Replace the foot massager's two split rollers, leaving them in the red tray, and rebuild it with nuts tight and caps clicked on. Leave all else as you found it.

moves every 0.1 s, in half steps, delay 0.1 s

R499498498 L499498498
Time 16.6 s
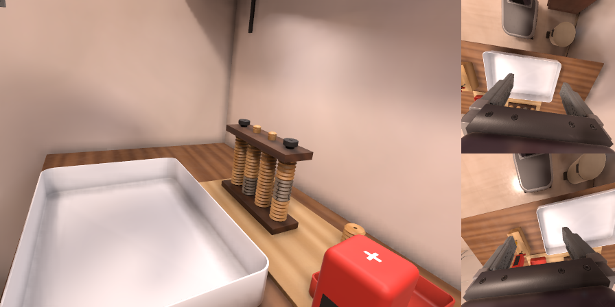C519 R455500289500600499456501590094e426399245 L411487354499600500456500590094e372393309

B503501500
B513505501
B525510503
B537515504
B546518504
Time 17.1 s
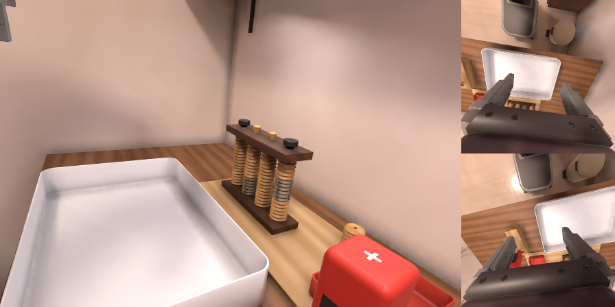C519 R461500296500600500455500589094e433399253 L417486360500600500455500589094e378393317

B554521505
B558523506
B559524506
B557523505
B552521505
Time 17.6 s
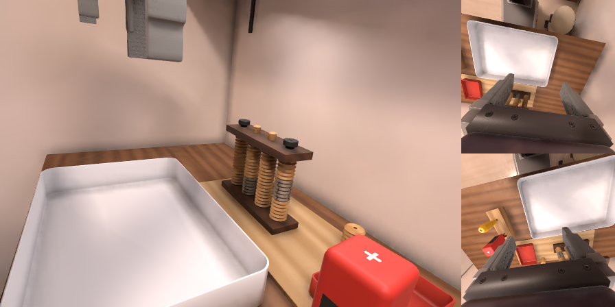C519 R483500324499600499453501588094e455399279 L437487387499600500453500588094e399393341

B545518504
R495498493 B535513503
B523509502
B511504501
hold
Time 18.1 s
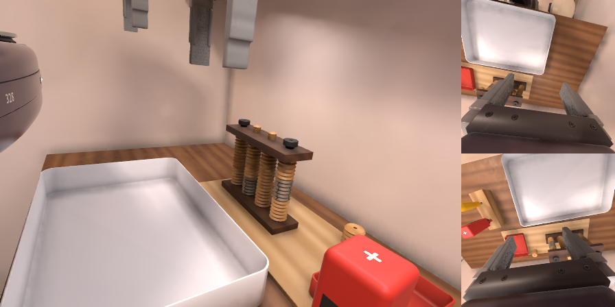C519 R494501338499600499452501588094e466399292 L448487401499600499452500588094e409393354

hold
hold
hold
hold
hold
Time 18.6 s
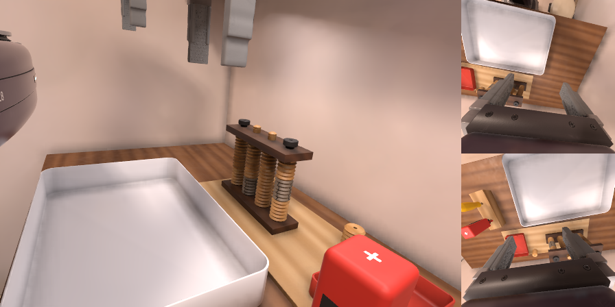C519 R494500338500600499452501588094e466399292 L448487400499600500452500588094e410393355

hold
hold
hold
L521512494497486499500
L550528489495470498500
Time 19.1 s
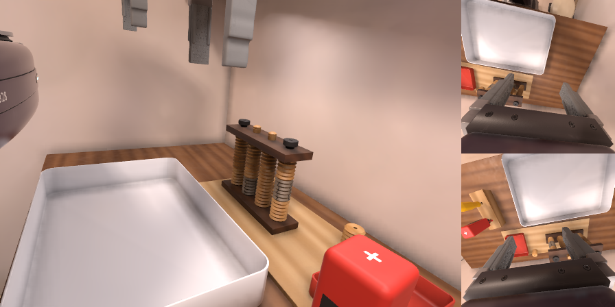C519 R494500337500600499452501588094e466399292 L449487400500600499449501586094e411394356

L574544486493456494500
L590554484493448492500
L598558481492442490500
L600558481493440488500
L600558481493440488500
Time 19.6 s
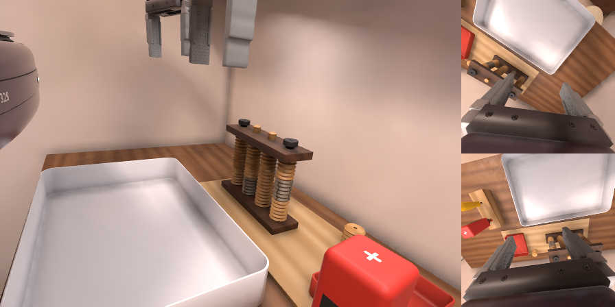C519 R494500338500600499452501588094e466399292 L473502397507600495416509553094e428398367

L600556483495440487497
L600556483497440486500
L599556483499440486500
L599558485499440486500
L597558486499440486500
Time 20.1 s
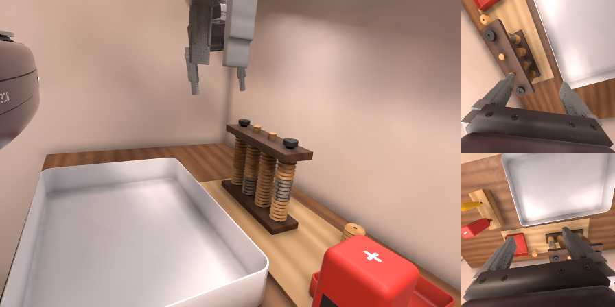C519 R494500337500600499452501588094e466399292 L500518394519598500402519501091e447409371

L597556486501442487500
L593552485503444486500
L577542487504454488500
L555530492503466490500
L528516495502482493500
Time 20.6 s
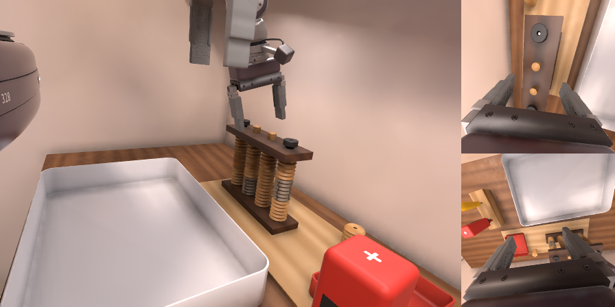C519 R494500337500600499452501588094e466399292 L521531392525596512413528459091e463422369

L507504497
hold
hold
hold
hold
hold
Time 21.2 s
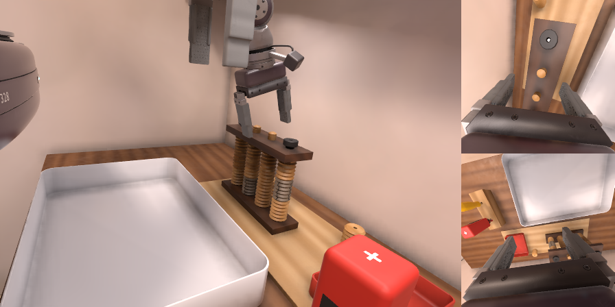C519 R494500337500600499452501588094e466399292 L523531392526596513415529457091e464423369

hold
L497496499
hold
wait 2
L496508501495500510500
L495518504491500521500
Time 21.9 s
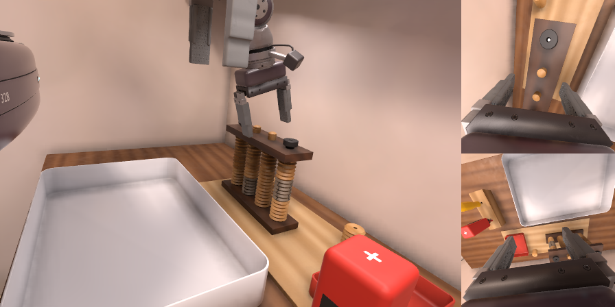C519 R494500337500600499452501588094e466399292 L522531392526596513414529457091e465424369

L496522506489500526500
L496522506489500526500
L495522504488500524500
L494520500491500521500
L496514500494500513500
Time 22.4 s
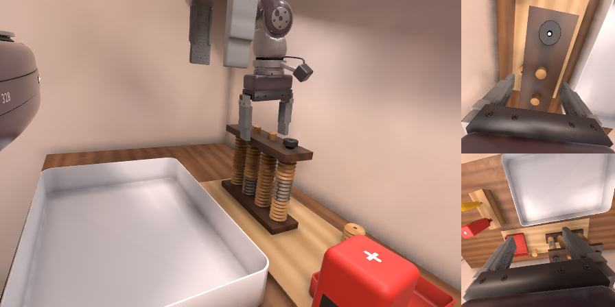C519 R494500337500600499452501588094e466399292 L521538393503600502411504455091e471434373

L497508499
hold
L499500498
hold
L499498498502500499460
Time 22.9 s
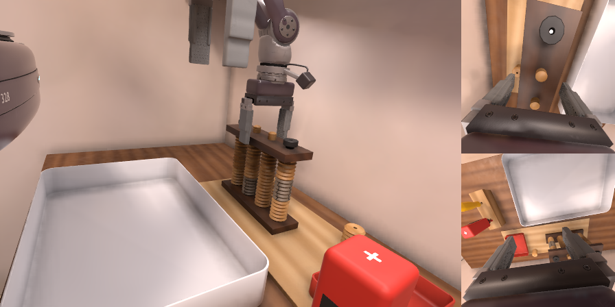C519 R494500337500600499452501588094e466399292 L521540393499600500411499455091e472436374

L497498499500500500460
L497498499500500500460
L497498499500500500490
L497498499499500498490
L497498499499500498490
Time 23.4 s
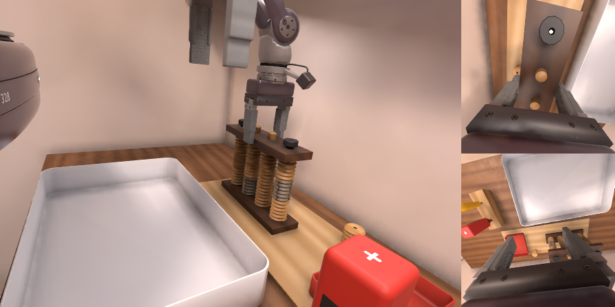C519 R494500337500600499452501588094e466399292 L521539393500600500411500455069e472436374

L499498498500500500500
hold
hold
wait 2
L492494497
L484492493
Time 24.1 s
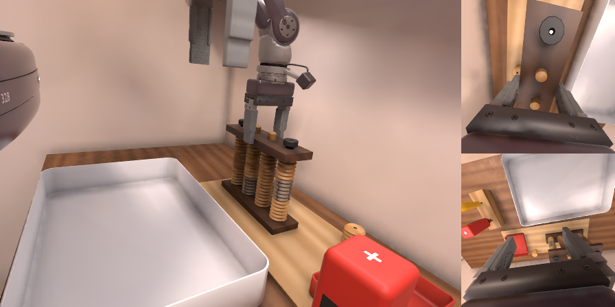C519 R494500337500600499452501588094e466399292 L521539393499600500411500455069e472436374

L479490489
L473490487
L471490486
L473490485
L475490486
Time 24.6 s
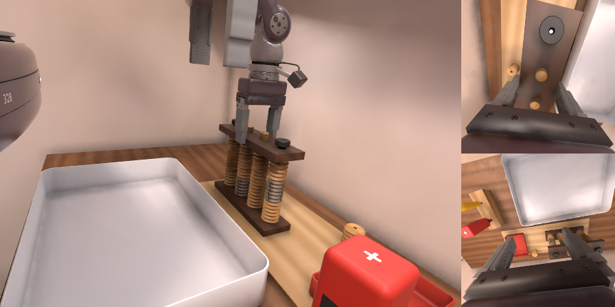C519 R494500337499600499452501588094e466399292 L515539390500600500411500455069e469431372

L476488488
L484492491
L492506495500500500519
hold
hold
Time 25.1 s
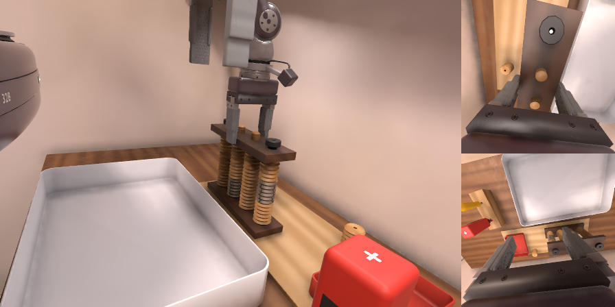C519 R494500337500600499452501588094e466399292 L512539388500600500411500455089e468429372

hold
hold
L497500499
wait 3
L497474499
L497452499500504500497
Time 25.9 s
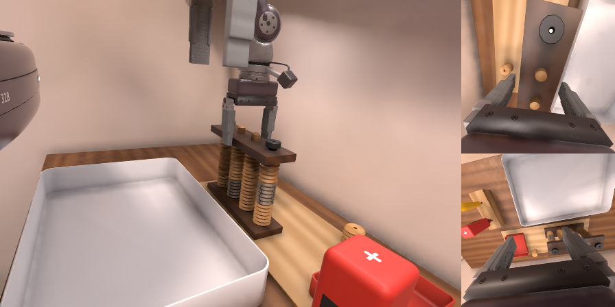C519 R494500337500600499452501588094e466399292 L511539388500600500411500455088e468428371

L496454501500516500500
R500500500500502500493 L494468507500532500494
R515514516500508500500 L491480516500556500500
R533532535500516500488 L490488523500578500494
R548546552502526499500 L487490527500592500500
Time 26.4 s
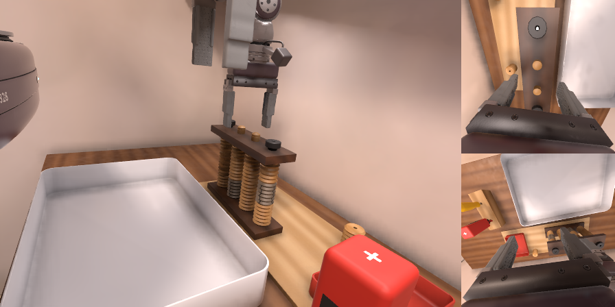C519 R496503340499600499456501590075e470402297 L510530391500600500401500485073e464424372

R557556564502532499488 L486490529501596502493
R560560567502532499500 L485490527503596501500
R562560566501532497488 L484490525502598499494
R562560566503534497500 L485492523500598500500
R559558565504534499493 L484494525501596502493
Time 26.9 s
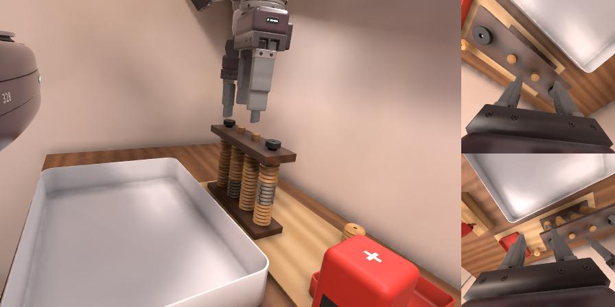C519 R512518357499600498483501599051e483419315 L507528398500600500427500568060e461422376

R551548553504528499500 L487496527501598502500
R539534539503520497500 L487496527500598500494
R521516520503510497500 L486498525502596499500
R504504505 L485498523502594499497
L488496518502578499500
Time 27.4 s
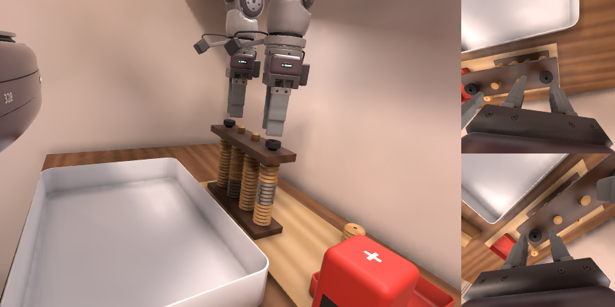C519 R522528368500600500502500600044e489430322 L503528406500600500507500600044e459422380

R499498498 L491496514502558499500
L495498508500532500500
hold
hold
hold
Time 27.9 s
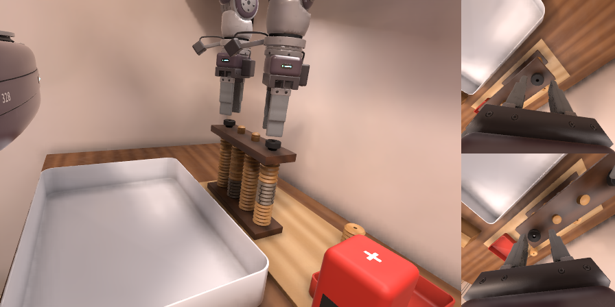C519 R522528368500600500501500600044e489430322 L502528409500600499542501591044e458422381

hold
hold
R497496497 L499498496
L498498494
R499498496
R499498496
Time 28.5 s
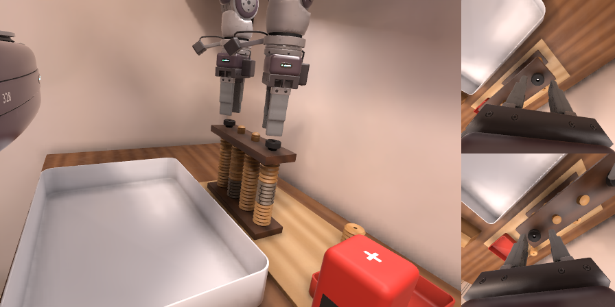C519 R521527368500600500501500600044e489429322 L501528408500600500542500591044e458422381

hold
hold
R502508489500502500500 L499510498502500499497
R505520481500504500500 L499524496
R504528483 L499530496
R502528493500502500500 L499528496500502500500
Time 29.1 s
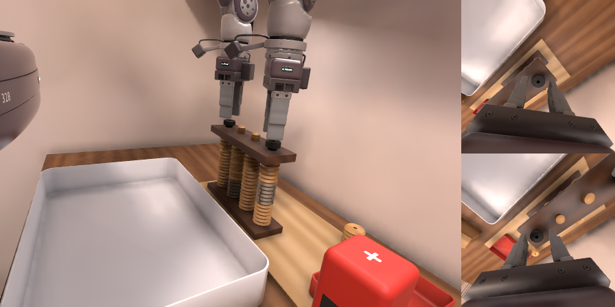C519 R522530366500600500503500600044e490431322 L501531408500600500542500591041e460424382

R499520496 L499522496
R499510498 L499512498500500500500
R499504496
hold
hold
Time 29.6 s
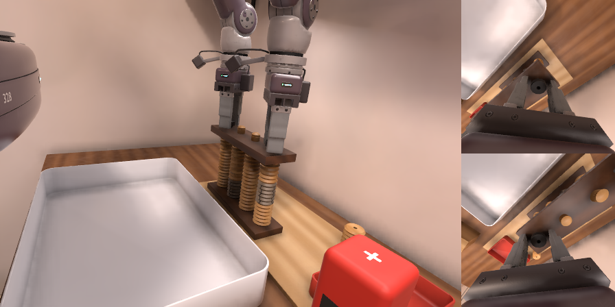C519 R522535366500600500504500600044e491433323 L501535408500600500542500591041e461426382

R499498498500500500472 L499498498500500500475
hold
hold
hold
hold
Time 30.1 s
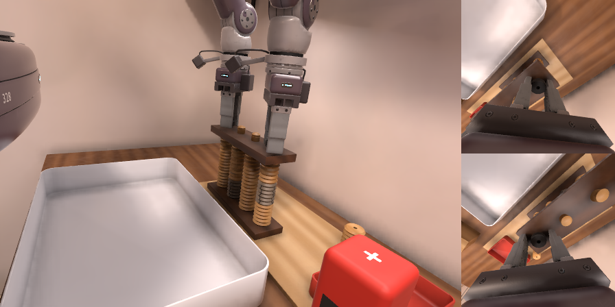C519 R522535366500600500504500600043e491433323 L501535408500600500542500591029e461427382

hold
hold
hold
R499498496500452500500 L497498497500452500500
R499498496499404498500 L497498497500404500500
R499498496499384498500 L499498498500384500500
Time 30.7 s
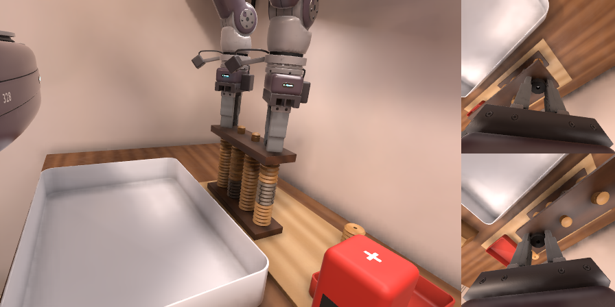C519 R522535366500600500481500598029e491433323 L501535408500600500520500598028e461426382

R499498496499382498500 L499498498500382500500
R499498496499384498500 L499498498500384500500
R499498498499384498500 L499498498500384500500
R497498499499384498500 L499498498500384500500
R497498499499384498500 L499498498499384498500
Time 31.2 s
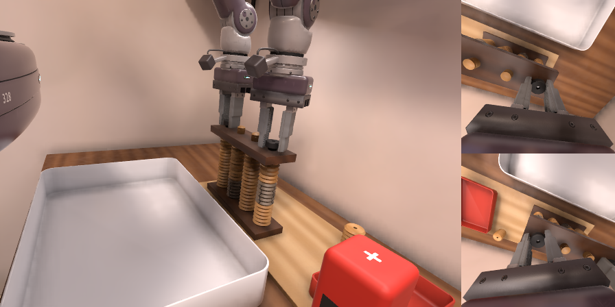C519 R522535366499600500404499529029e491433322 L501535408500600500423499564028e461427382

R497498499499384498500 L499498498499384498500
R497498499501384497500 L499498498499384498500
R497498499501384497500 L499498498499384498500
R497498499501382497500 L501498497499384498500
R497498499501382497500 L501498497499382498500
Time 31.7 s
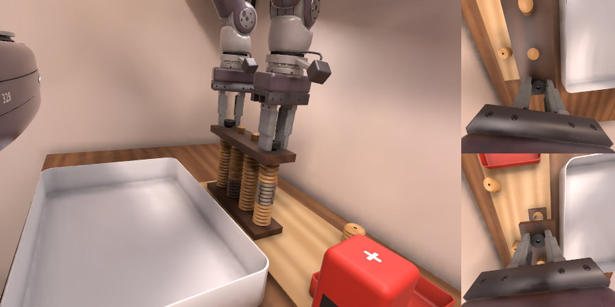C519 R522535365499600500429499430029e491433322 L501535408500600500407500463028e461427382

R497498499501384497500 L501498497499384498500
R497498499501384497500 L501498497499384498500
R497498499501384497500 L501498497499384498500
R497498499502384499500 L501498497499384498500
R497498499502392499510e502504499 L501498497499392498510e506498504
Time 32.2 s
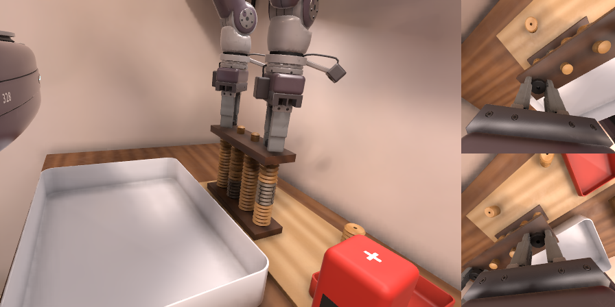C519 R522535366500600499528499404029e491433323 L501535408499600500488500401028e461427382

R497498499502432499508 L499498498499432498509
R499498498502474499500 L499498498502474499500
hold
hold
hold
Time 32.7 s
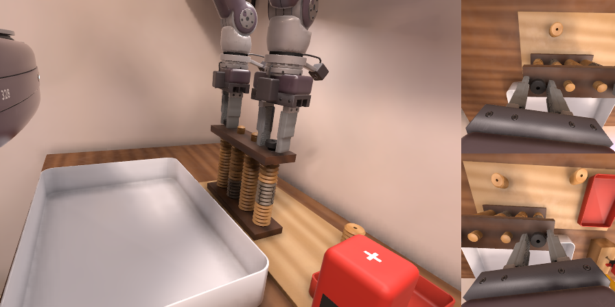C519 R522535366500600500565500424037e491433322 L501535408500600500530501404037e461426382

hold
hold
R499498496500550500500 L499498498500550500500
R499498496500600500500 L499498498500598500500
R499498498501620502500 L499498498500618500500
R497498499501620502500 L499498496500620500500
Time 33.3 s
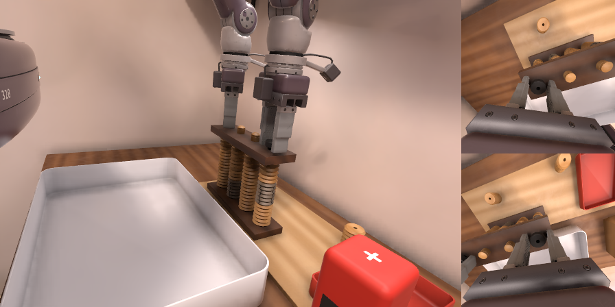C519 R522535366500600500512500401037e491433322 L501535408500600500473500404037e461426382

R499498498500620500500 L497498497500620500500
R499498498500620500500 L497498497500620500500
R499498498502620499500 L499498498500620500500
R499498498502620499500 L499498498502620499500
R497498497501620502500 L499498498502620499500
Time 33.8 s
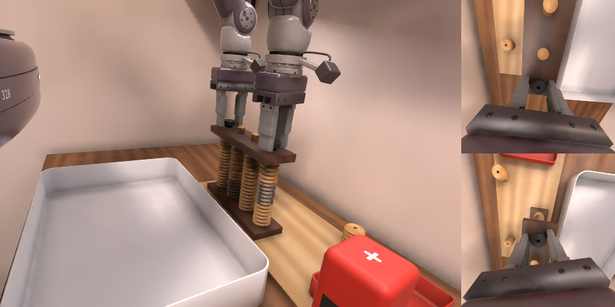C519 R522535366501600500416501445037e490433322 L501535408500600500402500482037e461426382

R497498497501620502500 L499498496500622500500
R499498498501620502500 L499498496500620500500
R499498498501620502500 L497498499500620500500
R499498496501620502500 L497498499503620501500
R499498496500620500500 L499498498503620501500
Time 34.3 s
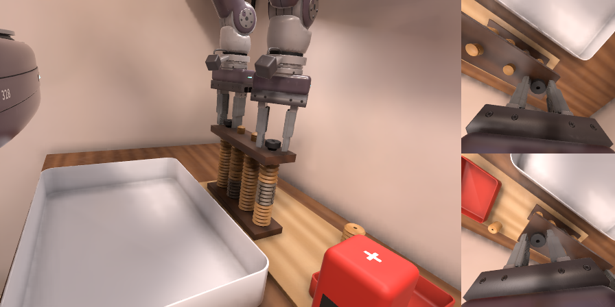C519 R522535366500600500414500551037e491433322 L501535408500600500441500580037e461426382

R499498498500620500500 L499498498500620500500
R499498498503620501500 L499498498500620500500
R499498498503620501500 L499498498502620499500
R499498498501620502500 L499498496502620499500
R499498498501620502500 L499498496502620499500
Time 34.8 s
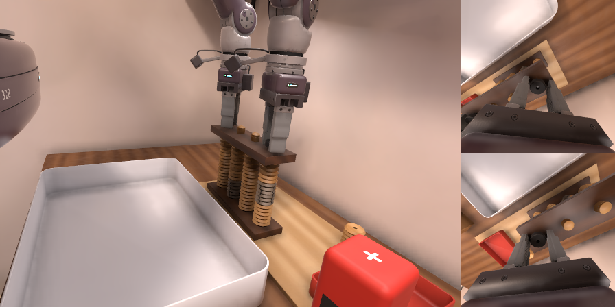C519 R522535366500600500508500600037e491433322 L501535408500600500546500589037e461426382

R499498496500620500500 L499498498500620500500
R497498497500620500500 L497498499500620500500
R497498499500620500500 L497498499502620499500
R499498498503620501500 L499498498502622499500
R499498498503620501500 L499498496502622499500
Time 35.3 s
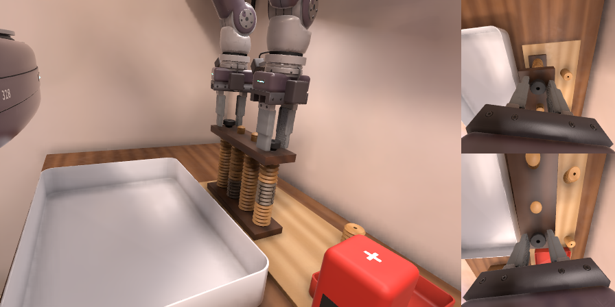C519 R522535366500600500593500537037e491433322 L501535408500600500600500498037e461427382

R499498496500622500500 L499498496502620499500
R499498496500612500479 L499498496502610499479
R499498498500570500500 L499498498500570500500
R499498498500526500500 L497498499500526500500
hold
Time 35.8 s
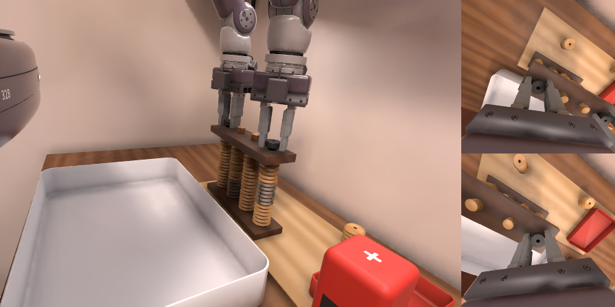C519 R522534366500600500593500462028e490433322 L501535408500600500571500429028e461427382

R499500498500492500500 L499498498500492500500
R499498498500450500500 L499498498500450500500
R499498498500406500500 L499498498500406500500
R499498498499384498500 L499498498500384500500
R499498498499380498500 L497498499498380501500
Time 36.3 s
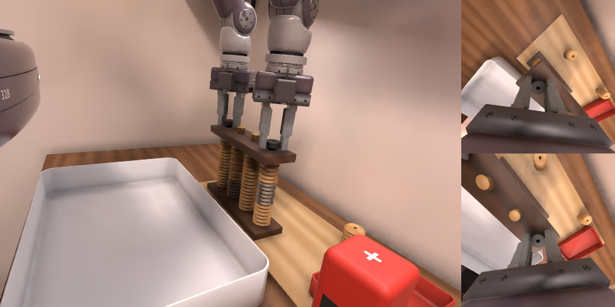C519 R522534366500600500598500519028e490433322 L501535408500600500598500479028e461427382

R499498498499380498500 L497498499498380501500
R499498498499380498500 L497498499500380500500
R499498498499380498500 L497498499500380500500
R499498498501378497500 L497498499498380501500
R499498498501378497500 L497498499498378501500
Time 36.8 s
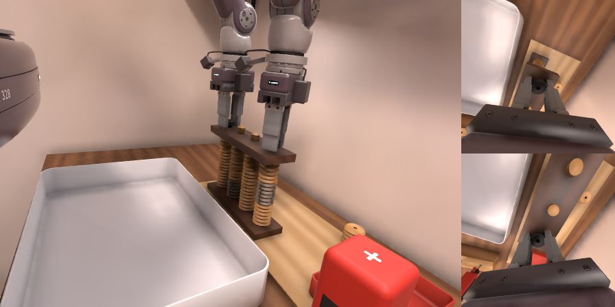C519 R522534366499600500526500596028e491434322 L501535408500600500562500579028e461427382

R499498498501380497500 L497498499498380501500
R499498498501380497500 L497498499499380498500
R499498498501380497500 L497498499499380498500
R499498498501380497500 L497498499497378499500
R499498498501380497500e500504500 L499498498497380499500e507498506
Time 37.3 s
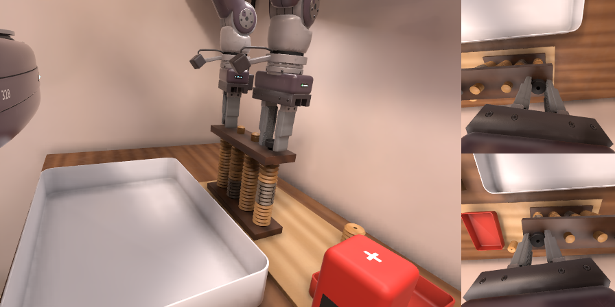C519 R522534366499600500425500566028e490434322 L501535408500600501456499590028e460427382

R499498498499380498500 L499498498497380499500
R499498498499380498500 L499498496497380499500
R499498496501380497500 L499498496499380498500
R499498498501378497500 L499498496499380498500
R499498498501378497500 L499498498499380498500
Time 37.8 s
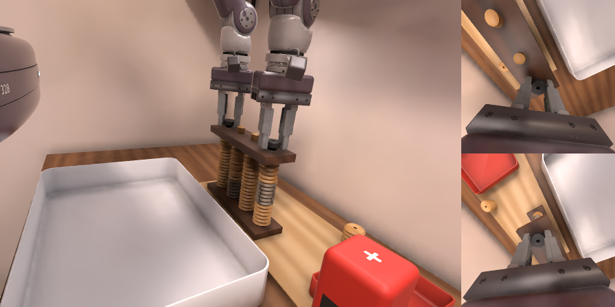C519 R522534366499600500408499462028e490434322 L501535408499600500400499501028e461426382

R499498498501380497500 L499498498499380498500
R499498498501380497500 L499498498499378498500
R499498498501380497500 L499498498499378498500
R499498498501380497500 L499498498499380498500
R499498498501380497500 L499498498499380498500
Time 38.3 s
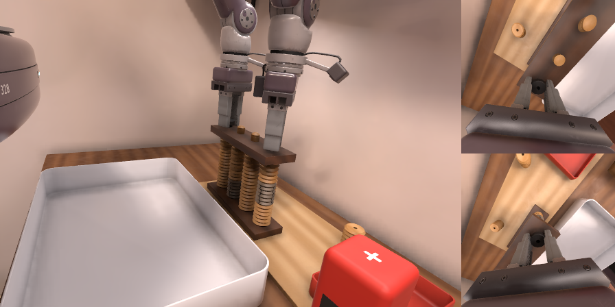C519 R522534366499600499493499400028e490434322 L501535408499600500455500411028e461426382

R499498498501380497500 L499498498499380498500
R499498498501388497510 L499498498500388500510
R499500498502428499509 L499498498500428500509
hold
hold
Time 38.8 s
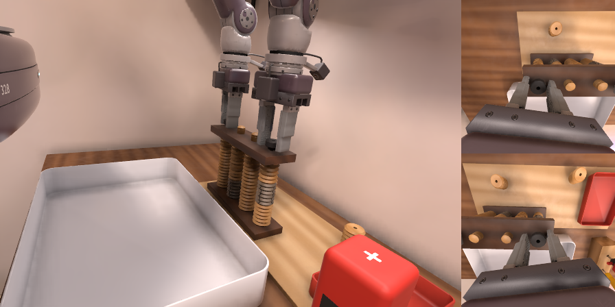C519 R522534366500600500564500423037e490434322 L501535408500600500530500405037e461426382

hold
hold
R499498496500550500500 L499498496502550499500
R499498498500598500500 L499498498502598499500
R499498498502618499500 L499498498500618500500
R497498499503620501500 L497498499500620500500
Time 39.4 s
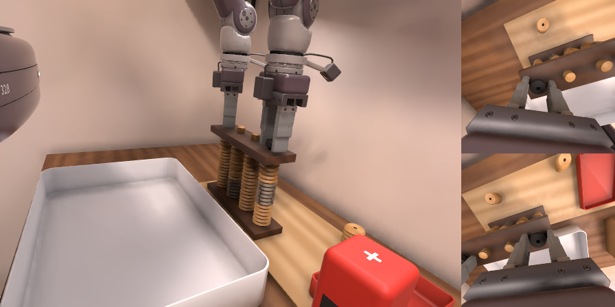C519 R523534366500600500512500401037e490434322 L501535408500600500473500404037e461426382

R497498497501620502500 L497498497500620500500
R499498496501620502500 L499498496502620499500
R499498498500620500500 L499498498502620499500
R499498498500620500500 L499498498501620502500
R499498498501620502500 L499498498501620502500
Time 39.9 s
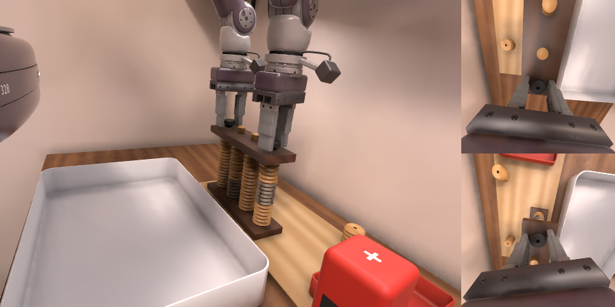C519 R522534366501600500416500445037e490434322 L501535408500600500402500482037e461426382

R499498498501620502500 L499498496500620500500
R499498496501620502500 L499498496502622499500
R497498497501620502500 L497498499502620499500
R499498496502622499500 L497498499500620500500
R499498498500620500500 L499498498500620500500
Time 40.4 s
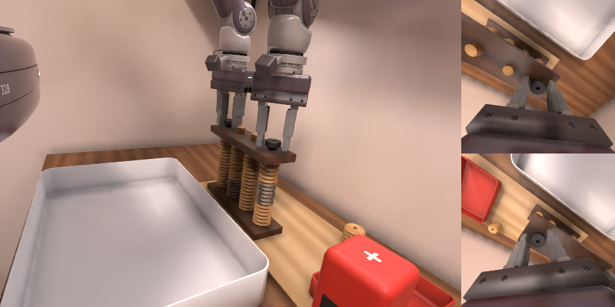C519 R522534365500600500414500551037e490434321 L501535408500600500441500580037e461426382

R499498498501620502500 L499498498503620501500
R499498498503620501500 L499498498503620501500
R499498498503620501500 L499496496500620500500
R499498496501620502500 L499496496500620500500
R499498498501620502500 L499498498502620499500
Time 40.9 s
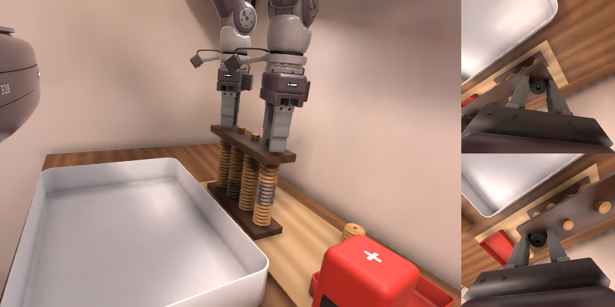C519 R522534365500600500508500600037e490434321 L501535408500600500546500589037e460426382

R497498499500620500500 L499498498502620499500
R497498499500620500500 L499498498502620499500
R499498496503620501500 L499498498502620499500
R499498496503620501500 L499498498502620499500
R499498498500620500500 L499498496502620499500
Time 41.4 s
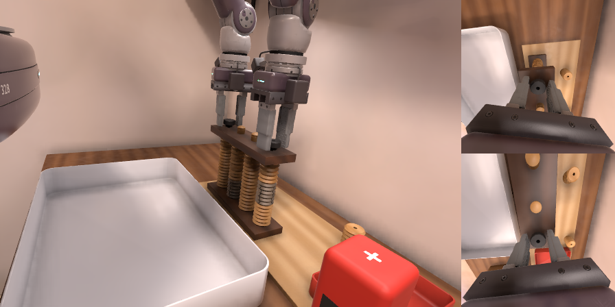C519 R522534365500600500593500537037e490434321 L501535408500600500600500498037e460426382

R499498498500620500500 L497498497503620501500
R499498498502612499479 L497498499501612502479
R499498496502570499500 L499498498500572500500
R499498498500526500500
hold
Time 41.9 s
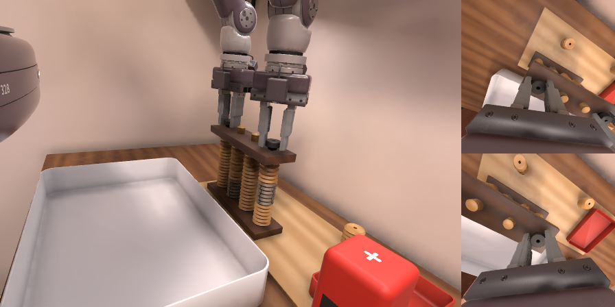C519 R522534366500600500593500462029e490434322 L501535408500600500571500429029e461427382

R499498496500492500500 L499498498500492500500
R499498496500450500500 L499498498500450500500
R499498496500406500500 L499498498499406498500
R499498496500384500500 L499498498499384498500
R499498496499380498500 L499498498499380498500
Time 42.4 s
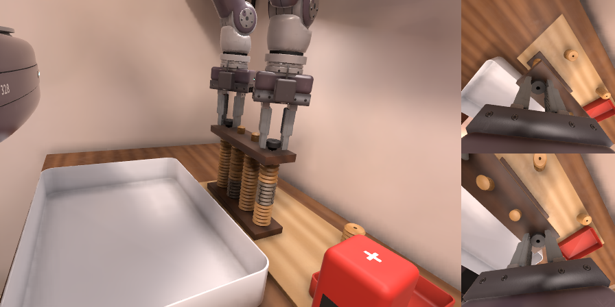C519 R522534366500600500598500519029e490434321 L501535408500600500598500479029e461427382

R499498496499380498500 L499498498499380498500
R499498498499380498500 L499498498499380498500
R499498498499380498500 L499498498499380498500
R499498498499380498500 L499498498499380498500
R499498498499380496500 L499498498499380498500
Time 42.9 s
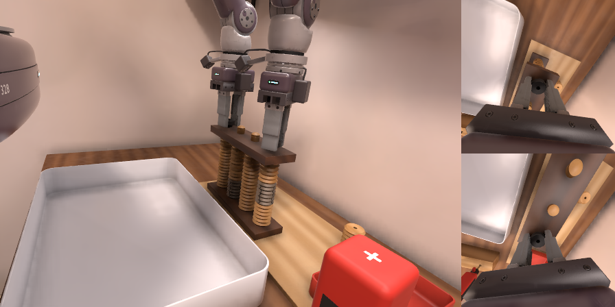C519 R522534366499600500527500596029e490434321 L501535408500600500562500578029e460427382

R499498498500378496500 L499498498499378498500
R499498498499378498500 L499498498499378498500
R499498498499380498500 L499498498499380498500
R499498496499380498500 L499498498499380498500
R499498496499380498500 L497498497499380498500
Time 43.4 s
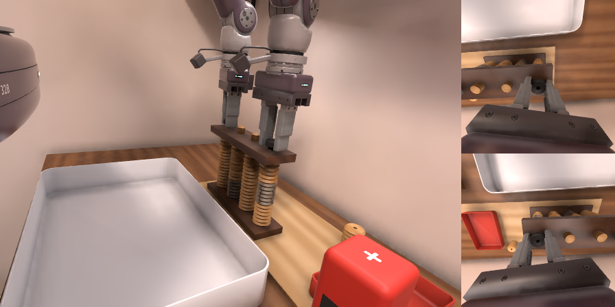C519 R522534366500600500425500566029e490434321 L501535408500600500456500590029e460427382

R499498496499380498500 L499498496499380498500
R499498498499380498500 L499498496499380498500
R499498498499380498500 L499498498497380499500
R499498498499380498500 L499498498497380499500
R499498498500380496500 L499498498499380498500
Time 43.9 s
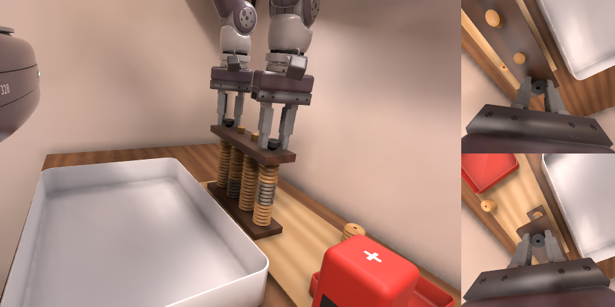C519 R522534366499600500408499462029e490434321 L501535408500600500400500501029e460427382

R499498498500380496500 L499498496499380498500
R499498498501380497500 L499498498499380498500
R499498498501380497500 L499498498499380498500
R499498498501380497500 L501498497499380498500
R499498498501378497500 L499498498499380498500
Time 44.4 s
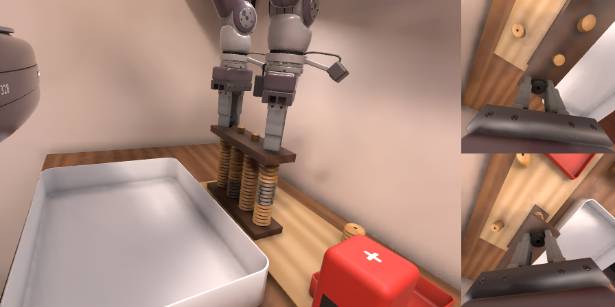C519 R522534366500600499493499400029e490434322 L501535408500600500455500411029e460427382

R499498498501378497500 L499498498499380498500
R499498498501388497510 L499498498500386500510
R499498498502430499508 L499498498500428500508
Re502504499 Le506496504
R499498496500496500500
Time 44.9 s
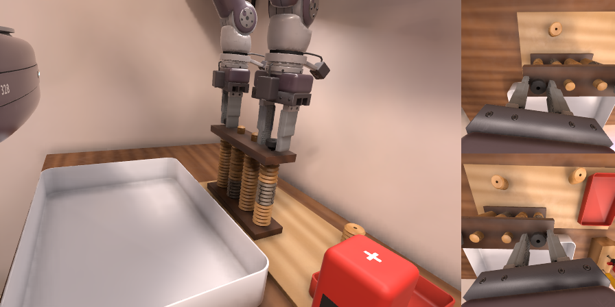C519 R522534366500600500564500423037e490434321 L501535408500600500529500404037e460426382

L499498496500500500500
hold
hold
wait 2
R499498498500550500500 L499498498502550499500
R499498498502600499500 L499498498502600499500
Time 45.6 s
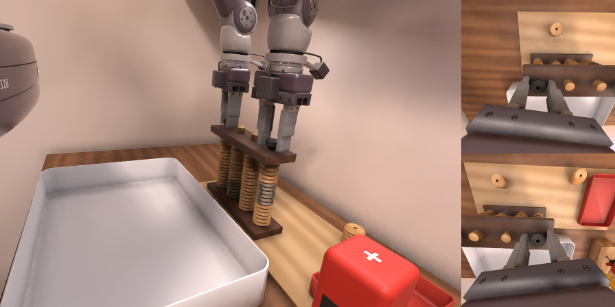C519 R522534365500600500561500421037e490434321 L501535408500600500525500403037e461426382

R499498498503618501500 L499498498500618500500
R497498499501620502500 L499498498500620500500
R497500497501620502500 L499498498502620499500
R499498498500620500500 L497498499502620499500
R499498498501620502500 L497498497500620500500
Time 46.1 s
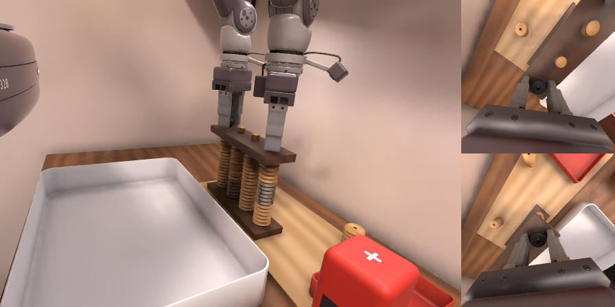C519 R522534366500600500458500409037e490434321 L501535408500600501426501433037e461426382

R499498496501620502500 L499498496501620502500
R499498496501620502500 L499498498503620501500
R499498498501620502500 L499498498502620499500
R499498498500620500500 L497498499500620500500
R499498498500620500500 L497498497501620502500
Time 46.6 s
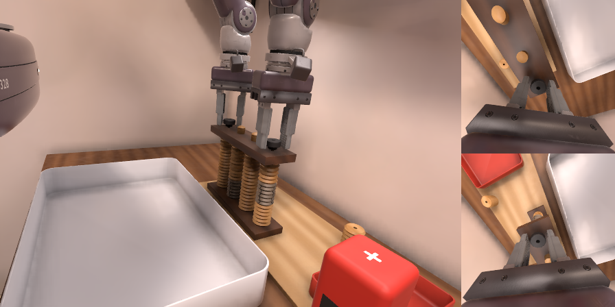C519 R522534366500600500400500498037e490434321 L501535408501600500407500537037e460426382

R497498499503620501500 L499498496503620501500
R499498498503622501500 L499498498502620499500
R499498496501622502500 L499498498500620500500
R499500496501620502500 L499498498501620502500
R499498498501620502500 L499498498503620501500
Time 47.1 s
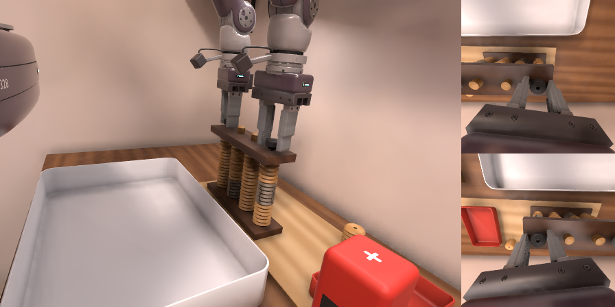C519 R522534366500600500454500589037e490434321 L501535408500600500492500600037e461426382

R499498498501620502500 L499498498502622499500
R497498499501620502500 L499498496502620499500
R497498499502620499500 L497498497502620499500
R499498498502620499500 L497498499500620500500
R499498496501620502500 L499498498501620502500
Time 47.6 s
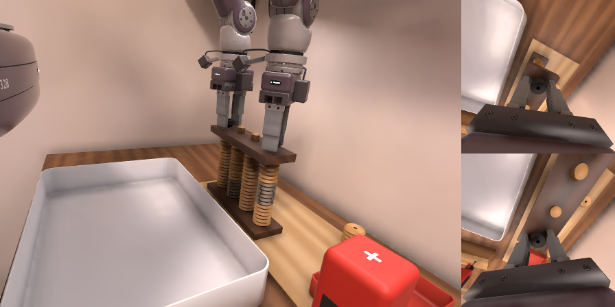C519 R522534366500600500560500580037e490434321 L501535408501600500586499551037e460426382

R499498496501620502500 L499498498503620501500
R499498498500620500500 L499498498502620499500
R499498498502620499500 L499498498502620499500
R499498498503612501479 L499498498502612499479
R499498496501570502500 L499498496500570500500
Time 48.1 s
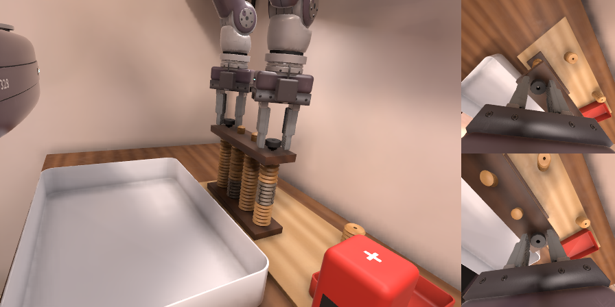C519 R523534366500600500598500483037e490434321 L501535408500600500584500446037e460426382

R499498496500526500500 L499498496500526500500
hold
R499498496500492500500 L499498496500492500500
R499498498500450500500 L499498498500450500500
R499498498499406498500 L499496498500406500500
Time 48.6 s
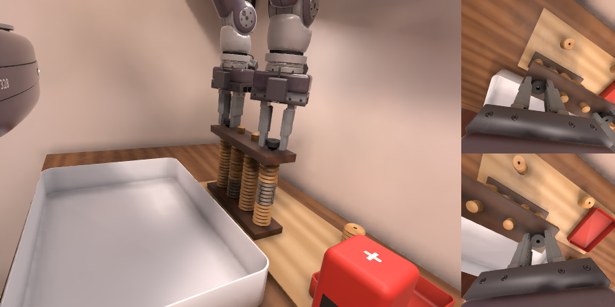C519 R522534366500600500595500468028e490434321 L501535408500600500575500434028e460426382

R499498496499384498500 L499498496499384498500
R499498496499380498500 L499498496499380498500
R499498498499380498500 L499498496497380499500
R499498498499380498500 L499498498497380499500
R499498498499378498500 L499498498497380499500
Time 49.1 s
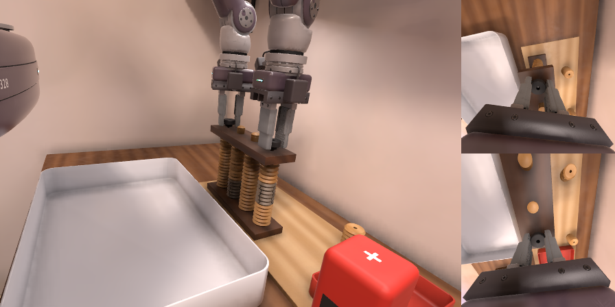C519 R522534366499600500574500568028e490434321 L501535408500600500594500534028e460426382

R499498498501378497500 L499496498500380500500
R499498498501380497500 L499498498500378500500
R499498498501380497500 L499498498499380498500
R499498498501380497500 L499498498499380498500
R499498498501380497500 L499498498497380499500
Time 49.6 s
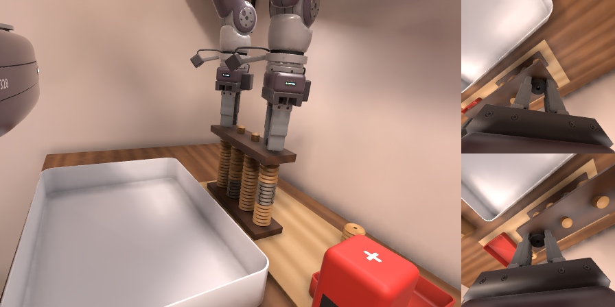C519 R522534366499600500471500596028e490434321 L501535408500600501511499599028e460426382

R499498498501380497500 L499498498497380499500
R499498498499380498500 L499496498497380499500
R499498498499380498500 L499496498497380499500
R499498498499380498500 L499496498499378498500
R499498498500380496500 L499496498499378498500
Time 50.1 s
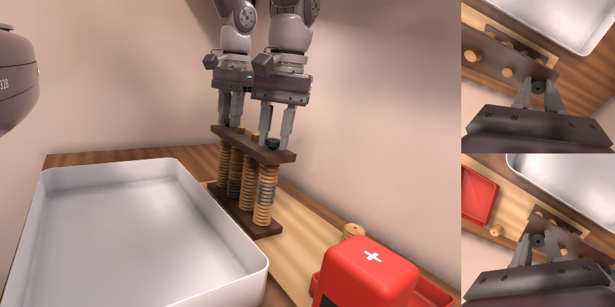C519 R522534366499600500401499517028e490434321 L501535408500600500416499554028e460426382

R499498498500380496500 L499498498499380498500
R499498498500378496500 L499498498499380498500
R499498498500378496500 L499498498499380498500
R499498498501380497500 L499498498499380498500
R499498498501380497500 L499498498499380498500
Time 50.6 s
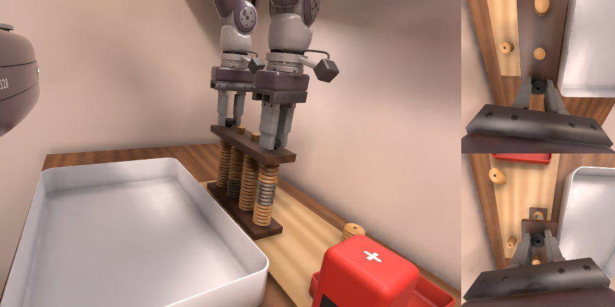C519 R522534366499600500442500419028e490434321 L501535408499600500415500448028e460427382

R499498498501380497500 L499498498499380498500
R499498498501380497500 L499498498499380498500
R499498498501380497500 L497498499499380498500
R499498498501388497510 L497498499500388500510
R499498498501430497509 L497498499500428500509
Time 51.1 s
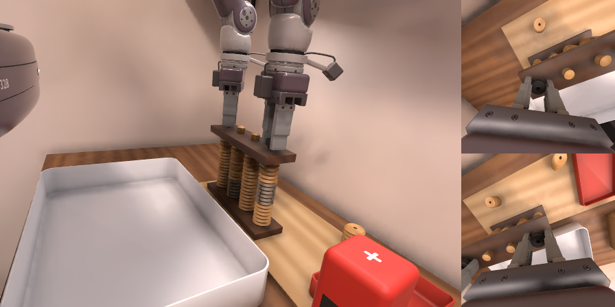C519 R522534366500600500547500412028e490434321 L501535408500600500508500400028e460426382

R499498498502474499500
hold
L499498496
L499498496500500500500
hold
hold
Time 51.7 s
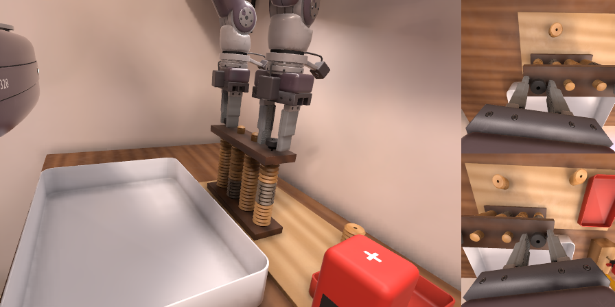C519 R523534366500600500564500423037e490434321 L501535408500600500530500404037e460426382

R497498497500550500500 L499498498500550500500
R497498497500600500500 L499498498502600499500
R499498498500618500500 L499498498502618499500
R499498498501620502500 L499498496500620500500
R499500496501620502500 L499498496501620502500
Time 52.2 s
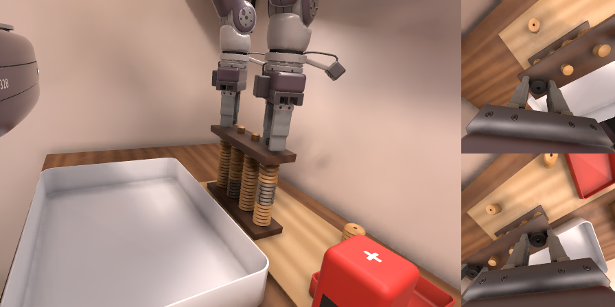C519 R522534366500600500490500401037e490434321 L501535408500600500452500412037e460426382

R499500496500620500500 L499498498502620499500
R499498498500620500500 L499498498502620499500
R497498499503620501500 L497496499500620500500
R499498498503620501500 L499496498501620502500
R499498496501620502500 L499498498502620499500
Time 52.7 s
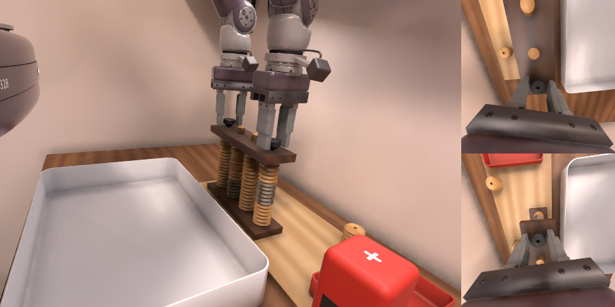C519 R522534366500600500406501465037e490434321 L501535408500600500400500504037e460426382

R499498496501620502500 L499500496502620499500
R499498498500620500500 L499498498500620500500
R499498498500620500500 L499498498501622502500
R497498499501620502500 L499498498503620501500
R499498496503620501500 L499498496502620499500
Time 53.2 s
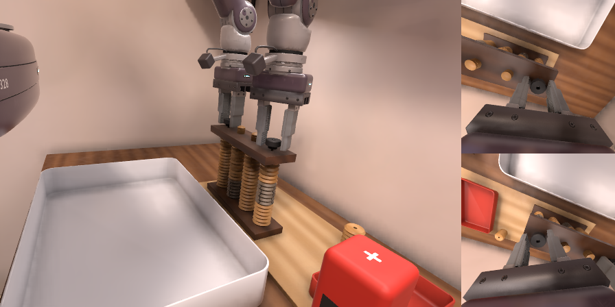C519 R522534366500600499427501569037e490434322 L501535408500600500460500592037e460427382

R499498496503620501500 L499496496500620500500
R499498496503620501500 L497498499502620499500
R499498498501620502500 L497498499502620499500
R499498498500620500500 L499498498503620501500
R497498499500620500500 L499498498503620501500
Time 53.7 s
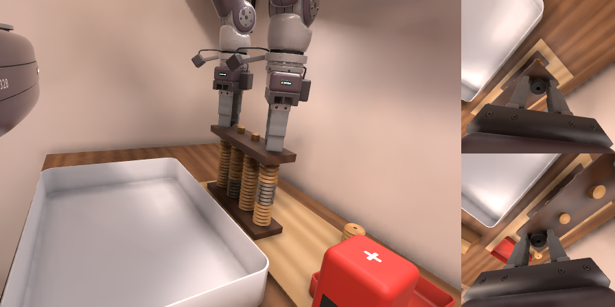C519 R523534366500600500530500595037e490434321 L501535408500600500565500576037e460427382

R497498499503620501500 L499498496500620500500
R499498498503620501500 L497498497500620500500
R499498496500620500500 L499498498502620499500
R499498496500620500500 L499498498502620499500
R499498498502620499500 L499498498502620499500
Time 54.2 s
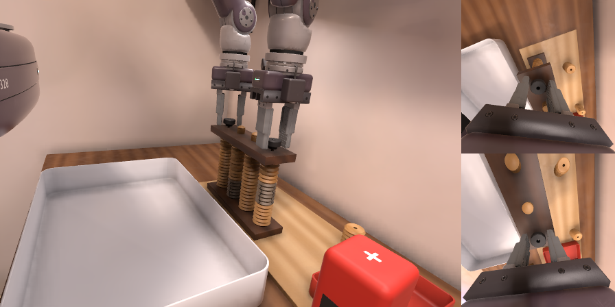C519 R522534366500600499599500515037e490434321 L501535408500600500597500475037e460427382

R499498498503612501479 L499498498502612499479
R499498498501570502500 L499498496500570500500
R499498498500526500500 L499498496500526500500
hold
R499498498500492500500 L499498496500492500500
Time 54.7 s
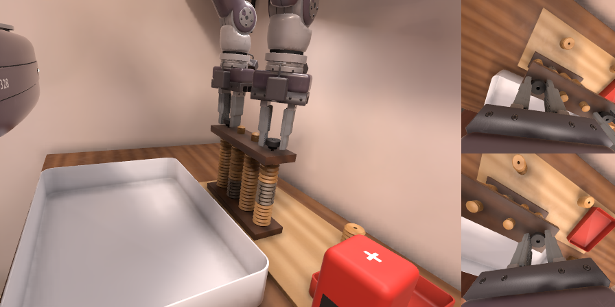C519 R522534366500600500593500462029e490434321 L501535408500600500570500429029e460427382

R499498498500450500500 L499498496500450500500
R499498496499406498500 L499498496500404500500
R499498496499384498500 L499498496498382501500
R499498498499380498500 L499498496498380501500
R499498498499380498500 L499498496498380501500
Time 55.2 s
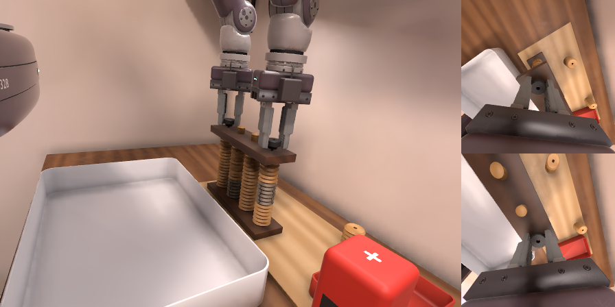C519 R522534366500600500592500540029e490434321 L501535408500600500600500501029e460427382

R499498498499380498500 L499498496499380498500
R499498498499380498500 L499498496497378499500
R499498498499380498500 L499498498497380499500
R499498498499378498500 L499498498499380498500
R499498498501380497500 L499498498499380498500
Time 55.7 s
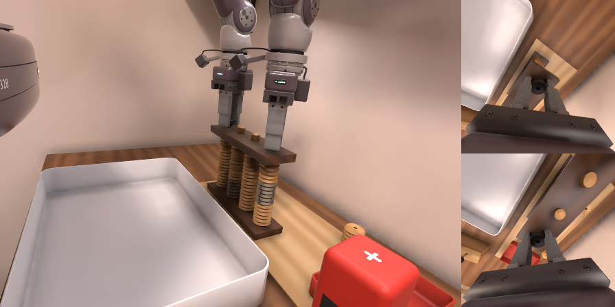C519 R522534366500600500505500600029e490434321 L501535408500600501543500590029e460427382

R499498498501380497500 L499498498497378499500
R499498498499380498500 L499498498499378498500
R499498498499380498500 L499498498499380498500
R499498498499380498500 L499498498497380499500
R499498498499378498500 L499498498497380499500
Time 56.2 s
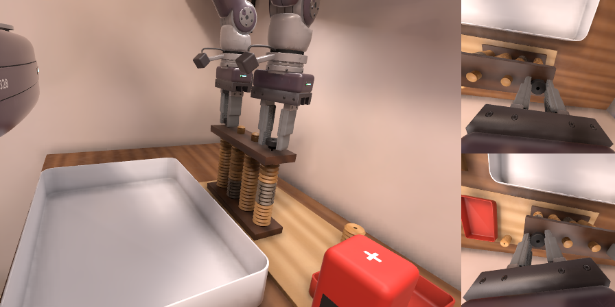C519 R522534366500600500412500548029e490434321 L501535408500600501438499578029e460427382

R499498498499380498500 L499498498499380498500
R499498498501380497500 L499498498499380498500
R499498498500378496500 L499498498499380498500
R499498498500378496500 L499498498499380496500
R499498498499380496500 L499498498499380496500
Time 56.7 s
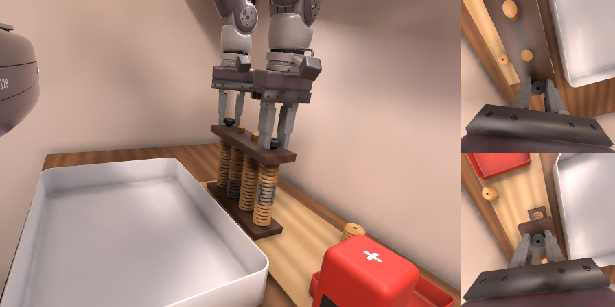C519 R522534366499600500418499442029e490434321 L501535408499600500402499479029e460427382

R499498498499380498500 L499498498499378498500
R499500498501380497500 L499498498499378498500
R499498498501380497500 L499498498499380498500
R499498498501380497500 L499498498499380498500
R499498498501380497500 L499498498499380498500
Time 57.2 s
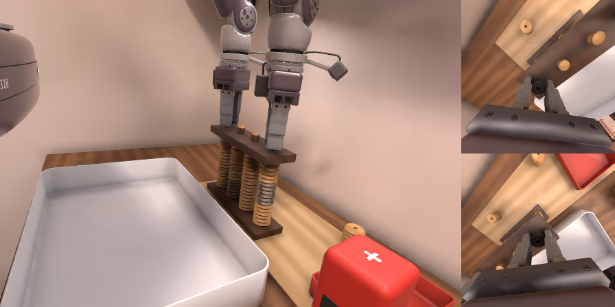C519 R523534366500600500516500401029e490434321 L501535408500600500476500403029e460427382

R499498496499388498500 L497498497500388500500
R499498496500430500500 L499498496500430500500
R497498499500474500500 L499498498500474500500
hold
hold
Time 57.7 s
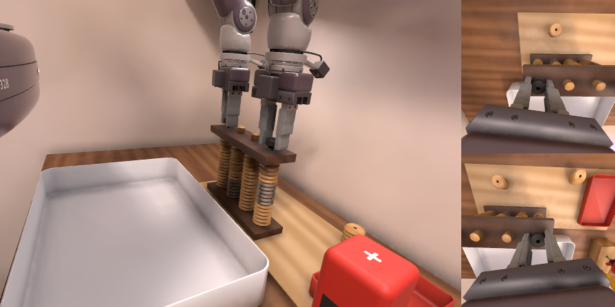C519 R522534366501600500564500423029e490434321 L501535408500600500530500404029e460427382

R499492496 L499490498
R499486496 L499486496
L497488497
hold
R499498498
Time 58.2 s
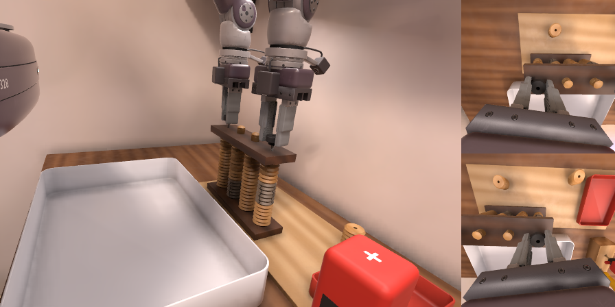C519 R522532366501600500564500423029e490433321 L501533408500600500529500404029e459425381

hold
R499496498 L499496498
R499482492500502500500 L502484499
R500470483500506500500 L510474503
R506474459500516500500 L527484513500504500500
R510490438500524500500 L544506526500506500500
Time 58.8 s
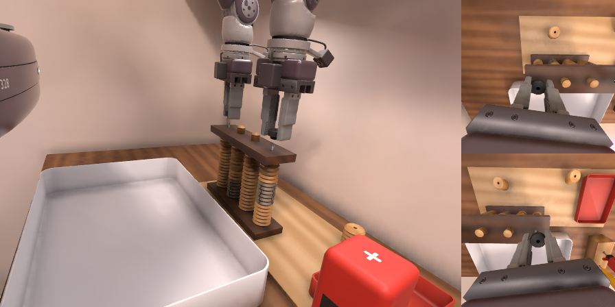C519 R523528362501600500559500419029e489428318 L504530410500600500528500404029e459426382

R513500435500526500500 L556522534502508499500
R513508439498526501500 L559530537502510499500
R509518447498524501500 L547540533502510499500
R506530455500520500500 L534554527501510497500
R503542464500516500500 L522570524501510497500
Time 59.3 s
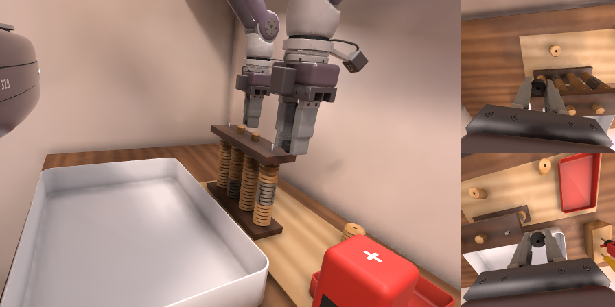C519 R526532347500600500540500408029e492426311 L517540419499600500520500402029e468443388

R503552469500514500500 L512584521501512497500
R503566475499514498500 L510598520501514497500
R502578482499512498500 L511602522501514497500
R501592487502512499500 L509604518501512497500
R501604487502510499500 L505598513501510497500
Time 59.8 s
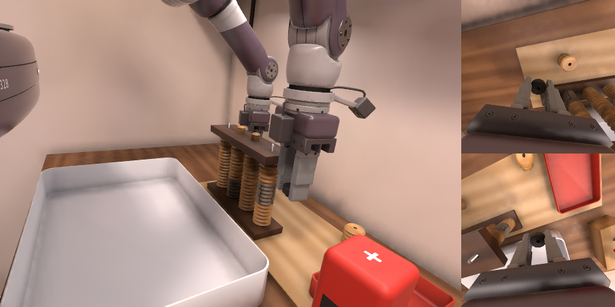C519 R527551341500600500528500404029e498437313 L520565425500600499508499400029e472468392

R502608489501510497500 L502576506
R500604489499508498500 L498552501
R497584493 L497532499
R499558496 L497518499502500499515
R499536498502500499500 L497508497
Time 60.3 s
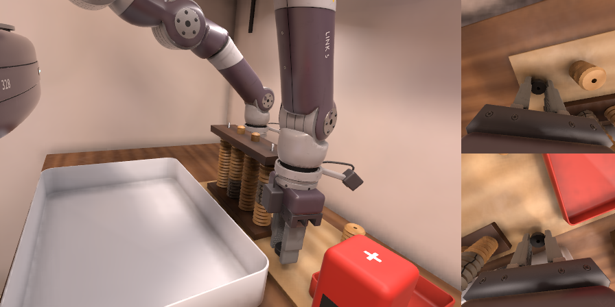C519 R528576340500600499523499403029e503457317 L520579426500600500506500400030e472484392

R499522498502500499515 L499500496
R497510499
hold
hold
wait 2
R499472498500502500500 L499468496500502500500
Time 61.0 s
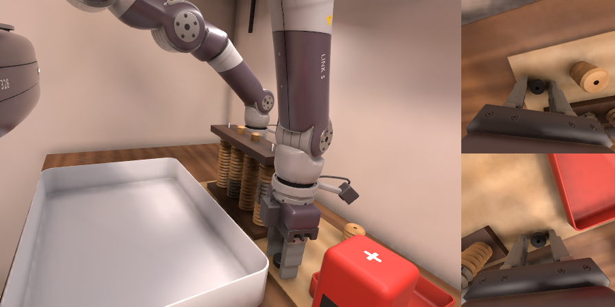C519 R528579340501600500523500403044e503460317 L520579426500600500506500400044e472484392

R497446499500506500500 L499440492500506500500
R492438497500522500500 L503424475500520500500
R484440491500542500500 L506422455500538500497
R477438490501568502500 L511416440500554500500
R470436490501586502500 L514410430500562500500
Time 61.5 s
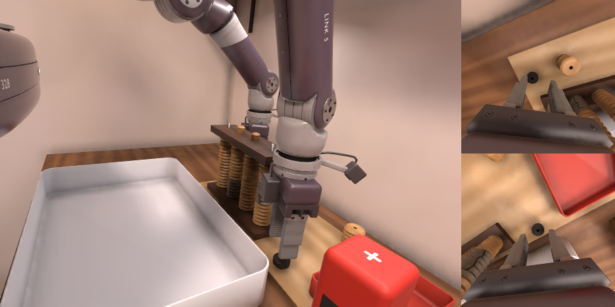C519 R526566339501600500500500400044e500446315 L522563420501600500486501401041e474462388

R466434490501594502500 L516408425499566503500
R466430490501598502500 L516410425499566503500
R466430490501598502500 L513420435499560503500
R466432490501598502500 L509432445500552500497
R464432490501598502500 L505446451500546500500
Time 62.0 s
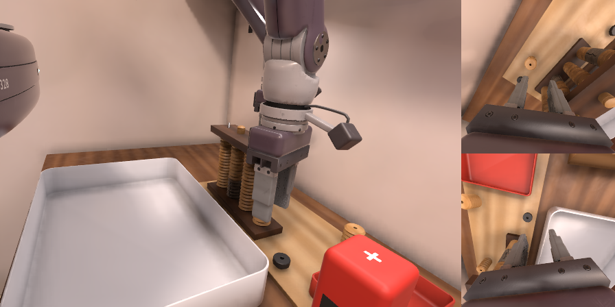C519 R517548336501600500423501436044e491429310 L527541402500600500435500424039e474443377

R464430490501598502500 L497454454498542501500
R466430490501598502500 L492460456498542501500
R466432490501598502500 L485464456500542500500
R466434490499592503500 L478470459500544500500
R470438490501586502497 L473476459500544500497
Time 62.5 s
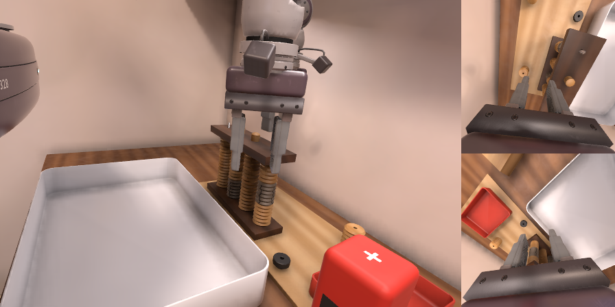C519 R509530333501600500402501521044e481414302 L526530390501600500410501456038e470433370

R480452499510568498500 L467482459501544502500
R492466507518548491490 L461486461501544502500
R510478520534526476500 L461492466500542500500
R525486531549512462486 L463496471500534500500
R533490541560504451500 L476498482498520501500
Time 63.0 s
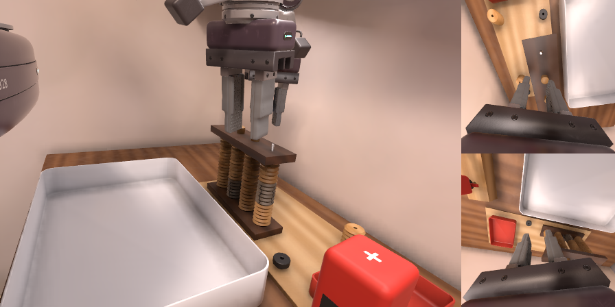C519 R507520336515597518422500563018e473408294 L517527380501600500400501495035e465424365

R537486546567500442490e500522500
R537482546567498440500
R534482543564498445495 L501500502501500502500
R522494545550496457500
R509508550533494470500
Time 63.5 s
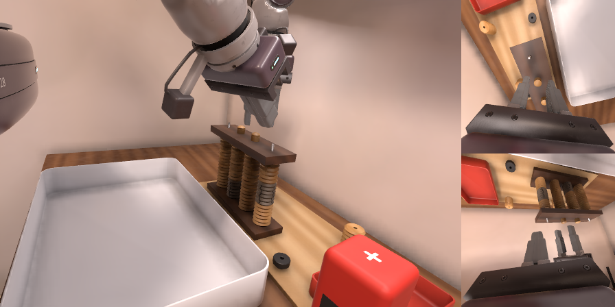C519 R517518348552556565423499563000e476420299 L516527379500600500400500501035e465424365

R497526565519490484500
R492540578508486493500
R490540575501486497500
R491532559499488498500
R493518533
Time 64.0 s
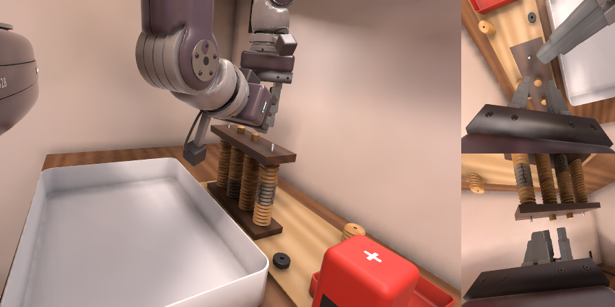C519 R516526366551542575417500556000e479435311 L516527379500600500400500501035e465424365

R495506510
R498500501500498500500
hold
hold
hold
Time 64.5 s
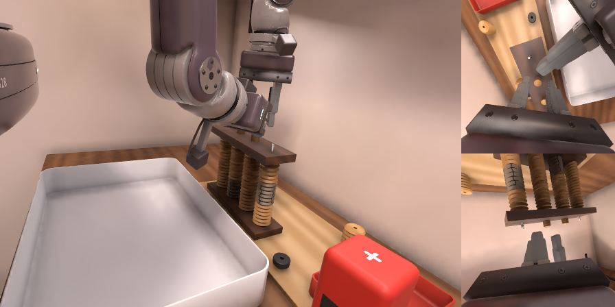C519 R516527369549542576416500554000e479436312 L516527379500600500400500501035e465424365

hold
L497498499
L498498501
hold
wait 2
R502510506 L496512506
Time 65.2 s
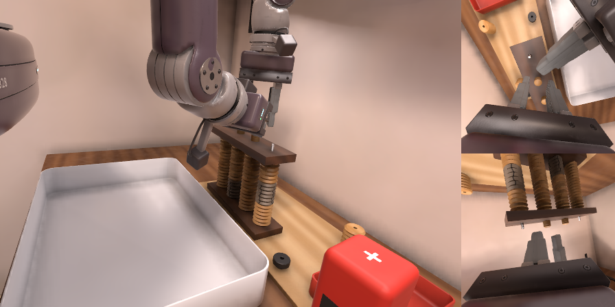C519 R516527369549542576416500554000e479436312 L516527379500600500400500501035e465424365

R506522510 L495528515
R506524510 L497536514
R503520507 L498534507
R501516502 L498522501
R497514499 L497512497
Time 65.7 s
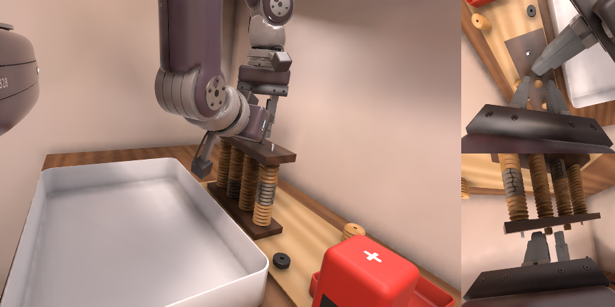C519 R517533371549542576416500554000e481441315 L515535382500600500400500501035e467429367

R497510497
hold
hold
L503500501500500500465
hold
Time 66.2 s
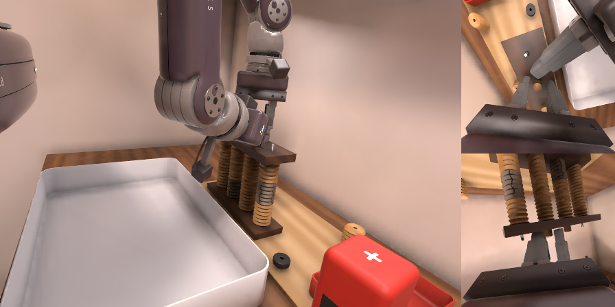C519 R518533372549540577416500554000e481442315 L515536382500600500400500501035e468429367

hold
L497498499
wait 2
R496512495 L497494499
R496514495 L497490499
L497482499
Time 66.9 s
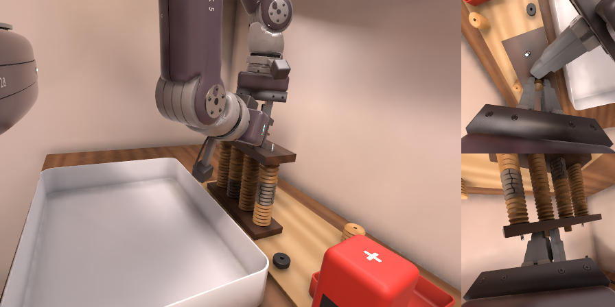C519 R518533372549540577416500554000e481443315 L515536382500600500400500501017e467429367

L497476499
L499474498
L500474500
L500482500
hold
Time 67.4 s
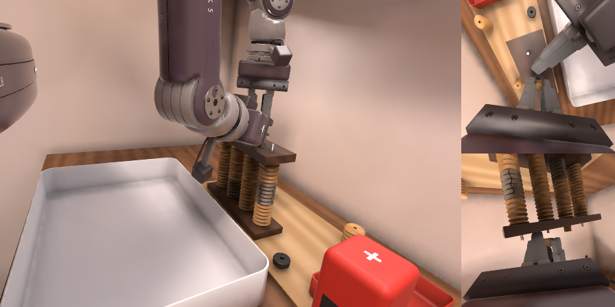C519 R518533372549540577416500554000e481443315 L515530382500600500400500501017e465425366

hold
hold
hold
L491492510
L479484523
L457480544
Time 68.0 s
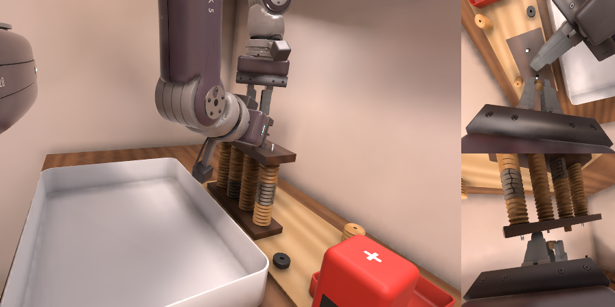C519 R518533372549540577416500554000e481443315 L513528384500600500400500501017e464424368

L441480564500502500500
L436484568
L439488564
L447496557503502501500
L452502553
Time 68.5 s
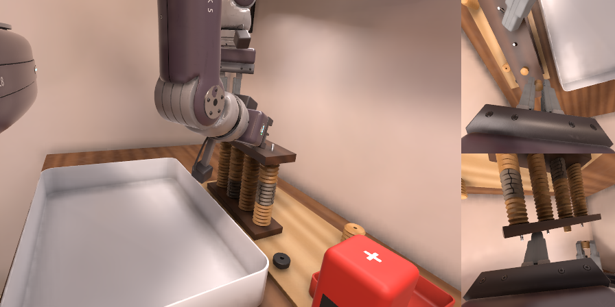C519 R517533372549540577416500554000e481443315 L497525400501600500400501502017e454418376

L454512552501502502500
L455520550501502502500
L458530546
L461538543502502499500
L463546542
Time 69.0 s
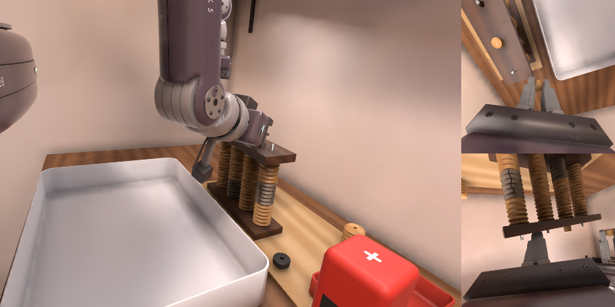C519 R518533372549540577416500554000e481443315 L485531412501600499400501504017e450420384

L462554540
L461564543
L458576546503502501500
L457584549
L455588550
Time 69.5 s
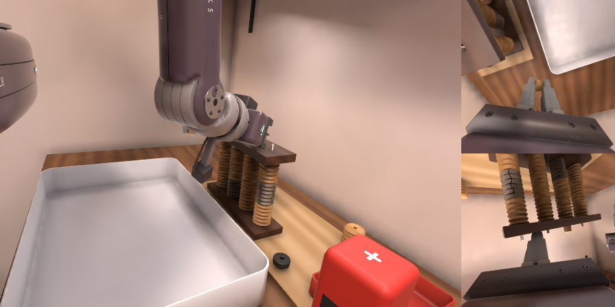C519 R518533372549540577416500554000e481443315 L474550424500600500400500505017e450433397

L454588548502502499500
L456586547
L466586539
L475582529
L486568514
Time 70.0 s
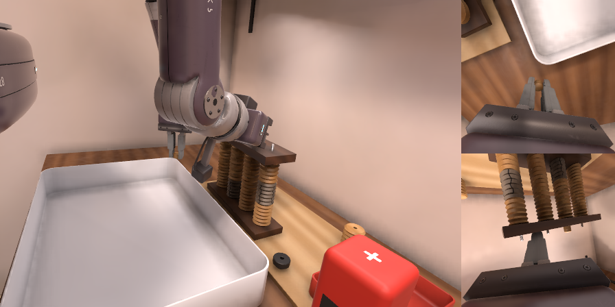C519 R517533372550540577416500554000e481443315 L463573435500600499400500506017e447453409

L495552504
L502534499
L502520499500502500517
L502508499
hold
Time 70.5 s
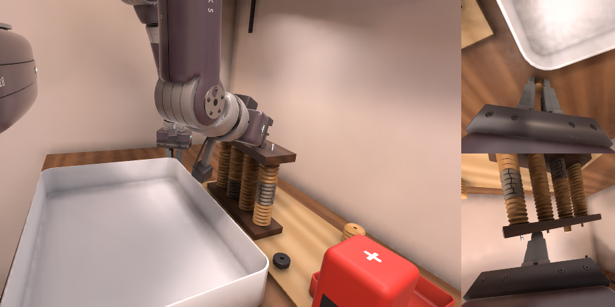C519 R518533372550540577416500554000e481443315 L462582436500600500400500507034e447461411

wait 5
L501500497
L503500497
hold
hold
hold
R498500494 L501468497
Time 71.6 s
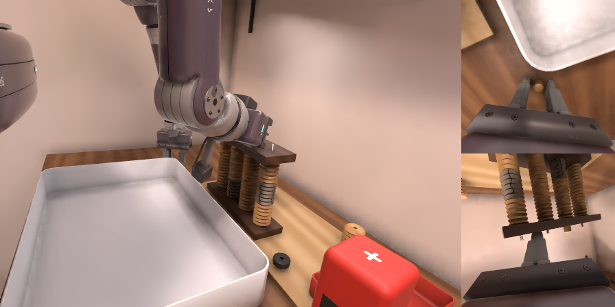C519 R517533372550540577416500554000e481443315 L463582436500600500400500507034e447461411

R496486495 L506436493500498500500
R493478505496498501500 L518414480500496500500
R485478517498494501500 L531406464500496500500
R473482536500490500500 L539402457500494500500
R465488552500488500500 L542402454500494500500
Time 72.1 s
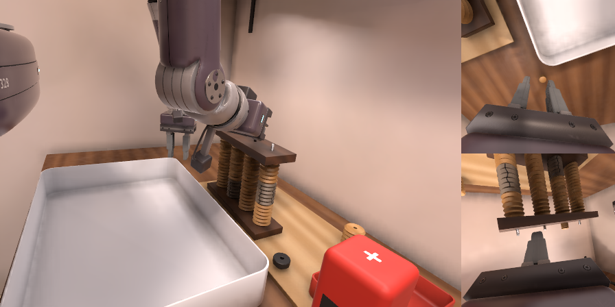C519 R515529375547542578414500552000e479438315 L468564431500600500400500505034e449442403

R466492550500488500500 L545404455498494501500
R473492541500490500500 L547404454498492501500
R485496521 L546404452498492501500
L544408453498494501500
R497498497 L544422453497494499500
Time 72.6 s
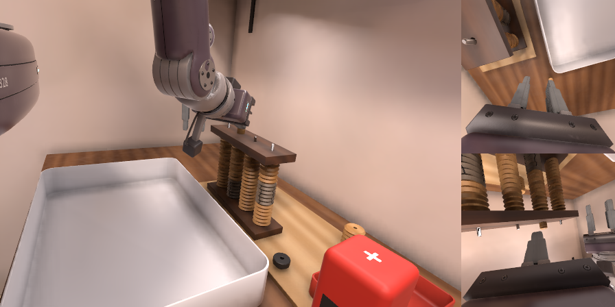C519 R509528385541542581411501545000e475438318 L480539420500600501400500498034e450424389

R499498496 L544442453497494499500
L553464447500492500500
L560480440500492500500
L571490429498490501500
L576496425497490499500
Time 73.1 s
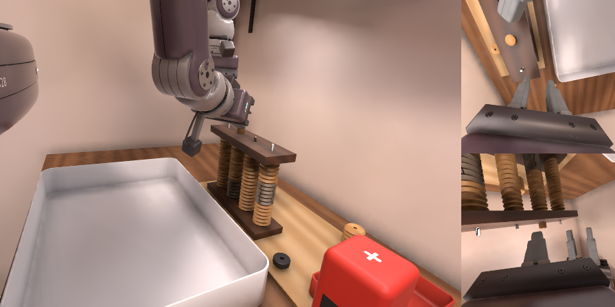C519 R509528385541542581411501545000e475438318 L495528407500600501400500492034e455421379

L566498433499490498500
L549498449499492498500
L527498470
hold
hold
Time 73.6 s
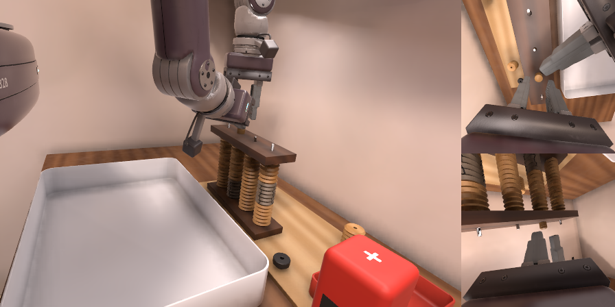C519 R509528385541542581411500545000e475438318 L509527395500600500401500485034e461423373

L497500499
hold
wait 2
R499498496
L497498499
hold
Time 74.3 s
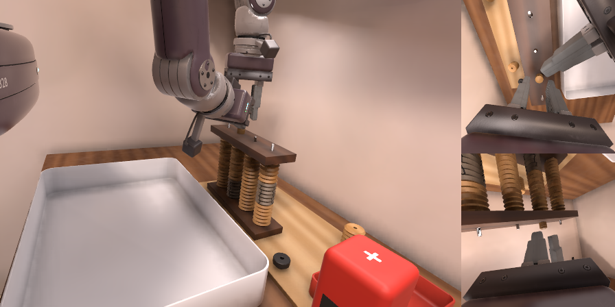C519 R509528385541542581411500545000e475438318 L509528395500600500401500485034e461423373

hold
hold
R504510499 L497512497
R507520497 L494526496
R507522497 L496534495
R506518498 L497530497
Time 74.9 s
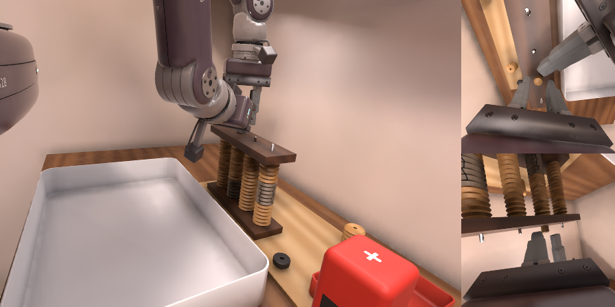C519 R510531385541542581411500545000e477441319 L508532395500600500401500485034e462426374

R503516497 L499520498
R499514496 L497512499
hold
hold
L502500499500500500466
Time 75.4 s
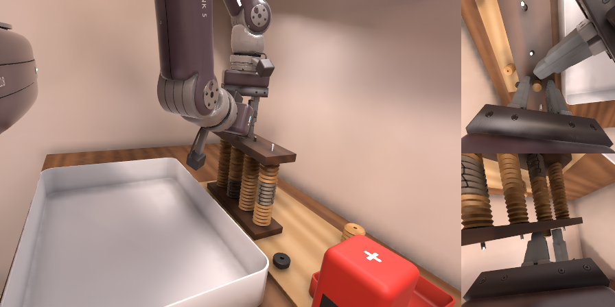C519 R510533385541541582411500545000e478444320 L508536395500600500401500485034e464428374

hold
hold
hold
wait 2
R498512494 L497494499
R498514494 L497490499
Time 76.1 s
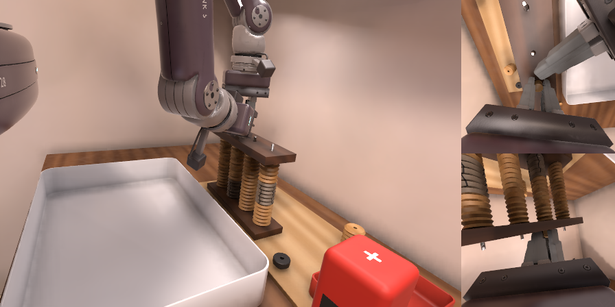C519 R511533385541541582411500545000e478444320 L508536395500600500401500485017e464428374

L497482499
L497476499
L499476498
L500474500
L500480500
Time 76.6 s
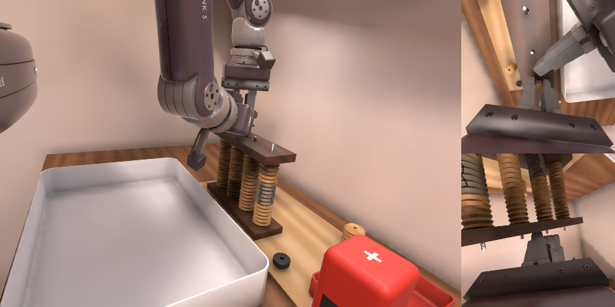C519 R511533385541540582411500545000e478444320 L508531395501600500401501485017e462425374

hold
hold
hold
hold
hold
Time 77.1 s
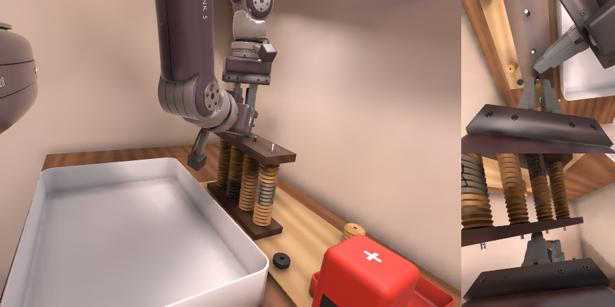C519 R511533385541540582411500545000e478444320 L508530395500600500401500485017e462424374

L500500500
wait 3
L495492508500498500500
L485488521500496500500
L468490545500490500500
L454496565501486502500
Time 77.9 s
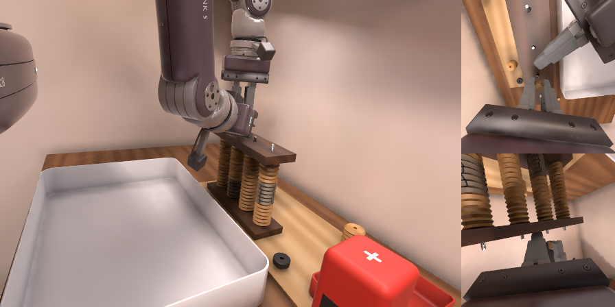C519 R511533385541540582411500545000e478444320 L506528398500600500401500483017e459423376

L451500568501486502500
L456502562502486499500
L458506553502488499500
L459512544501488502500
L457520538501490502500
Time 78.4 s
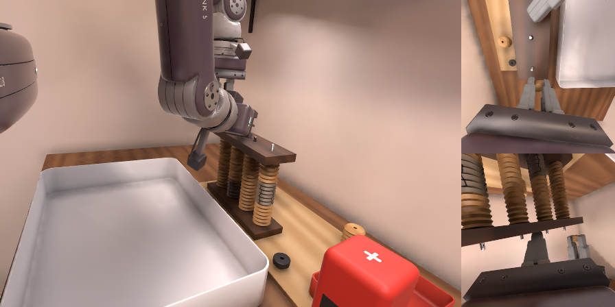C519 R511533385541540582411500545000e478444320 L493529414501600500404500471017e453423385

L453528533502490499500
L449534528502490499500
L447538525500490500500
L444546522501490502500
L443554518501492502500
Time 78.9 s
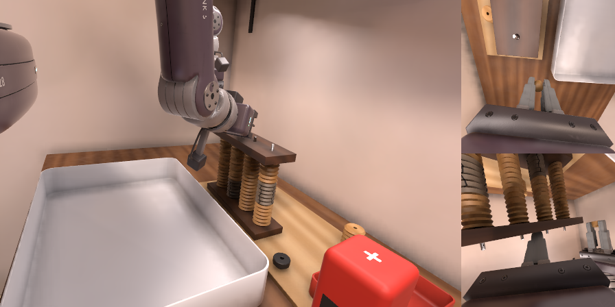C519 R511533385541540582411500545000e478444320 L480538422501600499408500462017e449427392

L437564514502492499500
L430570514502490499500
L426574514501488502500
Re500504500 L426576514501490502500e482546548
L430574512502490499500e479550547
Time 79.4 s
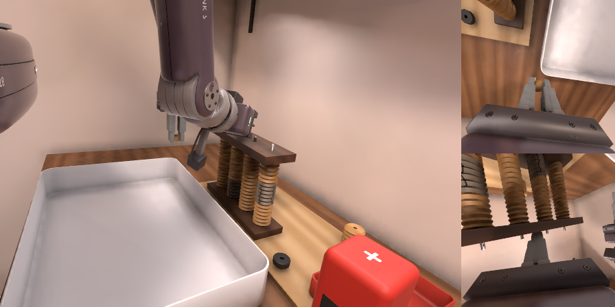C519 R511533385541540582411500545000e478444320 L462557426500600499412500453017e444437403

L435572510502490499500e477554541
L449570507e482558537
L465568505503496501500e492558529
L482558503
L494544500
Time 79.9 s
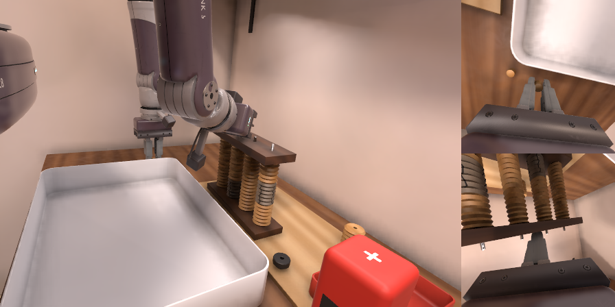C519 R511533385541540582411501545000e477444319 L448576427500600500415500448017e440452412

L500530500
L501520497500500500517
L502508499
hold
hold
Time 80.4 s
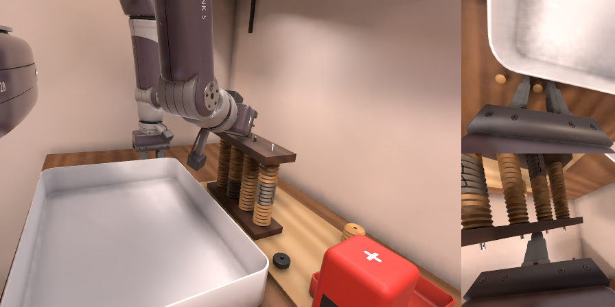C519 R511533385541540582411500545000e477444319 L448582428500600500415500448034e441457413

hold
hold
R500496494 L502474499
R503480492495502504510 L503444497500500500504
R521466483493506505509 L508414493
R539462468490510506513 L513398484500502500504
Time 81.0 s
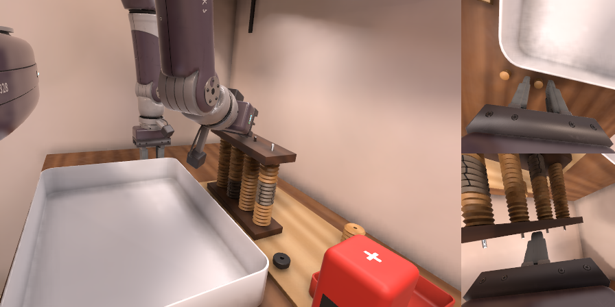C519 R512531384541543580411500546008e477439317 L448575428500600500415500448038e440447410

R561460453486514508500 L517392483
R579456444481516512517 L521396481500502500503
R588456440480520514500 L519410484
R588458438478522515515 L519424484498500501503
R584462440477522518500 L521434483
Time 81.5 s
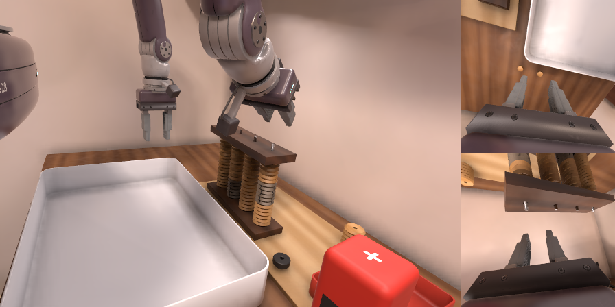C519 R531520371547558566419500558047e483425306 L453549424500600501414501449047e439426399

R578468442478524519512 L522440481498502501504
R565478451479522519500 L528448478
R548490462482518515500 L531454475500502500504
R526496477490512508500 L537460473
R509496490497506503500 L540466470499502498504
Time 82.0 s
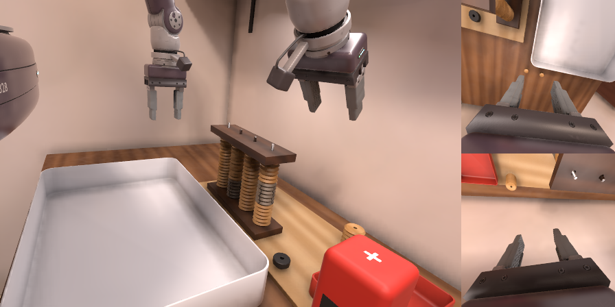C519 R548514360547576545430500572060e486419301 L461535420500600501413500450055e439417390

L543474466
L546480465498502501505
L552488463
R499500498 L559492458500502500506
L569496452499502498500
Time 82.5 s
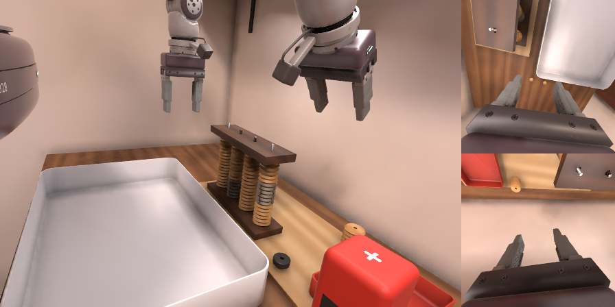C519 R548514359547577544431500573060e487419301 L474530411500600500413500451071e445415383

L579498444499502498507
L586498439499502498500
L588498438499504498507
L588498438
L586498441499504498504
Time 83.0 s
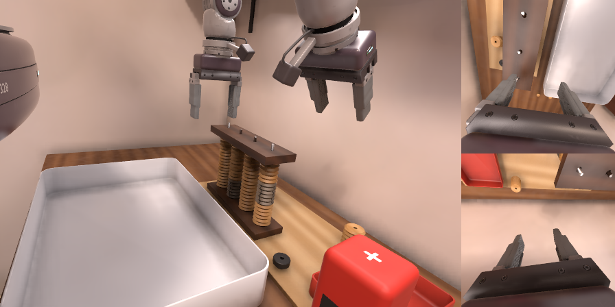C519 R548514359547577544431500573060e487419301 L497529397500600501411500454084e457420374

L573498450
L552500463
L529500480
L508498493
hold
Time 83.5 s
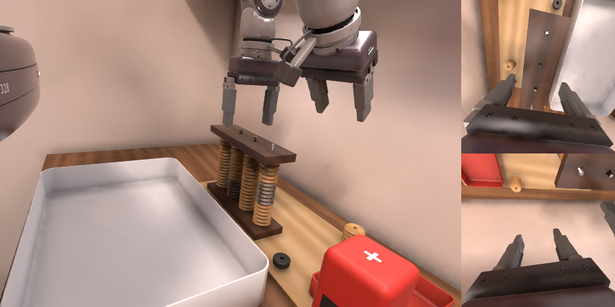C519 R548514359547577544431500573060e486419301 L512529388500600501411500455088e464424370

hold
hold
hold
hold
R496498501
hold
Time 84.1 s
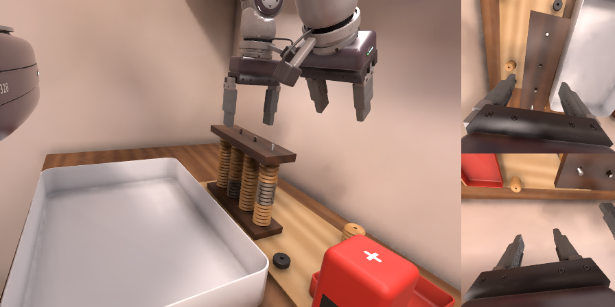C519 R548514359547577544431500573060e486419301 L512529388500600500411500455088e463424370

hold
hold
L499518498
L500536500500502500500
L498542501
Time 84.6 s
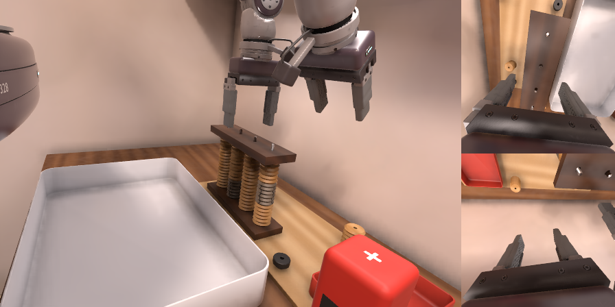C519 R548514360547576544431500573060e486419301 L511532388500600500411500455088e465426370

L498538501500500500500
L497526499
L497514499
hold
hold
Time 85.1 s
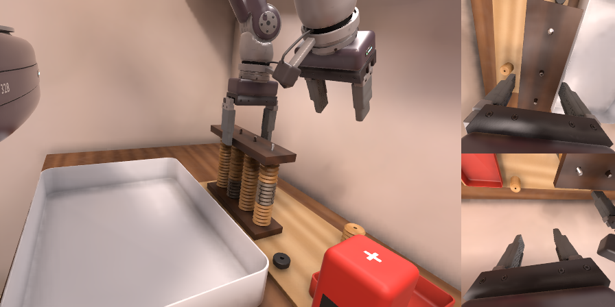C519 R548514360547577544431500573060e486419301 L512540388500600500411500455088e467430371

L499498498500500500460
L499498498500500500460
L497498499500500500460
L497498499500500500490
L497498499500500500490
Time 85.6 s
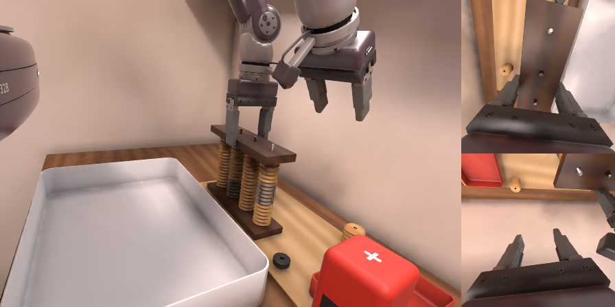C519 R548514360547577544431500573060e486419301 L512540388500600500411500455069e467430371

L499498498500500500490
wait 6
L497498499
hold
hold
L497488499
L497478499
L497468499
L497462499
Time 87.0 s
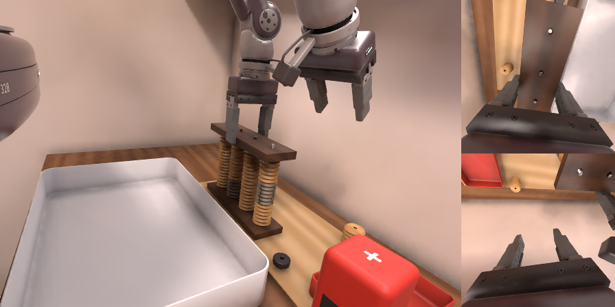C519 R548514360547577544431500573060e486419301 L511537388500600500411500455069e466428371

L497460499
L497460499
L497474499
hold
L499498498
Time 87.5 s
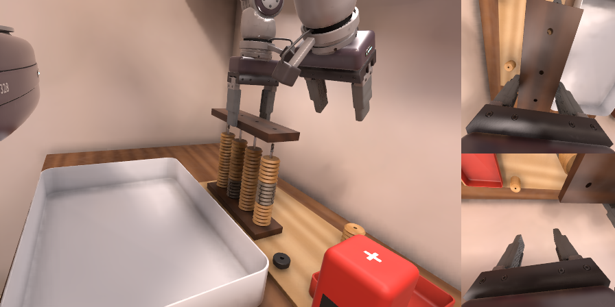C519 R548514360547576544431500573060e486419301 L511529388500600500411500455069e463424370

hold
L496496501
L481494522
L463492549
L448488571
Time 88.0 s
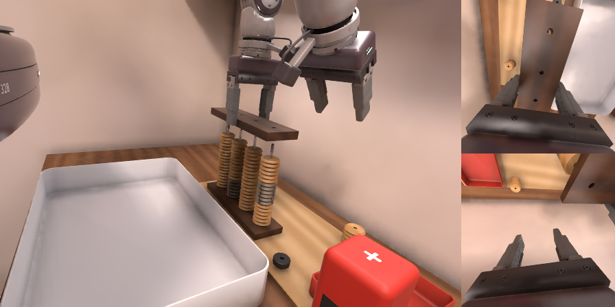C519 R548514359547577544431500573060e486419301 L509529391500600500411500455069e461423373

L441486585
L436486589
L436486589
L439488581
L445488575
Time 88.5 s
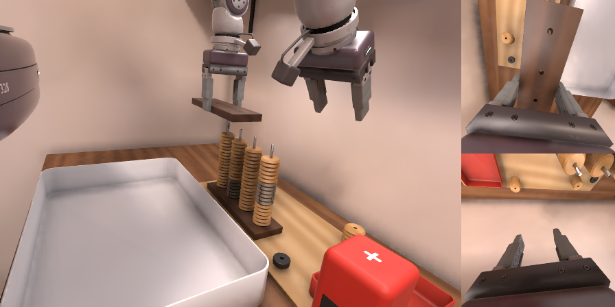C519 R548514360547577544431500573060e486419301 L493526414500600499411500455069e451420384

L454492565
L460500558
L467508554
L472514549
L478522547
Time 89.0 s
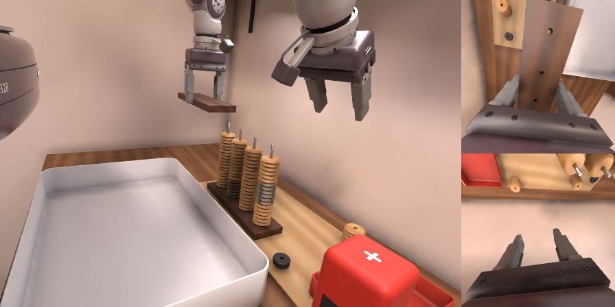C519 R548514360547577544431500573060e486419301 L481527430500600499411499455069e447422393

L481528544
L483536539
L488542535
L493548533
L497556531
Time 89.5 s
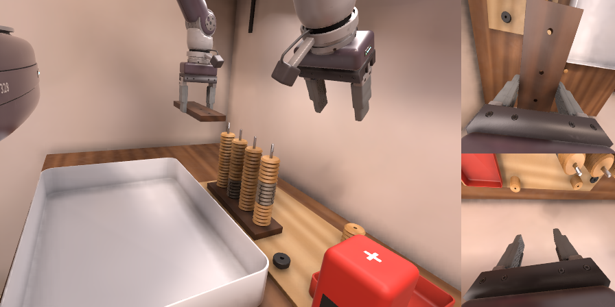C519 R548514360547577544431500573060e486419301 L477537441500600499411499455069e447432402

L502572532
L504584533
L505594535
L506598536
L505600530
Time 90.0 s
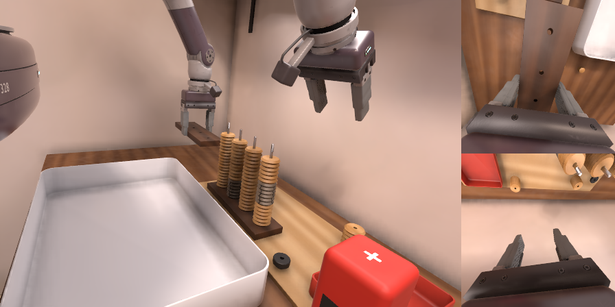C519 R548514360547577544431500573060e486419301 L477559451499600499411499455069e450455412

L504596522
L502576512
L501552504
L499532498
L499518496502500499519
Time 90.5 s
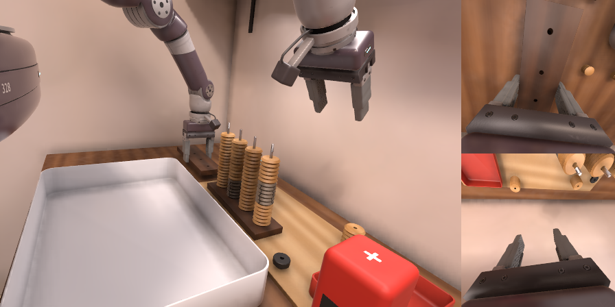C519 R548514360547577544431500573060e486419301 L478580456499600499411499455069e451474414

L499506496
hold
hold
L501498497
hold
hold
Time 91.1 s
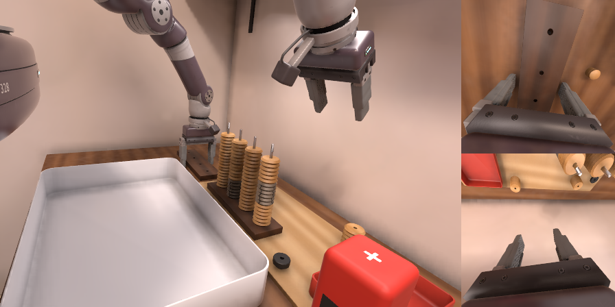C519 R548514360547577544431500573060e486419301 L478582456500600500411500455088e451475414

hold
hold
R471498503500494500500 L499474496
R447498508500490500490 L496450495500500500494
R443500503500492500500 L487430488
R452506497500496500496 L474424478500498500491
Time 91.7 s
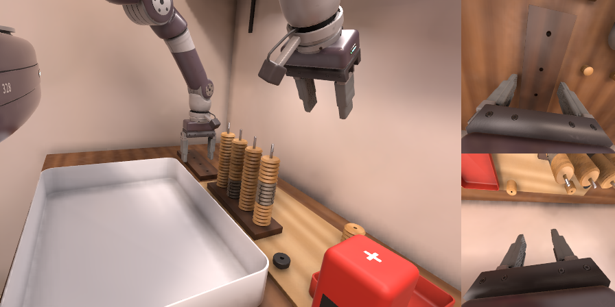C519 R540514361545577546428500569050e483418301 L477574455500600500411500455082e450466414

R450526498500506500500 L462422470
R444548500501518502500 L455424462498498501491
R434566502500524500500 L453426460498498501500
R427576505500526500500 L453430460498496501496
R422578504500528500500 L459444467
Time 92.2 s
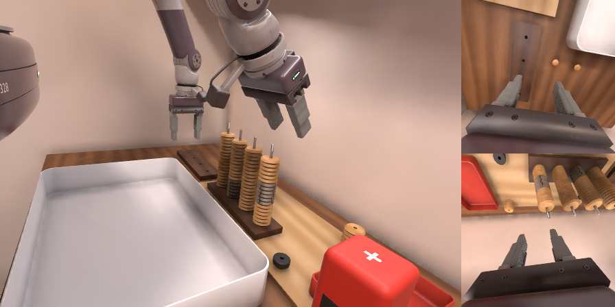C519 R524528361551577539439500580048e478422312 L466554446501600500412501453060e444441409

R424576504502528499500 L470458473
R437562503502522499500 L483476485
R453546501501516502500
R474524499501510502500
L500498496
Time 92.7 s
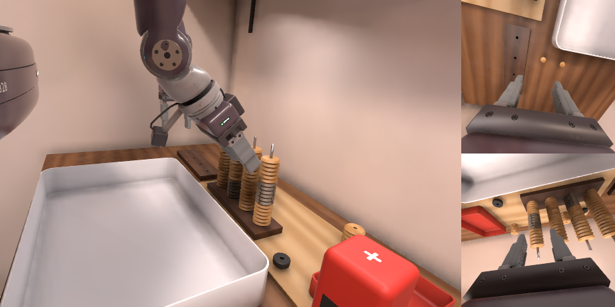C519 R510543362558576529455500589048e469433325 L462549443500600500412500453060e441435406

R499500496
hold
hold
hold
R521504498500498500500
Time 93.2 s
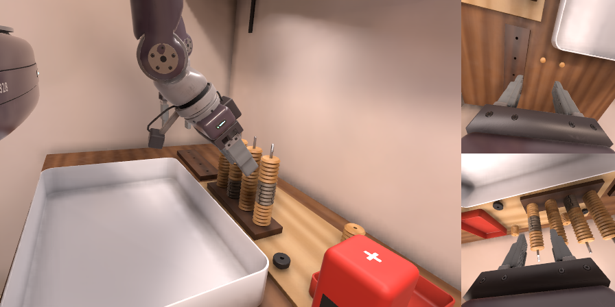C519 R510543362558576529455500589048e469433325 L462549442500600500412500453060e441435406

R540510499
R549510505500498500500
R547508512
R545504517
R539502517
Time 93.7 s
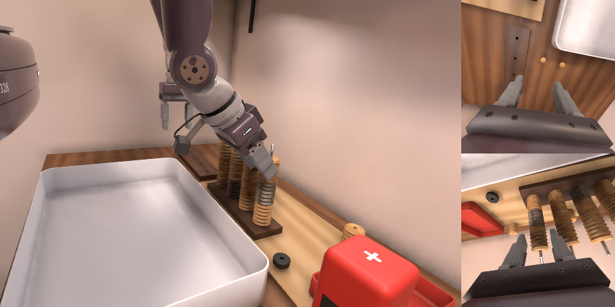C519 R522546365557577529454500589048e477437325 L462549442500600500412500453060e441435406

R523500508
R507498502
hold
R499496496500500500460
R499498496500500500460
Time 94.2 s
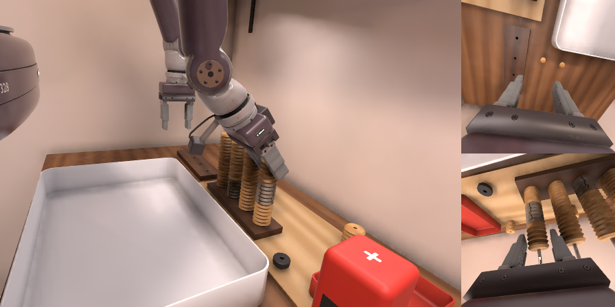C519 R525546367557577529454500589037e479438325 L462549442500600500412500453060e441435406

R499498498502500499463
hold
hold
hold
R499482496
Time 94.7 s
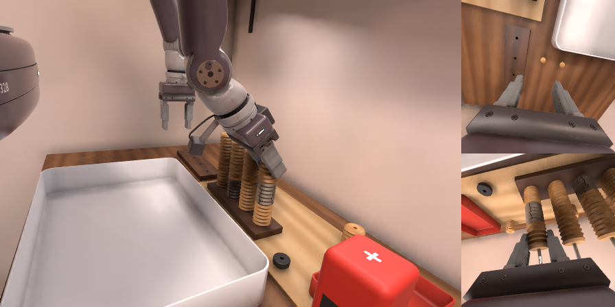C519 R525546367557576530454500589036e479438325 L462549442500600500412500453060e441435406

R499462496
R499440496
R499424498
R501416497
R503420497498500501500
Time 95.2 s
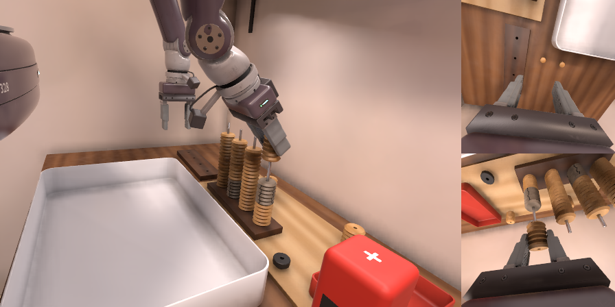C519 R525530367557576530454500589036e476425320 L462549442500600499412500453060e441435406

R512440493498496501500
R526464490500492500500
R539484489502488499500
R544500487502486499500
R542522486499486498500
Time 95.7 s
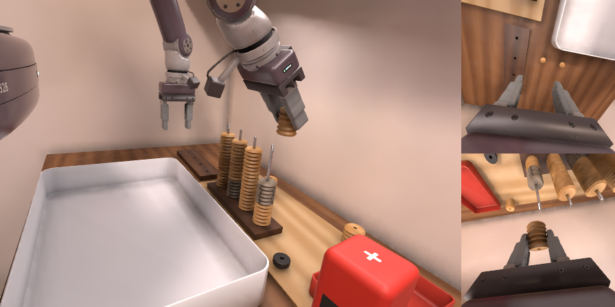C519 R532522365554577535447499585036e480420313 L462549442500600499412500453060e441435406

R540538487499488498500
R535558486502488499500
R534574487502488499500
R532588488502490499500
R532596488502490499500
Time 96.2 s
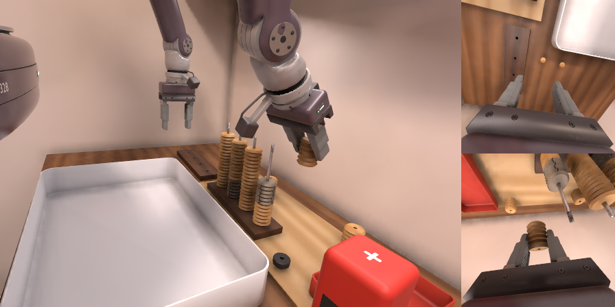C519 R542539363551576540438500578036e490436313 L462549442500600500412500453060e441435406

R528600489500490500500
R524600491500490500500
R516598492
R508592493502496499500
R502572495
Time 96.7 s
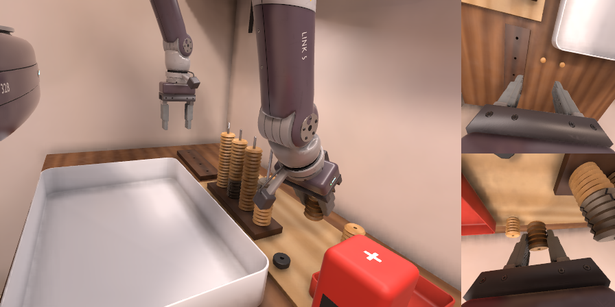C519 R549566361547577544432500574036e499459315 L462549442500600500412500453060e441435406

R499548496
R497530499
R497520499500500500518
R497508499
hold
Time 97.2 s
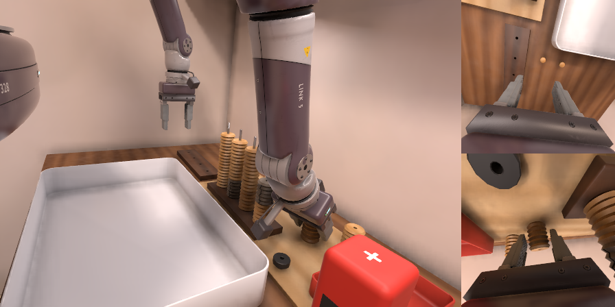C519 R548574361547576544432500573054e500467315 L462549442500600500412500453060e441435406

hold
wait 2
R489476487
R477454479
R466444468
R459448460
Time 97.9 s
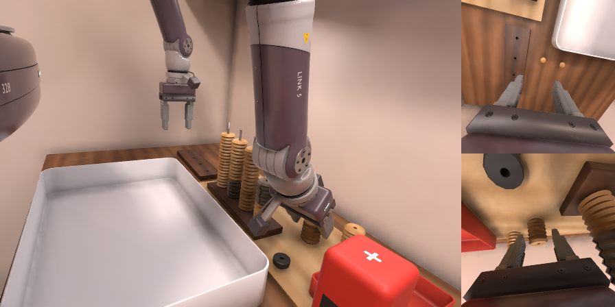C519 R545568359547576544432500573054e498458314 L462549442500600499412500453060e441435406

R448466449
R439486442
R442494450500502500500
R450496466500504500500
R452494482500506500500
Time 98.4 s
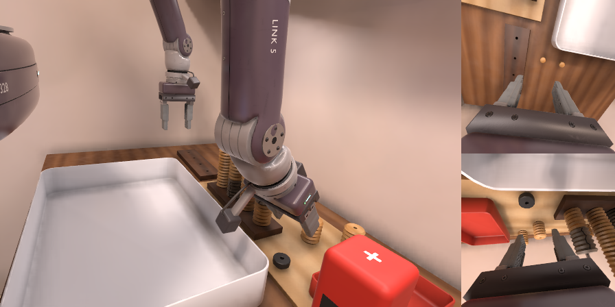C519 R531562346548576544433500574054e493450310 L462549442500600499412500453060e441435406

R452492497500510500497
R454486514500514500500
R453484527500516500500
R454480541500518500500
R453478550501520502497
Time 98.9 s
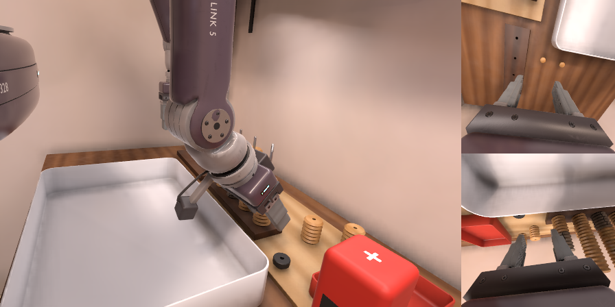C519 R519559349553576538442500581051e480446318 L462549442500600500412500453060e441435406

R457478551501520502500
R465482543500518500500
R482488524
R494494507500504500500
hold
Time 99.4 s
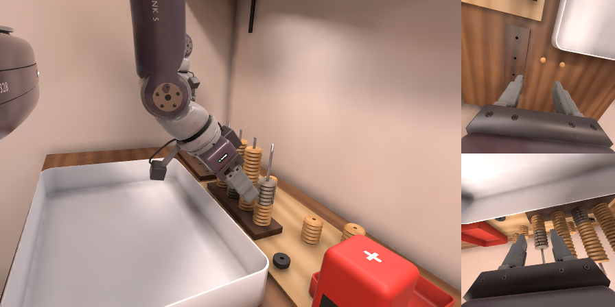C519 R511555360557576530454500589048e471444325 L462549442500600499412500453060e441435406

hold
hold
hold
R517506506
R536514514
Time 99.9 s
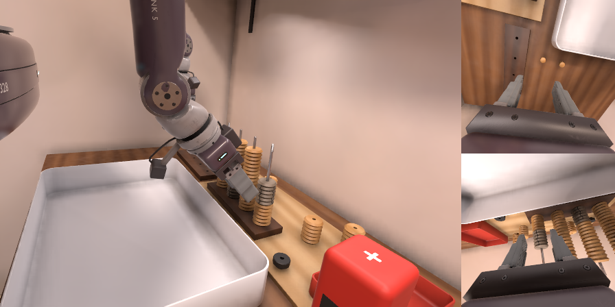C519 R512555361558576530454500589048e472445326 L462549442500600500412500453060e441435406

R543514518
R543508518
R543504518
R539502517
R523500510
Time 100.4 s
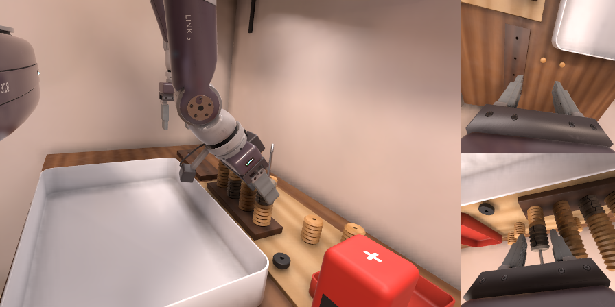C519 R524558366557576529454500589048e479449327 L462549442500600500412500453060e441435406

hold
hold
R497498497500500500460
R499498496500500500460
R499498496500500500463
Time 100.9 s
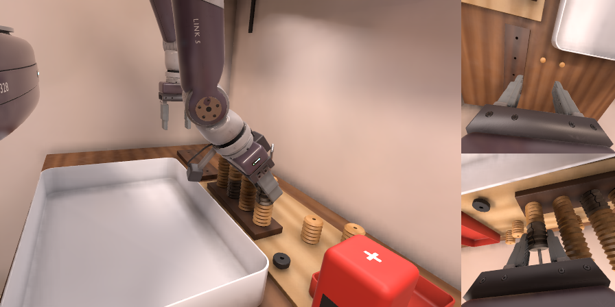C519 R525558367557576529454500589036e480450327 L462549442500600500412500453060e441435406

R499498498
R499498498
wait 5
R500498496
hold
hold
R499478496
R499456496
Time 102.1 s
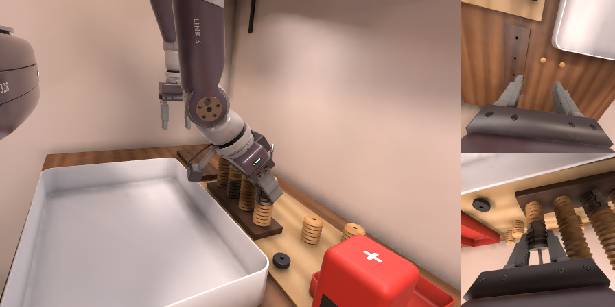C519 R525557367557576529454500589036e480448326 L462549442500600499412500453060e441435406

R499432496
R499416498
R499406498
R501404497
R500408496
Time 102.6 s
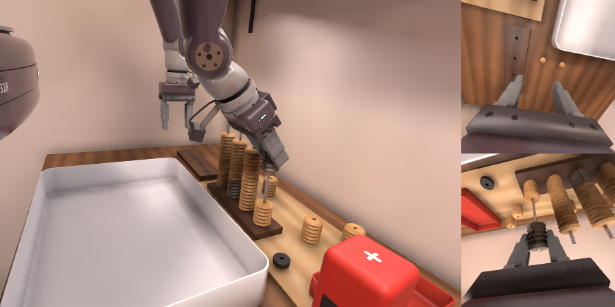C519 R525535367557576530454500589036e477430320 L462549442500600499412500453060e441435406

R502414495
R513438484
R527466470500500500500
R542500454
R552526441
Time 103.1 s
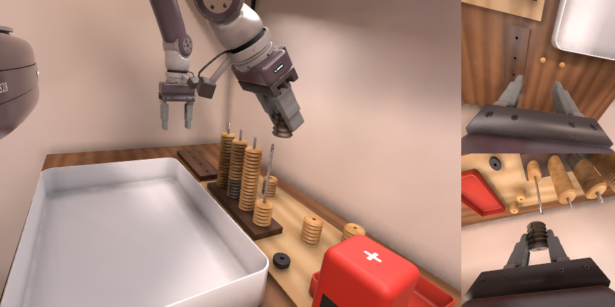C519 R530523361557577530454500589036e478420312 L462549442500600499412500453060e441435406

R560548434
R561560431
R562566429501500497500
R562568429
R562568427
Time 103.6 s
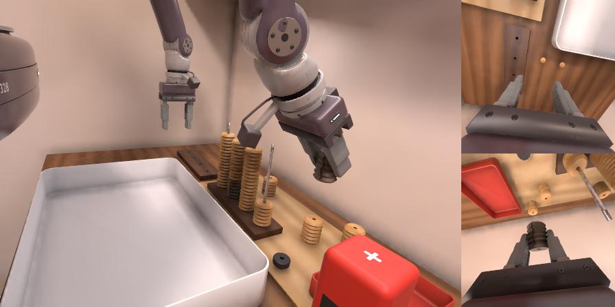C519 R547539344557576530454500589036e491433305 L462549442500600500412500453060e441435406

R562568427
R561568429
R559566432
R550556442
R538542455
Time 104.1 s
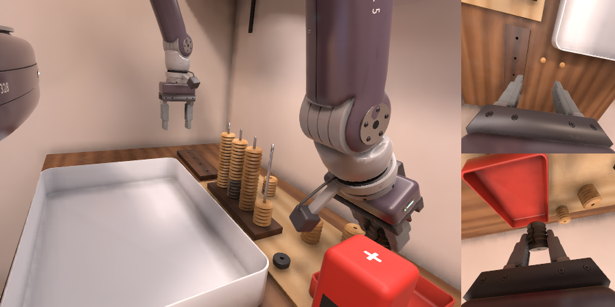C519 R563556327557576530454499589036e505449296 L462549442500600500412500453060e441435406

R520522473
Re499514492 Le503502503
R499498498
hold
hold
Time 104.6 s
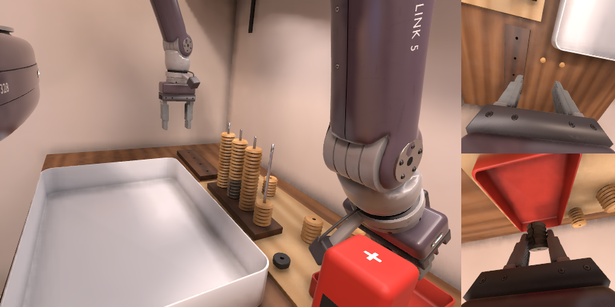C519 R566559324558576530454500589036e506453294 L462549442500600500412500453060e441435406

R500522504
R499546509
R498554507
R498550501
R497538499
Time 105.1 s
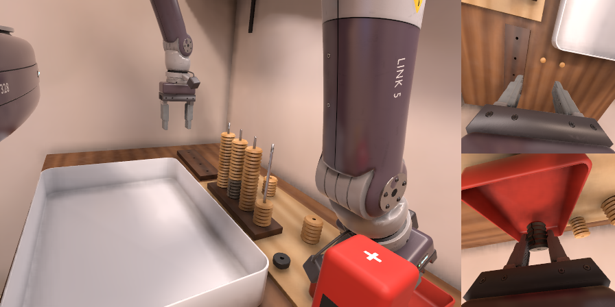C519 R566570326557576530454500589036e508463296 L463549442500600500412500453060e441435406

R499524496500500500512
R499510496
hold
R497498499
hold
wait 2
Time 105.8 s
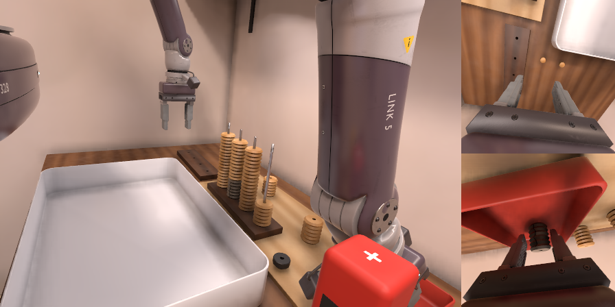C519 R566574326557576530454500589048e509466296 L462549442500600500412500453060e441435407

R497472497
R495446498
R491432499
R482434503
R463440516
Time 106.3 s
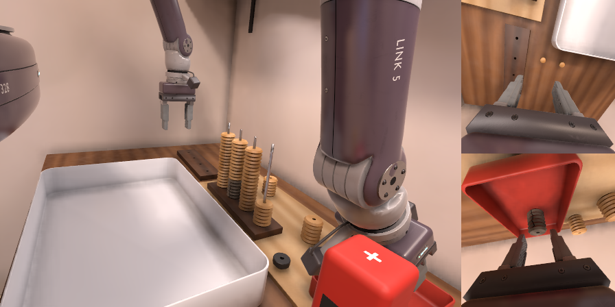C519 R564561326557576530454500589048e506454296 L462549442500600500412500453060e441435407

R441450531
R423452540
R415450546
R413452547
R419456544
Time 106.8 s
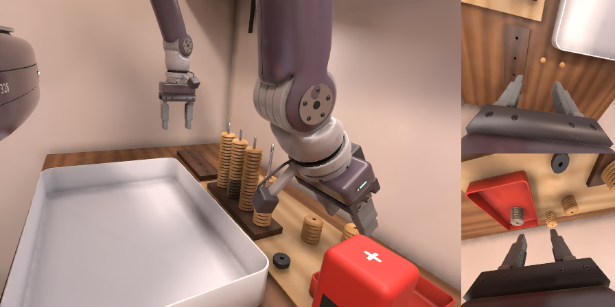C519 R544548336558576530454500589048e492440303 L462549442500600499412500453060e441435407

R427462543
R433468543
R434474547
R436478551
R439484554
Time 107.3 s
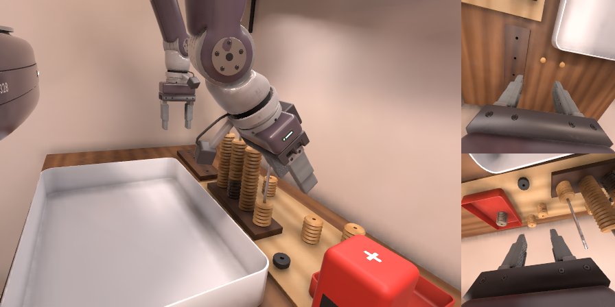C519 R527540348558576530454500589048e479432310 L462549442500600500412500453060e441435407

R440488555
R443494558
R447500563
R448506570501500502500
R444508577
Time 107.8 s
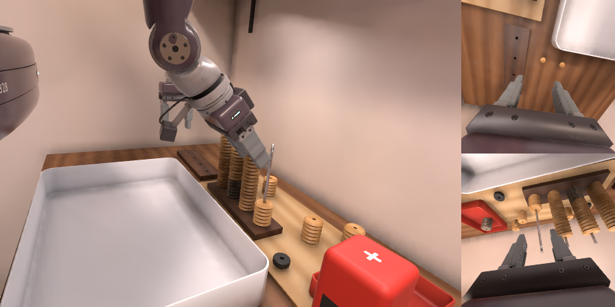C519 R512539365558576529454501589048e469432322 L462549442500600500412500453060e441435406

R440510583
R442512583
R450510571
R463506553
R479502528
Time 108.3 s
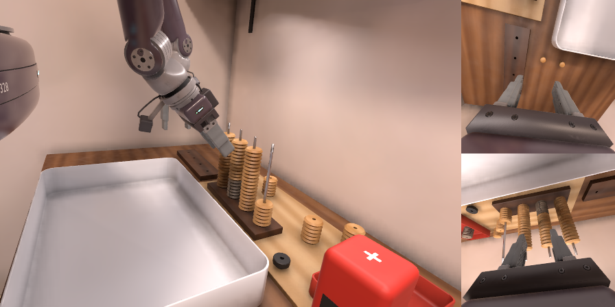C519 R498543385558576529455501589048e459439333 L462549442500600500412500453060e441435406

hold
hold
hold
hold
hold
R512504504
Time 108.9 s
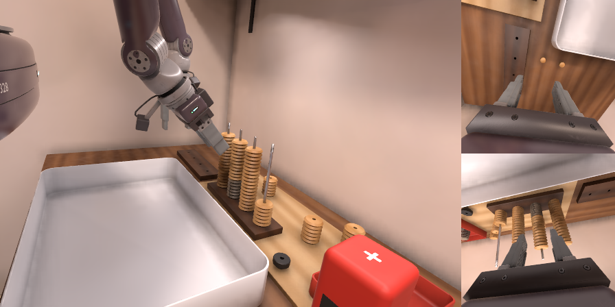C519 R497543386558576530454500589048e459439334 L462549442500600500412500453060e441435406

R528510511
R535510512
R536506514
R534504515
R534504515
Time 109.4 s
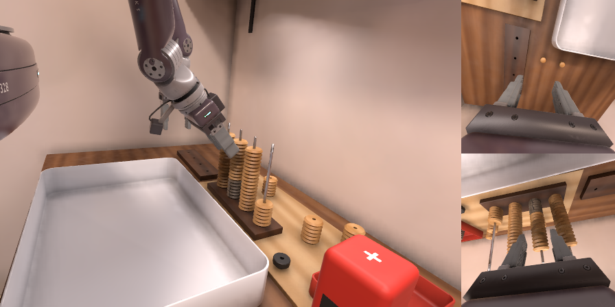C519 R505545390557576529454500589048e464444336 L462549442500600500412500453060e441435406

R533502513
R528500511
R517500506
hold
hold
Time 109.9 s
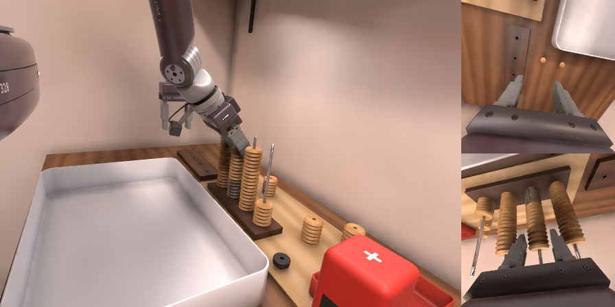C519 R512546394557576529454500589048e468446337 L462549442500600500412500453060e441435406

R499496496500500500460
R499496496500500500460
R499498496500500500463
hold
hold
hold
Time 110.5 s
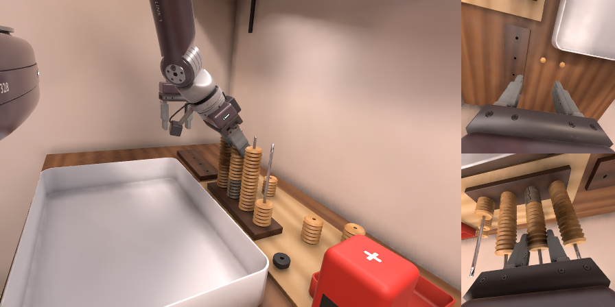C519 R511546393557576529454500589036e468446337 L462549442500600500412500453060e441435406

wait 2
R499480498
R499460498
R499438496
R499422496
R500416496
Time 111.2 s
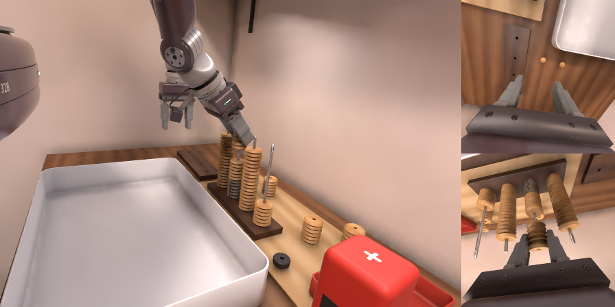C519 R511534393557576530454500589036e467437334 L462549442500600499412500453060e441435406

R502422493
R509444479
R519468460
R531486436
R540494416
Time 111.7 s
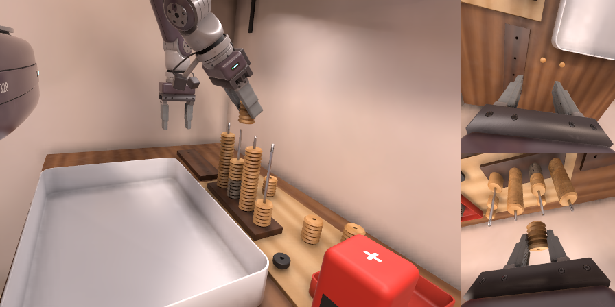C519 R515522386557576530454500589036e469425326 L462549442500600499412500453060e441435406

R546498407
R543502411501502497500
R530510433
R518514459
R507510480
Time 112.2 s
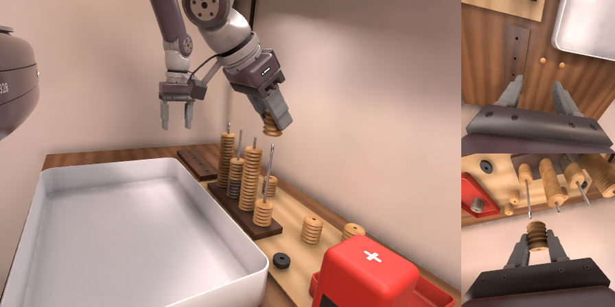C519 R525524367558576530454500589036e474422316 L462549442500600500412500453060e441435406

R502502493500500500500
R499498498
hold
hold
R497502497
R495506498
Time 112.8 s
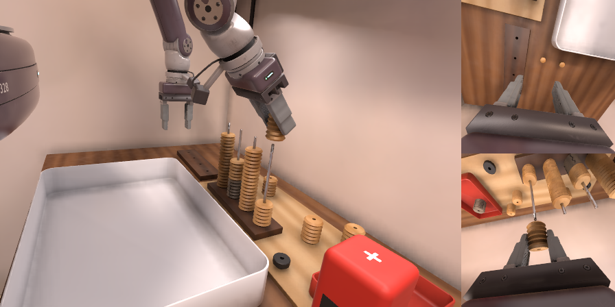C519 R525525367558576530454500589036e475423316 L462549442500600500412500453060e441435406

R495510498
R497510497
R499508496
R499508496
hold
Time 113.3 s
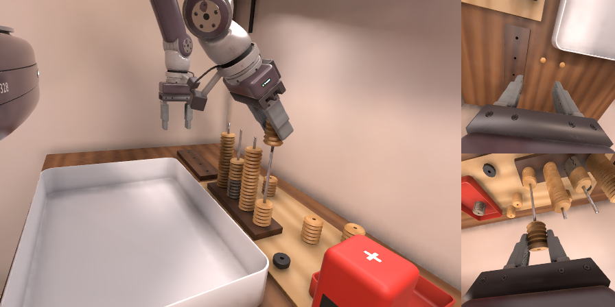C519 R525527367558576530454500589036e475425317 L462549442500600500412500453060e441435406

hold
hold
R499524498
R501550497
R501566497
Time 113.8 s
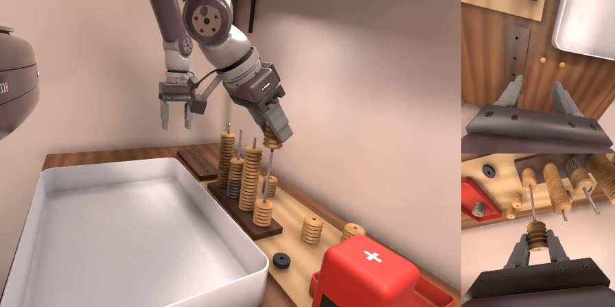C519 R525532367558576530454500589037e476429319 L462549442500600500412500453060e441435406

R499572496
R499572496
R499570496
R499562496
R497550497
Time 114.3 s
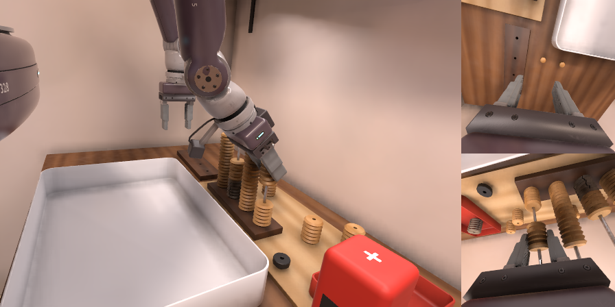C519 R525551367558576530454500589036e479445325 L462549442500600500412500453060e441435406

R497534497
R499520498500500500512
R499508498
hold
Re497504486
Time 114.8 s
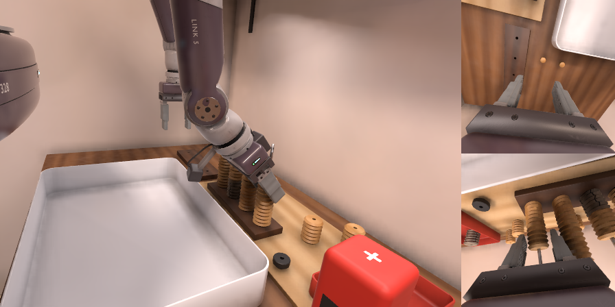C519 R525558367558576529454500589048e479450326 L462549442500600500412500453060e441435406

hold
hold
hold
R480492488
R459486477
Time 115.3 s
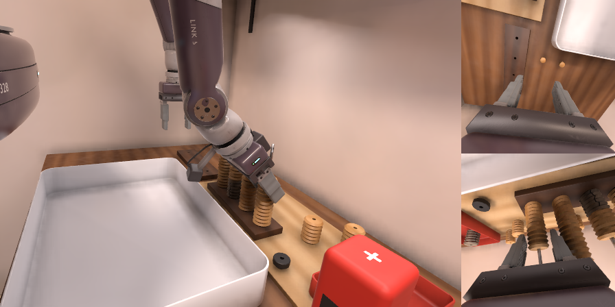C519 R524558367558576529454500589048e478450325 L462549442500600500412500453060e441435406

R449482473
R448484475
R454488492
R461494515501500502500
R460496546
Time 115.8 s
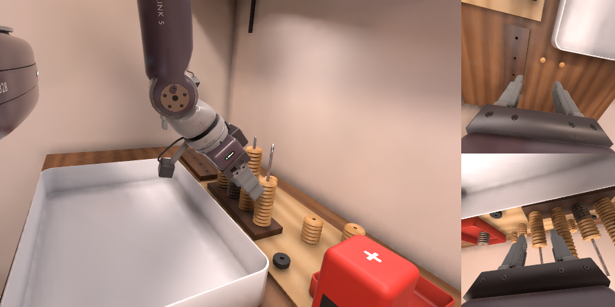C519 R512554363558576530454500589048e470445325 L462549442500600500412500453060e441435406

R455498567
R451500577
R451500579
R459500565501498502500
R471498546
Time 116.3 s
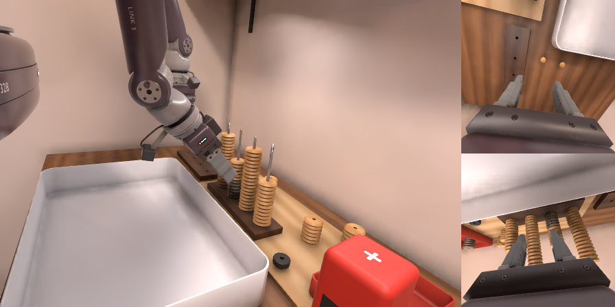C519 R500554381558576530454500589048e461449335 L462549442500600500412500453060e441435406

R485498523
R494498507
hold
R499498496500500500500
hold
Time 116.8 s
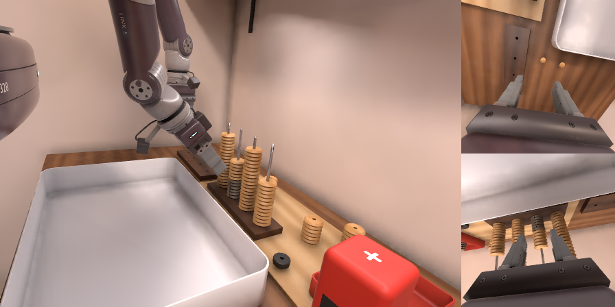C519 R497554386557577530454500589048e459449336 L462549442500600500412500453060e441435406

hold
R514504503
R528510511
R535510512
R536508514
R536506514
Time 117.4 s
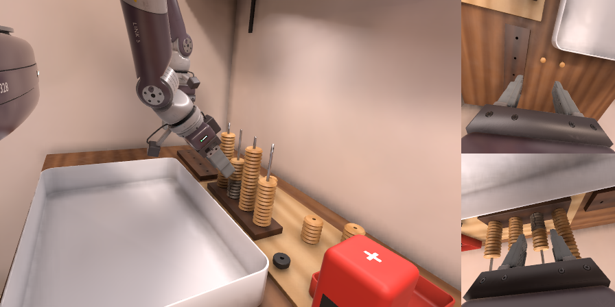C519 R504557389557577530454500589048e464453337 L462549442500600500412500453060e441435406

R533504513
R533500513
R530500512
R518500508
hold
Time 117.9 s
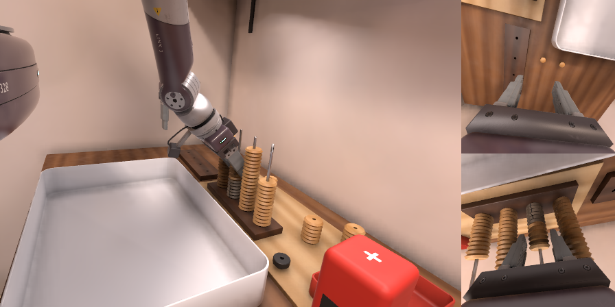C519 R512558393557577530454500589048e469456339 L462549442500600500412500453060e441435406

hold
R499496496500500500460
R499496496500500500460
R499498498500500500460
R499498498500500500490
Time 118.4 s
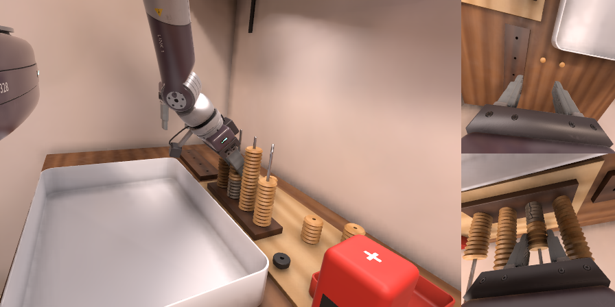C519 R512558393557577530454500589036e469456339 L462549442500600500412500453060e441435406

R499498496500500500490
R499498496500500500490
hold
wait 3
R499480498
R499458498
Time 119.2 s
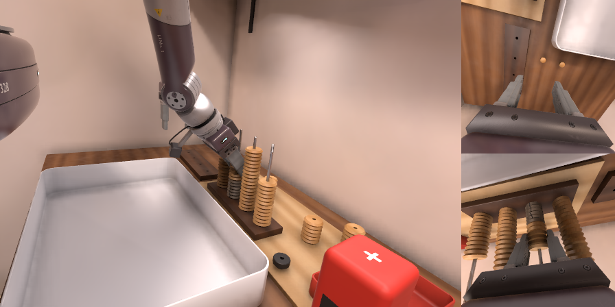C519 R511557393557577530454500589036e468455338 L462549442500600499412500453060e441435406

R499434496
R500418496
R500410496
R500408496
R500408496500502500500
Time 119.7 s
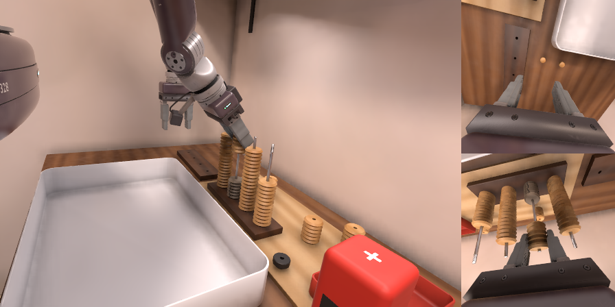C519 R511536393557577530454500589036e467438334 L462549442500600499412500453060e441435406

R500414494
R506436483
R517462466
R530482439
R540494416499500498500
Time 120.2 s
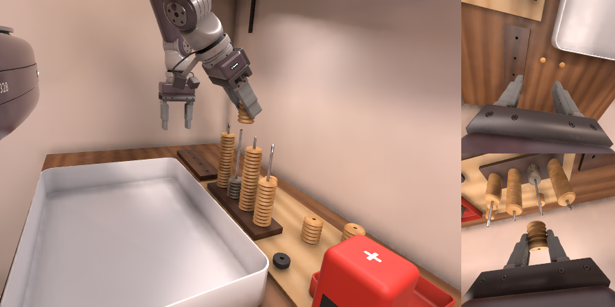C519 R515522386557577530454500589036e468425326 L462549442500600499412500453060e441435406

R547498405
R544500408
R531508430
R519516456
R509512479
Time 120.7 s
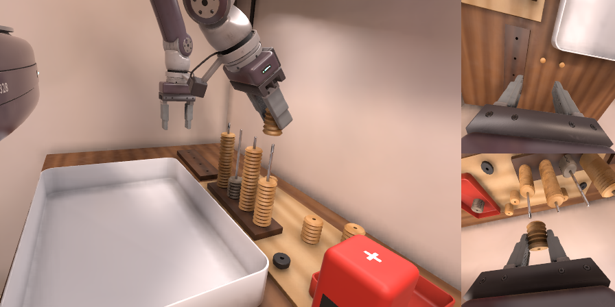C519 R525524367557577530454500589036e474422316 L462549442500600500412500453060e441435406

R502502493502500499500
hold
hold
R497502497
R495508498
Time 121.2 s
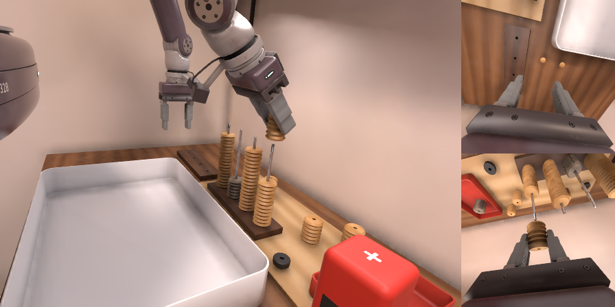C519 R525525367557576530454499589036e475423315 L462549442500600500412500453060e441435406

R497510497
R499510498
R499508496
R499508496
hold
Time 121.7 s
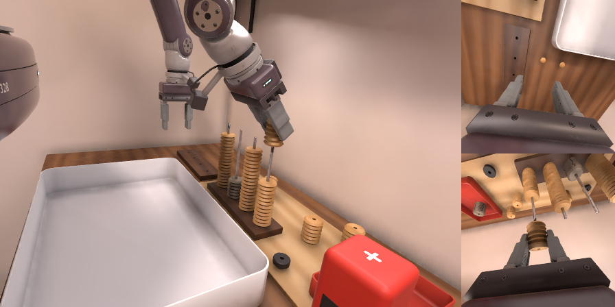C519 R525528367557576530454499589036e475425316 L462549442500600500412500453060e441435406

hold
R499498498
hold
R499502496
R499520496
R499540498
R499554498
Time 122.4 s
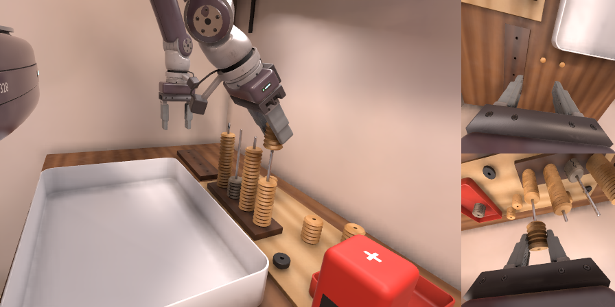C519 R525531367557576530454499589036e476429318 L462549442500600500412500453060e441435406

R499558496
R499550496
R499536496
R499522496
R499516496500500500512
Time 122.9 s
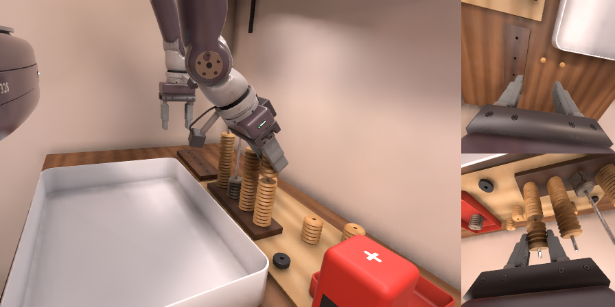C519 R525544367557576530454500589036e478438322 L462549442500600500412500453060e441435406

hold
hold
R499498498
hold
hold
R475490486
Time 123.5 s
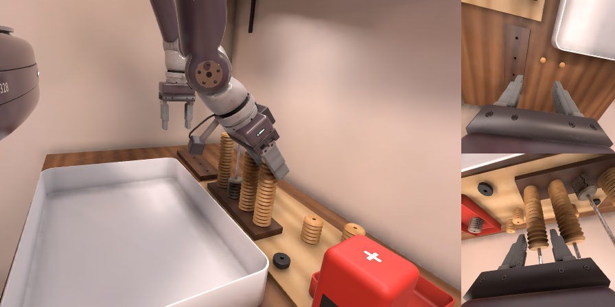C519 R525546367557576530454500589048e478439322 L462549442500600500412500453060e441435406

R452484476
R442482471
R444488477
R456508502
R464532529
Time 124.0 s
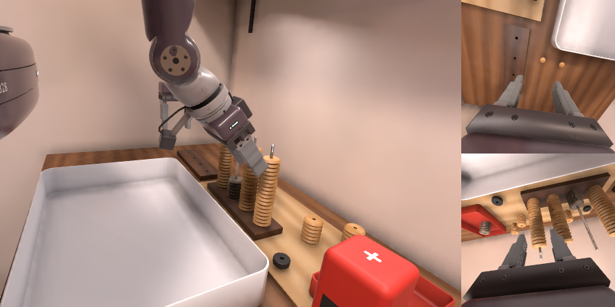C519 R512544362557576530454500589048e470435321 L462548442500600500412500453060e441435406

R467554554
R463566570
R461572575
R460570573
R466558561501498502500
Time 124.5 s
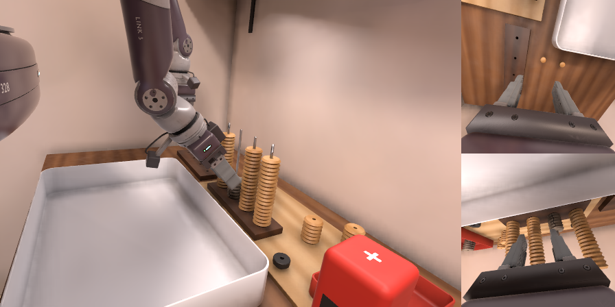C519 R502561380558576529455501589048e463454335 L462549442500600500412500453060e441435406

R472544545
R484524525
Re495518491 Le501502504
hold
hold
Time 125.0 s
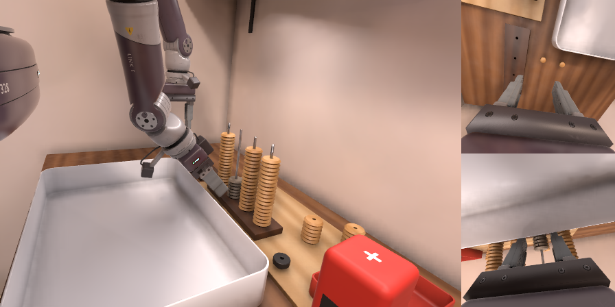C519 R499567387557577529454500589048e460462337 L462549442500600500412500453060e442434407

hold
R515504505
R533508513
R541506516
R541504516
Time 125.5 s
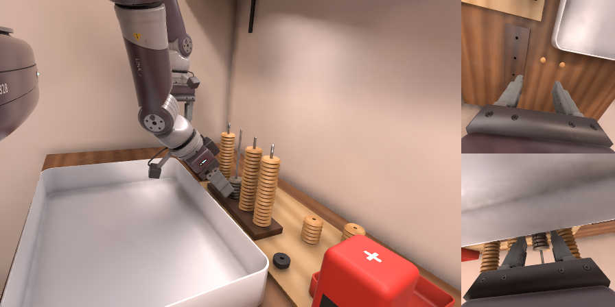C519 R504569390557577529454500589048e464465338 L462549442500600500412500453060e441434407

R539502517
R534502515
R520500507
R507498502
hold
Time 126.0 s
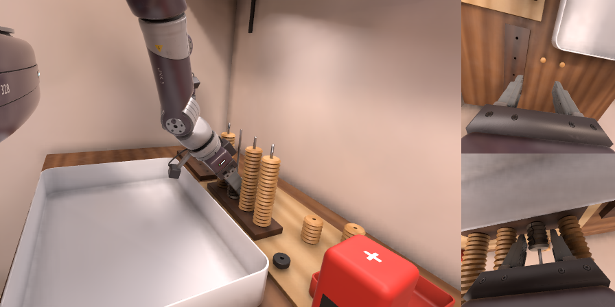C519 R511570393557577530454500589048e469468339 L462549442500600500412500453060e441434407

R499496496500500500460
R499496496500500500460
R499498498500500500490
R499498498500500500490
R499498498500500500490
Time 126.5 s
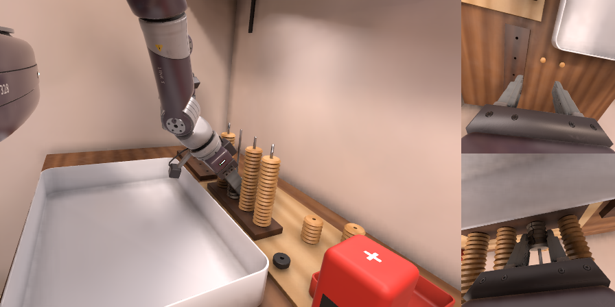C519 R511570393557577529454500589036e469468339 L462549442500600500412500453060e441434407

hold
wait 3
R499480496
R499458496
R499436496
R499422496
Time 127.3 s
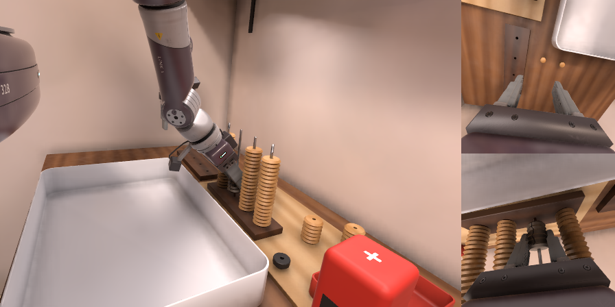C519 R511562393557577530454500589036e468460338 L462549442500600499412500453060e441434407

R499410498
R501408497
R501408497
R500408496
R499406496
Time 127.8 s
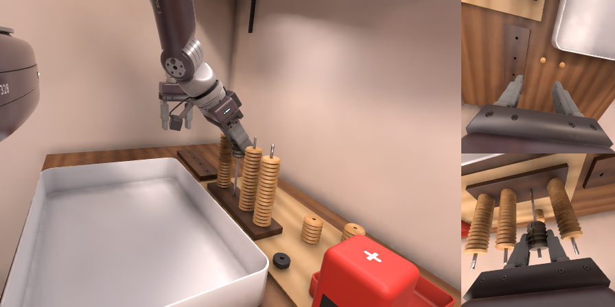C519 R511538393557577530454500589036e467440334 L462549442500600499412500453060e441434407

R500410496
R503426490500502500500
R509446479500504500500
R525470454499506498500
R539488429499508498500
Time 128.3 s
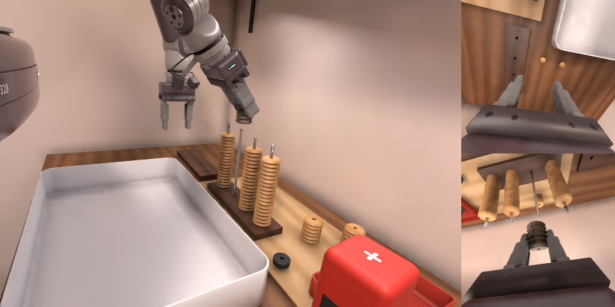C519 R514522389558577528456500590036e467427327 L462549442500600499412500453060e442434407

R547496411500508500500
R552498403500508500500
R553498400500510500500
R552500401500512500500
R547510407500510500500
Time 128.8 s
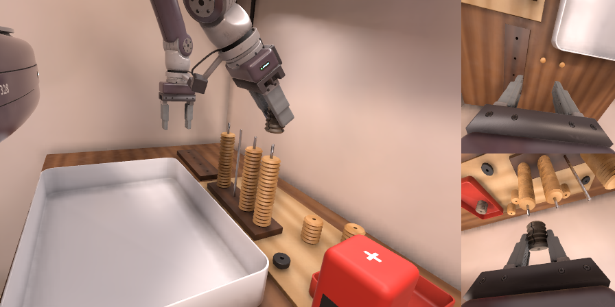C519 R528522364559577524463499593036e475421315 L462549442500600499412500453060e441434407

R545522416499508498500
R542540421499508498500
R539554425500508500500
R538564425500508500500
R539570423499508498500
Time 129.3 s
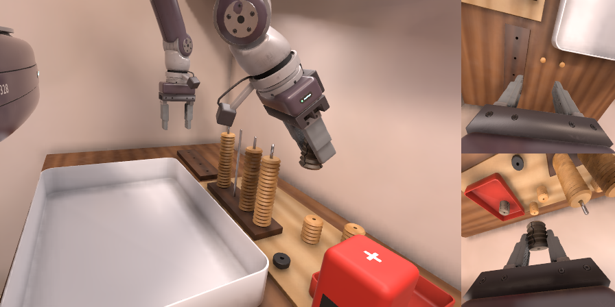C519 R539534344561577520470499595036e483428307 L462549442500600499412500453060e441435407

R539570423501508497500
R539572423502508499500
R539572423500506500500
R538570425500506500500
R531558436500506500500
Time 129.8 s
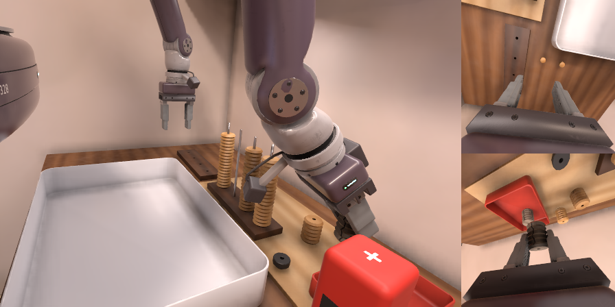C519 R550553325562577516476499597036e494444300 L462549442500600500412500453060e441434407

R524542450499506498500
R511522472
R503506490
hold
hold
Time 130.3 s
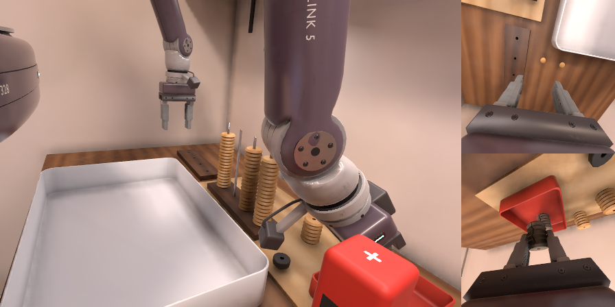C519 R554559318563576514478500598036e498450298 L462549442500600500412500453060e441434407

R497522497
R494546496
R494556496
R497550497
R497538499
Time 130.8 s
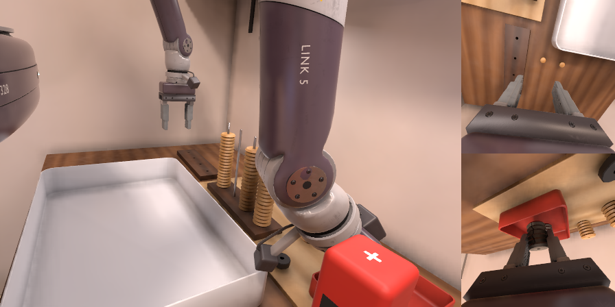C519 R553570318563576514478500598036e500459299 L462549442500600500412500453060e441434407

R497522499500500500512
R497508499
hold
hold
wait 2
R497474497
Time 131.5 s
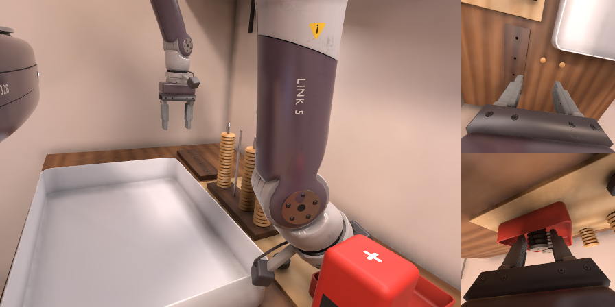C519 R553573318563576514478500598048e501462300 L462549442500600500412500453060e441435407

R495448498
R494438500502498499500
R491444505500496500500
R489464526500488500500
R483486551500480500504
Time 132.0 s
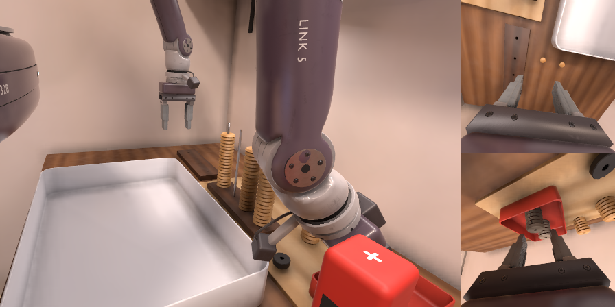C519 R552561320563576516476500597048e497450299 L462549442500600500412500453060e441435407

R476502576500468500500
R469508596500460500506
R466510605500456500500
R464510602500456500500
R470506583500462500500
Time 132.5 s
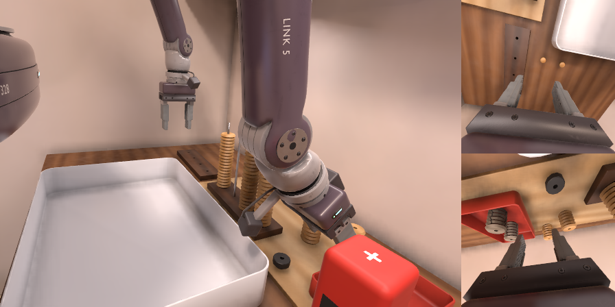C519 R544562343555576534446500584054e494454307 L462549442500600500412500453060e441434407

R476504561501472502500
R489502532503484501500
hold
R499498498
hold
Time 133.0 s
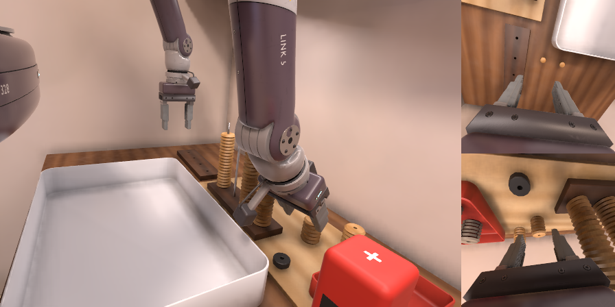C519 R540563354548576543433500574054e493456309 L462549442500600500412500453060e441434407

R499500498
R509514507
R518528514
R525532520
R525532520
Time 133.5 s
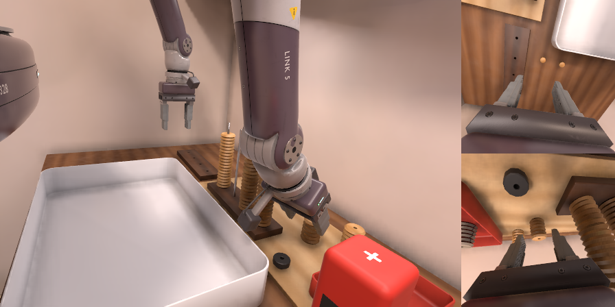C519 R544568357547577543433500574054e495462311 L462549442500600500412500453060e441434407

R525528520
R522524517
R513512510
hold
R499498498
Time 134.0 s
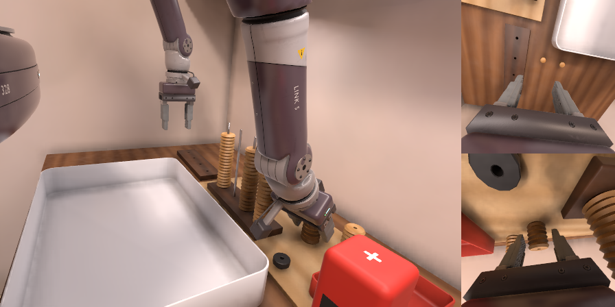C519 R548574361547576544433500574054e497469313 L462549442500600500412500453060e441434407

R499498498500500500460
R499498498500500500460
R499498498500500500463
hold
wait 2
R499472496
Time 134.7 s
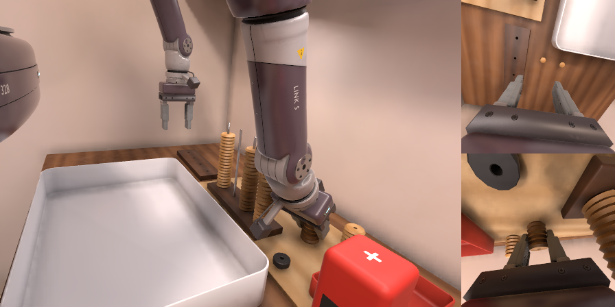C519 R548574361547577543433500574036e497469313 L462549442500600500412500453060e441434407

R496442495
R489424489
R479418480
R471412470
R465408464
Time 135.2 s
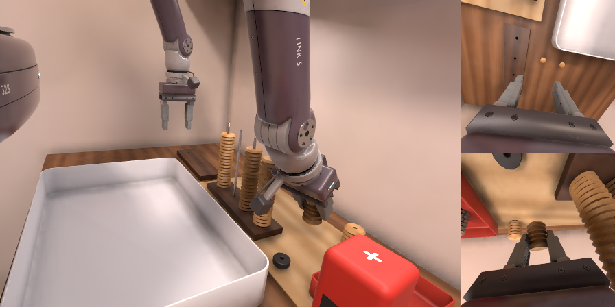C519 R545558358548576544433500574036e493450309 L462549442500600499412500453060e441434407

R462412463
R463418465
R468430474
R471440481500502500500
R473448491
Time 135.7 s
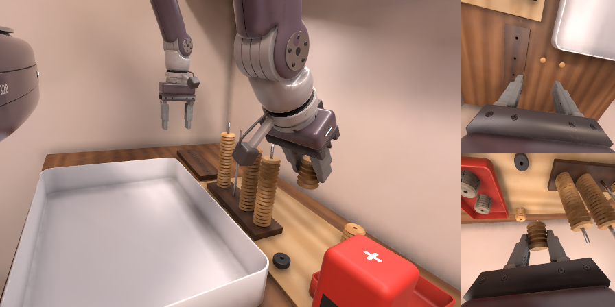C519 R536537350548576544433500574036e483431300 L462549442500600499412500453060e441435407

R472454500500502500500
R471460509500504500500
R472462515500506500500
R471470526501506502500
R473476534501506502500
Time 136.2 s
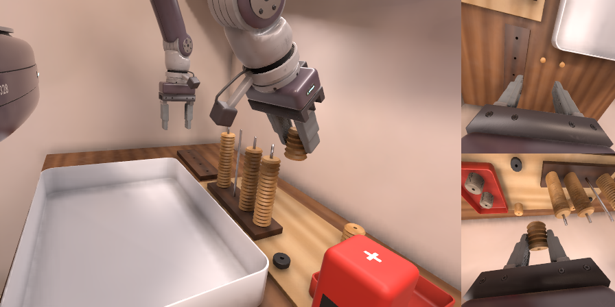C519 R529526352550576542436500577036e477422300 L462549442500600500412500453060e441435407

R474484542500508500500
R472488549500508500500
R471492563502510499500
R469494574502512499500
R464498585502512499500
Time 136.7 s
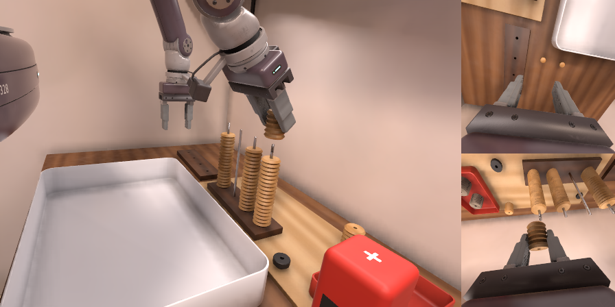C519 R522522367553576537442500582036e473420314 L462549442500600500412500453060e441435407

R463498592503512501500
R464498591503514501500
R465498582502512499500
R473506558502508499500
R483512532503506501500
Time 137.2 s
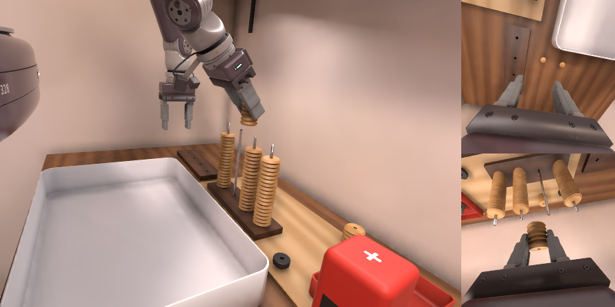C519 R512523390557576531452500588036e467427329 L462549442500600500412500453060e441434407

R494508513
hold
hold
hold
R499504496
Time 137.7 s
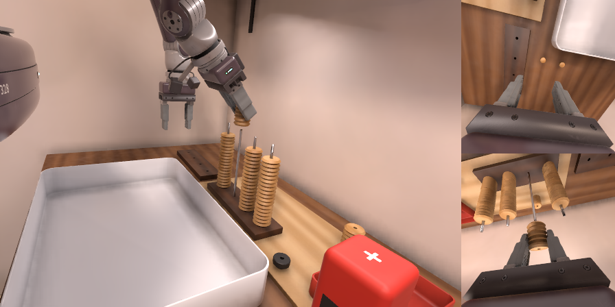C519 R511525393557576531454499589036e466429330 L462549442500600500412500453060e441434407

R499508496499500498500
R499510496
R499508496
R499508496
R499508498
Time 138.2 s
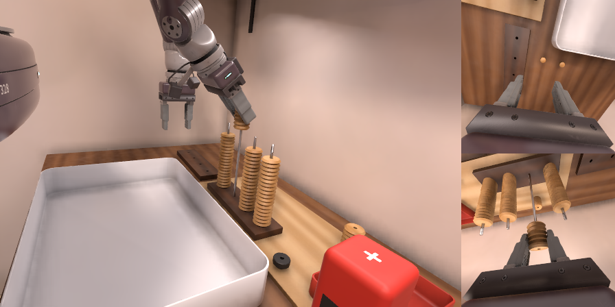C519 R511527393558576530454500589036e466431332 L462549442500600500412500453060e441434407

hold
R500500496
hold
R499498496
R499502496
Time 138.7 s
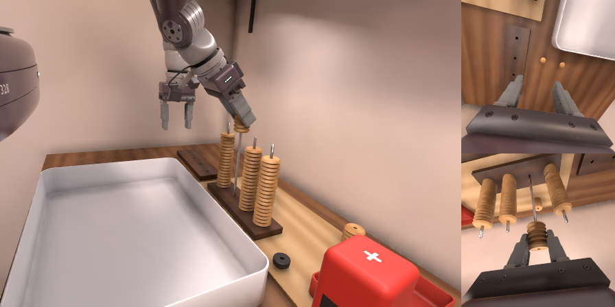C519 R511528393558576530454500589036e466432332 L462549442500600500412500453060e441434407

R499526498
R499552498
R499570498
R499576496
R499578496
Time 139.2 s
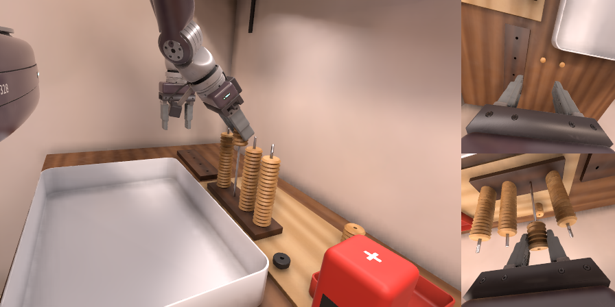C519 R511540393558576530454500589036e467443336 L462549442500600500412500453060e441434407

R499578496
R499578496
R499576498
R497570499
R499560496
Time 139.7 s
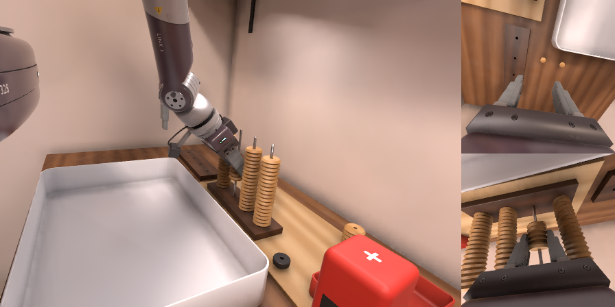C519 R511561393558576530454500589036e468461341 L462549442500600500412500453060e441434407

R499540496
R499522496500500500512
R499508496
hold
R499498498
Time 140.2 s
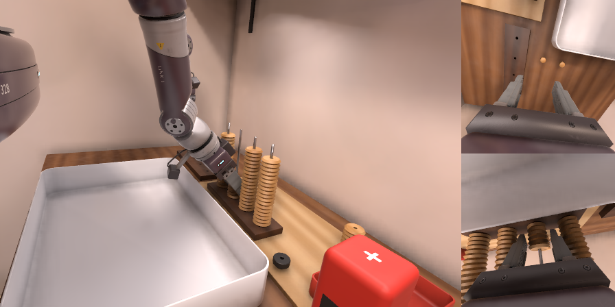C519 R511570393558576530454500589048e469467341 L462549442500600500412500453060e441434407

hold
R499498498
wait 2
R478492487
R454486475
R444484466
R448482460
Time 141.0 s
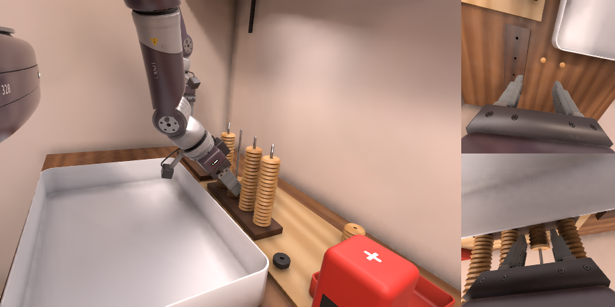C519 R505568390558576530454500589048e464462341 L462549442500600499412500453060e441434407

R466478445
R485476429e494460472
R498474417500502500500e501460463
R504474415
R508476420500502500500
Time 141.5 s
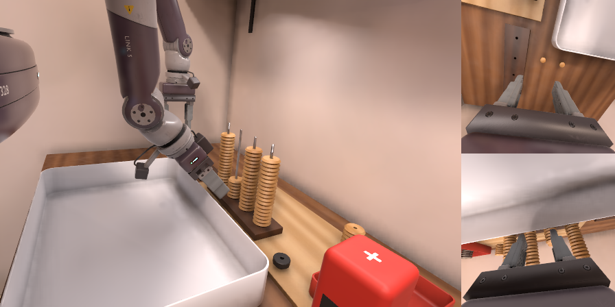C519 R499562373558576530454500589048e462452333 L462549442500600499412500453060e442434407

R515480428
R525484432498504501500
R534486438
R544490442500504500500
R552494446500504500500
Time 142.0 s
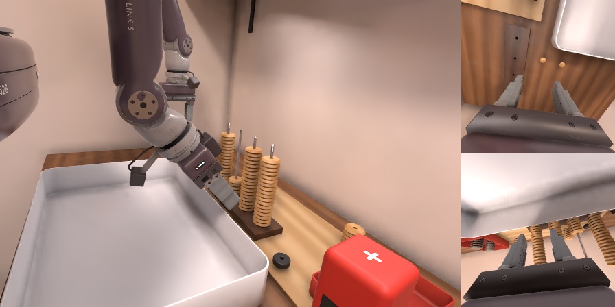C519 R506558356558576529456499590048e469446325 L462549442500600499412500453060e441435407

R557496452500504500500
R559498460499504498500
R563500469499504498500
R566502477
R569504484500502500500
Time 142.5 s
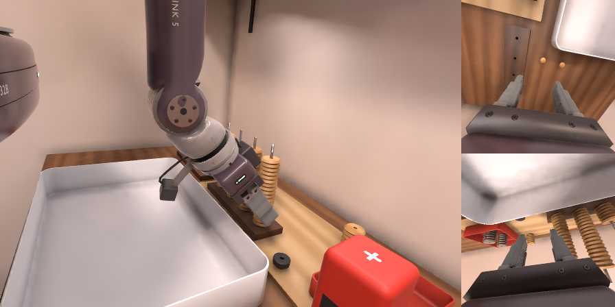C519 R522558346559576527459500591048e482446318 L462549442500600500412500453060e441435407

R573506489500504500500
R577508498
R578510506
R580512514500502500500
R581514520
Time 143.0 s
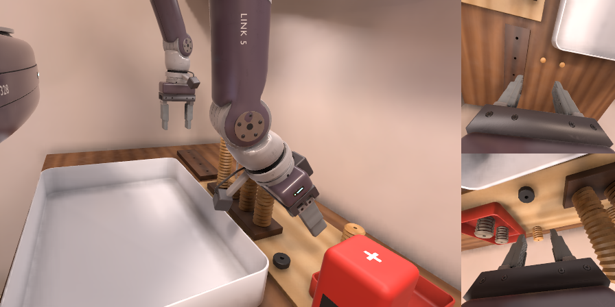C519 R542561346559577526460500592048e494452315 L462549442500600500412500453060e441435407

R573512521
R558508516
R531504509
hold
hold
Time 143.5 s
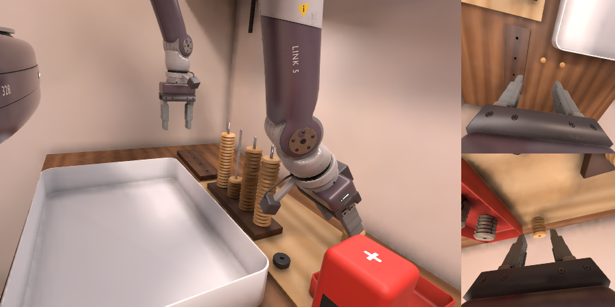C519 R557564351559577525461499592048e501457315 L462549442500600500412500453060e441434407

hold
hold
hold
R512512504500502500500
R527526509
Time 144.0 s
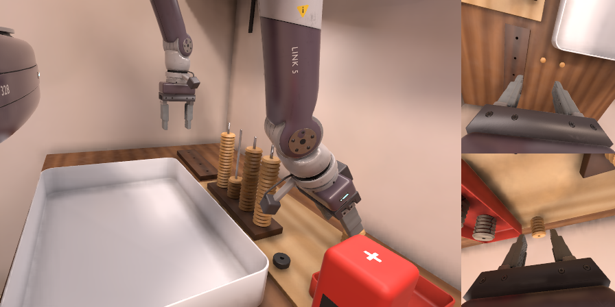C519 R558565352559577525461500592048e501458316 L462549442500600500412500453060e441434407

R532534511
R534532510
R531530509
R527524509
R517514504
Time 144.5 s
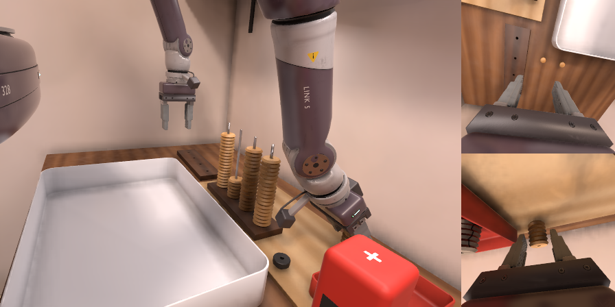C519 R566573355559577525462500592048e505470317 L462549442500600500412500453060e441434407

hold
hold
R497496497500500500460
R499498496500500500460
R499498498500500500463
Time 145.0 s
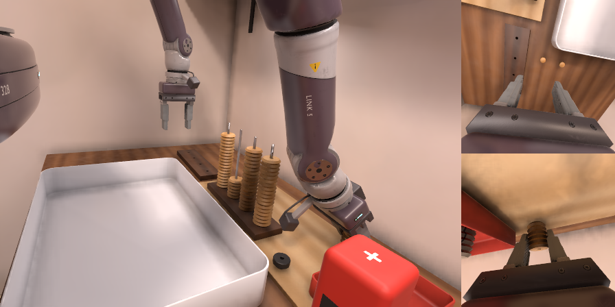C519 R567574356559577525462500592036e506471317 L462549442500600500412500453060e441434407

hold
hold
hold
R499472498
R496444500
R483426507
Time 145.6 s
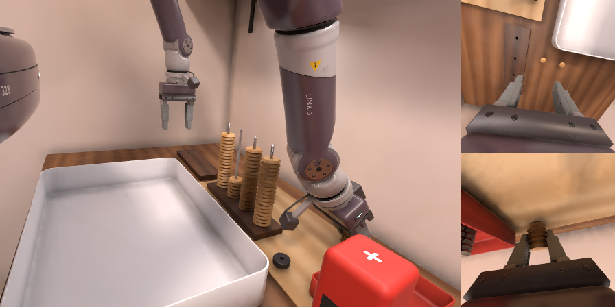C519 R567570356559577525462500592036e505465317 L462549442500600499412500453060e441434407

R472420515500498500500
R459416527
R450416532500498500500
R445416536
R444418537500498500500
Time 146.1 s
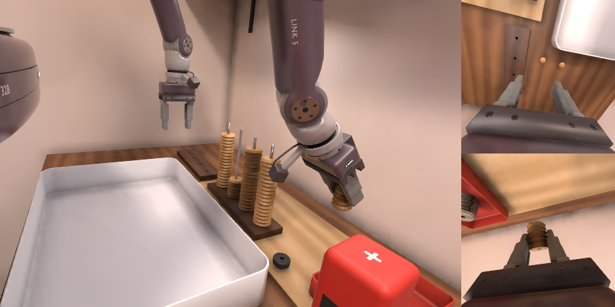C519 R557549362559576526460500592036e497445320 L462549442500600499412500453060e441434407

R445424534
R448430533500498500500
R450438532500498500500
R450446532500498500500
R447456534500496500500
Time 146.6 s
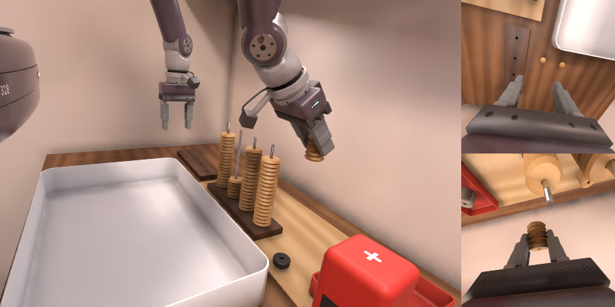C519 R543531371559576527459500591036e485430322 L462549442500600499412500453060e441434407

R445462534
R445470534501498502500
R444478537501498502500
R440486538500496500500
R436492540
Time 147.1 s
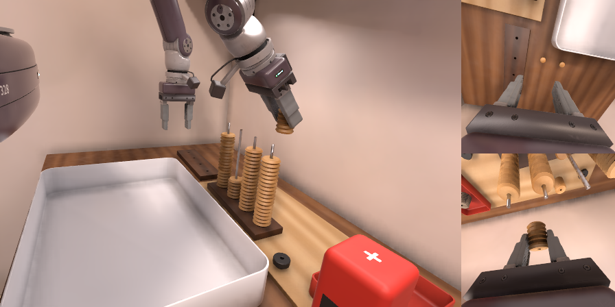C519 R529523381558576528456500590036e476425325 L462549442500600500412500453060e441434407

R430496546502496499500
R426500548
R443508535
R465512520500498500500
R486510508
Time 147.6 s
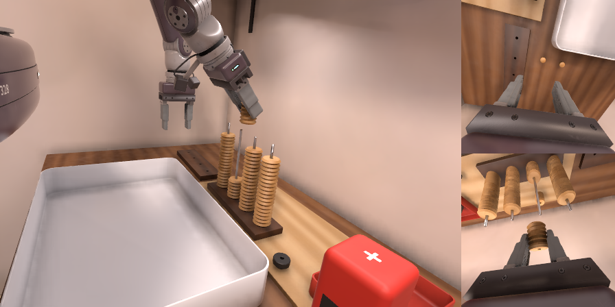C519 R512524392558576529455500589036e466428331 L462549442500600500412500453060e441434407

hold
hold
R499498496
hold
R499502496
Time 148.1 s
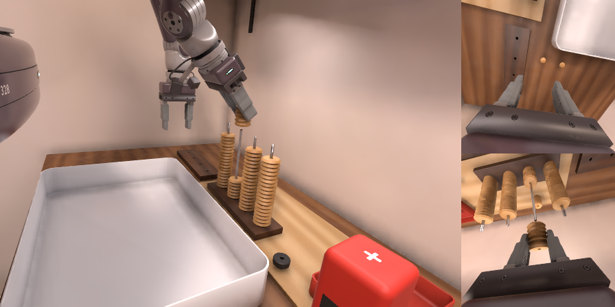C519 R511525393558576530454500589036e466429331 L462549442500600500412500453060e441434407

R499506496501498502500
R499510496
R499510496
R499510496502500499500
R499508498
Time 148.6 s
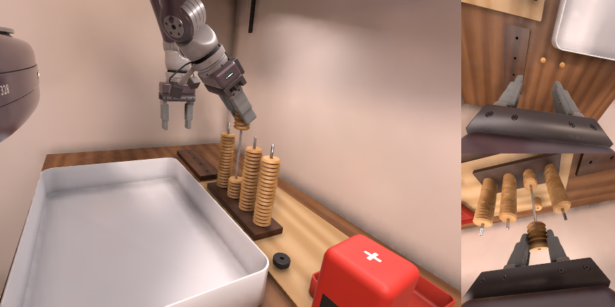C519 R511527393557576530453500588036e467431332 L462549442500600500412500453060e441434407

hold
hold
hold
R499524496
R499550496
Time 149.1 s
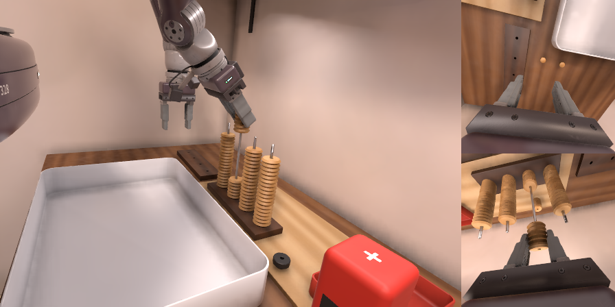C519 R511530393557576531453499588036e467432333 L462549442500600500412500453060e441434407

R499566498
R499568498
R499570498
R499570496
R499562496
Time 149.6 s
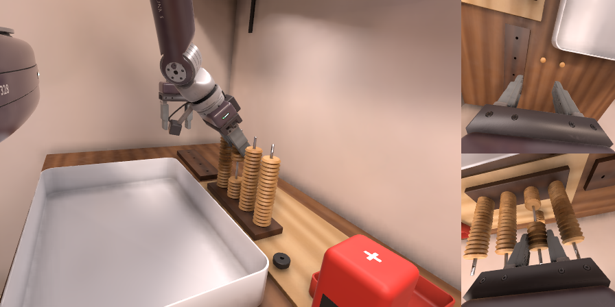C519 R511549393557576530454499589036e468447339 L462549442500600500412500453060e441434407

R499550498
R499532498
R499518496500500500512
R499508496
hold
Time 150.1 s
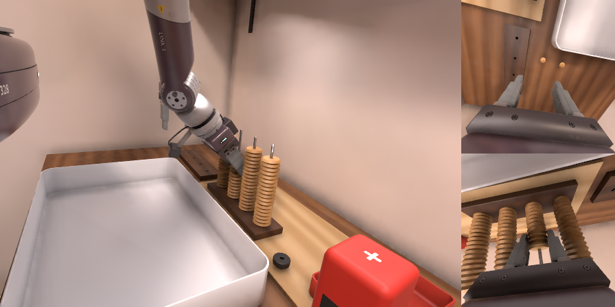C519 R511558393557576530453500589048e469455340 L462549442500600500412500453060e441434407

hold
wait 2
R478490487 L527502492503504501500
R456484476 L557506486504510500497
R447480469 L582510479504516500500
R448480466500496500500 L598510475504518500500
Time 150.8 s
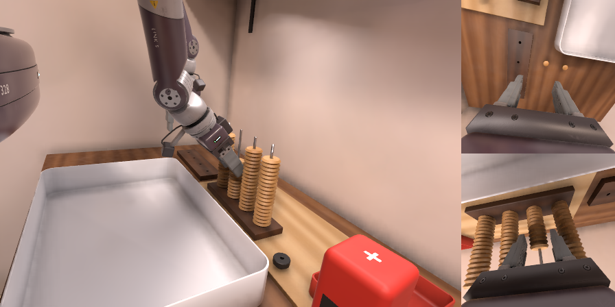C519 R505556390557576531453500588048e464450339 L470550441499600501410500457057e448438404

R467482464500484500500 L602512475505518502500
R487482460499468498500 L598512475506518500500
R501480448499450498500 L588512472506518500500
R505480436500438500500 L579510472506518500497
R501482431497440503500 L573510467504518500500
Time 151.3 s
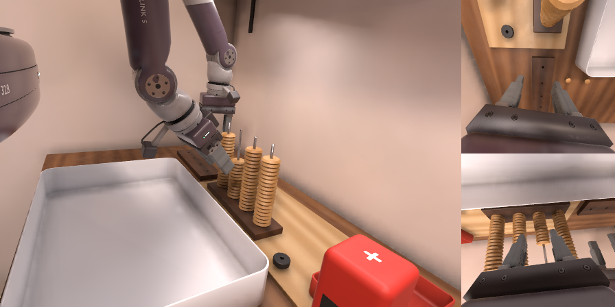C519 R500551379547576546430500571048e469441329 L496554436497600506404499473056e462447398

R497486437490448506504 L572510464504518499500
R488494440476466516500 L568512459506518498500
R479502441458482525505 L564512454506518498497
R472506438443492531500 L561512448506518498500
R470506432433498532503e504482500 L559512443506520500500e515516479
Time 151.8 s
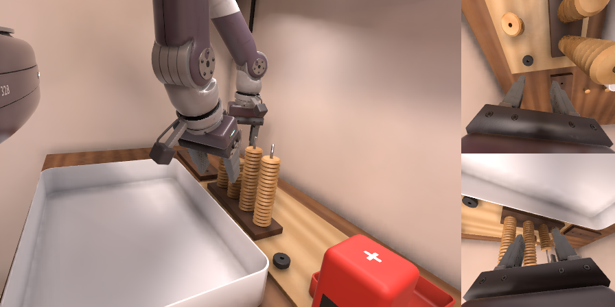C519 R497550363519590539410499544057e477431320 L515558426498599511401500489051e472456389

R482498438441504529500e510496503 L560514434506522500500e534528455
R499488453457506523500 L561516425508522499500
R531478464475512514500 L553514432506520498500
R559468471490518506500 L540510448504516499497
R580462473497524503500 L520506469502510499500
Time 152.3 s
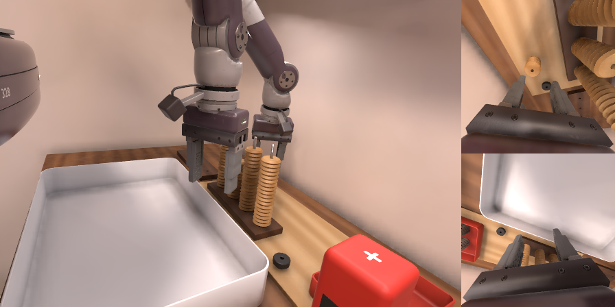C519 R499547349501600501413500550060e482429318 L530562409501599516400500508051e479463377

R591458473500526500500 L506500489
R593456475500526500500
R591456475500526500500
R577462479499522498500
R560472483499516498500
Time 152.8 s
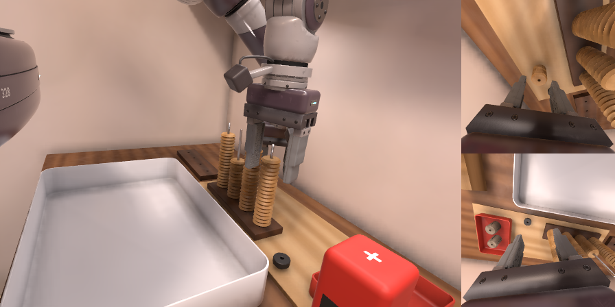C519 R523537343499600501427499568060e492426310 L532563407502599517401500511048e480463377

R533484491499510498500
hold
hold
hold
hold
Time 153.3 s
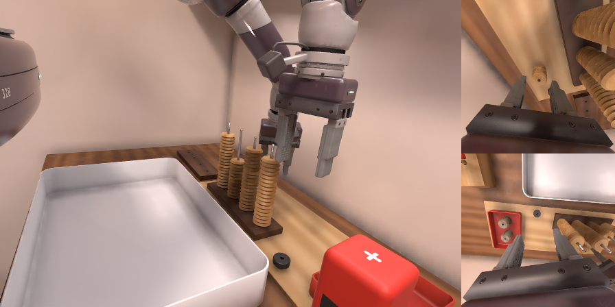C519 R529534341500600500431500573060e494426309 L532563407502599517401500511048e480463377

hold
hold
R498498501
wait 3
L496512506
L496528512
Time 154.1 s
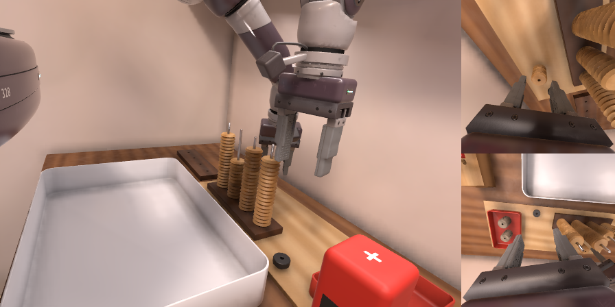C519 R529534342500600500431500573060e494426309 L532563407502599517401500511048e480464377

L495538510
L496540506
L497540503
L498534501
L499520498
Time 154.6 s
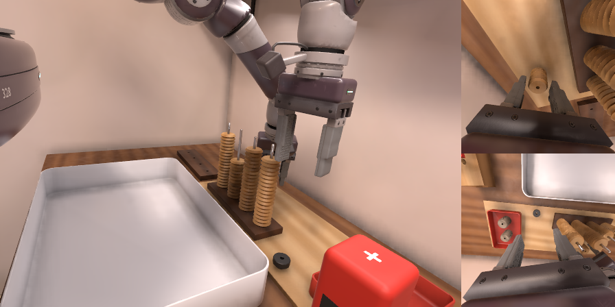C519 R529534342500600500431500573060e494426309 L532574409501599517401500511048e480475378

hold
L497498499
L496498500502500499460
L497498499502500499460
L499496498500500500460
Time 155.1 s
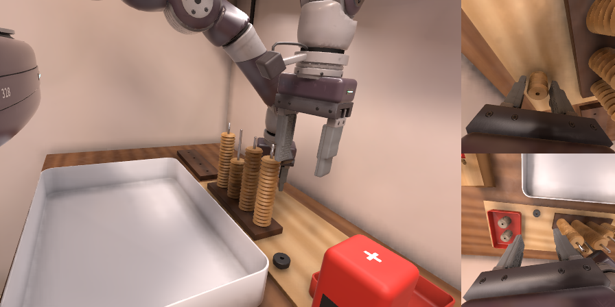C519 R529534342500600500431500573060e494426309 L532575409502598518401500511037e480476378

L499496498500500500490
L497498499500500500490
L497498499500500500490
hold
hold
hold
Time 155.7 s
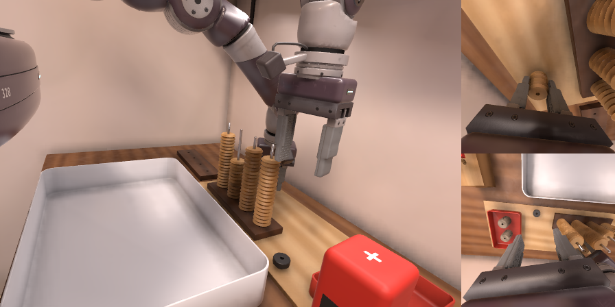C519 R529534342500600500431500573060e494426309 L532575409502598517401500511036e480476378

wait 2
L497470499
L495438498
L487410494
L476398488
L468390484
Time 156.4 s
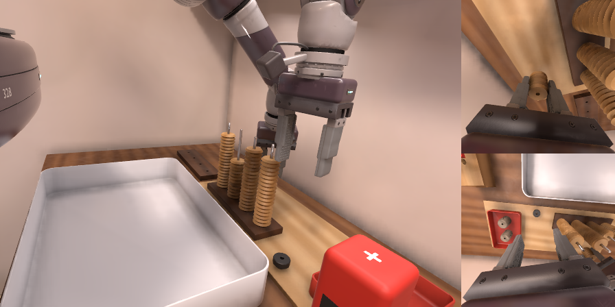C519 R529534342500600500431500573060e494426309 L530559408503598518401501511036e478458377

L461390483
L459390482
L458392480
L460406479
L459424477
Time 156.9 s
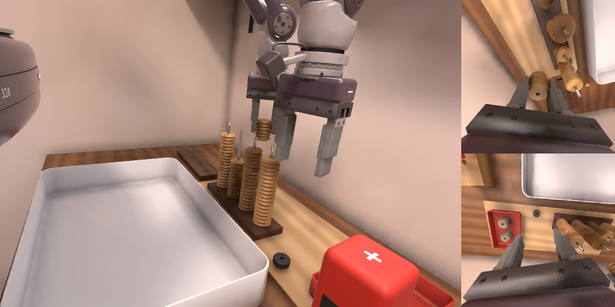C519 R529534342500600500431500573060e494426309 L520531404503598518401501511036e468431373

L450448470
L443470464
L451494468
L465510475498500501500
L480512486
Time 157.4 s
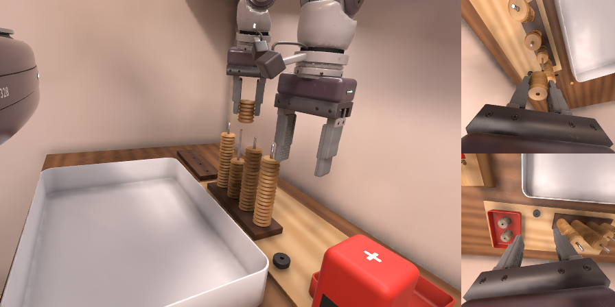C519 R529534342500600500431500573060e494426309 L509526396502598517401500511036e460420368

hold
hold
hold
L499502496
L499508496
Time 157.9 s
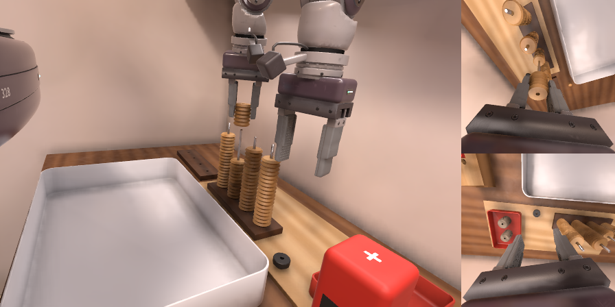C519 R529534342500600500431500573060e494426309 L508527395502599517401500511036e460420368

L499512498
L499510498498500501500
L499508498
L497508499
hold
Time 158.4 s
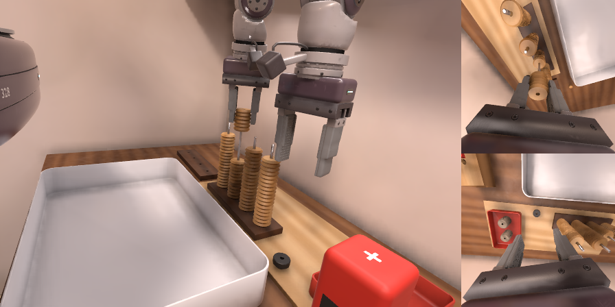C519 R529534342500600500431500573060e494426309 L508530395502599516401500511036e462422369

L497500499
hold
hold
L497520499
L497542499
L500556500
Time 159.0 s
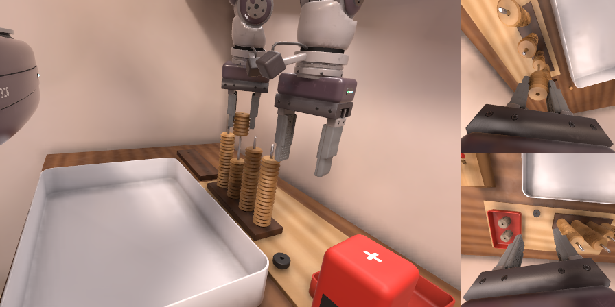C519 R529534342500600500431500573060e494426309 L508535395502599516401500511036e464425370

L500558500
L497548499
L497534499
L497522499
L497516499502500499512
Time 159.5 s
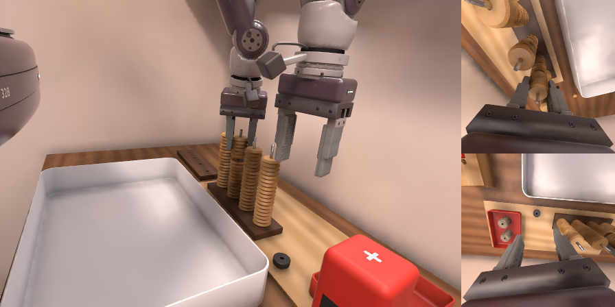C519 R529534342500600500431500573060e494426309 L508546395502599516401500511036e468433371

hold
L500500500
L500498500
hold
hold
L497472499
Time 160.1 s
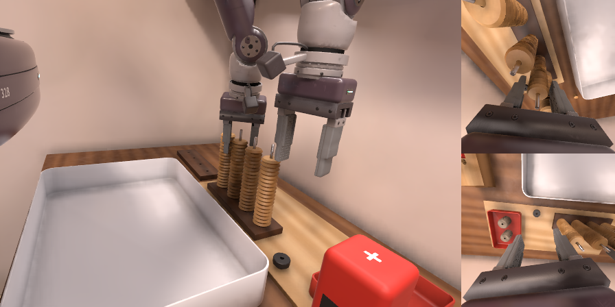C519 R529534342500600500431500573060e494426309 L508548395502599517401500511048e469434371

L497448499
L497434497
L497432499
L495434504498496501500
L492442512496492501507
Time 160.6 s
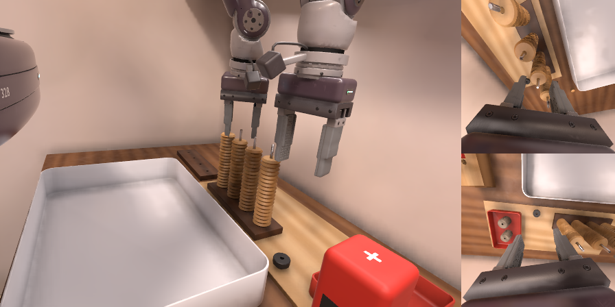C519 R529534342500600500431500573060e494426309 L508533395502599517401500511048e462424369

L485456523496486500500
L481470535494482500507
L477488541494482502500
L477506545496482501504
L473524551496482500500
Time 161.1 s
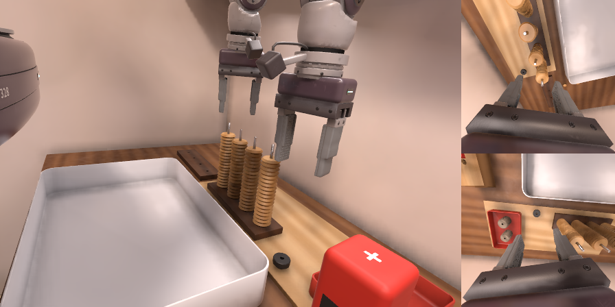C519 R529534342500600500431500573060e494426309 L504526404500599512400500497064e458421375

L469538559496482500505
L466550567496484500500
L464560572496484500504
L462566573497484499500
L464566572497484499504
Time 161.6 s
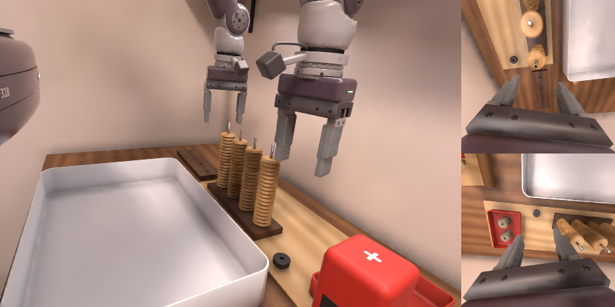C519 R529534342500600500431500573060e494426309 L495539421498600507402500481073e458431389

L465566571497484499500
L465566571497484499504
L465566571497484497500
L465566571497484497504
L464566572499484498500
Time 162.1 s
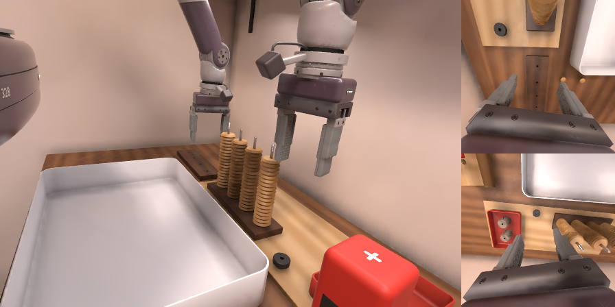C519 R529534342500600500431500573060e494426309 L485557440499600502406500466085e455449405

L467564569499484498503
L473554558499486498500
L480538542499490498500
L489520521
hold
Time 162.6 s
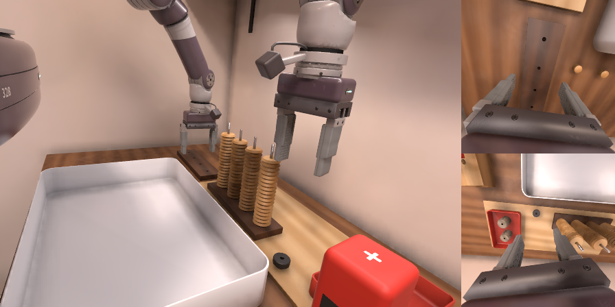C519 R529534342500600500431500573060e494426309 L477571455500600499411500455088e450465414

hold
hold
hold
hold
hold
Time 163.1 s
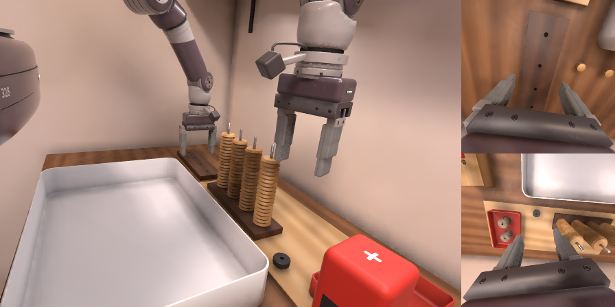C519 R529534342500600500431500573060e494426309 L477572455500600500411500455088e450465414

L501496497
hold
hold
hold
L499516498
L499534498
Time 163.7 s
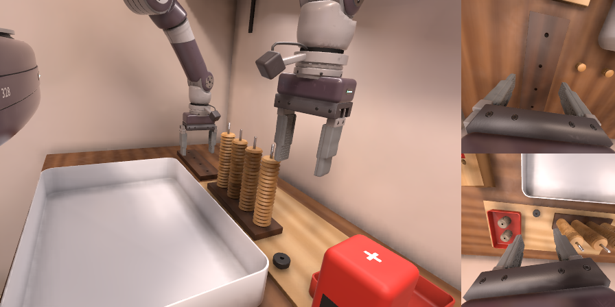C519 R529534342500600500431500573060e494426309 L478573455500600500411500455088e451466414

L499542498
L499538498
L499526496
L499512496
hold
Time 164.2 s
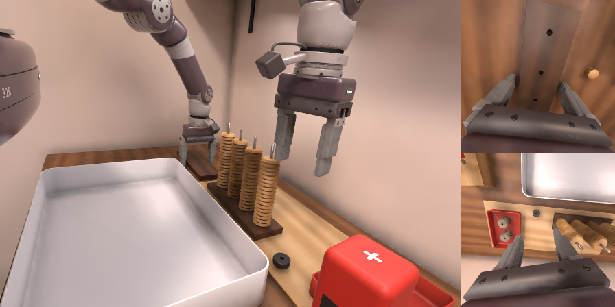C519 R529534342500600500431500573060e494426309 L478582455500600500411500455088e451474414

L499500498
L499498498500500500460
L499498496500500500460
L499496498502500499460
L499496498502500499490
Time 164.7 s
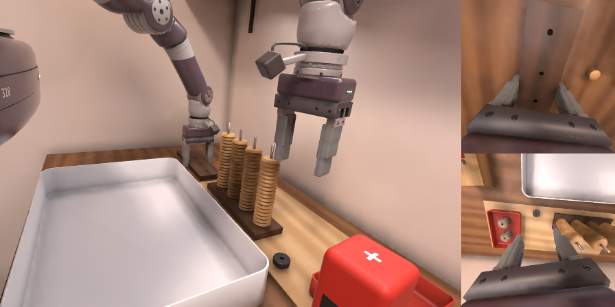C519 R529534342500600500431500573060e494426309 L478582455500600500411500455069e451475414

L499496498500500500490
L499498498500500500490
hold
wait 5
L498466494
L498434490
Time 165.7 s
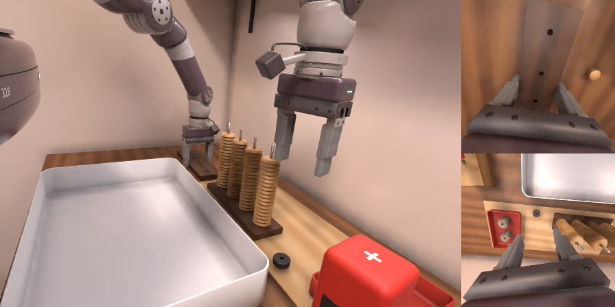C519 R529534342500600500431500573060e494426309 L478582455500600499411500455069e451472414

L493408477
L489396459
L488388451
L488392451
L488404453
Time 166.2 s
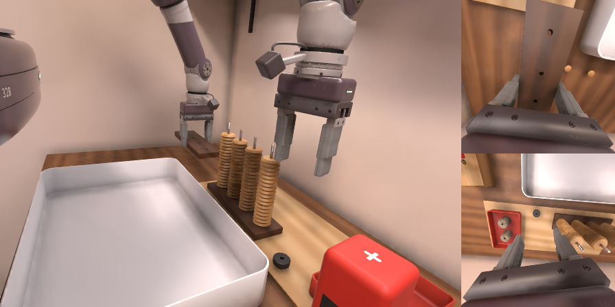C519 R529534342500600500431500573060e494426309 L476557447501600501411501455069e449444408

L490418457
L494430457
L497438454
L500448451
L503454447
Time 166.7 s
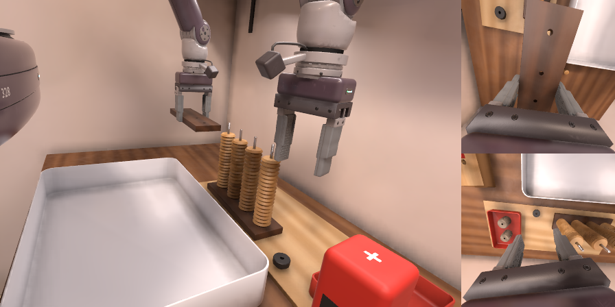C519 R529534342500600500431500573060e494426309 L475538436501600500411501455069e446427398

L507460441498500501500
L510466438
L515474434
L517482429
L521488421
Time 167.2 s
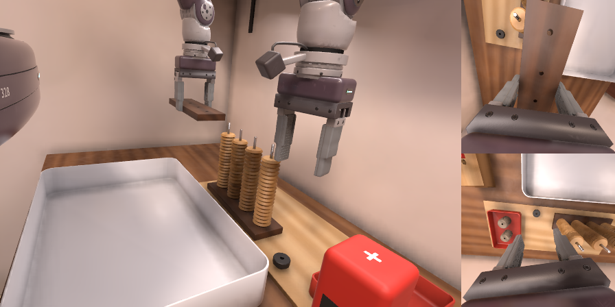C519 R529534342500600500431500573060e494426309 L478530421500600500411500455069e446419387

L525492411
L529496399497498499500
L532498389
L535496386
L534496388
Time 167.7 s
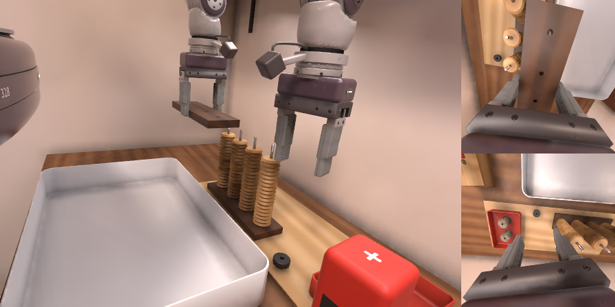C519 R529534342500600500431500573060e494426309 L487529396500600500411500454069e451415373

L528496406
L521498427
L512498459
L502498484
hold
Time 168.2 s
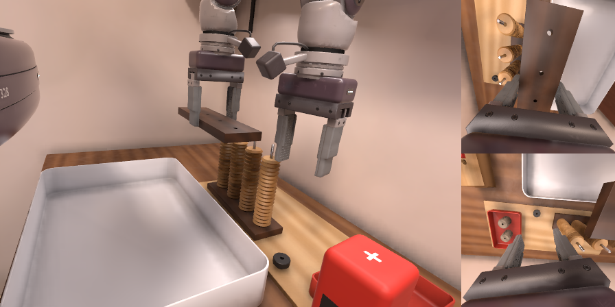C519 R529534342500600500431500573060e494426309 L493529378500600499411500454069e453415365

hold
hold
hold
L520498507
L541500518
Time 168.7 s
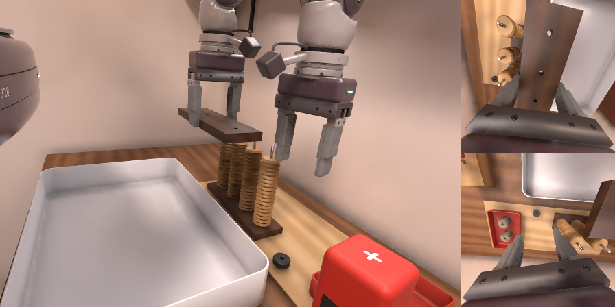C519 R529534342500600500431500573060e494426309 L495529379500600499411500454069e454416365

L554500524
L557500525
L554500524502502499500
L549500522
L536502514
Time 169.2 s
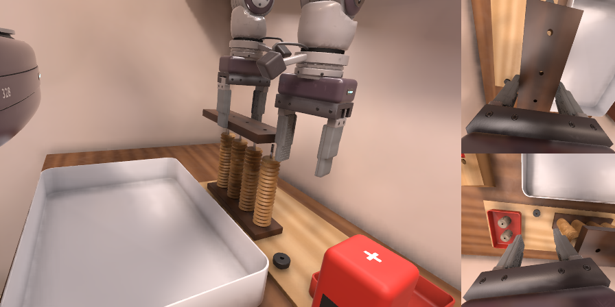C519 R529534342500600500431500573060e494426309 L509530386499600499411499455069e462423369

L520508507
L508510503
L500512500
L497510499
L497510499
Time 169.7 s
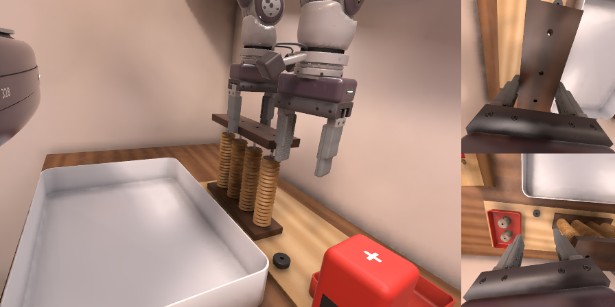C519 R529534342500600500431500573060e494426309 L512533388500600500411500455069e465427370

hold
hold
hold
hold
L499510496
L499524498
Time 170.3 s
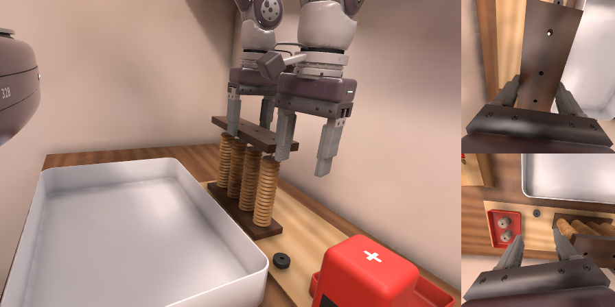C519 R529534342500600500431500573060e494426309 L512534388500600500411500455069e466428370

L499526498
L497520497500500500517
L497510497
hold
hold
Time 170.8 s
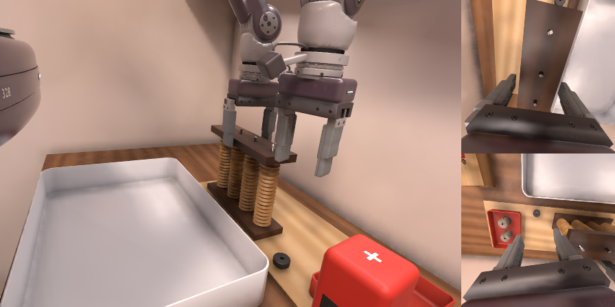C519 R529534342500600500431500573060e494426309 L512540387500600500411500455086e467431371

hold
hold
hold
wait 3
R497516497500482500497 L497474499
R497538497500460500494 L496452501500498500497
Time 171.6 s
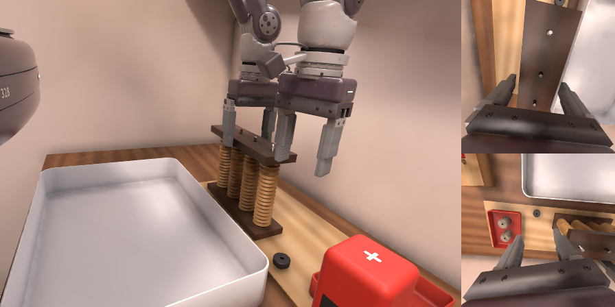C519 R529534342500600500430500572060e494427309 L512540387500600500411500455086e466430371

R496558495500438500500 L500452511500492500500
R496572495500420500496 L505468524500482500493
R495584493499410498500 L512484549500466500500
R497586493501408497496 L516494569500450500490
R496584495501410497500 L519498587500438500500
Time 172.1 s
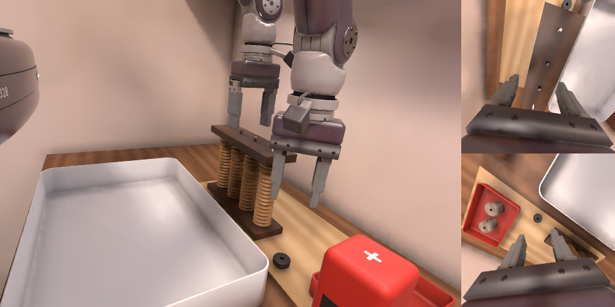C519 R528553341500600500401500513046e500440314 L513531395500600500421500439066e465428375

R495578493499416498500 L519498593500432500494
R496560495499434498500 L517500583500440500500
R496540495501454497500 L515504567502450499496
R497520497502476499500 L511514550502460499500
R499504496500492500497 L507526536502468499497
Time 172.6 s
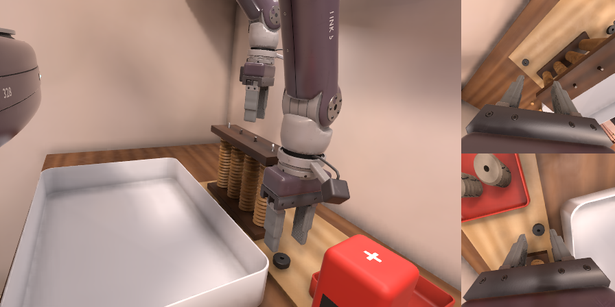C519 R528569340500600500411500454046e503452316 L518532417500600499463499407056e467439386

R499498498500500500497 L505544524502474499500
L505562518502476499496
L503582514500476500500
L503596514500474500497
L503602514502474499500
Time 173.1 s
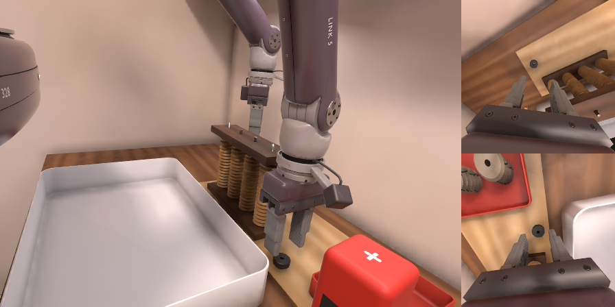C519 R528570340500600500412500453043e503452316 L519548423499600499487499401046e471455391

L502598512501476497500
L501580508501480497500
L500558504502486499500
L499530503502492499500
L499508498501498497497
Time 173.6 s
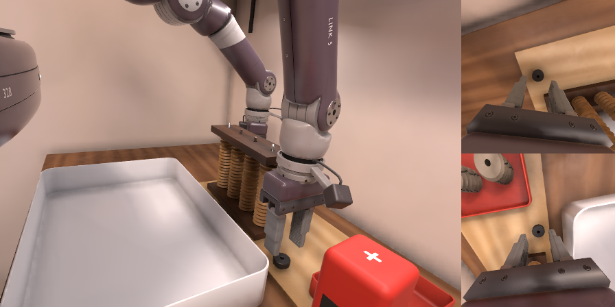C519 R528570340500600500412500453043e503452316 L520570426499600500506500400046e472473393

L499498498501500497497
L499498498500500500500
hold
hold
L497496497
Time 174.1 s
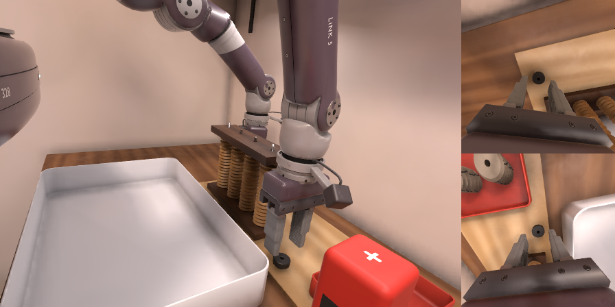C519 R528570340500600500412500453043e503452316 L520570426500600500506500400043e472474393

hold
hold
hold
hold
R499516496 L499514498
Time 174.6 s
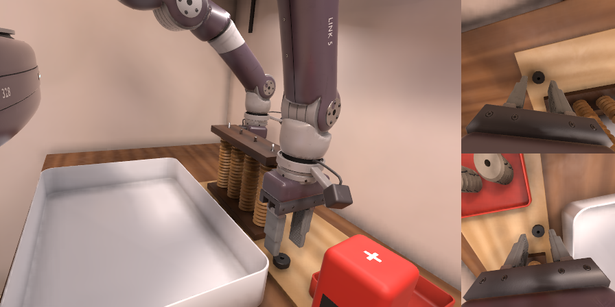C519 R528570340500600500412500453043e503452316 L520570426500600500506500400043e472473393

R499532496 L499530498
R499538496 L499538496
R499534498 L499534498
R497524499 L497524499
R497512499 L497512499
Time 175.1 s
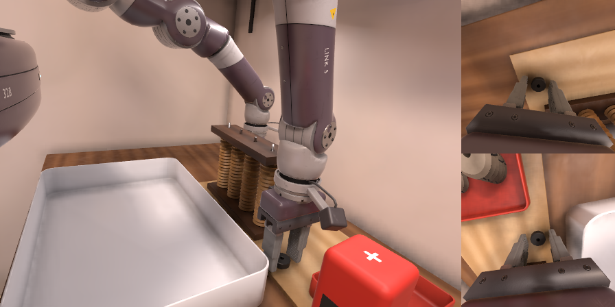C519 R528578340499600500412499453043e504459317 L520579426500600499506499400043e472483393

L497504499
R499500498
hold
R499498498499498498460 L499498496502500499460
R499498498499498498460 L499498496502500499460
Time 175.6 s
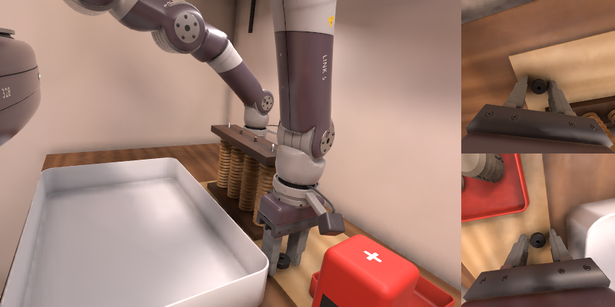C519 R528579340500600500412500452029e504460317 L520580426500600500506500400032e472484393

R497498499500500500471 L499496496500500500468
hold
L497496499
hold
hold
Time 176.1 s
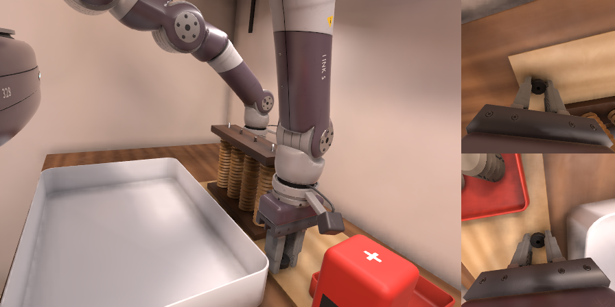C519 R528579340500600500412500452028e504460317 L520580426500600500506500400029e472484393

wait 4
L497496497
hold
hold
L499498496
R499494498 L499492496
R499468498500498500500 L497468497
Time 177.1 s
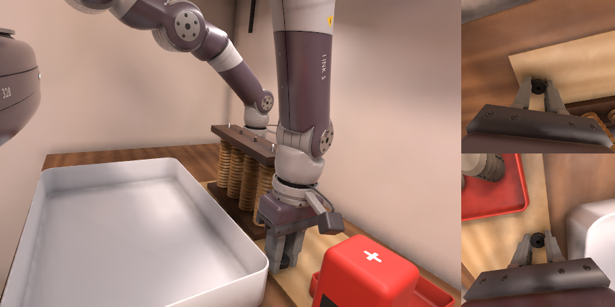C519 R528579340500600500412500452028e504460317 L520580426500600500506500400029e472483393

R496436500500492500500 L497438497
R486412501500476500500 L493412494500498500500
R477398502500456500500 L490394491500496500500
R472390506500444500500 L487386490
R471390507498438501500 L487388490499496503500
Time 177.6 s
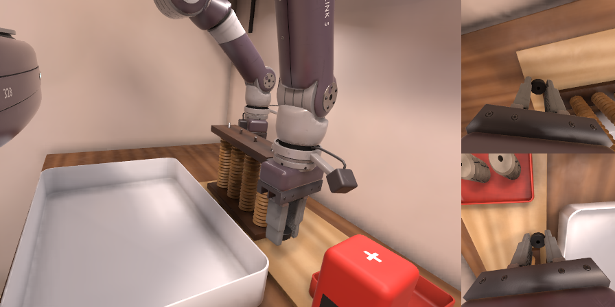C519 R525559340501600501425501434028e497439314 L519560425501600501508500400029e471459392

R473404508498442501500 L487400490499494503500
R478418509498448501500 L487410488498494501500
R482430509498454501500 L485422484498494501500
R485440512498454501500 L480430482501494502500
R489450515500452500500 L477442479501494502500
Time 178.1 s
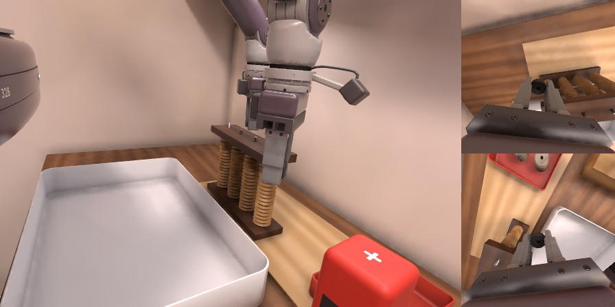C519 R519537343501600500465500406028e489424310 L516536422501600500513500401029e466439388

R491456521500452500500 L473454474498492501500
R495464526500452500500 L467468470498490501500
R496472529500450500500 L461478466501490502500
R500482532500450500500 L452486459501488502500
R504490537500446500500 L443496451498486501500
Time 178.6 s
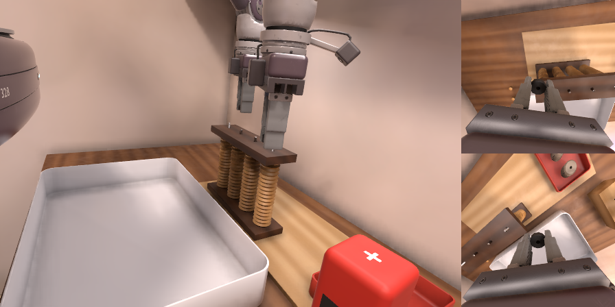C519 R518527350500600500510500401028e486422311 L508526415500600501521501402029e459426383

R505496547500436500500 L449504457498488501500
R508498555500428500500 L464508469498492501500
R507504547502440499500 L480506482
R505508530502460499500 L493500494500498500500
R503504514502480499500
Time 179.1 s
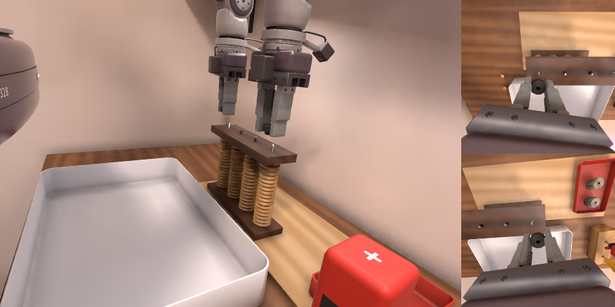C519 R519527362500600500561500421028e487428318 L499528407500600500529500404029e455422379

R498500501
L499498496
hold
hold
hold
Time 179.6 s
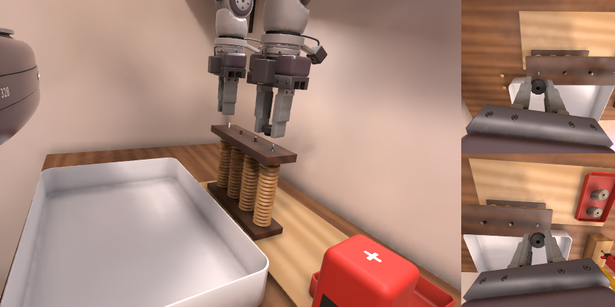C519 R520528363500600500565500424028e487428318 L499527407500600500529500404029e455422379

hold
R500498496 L501500497
hold
L499498498
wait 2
R503506503 L504506499
R510512505 L509512501
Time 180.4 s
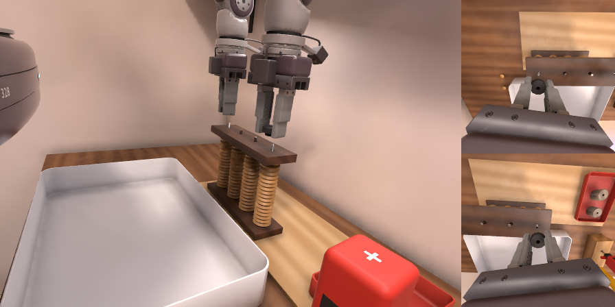C519 R520528363500600500565500424028e488429319 L499528407501600500529500404029e456422380

R513514506 L511516502
R513514506 L510516503
R508512503 L504512500
R502508499 L502508499
R497506497 L499506498
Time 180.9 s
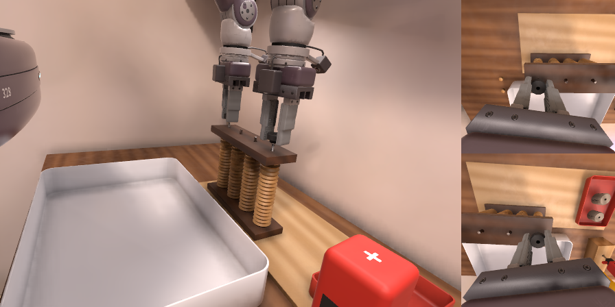C519 R523532365500600500565500424028e490433320 L502532408500600500529500404029e459426381

R497506497 L497506497
R497506499 L499504496
R499506498500500500500 L499502498
L500500500501500502500
hold
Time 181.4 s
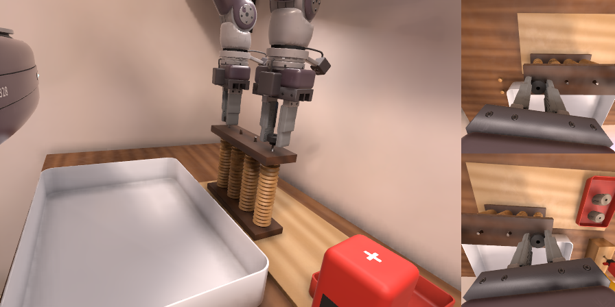C519 R523532365500600500565500424028e490433321 L501533408500600500529500404029e459427381

hold
R499488496
R495472493
R487470488
R481476484
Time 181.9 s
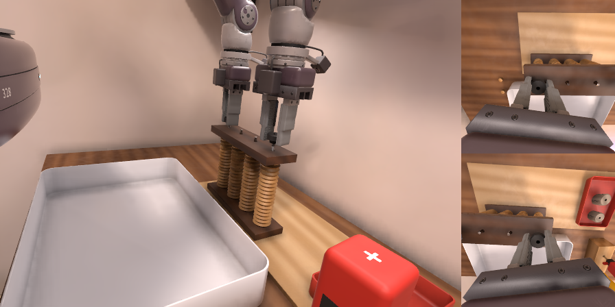C519 R522530365500600500565500424028e488430319 L501534408500600500529500404029e459427381

R487488488
hold
R499498498
hold
R499498498
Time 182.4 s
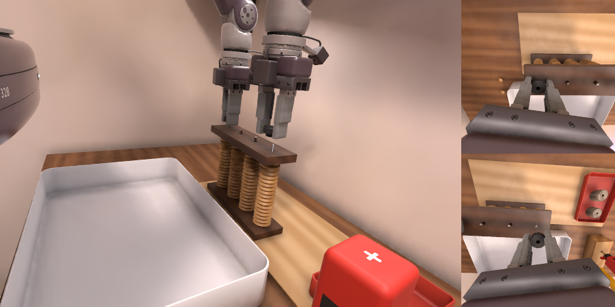C519 R520528363500600500565500424028e488428318 L501534408500600500529500404029e459427381

R503504503
R509510507
R510514509
R510514509
R506512504
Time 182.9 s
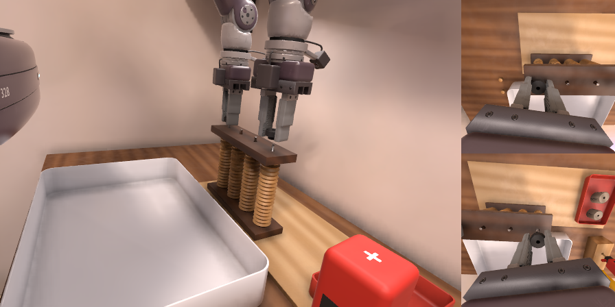C519 R522530365500600500565500424028e489432320 L501534408500600500529500404029e459427381

R502508499
R497508497
R497508497
hold
hold
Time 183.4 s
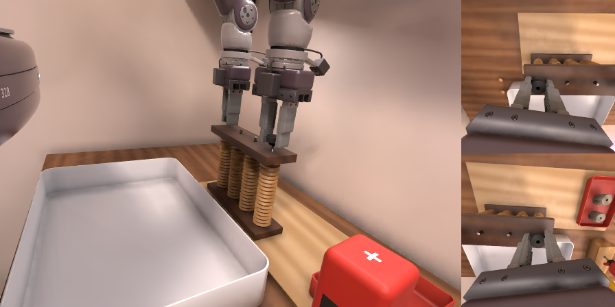C519 R522533365500600500565500424028e490434321 L501534408500600500529500404029e459427381

R499498498
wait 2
R499502498 L499502496
R499504498500508500500 L499504496500508500500
R499504498500550500500 L499504498500550500500
R499500498500594500500 L499500498500594500500
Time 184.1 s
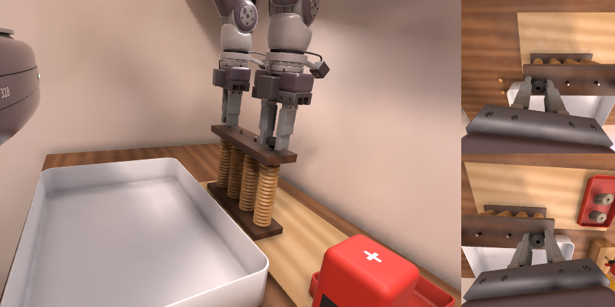C519 R523534365500600500560500420028e490434321 L501534408500600500523500403029e460427381

R499500498500616500500 L499498498500616500500
R499500498502620499500 L499500498500620500500
R499500498503620501500 L499500498502620499500
R499500498503620501500 L499500498502620499500
R499500498503620501500 L499500498500620500500
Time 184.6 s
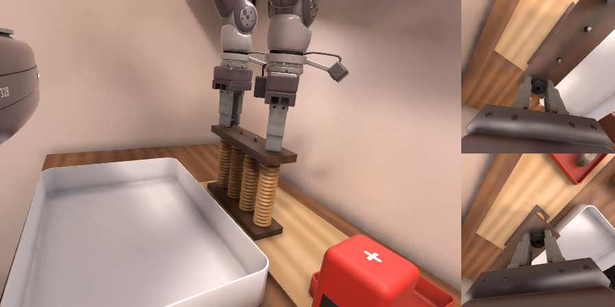C519 R523534365500600500459500409028e490434321 L501535408500600500426500433029e460428381

R499500498503620501500 L499500498502620499500
R499500498503620501500 L499500498502620499500
R499500498503620501500 L499500498500620500500
R499500498503620501500 L499500498500620500500
R499500498503622501500 L499500498502620499500
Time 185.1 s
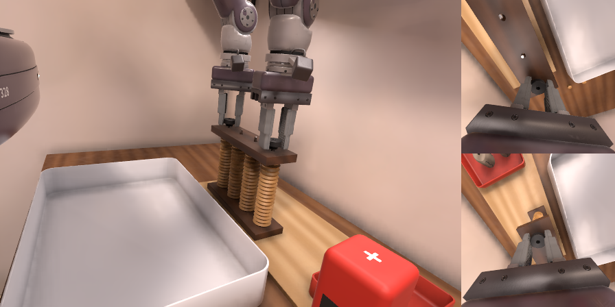C519 R523534365500600500400500496028e490435321 L501535408499600500407500537029e460428381

R499500498503622501500 L499500498502620499500
R499500498503620501500 L499500498500620500500
R499500498503620501500 L499500498500620500500
R497500499503620501500 L499500498502620499500
R497500499503620501500 L499500498502620499500
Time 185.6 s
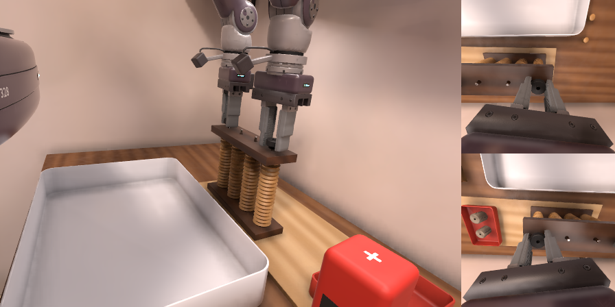C519 R523534365501600499453501588028e490435321 L501535408500600500492500600029e460428381

R499500498503620501500 L499500498500622500500
R499500498504620500500 L499500498502620499500
R497500499504620500500 L499500498502620499500
R499500498504620500500e502502499 L499500498502620499500e506496504
R499500498504620500500 L499500498502620499500
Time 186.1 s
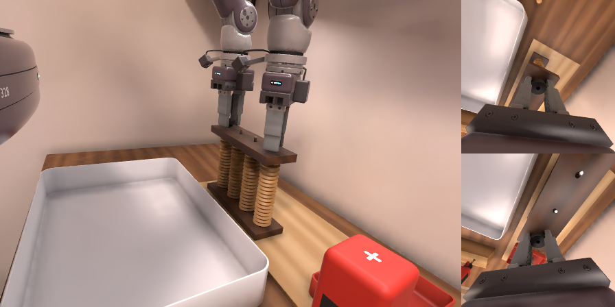C519 R523534365500600499558501582028e490435321 L501535408500600500586500551029e460427382

R499500498503622501500 L499500498500620500500
R499500498503620501500 L499500498502622499500
R499500498502620499500 L499500498501622497500
R499500498502612499510 L499500498500612500510
R499500498502572499509 L499500498500570500508
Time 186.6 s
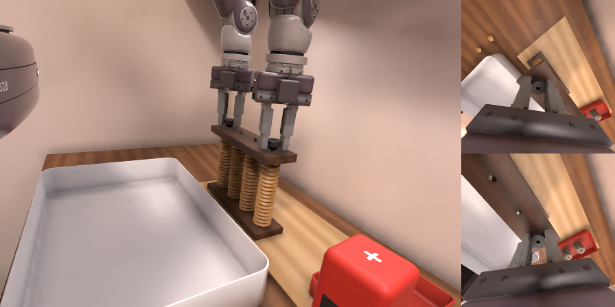C519 R523534365500600500599500484028e490435321 L501535408499600500584500446034e460427382

L499498498499526498500
hold
hold
R497498499500500500500 L499498496502500499500
L499498498
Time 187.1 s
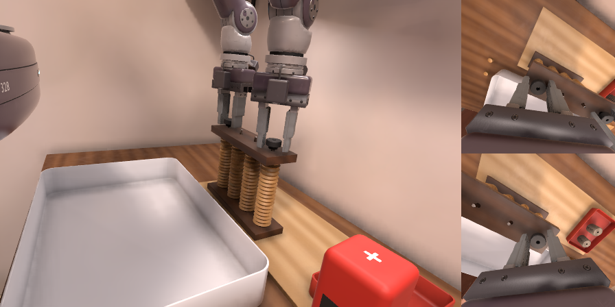C519 R523535365501600500593499464037e490435321 L501535408500600500571500429037e460427382

R499498498 L499498498
hold
hold
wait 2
R499498498500450500500 L499498498500450500500
R499498498500402500500 L499498498498400501500
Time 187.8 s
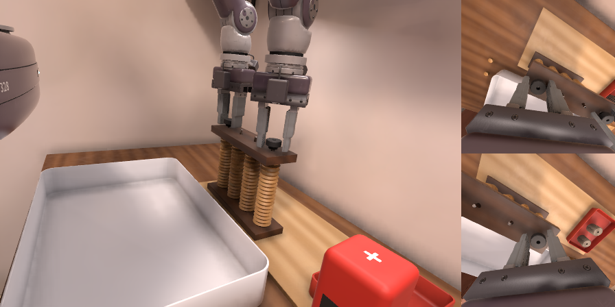C519 R523535366500600500597500477037e490435321 L501535408500600500580500440037e460427382

R499498496500382500500 L499498498498382501500
R499498496499380498500 L497498497500382500500
R499498498499380498500 L497498497500380500500
R497498499500380500500 L499498496500380500500
R497498497500380500500 L499498498500380500500
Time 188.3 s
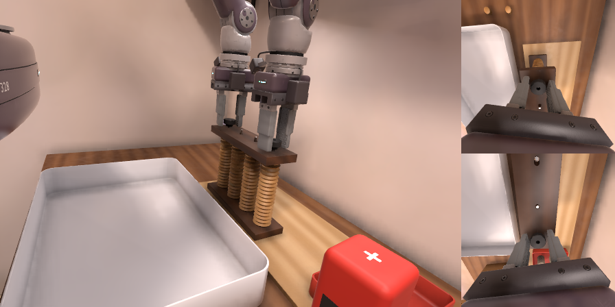C519 R523535366500600500564500577037e490435321 L501535408500600500590500544037e460427382

R499498496499380498500 L499498498500380500500
R499498498499380498500 L499498498500380500500
R499498498500380500500 L499498496500380500500
R499498496500382500500 L499498496498380501500
R499498496499380498500 L499496498498380501500
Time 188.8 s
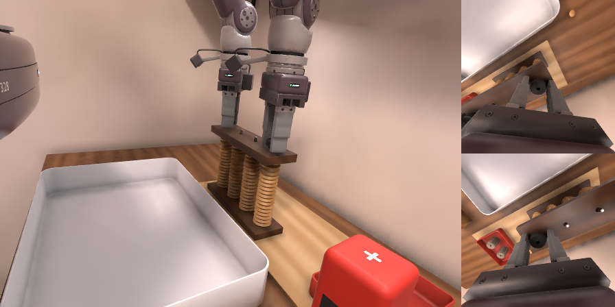C519 R523534365500600501460499592037e490434321 L501535408500600500500500600037e460427382

R499498498499380498500 L497498499500380500500
R499498498499380498500 L497498499500380500500
R499498496499380498500 L499498496500380500500
R497498497499380498500 L499498496500380500500
R497498499499380498500 L499498496499380498500
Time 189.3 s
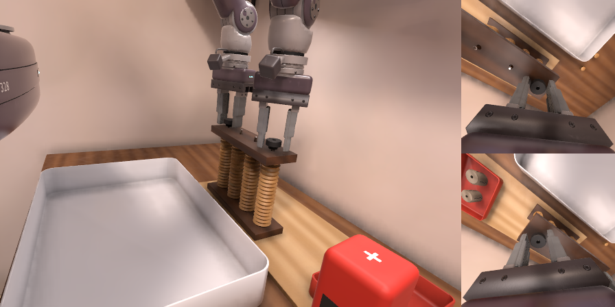C519 R523534365500600500400500505037e490434321 L501535408500600500410500544037e460427382

R499498498499380498500 L497498499499378498500
R499498498499382498500 L497498499500380500500
R499498498499380498500 L499498498500380500500
R499498496499380498500 L499496498500380500500
R499498496500380500500 L499496498500380500500
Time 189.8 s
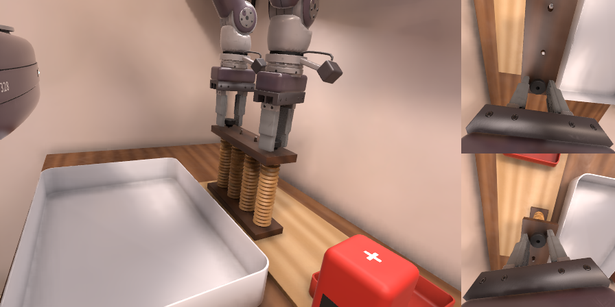C519 R523534365500600500452500413037e490434321 L501535408500600500421500439037e460427382

R499498496500380500500 L499498496500380500500
R499498498499380498500 L499500496499380498500
R499498498499380498500 L499498498499380498500
R497498499499388498479 L497496499500388500479
R499498498502430499500 L497498499500430500500
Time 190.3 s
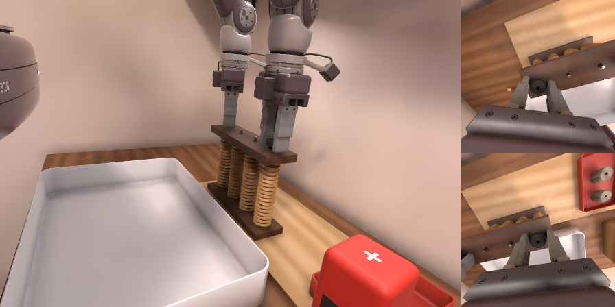C519 R523534365500600500555500417032e490434321 L501535408500600500518500402029e460427382

L499498496500474500500
R499498498500496500500
R499498498500508500500 L499498498500508500500
R499498498500550500500 L499498498500550500500
R499498498501596502500 L499498498500594500500
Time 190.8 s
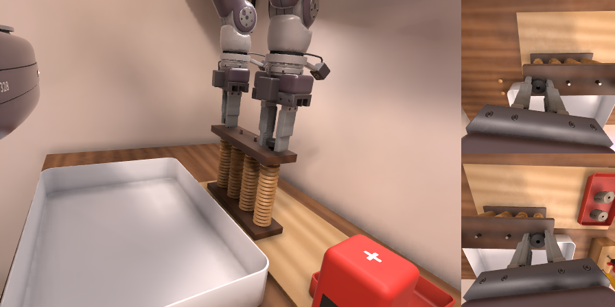C519 R523534365500600500552500415029e490434321 L501535408500600500514500401028e460427382

R499498498503616501500 L499498498500616500500
R499498496503620501500 L499498496500620500500
R499498496503620501500 L499498496502620499500
R499498498503620501500 L499498496502620499500
R499498498503620501500 L499498496502620499500
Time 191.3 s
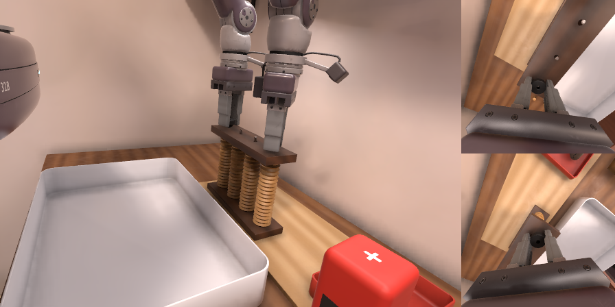C519 R522534365500600500448500414029e490434321 L501535408500600500419500442028e460427382

R499498498503620501500 L499498496502620499500
R501498497503620501500 L499498496502620499500
R501498497503620501500 L499498496502620499500
R500498496501620502500 L499498498502620499500
R499498496501620502500 L499498498502620499500
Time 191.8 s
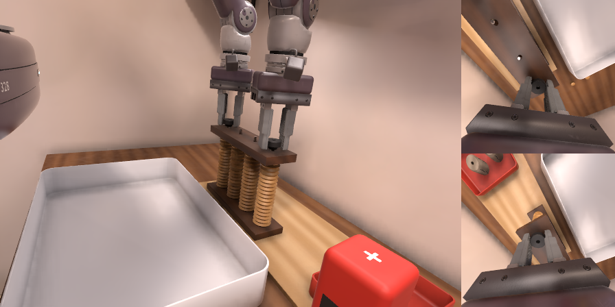C519 R523534366500600500400500509029e490434321 L501535408500600500412500547028e460427382

R499498496501620502500 L499498498502620499500
R499498496503622501500 L499498496501620497500
R499498496503622501500 L499498498501620497500
R499498496503620501500 L499498498500620500500
R499498496503620501500 L499498498500620500500
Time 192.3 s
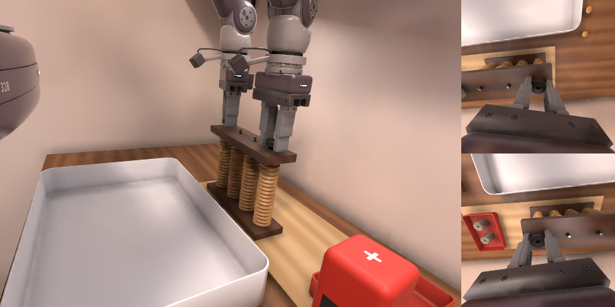C519 R523535365501600499464501593029e490434321 L501535408500600500503500600028e460427382

R499498496503620501500 L499498498502620499500
R499498496503620501500 L499498498502622499500
R499498498503620501500 L499498498502620499500
R499498498504620500500 L499498498502620499500
R499498498504620500500 L500498500502620499500
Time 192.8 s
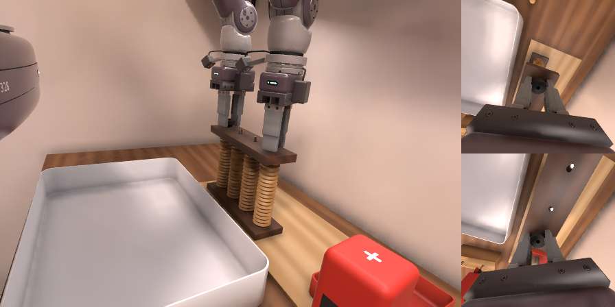C519 R523535365500600499568501573029e490435321 L501535407499600500591501541028e460427381

R499498498503620501500 L500498500501620497500
R499498498502620499500 L500498500501620497500
R499498498502620499500 L500498500501622497500
R499498498502612499510 L500498500501612497510
R499498498500572500508 L500498500501570497509
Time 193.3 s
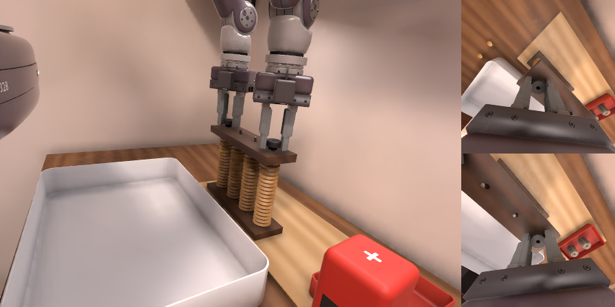C519 R523535365500600500596500474039e490435321 L501535408499600500579500438038e460427381

L499498498499526498500
R499498498502504499500 L499498496500504500500
hold
hold
R497498497
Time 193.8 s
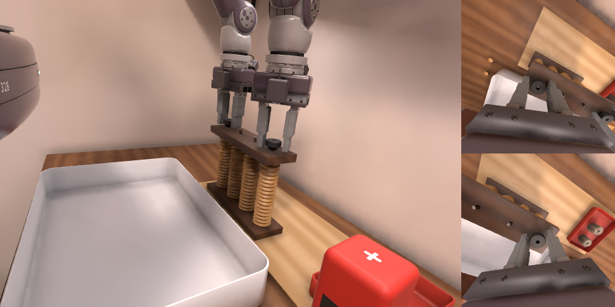C519 R523535365500600500593500462037e490434321 L501535408500600500571500429037e460427381

hold
hold
R499498498500450500500 L499498498500452500500
R499498498500400500500 L499498498500402500500
R499498496499382498500 L499498498500380500500
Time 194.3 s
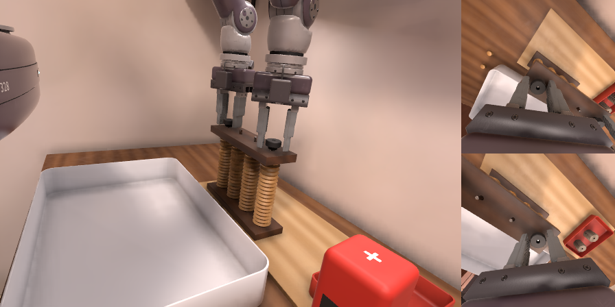C519 R523534365500600500600500497037e490434321 L501535408500600500591500458037e460427382

R499498496499380498500 L499498498500380500500
R499498498499380498500 L497498499500380500500
R499498498500380500500 L497498497500380500500
R499498498500380500500 L499498496500380500500
R499498496499380498500 L499498498500380500500
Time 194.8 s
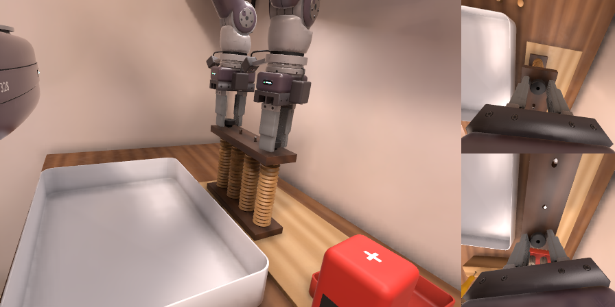C519 R523534365500600500547500588037e490434321 L501535408500600500578500563037e460427381

R499498496499380498500 L499498498498380501500
R497498499499380498500 L499498498497380499500
R497498499500380500500 L499498498500380500500
R499500498500380500500 L497498497500380500500
R499500496499380498500 L499498496500380500500
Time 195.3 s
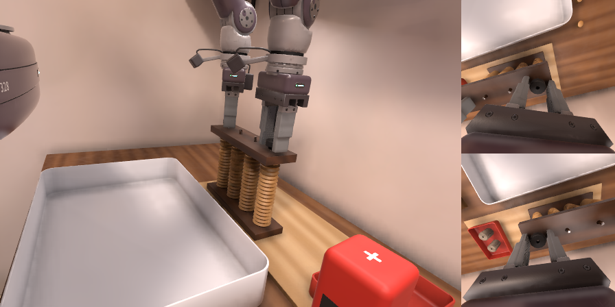C519 R523535365499600500442499581037e490434321 L501535408500600500478500598037e460427381

R499498496499380498500 L499498498500380500500
R499496498499380498500 L499498498498380501500
R499498498499380498500 L499498496497380499500
R499498498499380498500 L499498496500380500500
R499498496499380498500 L497498499500380500500
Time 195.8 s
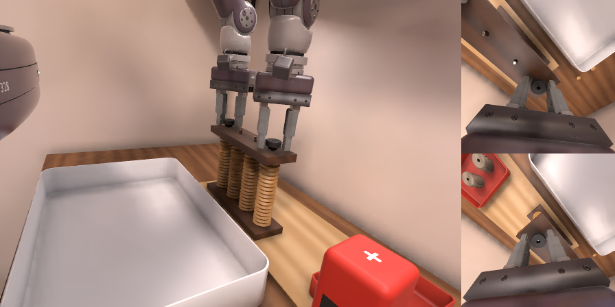C519 R523535365500600500401500483037e490434321 L501535408500600500403500523037e460427381

R499498496500380500500 L497498499500380500500
R497498499500380500500 L499498498500380500500
R497498499499380498500 L499498498500380500500
R499498498499380498500 L499498498500380500500
R499498498500380500500 L497498497499380498500
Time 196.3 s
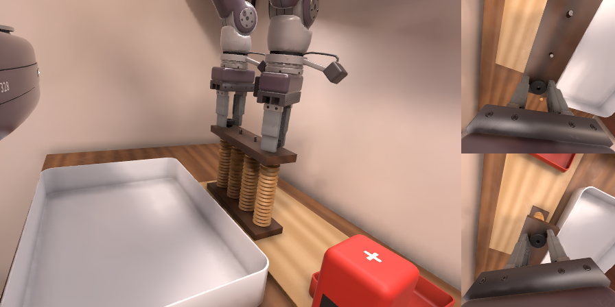C519 R522534365500600499472499404037e490434321 L501535408500600500436500423037e460428382

R499498498500380500500 L499498496499380498500
R499498496501380497500 L499496498500380500500
R499498496501388497479 L499498498500388500479
R499498498500430500500 L499498496500430500500
R499498498500474500500 L497498499500474500500
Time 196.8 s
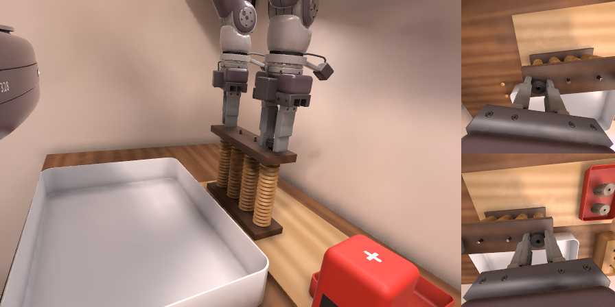C519 R522534365500600500563500422028e490434321 L501535408500600500527500404029e460427381

hold
R499498498500508500500 L499498498500508500500
R499500498500550500500 L499498498500550500500
R499500498500594500500 L499498498500594500500
R499500498501616502500 L497498499500616500500
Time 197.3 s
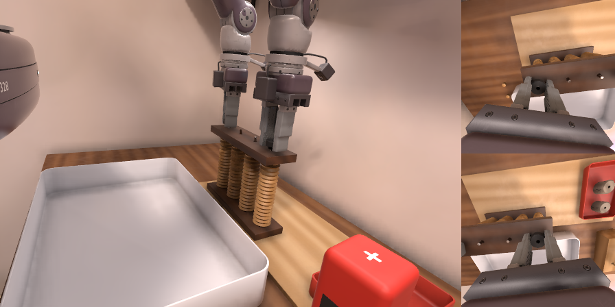C519 R522534365500600500534500406028e490434321 L501535408500600500494500400029e460427381

R499500498501620502500 L497498499500620500500
R499500498501620502500 L497498499502620499500
R499500496503620501500 L497498499502620499500
R499500498503620501500 L499498498502620499500
R499500498501622502500 L499498498502622499500
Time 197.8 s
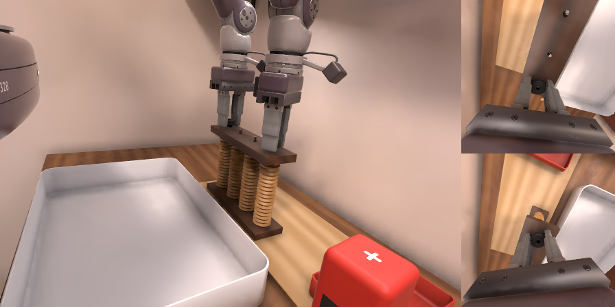C519 R522534365500600500431500428028e490434321 L501535407500600499408500461029e460427382

R499500498501620502500 L500498500502620499500
R499498496503620501500 L500498500502620499500
R499500496503620501500 L500498500501620497500
R499500496501620502500 L500498500501620497500
R499500496501620502500 L499498498501620497500
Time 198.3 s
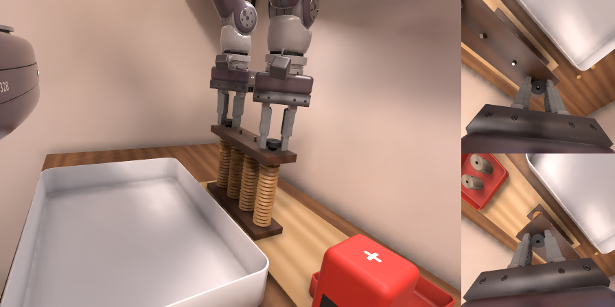C519 R523535365500600500405500531028e490434321 L501535408499600499424500565029e460428382

R499500496501620502500 L499498498501620497500
R499500496501620502500 L499498498501620497500
R499498496501620502500 L499498498501620497500
R499498496503622501500 L499498498502622499500
R499500498503620501500 L499498498502620499500
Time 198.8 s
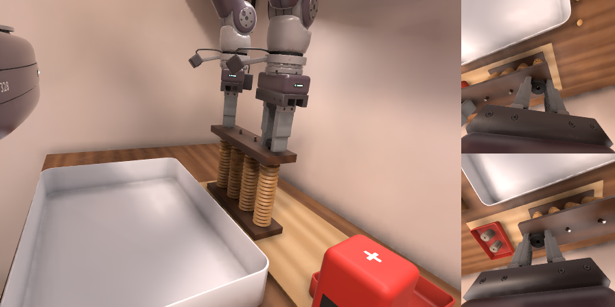C519 R523535365501600499486501599028e490434321 L501535408500600500525500597029e459427381

R499500498503620501500 L499498498502620499500
R499500498503620501500 L499498498502620499500
R499500498503620501500 L499498498502622499500
R499500498504620500500 L499498498502620499500
R499500498504620500500 L499498498502620499500
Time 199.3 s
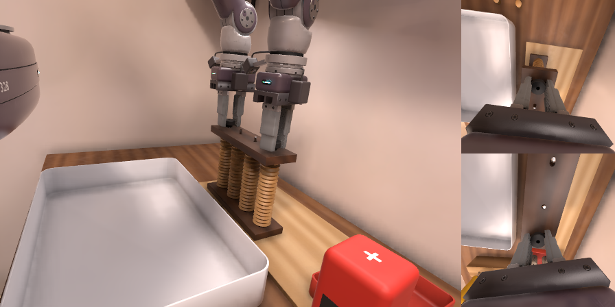C519 R523535365500600499582501557028e490435321 L501535408499600499598501520029e460428382

R499498498502620499500 L499498498501620497500
R499498498500622500500 L499498498501620497500
R499500498502612499510 L499498498501612497510
R499498498502570499509 L499498496501572497508
R499498498500526500500
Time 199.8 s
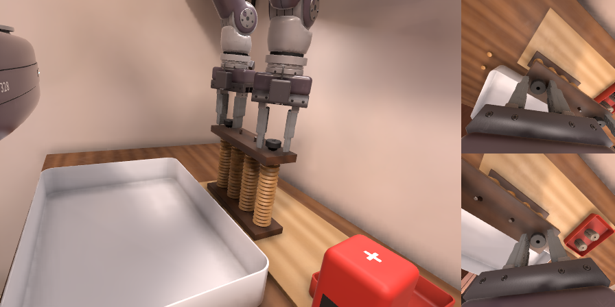C519 R523535365500600500593500464037e490434321 L501535408500600500572500430037e460428381

L499498498
R497498497500500500500
hold
R499498498 L497498497500500500500
hold
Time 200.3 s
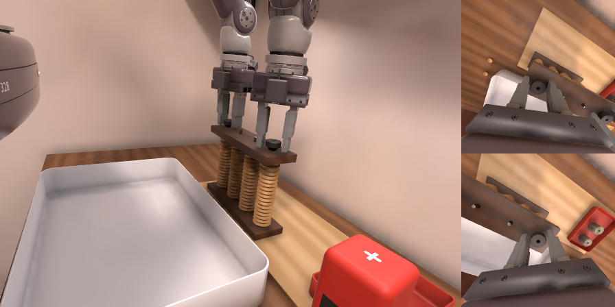C519 R522535365500600500593500462037e490434321 L501535408500600500571500429037e459428381

hold
R499498498500450500500 L499498498500450500500
R499498496500400500500 L499498498500400500500
R499498496499382498500 L499498498500382500500
R497500499499380498500 L499498496500380500500
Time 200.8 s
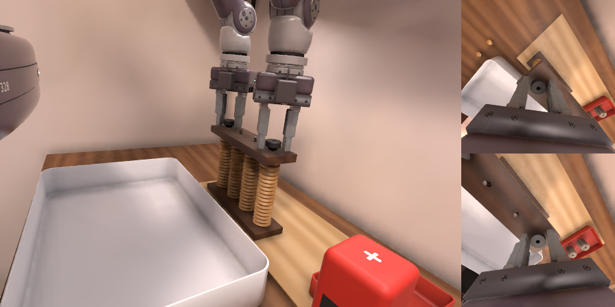C519 R523535365500600500598500519037e490434321 L501535408500600500598500479037e459428381

R497498499500380500500 L499498496498380501500
R499498498500380500500 L499498498498380501500
R499498498500380500500 L499498498500380500500
R499498496500380500500 L499498498500380500500
R499498496499380498500 L497498499500380500500
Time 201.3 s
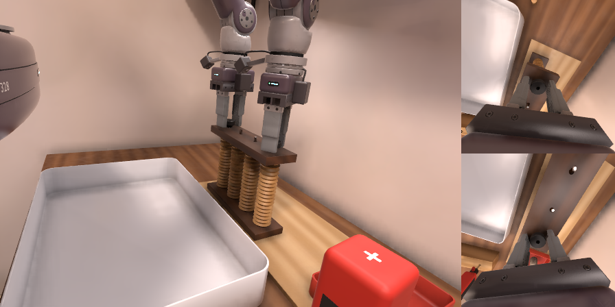C519 R523535365500600500526500596037e490435321 L501535408500600500562500578037e459428381

R499498496499380498500 L497498499500380500500
R497498499500380500500 L499498496500380500500
R499498498500380500500 L499498496498380501500
R499500498499380498500 L499498498497380499500
R499498498499380498500 L499498498500380500500
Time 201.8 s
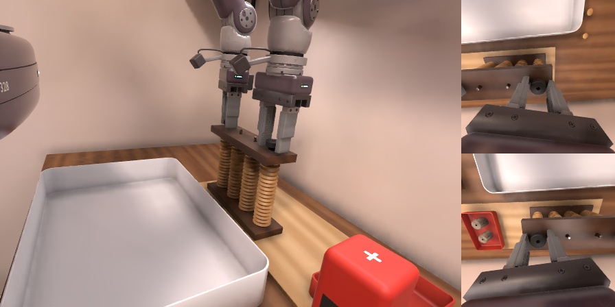C519 R523535365500600500425500566037e490434321 L501535408500600500457500590037e459428382

R499498496500380500500 L499498496500380500500
R499498496500380500500 L499498496500380500500
R499498496499380498500 L497498499500380500500
R499498498499380498500 L499498498500380500500
R497498499499380498500 L499498498499380498500
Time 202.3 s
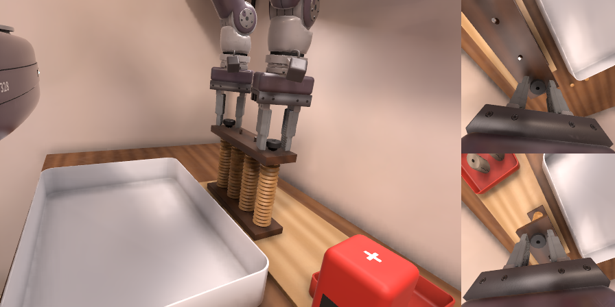C519 R523535365500600500408500462037e490434321 L501535408500600500400500501037e460428381

R499498498499380498500 L499498498499380498500
R499498498499380498500 L497498497500380500500
R499498498500380500500 L497498497500380500500
R499498496500380500500 L499498496500380500500
R499498496500380500500 L499498498500380500500
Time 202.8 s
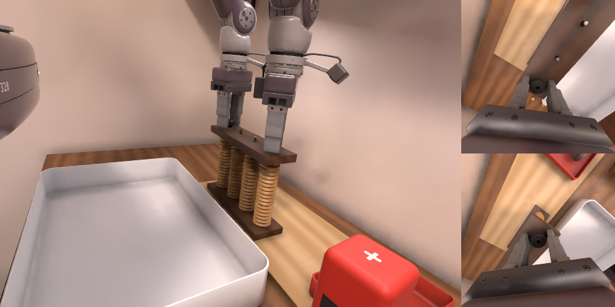C519 R523535365500600500493500400037e490435321 L501535408500600500455500411037e459428381

R499498498501380497500 L499498498499380498500
R499498498501388497479 L499498498499388498479
R497498499500428500500 L499496498500428500500
R497498497500474500500 L499496498500474500500
R499498496500496500500 L499498498500496500500
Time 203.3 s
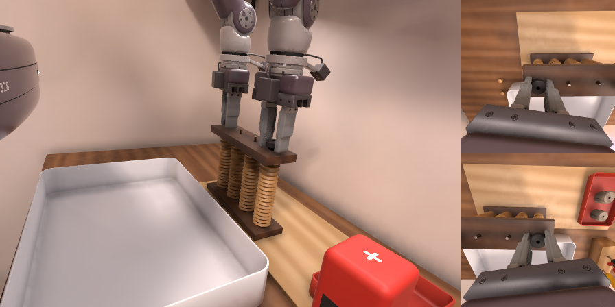C519 R523535365500600500564500423029e490434321 L501535408500600500529500404028e459428381

R499498496500508500500 L499498498500508500500
R499498496500550500500 L499498498500550500500
R499498496501594502500 L499498498500594500500
R499498498501616502500 L499498498500616500500
R499500498501620502500 L497498497502620499500
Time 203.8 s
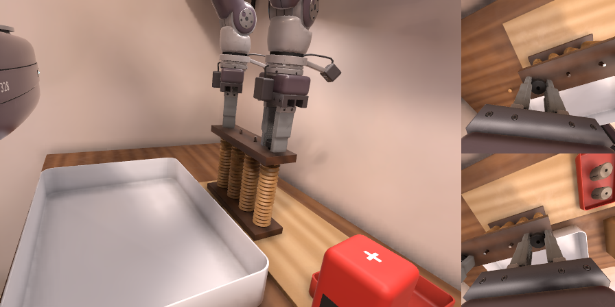C519 R523535365500600500513500401029e490434321 L501535408500600500473500404028e459428381

R497500499501622502500 L497498497502622499500
R499500498503622501500 L499498498502622499500
R499498498503620501500 L499498498502620499500
R499498498503620501500 L499498498502620499500
R499498498503620501500 L499498498502620499500
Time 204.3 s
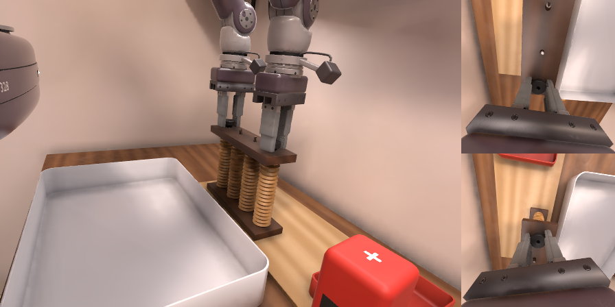C519 R522535365500600500416500445029e490434321 L501535408500600499402499482028e460428382

R499498498503620501500 L499498496502620499500
R499498498501620502500 L499498496501620497500
R500498500501620502500 L499498496501622497500
R500498500503620501500 L499498496502620499500
R499498498503620501500 L499498496500620500500
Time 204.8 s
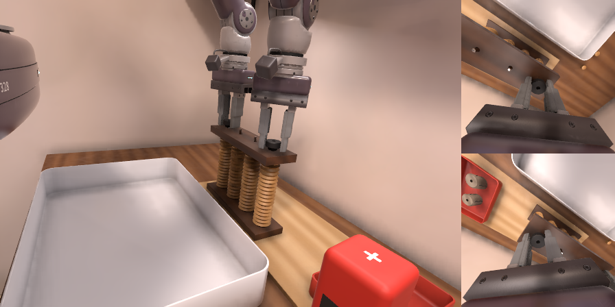C519 R522535365500600499414500551029e490434321 L501535408500600500441500581028e460428381

R499498498503620501500 L497498499500620500500
R499498498503620501500 L497498499502620499500
R499498498503620501500 L497498499502620499500
R499498498503622501500 L497498499502620499500
R499498498503620501500 L497498499502620499500
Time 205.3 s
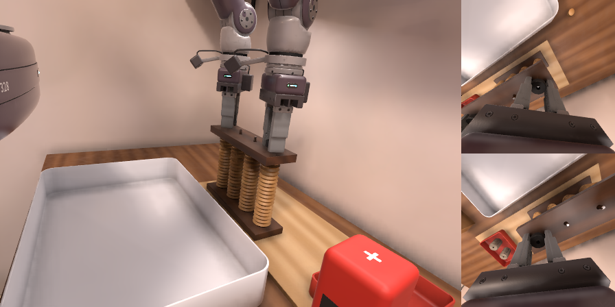C519 R522535365500600499508501600029e490435322 L501535407500600500546501589028e460428381

R499498498503620501500 L498498501502620499500
R499498498503620501500 L498498501502620499500
R499498498502620499500 L498498501501620497500
R499498498502622499500 L500498500501622497500
R499498498502622499500 L500498500501622497500
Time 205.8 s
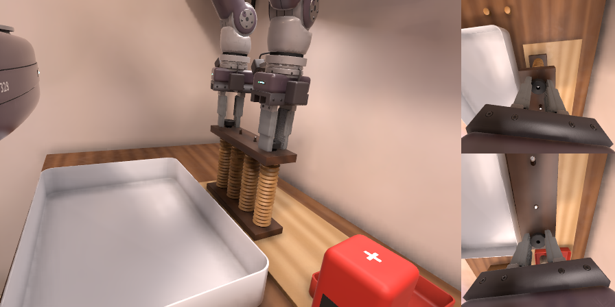C519 R522535365500600499593501537029e490435322 L501535407499600500600501497028e460428381

R499500498502620499500 L500498500501620497500
R499500496502612499510 L500498500501612497510
R499498496502570499508 L500498500501570497509
R499498498500526500500 L500498500501526497500
hold
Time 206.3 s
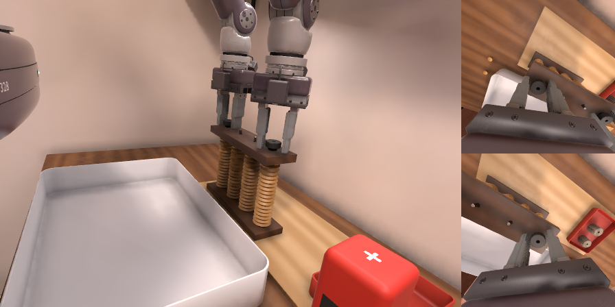C519 R523535365500600500593500462037e490435321 L501536408500600500570500429037e459428381

hold
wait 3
L499496496
hold
hold
L497498497
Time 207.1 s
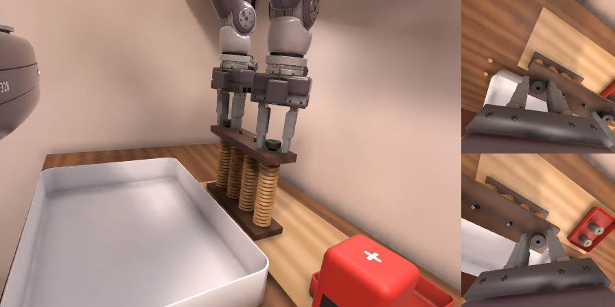C519 R523535365500600500593500463037e490435321 L501535407500600500571500429037e459428381

Le508498505
hold
hold
R499498498502450499500 L499498498500450500500
R499498498501402497500 L499498498498402501500
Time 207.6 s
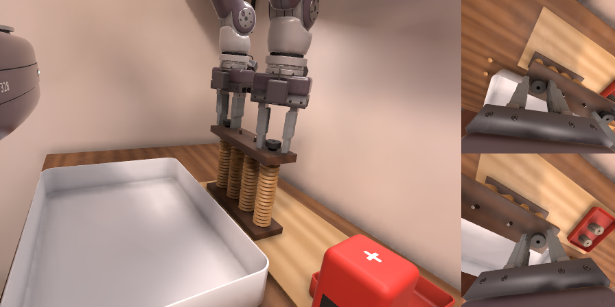C519 R523535365500600500597500476037e490435321 L501535407500600500580500440037e460427381

R499498496499382498500 L499498498498382501500
R499498498499380498500 L499498498500380500500
R499498498499380498500 L499498498500380500500
R499498496499380498500 L499498496500380500500
R497498497500380500500 L499498496500380500500
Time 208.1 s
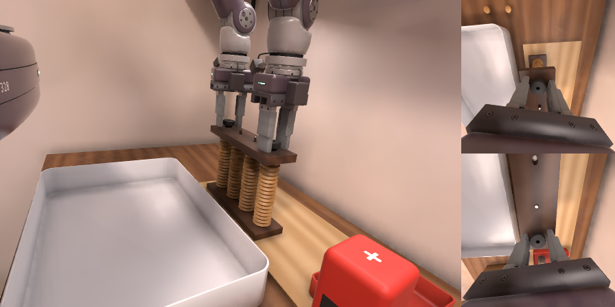C519 R523535365501600500565499576037e490434321 L501535407500600500590500544037e460427381

R499498498498380501500 L499498496500380500500
R499498498499380498500 L497498499498380501500
R499498498499380498500 L497498499498380501500
R497498499499380498500 L499498498500380500500
R499498498499380498500 L499498498500380500500
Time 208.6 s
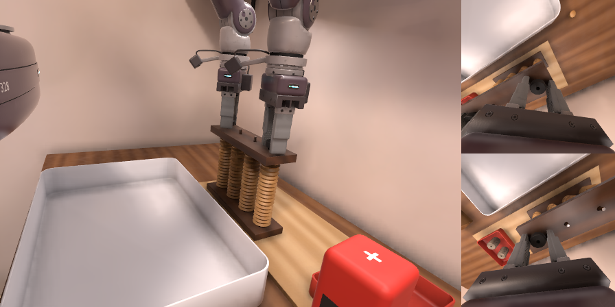C519 R523535365500600500461500592037e490434321 L501535407500600500500500600037e460427381

R499498496499380498500 L499498498500380500500
R499498496499380498500 L499498496498380501500
R499498498499380498500 L499498496500380500500
R499498498497380499500 L499498498500380500500
R499498498497380499500 L499498498500380500500
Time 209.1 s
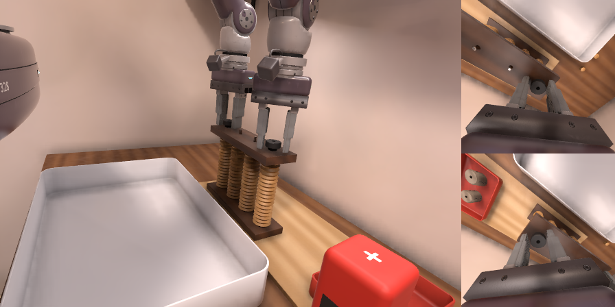C519 R523535365500600500400500505037e490434321 L501535407500600500410500544037e460428381

R497498499500380500500 L497498499500380500500
R497498497500380500500 L497498499499380498500
R499498496499380498500 L499496496499380498500
R499498496499380498500 L499496496500380500500
R499498498499380498500 L499498498500380500500
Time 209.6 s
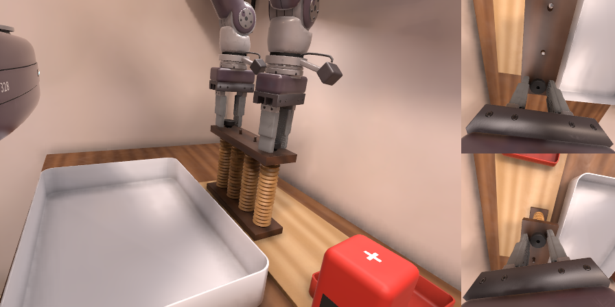C519 R522535365500600500451500413037e490435321 L501535407500600500421500439037e460427381

R499498498499380498500 L499500498500380500500
R499498498499380498500 L499498498500380500500
R499498498500380500500 L499498496500380500500
R499498496500388500479 L499498496500388500479
R499498496502430499500 L499498498500428500500
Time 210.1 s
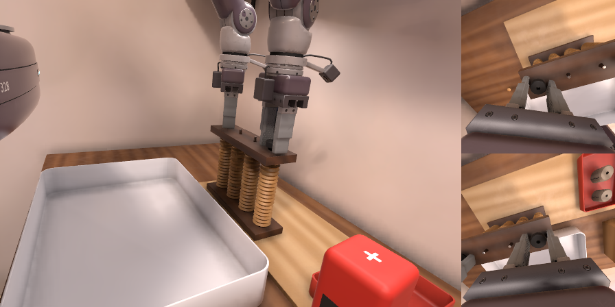C519 R523535365500600500555500416029e490435321 L501535407500600500518500402035e460428381

R499498496502474499500
L499498498500496500500
R499498496500508500500 L499498498500508500500
R499498496500548500500 L499498498500548500500
R499498496500592500500 L499498498500592500500
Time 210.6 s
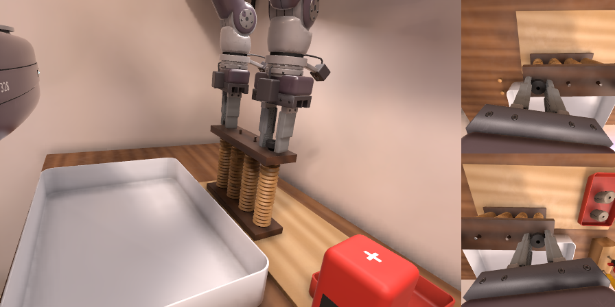C519 R523535365500600500553500415029e490434321 L501535407499600500515500401029e460428381

R497498499501612502500 L497498499502612499500
R497498499501616502500 L497498499502616499500
R497498499503616501500 L499498498500614500500
R497498499503614501500 L499498498500614500500
R497498499503614501500 L499498498501616497500
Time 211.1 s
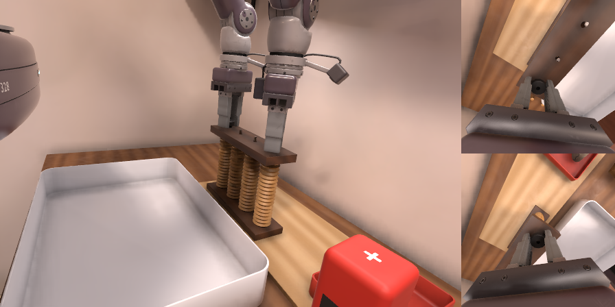C519 R523535365500600500453500412029e490435321 L501535407499600500422499437029e460428381

R497498499503616501500 L499498498501616497500
R499498498503616501500 L499498498500616500500
R499498498503616501500 L499498498500616500500
R499498498503616501500 L499498498501616497500
R499498498501616502500 L499498498501614497500
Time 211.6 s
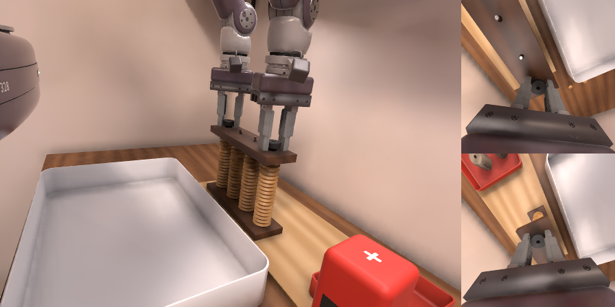C519 R522535365500600500400500499029e490434321 L501535407500600500408500539029e460428381

R499498498501616502500 L499498498500614500500
R499498498503614501500 L499498498500616500500
R499498498503614501500 L497498499500616500500
R499498498503616501500 L497498499500616500500
R499498498503618501500 L497498499500616500500
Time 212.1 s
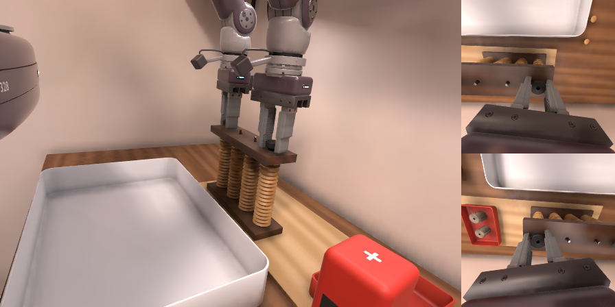C519 R522535365501600499451501587029e490435322 L501536407500600500488500599029e460428382

R499498498503618501500 L497498497500618500500
R499498498503618501500 L498498494500618500500
R499498503503610501500 L497498493500612500500
R498498507503572501500 L496498491500572500500
R497498508504528499500 L497498493
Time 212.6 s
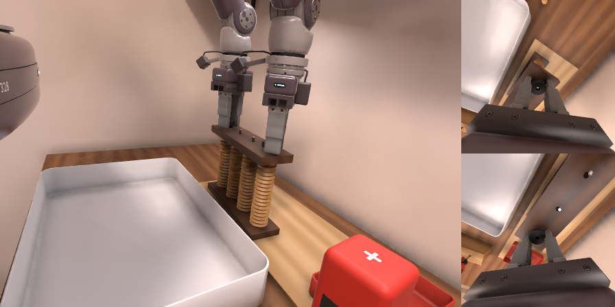C519 R523535364499600499540502592029e490435321 L501535408500600501572500569029e460428382

R498498507 L497498493498508501500
hold
hold
R498498507504550499500 L495498493500550500500
R498498507504600499500 L495498493500600500500
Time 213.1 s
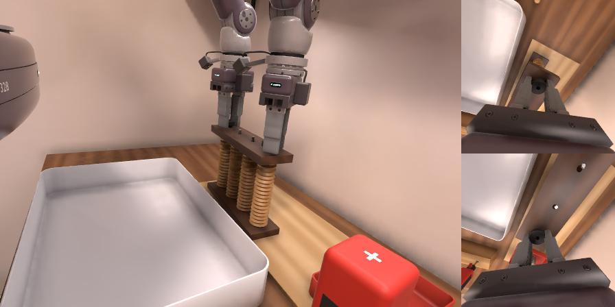C519 R522535364500600499553501585029e490434321 L501535408500600501582499557029e460428382

R500498506504620499500 L495498493499620503500
R500498504503614501500 L499498496500612500500
R501498504503574501500 L499498496500572500500
L498498494500528500500
hold
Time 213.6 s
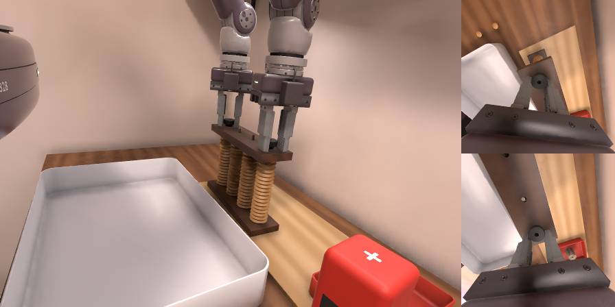C519 R522535364499600499596501526028e490435321 L501535408499600500599501486028e460428382

hold
R500498506503502497500 L498498494499500498510
L498498494499500498509
L500498496500500500500
R500498500 L499498498
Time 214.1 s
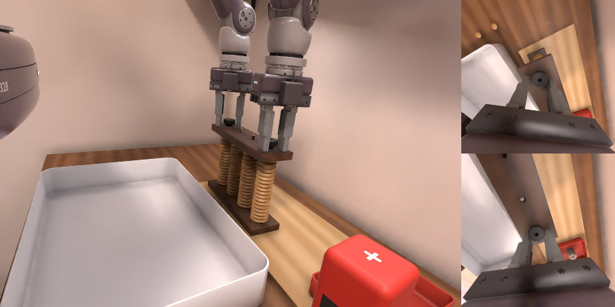C519 R522535365500600500597500526028e490435321 L501535407500600500599500486037e460428381

hold
hold
hold
L501498514500452500500
L503498529500412500479
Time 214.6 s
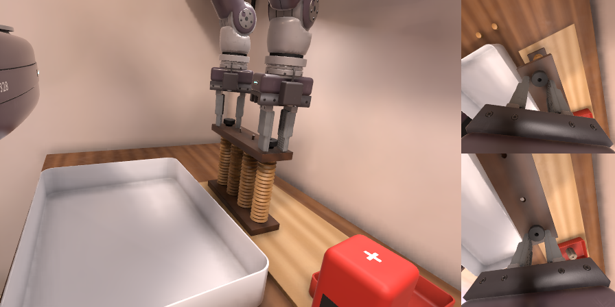C519 R522535365500600500597500526028e490435321 L501535409500600500600500499037e460428382

L502498521500432500500
L498500507500474500500
hold
L498500501502508499500
L498500501502550499500
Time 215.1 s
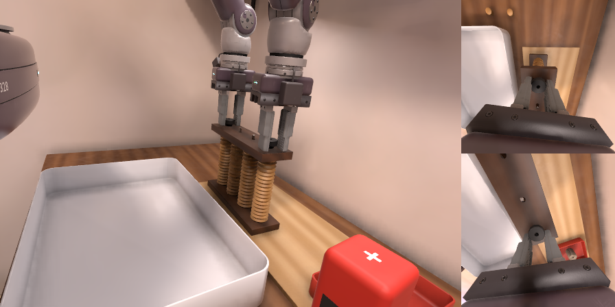C519 R522535365500600500597500526028e490435322 L501535411500600500596501528028e460429384

L498500501502586499500
L499500498500568500500
L499498496500530500500
hold
hold
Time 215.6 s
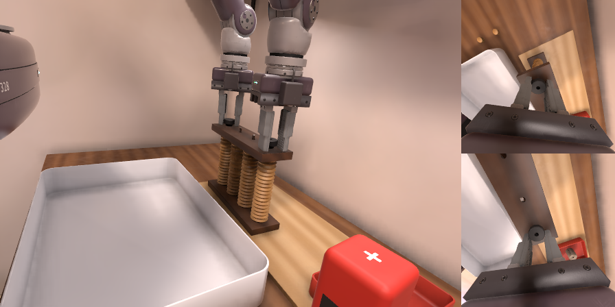C519 R522535365500600500597500525028e490435321 L501535412500600500599500487028e460429384

R499498498500500500514 L499498496500502500514
hold
hold
R499498496
hold
hold
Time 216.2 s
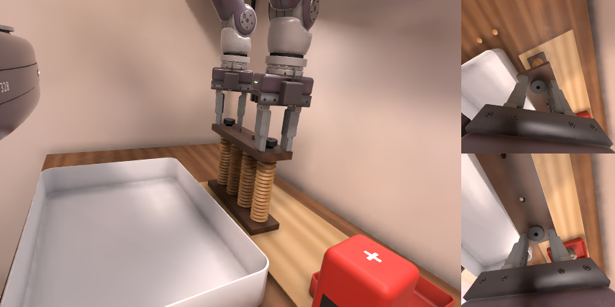C519 R523535365500600500597500525042e490435321 L501535412500600500599500486042e460429384

hold
R499476496 L497476499
R498458494500498500500 L494456500
R497460486500490500500 L481458507
R494478474500480500506 L464474518500498500497
R493496455500462500500 L445488534500496500500
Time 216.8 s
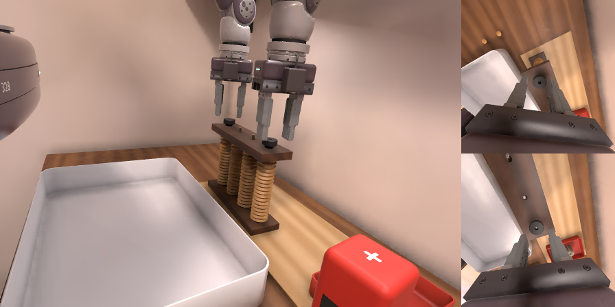C519 R522529363500600500595500530042e489429318 L499529413500600500599500486041e455424383

R490506435500446500505 L432498546500496500500
R487512417499430498500 L431510544500496500500
R487514404499420498505 L439518536500496500500
R487514404497420499500 L450534530503496501500
R488512413497428499500 L458550525503498501497
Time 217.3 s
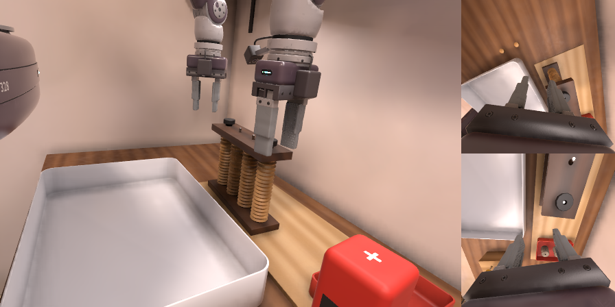C519 R520531344500600501562499578058e488422308 L482531424501600499599499490039e448423391

R491510433498444501500 L462570523501498502500
R495506453498462501500 L460586524500498500500
R497504475498480501500 L459592527502498499500
R497500493500492500503 L459594527502496499500
Re500502500 L459594527e504568548
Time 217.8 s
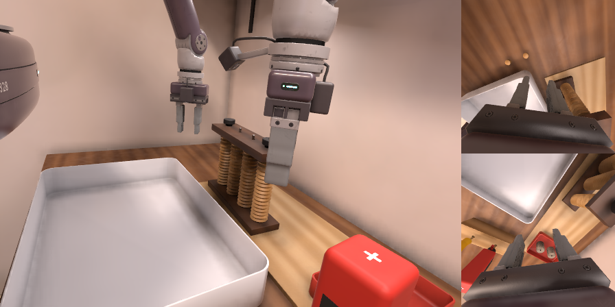C519 R518533331500600501528499596060e489420303 L471552430500600499600500492036e448438402

L460590524502498499497
L467574519502498499497
L475556514
L486528508
hold
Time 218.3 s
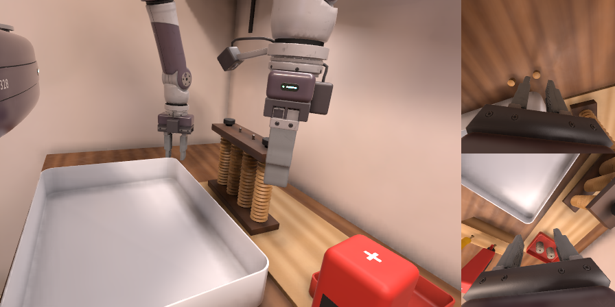C519 R518533331500600501528499596061e489420303 L463572435500600499600500494033e446452410

L499498496
hold
hold
hold
L499514498
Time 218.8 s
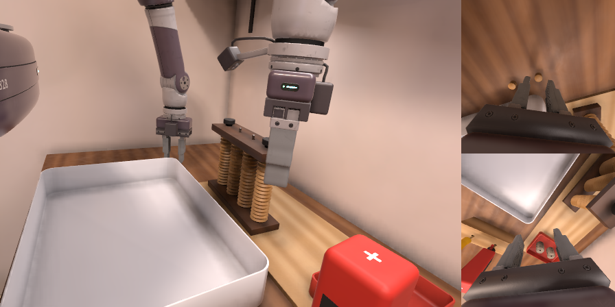C519 R518533331500600501528500596061e489420303 L462573436500600499600500494033e446452410

L501532497503500501500
L501538497
L499534498
L499522498
L499512498
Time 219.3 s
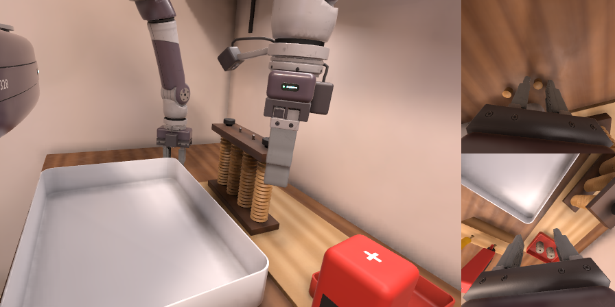C519 R518533331500600501528500596061e489420303 L463581435500600500600500494033e448460411

hold
hold
L499498498500500500467
hold
hold
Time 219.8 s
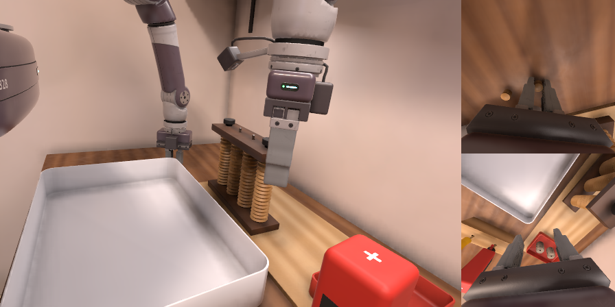C519 R518533331500600501528500596061e489420303 L463582436500600500600500494017e448460411

hold
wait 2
L500468496
L503438492
L515418479
L527412464
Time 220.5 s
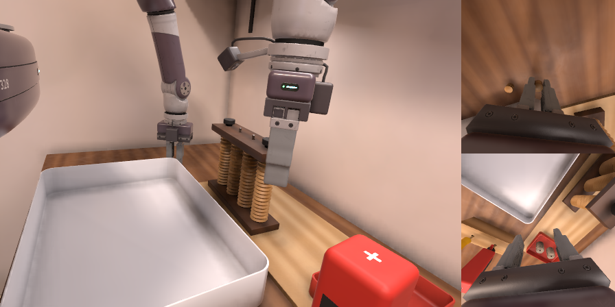C519 R518533331500600500528500596061e489420303 L464572434500600501600500494017e448451408

L536408454
L541410452
L543410451
R499498498 L541410450
L539412451497498499500
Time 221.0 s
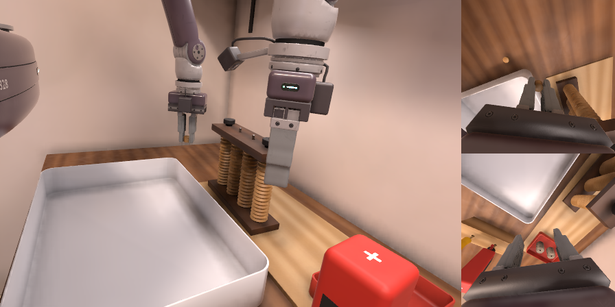C519 R518533331500600500528500596061e489420303 L475548423500600501600500494017e450431395

L538418453
L537430458
L535440458
L535450458
L535458458
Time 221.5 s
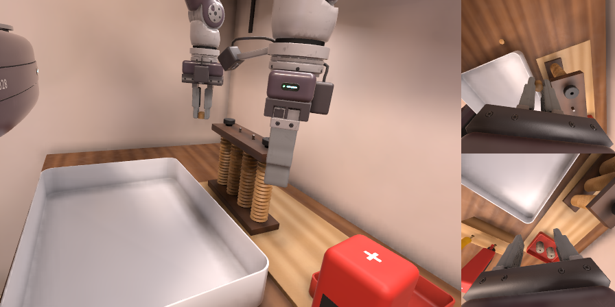C519 R518533331500600500528500596061e489420303 L486531412500600501600500495017e450419384

L537466456
L540470453
L541480452
L543490451
L546498448
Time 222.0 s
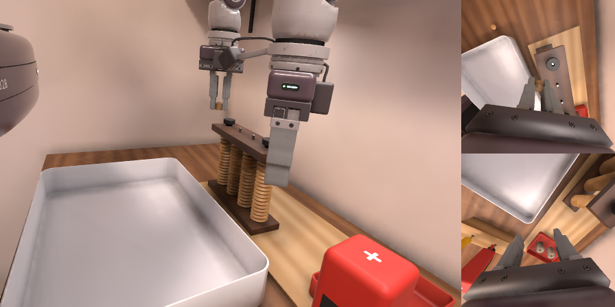C519 R518533331500600501528500596061e489420303 L497525400500600501600500495017e454417376

L549504444500498500500
L556510435
L561514429
L550516442
L532516462
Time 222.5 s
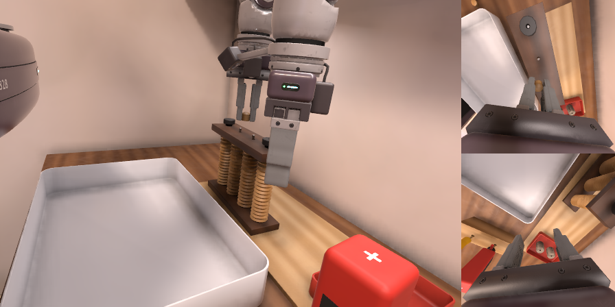C519 R518533331500600501528499596061e489420303 L512528385499600501600501496017e464423368

L514510482
hold
hold
hold
hold
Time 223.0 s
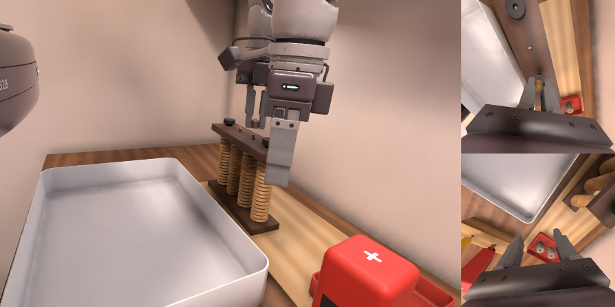C519 R518533331500600501528499596061e489420303 L514529383500600501600500496017e465425367

hold
hold
L498498501
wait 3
L499506503
L498512507
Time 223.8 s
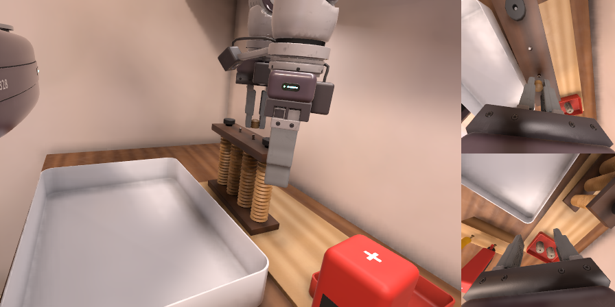C519 R518533331500600501528499596061e489420303 L514530383500600501600500496017e465425367

L500514511
L500512511
L500510504
L498508501
L497508499
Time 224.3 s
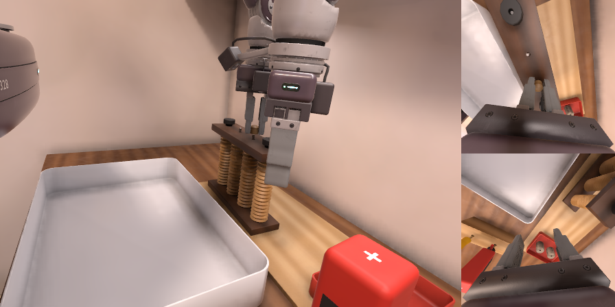C519 R518533331500600501528499596061e489420303 L515533385500600501600500496017e467428369

L497508499
hold
L500502500
hold
hold
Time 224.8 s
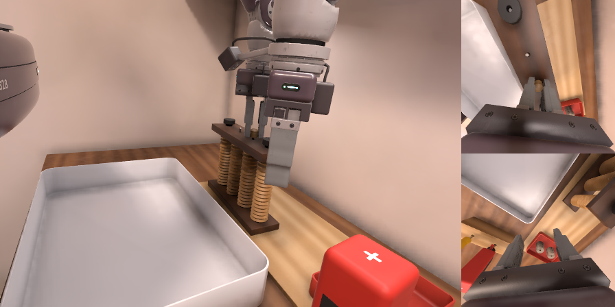C519 R518533331500600501528499596061e489420303 L515535385499600501600501496017e467428369

L498504501
L498508501
L498510501
L498510501
L498514501
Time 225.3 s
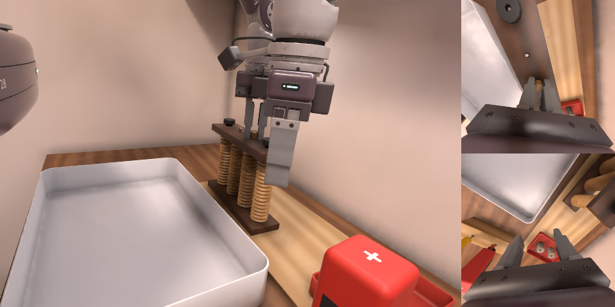C519 R518533331500600501528499596061e489420303 L515536385500600501600500496017e468429369

L498516501
L498516501
hold
L498516501498500501500
hold
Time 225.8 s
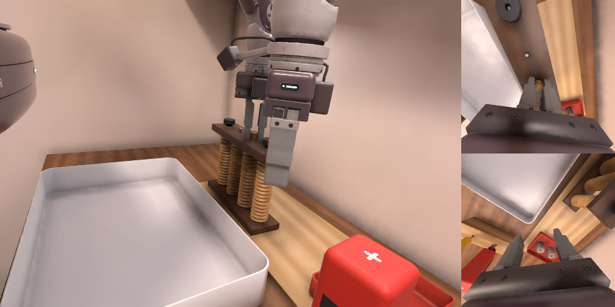C519 R518533331500600501528499596061e489420303 L515536385500600500600500496017e468430369

hold
L498510501
L498506501
L498502501
L498498501
L498496501
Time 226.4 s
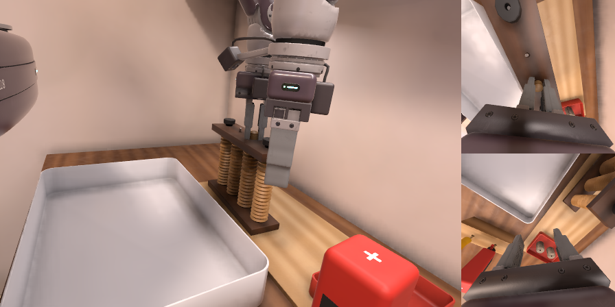C519 R518533331500600501528499596061e489420303 L515536385499600500600501496017e468430369

hold
hold
L497496499502500499517
hold
hold
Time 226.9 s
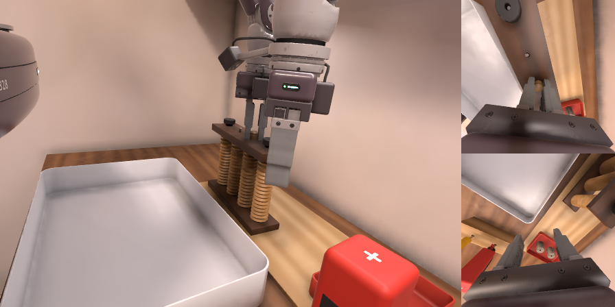C519 R518533331500600501528499596061e489420303 L515536385500600501600500496031e468429369

hold
hold
hold
L496476500
L493454503
L477458513
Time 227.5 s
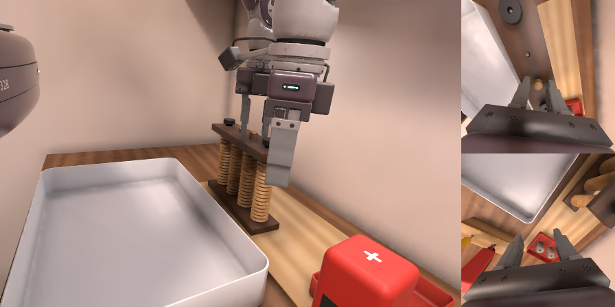C519 R518533331500600501528499596061e489420303 L514531386500600501600500496034e465426368

L456478526498498501500
L433492543
L417498558500498500500
L407498564
L403498565500496500500
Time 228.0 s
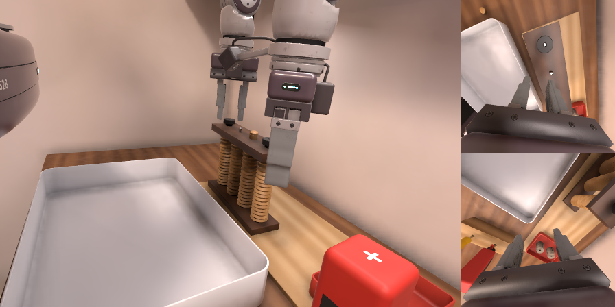C519 R518533331500600501528499596061e489420303 L496528397500600500600500497034e455418375

L402500564501496502500
L406500562
L417500556503498501500
L428502547
L436508540501498502500
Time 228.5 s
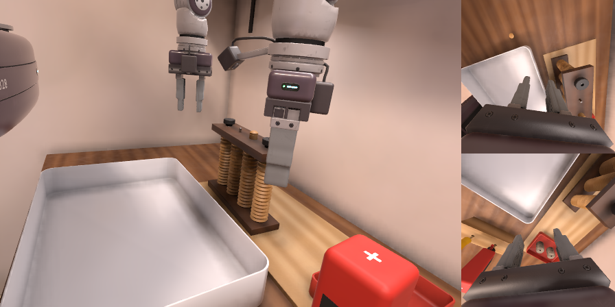C519 R518533331500600501528499596061e489420303 L473529412501600500600499500034e443415383

L444514537501498502500
L448522533
L452530531503498501500
L457536527
L462542523
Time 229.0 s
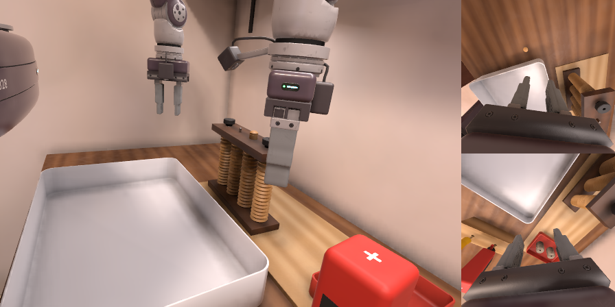C519 R518533331500600501528499596061e489420303 L459535421500600500600500501034e438418391

L467550521500498500500
L472556517
L475566514
L477576513
L475590514503498501500
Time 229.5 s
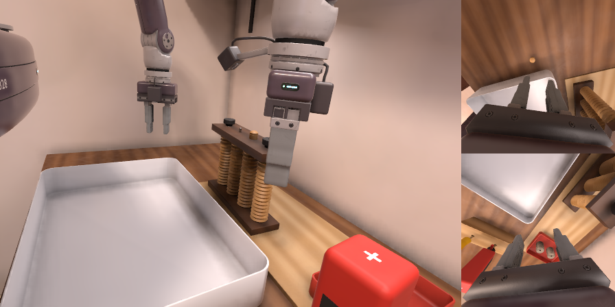C519 R518533331500600501528499596061e489420303 L452552425500600499600500502034e438431402

L475598514
L479588512502498499500
L486566508
L491536504
hold
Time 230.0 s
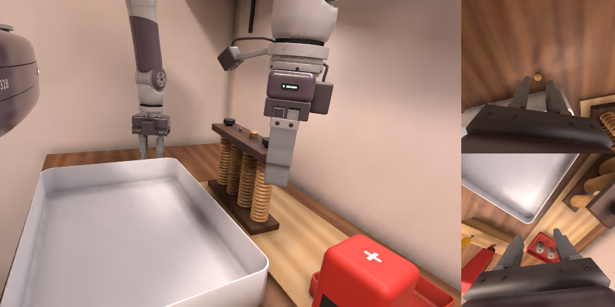C519 R518533331500600501528500596061e489420303 L447573428500600499600500504034e439448410

hold
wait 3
L501498497
hold
hold
hold
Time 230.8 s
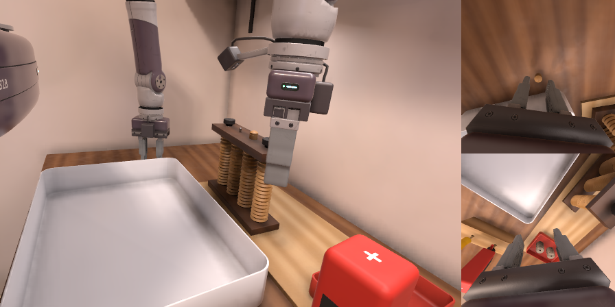C519 R518533331500600501528500596061e489420303 L448573428500600500600500503034e439448410

L500514496
L500530496
L500536496
L499534498
L499524498
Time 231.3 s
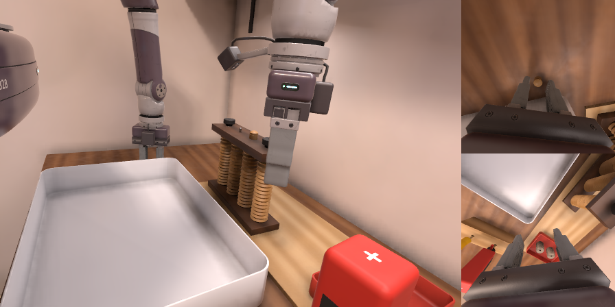C519 R518533331500600501528500596061e489420303 L448580428500600499600500503034e440455412

L499512498
hold
hold
L499498498502500499466
hold
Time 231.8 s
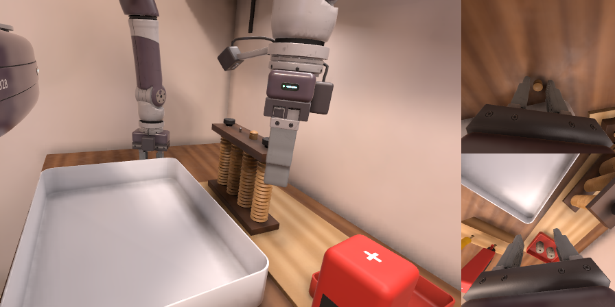C519 R518533331500600501528500596061e489420303 L448582428500600500600500503020e440456412

hold
hold
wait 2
L499466496
L502432495
L507408491
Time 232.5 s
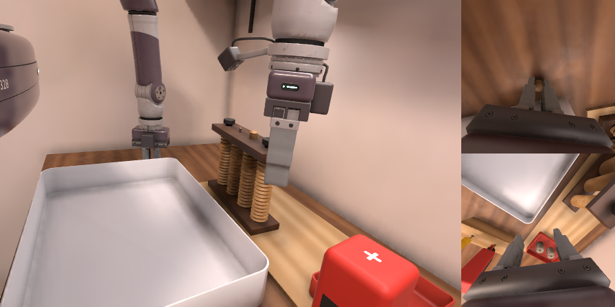C519 R518533331500600500528500596061e489420303 L448575428500600501600499504017e440450410

L514394486
L518388486
L520390486
L519404484
L519420484
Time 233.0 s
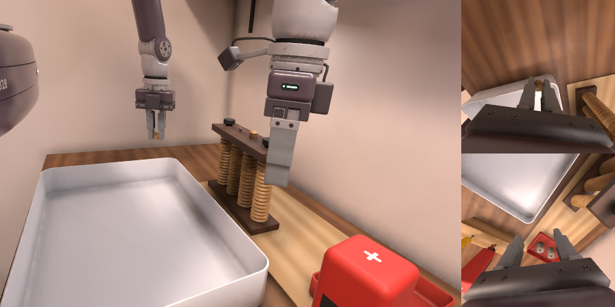C519 R518533331500600500528500596061e489420303 L453548425500600501600500504017e438427399

L524434484498502501500
L528442483
L533448479
L537454475
L543462473
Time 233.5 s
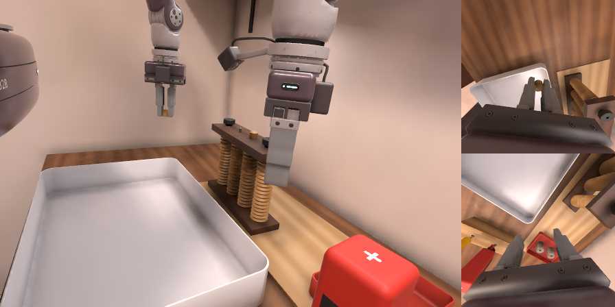C519 R518533331500600500528500596061e489420303 L461533421500600501600500503017e438417390

L547470471
L552476469
L557484465497502499500
L566490459
L577494455
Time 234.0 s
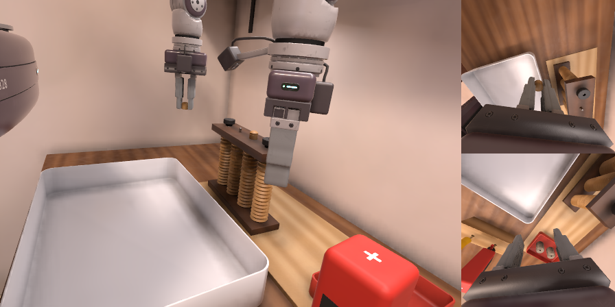C519 R518533331500600500528500596061e489420303 L476528413499600500600501502017e445416383

L587498449
L594498444
L598498443499502498500
L592500445
L571504457
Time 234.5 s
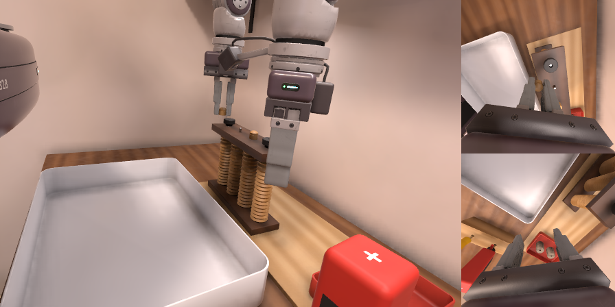C519 R518533331500600501528499596061e489420303 L502528400499600500600501501017e458421376

L547506471
L522506485
L505502496
hold
hold
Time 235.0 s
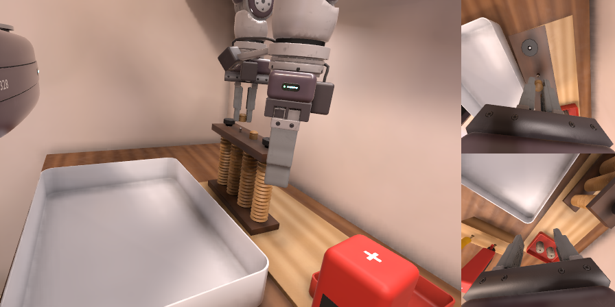C519 R518533331500600501528499596061e488420303 L508529397500600500600500501017e462424374

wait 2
L499504503
L498510505
L497514508
L497514508502500499500
L497512503
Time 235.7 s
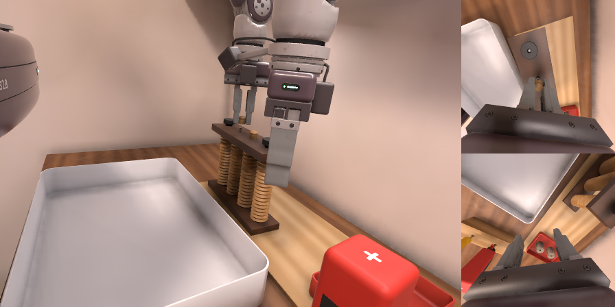C519 R518533331500600501528499596061e489420303 L508532398500600500600500501017e463426376

L497508499
L497508499
L497508499
hold
hold
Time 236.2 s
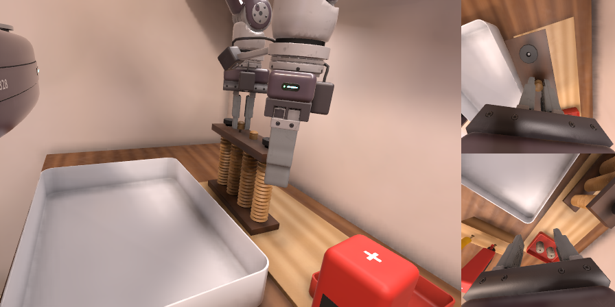C519 R518533331500600501528499596061e489420303 L508534398500600501600500501017e463428376

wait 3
L497498499
hold
hold
L497504499
L497510499
L497510499
L497508499
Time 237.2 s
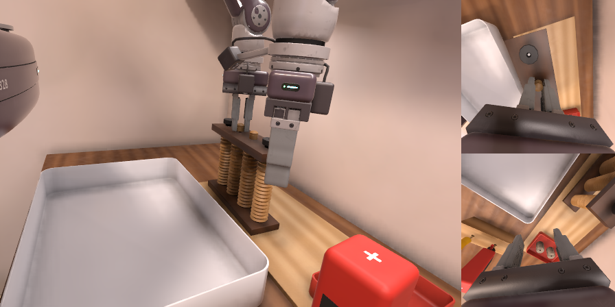C519 R518533331500600501528499596061e489420303 L508536398500600501600500501017e464428376

L497514499
L497516499
hold
hold
L497510499
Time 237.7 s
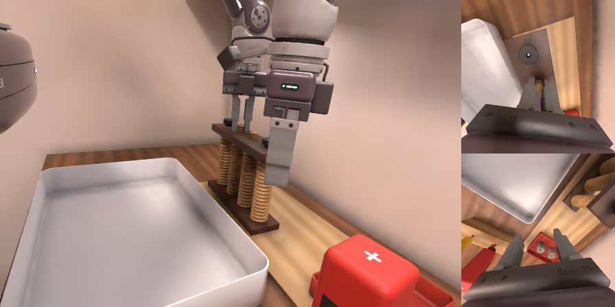C519 R518533331500600501528499596061e489420303 L508536398501600501600499501017e464429377

L497506499
L497500499
L497496499
hold
L497494499
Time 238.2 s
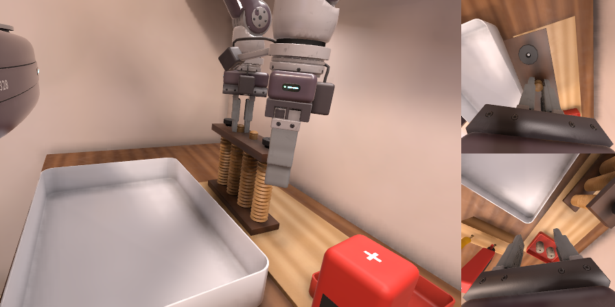C519 R518533331500600501528500596061e489420303 L508536398500600500600500501017e464428376

hold
hold
L497494499500502500517
hold
L497496499500500500500
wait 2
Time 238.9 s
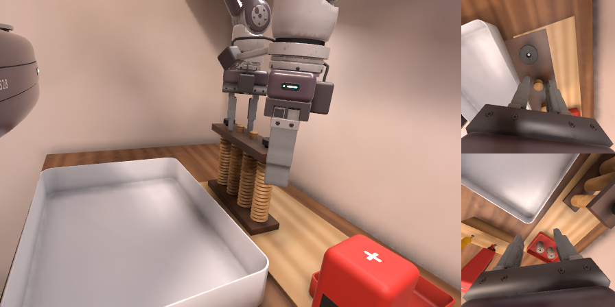C519 R518533331500600501528499596061e489420303 L508535398500600500600500500034e464428376

hold
hold
hold
L497474497
L492452497500500500510
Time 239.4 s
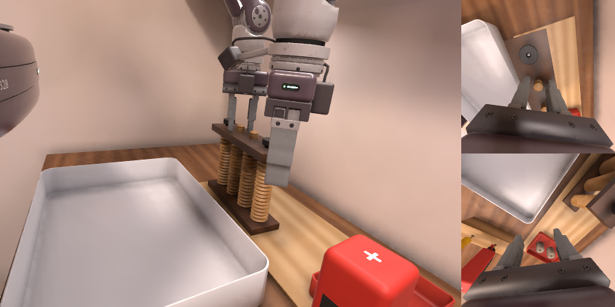C519 R518533331500600501528500596061e489420303 L508534398500600500600500500034e463427376

L479444491
L463444482500500500519
L446440476
L435438471500500500509
L442446473
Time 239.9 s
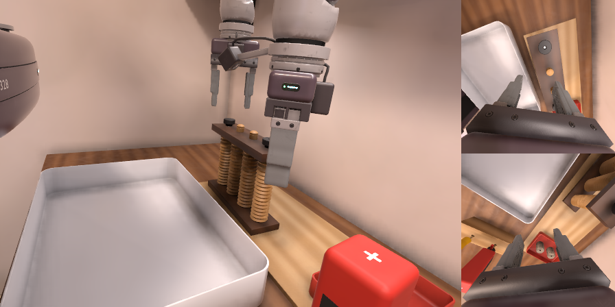C519 R518533331500600501528500596061e489420303 L498518394501600501600499500070e451413371

L455460479
L474480489
hold
hold
L499498498
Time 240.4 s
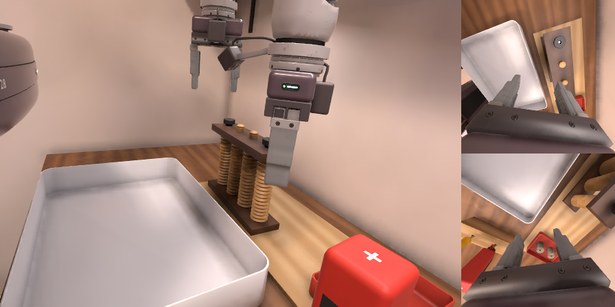C519 R518533331500600501528500596061e489420303 L492513391500600501600500500070e445408368

hold
hold
hold
hold
hold
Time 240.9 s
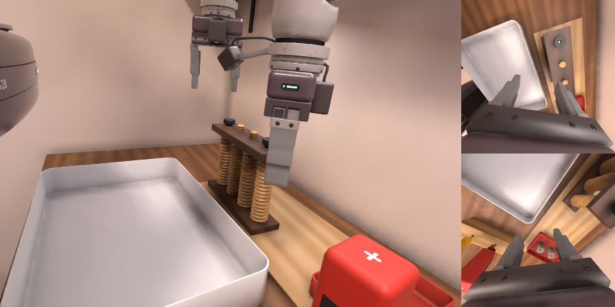C519 R518533331500600501528499596061e489420303 L492513391500600501600500500070e445408368

hold
hold
hold
hold
hold
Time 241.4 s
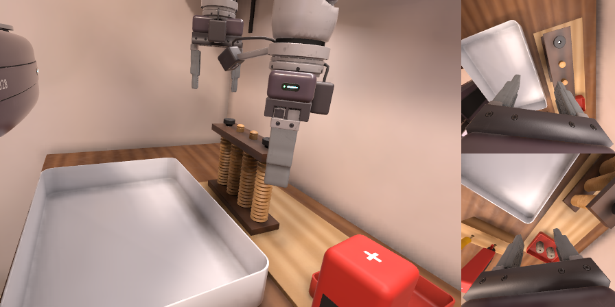C519 R518533331500600501528499596061e489420303 L492513391500600501600500500070e445408368

done
